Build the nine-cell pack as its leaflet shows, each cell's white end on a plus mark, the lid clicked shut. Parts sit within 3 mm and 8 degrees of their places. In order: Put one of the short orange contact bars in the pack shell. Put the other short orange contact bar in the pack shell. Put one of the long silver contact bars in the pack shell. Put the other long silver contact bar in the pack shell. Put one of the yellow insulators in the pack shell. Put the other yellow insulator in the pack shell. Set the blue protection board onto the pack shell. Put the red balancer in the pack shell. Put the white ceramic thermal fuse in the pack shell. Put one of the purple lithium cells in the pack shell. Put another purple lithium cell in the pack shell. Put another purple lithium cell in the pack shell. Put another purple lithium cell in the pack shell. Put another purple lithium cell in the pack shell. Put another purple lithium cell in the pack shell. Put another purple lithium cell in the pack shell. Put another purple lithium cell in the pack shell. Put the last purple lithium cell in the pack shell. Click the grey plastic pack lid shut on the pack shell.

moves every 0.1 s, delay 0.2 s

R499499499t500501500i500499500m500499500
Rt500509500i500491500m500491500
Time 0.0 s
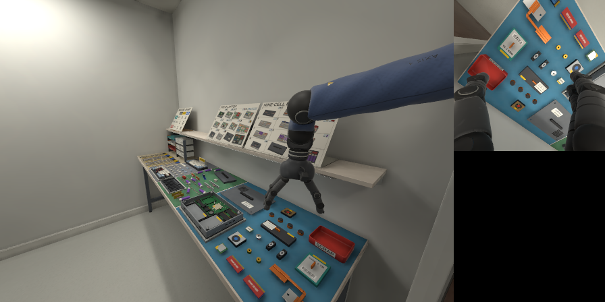C514 R559581376500600500402500519152t500408677i515590678m485590678e631472294 E511514

Rt500512500i500488500m500488500
Rt500511500i500489500m500489500
Rt500509499i500490499m500490499
Rt500507499i500489499m500489499
Rt500506500i500489500m500489500
Rt500506500i500488500m500488500
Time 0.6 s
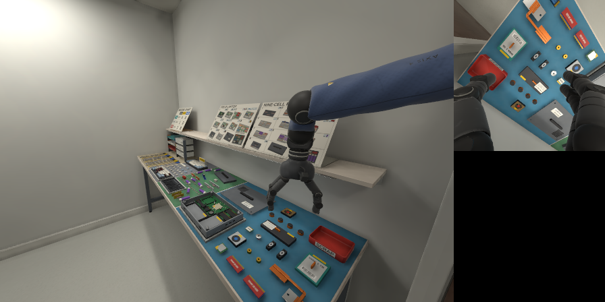C514 R559581376500600500402500519128t500423677i515574678m485574678e631472294 E511514

Rt500507500i500488500m500488500
Rt500508500i500488500m500488500
Rt500508500i500488500m500488500
Rt500509500i500488500m500488500
Rt500509500i500488500m500488500
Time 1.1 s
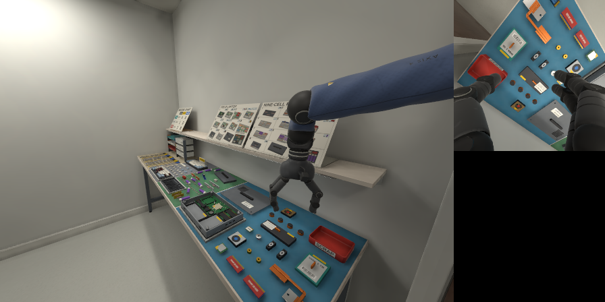C514 R559581376500600500402500519100t500434677i515556678m485556678e631472294 E511514

Rt500509500i500488500m500488500
Rt500509500i500488500m500488500
Rt500510500i500488500m500488500
Rt500511500i500488500m500488500
Rt500512500i500488500m500488500
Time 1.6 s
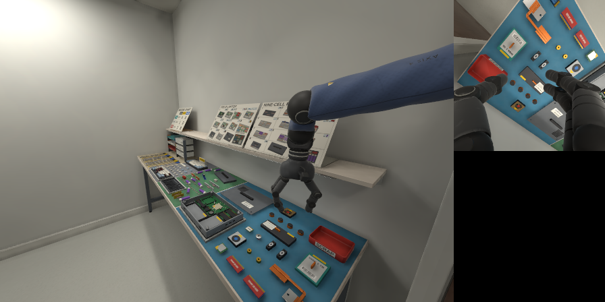C514 R559581376500600500402500519069t500447677i515539678m485539678e631472294 E511514

Rt500512500i500488500m500488500
Rt500512500i500488500m500488500
Rt500512500i500494500m500494500
Rt500512500i500495500m500495500
Rt500512500i500496500m500496500
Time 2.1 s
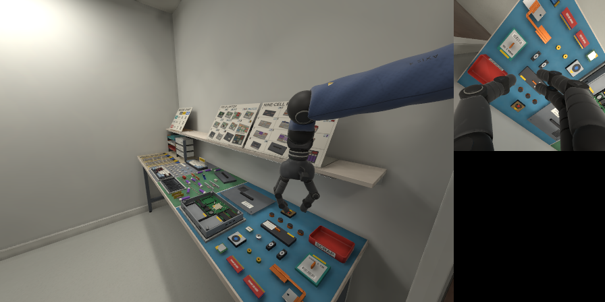C514 R559581376500600500402500519035t500464677i515521678m485521678e631472294 E511514

Rt500512500
Rt500505498i500494498m500494498
Rt500503500i500499500m500499500
Rt500505499i500496499m500496499
Rt500511497i500493498m500493498
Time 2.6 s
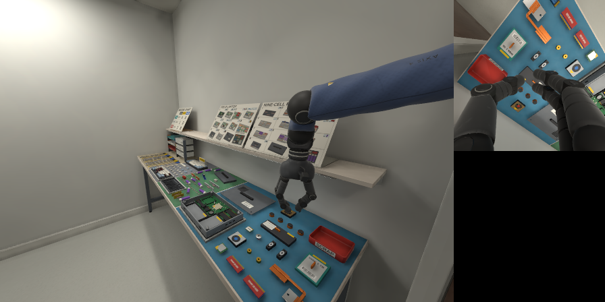C514 R559581376500600500402500519013t500480676i515515677m485515677e631472294 E511514

Rt500501500i500499500m500499500
Rt500498501i500503501m500503501
hold
hold
hold
R498498499i500501500m500501500
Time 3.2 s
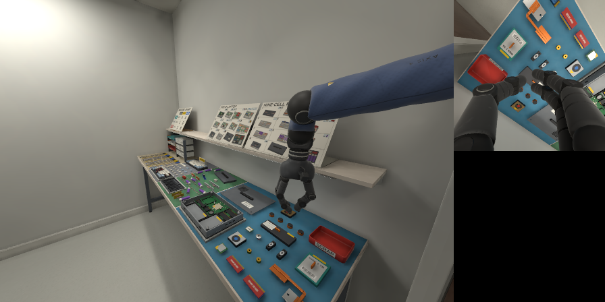C514 R559581376500600500402500519009t500483676i515515678m485515678e631472294 E511514

R498497499
R498497499
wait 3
B501501500
B502505499
R498499499 B505511499
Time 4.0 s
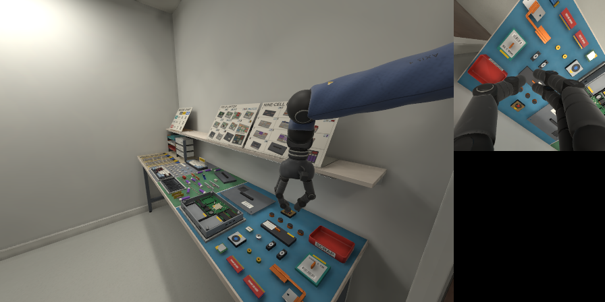C514 R559581376500600500402500519011t500482676i515516678m485516678e631472294 E511514

B508516498
B510522497
B512527497
B515531497
B517536496
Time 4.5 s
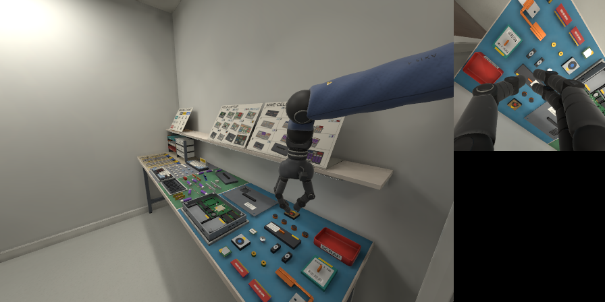C514 R558581376500600500402500519011t500482676i515516678m485516678e630472294 E511514

B519541495
B521545495
B523549495
B525552494
B526556493
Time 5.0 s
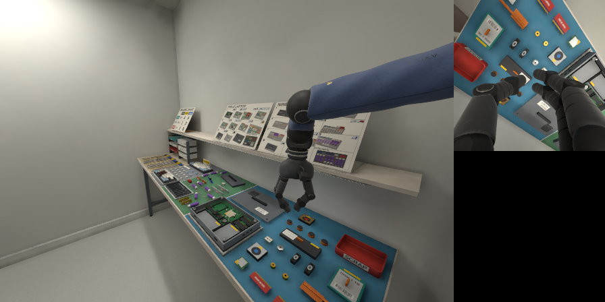C514 R558581376500600500402500519011t500482676i515516678m485516678e630472294 E511514

B528559493
B529562493
B530564493
B531566493
B531566493
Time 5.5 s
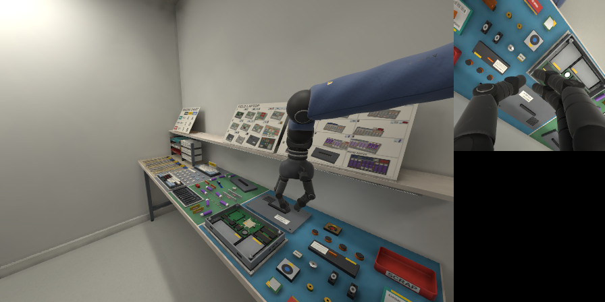C514 R558581376500600500402500519011t500482676i515516678m485516678e631472294 E511514

B531567492
B532568492
B533568492
B532567492
B531566492
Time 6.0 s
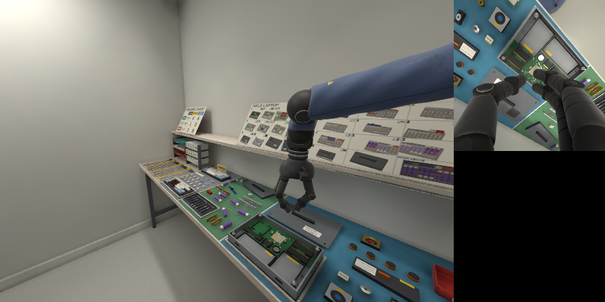C514 R559581375500600500402500519011t500482676i515516678m485516678e631472294 E511514

B530565493
B530563493
B529561493
B528558494
B525554494
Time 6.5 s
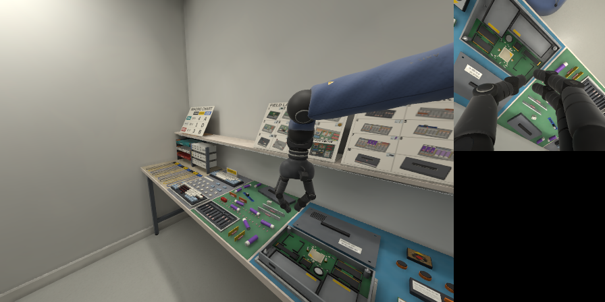C514 R559581375500600500402500519011t500482676i515516678m485516678e628472295 E511514

B524552494
B522548494
B521544495
B519539496
B517535496
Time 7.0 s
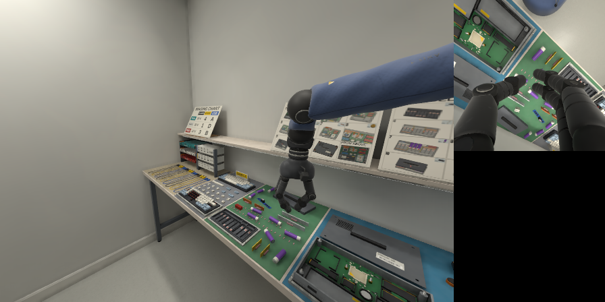C514 R559581375500600500402500519011t500482676i515516678m485516678e631472293 E511514

B514530496
B511525497
B509519498
B507514499
B504509499
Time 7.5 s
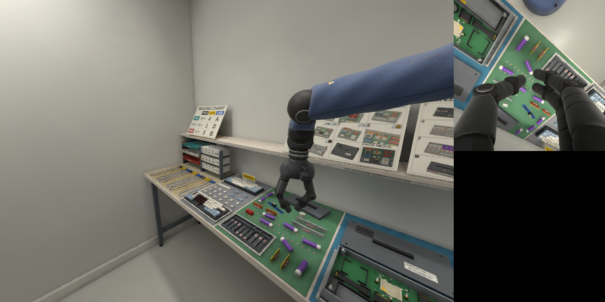C514 R559581375500600500402500519011t500482676i515516678m485516678e632472293 E511514

B502504499
B501503500
B503507499
B506513498
B508518498
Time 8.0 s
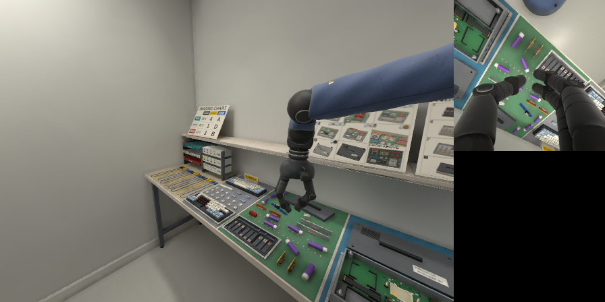C514 R559581375500600500402500519011t500482676i515516678m485516678e631472293 E511514

B510523498
B513529497
B516534496
B518538496
B519542496
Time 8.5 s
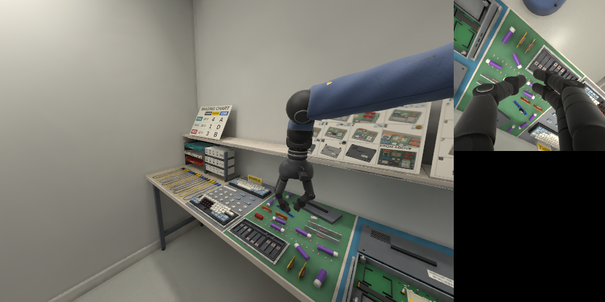C514 R558581376500600500402499519011t500482676i515516678m485516678e630472294 E511514

B521547495
B523551495
B525554494
B527557494
B528560494
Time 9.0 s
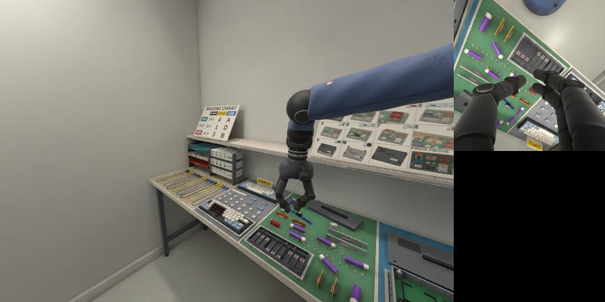C514 R558581376500600500402499519011t500482676i515516678m485516678e628472296 E511514

B529562494
B529564493
B530566493
B531567493
B531567493
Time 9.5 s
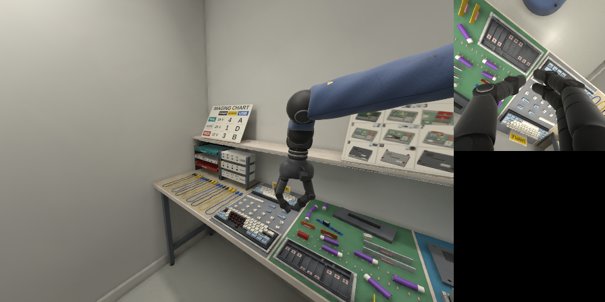C514 R558581376500600500402500519011t500482676i515516678m485516678e631472294 E511514

B531568493
B531568493
B531566493
B531566493
B530564493
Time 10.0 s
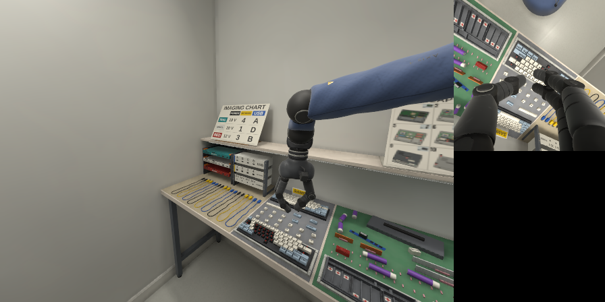C514 R559581375500600500402500519011t500482676i515516678m485516678e631472294 E511514

B528562494
B527560494
B527558494
B526555494
B523551495
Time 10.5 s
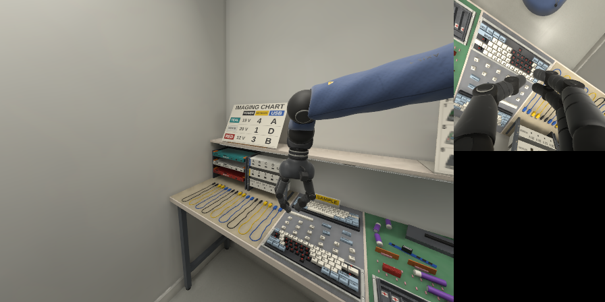C514 R559581375500600500402500519011t500482676i515516678m485516678e629472295 E511514

B521547495
B520543496
B518538496
B515533496
B513529497
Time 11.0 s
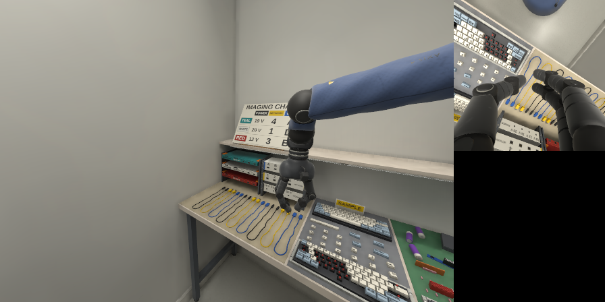C514 R559581375500600500402500519011t500482676i515516678m485516678e632472293 E511514

B511524498
B509519498
B506513498
B503508499
hold
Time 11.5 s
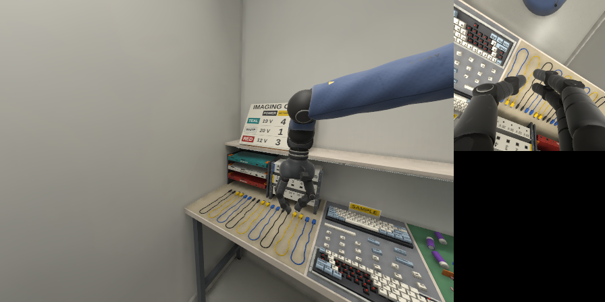C514 R559581375500600500402500519011t500482676i515516678m485516678e632472293 E511514

hold
hold
hold
hold
R498497499
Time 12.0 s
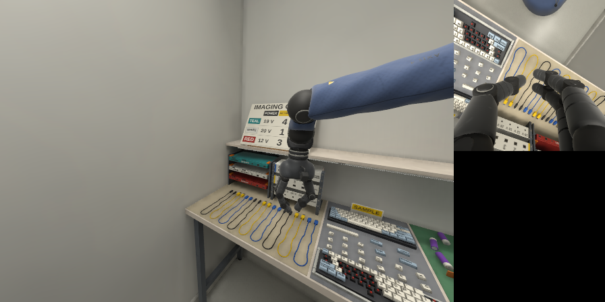C514 R559581375500600500402500519011t500482676i515516678m485516678e631472294 E511514

R499493499e501496501
R499488499e502491501
R499483499e502486502
R499479499e501482501
R499475499e500480500
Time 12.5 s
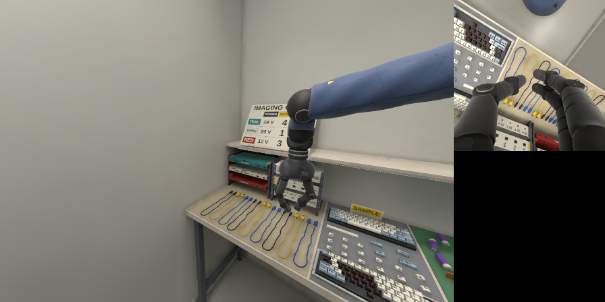C514 R559581375500600500402500519011t500482676i515516678m485516678e631472294 E511514

R499474499e500480500
R499475499e501480501
R499476499e501480501
R499479500e501481502
R498479500e501481502
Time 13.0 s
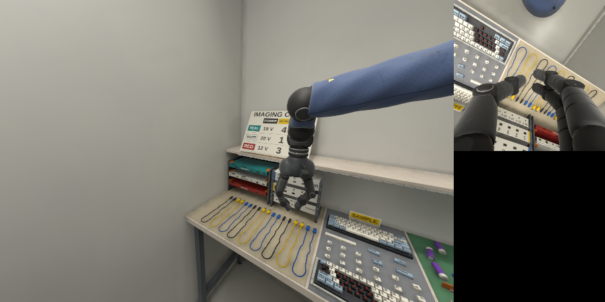C514 R559579375500600500402500518011t500482676i515516678m485516678e631471293 E511514

R498478499e501481502
R499476499e501481501
R499478499e501481501
R499478499e501481501
R499479499e501481502
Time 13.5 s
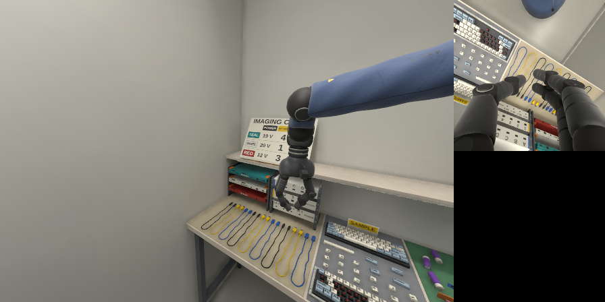C514 R559579375500600500402500519011t500482676i515516678m485516678e631471293 E511514

R498478499e501481502
R498478499e501481501
R499478499e501482501
R499479499e502483501
R499480499e502483502
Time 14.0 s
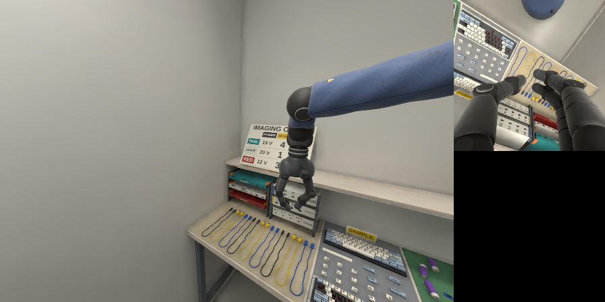C514 R558579375500600500402500519011t500482676i515516678m485516678e630471293 E511514

R498479499e501481502
R498478499e501481502
R498477499e501480501
R499478499e501481501
R499480499e502482502
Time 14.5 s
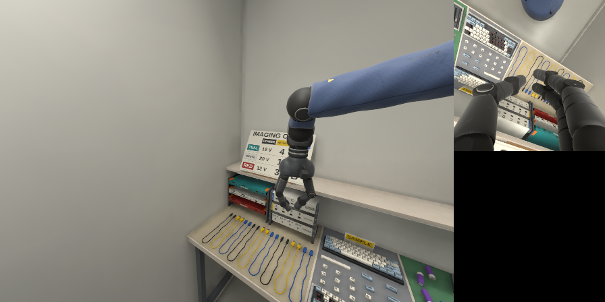C514 R558579375500600500402500519011t500482676i515516678m485516678e631470293 E511514

R499484499e502483503
R499489499e502488503
R498494499
hold
hold
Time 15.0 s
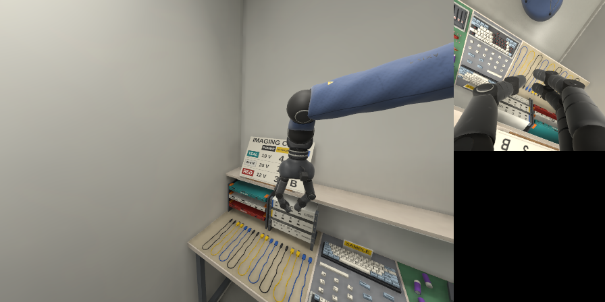C514 R559581375500600500402500519011t500482676i515516678m485516678e631471294 E511514

hold
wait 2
R499497499
R499492499e501496501
R498487499e502490502
R498482499e501485502
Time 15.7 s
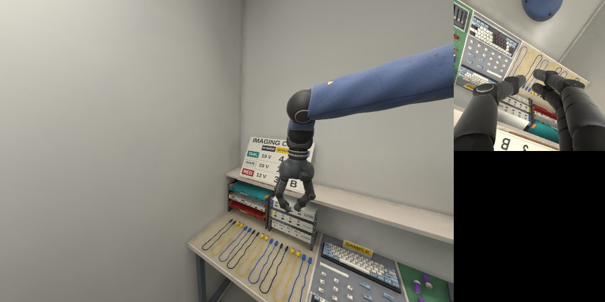C514 R559581375500600500402500519011t500482676i515516678m485516678e631472293 E511514

R498479499e501483501
R499474499e501480499
R499473499e501479500
R499474499e501479501
R498477499e501480502
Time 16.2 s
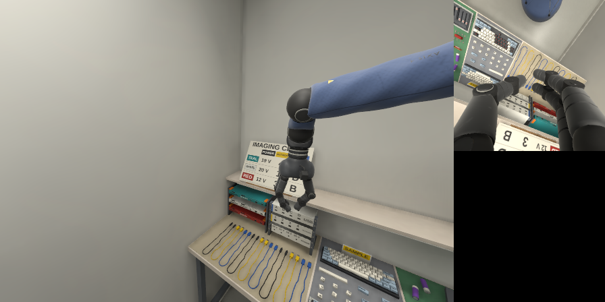C514 R558580375500600500402500519011t500482676i515516678m485516678e631471293 E511514

R498479499e501481502
R498478499e501481501
R499479499e501482501
R499477499e501482501
R498478498e501482501
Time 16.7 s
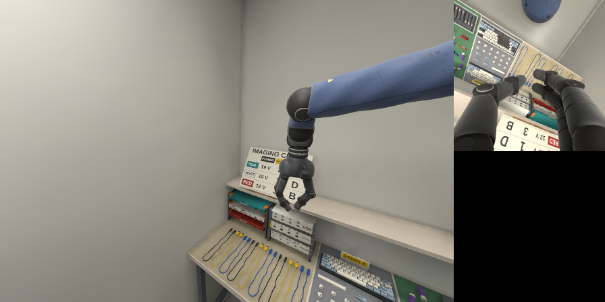C514 R558579375500600500402500519011t500482676i515516678m485516678e630471293 E511514

R498480498e501482502
R498479499e501481502
R499477499e501481502
R499478499e502481502
R498477499e501480501
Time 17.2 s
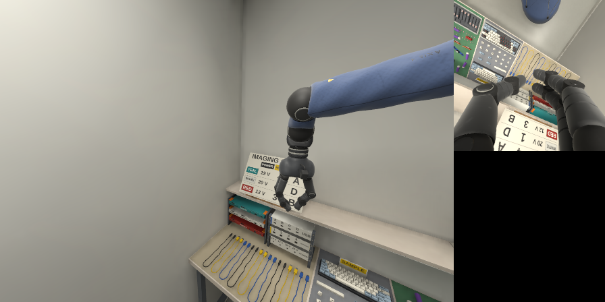C514 R558579375500600500402500519011t500482676i515516678m485516678e630471293 E511514

R498477499e501481501
R498479499e501482501
R498479499e501482502
R498478499e502481502
R499477499e502480501
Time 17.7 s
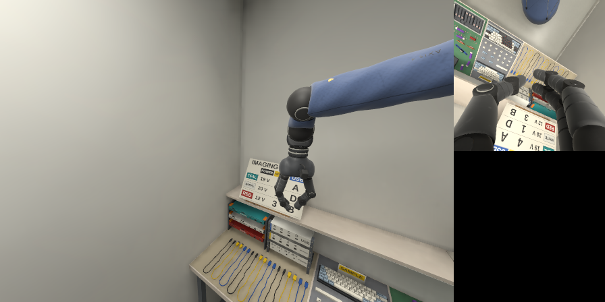C514 R558579375500600500402500519011t500482676i515516678m485516678e630471293 E511514

R499477499e501480501
R498480498e502482502
R498485498e502484504
R498490499e502490503
hold
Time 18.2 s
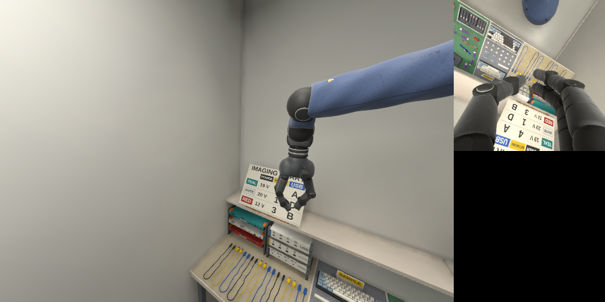C514 R558580375500600500402500519011t500482676i515516678m485516678e630471293 E511514

hold
hold
hold
hold
E498501
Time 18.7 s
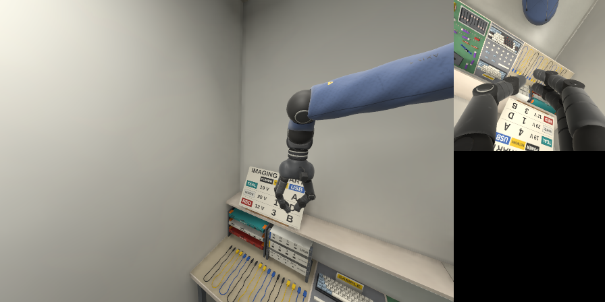C514 R558581375500600500402500519011t500482676i515516678m485516678e630472293 E511514

E484508
E456522
E422539
E390554
E369565
E359570
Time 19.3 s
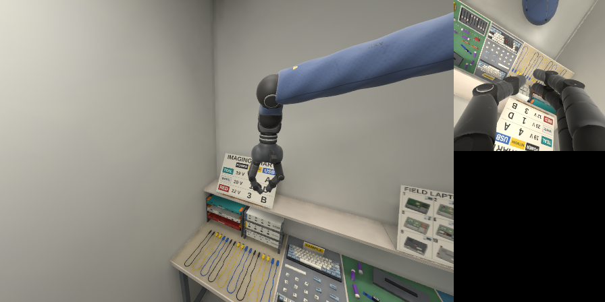C520 R527578384500600500400500498011t500482676i515516678m485516678e614469318 E499520

R499498498 E363568
E381559
E411544
E447526
hold
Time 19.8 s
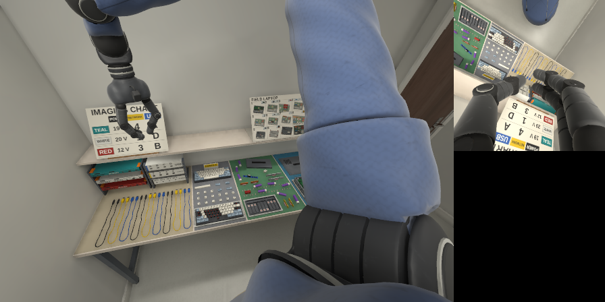C540 R420570366500600500425500434011t500482676i515516678m485516678e529461372 E459539

hold
hold
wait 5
R500499498
R499501498
R499502498
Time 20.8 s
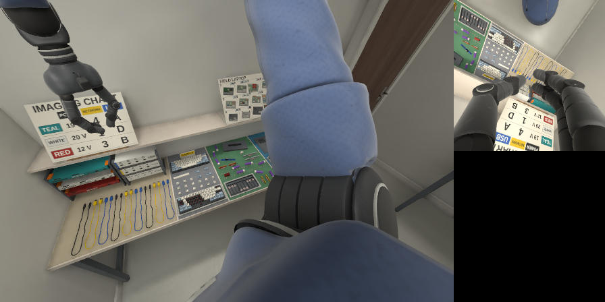C544 R402569354500600500434500425011t500482676i515516678m485516678e510460375 E451543

R499502498499501501500
R498503498
R498504498499501500500e498511510
R498505498499501500500
R497507498498501501500
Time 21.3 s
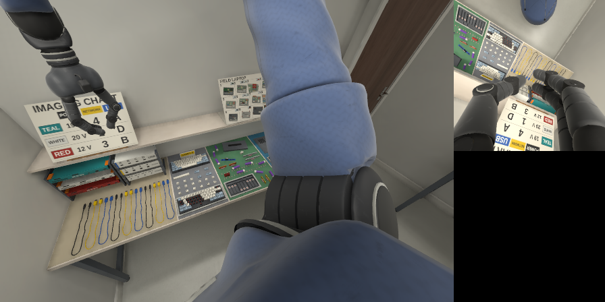C544 R402571355499600499433498426011t500482676i515516678m485516678e509461376 E451543

R497507498498501501500
R497508498498501501500e499515512
R497508498498501501500e499518514
R497509498498502501500e499518514
R496510498498502501500e499518514
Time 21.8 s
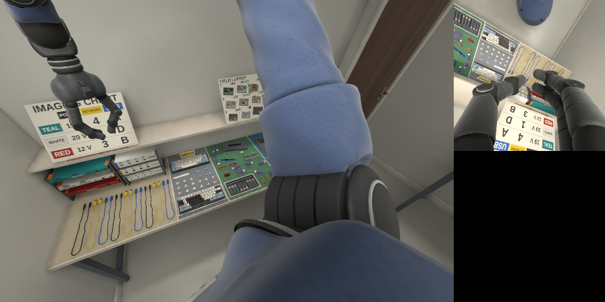C544 R400576355498600495432495427011t500482676i515516678m485516678e508467381 E451543

R496512499497502502500e500519514
R496512499497503502500e501521515
R496512499497503502500e500522515
R496513499497503501500e500523515
R496514499497503501500e500524515
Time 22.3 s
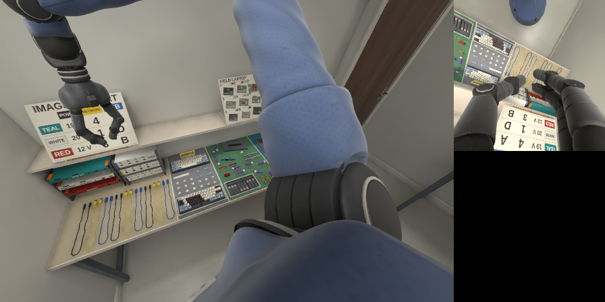C544 R398582355495599490429490431011t500482676i515516678m485516678e508476387 E451543

R497515499497503502500e502526516
R497516500497504502500e503527516
R497516501496504502500e503529516
R497517501496504502500e504529515
R498517502496505502500e505529515
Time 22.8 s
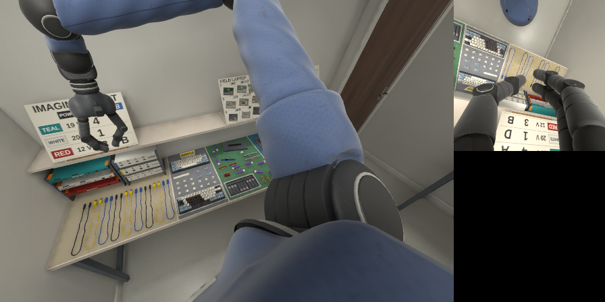C544 R396591356492598485425484436011t500482676i515516678m485516678e508488395 E451543

R498518501496505501500e505530515
R498518502496505501500e505532515
R499519503496506502500e507533514
R500519503496506502500e509533513
R501520504497506501500e510533513
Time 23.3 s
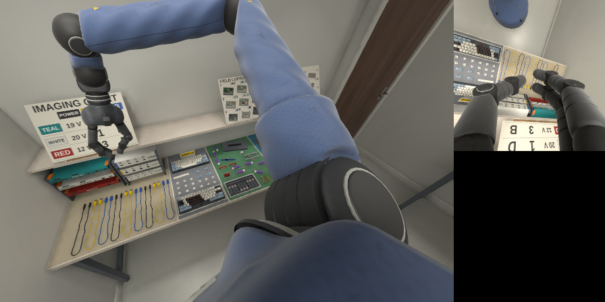C544 R394601358488597478420477445011t500482676i515516678m485516678e510503402 E451543

R501521505496507501500e509534512
R501521506496507501500e512534512
R502522506496507501500e513535511
R503522507496508501500e514536510
R504523508497509501500e516535509
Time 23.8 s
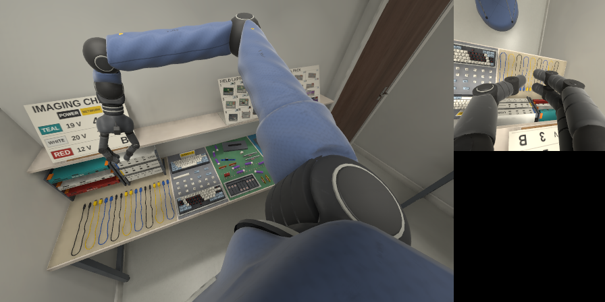C544 R394613361483595473414472457011t500482676i515516678m485516678e514520408 E451543

R505523508497509501500e517535508
R507524509496509500500e517536507
R508524510496509500500e517533505
R508525510497509500500e519532505
R509525511497509500500e520533504
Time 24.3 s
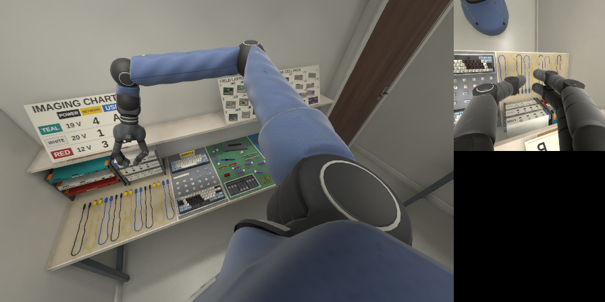C544 R397626367478592469409469474011t500482676i515516678m485516678e522538412 E451543

R512525512497510499500e521531503
R513525513498510499500e521530502
R514525512498510499500e521530501
R515527513498510499500e524531499
R517526514498510499500e523528499
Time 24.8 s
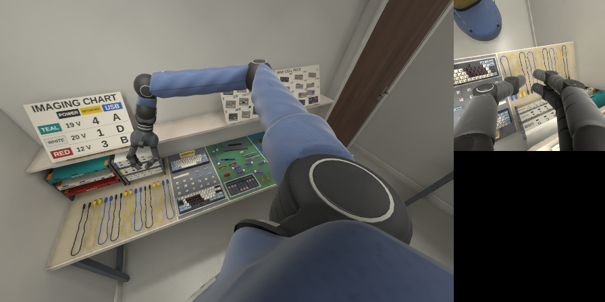C544 R402640374473591469405469492011t500482676i515516678m485516678e532553414 E451543

R519527514498511498500e524525498
R520526514498511498500e524524497
R520525515499511498500e524523496
R522526514499510498500e525523495
R524527515499510498500e527523494
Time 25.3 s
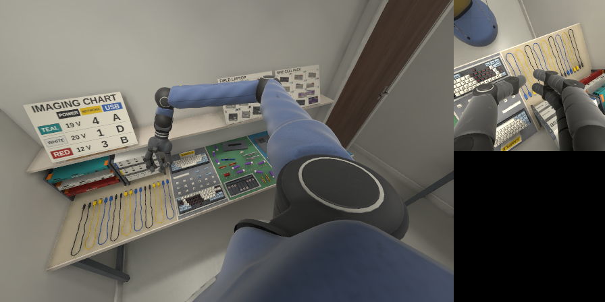C544 R412655382470591470405473512011t500482676i515516678m485516678e544568413 E451543

R525525515500511497500e526519494
R526524515500511497500e525516494
R527524515500510497500e525516493
R529523515500510497500e525516492
R530522514501510496500e525513492
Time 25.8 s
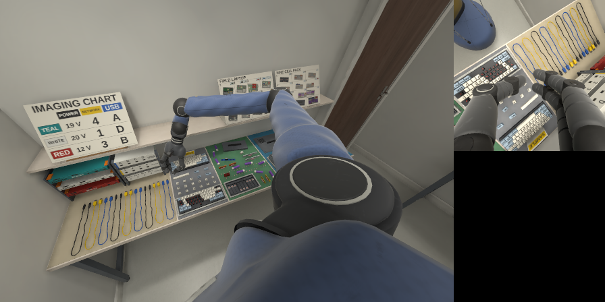C544 R425670392469592475408478531011t500482676i515516678m485516678e557578410 E451543

R531522514501510496500e525512492
R530521514501510496500e524510492
R531520514501510496500e523508492
R531519513501509496500e522506492
R533518513501509496500e522505492
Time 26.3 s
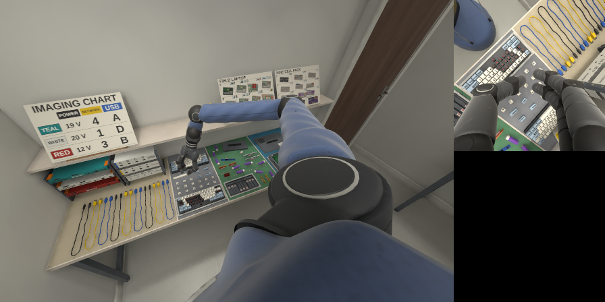C544 R441683400472594481414484548012t500482676i515516678m485516678e570585406 E451543

R532516513501509496500e522504492
R532515511502508496500e520504492
R533514512502508496500e519503492
R532514511502508496500e519502492
R532512511502507496500e518502492
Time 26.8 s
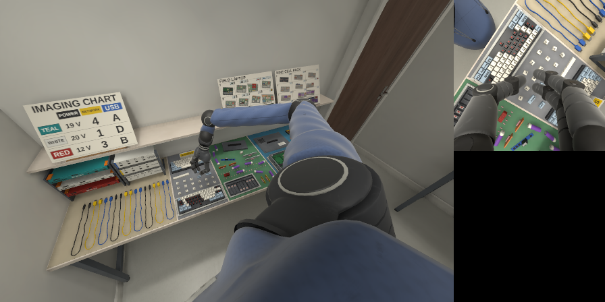C544 R459693408476596487421489561012t500482676i515516678m485516678e582587402 E451543

R531511509502507496500e516500493
R531510510502507496500e516499493
R530509509502506496500e514498494
R529508508502506496500e514498494
R528506509503506496500e513498494
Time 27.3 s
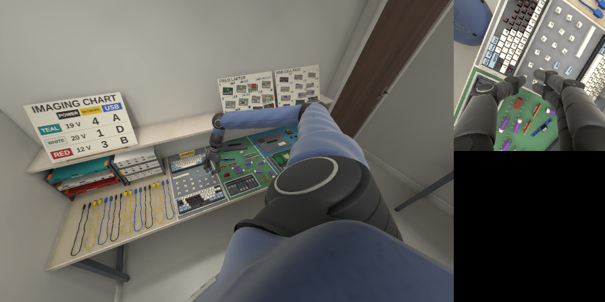C544 R476700415481598492430492571012t500482676i515516678m485516678e592587398 E451543

R527505508503506496500e512498494
R526505507502505496500e511497495
R524504507502505497500e510498495
R523504506502505497500
R522503505502504497500
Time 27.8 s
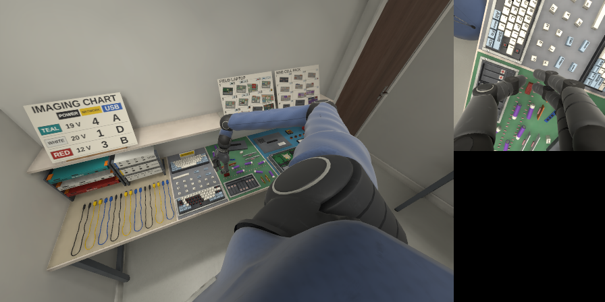C544 R490704420488599497437494577012t500482676i515516678m485516678e599585394 E451543

R521502505502503497500
R519501505502503497500
R517501504502503497500e505500497
R516500503502503497500e506502496
R515500503501503498500
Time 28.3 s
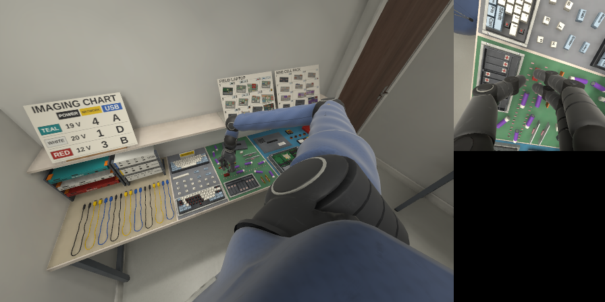C544 R502706424493600501442495581012t500482676i515516678m485516678e604582392 E451543

R513500503501502498500
R511499503501502498500
R509499501501502499500
R508499501501502499500
R506499500501501499500
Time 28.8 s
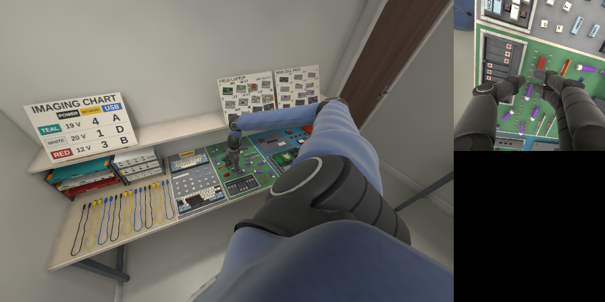C544 R509707426497600503446495584012t500482676i515516678m485516678e607581391 E451543

R504499500
R503499499
R502498499
hold
hold
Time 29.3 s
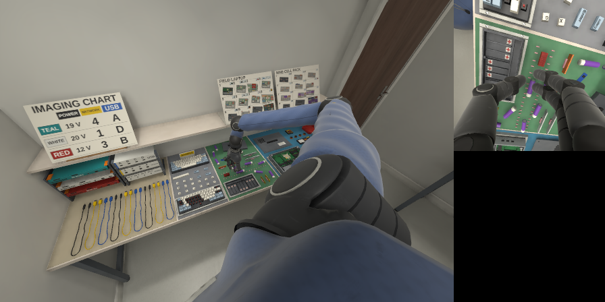C544 R512707427498600504447495585012t500482676i515516678m485516678e608580390 E451543

hold
R500497505500501500500
R499496512500502500500
R499496521500503499500
R499498529500505499500
R499499537499507500500
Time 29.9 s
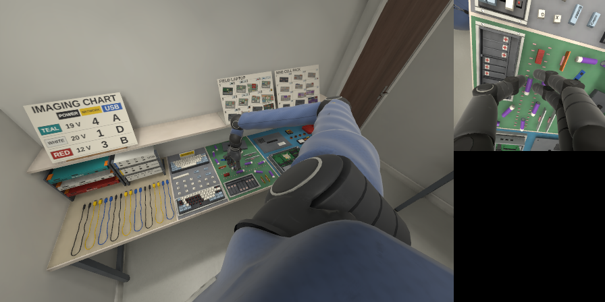C544 R512707430498600504448495585012t500482676i515516678m485516678e607580391 E451543

R500500543499508500500
R499509542500507500500
R499519537500506499500
R499526526500504499500
R499527514501502500500
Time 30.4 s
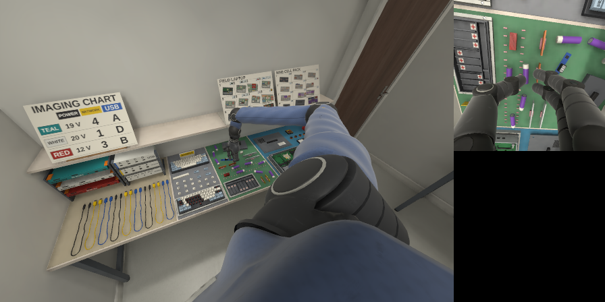C544 R511710452498600502459498591012t500482676i515516678m485516678e600587393 E451543

R500522505502501500500
R501515501
R501508499
R500503498
hold
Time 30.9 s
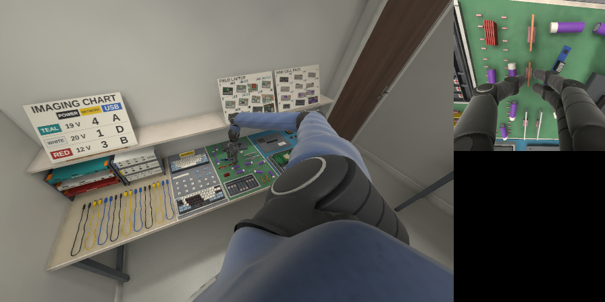C544 R511722458499600502462498593012t500482676i515516678m485516678e592596394 E451543

hold
hold
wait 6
R499501498499500499500
R498505497498500499500
R498509498
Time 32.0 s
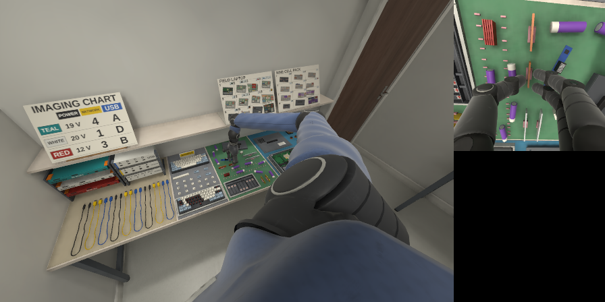C544 R511722458499600502462497593012t500482676i515516678m485516678e592596394 E451543

R500511499499501500500
R501510498
R500506498
R500502499
hold
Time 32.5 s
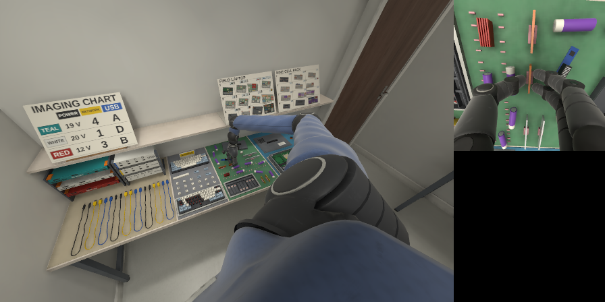C544 R511728458500600499463500593012t500482676i515516678m485516678e589600394 E451543

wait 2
Rt500504500i500495500m500495500
R500498498
Rt500505500
Rt500504500i500495500m500495500
Rt500504500i500495500m500495500
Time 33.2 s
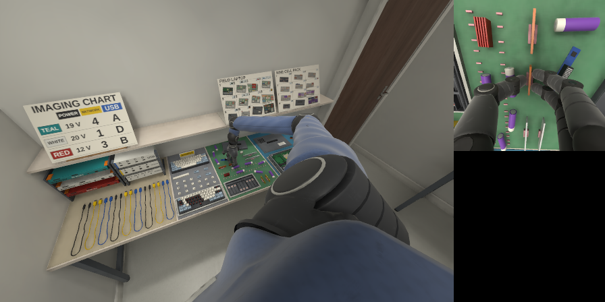C544 R511729458500600500463500593006t500485676i515513678m485513678e589600394 E451543

Rt500499500i500495500m500494500
Rt500502499i500498499m500497499
Rt500506497i500496497m500495497
Rt500511495i500494496m500493495
Rt500510496m500492496
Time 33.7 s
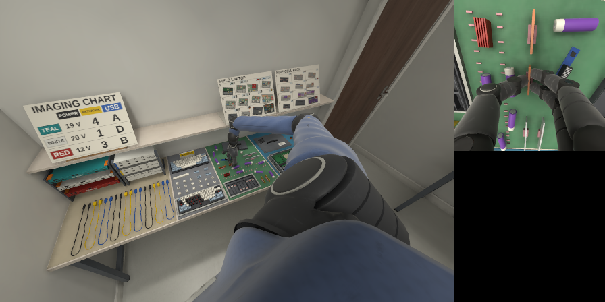C544 R511729458500600500463500593002t500487677i515510679m485511679e589600394 E451543

Ri500493497
Rt500508497i500492497
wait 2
R500498498
R500496498
R500493498
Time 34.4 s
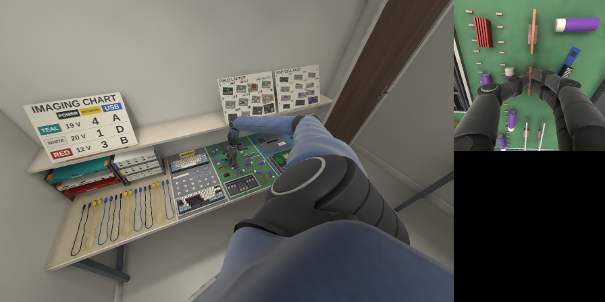C544 R511729458500600500463500593000t500489676i515511678m485511678e589600394 E451543

R500487498
R503481495
R509477489
R517479480501500500500
R525487470502500501500
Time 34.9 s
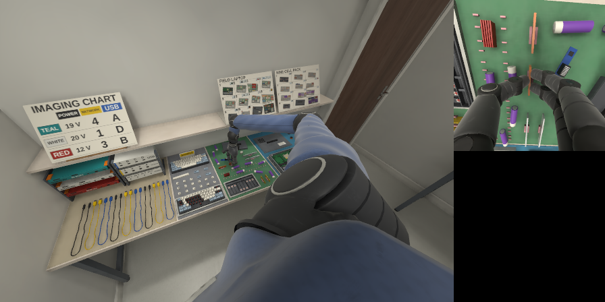C544 R511725457500600500463500593000t500489676i515511678m485511678e591598394 E451543

R530494463
R532497461501500501500
R532498461502500501500
R532499461502500502500
R529499464
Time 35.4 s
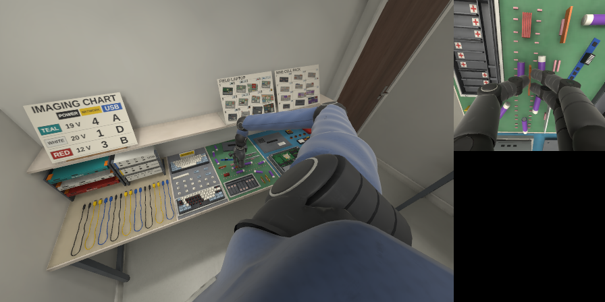C544 R524719442499600503463497593000t500489676i515511678m485511678e608583389 E451543

R526500469501500501500
R520502476
R514504483
R508504489
R504501495
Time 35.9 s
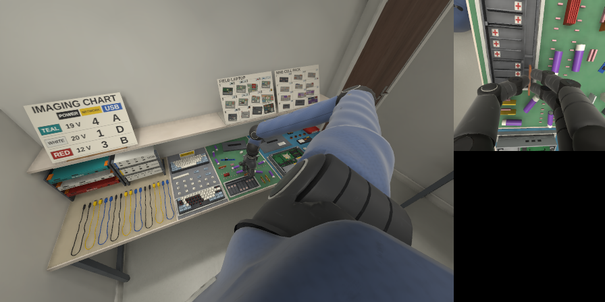C544 R538720426498600507463493593000t500489676i515511678m485511678e619567385 E451543

R501499498
hold
hold
hold
hold
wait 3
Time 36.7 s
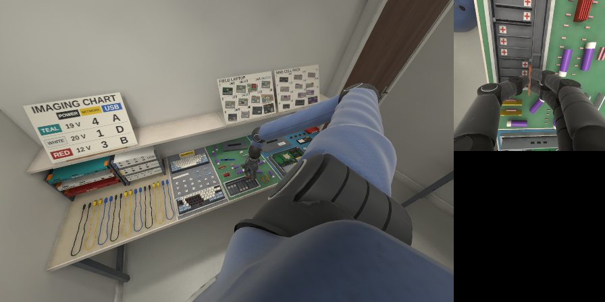C544 R540721423498600506463493593000t500489676i515511678m485511678e620565384 E451543

R499502499499500500500
R498505500498501500500
R498508500498501500500
R499509499
R500509498
R500507498
hold
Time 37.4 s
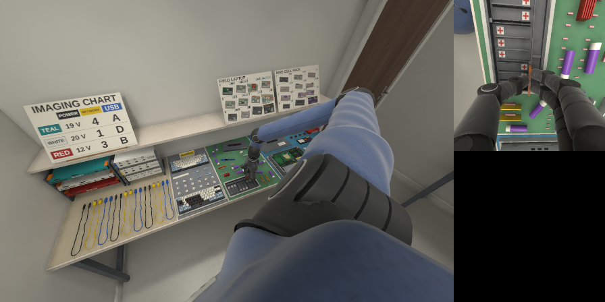C544 R540725423498600504464496593000t500489676i515511678m485511678e619569385 E451543

hold
R500500499
hold
Rt500506498i500494498m500494498
Rt500502499i500498499m500498499
Rt500499500i500501500m500501500
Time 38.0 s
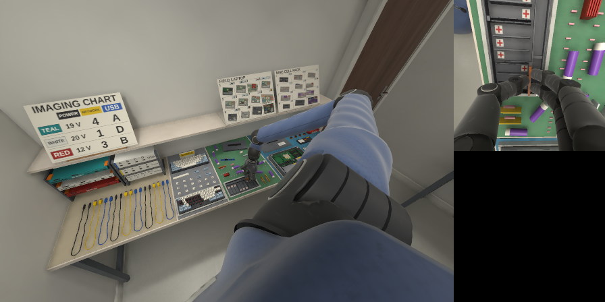C544 R540727423498600503464496593000t500489676i515511678m485511678e618571385 E451543

Rt500498500i500502500m500502500
Rt500496500i500503500m500503500
Rt500495501i500503500m500503500
Rt500495501i500503500m500503500
Rt500495501
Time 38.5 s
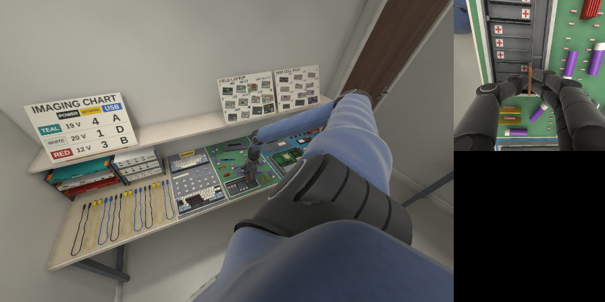C544 R540727423498600503464496593003t500488675i515513678m485514678e618571385 E451543

Rt500495501m500501500
Rt500495502
R500498498
R500492499t500495502
R497485501t500496501
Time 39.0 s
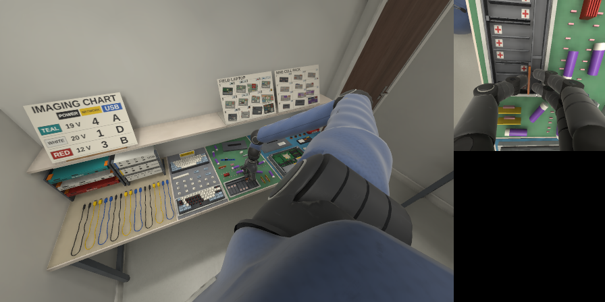C544 R540727423498600504464496593008t500485675i515516678m485516678e618571385 E451543

R486481507t500499500
R474483513t500501500
R462490519500500499500
R454496525
R452499526e466542513
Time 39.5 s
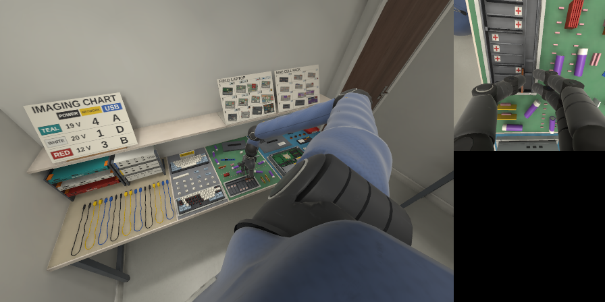C544 R534721426497600504464496593012t500481677i515516678m485516678e617572386 E451543

R451499526
R451498526501499499500
R452498525
R456499523
R463501519
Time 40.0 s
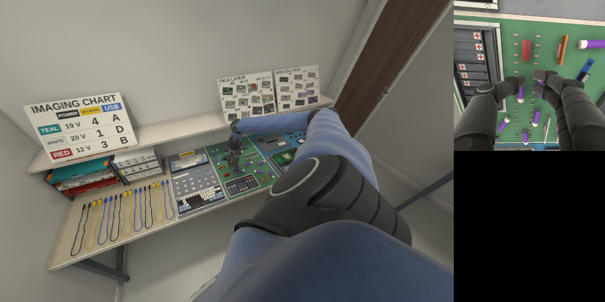C544 R509720440498600503463497593012t500482677i515516678m485516678e600592392 E451543

R475503513
R484504508
R493503502
R497500500
hold
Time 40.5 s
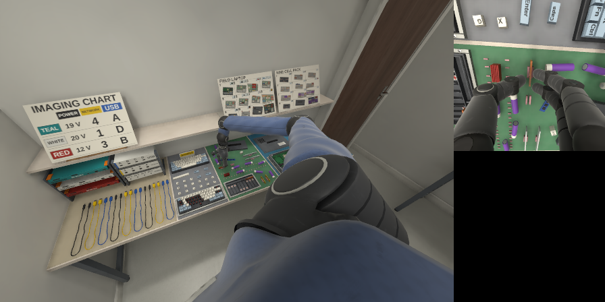C544 R492722450499600503463497593011t500482677i515516678m485516678e583604395 E451543

hold
hold
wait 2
R500501498498500500500
R500505497497500499500
R500509497498500499500
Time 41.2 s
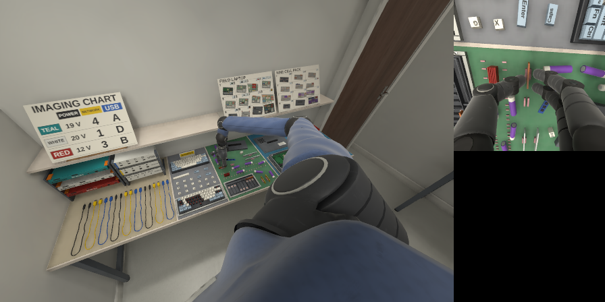C544 R491723450499600504463496593011t500482677i515516678m485516678e582604396 E451543

R500511498499500499500
R500509499
R500506499
R500502499
hold
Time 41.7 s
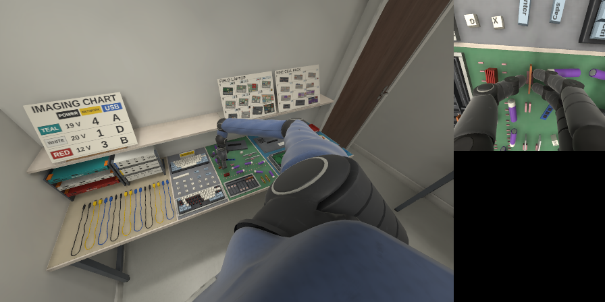C544 R491728450500600500463500593011t500482677i515516678m485516678e579607396 E451543

hold
hold
Rt500505500i500494500m500494500
R500498498
Rt500505500
Rt500505500i500499500m500499500
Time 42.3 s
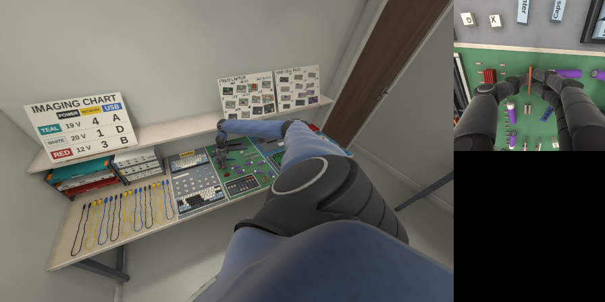C544 R491729450500600500463500593007t500484677i515514678m485514678e579608396 E451543

Rt500503500i500498499m500498499
Rt500503498i500495498m500495498
Rt500506497i500492497m500491497
Rt500508495i500490496m500490496
Rt500508496
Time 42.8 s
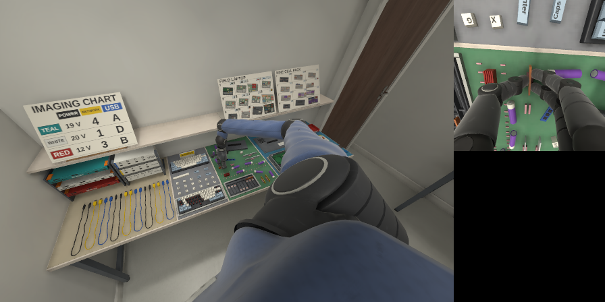C544 R491729450500600500463500593001t500489677i515512679m485512679e579608396 E451543

R500497498
R501493498
R501487498
R502480492
R505475484
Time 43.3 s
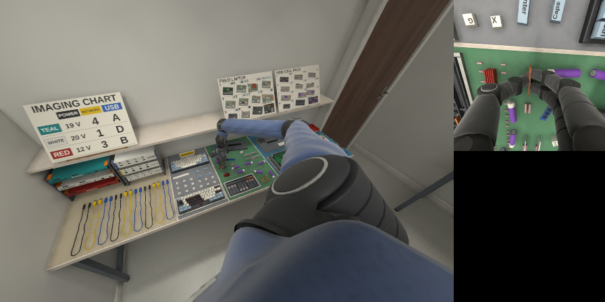C544 R491728450500600500463500593000t500489676i515511678m485511678e579607395 E451543

R511479473
R516488461501500500500e528483495
R520495453501500501500
R521498451501500501500
R521499450501500501500
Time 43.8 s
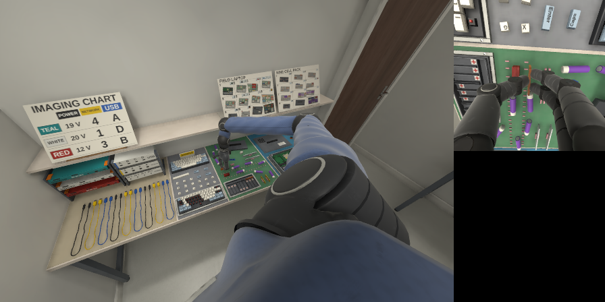C544 R497719436500600502463498593000t500489676i515510678m485510678e589600394 E451543

R520499449
R520498450501500501500
R519499451
R519499454500500501500
R517501459500500501500
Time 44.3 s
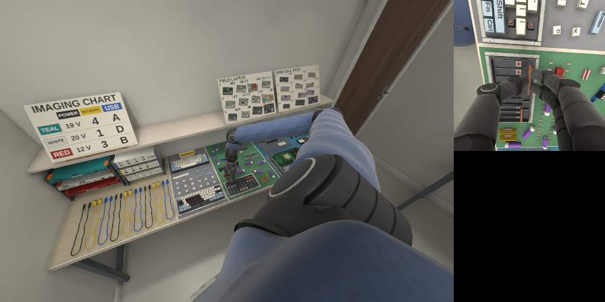C544 R507719411499600506463494593000t500489676i515510678m485510678e605590390 E451543

R513503468
R508504479500500500500
R504504489
R502502494
hold
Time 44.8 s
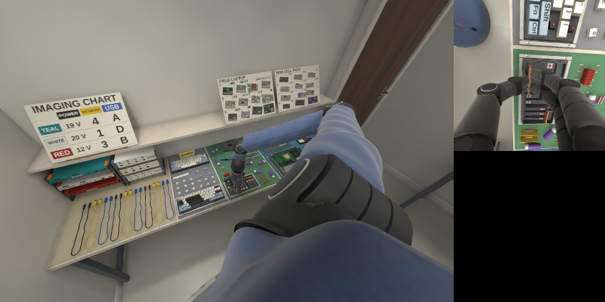C544 R514721395498600506463493593000t500489676i515510678m485510678e612584387 E451543

hold
R500499498
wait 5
R500503499
R499507499499501501500
R499509499
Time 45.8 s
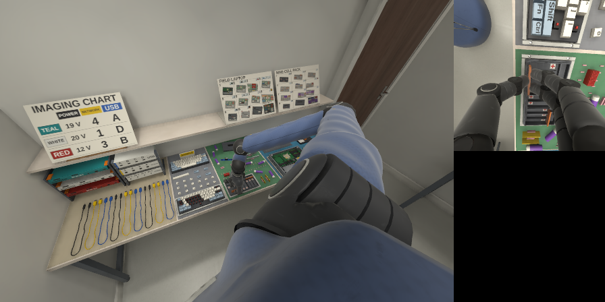C544 R514722394498600506463494593000t500489676i515510678m485510678e612584387 E451543

R500508499
R500505498
hold
hold
R500498499
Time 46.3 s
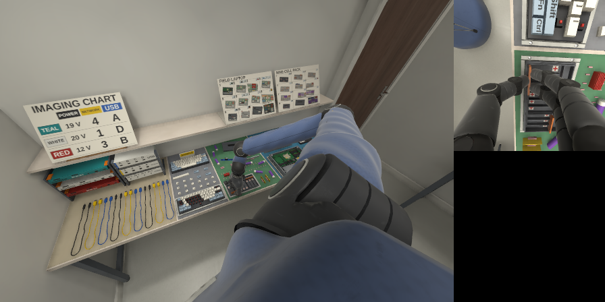C544 R514726394497600505464494593000t500489676i515510678m485510678e611587387 E451543

Rt500506498i500494498m500494498
Rt500502499i500498499m500498499
Rt500499500i500501500m500501500
Rt500498500i500502500m500502500
Rt500497500i500503500m500503500
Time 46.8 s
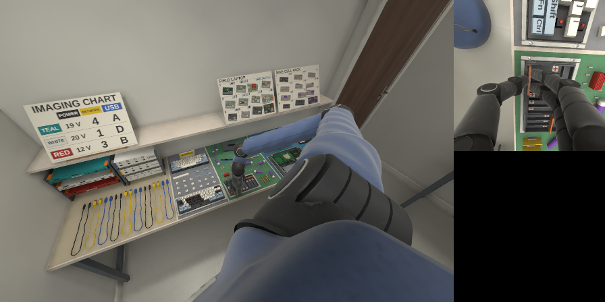C544 R514726394497600505464494593000t500488676i515511678m485511678e611586387 E451543

Rt500496500i500504500m500504500
Rt500497500i500504500
Rt500498500
R500497499t500499500
R500491500t500499500m500501500
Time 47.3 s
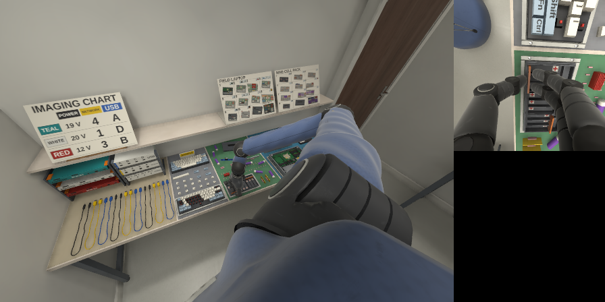C544 R514726394497600505464494593009t500484676i515515678m485515678e611586387 E451543

R502485503
R507483513
R512485525
R518490537499500499500
R521496544
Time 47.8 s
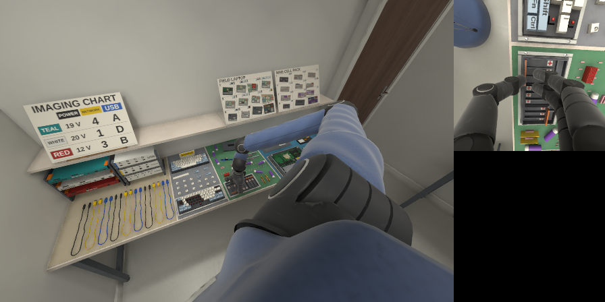C544 R516721398497600505464494593011t500483676i515516678m485516678e613582387 E451543

R523499548
R524499549500500500500
R523499548499500499500
R523498548
R522498547500500499500
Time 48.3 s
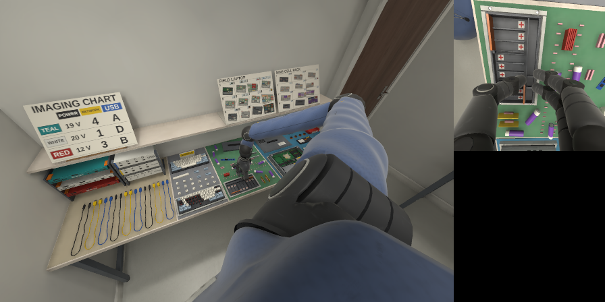C544 R528720423498600503464496593011t500483676i515516678m485516678e615575386 E451543

R523498548500500499500
R523498548e492508504
R523498549500500499500e489510505
R523498548
R522498547500500499500
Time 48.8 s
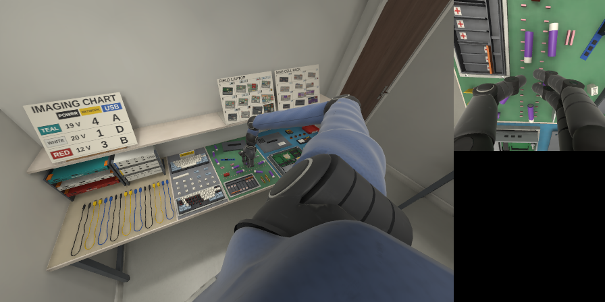C544 R540720449499600501463499593011t500483676i515516678m485516678e613577387 E451543

R520500541
R517501535
R512504524
R507505514501500499500
R503504506
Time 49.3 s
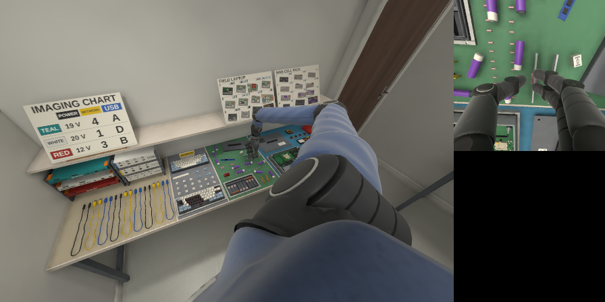C544 R551721472499600499464500593011t500483676i515516678m485516678e606584390 E451543

R502500502
hold
hold
hold
hold
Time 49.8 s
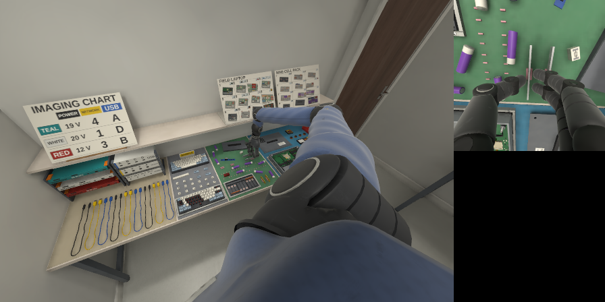C544 R552723475500600500463500593011t500483676i515516678m485516678e603587391 E451543

hold
R499502497
R500506496500499500500
R500509497
R500509498
R500508498
R500506498
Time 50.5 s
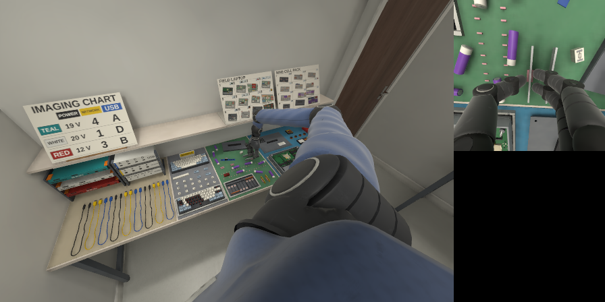C544 R552726474500600500463500593011t500483676i515516678m485516678e603589391 E451543

hold
R500499499
hold
hold
Rt500503500i500495500m500495500
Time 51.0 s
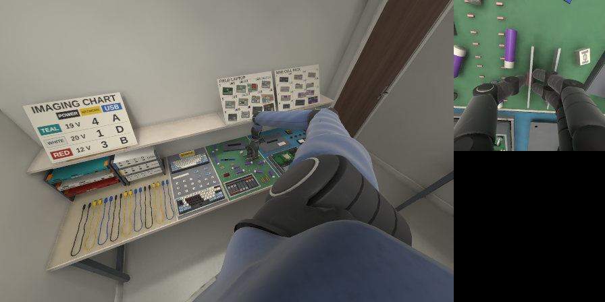C544 R552729474500600500463500593011t500483676i515516678m485516678e602591391 E451543

Rt500504500
Rt500504500i500495500m500495500
Rt500504501i500494500m500494500
Rt500504501i500494500m500494500
Rt500502500
Rt500503498i500496498m500496498
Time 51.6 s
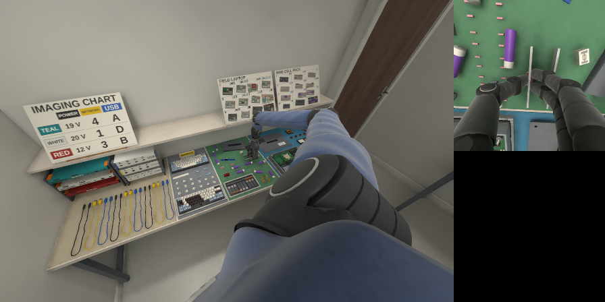C544 R552729474500600500463500593002t500487677i515511679m485512679e602591391 E451543

Rt500507496i500494496m500494496
Rt500510495i500492495m500492495
Rm500492496
Ri500491497m500491497
hold
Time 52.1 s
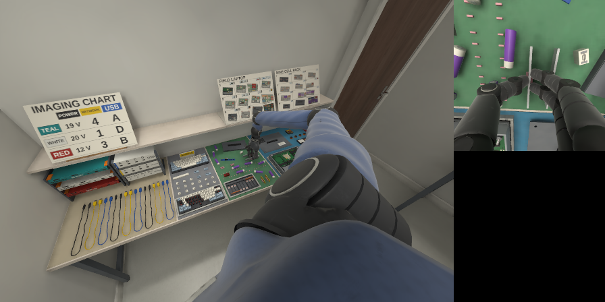C544 R552729474500600500463500593000t500489676i515510678m485511678e602591391 E451543

hold
R501497498
R501495498
R500490497
R500483495
R499476487
R496475478
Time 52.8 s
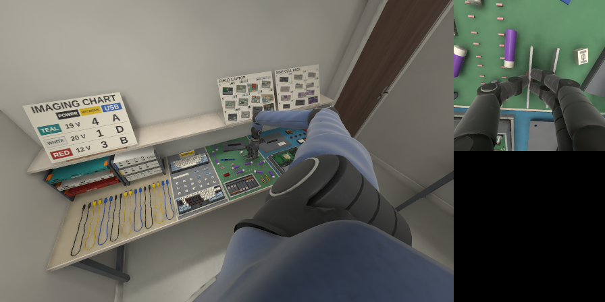C544 R552728474500600500463500593000t500489676i515510679m485510678e602590391 E451543

R494483464
R491492453501500501500
R490497447
R491498447501500501500
R490499446501500501500
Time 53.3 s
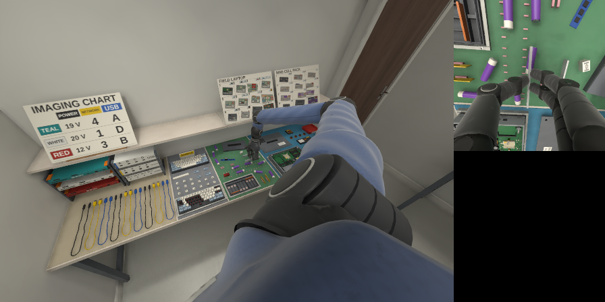C544 R549719460500600501463499593000t500488676i515510678m485510678e612578388 E451543

R491498446501500501500
R490498447501500502500
R490498447
R491499447501500501500
R491499448
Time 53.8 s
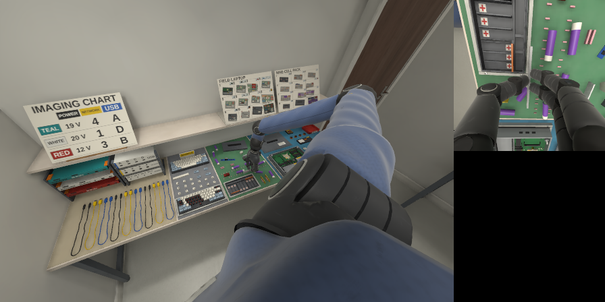C544 R544719432499600505462495593000t500488676i515510678m485510678e619565384 E451543

R492500454
R493502462500500501500
R495504472
R497504483
R498503491
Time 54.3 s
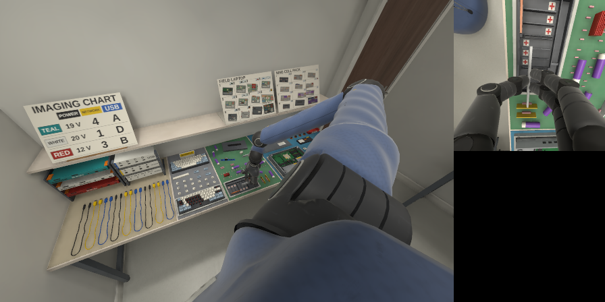C544 R539720408498600506462493592000t500488676i515510678m485510678e621561384 E451543

R499501496
R500500498
hold
hold
hold
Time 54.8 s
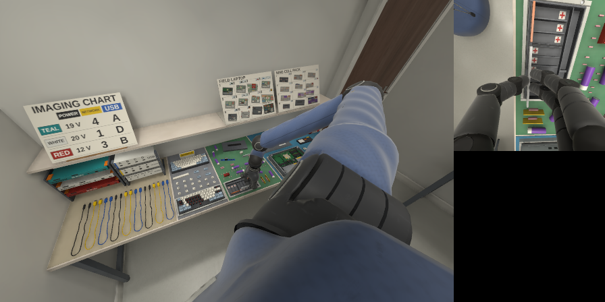C544 R538722403498600506462493592000t500488676i515510678m485510678e621563384 E451543

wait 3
R500502499501501500500
R500507500502501501500
R500510500
R500509499501500500500
hold
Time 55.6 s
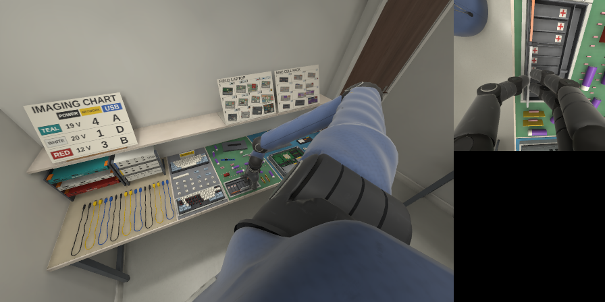C544 R538724404497600508463492593000t500488676i515510678m485510678e621564384 E451543

R499500498
hold
hold
R501494498
R501489498499500500500
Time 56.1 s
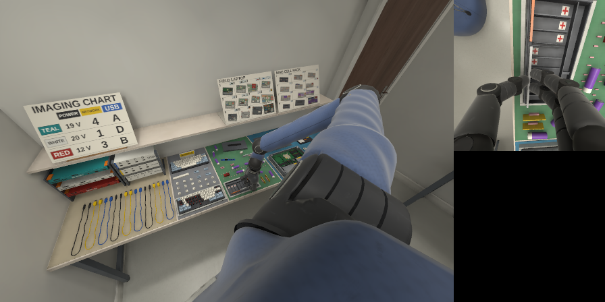C544 R538726404497600508463491593000t500488676i515510679m485510678e621566384 E451543

R500487498
R500489498
R500493498499500500500
R500496499
hold
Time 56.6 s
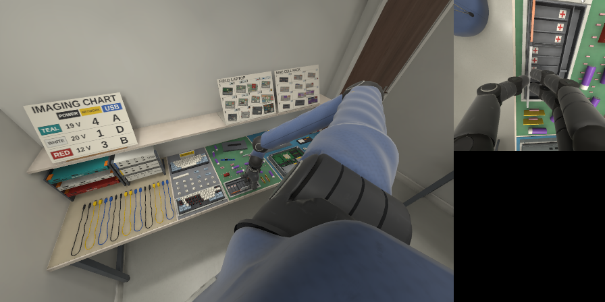C544 R539722403497600507463493593000t500488676i515510679m485510678e621563384 E451543

hold
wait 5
R499503499501500500500
R499507500502500500500
R500509500
R500508500501500501500
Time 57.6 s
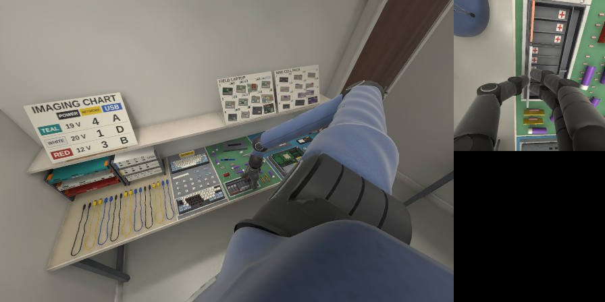C544 R538722403497600507463493593000t500488676i515510679m485510678e621563384 E451543

R500505498
hold
R500499498
hold
hold
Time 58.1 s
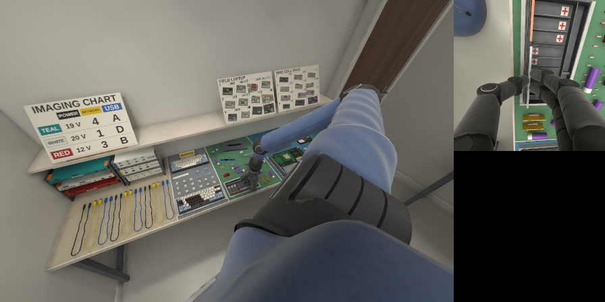C544 R538726404497600508463491593000t500488676i515510679m485510678e621566384 E451543

hold
Rt500504498i500495498m500496498
Rt500499500i500499500m500499500
Rt500499500i500502500m500502500
Rt500498500i500503500m500503500
Rt500497500i500504500m500504500
Rt500495500i500506500m500505500
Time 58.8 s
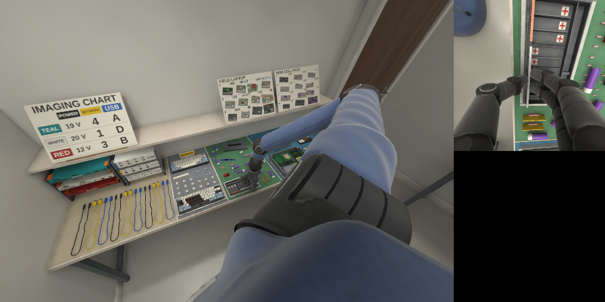C544 R538726404496600508463491593002t500486676i515511679m485511679e621566384 E451543

Rt500497500
Ri500503499
hold
hold
R500495499
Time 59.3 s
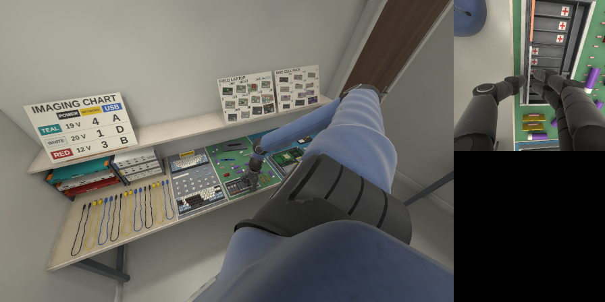C544 R538726404496600508463491593012t500482676i515517678m485516679e621566384 E451543

R500489500
R501484507
R503482518
R505486531
R506493541
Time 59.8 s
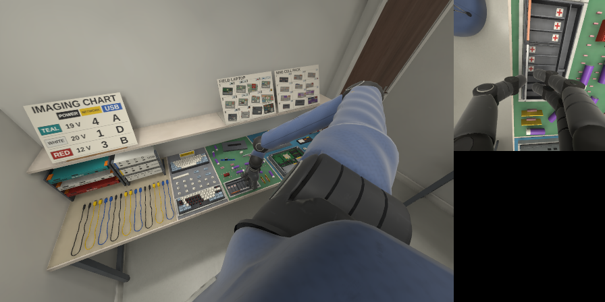C544 R539722406496600508463491593012t500482676i515517678m485517679e621563384 E451543

R507498547
R507499550500500499500
R506498550
R507498550
R507498550
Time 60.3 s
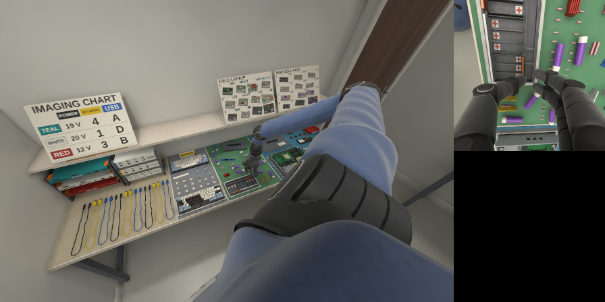C544 R542720430497600507463492593012t500482676i515517678m485517679e620564384 E451543

R508498550e487521507
R507499549500500499500
R507498551m500500499
R507499549
R507498549
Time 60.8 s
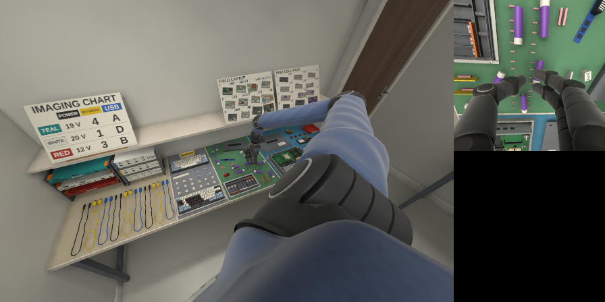C544 R546719455497600507463493593012t500482676i515517678m485517679e615573387 E451543

R506499546
R506501539
R504503529
R503505518
R502505509
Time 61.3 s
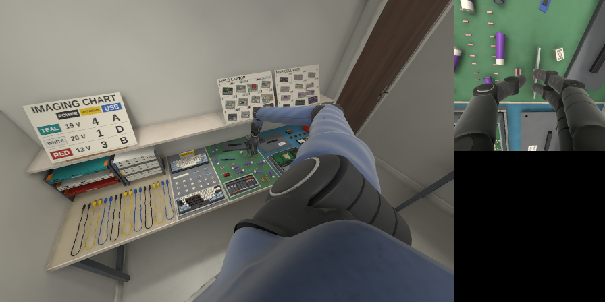C544 R550721481497600506463494593012t500482676i515517678m485516678e604586391 E451543

R501501504
hold
hold
R500499498
hold
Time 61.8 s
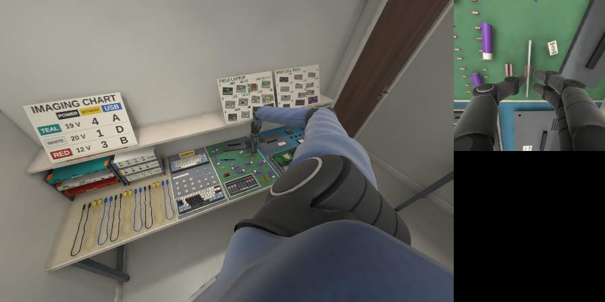C544 R550722486497600506463493593012t500482676i515517678m485516678e600590392 E451543

hold
hold
R500501497
R500505496
R500509497
R500510498
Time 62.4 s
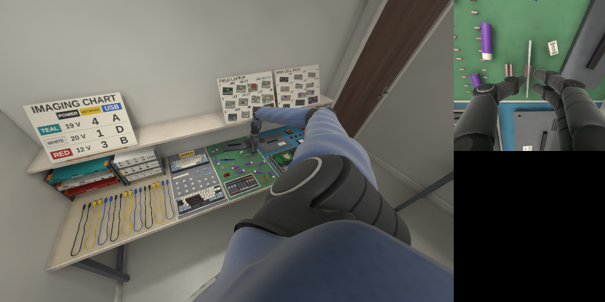C544 R550723486498600507463493593012t500482676i515517678m485516678e600591392 E451543

R500509498
R501506498
R500502498
hold
hold
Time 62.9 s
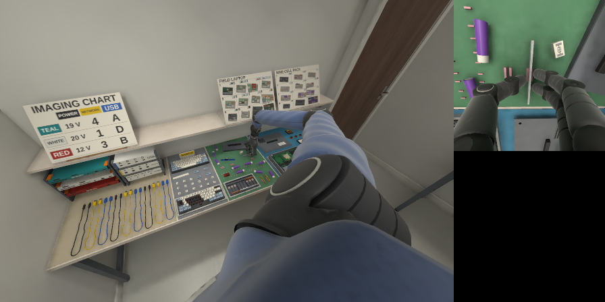C544 R550729485498600506463493593012t500482676i515517678m485516678e598594392 E451543

hold
Rt500505500i500496500m500496500
hold
Ri500496500m500496500
Rt500505500i500495500m500496500
Ri500495500m500496500
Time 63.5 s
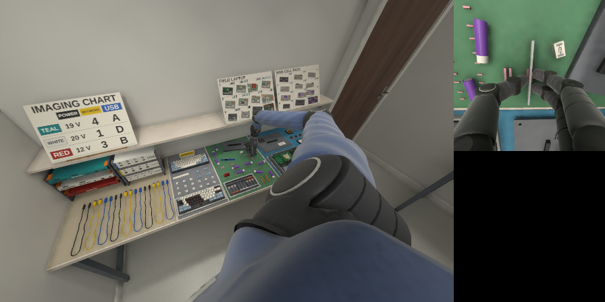C544 R550729485498600507463493593005t500486676i515514678m485514678e598594392 E451543

Rt500499500i500495500m500495500
Rt500502499i500498499m500499499
Rt500506497i500496498m500497498
R500499498t500511495i500494496m500495497
Ri500493497
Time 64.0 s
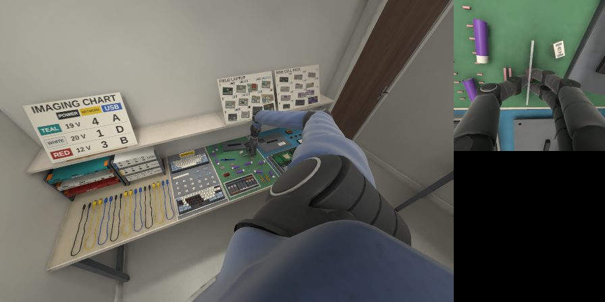C544 R550729485497600507463493593002t500487677i515512679m485511678e598594392 E451543

Ri500492497m500494498
hold
hold
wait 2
R500497498
R500493498
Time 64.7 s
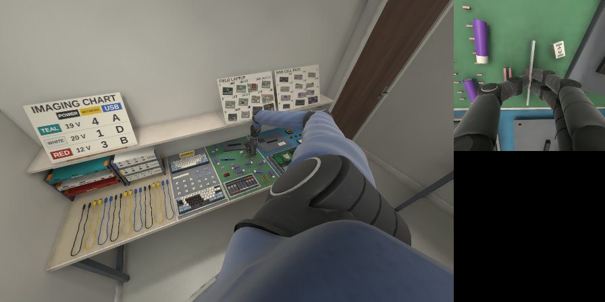C544 R550729485497600507463493593000t500489676i515512678m485511678e598594392 E451543

R500487498
R499480494
R496475487
R490477476
R485485465
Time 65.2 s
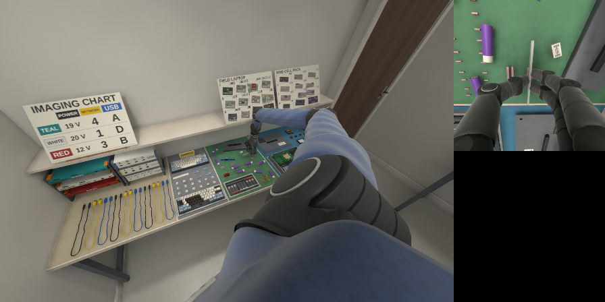C544 R550724484498600507463493593000t500489676i515511678m485511678e600591391 E451543

R481493456
R480497453
R480499453
R480499453
R479498453
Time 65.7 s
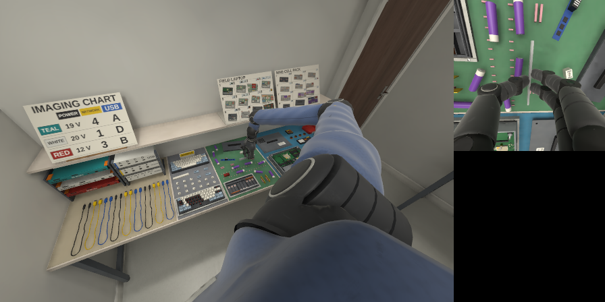C544 R540719464498600508463492593000t500489676i515511678m485511678e609582389 E451543

R479498453e503495499
R479498452e501496500
R480498453499499501500
R480498453t500508497m500493497
R480498453
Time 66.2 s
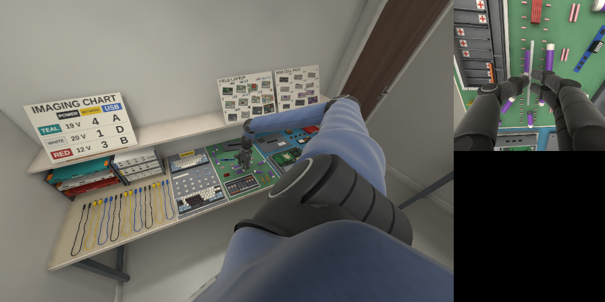C544 R529719439498600508463492593000t500489676i515511678m485511678e613577387 E451543

R481499457
R484502463
R488504472
R492505481
R496504489
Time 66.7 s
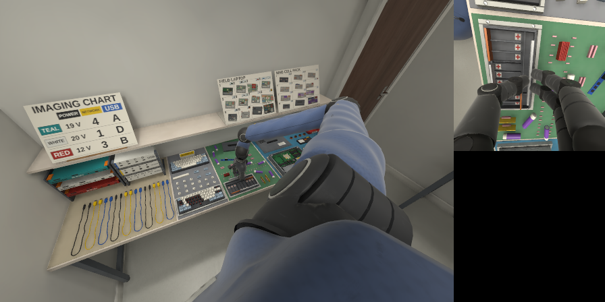C544 R520720418497600507462492592000t500489676i515511678m485511678e613579387 E451543

R498502494
R499500497
R500499498
hold
hold
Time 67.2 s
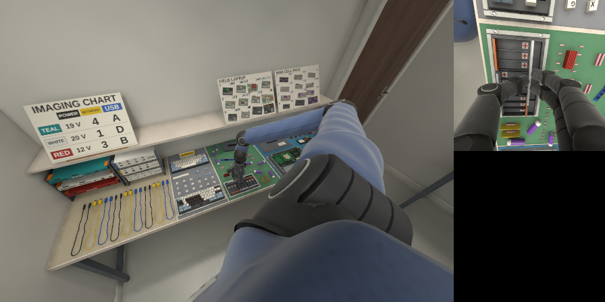C544 R518722414497600507462493592000t500489676i515511678m485511678e612582387 E451543

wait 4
R500501499
R499505499
R499508499
R500508499
R500507499
R500505498500500500500
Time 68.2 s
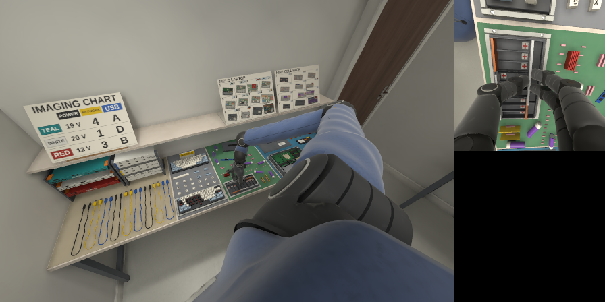C544 R518724414497600506462493592000t500489676i515511678m485511678e612583387 E451543

R500502498
hold
hold
R500499499t500504499i500496499m500496499
Rt500499500i500499500m500499500
Rt500498500i500501500m500502500
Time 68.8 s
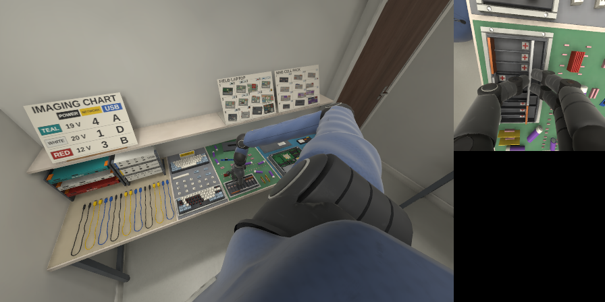C544 R518727414497600506462493592000t500489676i515511678m485511678e611585387 E451543

Rt500497500i500503500m500503500
Rt500497500i500503500m500503500
hold
Rt500497501
Rt500497501
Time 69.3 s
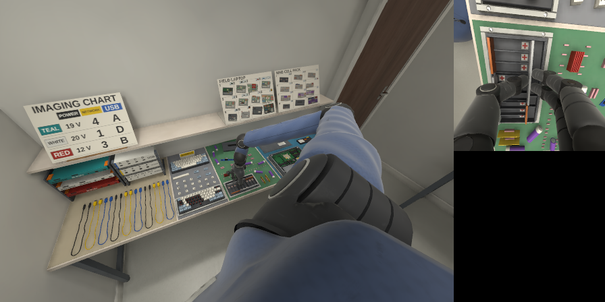C544 R518727414497600506462493592003t500488676i515513678m485513678e611585387 E451543

hold
Rt500497500
R500495498t500497500
R501489499500499500500t500497501
R507484500500495500500
R518482501500489500500
R527486502499481499500m500501500
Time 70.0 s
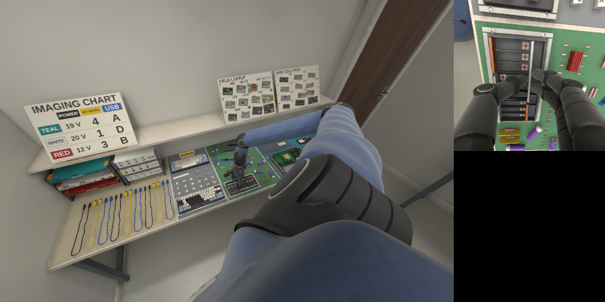C544 R518726414497600506462493592008t500484676i515515678m485515678e612584387 E451543

R531492503499474499500i500501500
R532497503499470499500
R531498503499468499500
R529499503500468499500
R527499502500468500500
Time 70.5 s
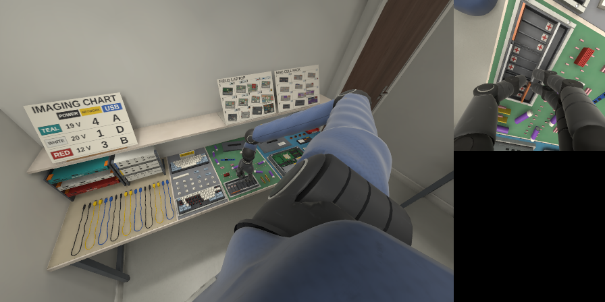C544 R531720416497600504430495571010t500483677i515515678m485515678e618570385 E451543

R527498502499468500500
R528498502499468500500
R528498503500468500500
R530498503500469500500
R530499503500471501500
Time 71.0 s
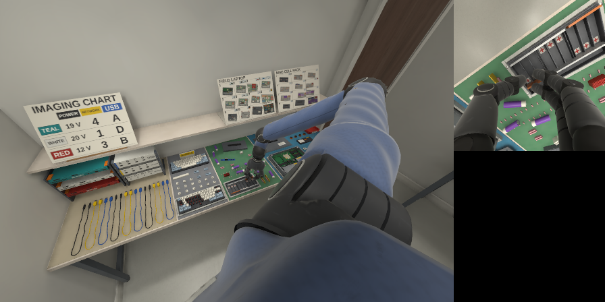C544 R546721418496600501402496519010t500483677i515516678m485515678e622559383 E451543

R529500503500474501500
R525502501500480500500
R518503500500487500500
R511502501500493500500
R506501500
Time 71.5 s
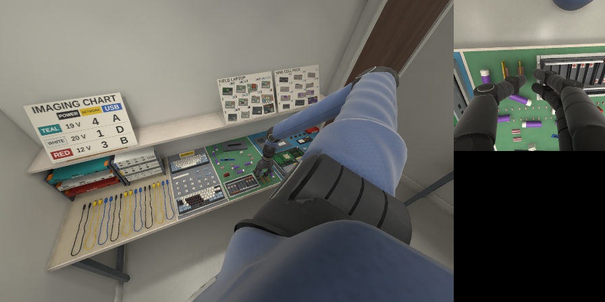C544 R561721419496600498405495469010t500483677i515516678m485515678e624551382 E451543

hold
R501499498
hold
hold
hold
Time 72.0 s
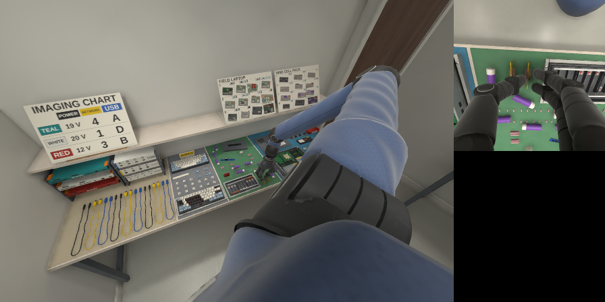C544 R565723420496600498407495463010t500483677i515516678m485515678e624550381 E451543

hold
R501502499500499502500
R502506500499499503500
R501509499
R500511499500500501500
R500509499
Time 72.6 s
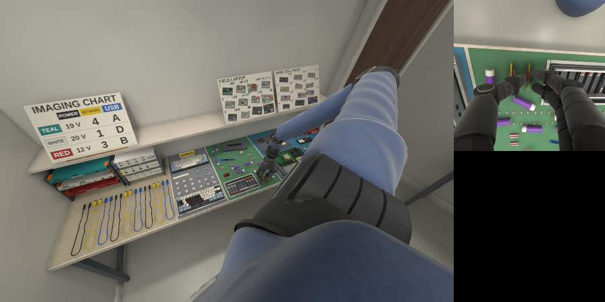C544 R565725420493600497408493463010t500483677i515516678m485515678e624551382 E451543

R500506499
R499503499
hold
R500498499
hold
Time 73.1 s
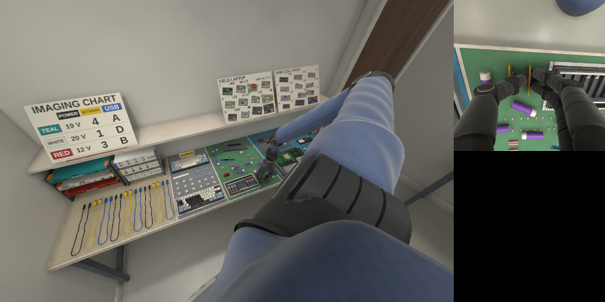C544 R565729420493600497408492463010t500483677i515516678m485515678e623555382 E451543

Rt500505500i500495500m500496500
Ri500494500m500495500
Rt500506500i500494500m500495500
R499499499t500506500i500494500m500495500
Rt500502499i500498499m500499499
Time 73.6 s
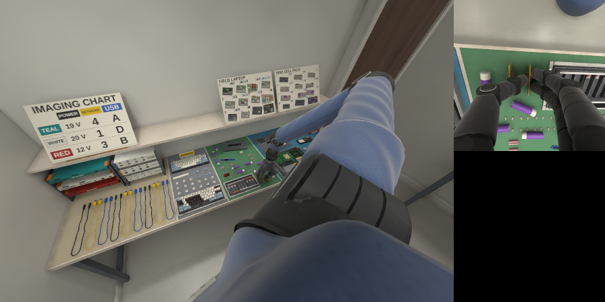C544 R565729420493600497408492463003t500487677i515512679m485512678e623555382 E451543

Rt500504498i500496498m500497499
Rt500507496i500495497m500495497
R500497499t500508496i500494497
R500495499m500494498
R499489498
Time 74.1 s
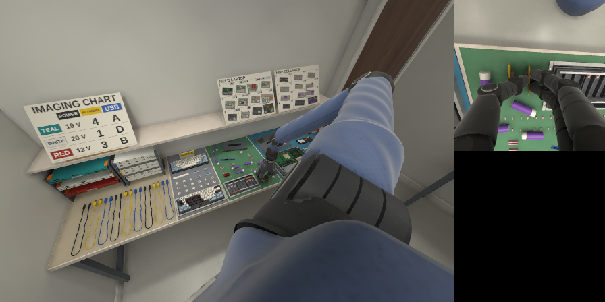C544 R565729420493600497408492463000t500489676i515509678m485510678e623555382 E451543

R497483497
R487478495
R475479491
R462486487
R453495485
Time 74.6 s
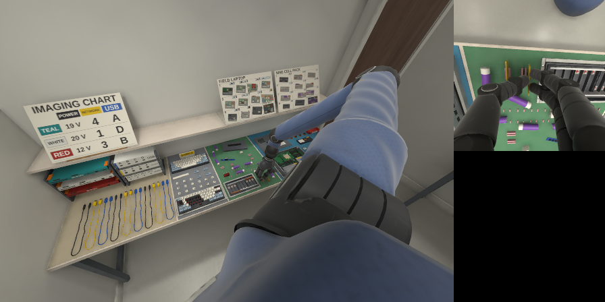C544 R561722419493600497408492463000t500489676i515509678m485510678e624550382 E451543

R454499486
R460501487
R471502490
R482503493
R491502495
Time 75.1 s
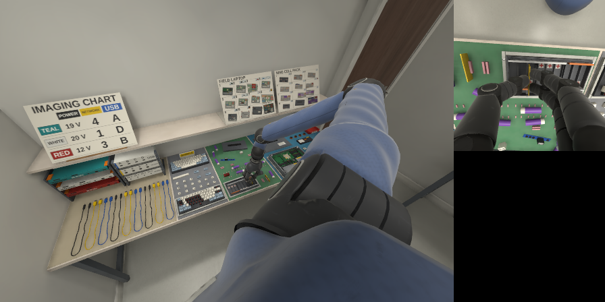C544 R539721413493600497408492463000t500489676i515509678m485510678e621561383 E451543

R496500497
hold
hold
hold
hold
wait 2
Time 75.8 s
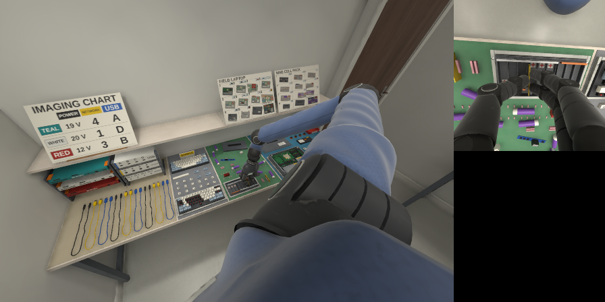C544 R535722411493600497408492463000t500489676i515509678m485510678e620566384 E451543

hold
R500502498500502500500
R501506498500503500500
R501509499501502500500
R501509499501501500500
R501509499
R500507499
R500503498
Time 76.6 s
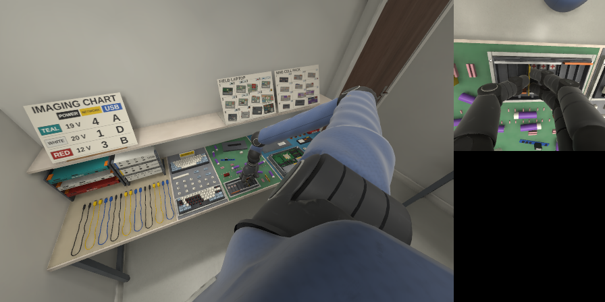C544 R536726411493600498406492466000t500489676i515509678m485510678e619568384 E451543

R500500498
hold
hold
Rt500504499i500498500m500497499
Rt500501500i500499500m500499500
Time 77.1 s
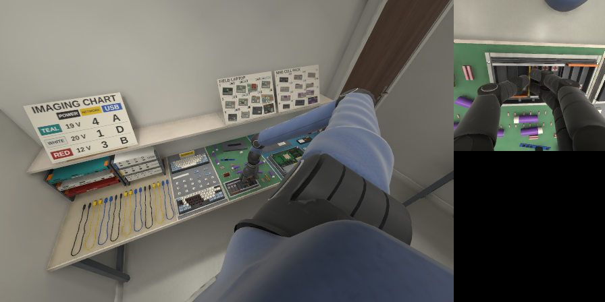C544 R536728411493600498406492466000t500489676i515509678m485510678e619570384 E451543

Rt500498500i500501500m500502500
Rt500497500i500503500m500503500
Rt500496499i500504499m500504499
hold
Rt500498500i500503500m500503500
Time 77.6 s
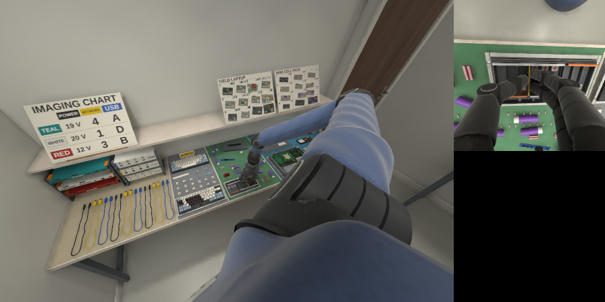C544 R536728411493600498406492466001t500487677i515510678m485511678e619570384 E451543

Ri500503501
R500495499t500499501
R501488499
R508483501
R518481505
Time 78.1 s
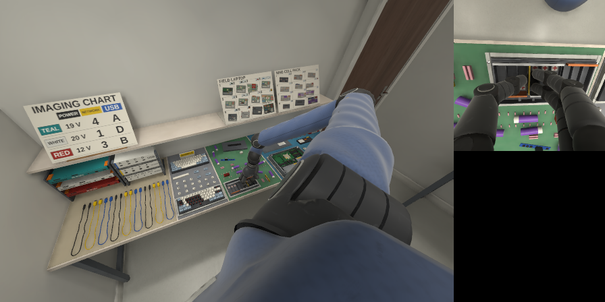C544 R536728411493600498406492466009t500484676i515515678m485515678e619569384 E451543

R531485509
R542492512500499499500
R547497514
R548498515500499499500
R547499514501499498500
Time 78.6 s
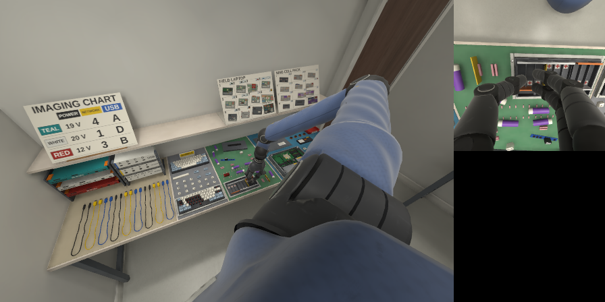C544 R548721415493600498407493465009t500483677i515515678m485515678e623556383 E451543

R540500511
R532501508500499499500e502497498
R522503505e504503497
R512503503e502505499
R505501500
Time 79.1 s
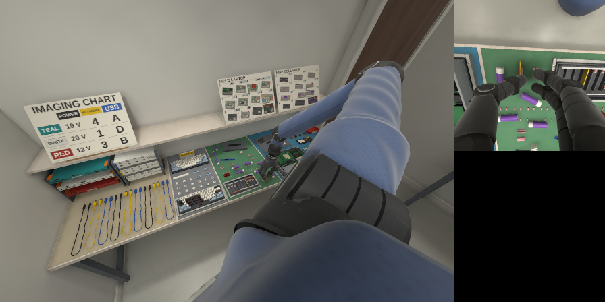C544 R570721422495600498407495463009t500483677i515515678m485515678e624547381 E451543

hold
R500499499
hold
hold
hold
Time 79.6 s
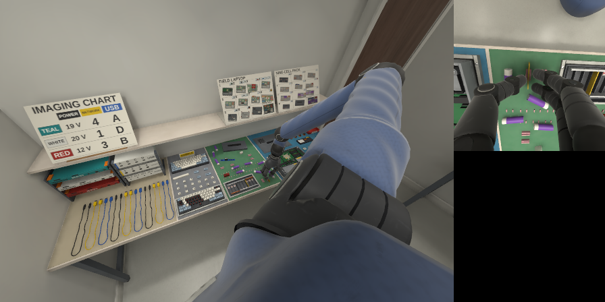C544 R574723424496600498407495463009t500483677i515515678m485515678e625548381 E451543

hold
R501502499500500501500
R501506499500500502500
R501509499500499502500
R500510499
R499510499500500501500
R499507499
R500502499
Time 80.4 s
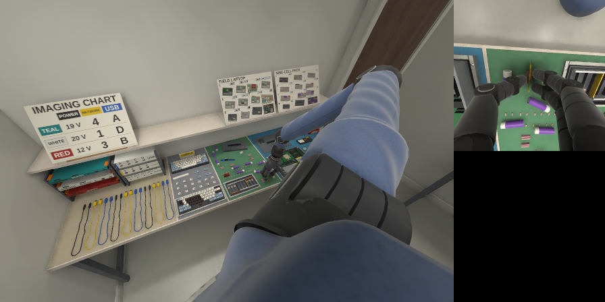C544 R574727424493600497408493462009t500483677i515515678m485515678e624550381 E451543

hold
hold
R500494498
R500489498
R500483498
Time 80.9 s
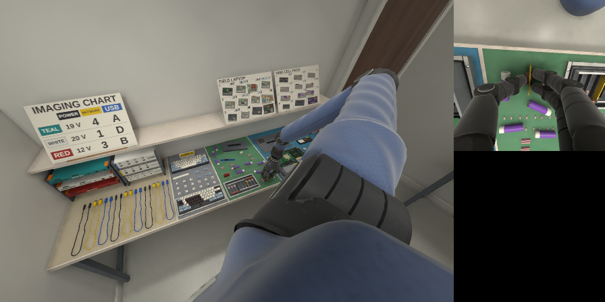C544 R574729424493600497408492463009t500483677i515515678m485515678e624552381 E451543

R501481498
R501487497500499500500
R501495496
R501499496499499501500
hold
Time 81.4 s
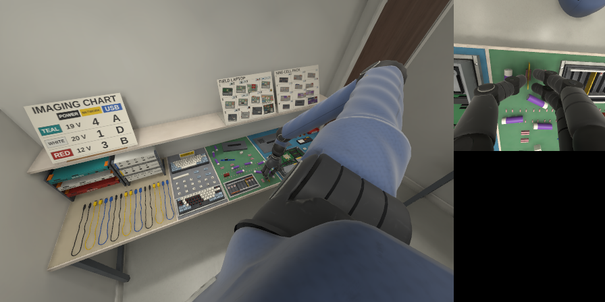C544 R574723423493600497408492462009t500483677i515515678m485515678e625546380 E451543

R501498499500500500500
hold
hold
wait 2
R500502499
R500506498
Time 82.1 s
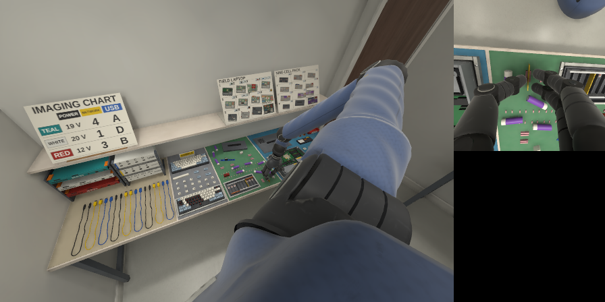C544 R575723423492600497408492462009t500483677i515515678m485515678e625546380 E451543

R500510498
R500510499501501499500
R499509498
R499506498500500500500
R500502498
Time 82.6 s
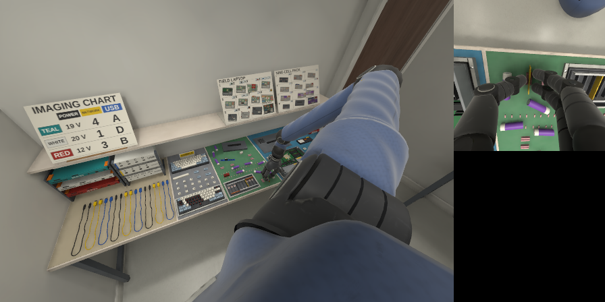C544 R575728423493600497408492462009t500483677i515515678m485515678e624549381 E451543

hold
hold
hold
R501499500t500506500i500494500m500496501
hold
R500499499t500506500i500494500m500495500
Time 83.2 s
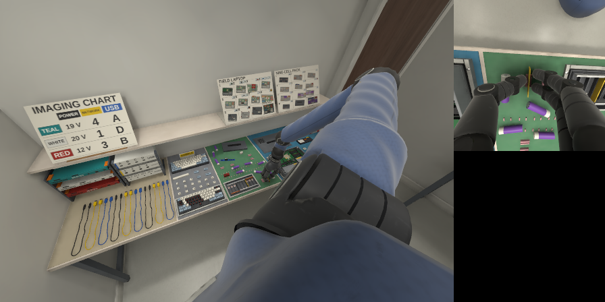C544 R574729422493600497408492462009t500483677i515515678m485515678e624551381 E451543

Rt500505499i500495499m500494499
Rt500503499i500497499m500497499
Rt500505497i500496498m500496498
R500497499t500508496i500494497m500495497
R500495499
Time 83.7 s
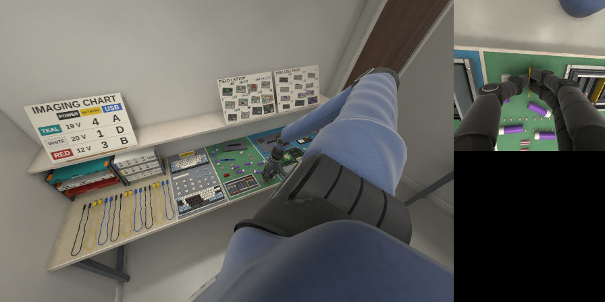C544 R575729423493600497408492462000t500489677i515510679m485511679e624552381 E451543

R500490499t500508497i500494498m500494498
R498485498
R492479495
R482476492
R470482489501500500500
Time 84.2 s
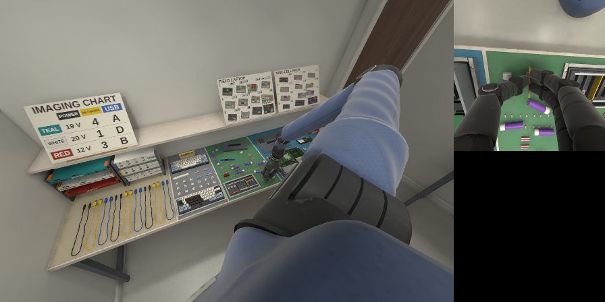C544 R574726423493600497408492462000t500490676i515509678m485510678e624549381 E451543

R459491485
R453498482501500501500
R453499482502500501500
R452499481502500501500
R453499482502500501500
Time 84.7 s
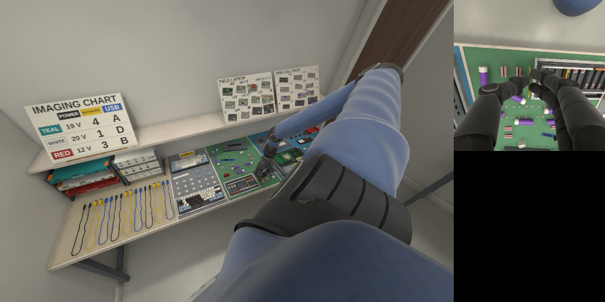C544 R557719417493600498408493462000t500490677i515509678m485510678e624549381 E451543

R452499482502500501500
R455500482502501501500
R459501484
R465502486501500500500
R476503491
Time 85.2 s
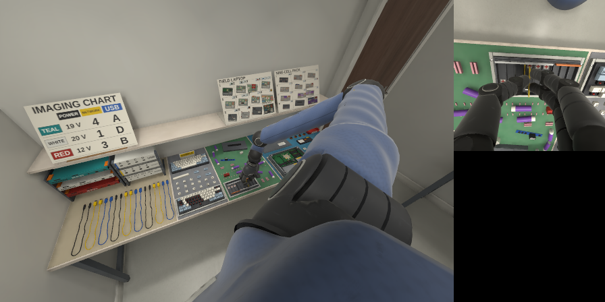C544 R532720408491600502408492462000t500490677i515509678m485510678e621563384 E451543

R485504494
R494503496
R497501497
R499499498
hold
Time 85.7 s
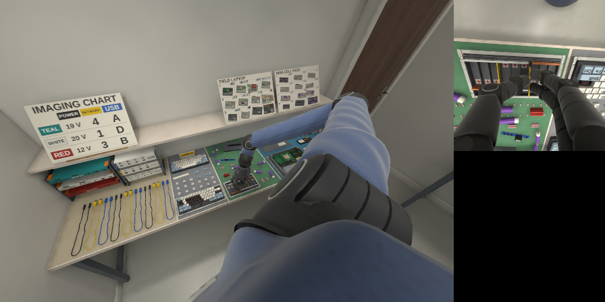C544 R521722404491600503408493462000t500490677i515509678m485510678e617574385 E451543

Ri500493497
hold
hold
hold
hold
R500502499501502500500
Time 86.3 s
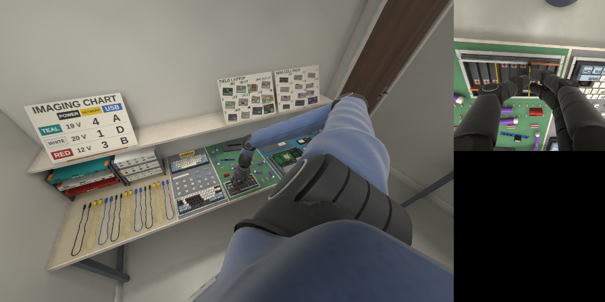C544 R520722404491600503408493462000t500490677i515509678m485510678e617574386 E451543

R500506499501503500500
R500509498
R500509499500501500500
R500508499
R499506498
R500503498
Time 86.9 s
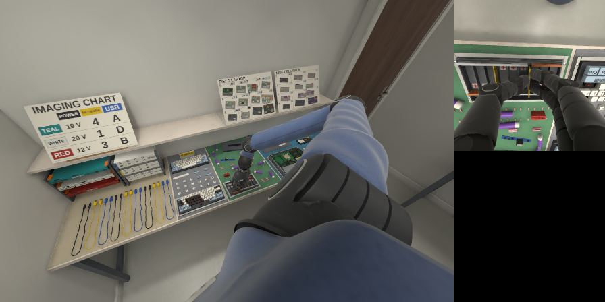C544 R520726404491600504407493465000t500490677i515509678m485510678e616577386 E451543

R500500499
hold
hold
Rt500506498i500495498m500496499
Rt500502499i500498499m500499499
Rt500499500i500501500m500501500
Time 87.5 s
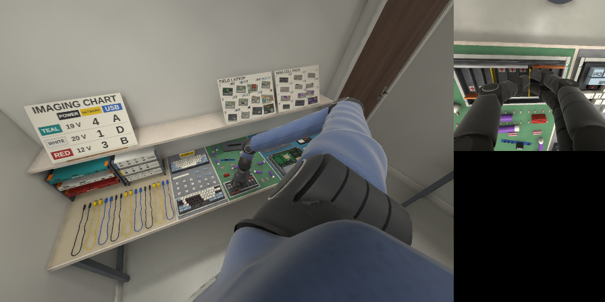C544 R520728404491600504407493465000t500490677i515509678m485510678e616579386 E451543

Rt500498500i500502500m500502500
Rt500497500i500503500m500503500
Rt500496500i500504500m500504500
Rt500488500i500512500m500511500
Rt500486500i500514500m500513500
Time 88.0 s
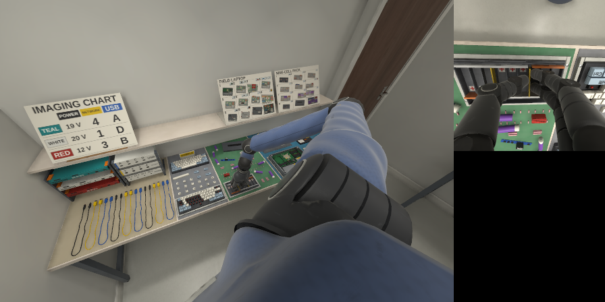C544 R520728404491600504407493465002t500487677i515511678m485513678e616579386 E451543

hold
Rt500490501
Rt500491501i500505501
Rt500490501i500504500
R502499499t500490502i500501500
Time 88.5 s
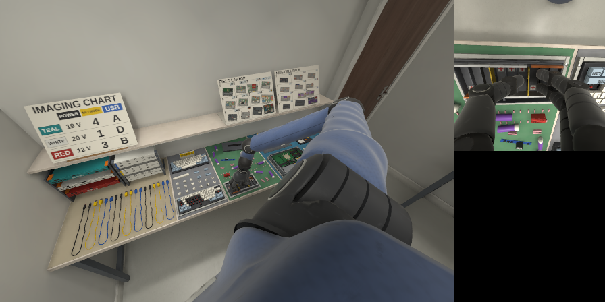C544 R520728404491600504407493465024t500478675i515524678m485526678e616579386 E451543

R502493500t500489503
R501486502t500489503
R497480511501502500500t500496501
R493479521501504499500t500504500
R489486533502507499500t500506499
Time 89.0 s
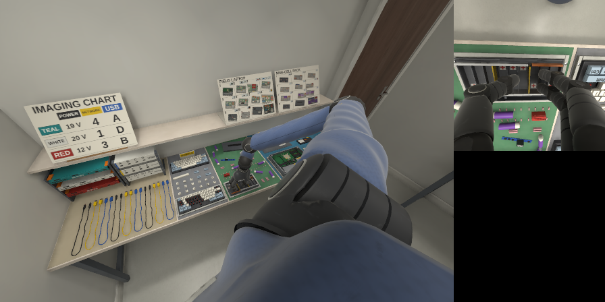C544 R520726404491600504406493465037t500467677i515527678m485527678e616577386 E451543

R486494543504511500500
R485498548505513500500
R485498549506515500500
R485497548506516500500
R486497547507516501500
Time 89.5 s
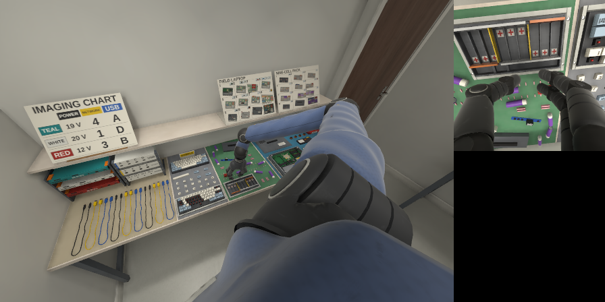C544 R515720424492599510402494480032t500472677i515527678m485527678e612581387 E451543

R485497548507516502500
R485499547507516502500
R485498549507515502500e477522507
R486499547507513501500e476519508
R487500542506511501500
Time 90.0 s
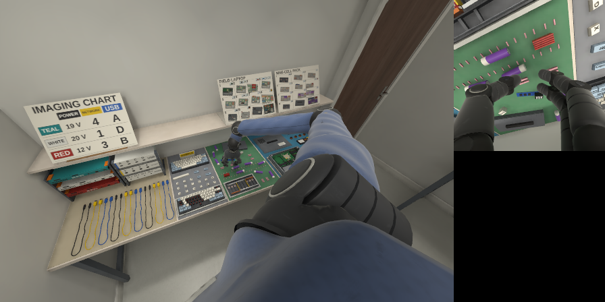C544 R507720450495597522401493509032t500472677i515527678m485527678e603592390 E451543

R489501534504508502500
R493503524503505501500
R495505515
R498503506502501500500
R499501501
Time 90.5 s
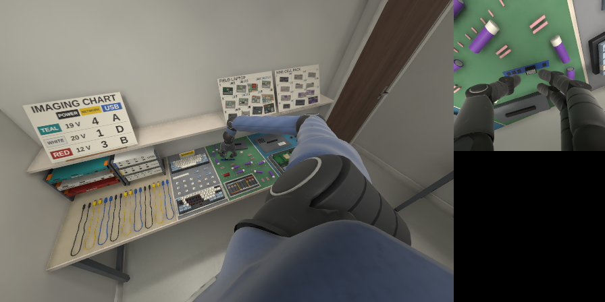C544 R501720471497596529404489526032t500472677i515527678m485527678e592600393 E451543

R500499499
hold
hold
hold
hold
R501502498
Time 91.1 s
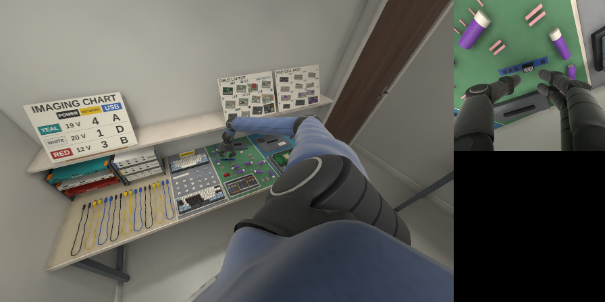C544 R500722474497595530404489527032t500472677i515527678m485527678e591601393 E451543

R502507497
R502511497
R501512499
R501511499
R500508498
R500504498
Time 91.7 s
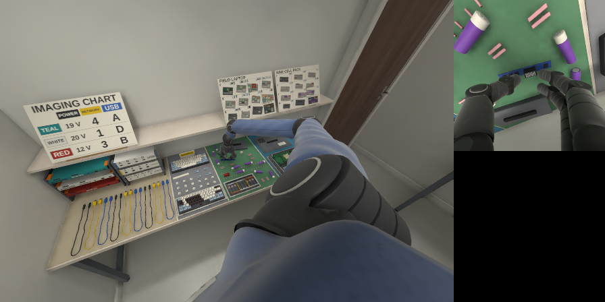C544 R501727473497595530404489527032t500472677i515527678m485527678e590604393 E451543

hold
hold
hold
Rt500498502
Rt500497502
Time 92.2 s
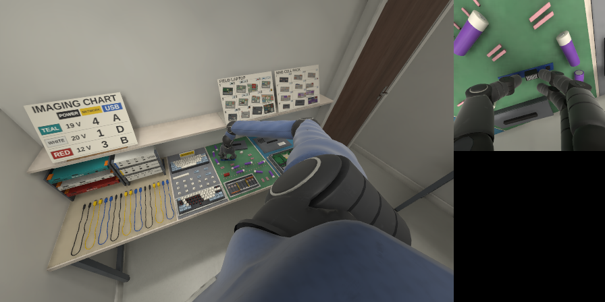C544 R501728474498595530404489527030t500474676i515527678m485527678e589605393 E451543

R499501499
R500497499
R500492499t500497502
R500485498t500497501
R499481497t500500499
R498486497t500501499
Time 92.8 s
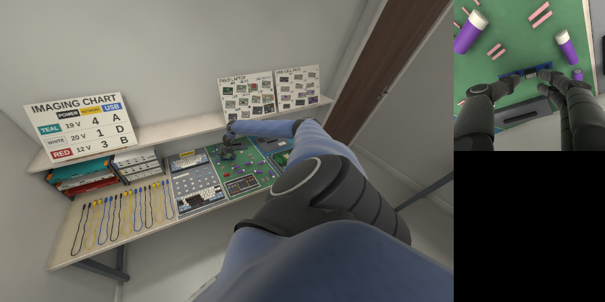C544 R501727473497595530404489527033t500471678i515527678m485527678e590604392 E451543

Rt500502499
R498498498
R499498499500501500500
hold
hold
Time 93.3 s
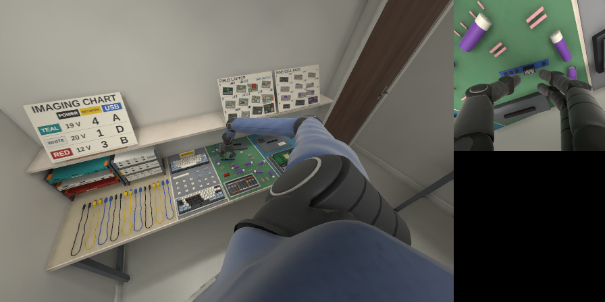C544 R500723473497595531404489527032t500472677i515527678m485527678e591602393 E451543

hold
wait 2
R500502499500499500500
R500506499
R500508498
R500509498
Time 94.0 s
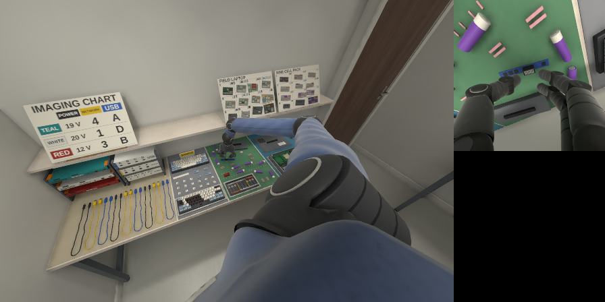C544 R500724473497595530404489527032t500472677i515527678m485527678e591602393 E451543

R500508498
R500505498
R500502498
hold
R500500499
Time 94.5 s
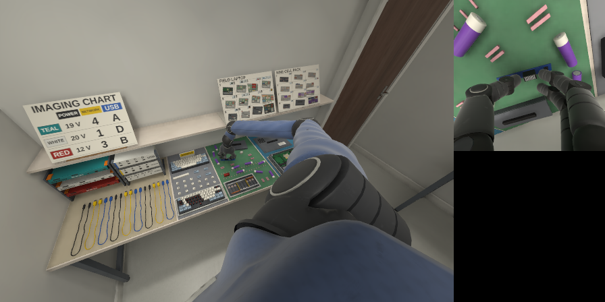C544 R500728473497595530404489527032t500472676i515527678m485527678e590605392 E451543

hold
Rt500503501i500496500m500495500
R499501499t500504500i500495500m500494500
Rt500505500i500495500
R499502499t500506500i500495500m500495500
Rt500504499i500497499m500497499
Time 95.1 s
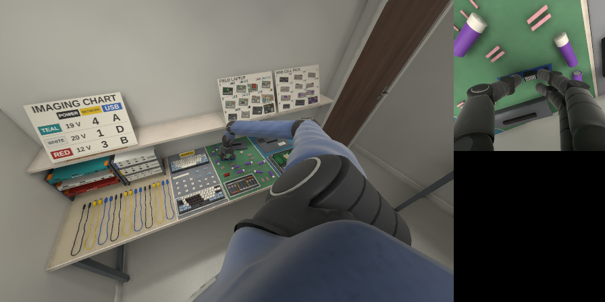C544 R500728473498595530404489527026t500474677i515523678m485522678e589605393 E451543

R499500499t500510496i500491497m500491497
R499498499t500516493i500486495m500487495
R500491499t500513495i500488496m500490496
R501484497t500512496i500487496m500494498
R502477490500499500500t500509497
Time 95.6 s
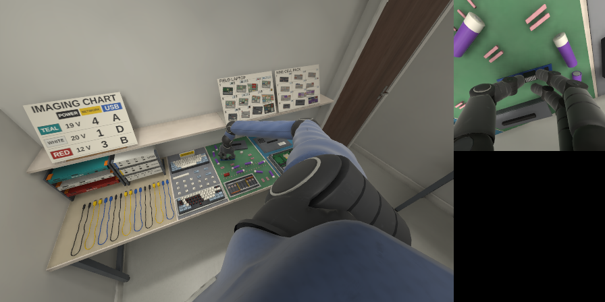C544 R500728473497595530404489527013t500481675i515521678m485511675e589605392 E451543

R504473481500498500500t500508498i500488496m500501501
R507479468499496499500t500506498i500489496m500502501
R508490456498494498500t500505499i500490497m500503502
R509496451497492498500t500503499i500491498m500504502
R510497450496490498500i500492497
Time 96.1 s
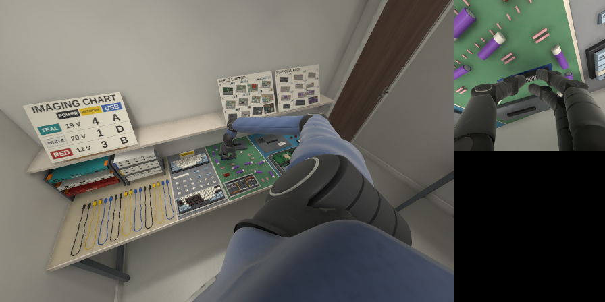C544 R502718463497595530403490523012t500481675i515522678m485509675e596598392 E451543

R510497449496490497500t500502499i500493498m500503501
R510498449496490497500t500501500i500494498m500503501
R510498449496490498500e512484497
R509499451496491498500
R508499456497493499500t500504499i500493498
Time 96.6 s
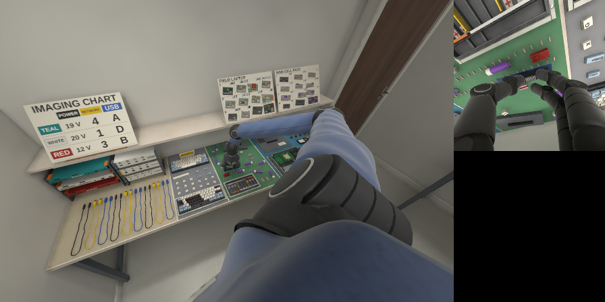C544 R507718437497597524400495506016t500479676i515521678m485513677e606590389 E451543

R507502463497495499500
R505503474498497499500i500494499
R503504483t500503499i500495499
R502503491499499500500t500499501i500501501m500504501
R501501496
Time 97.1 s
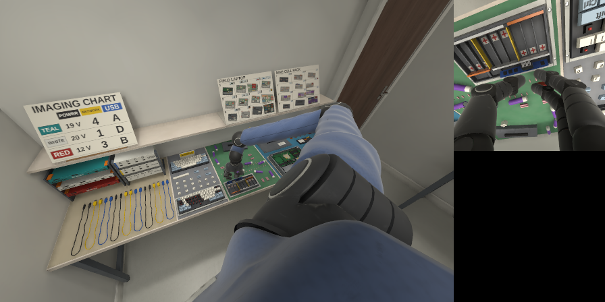C544 R510719418496598520400497496011t500482676i515516677m485514677e610585388 E451543

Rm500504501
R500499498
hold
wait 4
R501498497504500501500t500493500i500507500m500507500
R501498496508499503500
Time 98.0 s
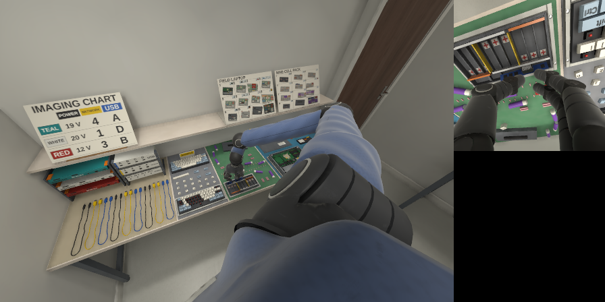C544 R511720417496598519400497495016t500480677i515518678m485518678e610585388 E451543

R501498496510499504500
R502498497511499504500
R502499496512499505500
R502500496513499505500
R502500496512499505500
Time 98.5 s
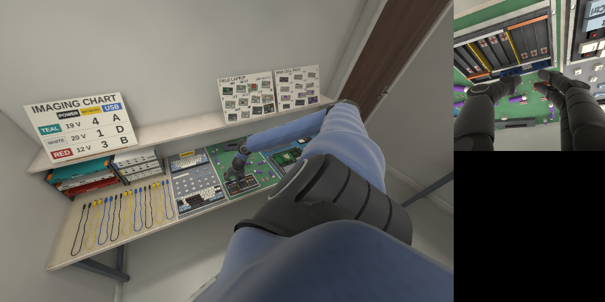C544 R511720416491594534401493493029t500473677i515525678m485525678e614581386 E451543

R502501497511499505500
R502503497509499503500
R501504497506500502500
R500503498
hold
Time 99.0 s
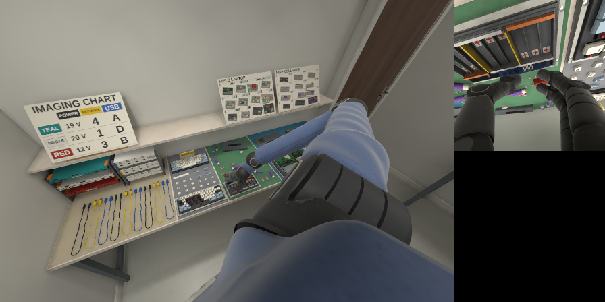C544 R512721415485585550401488490029t500473677i515525678m485525678e618579384 E451543

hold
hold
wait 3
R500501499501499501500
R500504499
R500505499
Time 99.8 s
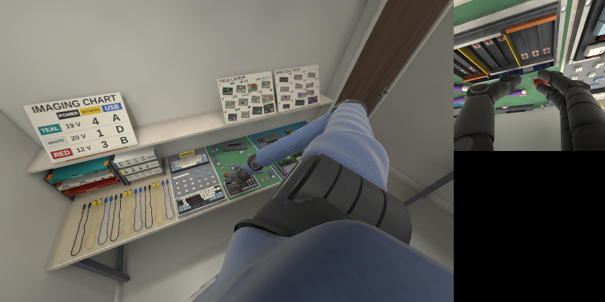C544 R512722415484584552401487490029t500473677i515525678m485525678e618580384 E451543

R500504499
R500504498
R500503498
R500501499
hold
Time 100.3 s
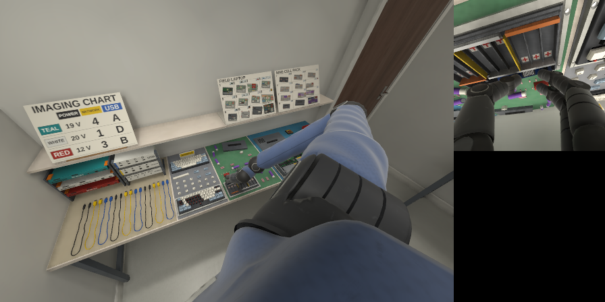C544 R512725415483584552402487489029t500473677i515525678m485525678e618582383 E451543

hold
R500499498
hold
R499499498
R497499498
R496499497
R496499497
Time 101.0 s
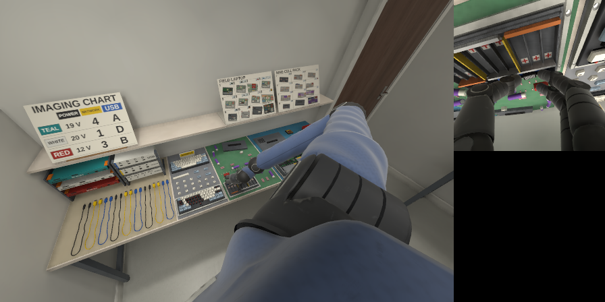C544 R512726415483584552402487489029t500474677i515525678m485525678e618582383 E451543

R496498497
hold
R498499498
hold
hold
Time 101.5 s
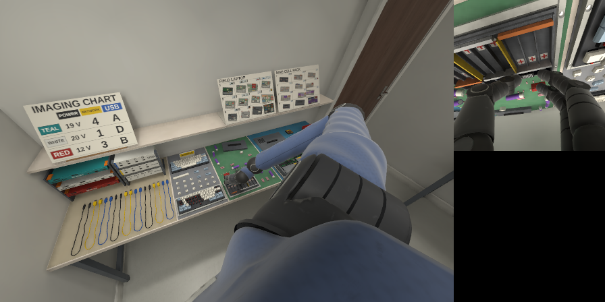C544 R510726415483584552402487489029t500473677i515525678m485525678e617584383 E451543

hold
R501497499
R501494499
R501491500
R501489500
R501489500
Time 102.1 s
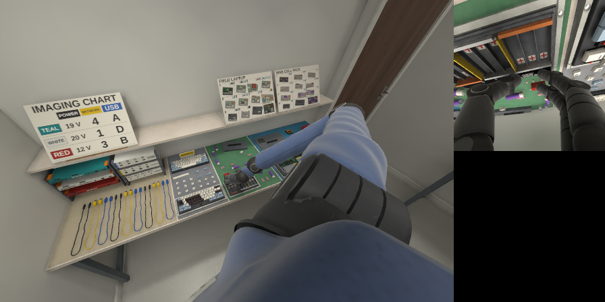C544 R510725415483584552402487489029t500473677i515525678m485525678e617583383 E451543

R501491500
hold
R500497499
hold
hold
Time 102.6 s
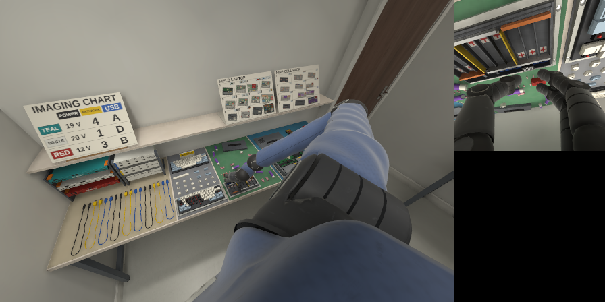C544 R511722415483584552402487489029t500473677i515525678m485525678e618580384 E451543

R496497505497499499500t500496500i500504500m500504500
R491495512493499498500t500491500i500509500m500509500
R489496517489499496500i500509500
R488497521485498494500
R487498524482498493500
R485499527479498492500t500499500
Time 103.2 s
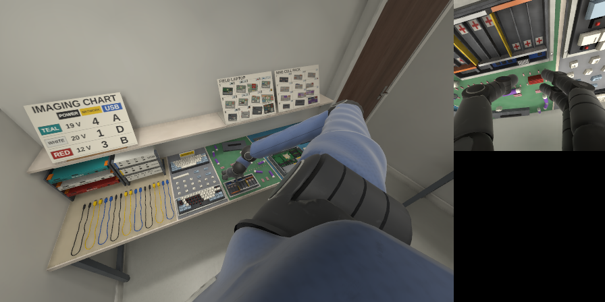C544 R507721421485590542401489488045t500465677i515533678m485533678e616581385 E451543

R486500526480499493500
R488501520485500495500
R492501512491500497500
R496500505
R499499501499500499500e493502503
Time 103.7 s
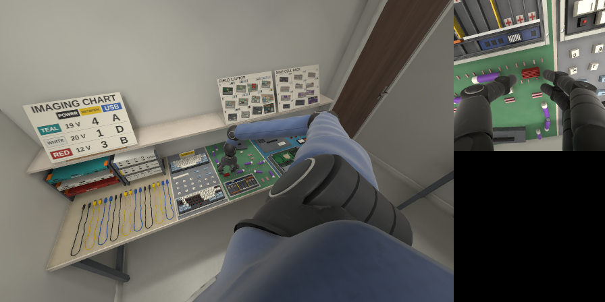C544 R501722432494599511401495488048t500464677i515534678m485534678e603594390 E451543

hold
hold
hold
hold
hold
R500502498
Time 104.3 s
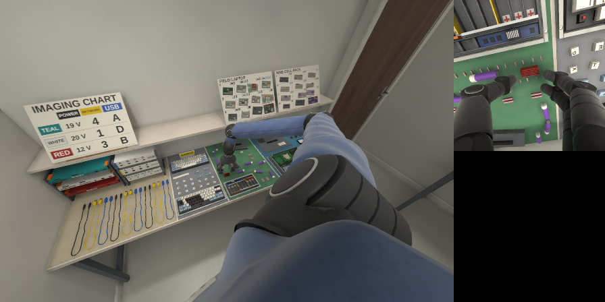C544 R500723433495599509401496488048t500464677i515535678m485534678e599596391 E451543

R499506498
R499510498500499500500
R500512498
R501510498
R500506499
R500502499501500500500
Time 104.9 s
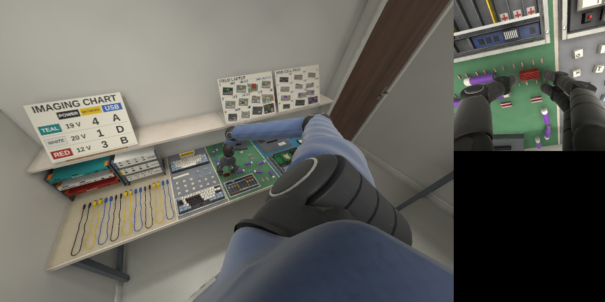C544 R500727433495600508401496487048t500464677i515535678m485534678e598598391 E451543

hold
hold
hold
Rt500505500i500495500m500495500
hold
R499498499t500505500i500495500m500495500
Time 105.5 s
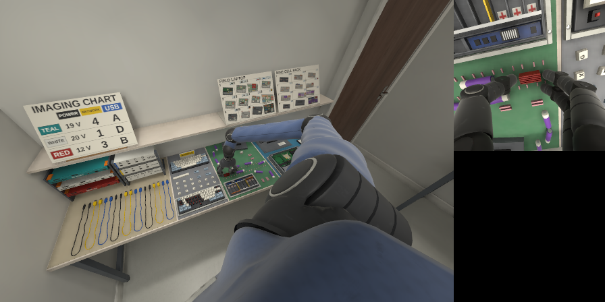C544 R500729433495599509401496487048t500464677i515535678m485534678e598599391 E451543

Rt500502499m500498499
Rt500508498i500493499m500494499
Rt500514496i500489497m500490497
Rt500514496i500488497m500490498
Ri500487496
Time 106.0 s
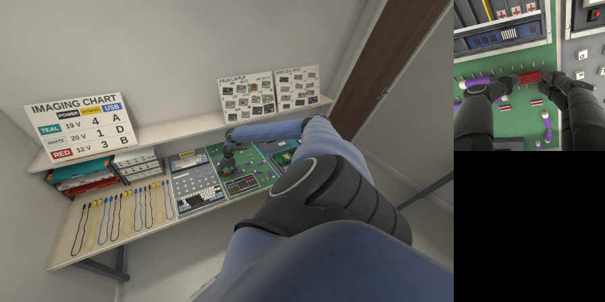C544 R500729433495599509401496487037t500470676i515530678m485528677e598599391 E451543

Rt500509498i500488497m500498500
Rt500505499i500490498m500502501
Rt500503499i500492498m500504501
R500497498t500502499i500493498m500505501
R501492498t500501500i500494499m500504501
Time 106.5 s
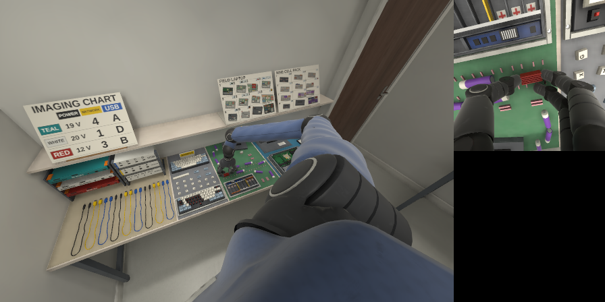C544 R500729433495599509401496487029t500473676i515531679m485519676e598599391 E451543

R501486499m500503501
R508480499t500504499i500493498m500501500
R519477497499500500500
R532480495497500500500
R545489494495500500500
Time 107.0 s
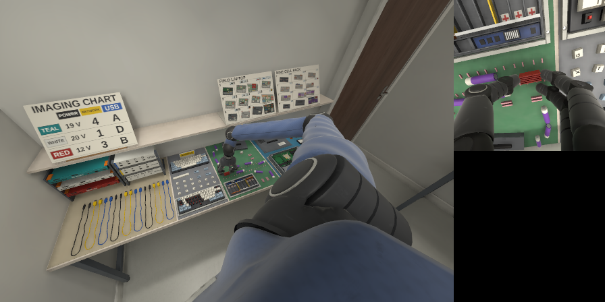C544 R501725433495599509401496487034t500471677i515530679m485525677e600596391 E451543

R552496494494500500500t500505499
R555498495494500500500i500493498m500499500
R551499495495500500500
R546499495496500500500
R535501495497500500500
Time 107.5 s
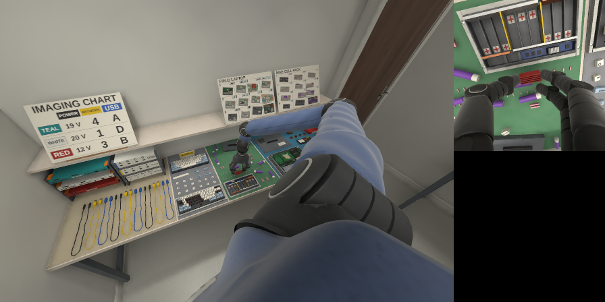C544 R524720431495600502401495488033t500471676i515530678m485524677e613579387 E451543

R524502496498500500500i500494499
R513503497t500504499m500501501
R507502498
hold
R501498499t500503499i500494499
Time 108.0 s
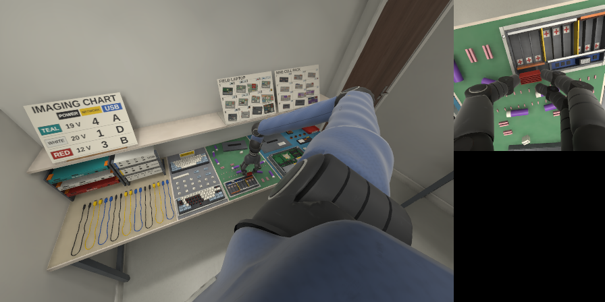C544 R541721429495600497401494488033t500471677i515530678m485524677e618568385 E451543

Ri500495499m500501500
Rt500502500
hold
hold
Rt500503499
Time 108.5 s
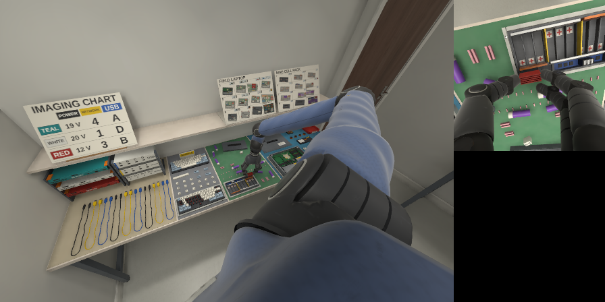C544 R542722429495600497401495488034t500471677i515530678m485525678e619568385 E451543

hold
Rt500502499i500496499m500501500
hold
hold
R499501498t500504499i500494499m500499500
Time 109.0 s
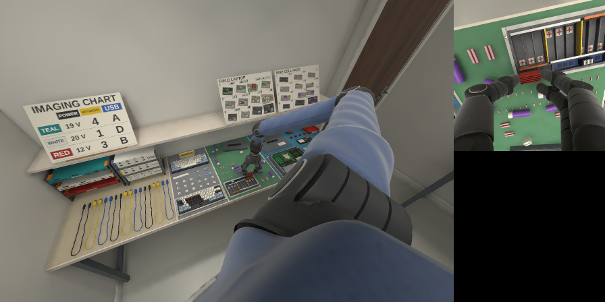C544 R542722429495600497401495488035t500470677i515530678m485526678e619568385 E451543

R499504498501500499500t500505499m500498500
R499505499i500493498m500498499
R500504499t500505499
R500503499t500504499i500494499
R501503499i500495499m500501500
R501502500t500503499
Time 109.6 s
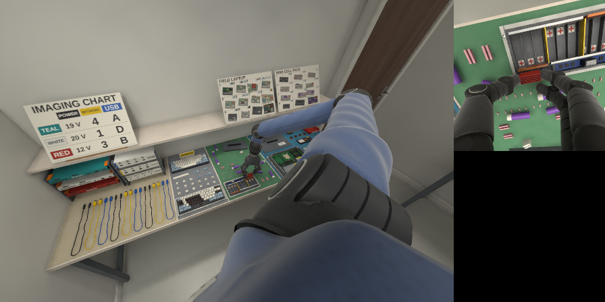C544 R541724429496600497401495488033t500471677i515529678m485524677e618570385 E451543

R501501500501500500500
R501500499504500501500
R501500497506500502500t500504499
R501499496508501502500i500494498
R501499495508501502500
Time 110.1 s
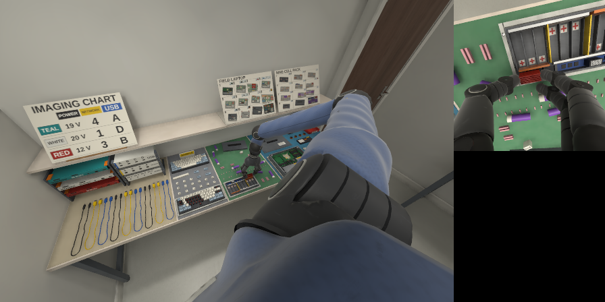C544 R542726429495600500401495488034t500471677i515530679m485525677e618571385 E451543

R501498497505500502500
R501498498t500505499m500499500
Ri500493498
hold
Rt500503499i500494499
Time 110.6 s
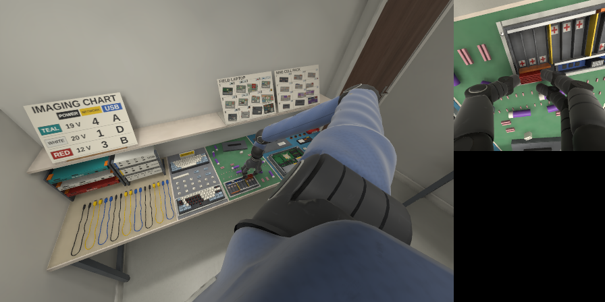C544 R542726429493599509401494488034t500471677i515530678m485525677e620566384 E451543

Rt500501500i500498500
Rt500499500i500501500m500501500
Rt500498500i500502500m500503500
Rt500497500i500503500m500505500
Rt500496500i500504500m500505500
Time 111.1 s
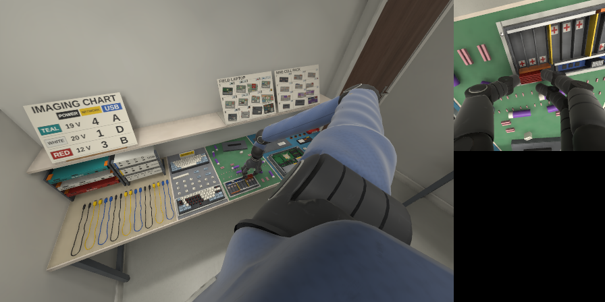C544 R542726429492599509401494488034t500471677i515530679m485524677e620566384 E451543

Ri500502500m500505501
Rm500504501
Ri500499500m500503501
hold
Rm500502500
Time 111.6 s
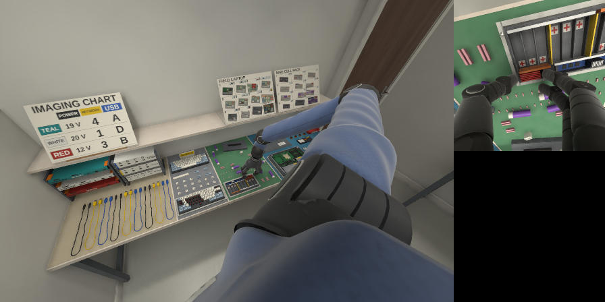C544 R542726429492599509401494488044t500466677i515534679m485531678e620566384 E451543

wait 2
R500492500t500506499i500494499m500495500
R499485503m500495500
R497482514501499501500t500505500i500494500
R496484525502497502500t500501500i500499500m500499500
R495489538503495503500t500507499i500495499m500495499
R493495547505494504500t500502500i500498500m500499500
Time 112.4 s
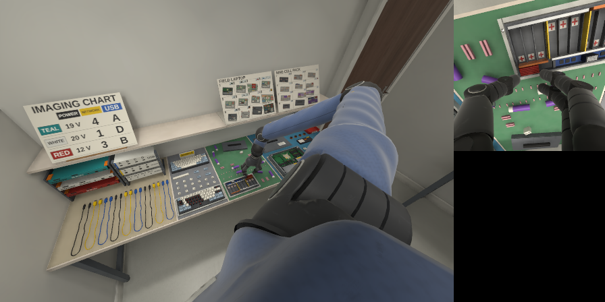C544 R541722432492599510401493487035t500471676i515528678m485529678e621563384 E451543

R492498551507493504500t500506498i500495499m500495499
R492498550507492504500t500497501i500501501m500500501
R492497551508492505500
R492497550509492505500
R493498550509492505500i500501500
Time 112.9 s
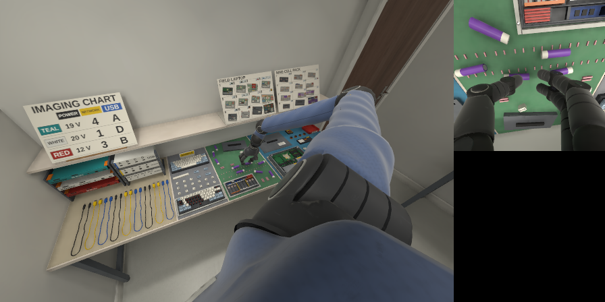C544 R538719456483597516404488475026t500476675i515524678m485525677e618569385 E451543

R493499549508493504500
R493500544507494503500
R493501537505496502500
R496504525504498501500
R497505515
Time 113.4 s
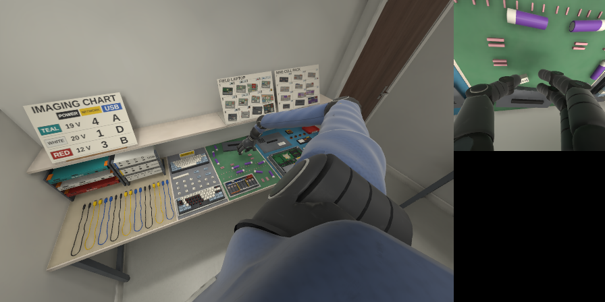C544 R533719484473593526410485460031t500472677i515526678m485526678e613580387 E451543

R499503506502500500500
hold
R501498499
R500498499
hold
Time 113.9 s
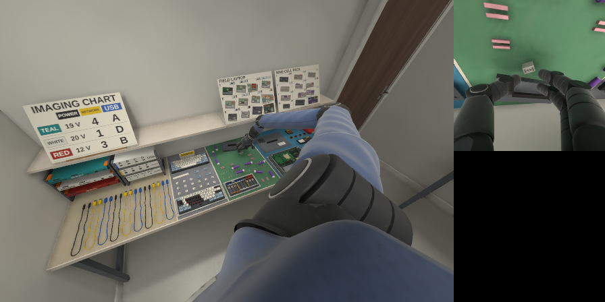C544 R532722492471592528411485457031t500472677i515526678m485526678e609586388 E451543

hold
hold
R500502498
R500506497e493508502
R500510497
R499510498
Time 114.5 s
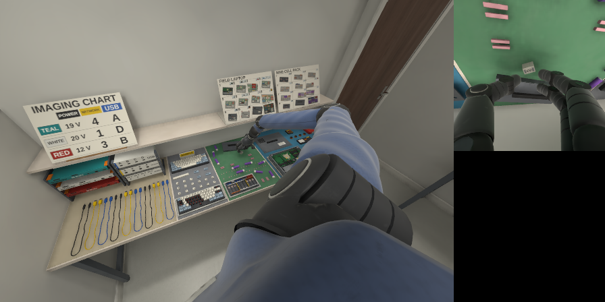C544 R532723492471592528411485457031t500472677i515526678m485526678e609586388 E451543

R500510497500499500500
R501506498
R501502499
hold
hold
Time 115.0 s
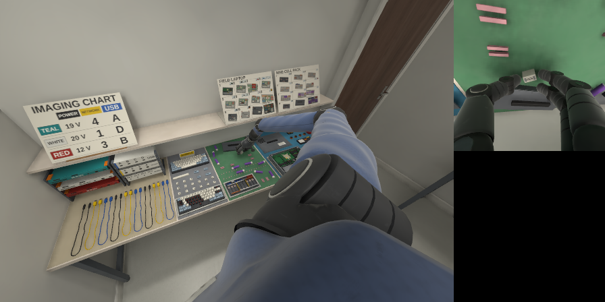C544 R532729491471592528411485457031t500472677i515526678m485526678e607589388 E451543

R500494499
R500489499
R500483499
R500480498
R500485498500501500500
hold
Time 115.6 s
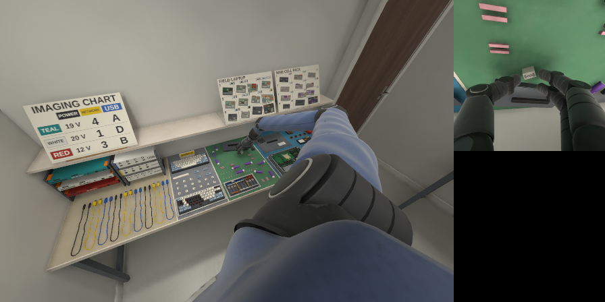C544 R532725492471591528411485457031t500472677i515526678m485526678e608587388 E451543

R500497499
hold
hold
hold
hold
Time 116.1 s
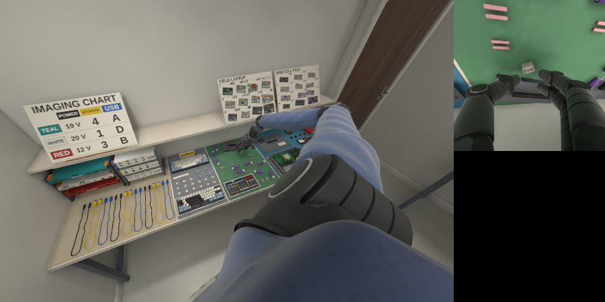C544 R532722492471592528411485458031t500472677i515526678m485526678e609585388 E451543

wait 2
R500502498
R501506498
R501510498
R500511498
R499510498
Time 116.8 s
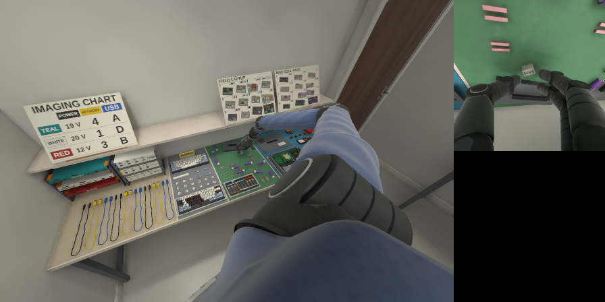C544 R532724492471592528411485457031t500472677i515526678m485526678e609586388 E451543

R500507498
hold
hold
R500498499
hold
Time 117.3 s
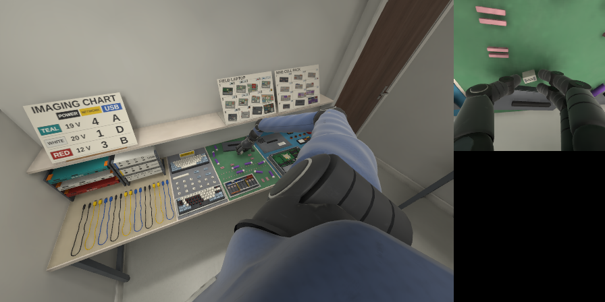C544 R532729491471592528411485457031t500472677i515526678m485526678e607590388 E451543

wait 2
Rt500505500i500495500m500494500
R499498499
Rt500505500i500495500m500494500
R499497499t500501500i500499500m500498500
R500496499t500506498i500495498m500495498
R500494499t500511496i500491497m500492497
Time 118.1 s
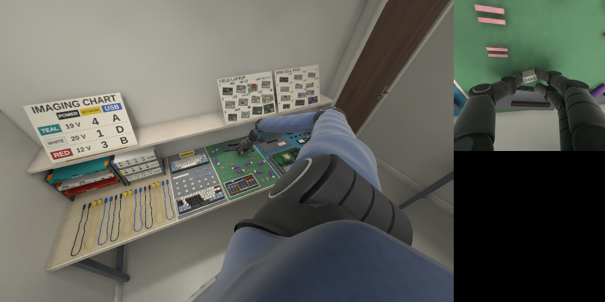C544 R532729492471592528411485457022t500477677i515522678m485521678e607590388 E451543

R500490498t500514494i500489496m500490496
R500484496t500511496
R501478489t500509497m500496499
R500476480500501499500t500507498m500499501
R500481467499504498500m500501501
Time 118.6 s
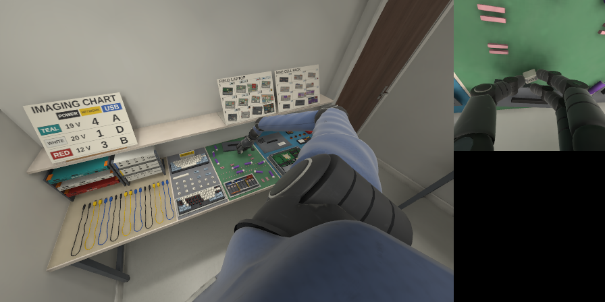C544 R532725491471591529411485457013t500481675i515522678m485511675e608587388 E451543

R499490455499506497500t500506498i500490497
R499496450499508496500t500505498i500491497m500502500
R499498449499509495500t500504499i500492498
R499498448499510494500m500502501
R499497448500510494500i500491498
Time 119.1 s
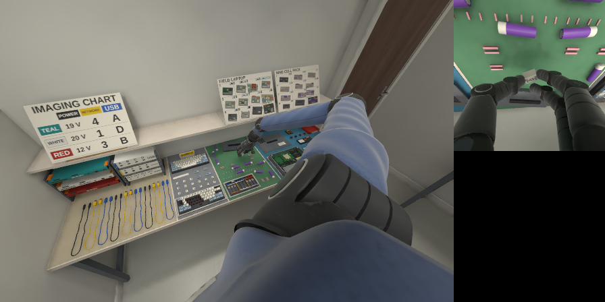C544 R532718473478593530407490465013t500481675i515522678m485511675e616574386 E451543

R499497449500510494500
R499498448500510494500
R498498449500509495500i500493498
R498498450500508495500t500504499m500501500
R499500456501507496500t500503499i500494498
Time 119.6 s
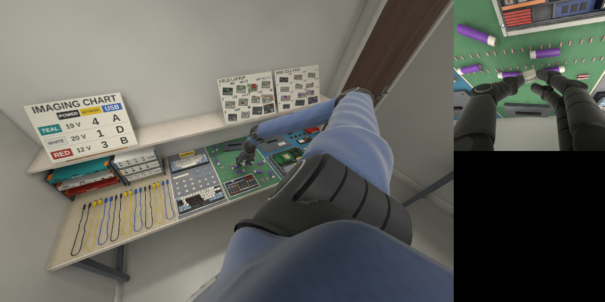C544 R532718446494594533401500484015t500480676i515521678m485513676e619569385 E451543

R499503463501505497500m500502500
R500504474500503498500t500503499
R500505483
R500503492i500493498
R500501496t500504499m500499500
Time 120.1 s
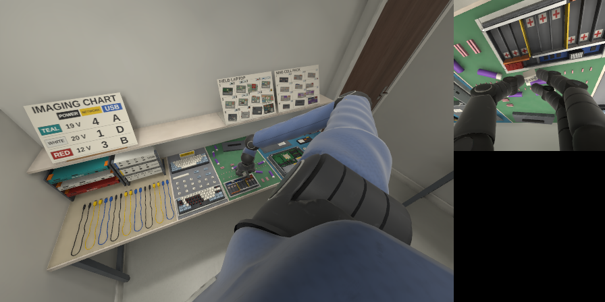C544 R531719426504594535400506495016t500480676i515522678m485515676e618573385 E451543

Ri500492498
R499499498500500499500
hold
R500498498i500494498
Rt500504499m500501501
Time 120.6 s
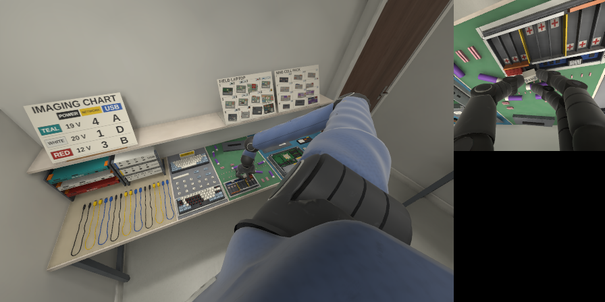C544 R531720424505594535400507495016t500479676i515521678m485514676e618574385 E451543

Rt500503499i500495498
hold
Rt500502499m500501500
hold
Ri500496499
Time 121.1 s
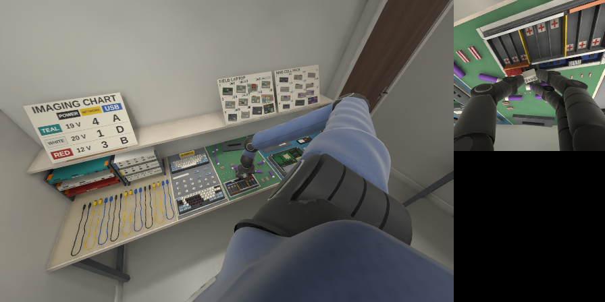C544 R531720423505594535400507495016t500479677i515521678m485515677e618574385 E451543

R500499499t500504499i500495498
R499502499504500500500t500505499i500494498m500499500
R498505499507500499500i500493498
R499506499
R500505499502500500500i500494498
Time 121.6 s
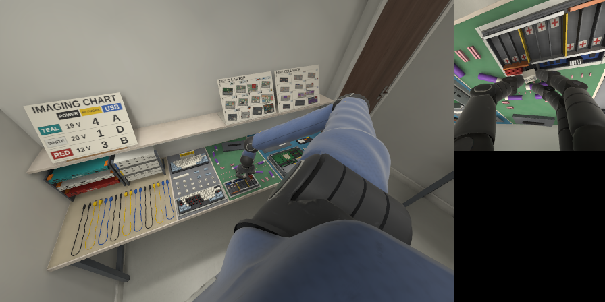C544 R531721424505593536400507495017t500479677i515521678m485516677e618575385 E451543

R500504499t500503499
R500503498t500502499i500495499m500501500
R499502499i500496499
R499501499m500502500
R500501499503499501500m500501500
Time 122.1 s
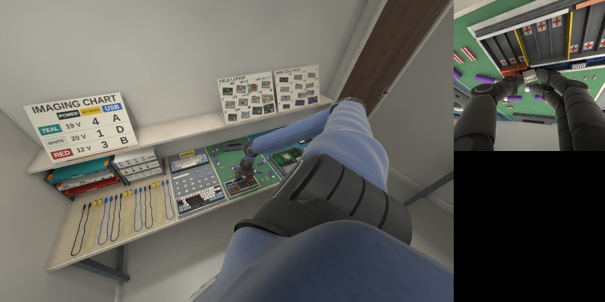C544 R531724424506591541400508495017t500479677i515521678m485515677e617578385 E451543

R501500497506499503500t500504499i500495499
R501499496508499503500t500505498i500494498m500498499
R501498496508499503500
R501499496m500498500
R501498498
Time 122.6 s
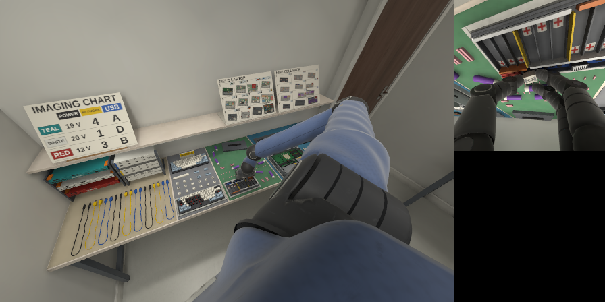C544 R531725424503589546400506495017t500479677i515521678m485517677e618577384 E451543

Rt500505499i500493498m500499500
hold
R500497499t500504499i500494498
R499493499495500499500t500503499m500501500
R499489500490501498500t500502499i500495498
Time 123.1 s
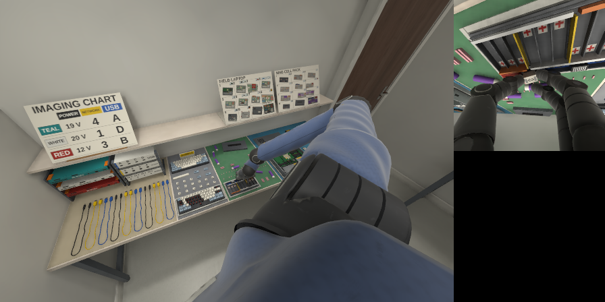C544 R531725423501586550400504494016t500479676i515521678m485514677e619576383 E451543

R500487501489502498500
R500488501490501498500m500502501
R500492500493501498500t500504499m500501500
R500495499i500494498m500499500
Rt500505498
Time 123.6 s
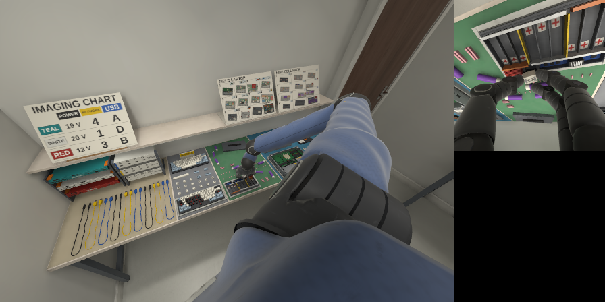C544 R531721424503593538400506495017t500479677i515521678m485515677e618574384 E451543

hold
hold
hold
hold
hold
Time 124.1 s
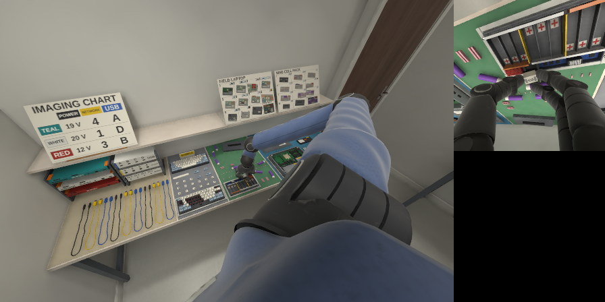C544 R531720424505594535400507495016t500479676i515521678m485515677e618574385 E451543

hold
R499500499497500498500
R498502500494500495500
R498503501493500494500
R498504500494500495500
R500504499497500496500
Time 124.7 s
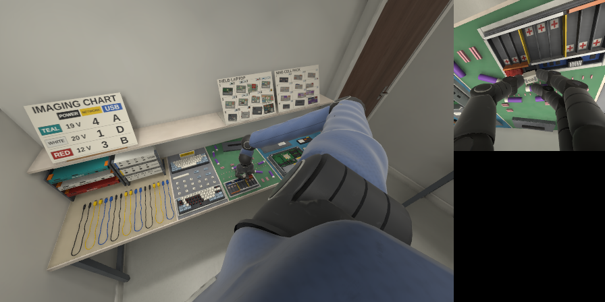C544 R531721424509595530401511495016t500479676i515521678m485514677e616578386 E451543

R500504498499500498500e494506503
R500503498
R500502499
R500502499
R499501499
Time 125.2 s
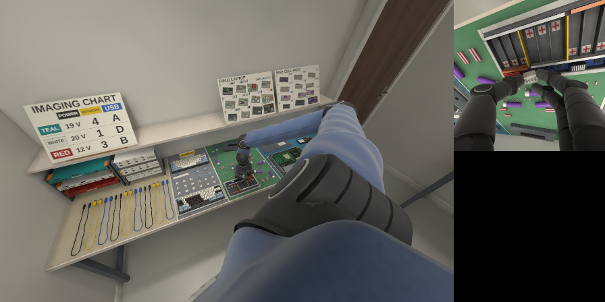C544 R531724424513596525401515494016t500479676i515521678m485514677e612583387 E451543

R500500498503499501500
R501499497506499503500
R501497496508499504500
R502496496507499503500
R501497496504499502500
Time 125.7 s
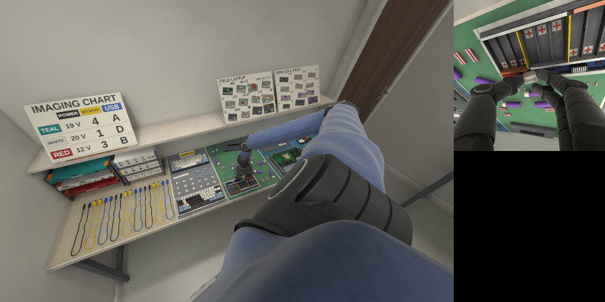C544 R531725424510595531401513494016t500479676i515521678m485514677e613582386 E451543

R500498498502500501500
hold
hold
R500497499498500498500
R499496500495501496500
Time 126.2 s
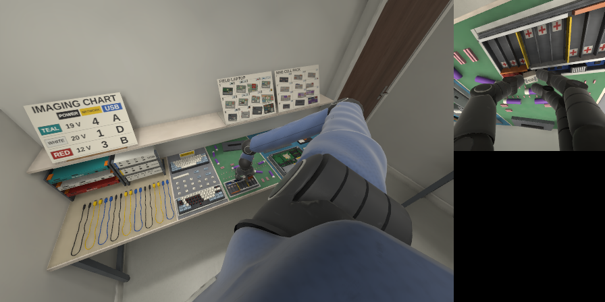C544 R531725423508593536401511494016t500479676i515521678m485514677e615579385 E451543

R498497502493502495500
R498499502492502496500
R499500500495501497500
R500500499
R500501498
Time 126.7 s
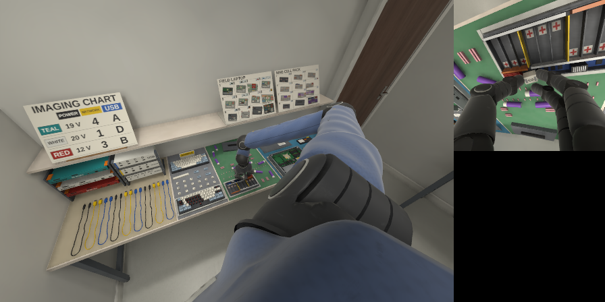C544 R531724424513595527401515494016t500479676i515521678m485514677e612584387 E451543

R500501498
R500501498
hold
R500499499
hold
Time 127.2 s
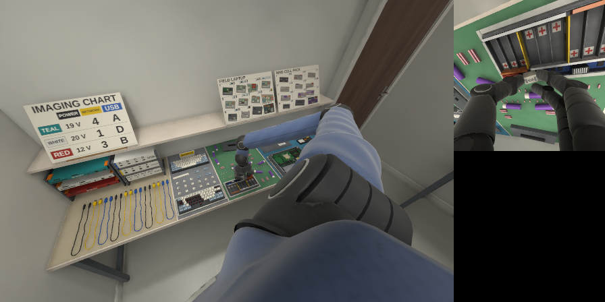C544 R531726424515595526402517494016t500479676i515521678m485514677e611586387 E451543

hold
Rt500503499i500494498
Rt500501500i500498500
Rt500499500i500501500m500501500
Rt500498500i500502500m500503500
Rt500497500i500503500m500504500
Rt500497500i500503500m500504500
Rm500505500
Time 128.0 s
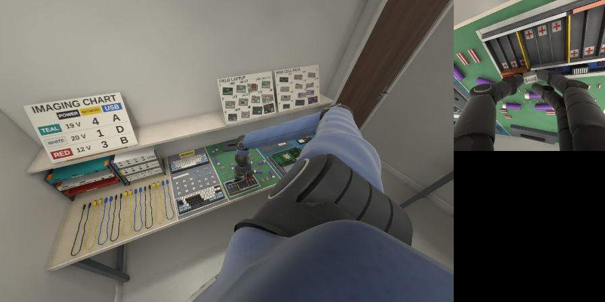C544 R531726424515595526402517494018t500478676i515523678m485515677e611586387 E451543

Rt500498500i500501500m500506501
hold
Rm500504501
hold
hold
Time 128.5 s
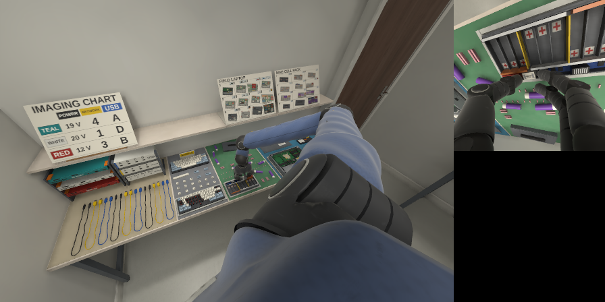C544 R531726424515595526402517494027t500475676i515525678m485522677e611586387 E451543

R500492499t500492500i500508499m500509500
R499486501499499500500t500483500i500516499m500517500
R498483507495493501500t500479500i500520500m500521500
R496485513491487502500
R495490519488482503500
R495497521486479504500
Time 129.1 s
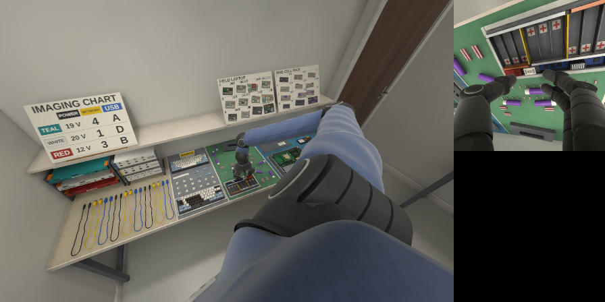C544 R531722425513596524402516490055t500460677i515538678m485538678e612583387 E451543

R496502520487480505500
R496504516490483505500
R497504513493487504500
R497503509495491503500
R498502505498495502500
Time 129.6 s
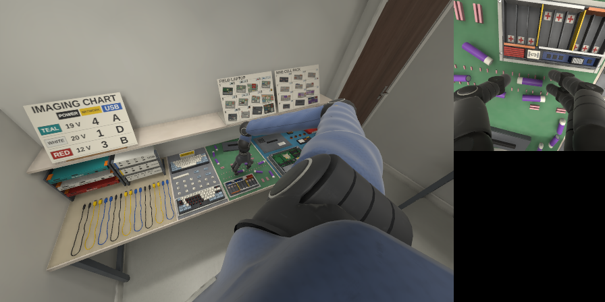C544 R528721435501600504411503455071t500452676i515546678m485546678e611582388 E451543

hold
R500499499500500500500
hold
hold
hold
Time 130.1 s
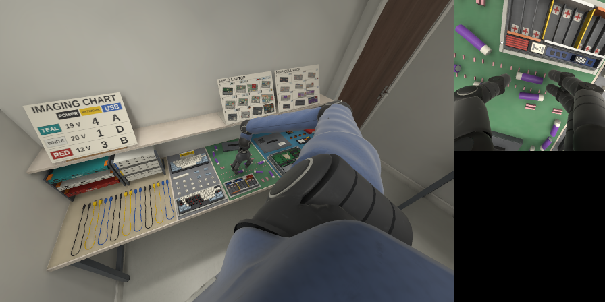C544 R527723438498600499415498447071t500452676i515546678m485546678e609584388 E451543

hold
R500502498
R499506498501501499500
R499510498
R500511499
R501510499
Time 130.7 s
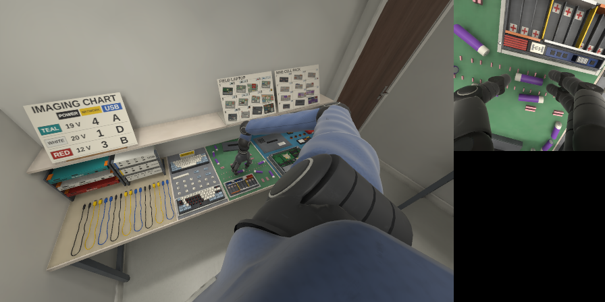C544 R526725438499600499415499448071t500452676i515546678m485546678e609585389 E451543

R500507498
R500503498
hold
hold
Rt500504500i500496500m500496500
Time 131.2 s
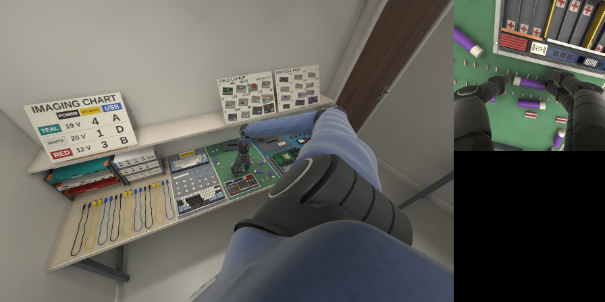C544 R527730438499600499415499448071t500452676i515546678m485546678e607588388 E451543

R499499498t500505500i500495500m500495500
Rt500505500i500495500
Rt500505500i500495500m500495500
Rt500505499i500496499
R500497499t500512498i500491498m500491499
Rt500516497i500489498m500488498
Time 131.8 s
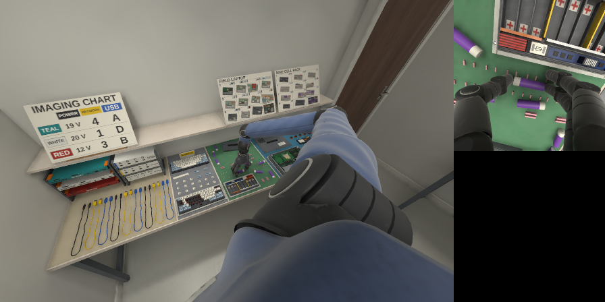C544 R526730438499600500415499448061t500457677i515540678m485541678e607589388 E451543

R500495498t500513498i500493499m500489498
R500490498t500510498i500496500
R501484497500502500500t500506499i500501501m500490499
R502480490500508500500t500503500i500503501m500491499
R503479484500515501500t500502500i500504501m500492499
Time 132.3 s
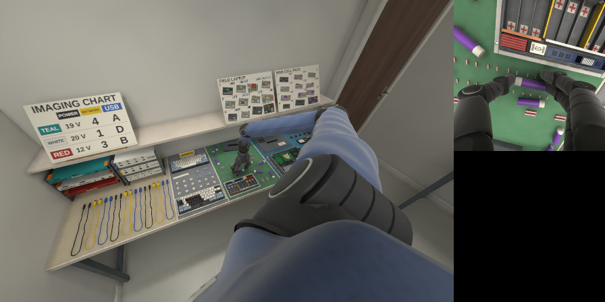C544 R527727438499600500415499448052t500462676i515530677m485543678e608588388 E451543

R504483480501523502500t500501500i500504501m500493500
R503490478501528502500i500503500m500494499
R503496478500531503500i500503500
R503498480499531503500t500502500m500496499
R503498482499531503500
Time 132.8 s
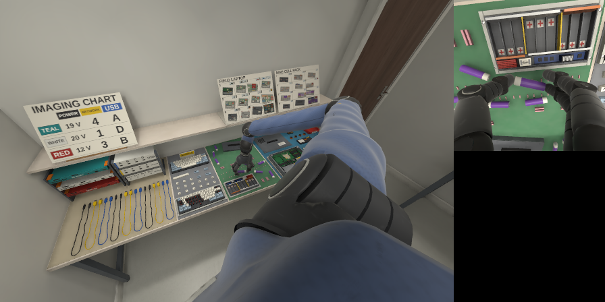C544 R528720429497600502401497483056t500459677i515535678m485542678e614578387 E451543

R503498482499532503500t500502500
R503497482499532504500
R503497481499531504500t500503499m500495499
R504498482499531504500
R504498482498530504500
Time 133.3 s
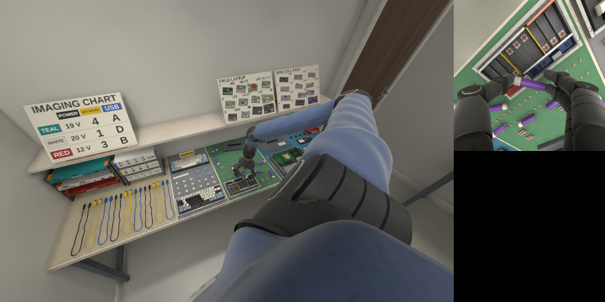C544 R529720421493600503407492536058t500459677i515537678m485542678e618571385 E451543

R504499481498527503500t500504499i500499500m500494499
R503500484499522503500
R502502485499516503500t500505500i500498500
R503502489499511502500
R502500493i500499500
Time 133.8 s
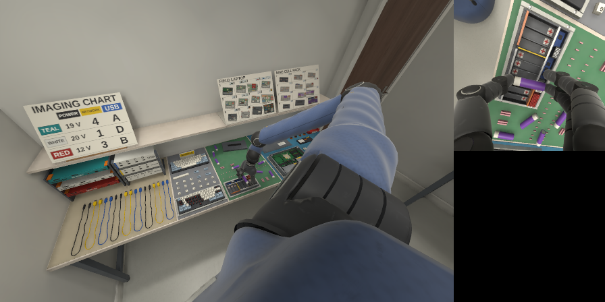C544 R531721411489599506440489579057t500459677i515536678m485541678e621564384 E451543

R501499496500502500500t500504499m500495500
R500499498500501500500t500503499i500501500
Rt500502499i500502500m500496500
hold
hold
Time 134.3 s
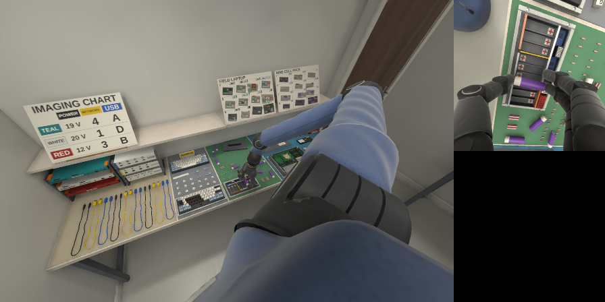C544 R532721409488599506447489584057t500459677i515535678m485542678e621563384 E451543

Rm500495499
Rt500504500i500499500m500494499
Rt500505499i500498500m500493499
hold
Ri500499500m500494499
Rt500503499m500495499
Rt500502500i500501500
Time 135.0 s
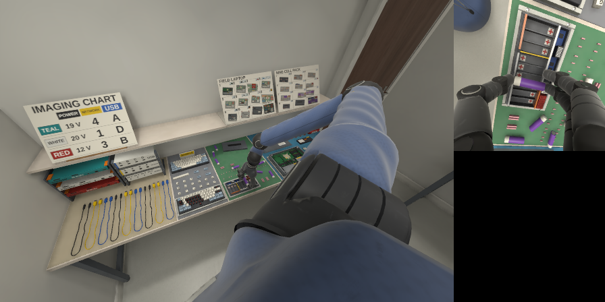C544 R532721409488599506447489584057t500459677i515535678m485541678e621563384 E451543

R499501499501500500500m500496499
R499503499502499500500
R499504498t500504500m500495500
R499502498
R500501498
hold
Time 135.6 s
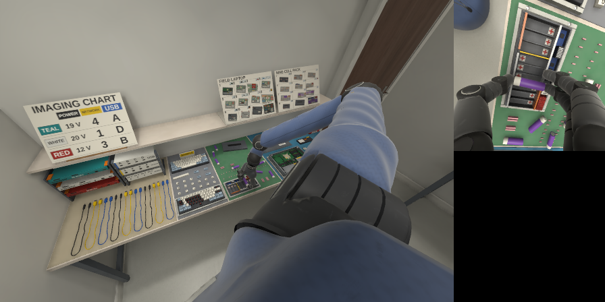C544 R531723409488599507446487583057t500459677i515536678m485541678e621564384 E451543

R500501499497500499500t500503499m500495499
R499501500494500498500t500502499i500501500m500496499
R499500500495500498500
hold
Rt500504499i500499500m500495499
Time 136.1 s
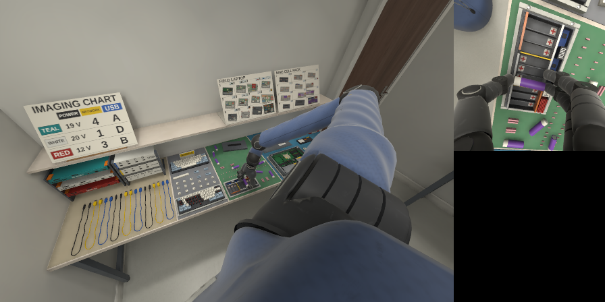C544 R531724409489599503446492584057t500459677i515536678m485541678e620567384 E451543

Rt500506499i500498500m500494499
Rm500493499
Rt500503500i500499500m500497500
Rt500499500i500501500m500499500
Rt500498500i500503500m500501500
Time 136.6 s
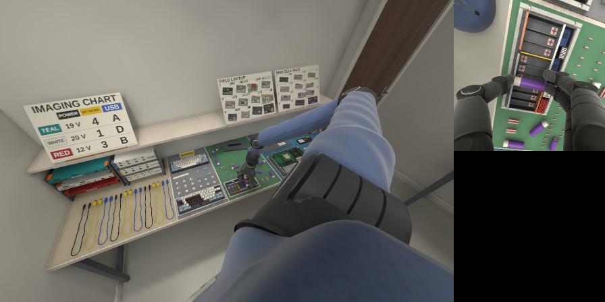C544 R531724409490600501446494584057t500459676i515536678m485541678e620568384 E451543

Rt500496500i500505500m500503500
R500498498t500496500i500506500m500504500
Rt500495500i500508500m500505500
Ri500507500m500503500
Rt500498500m500501500
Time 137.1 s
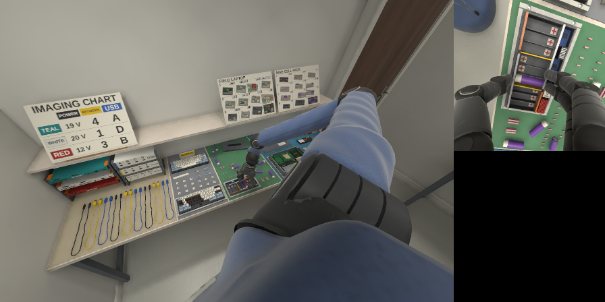C544 R531724409490600501446494584063t500456677i515539678m485544678e620568384 E451543

hold
hold
R500495500
R501489502500499500500
R503486511500495500500
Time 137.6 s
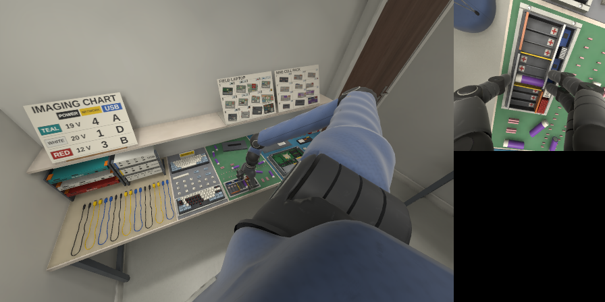C544 R531724409490600501446494584071t500452677i515546678m485546678e620568384 E451543

R506488525501488499500
R508493538502480498500
R510498546502473497500
R511499549502469497500
R510499549502467497500
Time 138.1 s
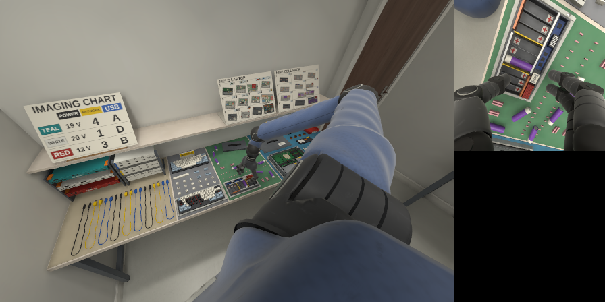C544 R534720422492600501428494570071t500452677i515546678m485546678e620566385 E451543

R510499547502466497500
R510499547502466497500
R510499546502469497500
R508501542501474498500e479524509
R507503533501482498500
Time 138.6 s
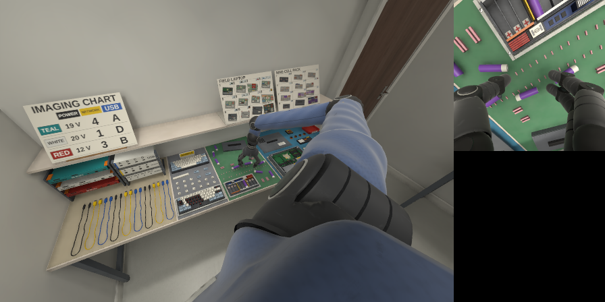C544 R540720448496600499401496515071t500452677i515546678m485546678e614577386 E451543

R505504522502489498500
R503503511502494499500
R502501504
R501499501
hold
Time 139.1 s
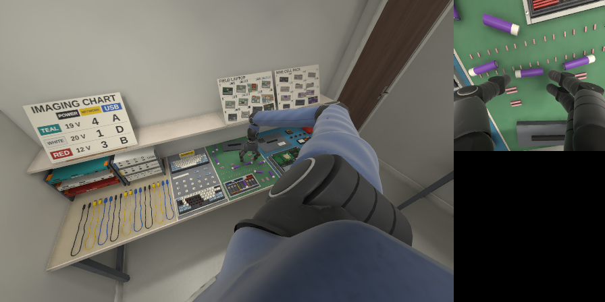C544 R543723462498600499401498490071t500452677i515546678m485546678e608585389 E451543

hold
hold
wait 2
R500502498500500499500
R500506497
R499510497500501499500
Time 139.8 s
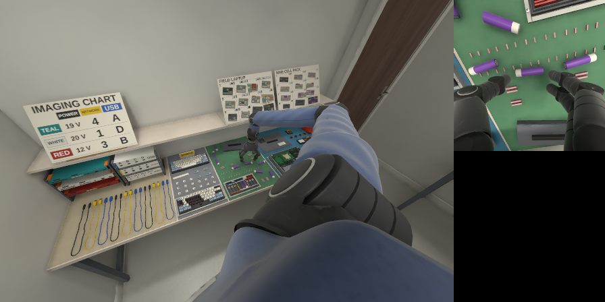C544 R543723462499600500401499490071t500452677i515546678m485546678e607585389 E451543

R500511498
R500509498
R501506499
hold
hold
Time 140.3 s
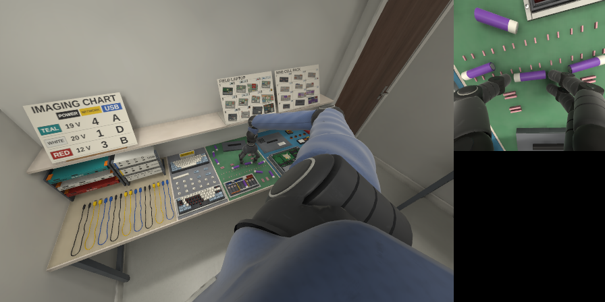C544 R543729462500600499400500491071t500452677i515546678m485546678e605589389 E451543

hold
R499500498t500505500i500495500m500495499
R499502498
Rt500505500m500495500
Rt500501500i500500501m500500501
Rt500509499i500494500m500493500
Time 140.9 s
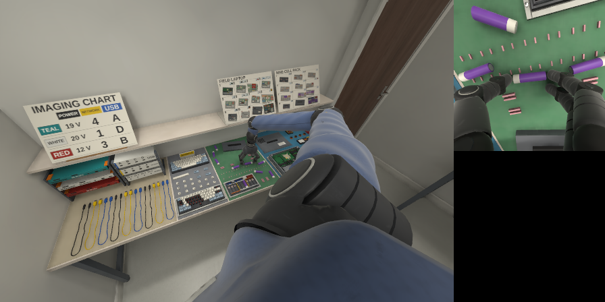C544 R543730462500600499400500491065t500456677i515543678m485543678e605590389 E451543

Rt500517497i500487498m500487498
R501498499t500520495i500484497m500484497
R501496499t500513497i500486498m500491498
R500491498t500510498i500486498m500497500
R499484497t500505499i500488498m500503501
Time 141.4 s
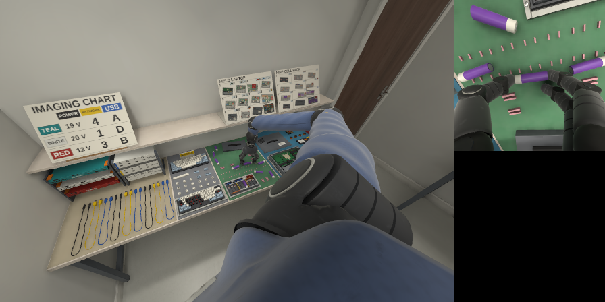C544 R543730462500600499400499491054t500461676i515542678m485535677e605590389 E451543

R498476490501504500500t500503500i500489499m500505502
R496473482501509499500t500502500i500491499m500506501
R493480470502518499500t500502500i500492499m500505501
R491489461502526500500t500502500i500493499
R491496459502530501500t500502500i500494500m500503501
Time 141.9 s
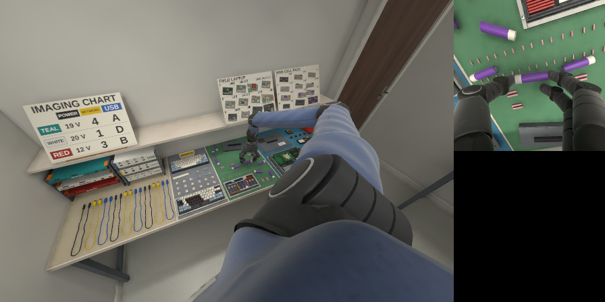C544 R542722458501600501400501497054t500461676i515543678m485533677e609584388 E451543

R491497462503532501500t500501500
R491499464503532501500i500495499m500502500
R492498465502532501500i500495499
R492498464502532501500
R492498464503532502500
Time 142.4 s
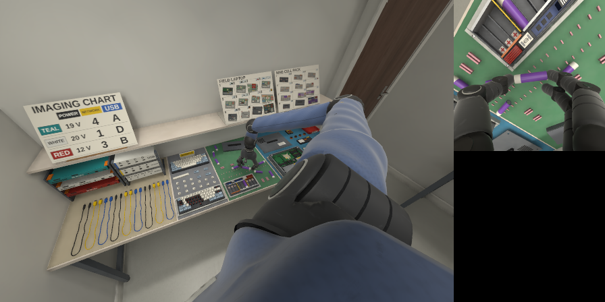C544 R537719441502600506410499544057t500459677i515542679m485537678e615576386 E451543

R492498462504532502500t500504499i500495499
R491497461503531502500i500494499m500499500
R490499462502527502500
R490500466502522502500
R493503474502515501500
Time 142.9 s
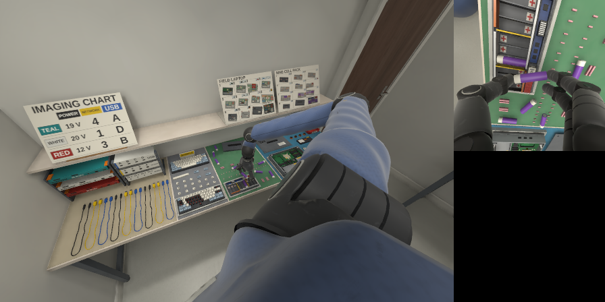C544 R533719420504599510455492589058t500459677i515542678m485538678e617574385 E451543

R496504483501508501500
R498503490500504501500
R499500495
hold
Ri500495499
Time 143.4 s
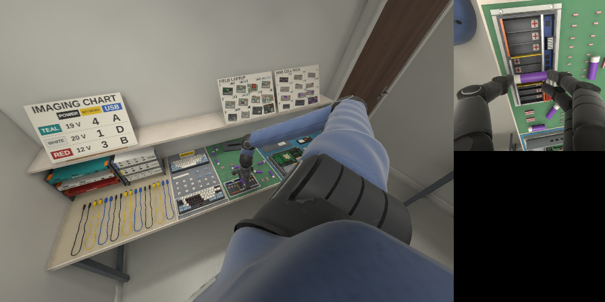C544 R529721408504599512479489597057t500459677i515542678m485537678e617577385 E451543

hold
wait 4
R499502498500501500500
R498505498501502499500
R498505499
R500503499500501500500
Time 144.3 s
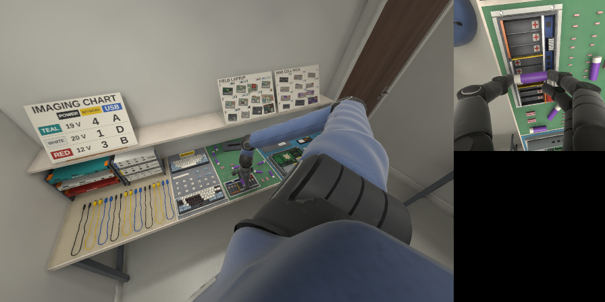C544 R529722408504599512480489597057t500459677i515542678m485537678e617578385 E451543

R501501498
R501500497
R500500499497500499500
R499501500494500497500
R499500500495500498500
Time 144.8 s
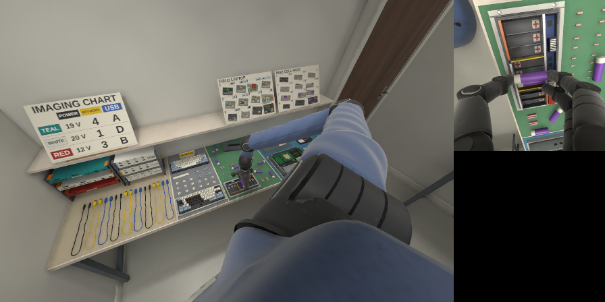C544 R529724408505599512481490598057t500459677i515542678m485537678e616580385 E451543

R500499499498500499500
hold
hold
Rt500503500i500496500
Rt500501500i500499500
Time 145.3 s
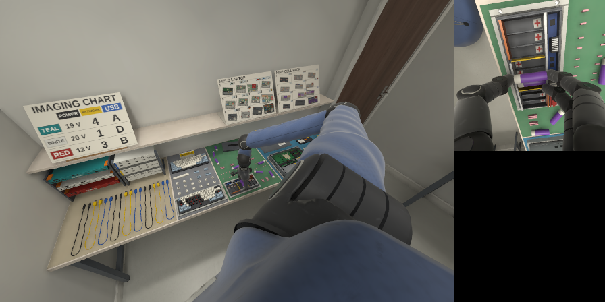C544 R529725408507600506481496598057t500459677i515542678m485537678e614583385 E451543

Rt500499500i500501500m500501500
Rt500498500i500502500m500503500
Rt500496500i500503500m500504500
Rt500495500i500504500m500505500
Rt500495500m500507500
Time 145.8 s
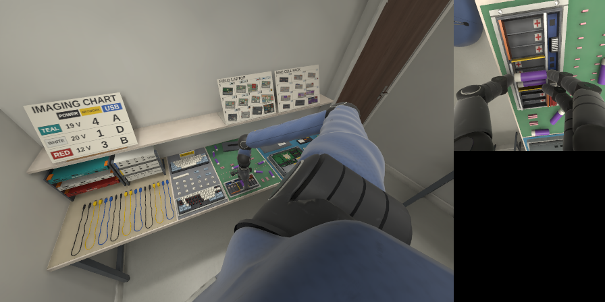C544 R529725408507600506481496598060t500458677i515543678m485538678e614583385 E451543

Ri500501500
hold
Rm500502500
R500498499
R501493499
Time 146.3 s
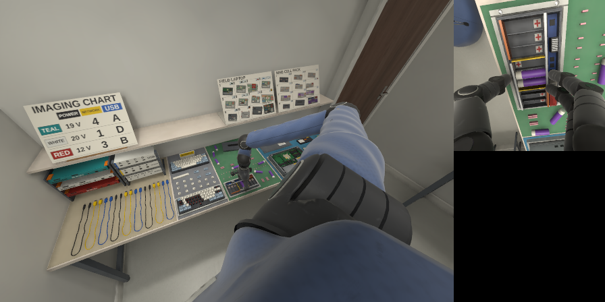C544 R529725408507600506481496598071t500453677i515546678m485545678e614583385 E451543

R504487500
R513486505500499500500
R523489509499497501500
R534494514499495501500
R541497516499494501500
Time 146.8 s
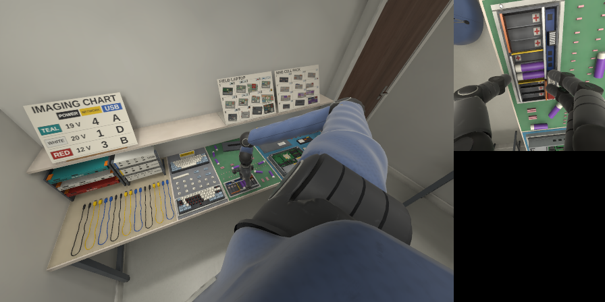C544 R533721410507600506480496598071t500452677i515546678m485546678e616579385 E451543

R543498517498492502500
R545498518498491502500
R546498519498491502500
R545498518498492502500
R545498518498492502500
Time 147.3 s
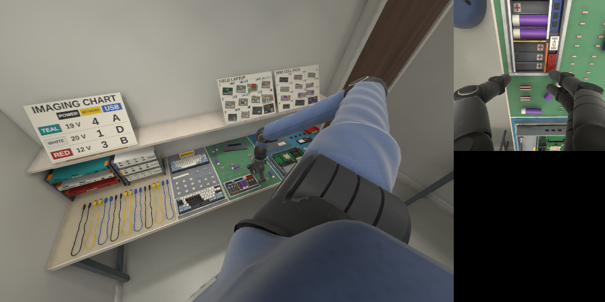C544 R552720418505600504468498595071t500452677i515546678m485546678e621559383 E451543

R543499517499493502500
R539500516500494502500
R531501512500495501500
R522503508
R513504504500499500500
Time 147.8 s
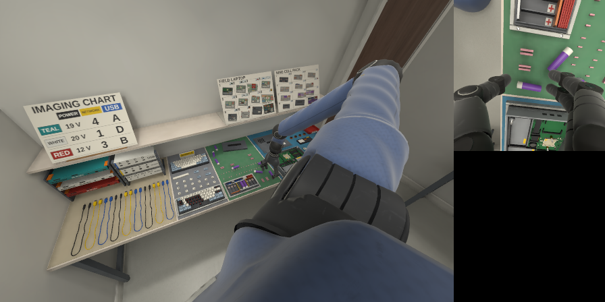C544 R577721429500600501454499589071t500452677i515546678m485546678e623546382 E451543

R506503502
R502500500
hold
hold
hold
hold
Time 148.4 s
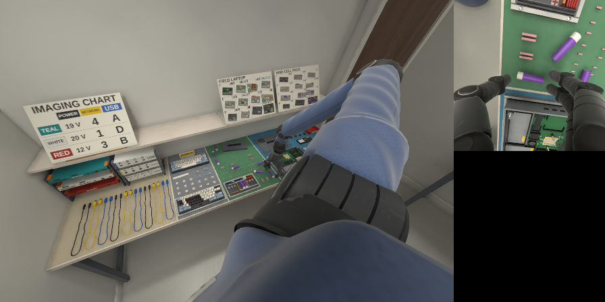C544 R582723431500600500453500588071t500452677i515546678m485546678e623546382 E451543

hold
R500503499
R499507499499500500500
R500510499
R500511500
R500510498
R500507499
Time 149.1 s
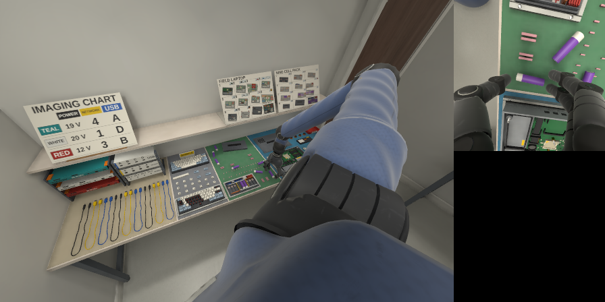C544 R582726432500600499453501588071t500452677i515546678m485546678e623549382 E451543

hold
hold
hold
R499500498t500505500i500495500m500495501
R498500498
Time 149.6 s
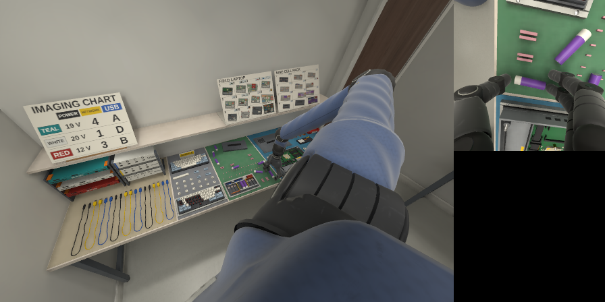C544 R582729432500600499453501588071t500452677i515546678m485546678e623553382 E451543

R498500499t500505500i500495500m500495500
Ri500498499m500498499
Rt500509499i500493499m500493499
R500498498t500515497i500489498m500489498
R500497498t500515496i500489498m500488498
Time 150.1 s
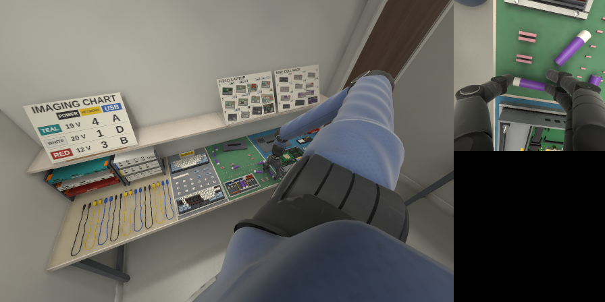C544 R581730432500600500453501588062t500457677i515541678m485541678e623554382 E451543

R500495498t500512497
R500489498t500507499i500499500m500489499
R498482498t500503500i500503501m500490499
R489476495t500502500i500505501m500491499
R478474490501500501500t500502500i500505501m500493499
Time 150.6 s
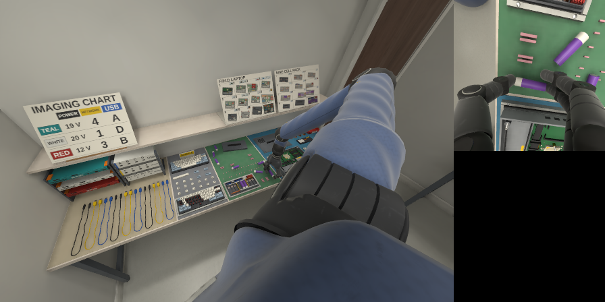C544 R581727431500600500453501588052t500462676i515530676m485543678e623552382 E451543

R465482483501499502500t500502500
R456491479501498503500t500502500i500503501m500494500
R450497476501498503500t500501500m500495500
R450498476501498503500
R450498476502498503500i500501500
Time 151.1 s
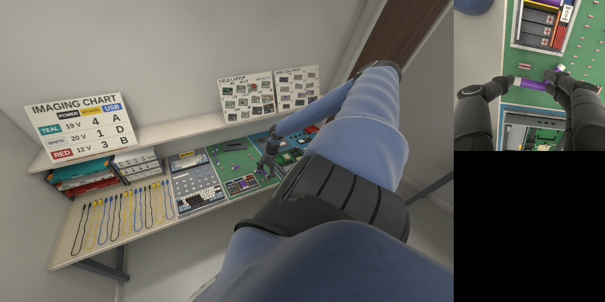C544 R564719424497600501451497587057t500459677i515536678m485542679e623547382 E451543

R449498476502498504500i500501500m500496499
R450498475501498504500
R450498476501498504500
R455499479502498503500t500503499m500495499
R462501482t500504499i500499500m500494499
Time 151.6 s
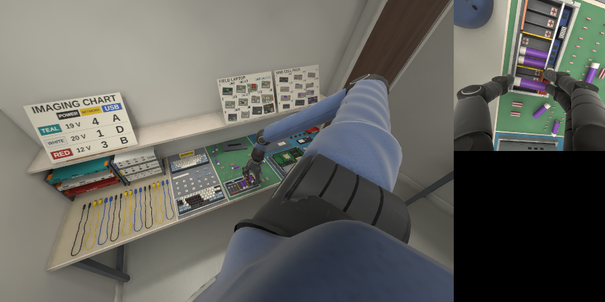C544 R537719412491600504448492585058t500459677i515537678m485542678e622557383 E451543

R473504487500499501500
R483505491500499501500
R492503495
R497500497
R499499498
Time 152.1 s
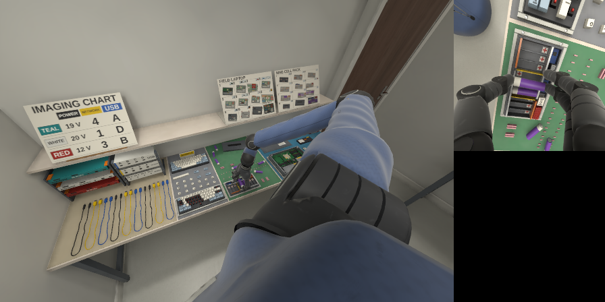C544 R522721405489599505447489584058t500459677i515537678m485541678e619571384 E451543

hold
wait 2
Rm500495500
hold
hold
R499501499500501500500
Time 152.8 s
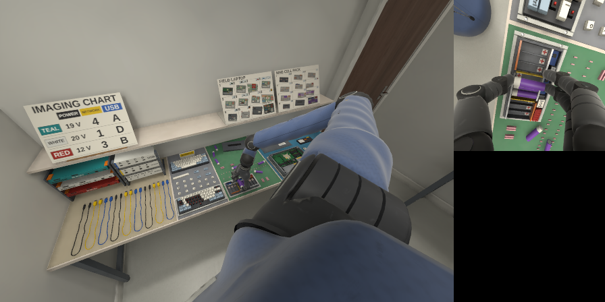C544 R521721405488599505447489584058t500459677i515537678m485542679e619573384 E451543

R498504499t500503500m500495499
R499504499
R500503499t500502500i500501500
R500501498
R500501497499500499500m500496499
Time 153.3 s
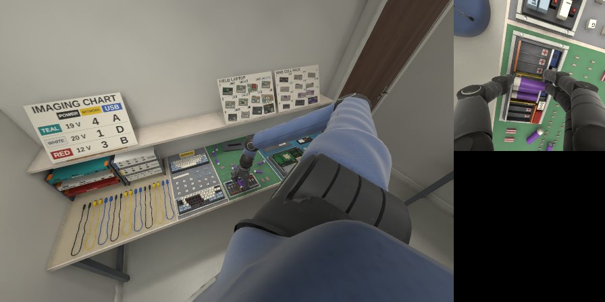C544 R521723405488599505448490584058t500459677i515537678m485541679e619574384 E451543

R500501499496500498500e495506503
R500501500494500497500t500503499
R499499501495500498500t500504499i500499500m500494499
hold
Rt500505499m500494499
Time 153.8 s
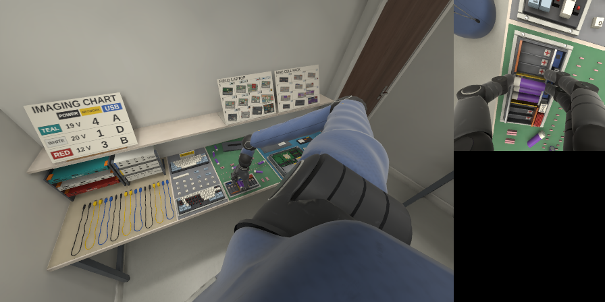C544 R521725405491600499447496585058t500459677i515537678m485541678e617577385 E451543

hold
Rt500504500
Rt500502500m500497500
Rt500501500m500499500
Rt500499500i500502500m500501500
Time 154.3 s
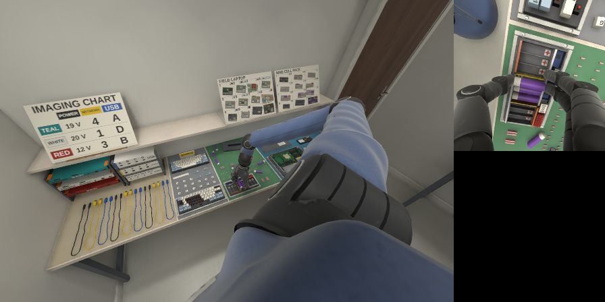C544 R521725405491600498447497585057t500459677i515537678m485541678e616578385 E451543

Rt500497500i500503500m500503500
Rt500496500i500505500m500504500
Rt500494500i500508500m500505500
Rt500496500i500507500m500502500
hold
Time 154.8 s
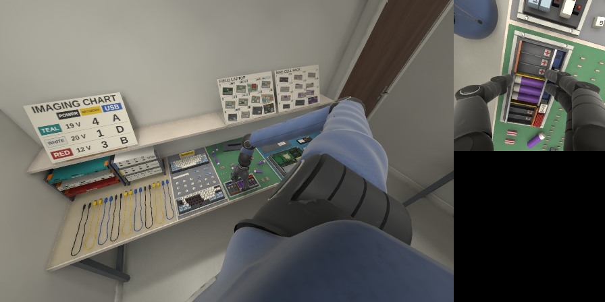C544 R521725405491600498447497585064t500456677i515540678m485545679e616578385 E451543

hold
hold
R501496499i500501500
R502490500
R508486505501498500500
R517488514502494499500
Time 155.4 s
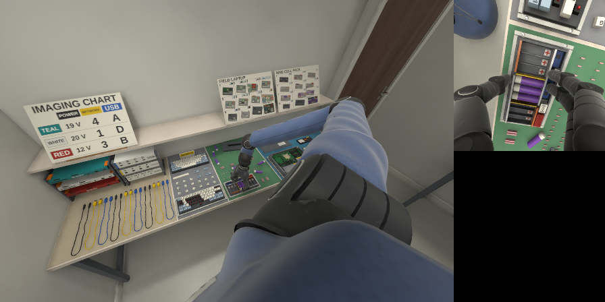C544 R521725405491600498447497585071t500453677i515546678m485546679e616578385 E451543

R526492522503489498500
R533495528504484498500
R537497532505480497500
R538498534505478497500
R538499533505477496500
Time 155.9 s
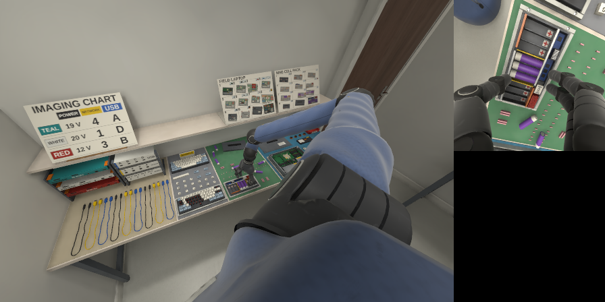C544 R531720414494600501435495576071t500453677i515546678m485546679e619568385 E451543

R538499532505477495500
R536499530505480496500
R532500527504484497500
R525502521503489497500
R517503514502494498500
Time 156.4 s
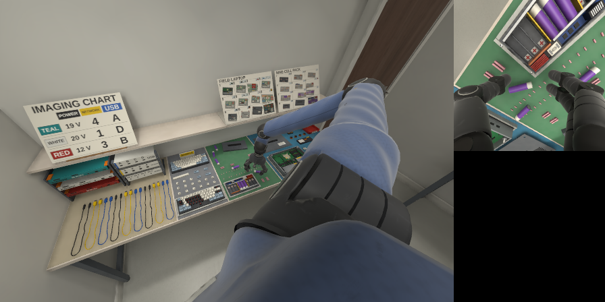C544 R552720433499600508410496543071t500453677i515546678m485546679e621560383 E451543

R510503507501497499500
R504501503
R501499500
hold
hold
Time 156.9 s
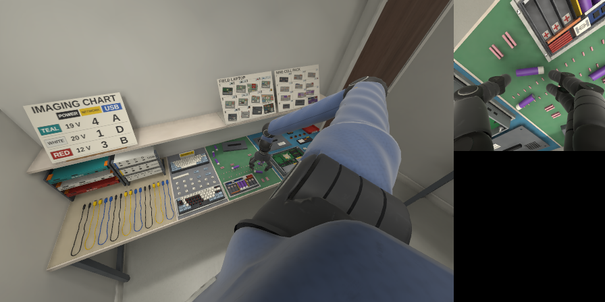C544 R560722440500600510405497532071t500453677i515546678m485546679e621559383 E451543

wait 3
R500503498500499500500
R500507498501499501500
R500510498
R500511499
R500511499
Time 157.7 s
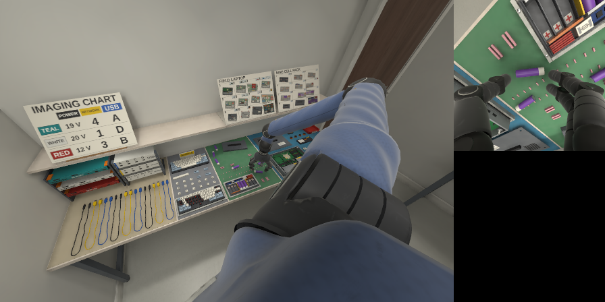C544 R560724440500599510405497531071t500453677i515546678m485546679e621560383 E451543

R500507499500500500500
R500502498
hold
hold
hold
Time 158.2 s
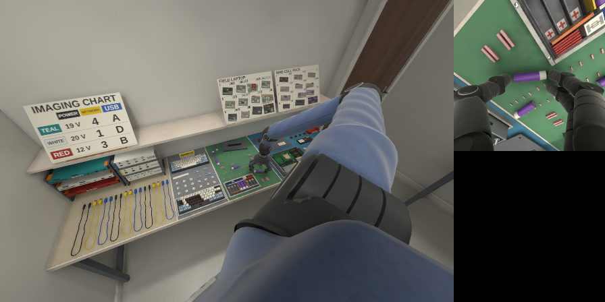C544 R560729440500599510405496531071t500453677i515546678m485546679e621564383 E451543

R500499499t500504500i500496500m500496500
R500500499t500505500i500495500m500495500
Rt500505500m500495500
Rt500504500i500495500m500495500
R500498499t500506499m500495499
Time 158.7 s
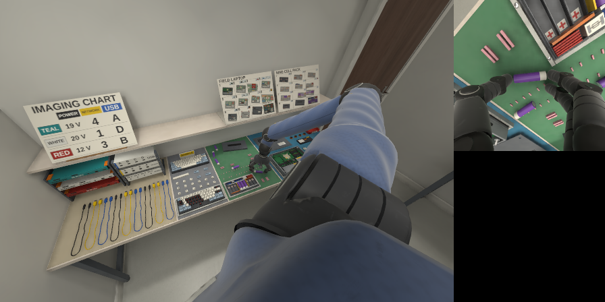C544 R560730440500599510405496531064t500456677i515543678m485543679e621565383 E451543

Rt500511498i500491499m500492498
R499497499t500515497i500489498m500490498
R499495499t500510498i500490498m500494499
R500489498
R498482497t500505499i500491499m500501500
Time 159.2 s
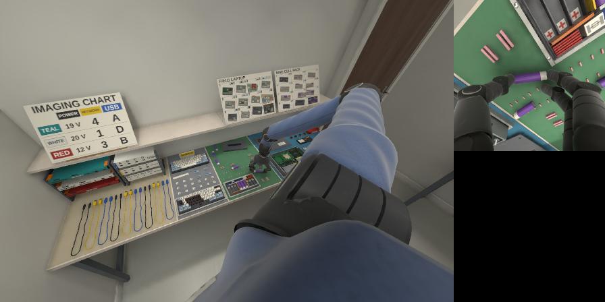C544 R560729440500599510405496531054t500461676i515543678m485533677e621565383 E451543

R491476491500503500500t500503500i500492500m500503501
R481474484500508501500t500502500i500493500m500504501
R469482476500515501500t500501500i500494499m500504501
R461492469500521501500
R456498465500525502500t500501500i500495499m500502500
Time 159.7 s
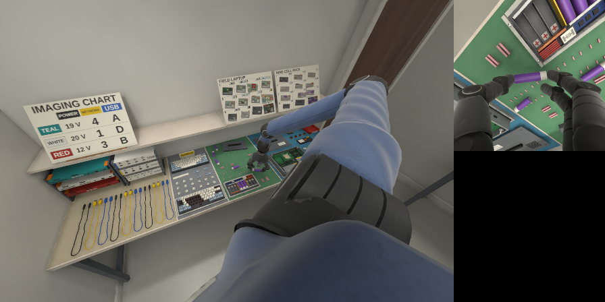C544 R554719436500599511408495539056t500460677i515543679m485535678e622558383 E451543

R456498465501528502500m500502500
R457498465501530502500i500496500
R456499463501531502500
R456498463501530502500t500504499i500495499m500499500
R457498465501528502500i500494499
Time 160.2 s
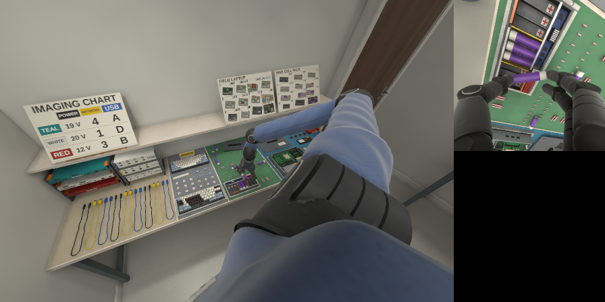C544 R534719420502599512434492574058t500459677i515542678m485537678e618570385 E451543

R460500468501523501500
R466502473500517501500i500495499
R476504480500510500500e484525503
R486505487500506500500
R493503493
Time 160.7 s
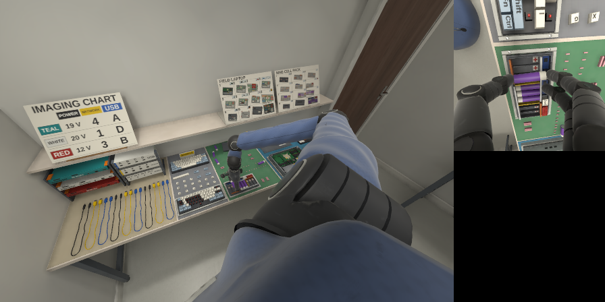C544 R511719402504599512476489597057t500459677i515542678m485537678e609592386 E451543

R497501496t500503500
hold
hold
hold
Ri500496500
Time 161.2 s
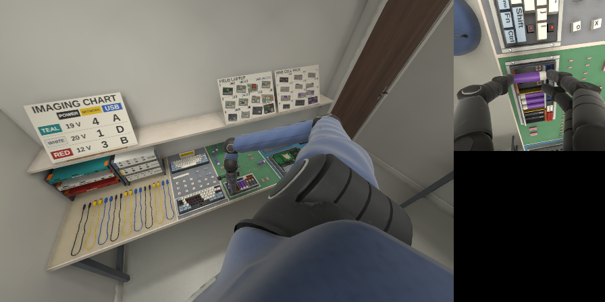C544 R508721399504599512479489597058t500459677i515542678m485537678e605597387 E451543

Rm500501500
hold
Rt500502499
hold
hold
Rt500504500i500495499m500499500
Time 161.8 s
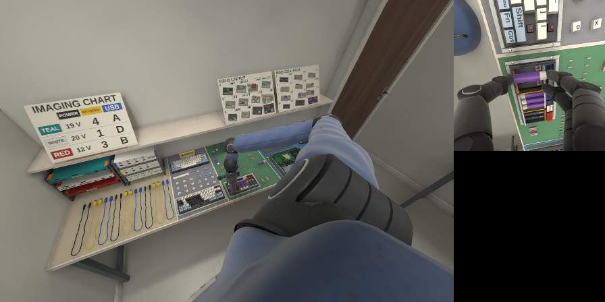C544 R508721399504599512479489597058t500459677i515542678m485537678e605597387 E451543

R500499498501501500500t500506499i500493499m500498500
R499501498
R498503498502501500500t500505499i500494499
R498503499t500504500i500495499
R499502499t500502500m500501500
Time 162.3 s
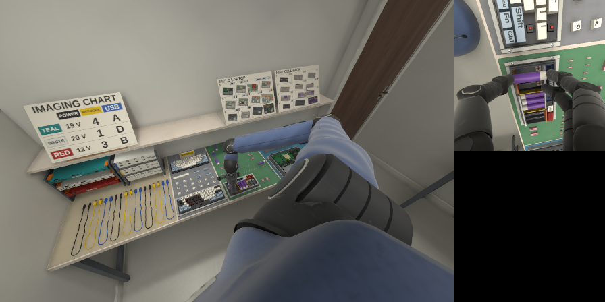C544 R508722399504599513480488597056t500460677i515542678m485536678e605598387 E451543

R500501498i500496499m500502500
R500501497
R500501498497500499500
R499501500494500498500
R499500500495500498500t500503499i500495499
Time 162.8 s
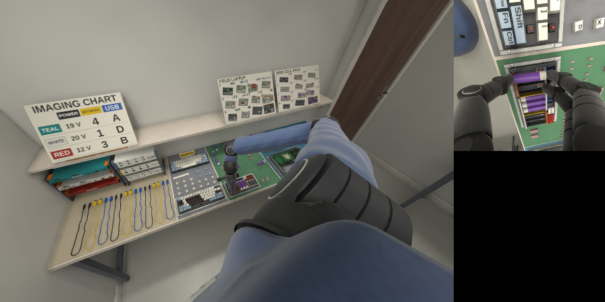C544 R508724399505599513481488597058t500459677i515542678m485537678e605599387 E451543

Ri500494499m500499500
Rt500504499
hold
Ri500495500m500499500
Rt500501500i500498500m500500499
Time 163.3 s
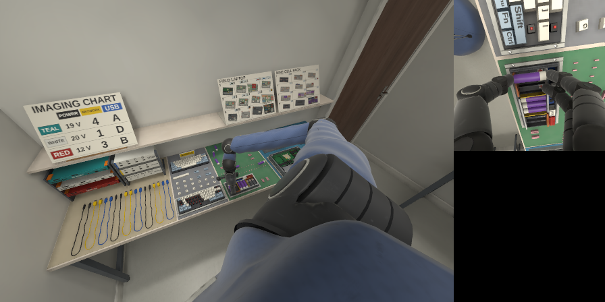C544 R508725399507599507480494598058t500459677i515542678m485537678e603601387 E451543

Rt500499500i500501500m500501500
Rt500497500i500502500m500503500
Rt500496500i500503500m500505501
Rt500495500i500504500m500506500
Ri500503500m500507500
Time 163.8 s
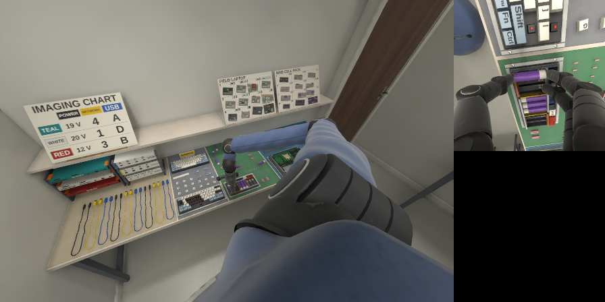C544 R508725399507599508480494598061t500457677i515543678m485538678e603601387 E451543

Rt500497500m500506500
hold
hold
R500497499
R500492501
R501487505499497500500
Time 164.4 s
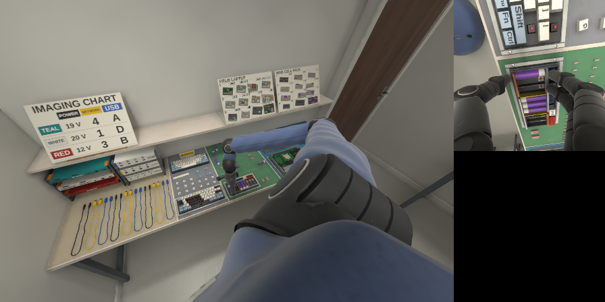C544 R508725399507599508480494598071t500453677i515546678m485546678e603601387 E451543

R503487515498489500500
R505491526498481500500
R506495533498474500500
R507497535497470500500
R506497534497468500500
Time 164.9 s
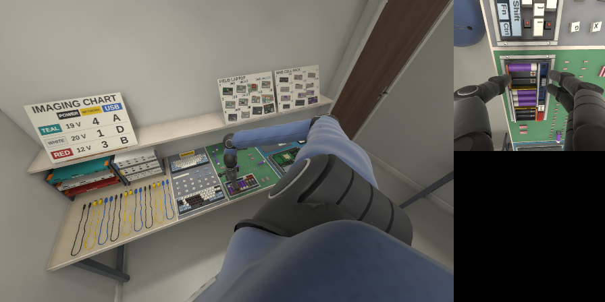C544 R509720406506600506465496594071t500452677i515546678m485546678e604597388 E451543

R505498531498467500500
R505498529498466500500
R505498529498466500500
R505498529498467501500
R504498529498467501500
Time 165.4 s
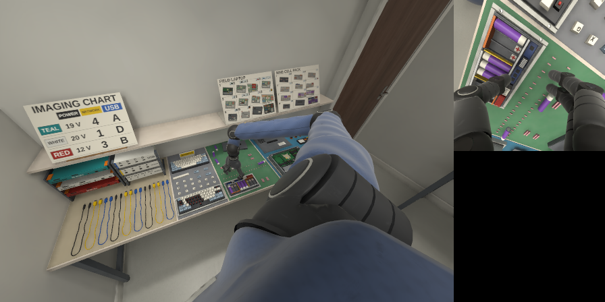C544 R512720424503600503419501558071t500452677i515546678m485546678e604593389 E451543

R505499530499467501500
R505500531499467501500
R505500530499470501500
R505501528500475501500
R504503522500483501500
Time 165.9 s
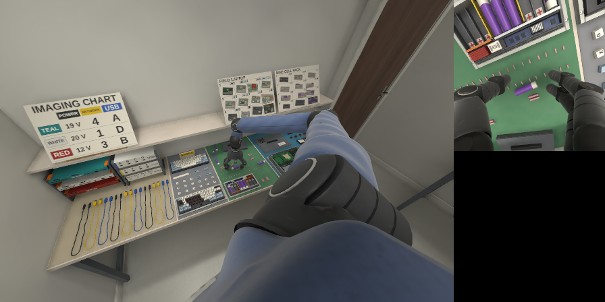C544 R514720441500600500400500500071t500452677i515546678m485546678e601593391 E451543

R503504515501490500500
R501502507501495500500
R500500502
R501499499500499500500
hold
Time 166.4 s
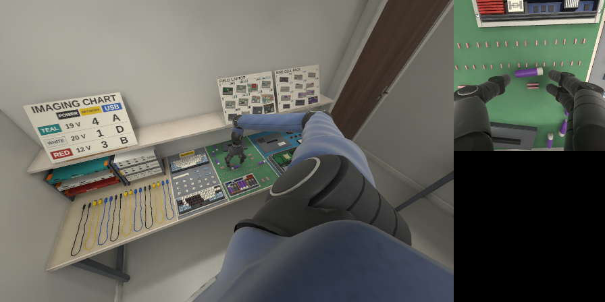C544 R516722451499600499404499472071t500452677i515546678m485546678e598595392 E451543

hold
hold
hold
R500502498
R501506498500500501500
R501510497
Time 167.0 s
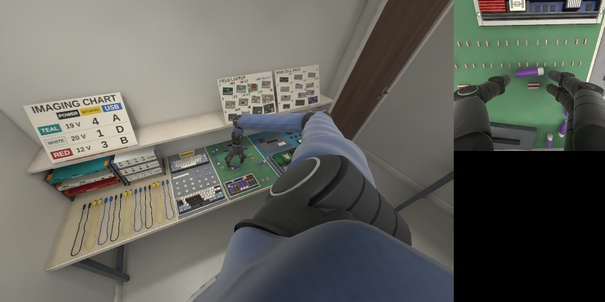C544 R516723451499600499404499471071t500452677i515546678m485546678e598595392 E451543

R501510498
R500509498
R500506499
R501503499
hold
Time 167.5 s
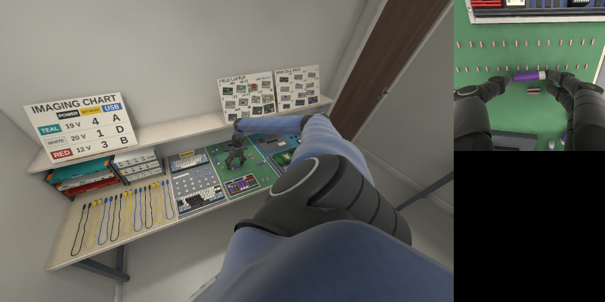C544 R517729451498600498404498471071t500452677i515546678m485546678e597597391 E451543

hold
hold
R499499499t500505500i500495500m500495500
R498500500
Rt500505500i500495500m500495500
Rt500501500i500499500m500499500
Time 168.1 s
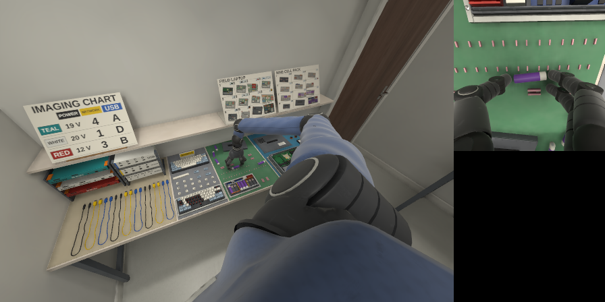C544 R516730451498600499404498471067t500454677i515544678m485544678e597598392 E451543

Rt500506499i500496499m500496499
Rt500512498i500491499m500492499
R500497498t500517496i500487497m500488498
R500494498t500513497i500488498m500492499
R500489498t500510498i500487498m500495499
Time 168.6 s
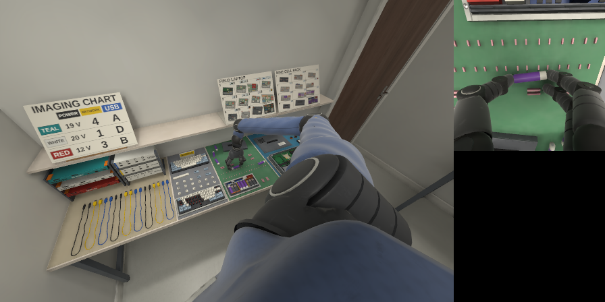C544 R516730451498600499404498471058t500459676i515542678m485539677e596599392 E451543

R500483496500501500500t500506500i500488499m500500501
R499477488500507500500t500503500i500490499m500503501
R499475478501515500500t500502500i500492499m500504501
R498483469502524499500t500502500m500504501e513487497
R498492465502530499500t500502500i500494500m500504501
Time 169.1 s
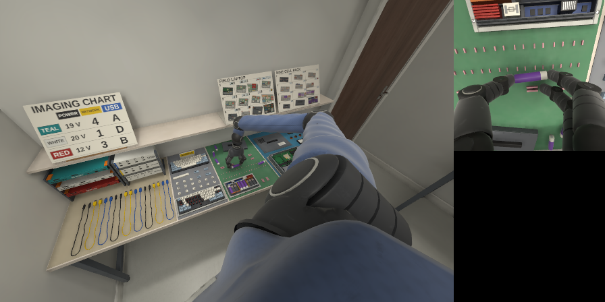C544 R516722448498600499403498478054t500461677i515543678m485532677e599595391 E451543

R498497465502533500500t500501500
R499498467502534500500i500495499m500503500
R498498469502534500500i500496499
R498499469502534500500
R499498469503535501500
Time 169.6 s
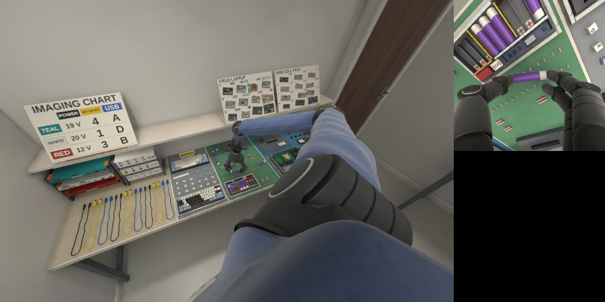C544 R515719431500600504406499534058t500459677i515542678m485537678e606589389 E451543

R499497468503534501500t500504499i500494499m500499500
R499497467503534502500t500505499m500498500
R497498466503533502500i500493499
R497499466503530502500i500494499
R497500467502526501500
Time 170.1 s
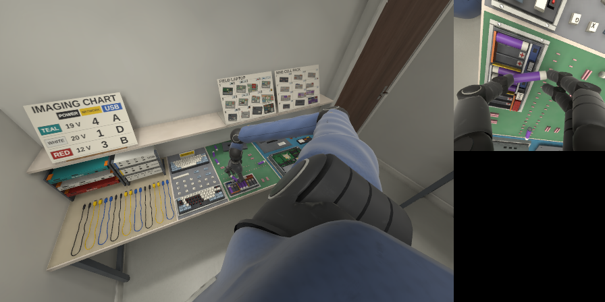C544 R514719415503600510445493584057t500459677i515542678m485537678e609589387 E451543

R499502474501518501500t500503500i500495500
R498504482501511501500m500501500
R499503489501505500500
R499501494500502500500t500502499i500496499
Rm500501500
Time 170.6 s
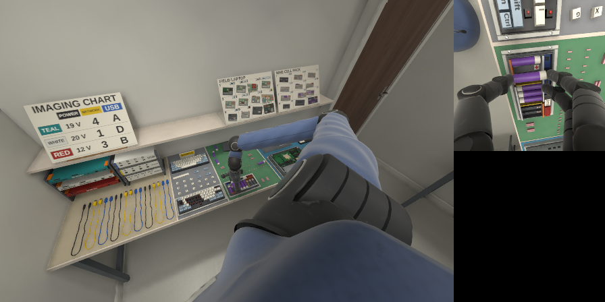C544 R513721402504599512478489597057t500459677i515542679m485536678e609592386 E451543

hold
Rt500504500i500495500
Rt500506499i500493499m500498499
Rt500507499
R500498498501501500500t500506499m500498500
Rt500504499i500494499
R500498498500500500500m500500501
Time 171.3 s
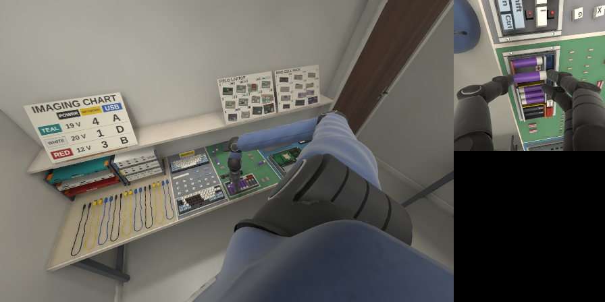C544 R513721401504599512479489597056t500460677i515542678m485536677e609593386 E451543

Rt500503499i500495499m500501500
Rt500502500m500502500
R500499499
R500501499501500500500t500503500m500501500
R500502500t500505499i500494499m500499500
R500502500t500506499
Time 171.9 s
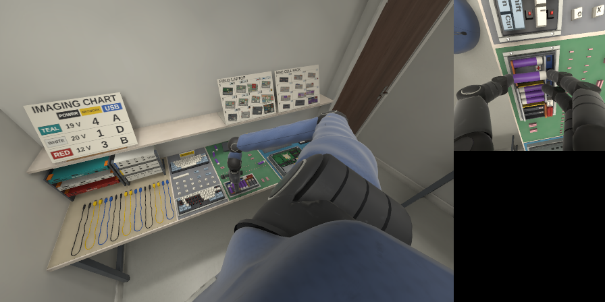C544 R513721401504599512480489597058t500459677i515542678m485537678e609593386 E451543

R500502499
R500502498t500505499
R500502498
R500501498t500504500i500495500
R501500498t500503500m500501500
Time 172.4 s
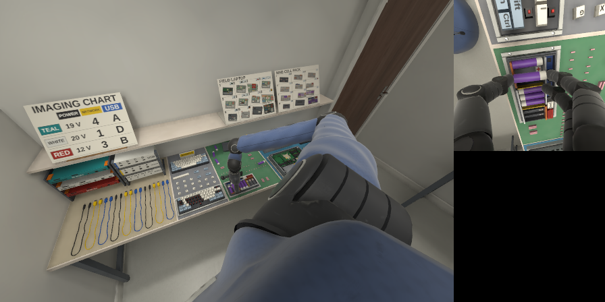C544 R513723402504599513480488597057t500459677i515542678m485536678e609594386 E451543

R500500499497500499500
R499500500494500498500
R499499500495501498500t500502499i500495499
R500499499m500501500
hold
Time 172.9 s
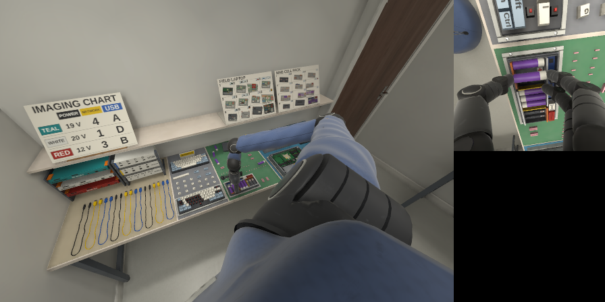C544 R513724402506599508479493598057t500459677i515542679m485537678e607596386 E451543

Rt500504500i500495499m500499500
Rt500506499i500493499m500498500
Rt500505499i500494499
Rt500501500i500498500m500500499
Rt500499500i500501500m500502500
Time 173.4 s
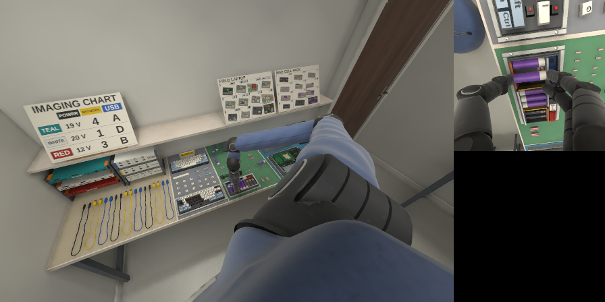C544 R513725401507600507480495598057t500459677i515541678m485537678e607597386 E451543

Rt500497500i500502500m500504500
Rt500496500i500503500m500505501
Rt500495500i500504500m500506500
Ri500503500m500507500
Rt500497500
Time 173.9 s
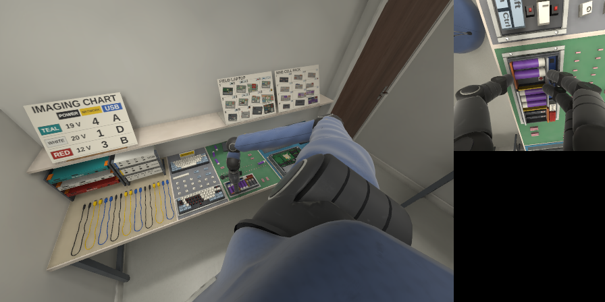C544 R513725401507600507480495598062t500457677i515543678m485539678e607597386 E451543

hold
hold
R500498499
R501492500500499500500
R503486502500498500500
R510486509499493500500
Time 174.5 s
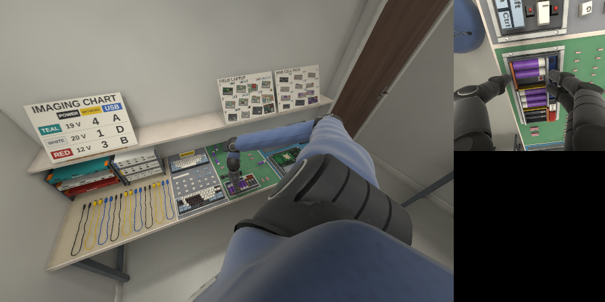C544 R513725401507600507480495598071t500453677i515546678m485545678e607597386 E451543

R519489518498487499500
R527492527497479499500
R531495531496472499500
R532497531495468500500
R530497529495467500500
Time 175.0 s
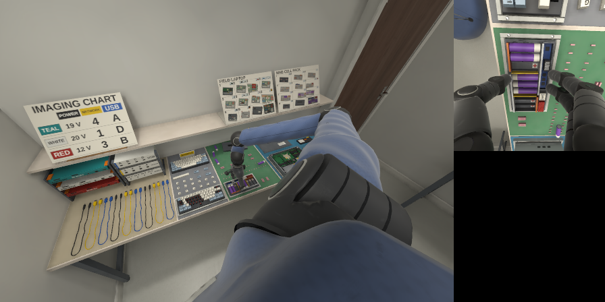C544 R521719409507600505461498592071t500453677i515546678m485545678e611587387 E451543

R529497528496467500500
R527498526496467500500
R528498525496467501500
R527498525496467501500
R527498526496467501500
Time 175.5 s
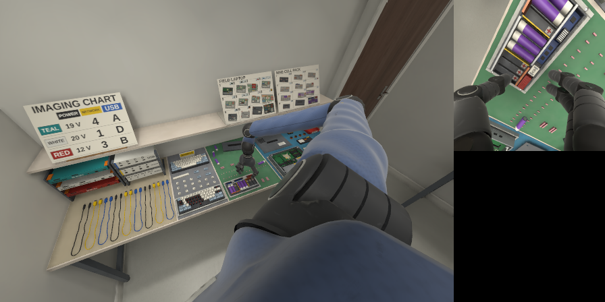C544 R536719425505600500416505553071t500452677i515546678m485545678e616576386 E451543

R526498526496468502500
R527498527497468502500
R529499529497467502500
R531499530496467502500
R531500532496468503500
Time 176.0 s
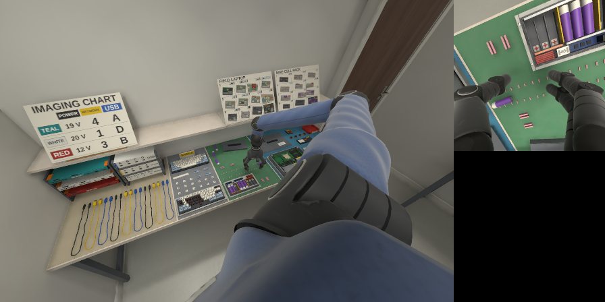C544 R551719440504600494400504495071t500452677i515546678m485545678e617572386 E451543

R529501531497472503500
R527503527499478502500
R519504520500486501500
R512505511500492500500
R506504505
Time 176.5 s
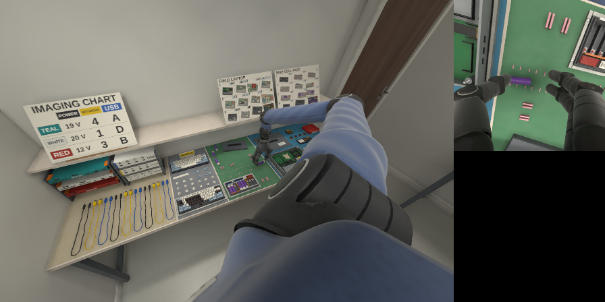C544 R566720455503599489415497447071t500452677i515546678m485545678e614576386 E451543

R502501502501498500500
hold
hold
R500498498
hold
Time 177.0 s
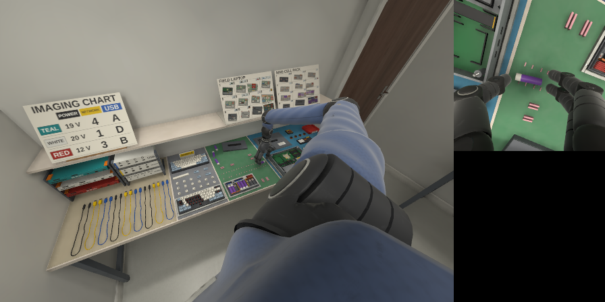C544 R570722461503599489422495437071t500452677i515546678m485545678e613579387 E451543

hold
R500502498500501499500
R500506498501501498500e493510502
R500510498e491512504
R500511499
R500510498
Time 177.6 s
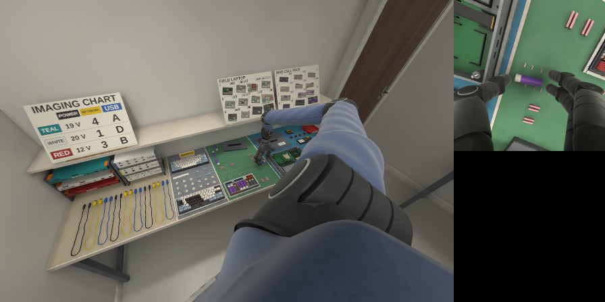C544 R570724460504599490421497438071t500452677i515546678m485545678e612580387 E451543

R501506499
R500502499
hold
R500498498
hold
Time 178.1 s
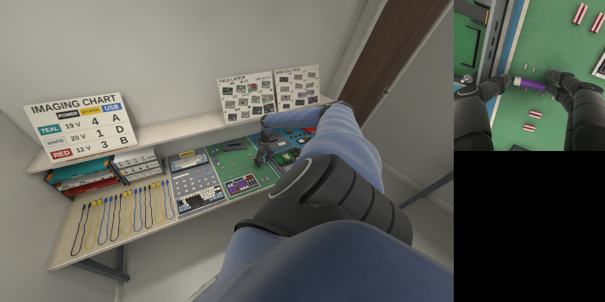C544 R570729460504599490421497438071t500452677i515546678m485545678e610583388 E451543

Rt500504500i500496500m500496501
R499498499t500505500i500495500m500495501
R498498499t500505500i500495500
Rt500501500i500499500m500499500
Rt500506499i500495499m500496499
Rt500513498i500491498m500490498
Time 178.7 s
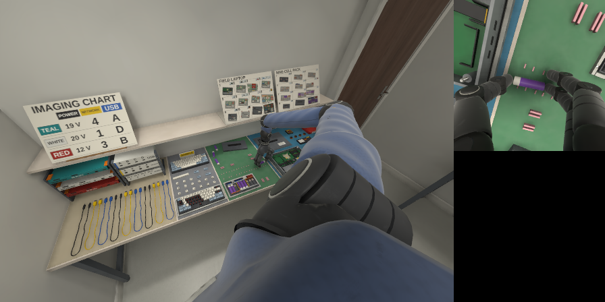C544 R570729460504599490421498438063t500456677i515542678m485542678e610583388 E451543

Rt500518496i500487497m500486497
R500497499t500513497i500491498m500487497
R500495499t500510498i500495500m500487498
R500489498t500506499i500501501m500489499
R499484497t500503500i500504501m500490499
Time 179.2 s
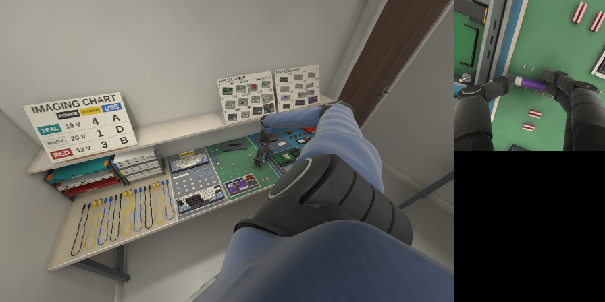C544 R570729460504599490421498438053t500462676i515532676m485542678e610584388 E451543

R495477492500498500500t500502500i500505501m500492499
R489474485500494501500t500501500i500505501m500493499
R479481475501487501500i500504501
R472490467502481501500t500501500m500495500
R468496462502476502500i500502500
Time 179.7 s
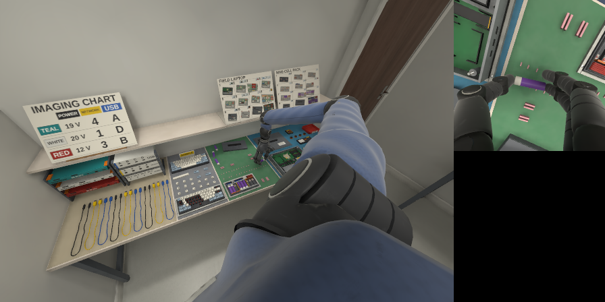C544 R567721457504599491424497435056t500460676i515534677m485542678e614576387 E451543

R468498462502473502500t500502500
R467499462501470502500m500494499
R467498463502468501500t500503499
R469497464502469501500t500504499i500499500m500494499
R468497464502469500500
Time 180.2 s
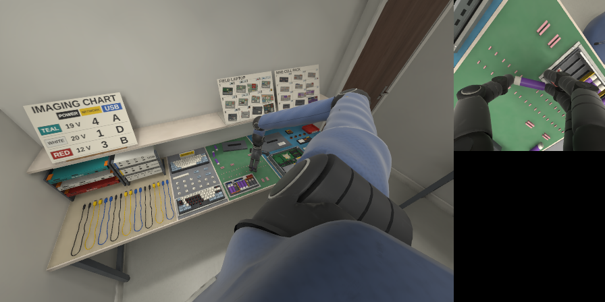C544 R551719439505600497461500408058t500459677i515537678m485541679e617571386 E451543

R468497464502469500500t500505499m500494499
R466498463502469499500i500499500m500493499
R466498462502471499500m500494499
R466499463502474498500
R471500467501479498500t500504500
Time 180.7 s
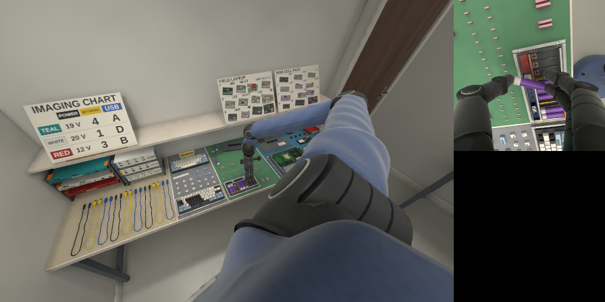C544 R534718421505600505518504402057t500459676i515536678m485541678e616574386 E451543

R475502472501485499500
R483504481500491500500m500495499
R490505488500495500500t500503499i500501500
R495503493
R498501496
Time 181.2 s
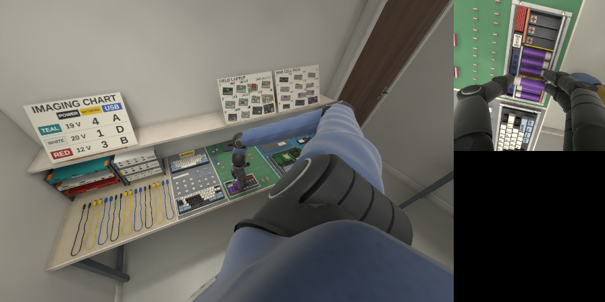C544 R519720406505599510551506414057t500459677i515536678m485541678e611584388 E451543

R499499498500500500500
Rt500505500i500499500m500493499
Rt500506499i500498500
hold
Rt500505499i500499500
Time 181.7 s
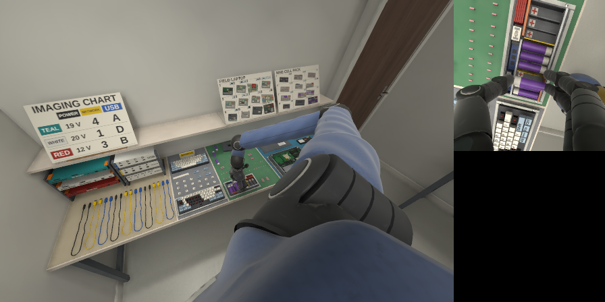C544 R518721404505599510553505415057t500459677i515536678m485541678e610586388 E451543

Rt500504499i500501500m500494499
Rt500503500m500495499
Rt500502500i500502500
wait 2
R501500500501499500500t500504499i500499500m500494499
R502501501502498500500t500505499
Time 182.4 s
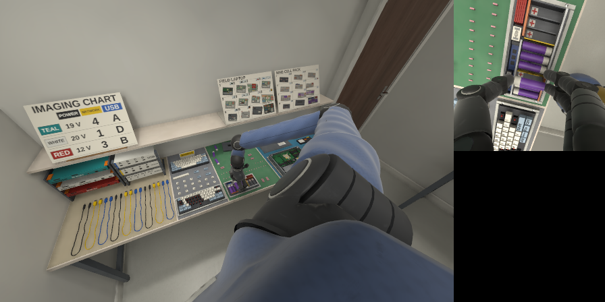C544 R518721404505599510553505415058t500458677i515537678m485541678e610586388 E451543

R501501500
R500501499
R500502498
R501502498
R501502498t500504500m500495500
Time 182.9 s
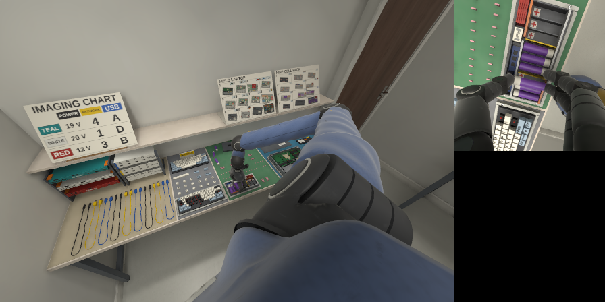C544 R518722405505599511554507416057t500459677i515536678m485541678e610586388 E451543

R501501498i500501500
R500501499497500498500
R499501500494500497500t500503499
R498500500495500498500t500502499m500495499
Ri500501500
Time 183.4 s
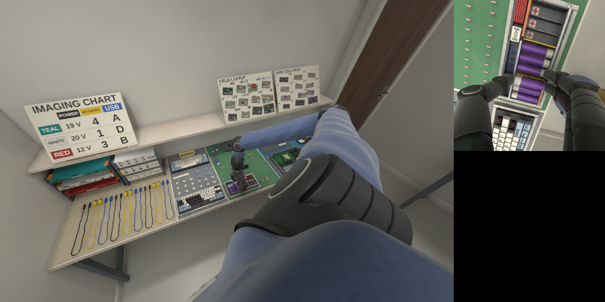C544 R518724405507599508555503416057t500459677i515536678m485542679e609588388 E451543

hold
Rt500504500i500499500m500494499
Rm500495500
Rt500501500i500499500m500498500
R500499499t500499500i500501500m500501500
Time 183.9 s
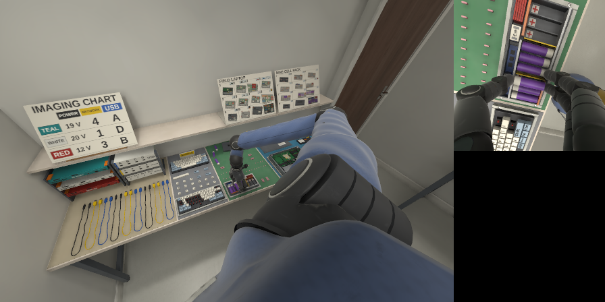C544 R518724405508600505555500416058t500459677i515537678m485541678e607590388 E451543

Rt500497500i500503500m500502500
Rt500496500i500505500m500504500
Rt500496500i500505500
Ri500506501m500502500
Rt500499500
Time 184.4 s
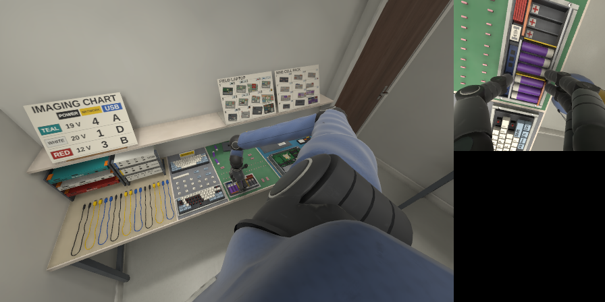C544 R518725405508600505555500416063t500456677i515539678m485544679e607590388 E451543

Ri500503500
hold
hold
hold
R499491500500501500500t500503500i500498500m500497499
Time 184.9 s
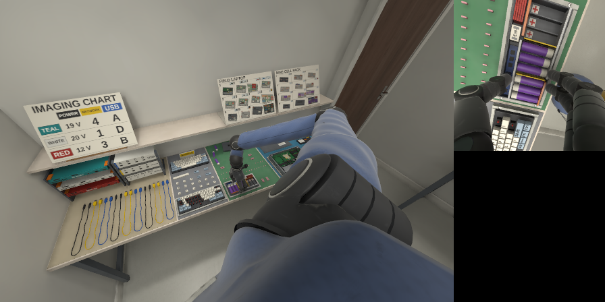C544 R518724405508600505555500416068t500454677i515544678m485545679e607590388 E451543

R497484503501503501500t500511500i500489500m500489499
R491483513504510503500t500512500i500488500m500488500
R484487523506517505500t500512500i500488500m500488500
R480490530508524507500t500513500i500488500m500488500
R479493531509529510500t500511500i500488500m500488500
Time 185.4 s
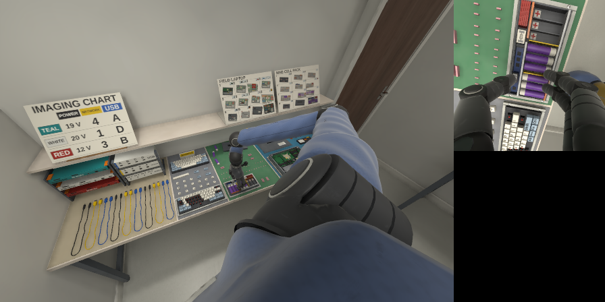C544 R516719409505600508546505411049t500464677i515535678m485536678e608587389 E451543

R480495529510531512500t500506498i500496499m500496499
R483495528510531513500t500503500i500498500m500498500e504495499
R484494527509531515500t500504499i500497499m500497499
R485494526508531516500t500511497i500491498m500491498
R486497523507530517500t500501500i500499500m500499500
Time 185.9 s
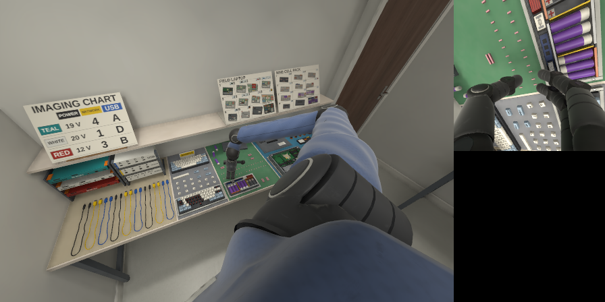C544 R506717425496597522497522402027t500475676i515525678m485525678e608588389 E451543

R485498524506529518500t500506498i500496499m500496499
R486499523505529519500t500495502i500502501m500502501
R486501524505529520500i500501501m500501501
R486503524505528521500t500495502
R485503525504527523500
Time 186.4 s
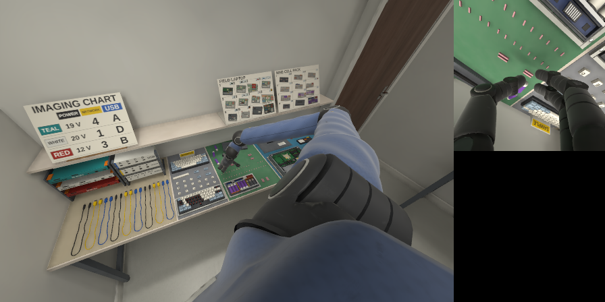C544 R497716441483590540434520427018t500480675i515520677m485521677e610588387 E451543

R485504527503526524500
R484504528502525524500
R483502528502522522500
R484501526502518519500
R487503520501512514500
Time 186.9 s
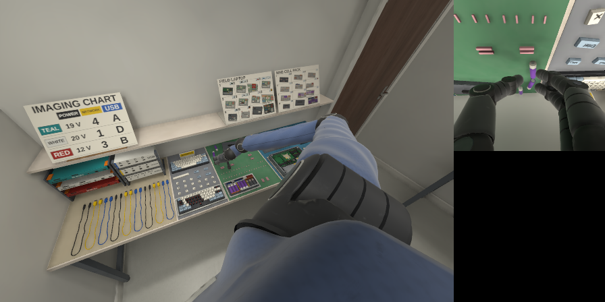C544 R488718456471578555406488468022t500477677i515522678m485522678e610595385 E451543

R492505513501507508500
R496504505501503504500
R499501501501501502500
hold
hold
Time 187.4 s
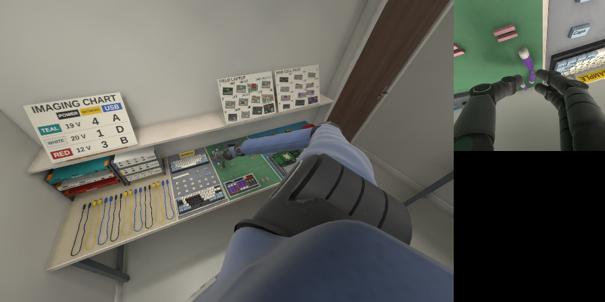C544 R483720465468573561406472484022t500477677i515522678m485522678e607604383 E451543

hold
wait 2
R500501497
R500504496
R500508496
R500511497
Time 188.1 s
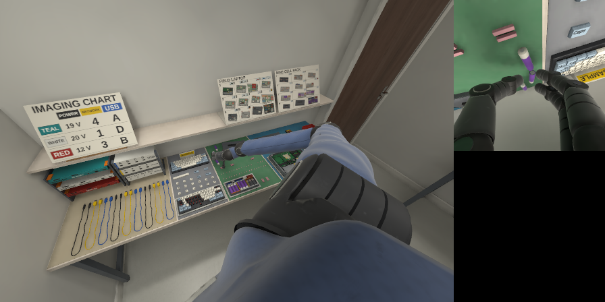C544 R483721465467572561406471484022t500477677i515522678m485522678e607605383 E451543

R500512498
R500510499
R500508499
R500505498e496504501
R501502498
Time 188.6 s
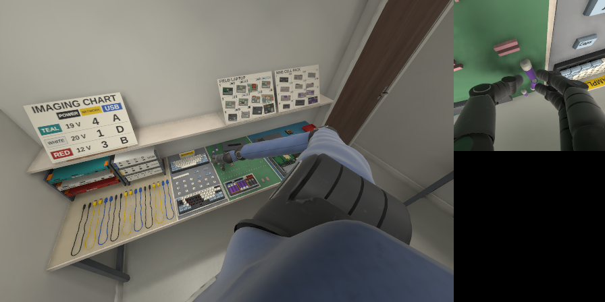C544 R483727464467572561406471484022t500477677i515522678m485522678e606609382 E451543

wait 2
Rt500498500
Rt500503500i500496500m500496500
Rt500504500
Ri500496500m500496500
Rt500499500i500500501m500501500
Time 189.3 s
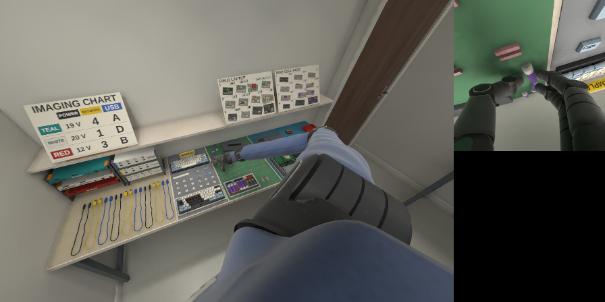C544 R483729465467572561406471484021t500478676i515521678m485521678e605609382 E451543

Rt500504499i500496499m500496499
Rt500510496i500491497m500491497
Rt500517493i500487494m500486495
Rt500512495i500490496m500491497
Rt500504499i500493498m500499500
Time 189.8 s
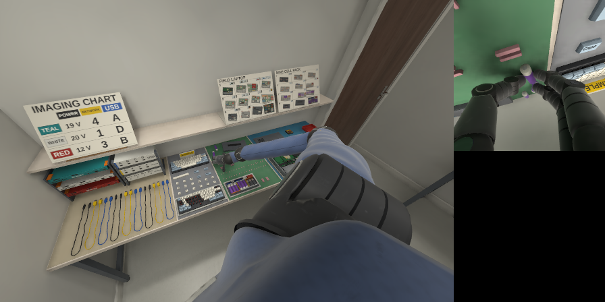C544 R483729464467572561406471484010t500484675i515516678m485516677e605610382 E451543

Rt500499501i500494498m500505502
Rt500498501
R498498498500503500500m500504502
R497498496500507500500t500501500i500495499
R498498495500510500500t500502500m500500501
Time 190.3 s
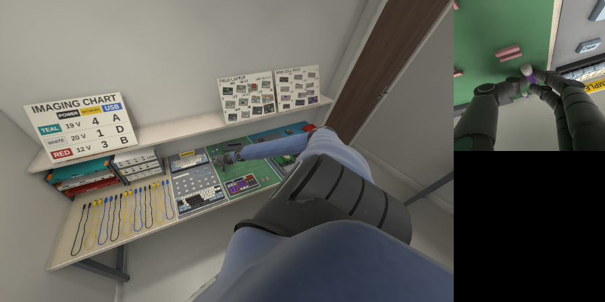C544 R483729464467572561406471484005t500486675i515516677m485511676e605609382 E451543

R499499495500513500500t500504499m500499500
R500499495500516500500
R499499494500518499500i500496499
R499499494500519499500t500502499i500497499
R499499494501520500500t500501500m500501500
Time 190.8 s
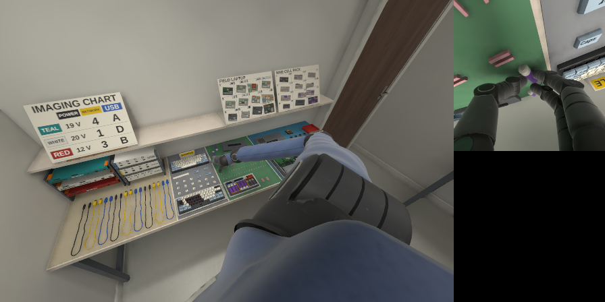C544 R483729463480572566405470503006t500485676i515515678m485512677e602616381 E451543

R500499495501520500500t500500501i500498499
R500498495500519499500m500502501
R500498495500518499500i500499500
R500499496500516499500t500500499m500502501
R500499497501512499500
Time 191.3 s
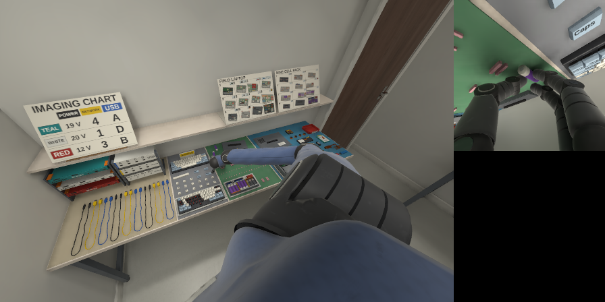C544 R483729461503572569411470535007t500484677i515515678m485513677e593631376 E451543

R500499497501509499500i500499500
Rm500501500
R500499498500502500500t500502500i500498499
Ri500497499m500499500
Rt500503500i500496499
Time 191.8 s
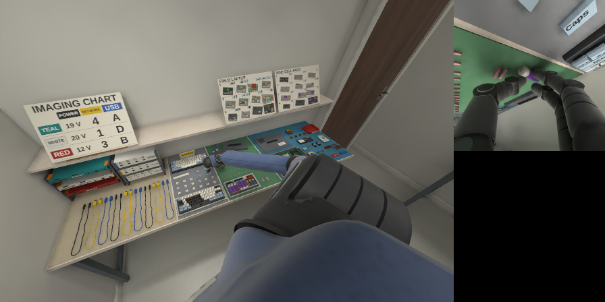C544 R484729460517572567420471552009t500483676i515516678m485514678e586642371 E451543

Rt500502499i500497499
Rt500500499i500499500m500501500
Rt500499500i500501500m500502500
Rt500497500i500502500m500504500
Rt500496500i500504500m500504500
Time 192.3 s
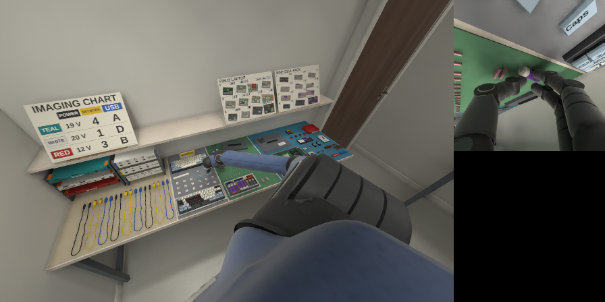C544 R484729460518572567420471552009t500484676i515516678m485514678e586642370 E451543

Rm500504500
hold
Rt500499500
R500497499t500499500m500501500
R500491499m500501500
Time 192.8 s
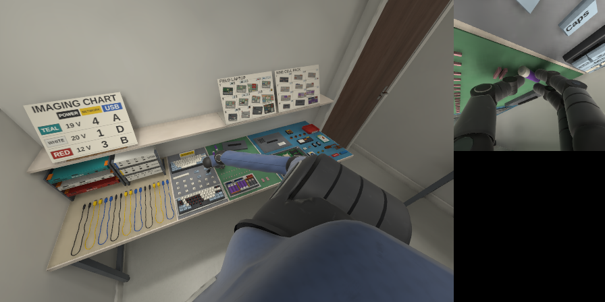C544 R484729460518572567420471552018t500479676i515520678m485519678e586642370 E451543

R500484498
R500478498
R500477499e501503496
R501485499
R500494499
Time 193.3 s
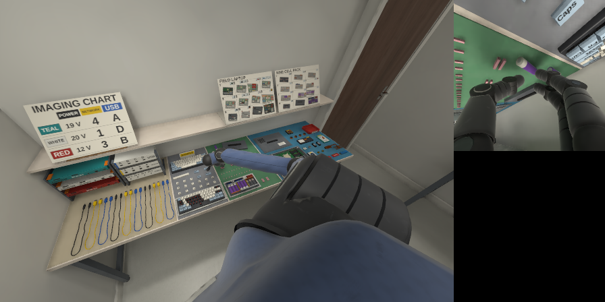C544 R484722460517572567420471552019t500479676i515520678m485520678e587644369 E451543

hold
hold
R500495498500500504500t500495501i500504500m500505501
R500491498500500509500t500487501i500513500m500513501
R501489498498501516500t500479500i500521500m500521500
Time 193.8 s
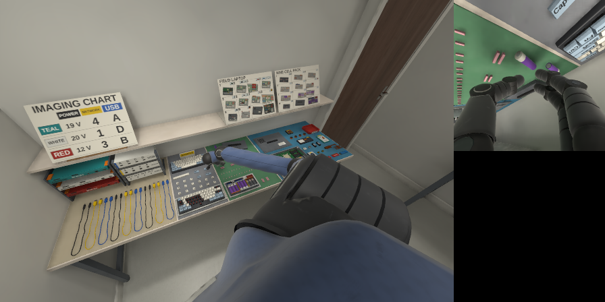C544 R484720460517572567420471552019t500479676i515520678m485520678e587644368 E451543

R501490499495501521500t500478500i500522500m500522500e522507479
R501490499492501526500
R501490501489502529500
R503493501486503530500
R504496501484503530500e507516475
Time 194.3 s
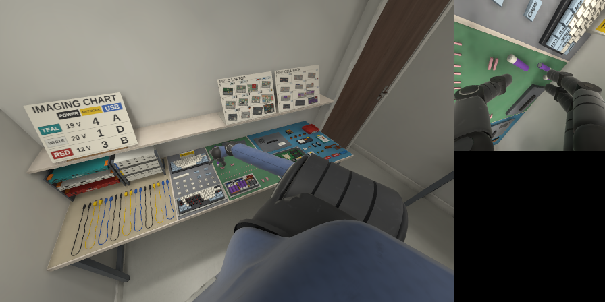C544 R483716460490580560436449558068t500454677i515544678m485544678e597648359 E451543

R504498501482503530500e503512482
R504500501481502530500e497511487
R503503502480502528500
R503505502479502527500
R503507503478501526500
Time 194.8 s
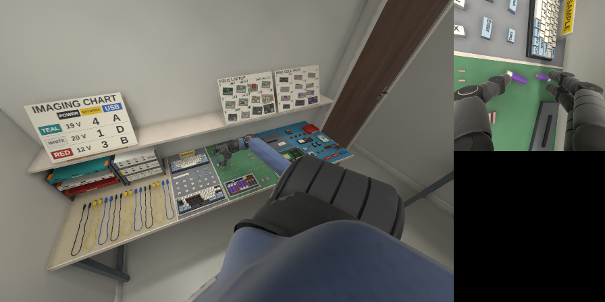C544 R484716460448578535471445578071t500453677i515546678m485546678e599656346 E451543

R503510502477500525500
R502509502479499521500
R501509501481499516500e481490528
R500506500486499510500e491483530
R501504500490498506500e496480527
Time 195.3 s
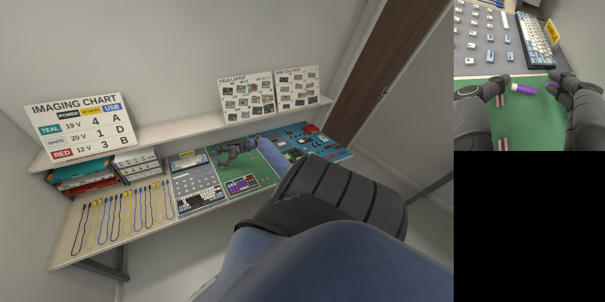C544 R484720461418556509491473596071t500452677i515546678m485546678e590660349 E451543

R501501499494498503500e498483521
R501500499
R500499498e499493507
hold
hold
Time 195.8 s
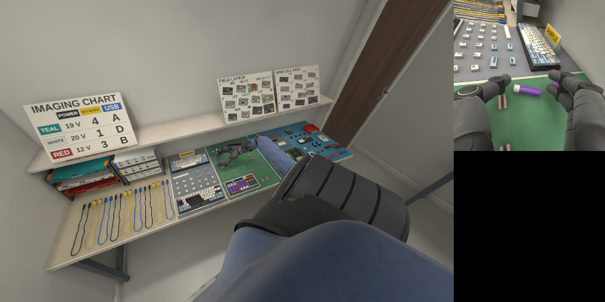C544 R484722461413550500491485599071t500452677i515546678m485546678e588653358 E451543

hold
hold
R500502498
R501506498501499500500
R501510498
R500511499
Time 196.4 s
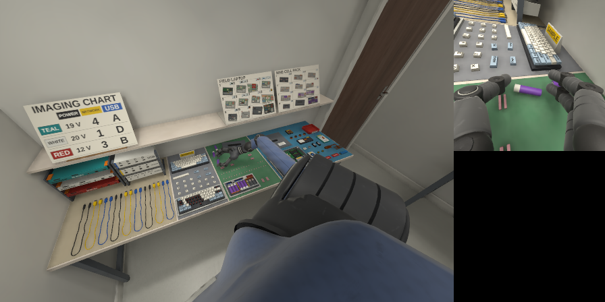C544 R484723461413550499491485598071t500452677i515546678m485546678e588652359 E451543

R499510498
R500506498
R501502499
hold
R500498498
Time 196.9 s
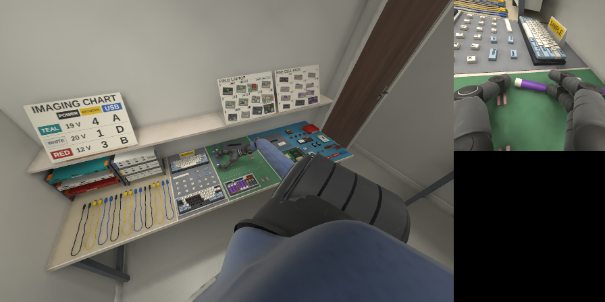C544 R485729461413550499490484598071t500452677i515546678m485546678e586653360 E451543

hold
Rt500504500i500496500m500496500
R499498499t500505500i500495500m500495500
R499498500t500505500i500495500m500495500
Rt500501500i500499500m500499500
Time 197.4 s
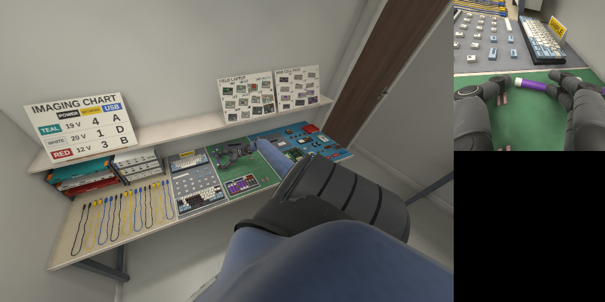C544 R485729461413550499490484598068t500454677i515544678m485545678e586653360 E451543

Rt500506499i500495499m500495499
Rt500512497i500491498m500491498
Rt500516497i500488498m500487498
R499497498t500512498i500492499m500488498
R499495498t500510499
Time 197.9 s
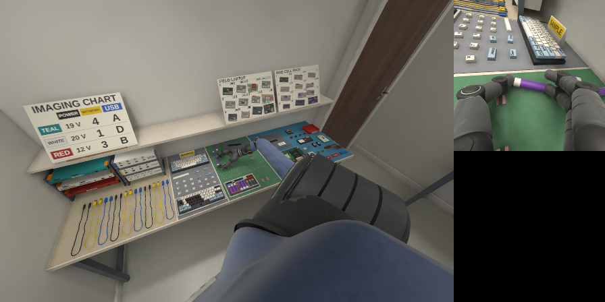C544 R484729461413550499490484598056t500460676i515536677m485542678e586652360 E451543

R500489498t500505500i500501501m500490499
R502483497502499500500t500503500i500504501m500492499
R507475492507496498500t500502500i500505501m500493499
R512471486512492496500t500502499m500494499
R518475481519488493500t500501499i500503500
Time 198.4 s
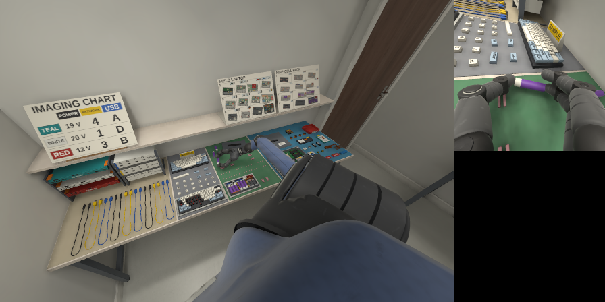C544 R485726461414550499490483598054t500461677i515532677m485542678e588652359 E451543

R520481478525484491500i500503500m500495499
R519487478526481491500m500496500
R518489481526480491500t500504500i500501500m500495500
R518492482525479490500t500506499i500498500m500493499
R517493482524478490500t500507499i500497500m500492499
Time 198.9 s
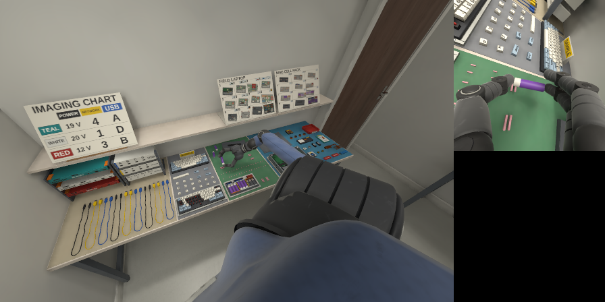C544 R494715451422563501460450577058t500459676i515537678m485542678e607644354 E451543

R516495483523478490500t500506499
R516496484522477490500t500505499i500499500m500494499
R515498485521476490500t500504500i500501500
R515499485521475489500t500503500i500502500m500495499
R515500485520475489500t500502500m500496499
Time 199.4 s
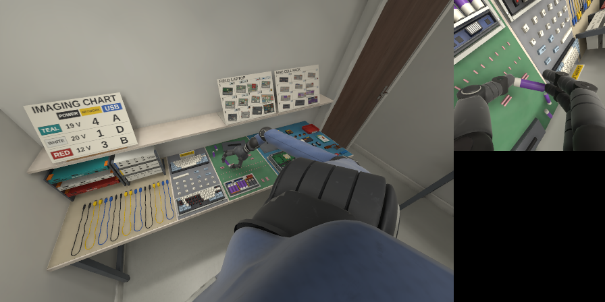C544 R503713443435576502427437526056t500460676i515535678m485542678e622628355 E451543

R515500486518474489500t500502500
R515501486517473489500i500502501m500496500
R515502487517473489500i500501500
R515504487516472489500t500504499m500495500
R515504486515472489500
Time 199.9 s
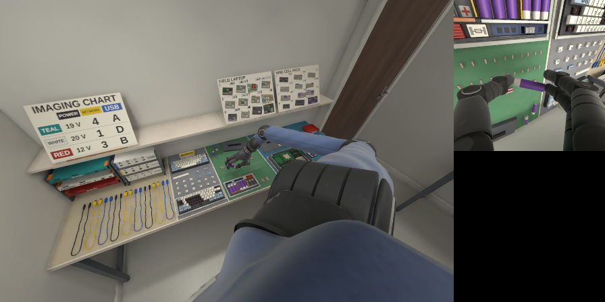C544 R512715436451587503417455466058t500459677i515537678m485542678e629610360 E451543

R515504487514472489500
R516504486512471488500e497474515
R515501488511470488500
R515500487511469487500
R515498487509470487500
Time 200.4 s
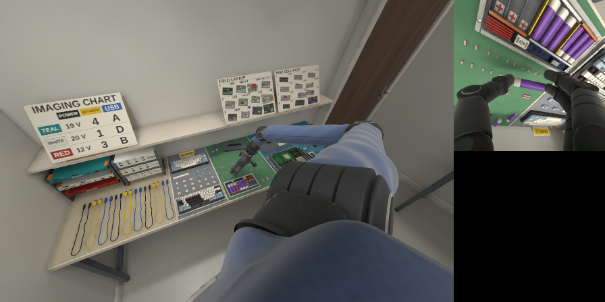C544 R520718430468595506443486419058t500459677i515537678m485542679e630593368 E451543

R516496486508470488500
R516496487507469488500
R517497486505469487500
R517498485504469487500
R518499484503470488500
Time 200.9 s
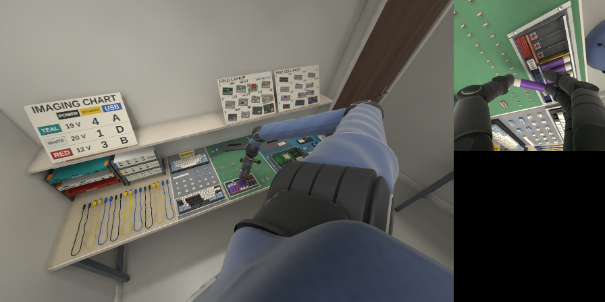C544 R529718424486599508496508400058t500459677i515537678m485542679e627578377 E451543

R518501483502473489500
R516501484501477490500
R513503488500484492500
R509504490500489495500
R504503494500495498500
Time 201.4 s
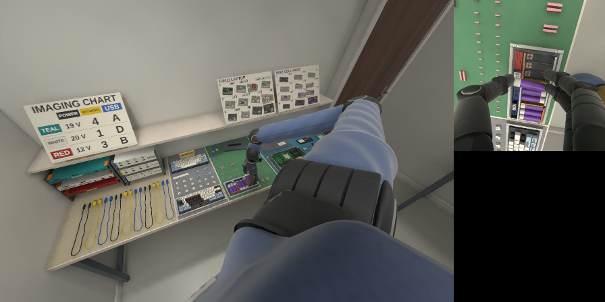C544 R538719416502599510546508412058t500459677i515537678m485542679e624575379 E451543

R502501497500498499500
hold
hold
R500498498
hold
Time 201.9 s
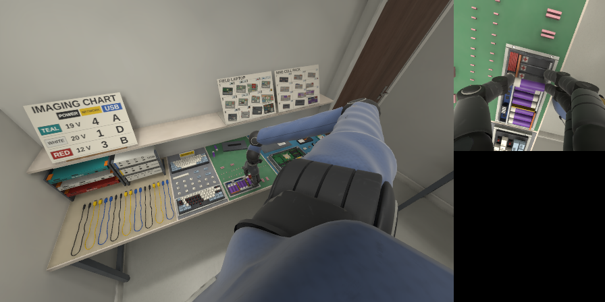C544 R541721414505599510553506415058t500459677i515537678m485542679e624577379 E451543

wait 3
R501501499499500499500
R501504500498499498500
R500505499
R500503499
R501502498
R501501498
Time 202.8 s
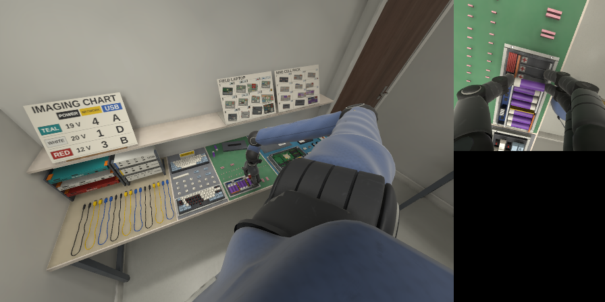C544 R541723415506599508554503416058t500459677i515537678m485542679e624582378 E451543

R500501499497500498500
R499500500494500497500
R498499500495500498500
hold
hold
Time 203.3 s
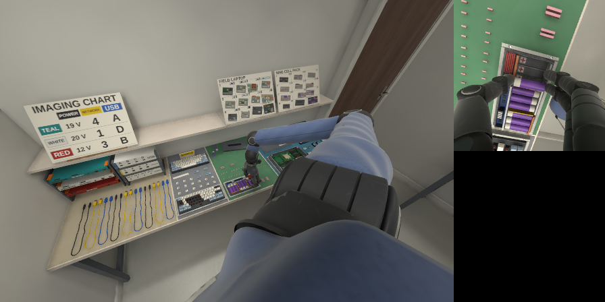C544 R541724415509600504554498416058t500459677i515537678m485542679e623588377 E451543

hold
Rt500501500m500497500
Rt500501500m500499500
Rt500498500i500502500m500502500
Rt500497500i500503500m500503500
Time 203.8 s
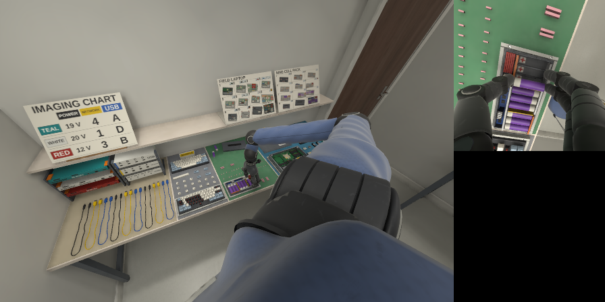C544 R541724414509600502554497416058t500459677i515537678m485542679e623590377 E451543

Rt500496500i500505500m500504500
Rt500496500i500506500m500503500
Rm500501500
Rm500499499
hold
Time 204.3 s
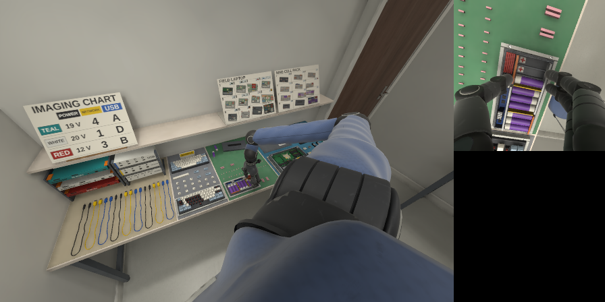C544 R541724414509600502554497416066t500455677i515541678m485546679e623590377 E451543

hold
R499492500500501500500t500509500i500492501m500492500
R497486502500502500500t500512500i500488500m500488500
R489484510503506501500t500512500i500488500m500488500e498504500
R480486519505512502500t500512500i500488500m500488500e495516499
R472490527507519504500t500512500i500488500m500488500e490529498
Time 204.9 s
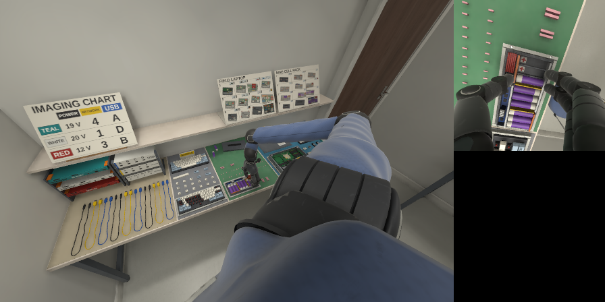C544 R540722415509600502553497415056t500460677i515538678m485539678e622588377 E451543

R467493533510525505500t500503500i500498500m500498500e486533499
R466495533511529506500t500510497i500493498m500492498e484522504
R468494532512530507500t500501500i500499500m500499500e485516505
R470494530512530509500t500510497i500492498m500492498e489519500
R473496527511530510500t500500501i500499501m500499501e491525495
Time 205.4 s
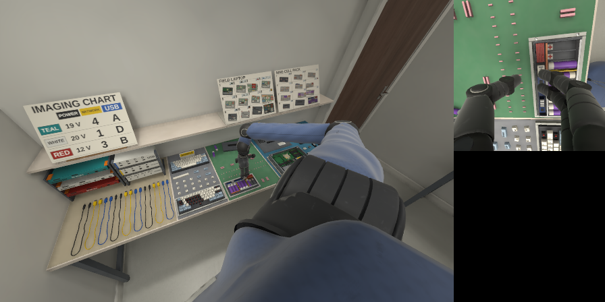C544 R526718430505599513517512402031t500473676i515526678m485527678e617600378 E451543

R475495526511530512500t500504499i500497499m500497499
R474495526511530513500t500509497i500493498m500493498
R475496525510529513500t500500501i500499500m500499500
R476496525510529514500t500503500i500497500m500497500
R476498524509528516500t500492503i500504502m500504502
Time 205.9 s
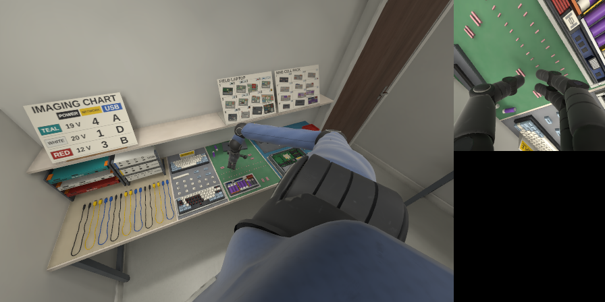C544 R511716447498595531459527413017t500481675i515520677m485521677e611612377 E451543

R476500524509528517500
R477501525509527518500
R476502525509526519500
R475504526508526520500
R474504528508526521500
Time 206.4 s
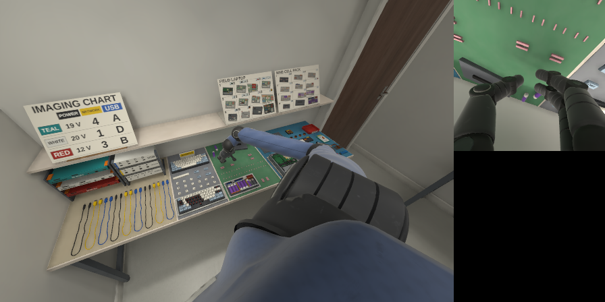C544 R498716461492588547415519450022t500477677i515521678m485522678e605627371 E451543

R472503530508525521500
R471503530507523521500
R472501528506519519500
R476500524505514514500
R483502517504509509500
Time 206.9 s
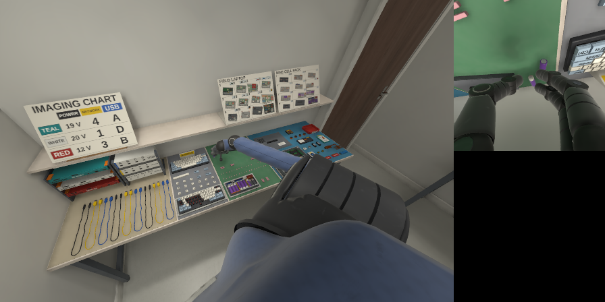C544 R483718478487578561401487496023t500476677i515522678m485522678e593644364 E451543

R491505509503505505500
R497503504503502503500
R499501500
hold
hold
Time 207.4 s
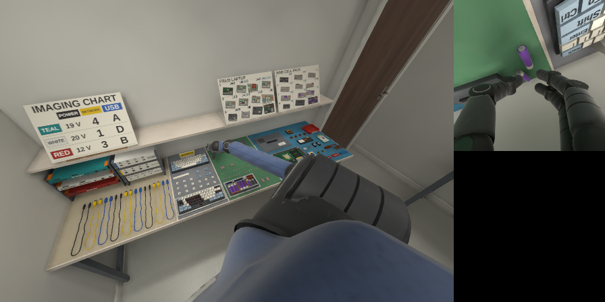C544 R475720487486573567405471510023t500476677i515522678m485522678e585650364 E451543

hold
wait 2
R500501496
R500504494
R500508494
R501510496
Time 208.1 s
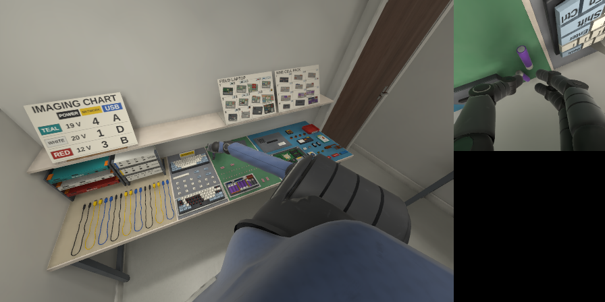C544 R475721487485572568405471510023t500476677i515522678m485522678e585650364 E451543

R500511497
R500511498
R500509498
R500506499
hold
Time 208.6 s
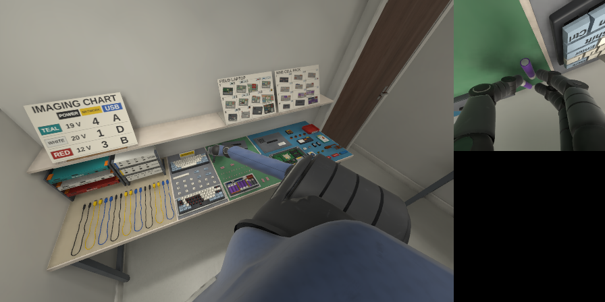C544 R475727485485572568405471510023t500476677i515522678m485522678e585651363 E451543

hold
Rt500504500i500496500m500496500
Rt500505500m500495500
Ri500495500
Ri500499500m500499500
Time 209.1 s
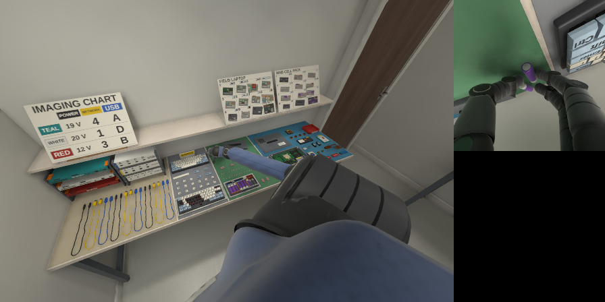C544 R475729485485572568405471510020t500478677i515520678m485521678e584651363 E451543

Rt500508497i500494498m500494498
Rt500513494i500490496m500490496
Rt500513494i500489496m500489496
Rt500504499i500494498m500497499
Rt500501500i500493498m500501501
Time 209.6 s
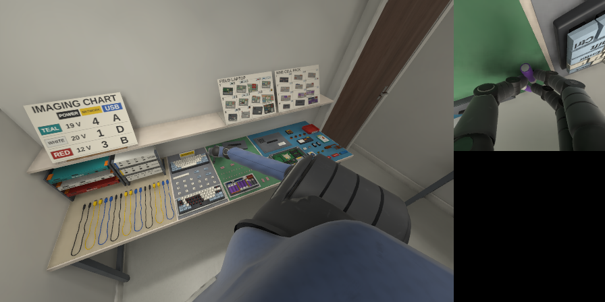C544 R475729485485572568405471510006t500486675i515516677m485513676e584651362 E451543

Rt500500501
R500499498500501500500t500502500
R500499495500504500500
R499498492500508500500t500502500i500496499m500501501
R501498489500513500500t500500501m500502501
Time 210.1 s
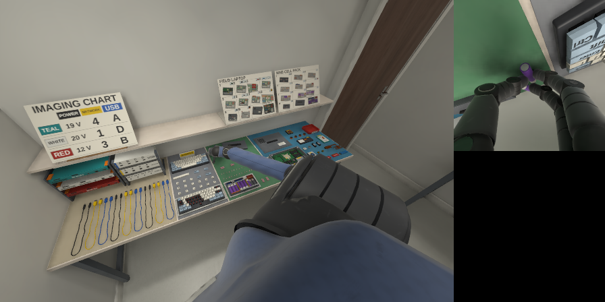C544 R475729485486572568405471511003t500487675i515515677m485510676e584651363 E451543

R503499486500517500500t500499500i500497499m500502501
R504499483500520500500t500498501i500498500m500503501
R504499482500521499500
R504499484500521499500t500499501i500498500
R504499486500519499500t500499500i500498499m500502501
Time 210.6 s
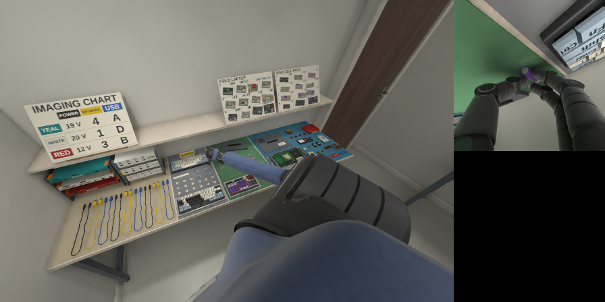C544 R477729479505572569412470537007t500485676i515516678m485513677e579656360 E451543

R503499488500516499500
R502498491501511500500
R501498494501506500500i500499500
hold
hold
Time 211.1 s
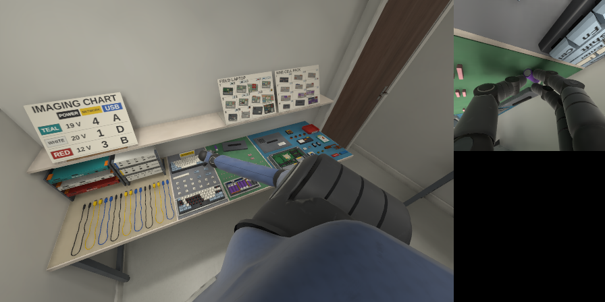C544 R479729473523572565425470559009t500483676i515516678m485515678e572658361 E451543

hold
Ri500499500
Ri500500499
Rt500498500i500502500m500502500
Rt500497500i500503500m500503500
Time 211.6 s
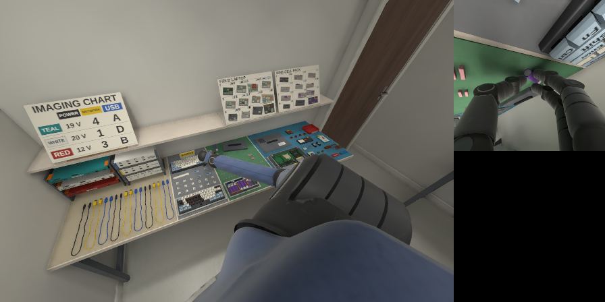C544 R479729473524572565426471560010t500483676i515517678m485515678e572657362 E451543

Rt500495500i500504500m500505500
hold
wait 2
R500494499m500501500
R500488499
R501481499
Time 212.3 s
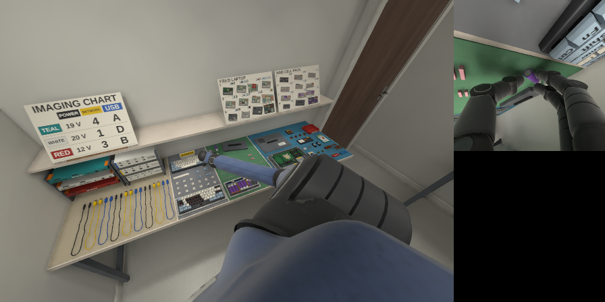C544 R479729473524572565426471560019t500478676i515521678m485520678e572657362 E451543

R501477499
R501479499
hold
R500497499
hold
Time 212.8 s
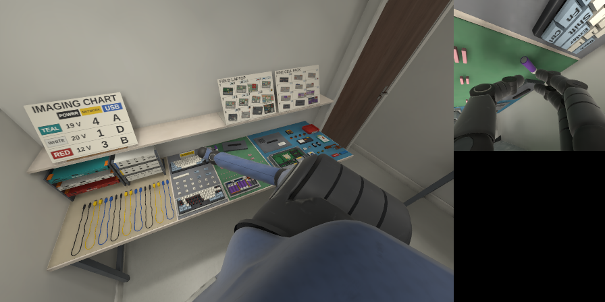C544 R479721473524572565425471560020t500478676i515521678m485520678e573657362 E451543

hold
R499494499498502504500t500491500i500508500m500509500
R499491498496503509500t500483500i500517500m500517500
R499491498495504514500t500476500i500524500m500524500
R500491499495504517500t500481500m500519500e475538457
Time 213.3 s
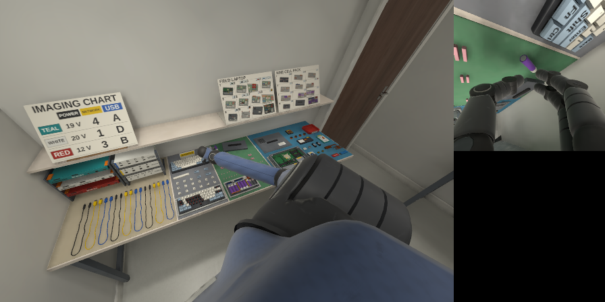C544 R479720473523573564427470561022t500477676i515522678m485522678e573658360 E451543

R501492499494505517500t500489500
R501494500493506516500
R501496500493506516500
R501496501493506516500
R501496501493506516500
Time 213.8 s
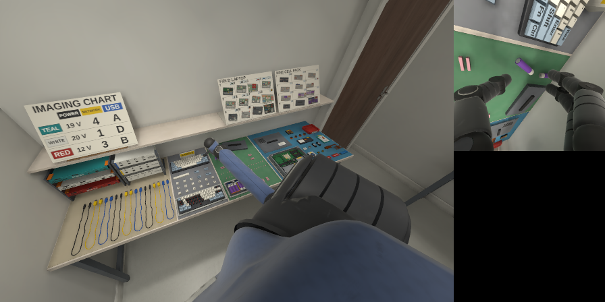C544 R478717473505585553443459571070t500453677i515545678m485545678e556678338 E451543

R502496501491507516500
R502497501490508517500
R502498501489508517500
R502499501488508517500
R502500502487508518500
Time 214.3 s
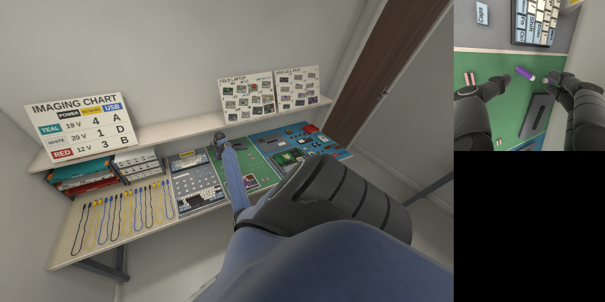C544 R479717473481590539466457583071t500453677i515546678m485546678e517685323 E451543

R502501503485509518500
R503502503484509518500
R504503503483508518500
R502504501485506514500
R501502502489505509500
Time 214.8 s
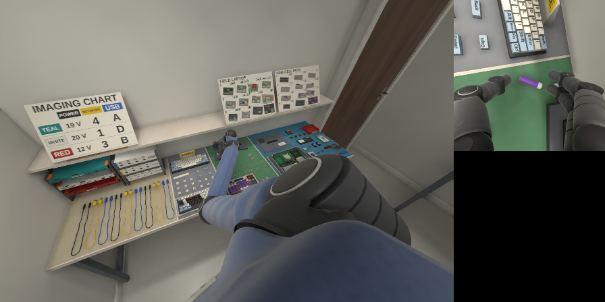C544 R479720473454586521492473596071t500453677i515546678m485546678e481670334 E451543

R502500501494503505500
R501497500497501502500
hold
R501498499
hold
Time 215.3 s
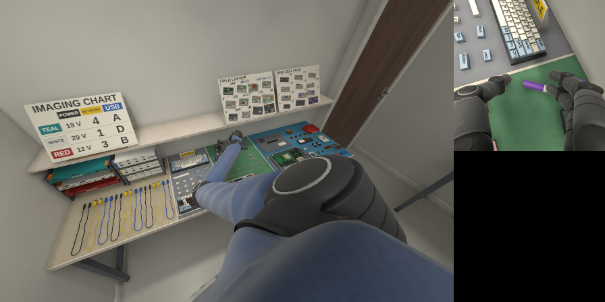C544 R479722473440580510502490599071t500453677i515546678m485546678e476660344 E451543

hold
hold
hold
R501496501500501504500
R502495504501502509500
R504496507502502515500
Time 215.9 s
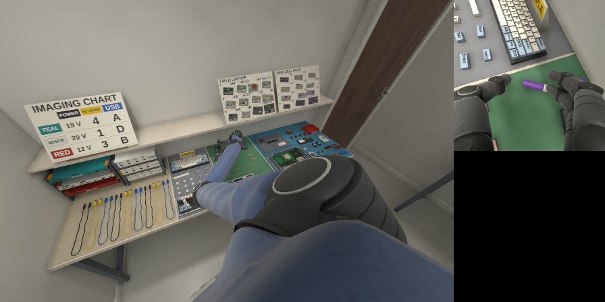C544 R479722473440580510502490599071t500453677i515546678m485546678e476661344 E451543

R504499507502502518500
R503501506501501515500
R502502504500501511500
R502500502500501506500
hold
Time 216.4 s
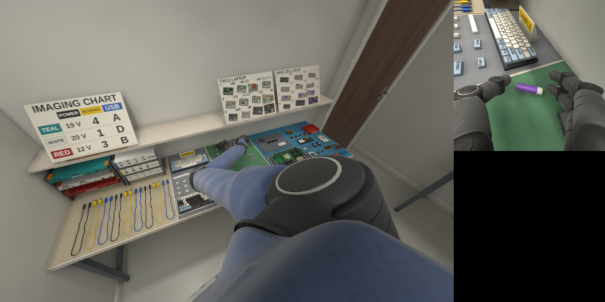C544 R480722477422561513508489599071t500453677i515546678m485546678e472648357 E451543

R500498499
R500498499500500500500
hold
R501498499
hold
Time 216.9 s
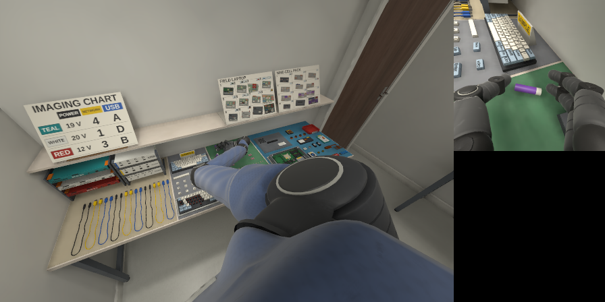C544 R480722478419558514510489599071t500453677i515546678m485546678e473646360 E451543

hold
hold
R500502498502500500500
R500506498504500499500
R500510498
R500512498
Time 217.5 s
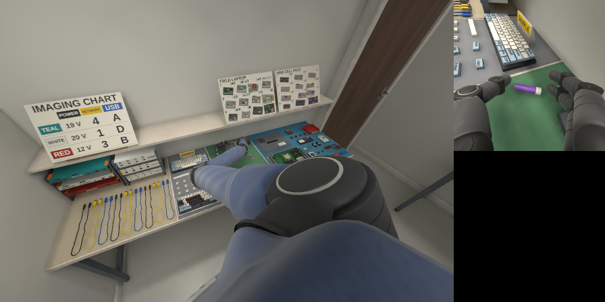C544 R480722478419557514510489599071t500453677i515546678m485546678e473646360 E451543

R501511498501500500500
R500508499
R500503499
hold
hold
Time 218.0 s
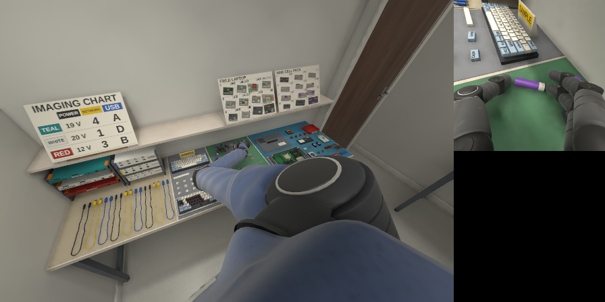C544 R480729478420557516509486598071t500453677i515546678m485546678e475649359 E451543

hold
R499497499t500504500i500496500m500496500
R498497499t500505500i500495500m500495500
Rt500505500i500495500m500495500
Rt500505500i500495500m500495500
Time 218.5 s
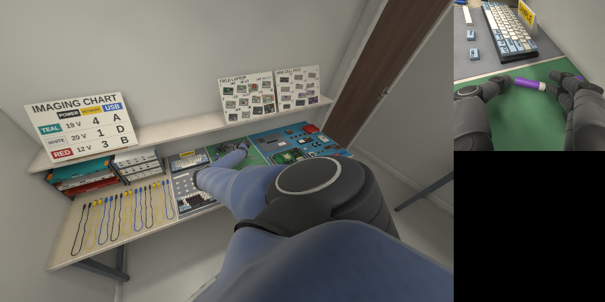C544 R480729478420558516509485598071t500453677i515546678m485546678e476649359 E451543

Rt500505499
R500497499t500510498i500493499m500492499
R500496499t500514497i500491498m500489498
R500495499t500510498i500494499m500490498
R500490498t500509498i500495499m500489498
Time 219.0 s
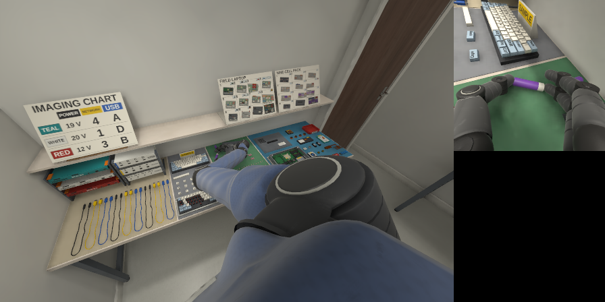C544 R480729478420558516509485598058t500459676i515538678m485542678e475649359 E451543

R502483497t500505500i500500501m500490499
R506476493501500499500t500503500i500502501m500492499
R512474486501499497500t500502500i500504501m500493499
R521479477502497494500t500502500m500494500
R530487469503496490500t500502500i500503501m500495500
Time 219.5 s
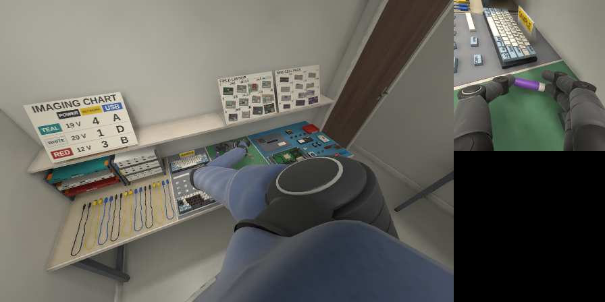C544 R481723477420558517510485598054t500460676i515532677m485542678e471646358 E451543

R534493464504495488500t500501500
R535495462504493486500i500502500m500496499e503520478
R534495463504492485500e507522477
R534496463504491483500i500502499e510526474
R533497463503490483500i500501500e513528471
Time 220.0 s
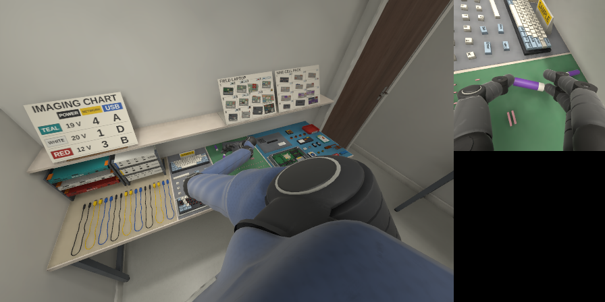C544 R496717461432571515499478598058t500459677i515536678m485542679e466651349 E451543

R534497463503490483500t500503499m500495499e517529470
R535497462503490483500t500505499i500498500m500494499e519528469
R534499462502490483500e521528469
R534500463501490484500m500494499e523526471
R534500463500490484500e524525471
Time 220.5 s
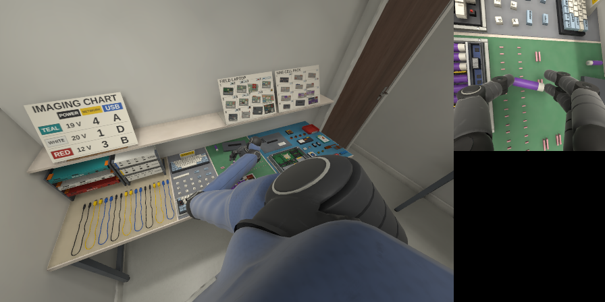C544 R516717442456589511475475594058t500459677i515537678m485541678e471665332 E451543

R534500464500490486500m500495500
R533501465500491488500t500504500
R530502469499493490500i500501500
R525504473499495493500t500503499m500495499
R517505481499497496500t500502499
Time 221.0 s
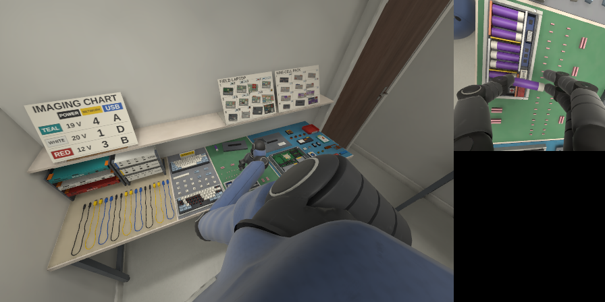C544 R533717425479597507454483587057t500459677i515536678m485542678e481678315 E451543

R510505489500499497500i500501500m500496499
R506504494t500502500e506503498
Rt500504499i500499500m500495499e502500502
R500499499t500506499i500498500m500493499
hold
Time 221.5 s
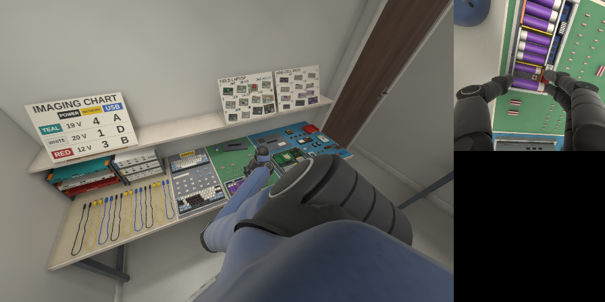C544 R543721414489599506447489584058t500459677i515537678m485542678e486682308 E451543

hold
Rt500505500m500494500
Rt500504500i500501500m500495500
Rt500503500
Rt500502500i500502500m500495499
R500498498500499500500
Rt500501499m500496499
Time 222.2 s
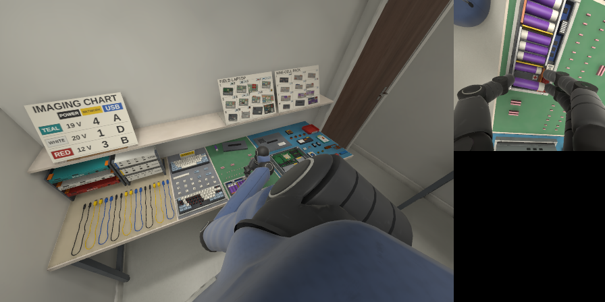C544 R543721414488599506448489584057t500460677i515536678m485542679e486682308 E451543

R500498499500500500500i500501500
R501499499
R500501499501500500500t500505499i500499500m500495499
R500503500503499501500t500508499i500497500m500493499
R499504500m500492499
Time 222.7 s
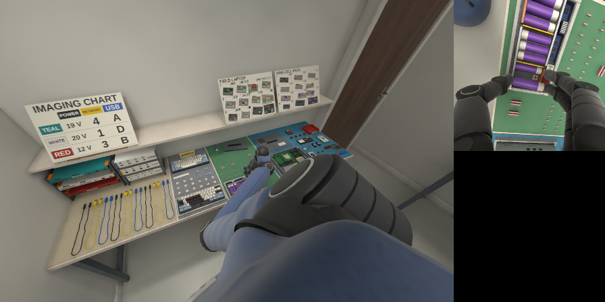C544 R543721414488599505447489584058t500458676i515537678m485541678e486682308 E451543

R500503499
R500501498t500505500m500493499
R501500497t500503500i500501500m500494499
R500500498497500499500t500502500i500502500m500495499
R499500500494500497500
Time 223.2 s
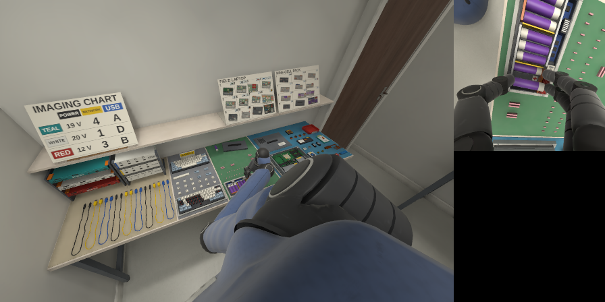C544 R543724414487599508446487583056t500460677i515534678m485542678e486682307 E451543

R500500500495500498500i500502500m500496499
Rt500502499i500502500
hold
hold
R499498496503500501500t500505500i500498500m500494500
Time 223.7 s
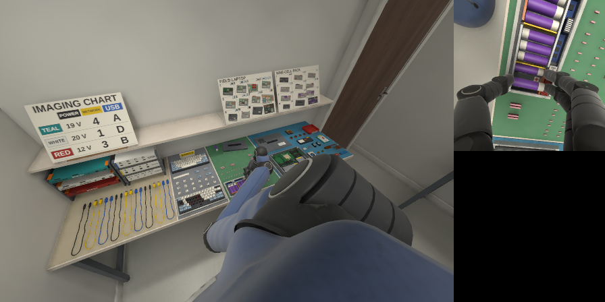C544 R543724414490599501446493584058t500459677i515537678m485542678e490683308 E451543

R499498494505500501500t500508499i500496499m500492499
R499499495504500501500
R500499497t500506499i500498500m500493499
R500500498t500504499i500501500m500494499
R501500497t500503500i500502501
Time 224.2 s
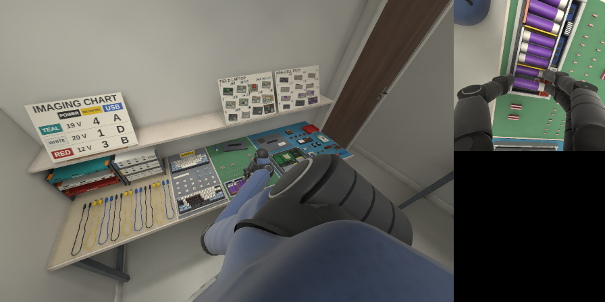C544 R543724413488599506446488584055t500460677i515534677m485542678e487683306 E451543

R500500498496500498500t500502500i500503501m500495500
R499500500493500497500
R500500501t500502499m500496499
Ri500501500
R500498498t500502500i500501500
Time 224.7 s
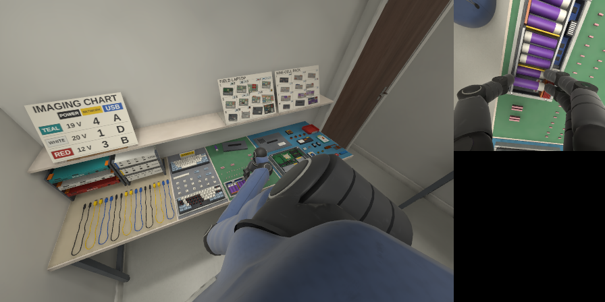C544 R543725413491600500446495584058t500459677i515537678m485542679e490684306 E451543

Rt500503500m500495500
Rt500505499i500498499m500494499
Rt500506499
Rt500503500i500499500m500496500
Rt500500501i500501501m500499500
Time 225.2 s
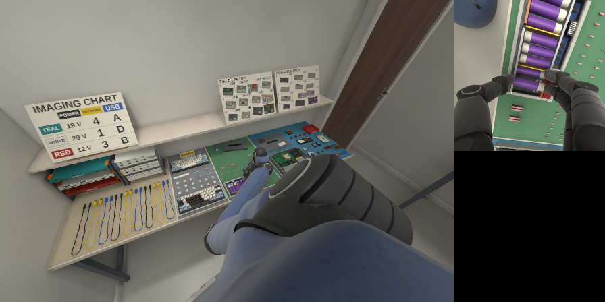C544 R543725413491600500446495584057t500459677i515537678m485541678e491684306 E451543

Rt500498500i500503501m500501500
Rt500497500i500504500m500502500
Rt500496500i500505500m500504500
Rt500496500i500507500m500503500
Ri500505500m500501500
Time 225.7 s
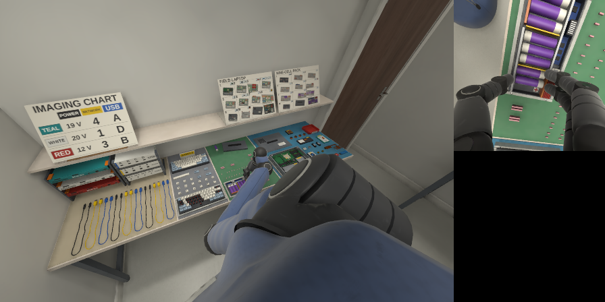C544 R543725413491600500446495584061t500457677i515539678m485543678e491684306 E451543

hold
hold
hold
hold
R500491499501500500500t500505500i500495500m500495500
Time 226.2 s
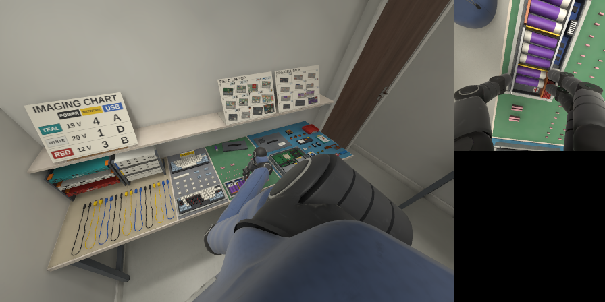C544 R543725413491600500446495584069t500454677i515544678m485545678e491684306 E451543

R499483500503500501500t500512500i500488500m500488500
R493476506508498503500t500513500i500488500m500488500
R487473514514496505500t500513500i500488500m500487500
R478478524521492505500t500514500i500488500m500487500
R471485532525487504500t500504499i500498499m500497499
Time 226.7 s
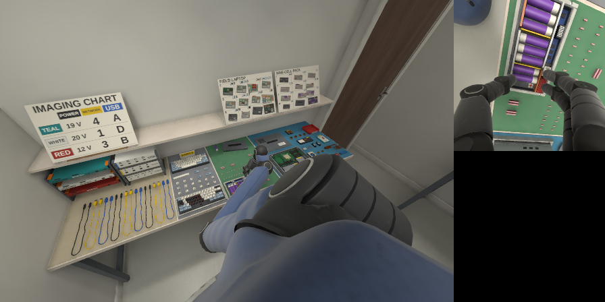C544 R541718415488599508445486582047t500465677i515534678m485534678e486682308 E451543

R468490536527483502500t500511497i500492498m500492498
R468493538528482499500t500503500i500495500m500495500
R470496536526483497500t500509498i500493499m500493499
R472498531523484496500t500499501i500500501m500499501e542527464
R473499529521486495500t500503499i500498499m500497499e555530460
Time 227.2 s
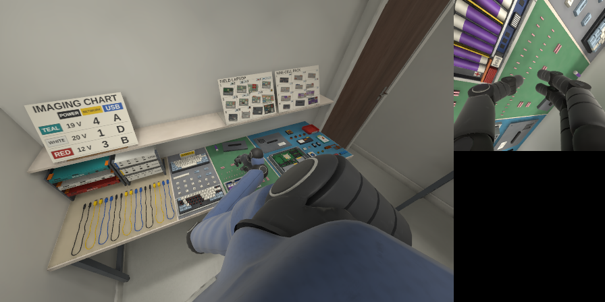C544 R525712435476586546427453550023t500477676i515524677m485523678e474677306 E451543

R474502527518487494500t500497501i500500501m500501501e559527465
R475503525517488493500e553520475
R473504528516488492500e547514486
R468505534514488490500e553512498
R467505536511489489500e550508512
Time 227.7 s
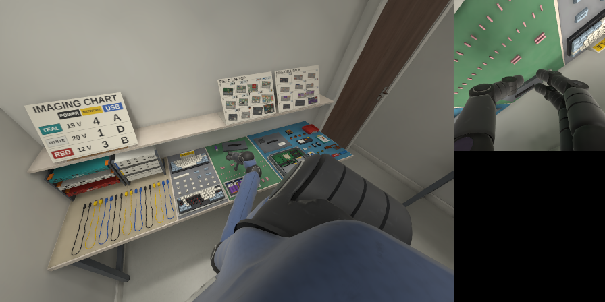C544 R511712452472571565413452514022t500477676i515522678m485522678e498690290 E451543

R471507532505490489500e536502523
R477506525500493491500
R484506517496496493500
R490505509496498495500
R496501503498499498500
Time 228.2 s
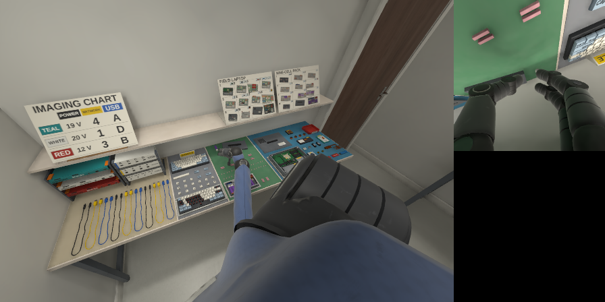C544 R497715469473568568406467495023t500477676i515522678m485522678e519692297 E451543

hold
hold
hold
hold
R500497500
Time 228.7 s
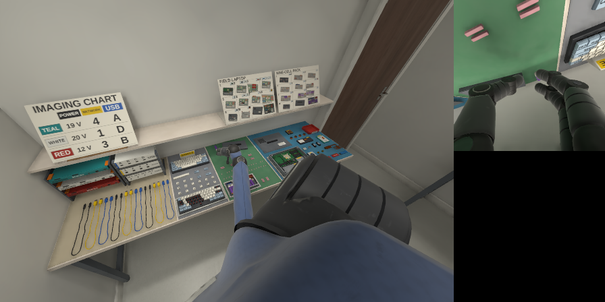C544 R495716471474572564405471495023t500477676i515522678m485522678e521692302 E451543

R500495502e508500507
R500494504501500500500e518500510
R500493506e524499512
R499492507501501501500e528498514
R497493507e532497515
R497496505501500500500e536496516
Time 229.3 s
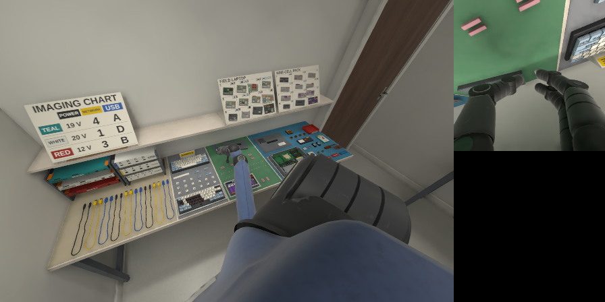C544 R495715473475572565404471495023t500477676i515522678m485522678e528692304 E451543

R496496504e537495516
R497499502e537493516
R497500500500499501500e535492516
R497503498e533491515
R497504497499499500500e529491514
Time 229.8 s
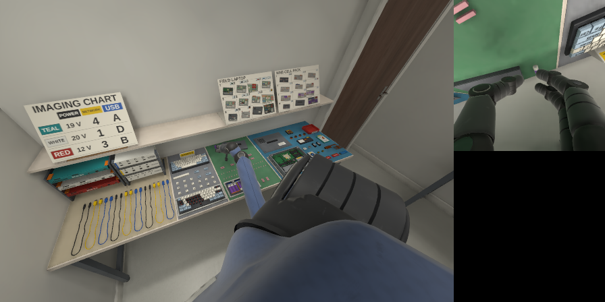C544 R493713477475571566404471495023t500477676i515522678m485522678e547689312 E451543

R499504496499499500500e524492513
R499503497e518494510
R499503497499499500500e512495507
R500500498e506496506
R500499498
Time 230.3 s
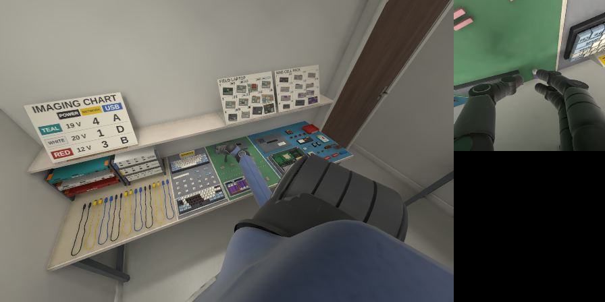C544 R491716476475572565405471495023t500477676i515522678m485522678e563685317 E451543

hold
hold
hold
Re508496506
Re522490513
Re529486517
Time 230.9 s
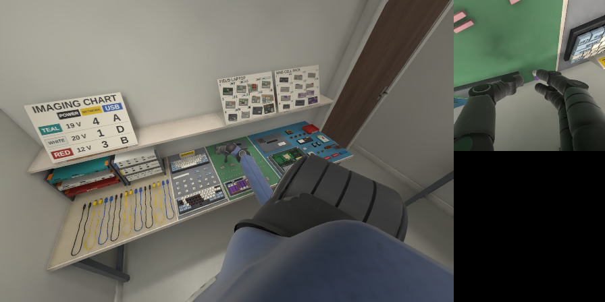C544 R491717476474572564404471495023t500477676i515522678m485522678e564685318 E451543

Re530484518
Re529483519
R499498498e528481520
Re527480520
Re526479521
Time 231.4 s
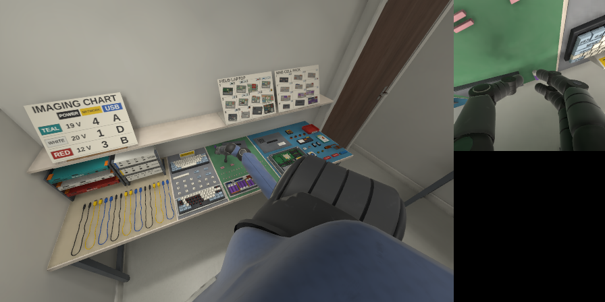C544 R491717476475572565404471495023t500477676i515522678m485522678e579678326 E451543

Re525478521
Re524476522
Re522476522
R500498498e520475522
R500499498e519474523
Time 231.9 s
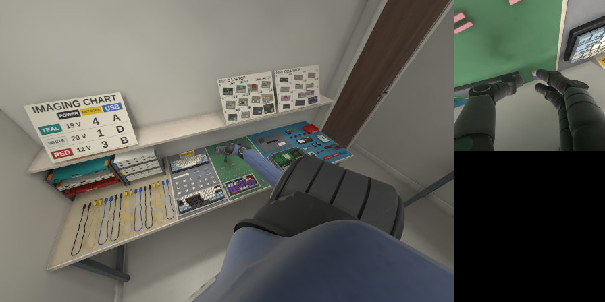C544 R491717476475572565404471495023t500477676i515522678m485522678e593666337 E451543

Re518473523
Re516473523
Re514472523
Re512471523
Re511471523
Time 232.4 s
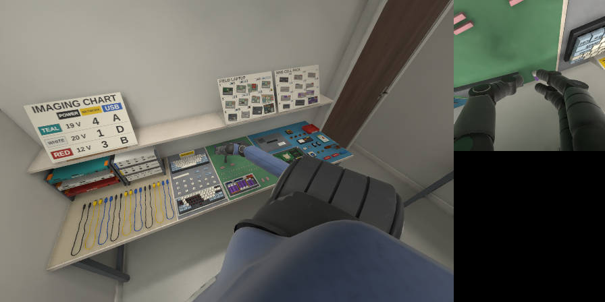C544 R491717475475572565404471495023t500477676i515522678m485522678e603652348 E451543

R500498498e509472522
Re508471522
Re506471522
Re504472521
R500498498e502473520
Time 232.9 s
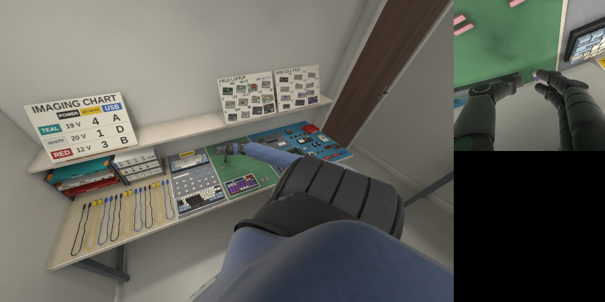C544 R491717475475572565404471495023t500477676i515522678m485522678e609636360 E451543

Re502473519
Re500475519
R501499499e499476517
Re497478516
Re497479515
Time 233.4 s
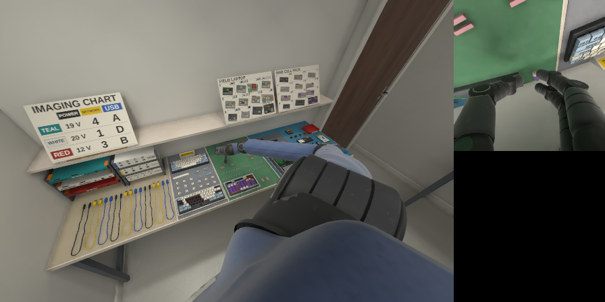C544 R491717475475572565404471495023t500477676i515522678m485522678e611621371 E451543

Re496481514
Re496481513
Re495482513
R500498498e495484512
Re495484511
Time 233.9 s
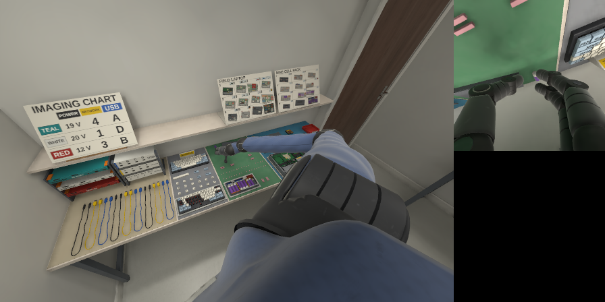C544 R491717475475572565404471495023t500477676i515522678m485522678e610609379 E451543

Re495486509
hold
hold
hold
hold
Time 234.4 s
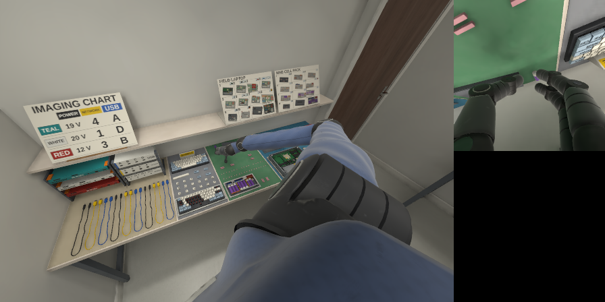C544 R491717475474572565404471495023t500477676i515522678m485522678e608601384 E451543

R497497505
R494496513
R489496523
R485496532e479516506
R481497540e471520508
R479498544
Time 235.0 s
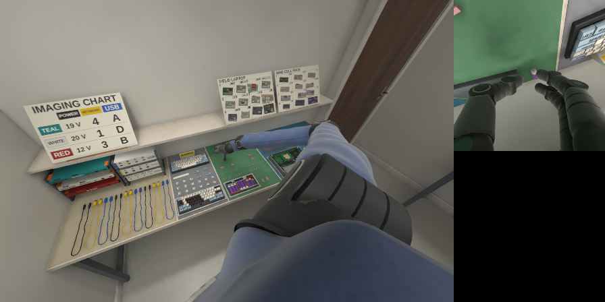C544 R489716479474572565404471494023t500477676i515522678m485522678e604604385 E451543

R479502541
R483506534
R489509522
R495509511
R499506503
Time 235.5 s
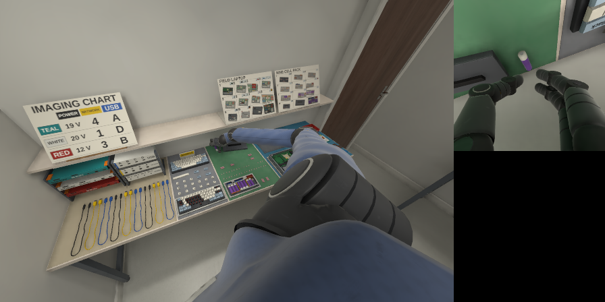C544 R479717501474572564405471495023t500477676i515522678m485522678e588615388 E451543

R500501500
R500499499
hold
hold
hold
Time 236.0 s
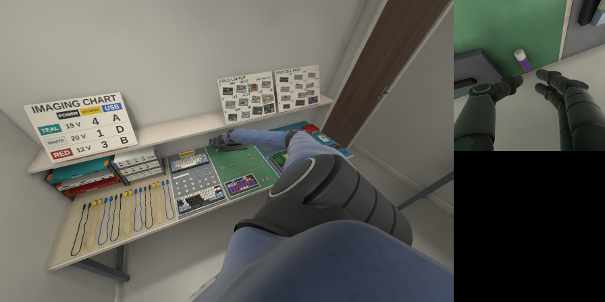C544 R477722506474572564404471495023t500477676i515522678m485522678e584618388 E451543

hold
R500502496
R500506494
R500511495
R500513497
R500513498
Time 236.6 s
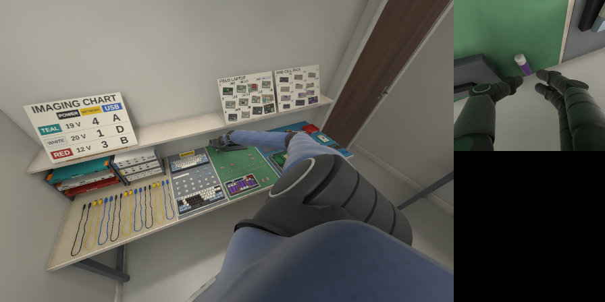C544 R477724505474572564405471495023t500477676i515522678m485522678e584619388 E451543

R500509498
R500504498
hold
hold
Rt500502501i500496500m500495500
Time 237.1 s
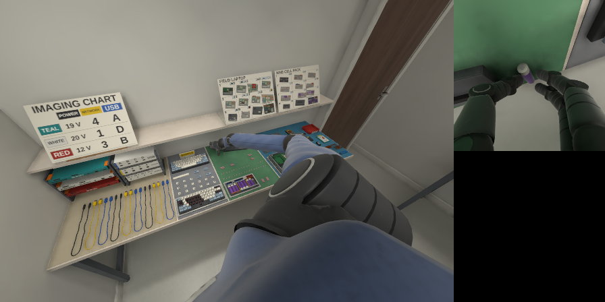C544 R477729505475572565404471495022t500478676i515522678m485522678e582622387 E451543

Rt500503501i500495500m500494500
Rt500503501i500495500
Rt500501500i500499500m500499500
Rt500505498i500496498m500496498
Rt500510496i500493497m500492497
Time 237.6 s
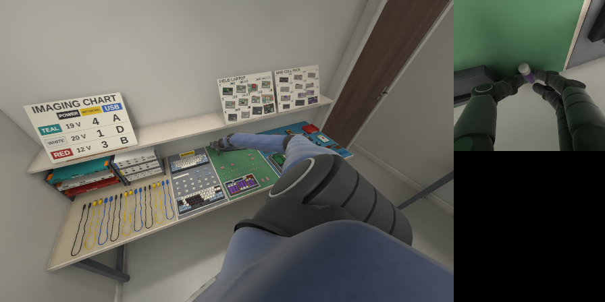C544 R477729505475572565404471495015t500480677i515518678m485517678e582622387 E451543

Rt500513495i500490496m500490496
Rt500511496i500490497m500491497
Rt500509497m500495498
Rt500507498i500491498m500498500
R501498498500499500500i500492498m500501501
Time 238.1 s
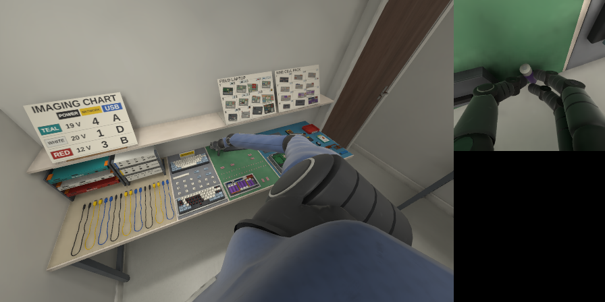C544 R477730505475572565404471495003t500486675i515516677m485507675e582622387 E451543

R503498496500496500500t500504499i500493498
R506498493500492499500t500501500i500494498m500504502
R508498488501488499500t500498501i500496499m500505502
R508498485501485499500t500498501m500505502
R508498483501482499500t500498500m500504501
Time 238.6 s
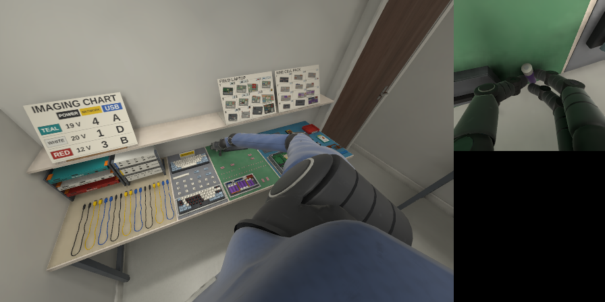C544 R478729503470572562405472487004t500486675i515517678m485509676e584621387 E451543

R508498481501480499500t500499500i500497499
R508498480501479499500t500499500
R509498481501479499500
R509498482501479499500t500502500i500497499
R509498481501479499500t500503499i500496499m500499500
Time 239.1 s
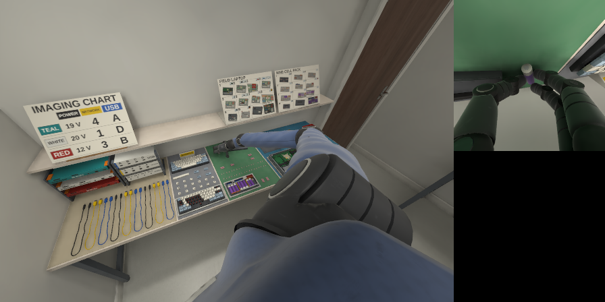C544 R481729495454572552413474458009t500483676i515516678m485513677e594612387 E451543

R508498481501479499500
R508498482501479499500
R508498481501479499500
R508498481501479499500t500501500i500497499
R508498481501479499500
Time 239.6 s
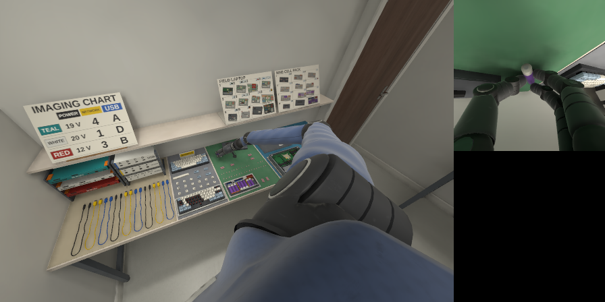C544 R485729484437572531437477426008t500483676i515515678m485512677e599605387 E451543

R508498482501479500500i500498499m500501500
R507498481501479500500t500501500
R507498482502480500500i500499500
R507498483502481500500
R507498485501483500500
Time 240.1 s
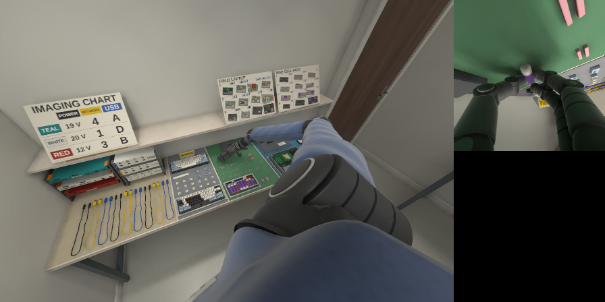C544 R489729475431572510466480408009t500483677i515515678m485513677e599601389 E451543

R505499487500487499500t500500499m500501501
R503499490500490499500
R502499493500494500500i500500499
Rt500502500m500499500
Rt500503499i500499499m500498499
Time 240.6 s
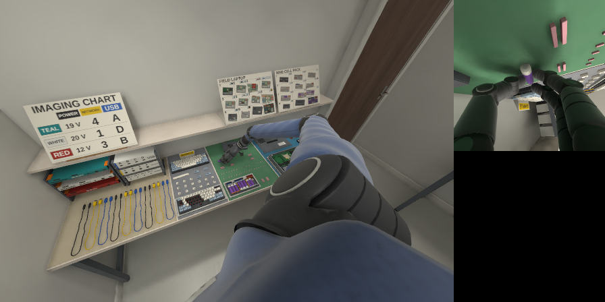C544 R492729468431572491494482402010t500482676i515515678m485514678e595599392 E451543

Rt500505499i500497500m500497499
Rm500497499
Rt500502500i500499500m500500499
Rt500497500i500503500m500505500
Rt500494501i500505500m500509501
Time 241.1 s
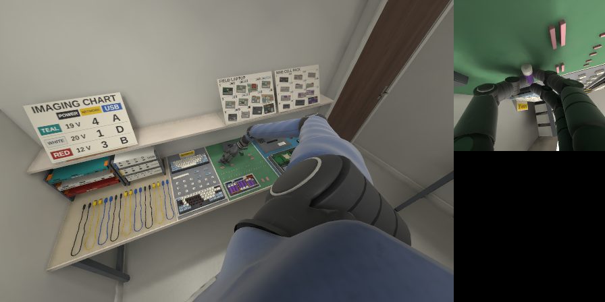C544 R492729467431571491494482402007t500484676i515515678m485512677e595599392 E451543

Ri500506500
Rt500495501
R499497499t500498500i500505501
R499492499
R500487498i500501501
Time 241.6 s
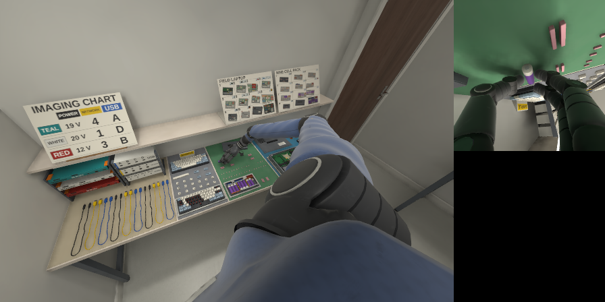C544 R492729467431571491494482402019t500478677i515520678m485520678e595599392 E451543

R501483498i500499500
R501482498e501491503
R500487499
hold
hold
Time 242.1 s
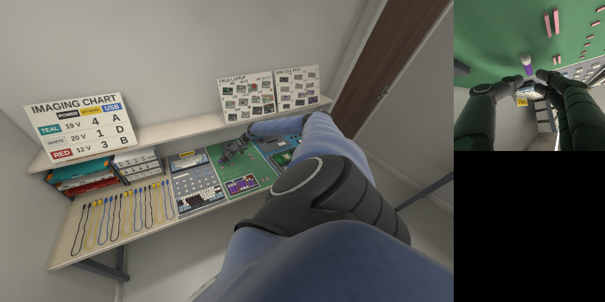C544 R492722467431572491494482402020t500478677i515521678m485520678e597595392 E451543

hold
R500495499499502498500t500496500i500504500m500505500
R500493499497506495500t500488500i500512500m500513500
R499491499494511492500t500480500i500520500m500521500
R498492499492515490500t500479500i500522500m500522500
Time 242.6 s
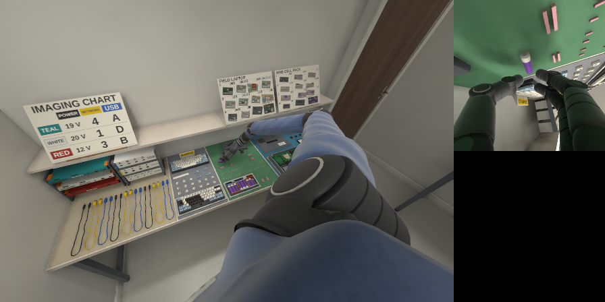C544 R492721467432573491491481402024t500476677i515522678m485522678e598594392 E451543

R497492499491519488500t500485500
R498494499490522486500
R498495499490525485500
R497496499491526486500
R498498498493527486500
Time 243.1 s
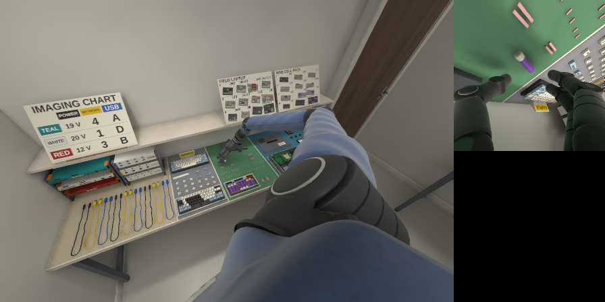C544 R491719468445583498460472413069t500453677i515545678m485545678e599590393 E451543

R499499499494528487500
R498500499496528488500
R498501499497529488500
R498502498498529489500
R499503498500528490500
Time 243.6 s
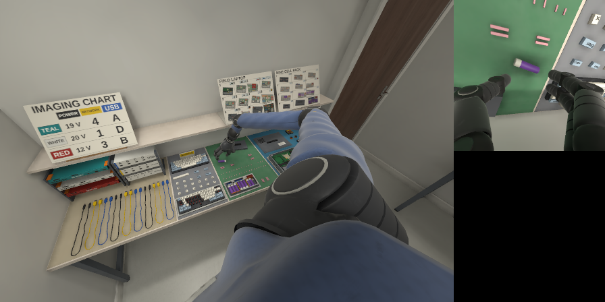C544 R491720468471595510414478454071t500452677i515546678m485546678e594593395 E451543

R499503498501525491500
R499502498502522492500e477511506
R499502498502516494500
R499501498502510496500
R500500498501505498500
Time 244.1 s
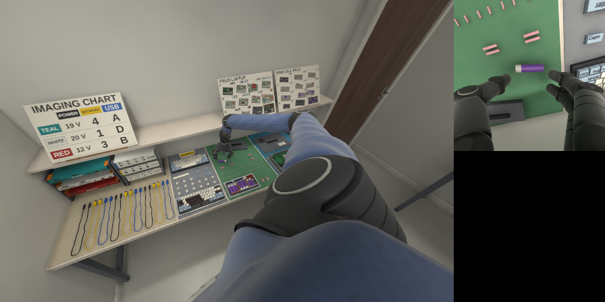C544 R491722468493598519400493498071t500452677i515546678m485546678e585598397 E451543

R500499498500503499500
R500499499500501500500
hold
hold
hold
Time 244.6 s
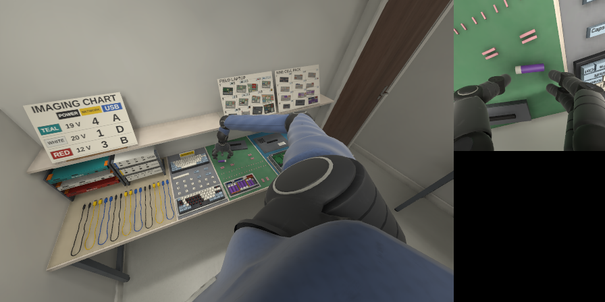C544 R491723468497598520400495506071t500452677i515546678m485546678e582600397 E451543

hold
R500501496500501499500
R499505495
R498509496
R499511497
R500510498
R500507498
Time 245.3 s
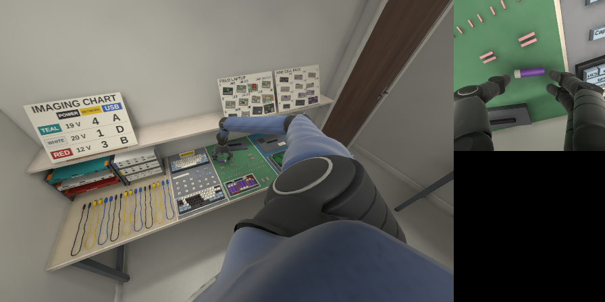C544 R491726467498598520400496506071t500452677i515546678m485546678e581602397 E451543

R500503498501501500500
hold
hold
hold
R500498499t500504500i500496500m500496500
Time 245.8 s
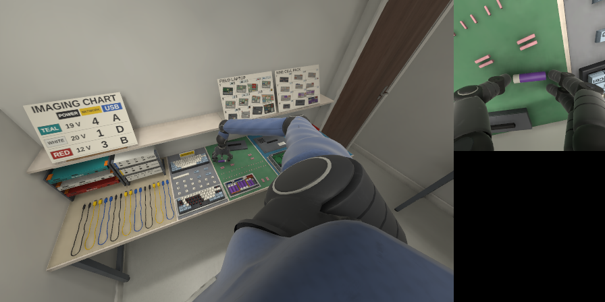C544 R491729467498598521400496507071t500452677i515546678m485546678e580603397 E451543

Rt500505500i500495500m500495500
Rt500505500i500495500m500495500
R501498499t500505500i500495500m500495500
Rt500506499i500496499
R500498499t500512498i500491499m500492499
Rt500514497i500488498m500490498
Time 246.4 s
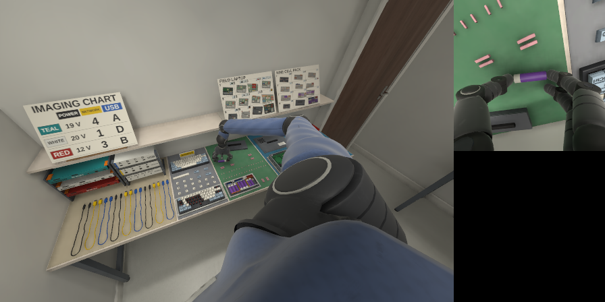C544 R491729467498598521400496507061t500458677i515542678m485541678e580603397 E451543

Rt500511498i500489499m500493499
Rt500509499
Rt500505499i500491499m500501500
Rt500503500i500492499m500503501
R500497499t500502500i500493499m500504501
R500495499t500502500i500494499m500504501
R501489498t500502499i500495499
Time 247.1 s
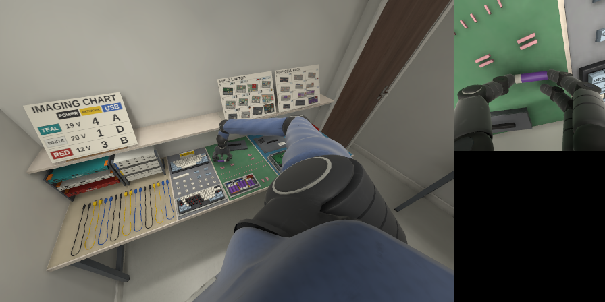C544 R491729467498598521400496507055t500460677i515542678m485533677e580603397 E451543

R502482497500499500500t500502499m500503500
R509475491500495499500t500501499
R517473484499489498500t500502500
R528481475498480497500t500504500i500494500m500499500
R535491469498472496500t500507499i500492499m500497499
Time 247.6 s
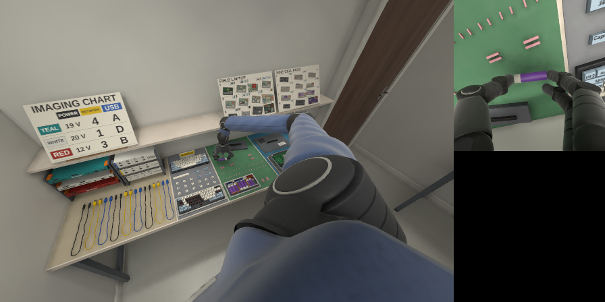C544 R494721465498598521400498502058t500459676i515542678m485538678e584600397 E451543

R537497467498467496500t500508499m500496500
R535498469497465496500t500506499i500493499m500498500
R532499470497465496500t500504499i500494499
R530498471498466497500t500503499i500495499m500502500
R529498472499466497500t500502499
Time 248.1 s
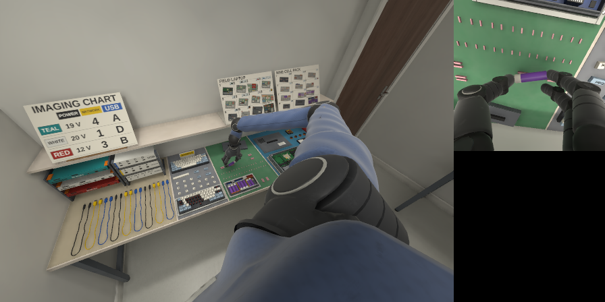C544 R511718450495599516414504449056t500460677i515542678m485535678e601586393 E451543

R530498472499465498500t500502500m500503500
R532498471498465498500i500496499
R532497471499466498500t500504500i500494499m500499500
R534498468499466499500t500506499i500493499
R536499467499467500500m500498500
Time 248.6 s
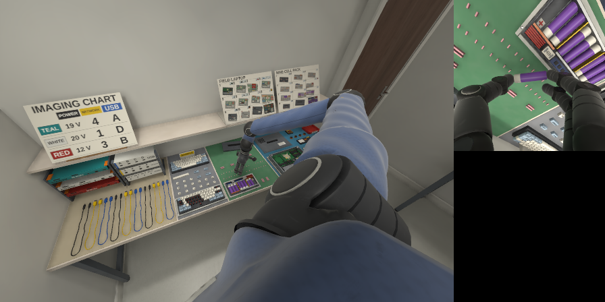C544 R527718435492599510463506407058t500459677i515542678m485537678e614572388 E451543

R535500469500471500500i500494499
R532501471500476500500t500504499
R523504479500484500500i500495499m500501500
R514505488500492500500t500502500i500495500
R507504493499497500500
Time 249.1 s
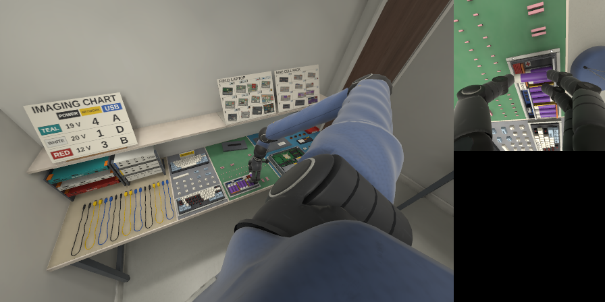C544 R544719419490599505515506401057t500460677i515542678m485536678e623557382 E451543

R503501496
R501499498500499500500t500503499i500494499
Ri500495499
hold
Rt500504499i500495499
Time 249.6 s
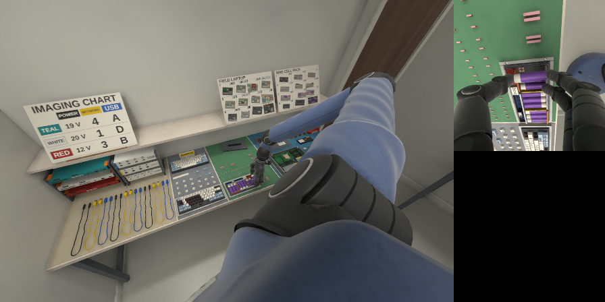C544 R547721417489599504521506402058t500459677i515541678m485537678e624555381 E451543

Rt500505500i500494499m500499500
hold
hold
R501501499500501500500
R502503499t500504499i500495499m500501500
R501503499500501500500t500503499
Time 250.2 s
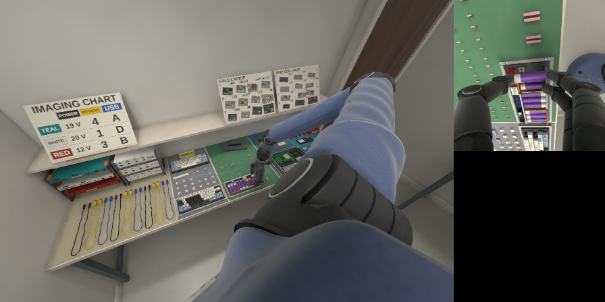C544 R547721417489599504520506402057t500459677i515541678m485536678e624555381 E451543

R501502499t500502499i500496499m500502500
R501502498t500502500
R501502497i500495499
R500501498497500499500t500506499i500493499m500498500
R499500500494500498500t500507499
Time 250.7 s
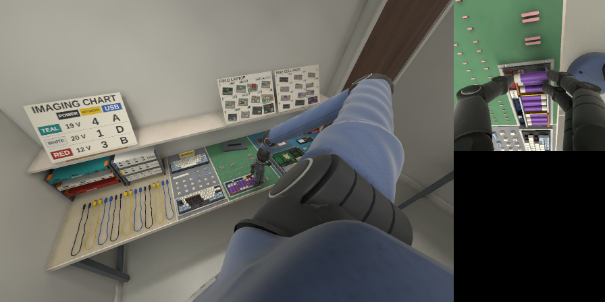C544 R548724417489599504519506402058t500459677i515541678m485537678e623556382 E451543

R498500501495500498500
Rt500505499
R500498499t500504499i500494499
Rt500503499i500495499m500501500
Rt500502500i500496500
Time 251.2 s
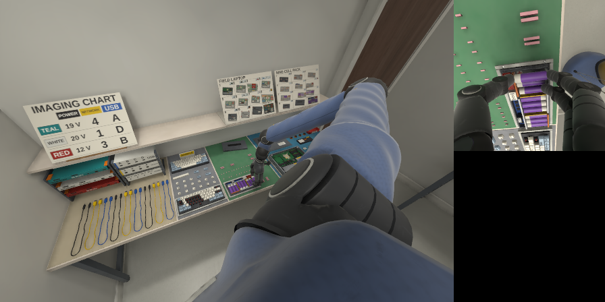C544 R548725417492600497519499402056t500460677i515542678m485536678e622560383 E451543

Rt500501500i500499500
Rt500499500i500501500
Rt500498500i500502500m500502500
Rt500497500i500503500m500503500
Rt500496500i500504500m500505500
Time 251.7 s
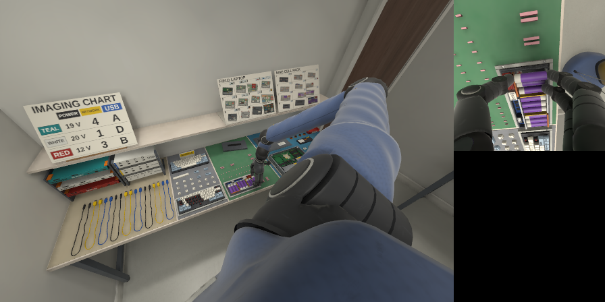C544 R548725417492600497519499402059t500458677i515543678m485536678e622560383 E451543

Ri500502500m500507500
Ri500500499
Ri500499500
hold
hold
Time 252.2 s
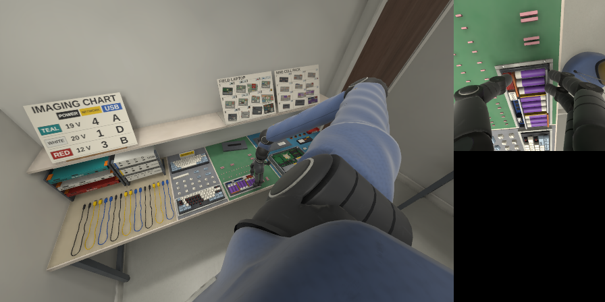C544 R548725417492600497519499402067t500454677i515545678m485543678e622560383 E451543

R500492500t500502500i500499500m500499501
R498485503501501500500t500508499i500495499m500495500
R495484514502505500500t500502500i500498500m500499500
R491487526503509500500t500508498i500493499m500494499
R487492537505514501500t500498500i500499500m500500501
R485495544507518501500
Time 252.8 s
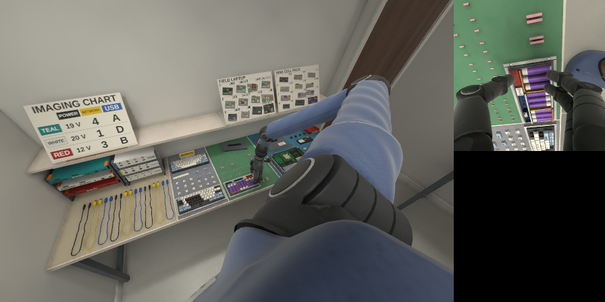C544 R546720422491600500514501401061t500459676i515542678m485542678e623558383 E451543

R484495548508522502500m500501501
R484495548509525503500i500501501
R485495547510527505500
R485495547510528506500
R485495548511529508500
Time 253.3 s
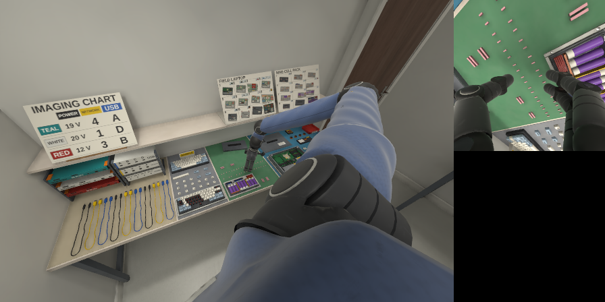C544 R538717447490598516476513404061t500457676i515541678m485541679e619564385 E451543

R484495548511529509500
R485497546511529511500e488517506
R485498546512528513500e486517507
R485499546512527514500e486521506
R486500547511527515500
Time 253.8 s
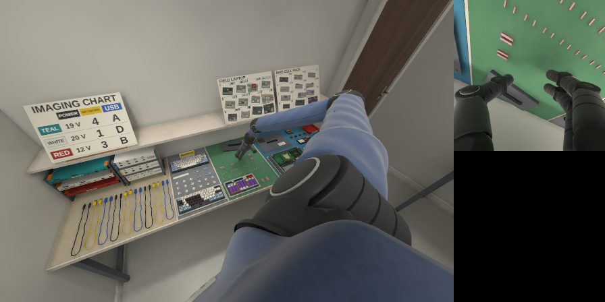C544 R530716474489592538428519433061t500457676i515541678m485541679e614572387 E451543

R486502547510525515500
R486502547510523515500
R485503546509520515500
R485503545509517514500
R487504540507514512500
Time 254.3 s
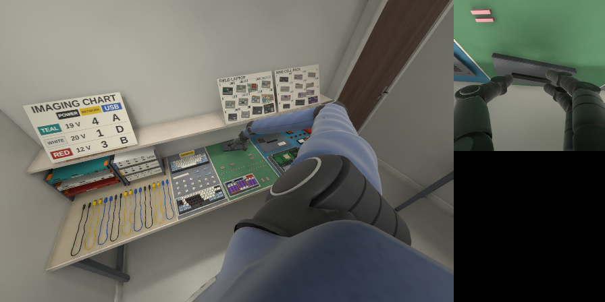C544 R522717500488580558403503476061t500457676i515541678m485541679e606584390 E451543

R489505533506511509500
R493506523504507506500
R495506513503503503500
R498502506502501501500
R499500501
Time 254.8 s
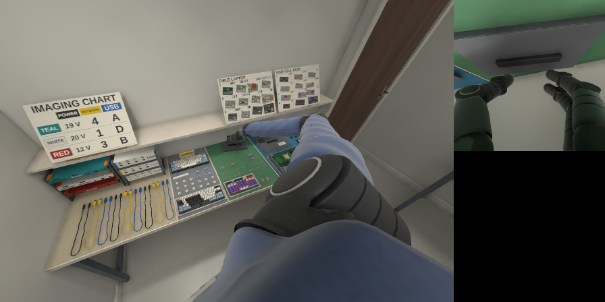C544 R517720518488573567401488495061t500457676i515541678m485541679e595598392 E451543

hold
hold
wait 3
R500501496
R499504494
R499505495
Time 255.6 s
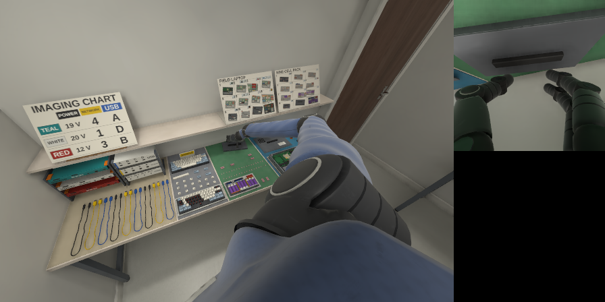C544 R517722520488572568401487496061t500457676i515541678m485541679e594600392 E451543

R500505497
R502503495
R503499492500498501500
R505499488500496501500
R507499484500496500500t500499501
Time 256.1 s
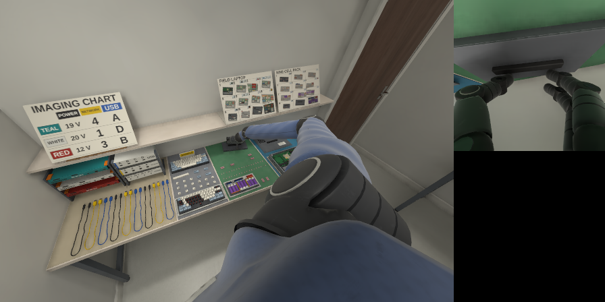C544 R517725518488572568401487496061t500458676i515541678m485541679e594601392 E451543

R507499479500495500500
R508499476500493501500
R509500474500492501500
R510500474500493500500
R508500476499494500500i500500499
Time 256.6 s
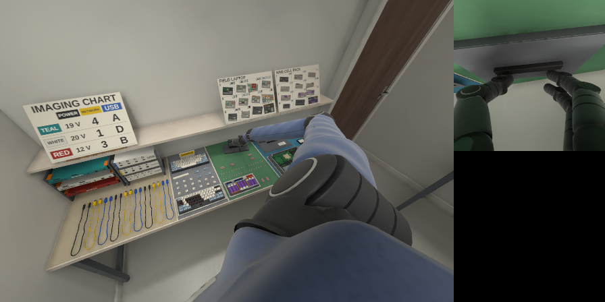C544 R520724510482572567402487487061t500458677i515541678m485541679e601596390 E451543

R507500480499494500500
R505500484499495501500t500498500
R505500488500497501500
R503500492500498500500
hold
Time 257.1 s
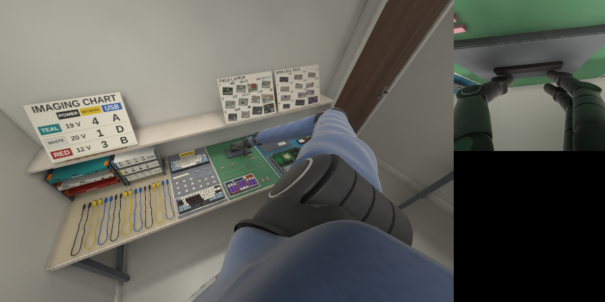C544 R523724500475572565404487476061t500458677i515541678m485541679e608589388 E451543

Ri500499500
hold
hold
R500493497498502502500t500493500i500505501m500505500
R501487496496504503500t500492500i500506501
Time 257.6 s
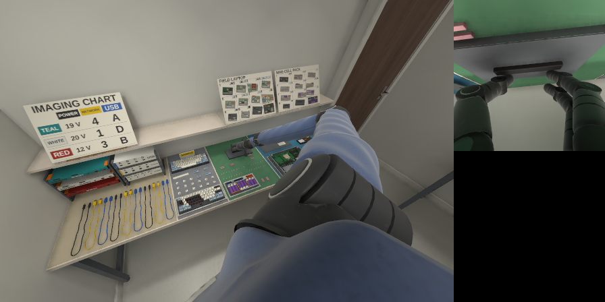C544 R524725499474572564404488475061t500457677i515541677m485541679e609588387 E451543

R502484495493509506500t500494500
R502485493488514509500t500499500i500502500
R502487492484519511500t500502500e496494504
R501489492482523511500e493497505
R501491494482526511500
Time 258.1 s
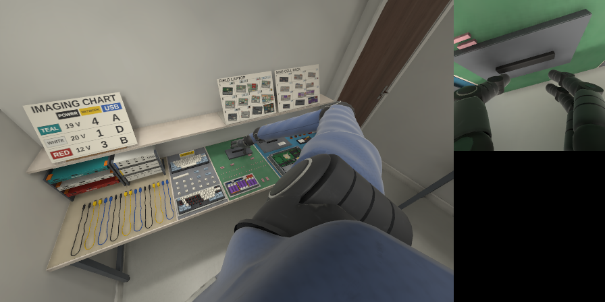C544 R525719496476578558403475493073t500451677i515546678m485546679e611584387 E451543

R502494494481527510500
R502496493482528509500
R502497493483528508500
R502500493483529506500
R502501494484529505500
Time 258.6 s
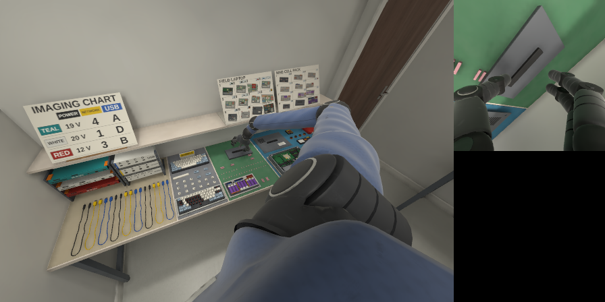C544 R526717492483590541421463549071t500452677i515546678m485546679e608583389 E451543

R501503493486527504500
R502503493488523502500
R501502493491516501500
R501502495494511500500
R501501496497506500500
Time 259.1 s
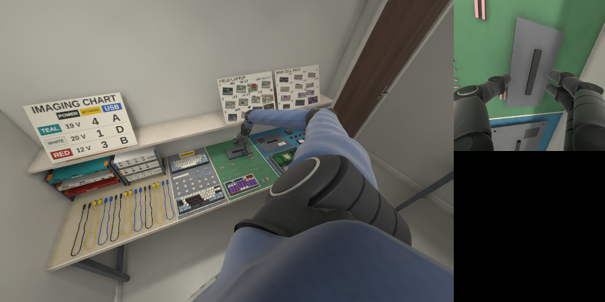C544 R527720489491597523457476587071t500452677i515546678m485546679e600591391 E451543

R501499498
hold
hold
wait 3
R500500497501502500500
R499502496502502501500
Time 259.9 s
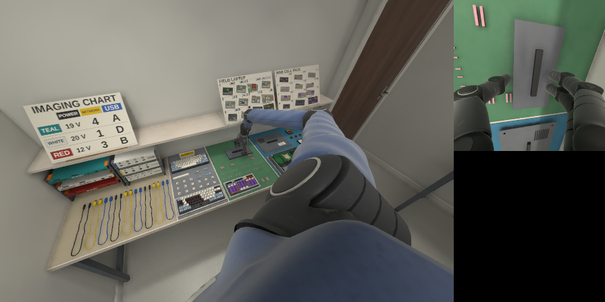C544 R528721488492598519463479591071t500452677i515546678m485546679e598593392 E451543

R499507497502502501500
R500510498
R500512498499501500500
R500511499499500499500
R499508499498500499500
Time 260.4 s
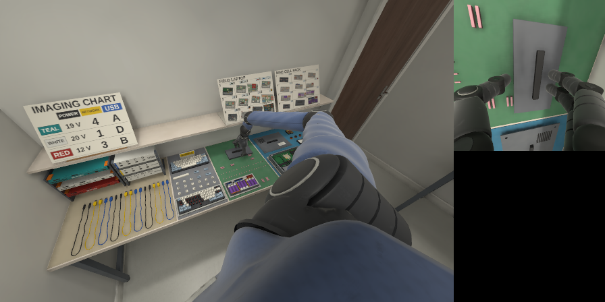C544 R527724488492597521466477591071t500452677i515546678m485546679e598595392 E451543

R500503499498500499500
R499501499
hold
R500500498500500500500
hold
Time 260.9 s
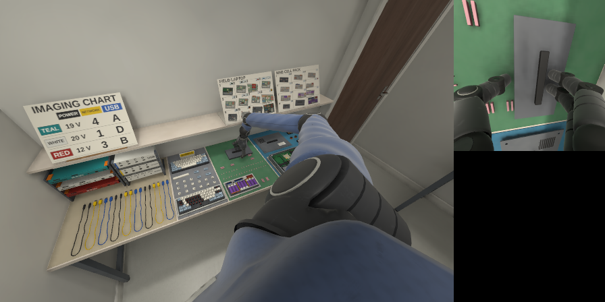C544 R527728488493598518466481592071t500453676i515546678m485546679e594598393 E451543

hold
Rt500504501i500496500m500495500
Rt500505500i500495499
Ri500495500
Rt500505500i500495500m500494500
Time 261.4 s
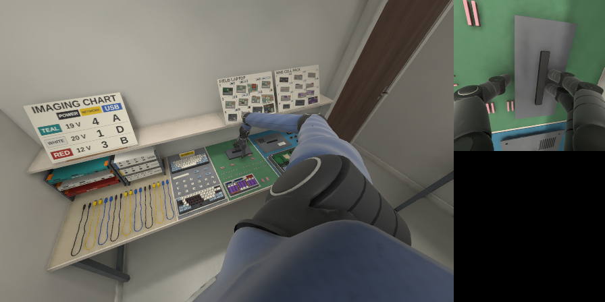C544 R527728488494598517466482592068t500454677i515545678m485545679e594599393 E451543

Rt500505500i500495500m500495500
Rt500501500i500501500m500494500
Rt500504499i500497499m500496499
Rt500513497i500490498m500489498
Rt500521495i500483497m500483497
Rt500522494i500482496m500482496
Ri500482497
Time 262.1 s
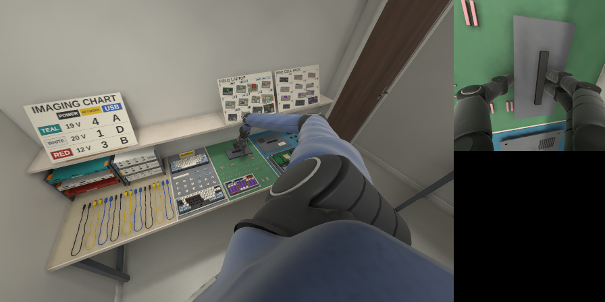C544 R527728488493598518466481592059t500460676i515541678m485541678e594598392 E451543

R500498498t500520495i500483497m500484497
R500495498t500518496i500484497m500485497
R500489498501500500500t500517496i500485497m500486497e501495501
R500483496502500501500
R500476488501500500500t500516497i500486498m500487498
R501473477499500499500
R500481463498500500500
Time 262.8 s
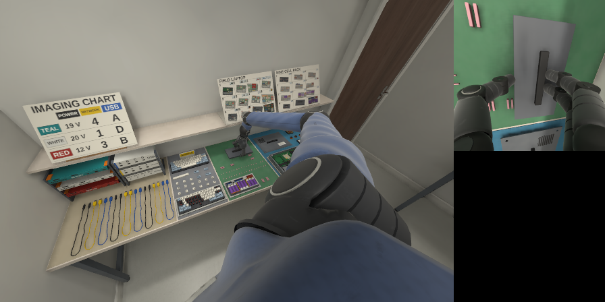C544 R527725487493598519466479592057t500461676i515540678m485540678e597595392 E451543

R499491452i500487498m500488498
R499497446499499500500t500516497
R499498445t500515497
R499498445i500488498m500489498
R499498445499499501500
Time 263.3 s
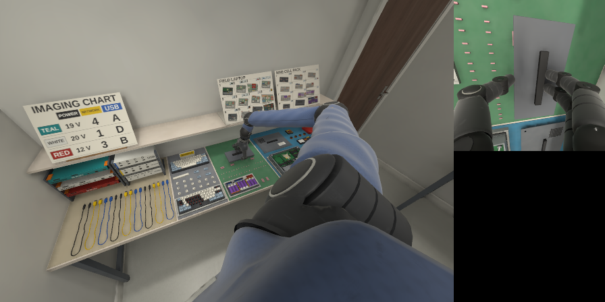C544 R527718467494598518465480592057t500460676i515540678m485540678e608584389 E451543

R499499445
R499499445t500514497
R499498445500499500500
R499498447
R499500451
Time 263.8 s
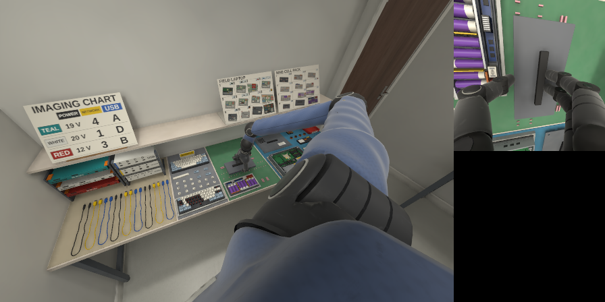C544 R526718438493598518464481591057t500460677i515540678m485540678e616573386 E451543

R500502459
R499504472
R499505482
R500503490
R500501495499499501500
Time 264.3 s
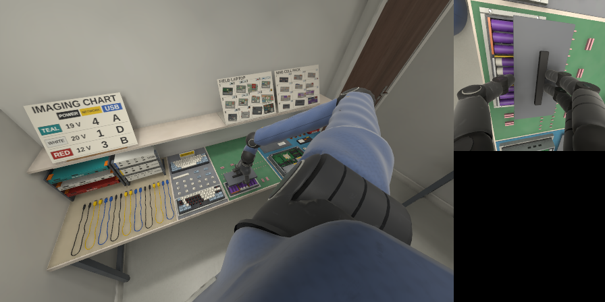C544 R525719416493598519464480591057t500460677i515540678m485540678e619569385 E451543

hold
R500498498500500500500
hold
hold
hold
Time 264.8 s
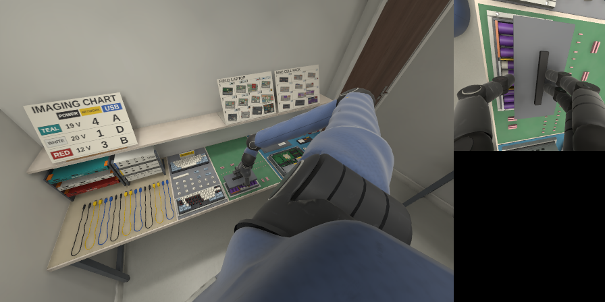C544 R525721414492598518463481591057t500460677i515540678m485540678e619570384 E451543

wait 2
R502499494498500500500
R504499490495500500500
R506499487493500500500
R506498486493500499500
R505499488495500498500
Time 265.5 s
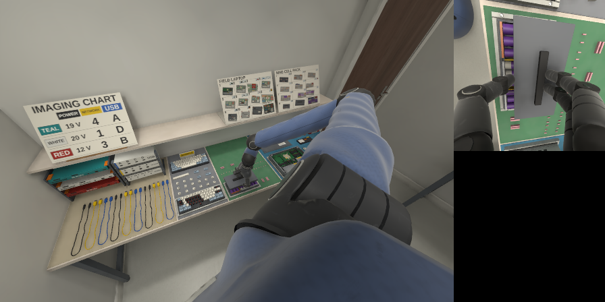C544 R526721412493599515463483591057t500460677i515540678m485540678e619569384 E451543

R502500492497500499500
R501501496
R500501498
R498500498500500499500
R497500497
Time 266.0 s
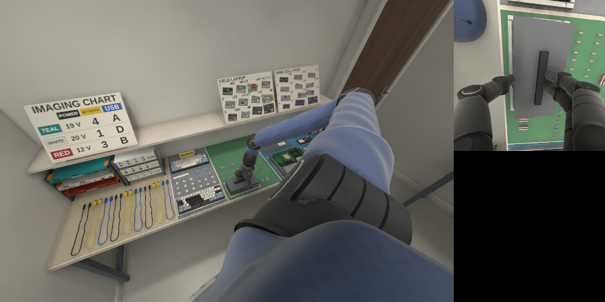C544 R528722407494600506463492593057t500460677i515540678m485540678e619569384 E451543

R497500497501500498500
R499500497501499498500
R500500496501499499500
R502500495502500500500
R502501495504500501500
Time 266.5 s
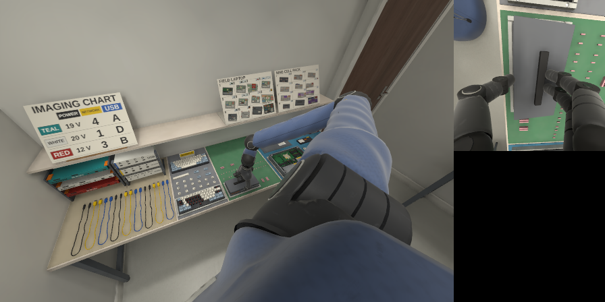C544 R527723406496600507463492592057t500460677i515540678m485540678e618573385 E451543

R502502495505500502500
R502502496505500503500
R502502496505500502500
R501502498505500502500t500509498i500490498m500492499
R500503499t500504500i500495499m500496500
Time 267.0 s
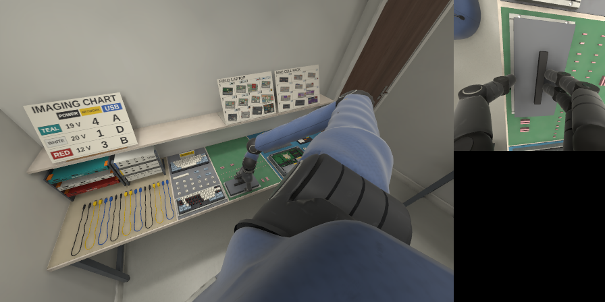C544 R528724405494599513463486592053t500463676i515539678m485539678e619571384 E451543

Rt500502500i500496499m500498500
Ri500497500
R500504500
R500503500501500500500t500502500
R500503500i500498500
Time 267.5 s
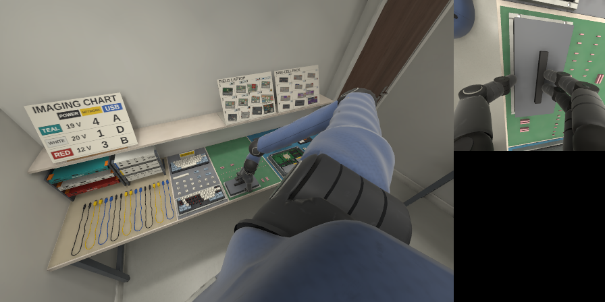C544 R528724405493598517463481591051t500464676i515537677m485538678e620569385 E451543

hold
Rt500502500m500499500
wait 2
Rt500501500i500499500
Rt500501500i500500501m500499500
Rt500499500i500502500m500502500
Rt500497500i500503500m500503500
Rt500496500i500504500m500505500
R500503499i500504500
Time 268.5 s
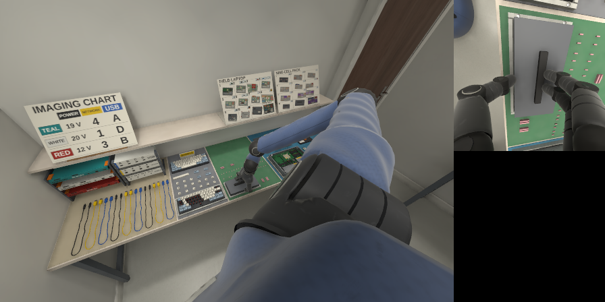C544 R528724406492598518463481591052t500463675i515537678m485538678e620569384 E451543

hold
hold
R500500498i500501500
R500502499499500500500i500499500
R500504499t500500501i500499500
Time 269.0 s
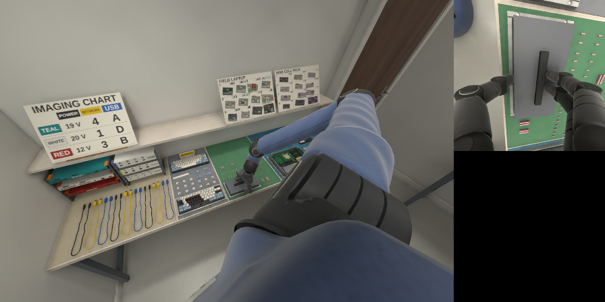C544 R528725405493598518463481591061t500458675i515542678m485542678e620570384 E451543

R500506499498500499500
R500509498m500500501
R500511498497500499500t500501500
R501513499i500499501
R501513499
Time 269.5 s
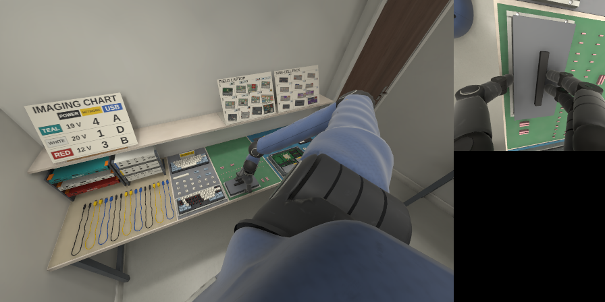C544 R528726406493598518463481591062t500458676i515542677m485542677e619571385 E451543

R501514498495499498500i500499502m500500502
Rt500502499
R501512499495500498500m500499503
R501508499496500499500
R501504499497499499500i500498503m500499503
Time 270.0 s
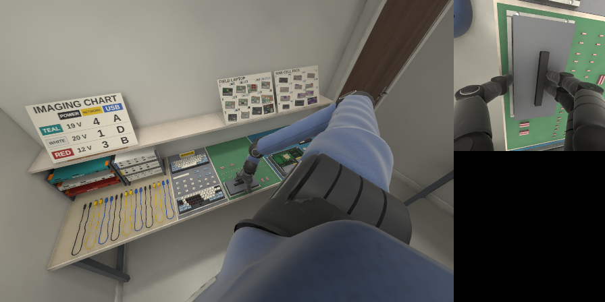C543 R528727407492598518463480591062t500458676i515542676m485543676e619572385 E451543

R501500499498499499500
R500498499498500499500t500502500
R500498499
Ri500499500
hold
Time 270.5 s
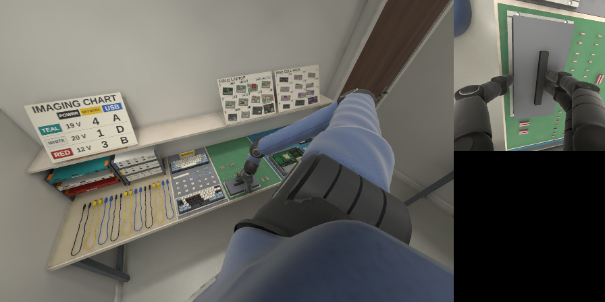C544 R528726405492598519463479591061t500458676i515541679m485542679e620570384 E451543

Ri500499499
R500499499
Ri500499499m500500499
Ri500499499
hold
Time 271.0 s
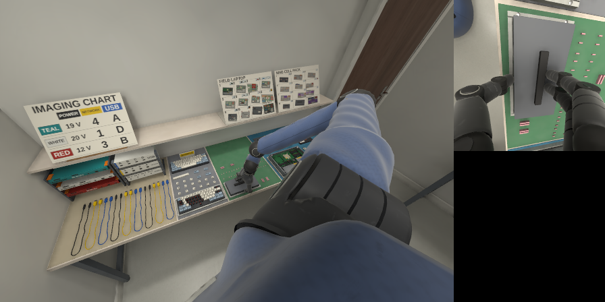C544 R528726405492598518463481591061t500459676i515542679m485542679e620570384 E451543

Ri500499499m500500499
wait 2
Rt500499501i500500501m500495500
hold
Rm500500501
Rt500509499i500494499m500495499
Rt500518496i500487497m500488497
Rt500524494i500481496m500481496
Rt500521494i500483496m500483496
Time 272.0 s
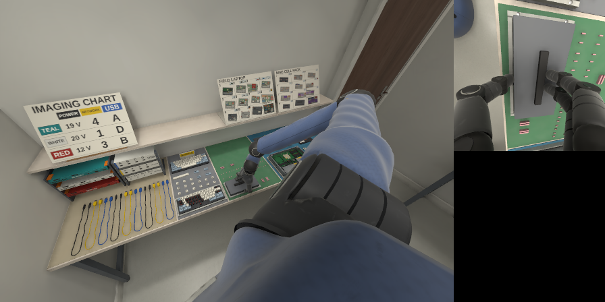C544 R528726405493598517463481591059t500459676i515541678m485541678e620570384 E451543

R500497499t500521495i500483497m500483497
R500496499t500519495i500484497m500484497
R500496499t500518496i500485497m500485497
Rt500517496i500486497m500486497
R500496499t500516497i500487498m500487498
hold
Rt500516497i500488498
Rt500515497i500489498m500488498
Rt500514497i500490498m500490498
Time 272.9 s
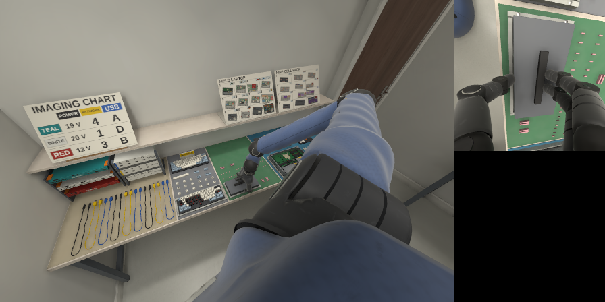C544 R528725405493598517463481591056t500460676i515539678m485539678e620570384 E451543

R500499499t500509498i500495499m500494499
Rt500502500i500500501m500500501
Rt500504500i500497500m500497500
Rt500500501i500499501m500499501
Rt500499501i500500501m500501501
R500499499t500496501i500504501m500504501
R500494499t500482502i500519502m500519502
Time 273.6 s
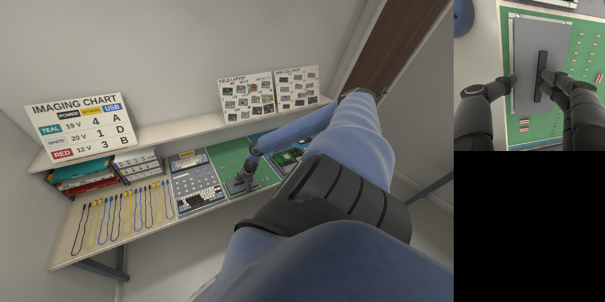C544 R528724405493598517463481591044t500467676i515533677m485533677e620569384 E451543

R502485499t500467502i500534501m500534501
R504476499t500464500i500535500m500535500
R508470498t500476499
R513467498t500488498
R519466498i500504499
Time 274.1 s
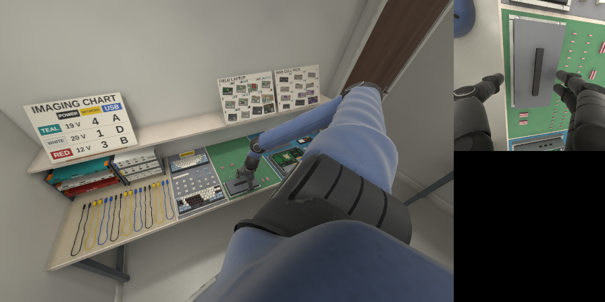C544 R530717405493598517463481591110t500433678i515566679m485566679e621564383 E451543

R524469498e510455490
R525474498e508457490
R524478499t500499500e506462490
R522483499
R517488498
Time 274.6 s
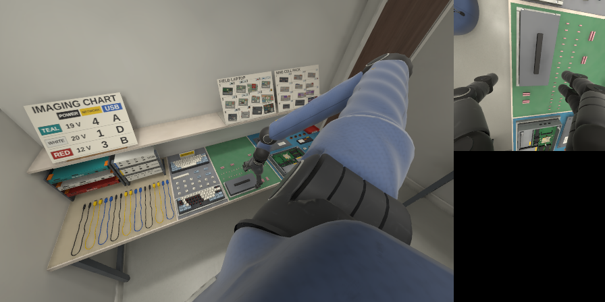C544 R541701405493598518463481591124t500426676i515573678m485572678e625542380 E451543

R510492498
hold
R501499499
hold
hold
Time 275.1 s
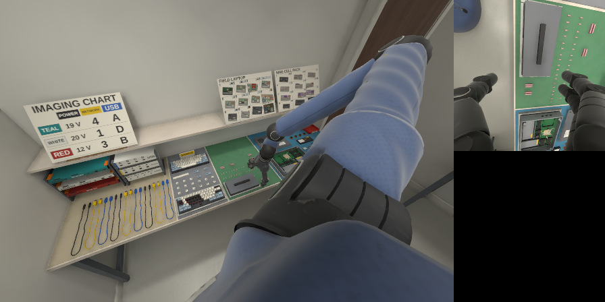C544 R547697405493598517463481591125t500425676i515573678m485572678e626530377 E451543

hold
hold
hold
hold
hold
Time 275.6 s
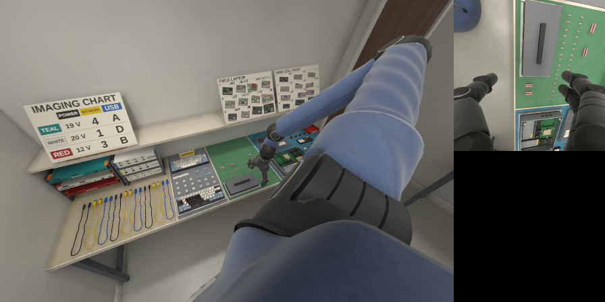C544 R547697405493598517463481591125t500425676i515573678m485572678e626530377 E451543

hold
hold
hold
hold
hold
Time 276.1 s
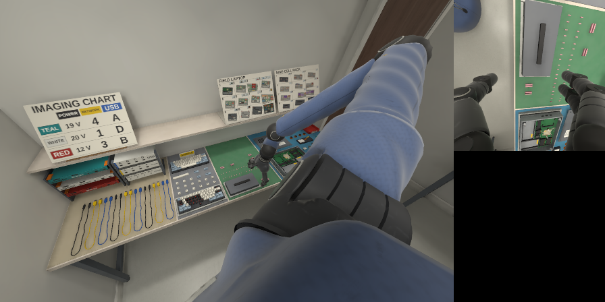C544 R547697405493598517463481591125t500425676i515573678m485572678e626530377 E451543

done
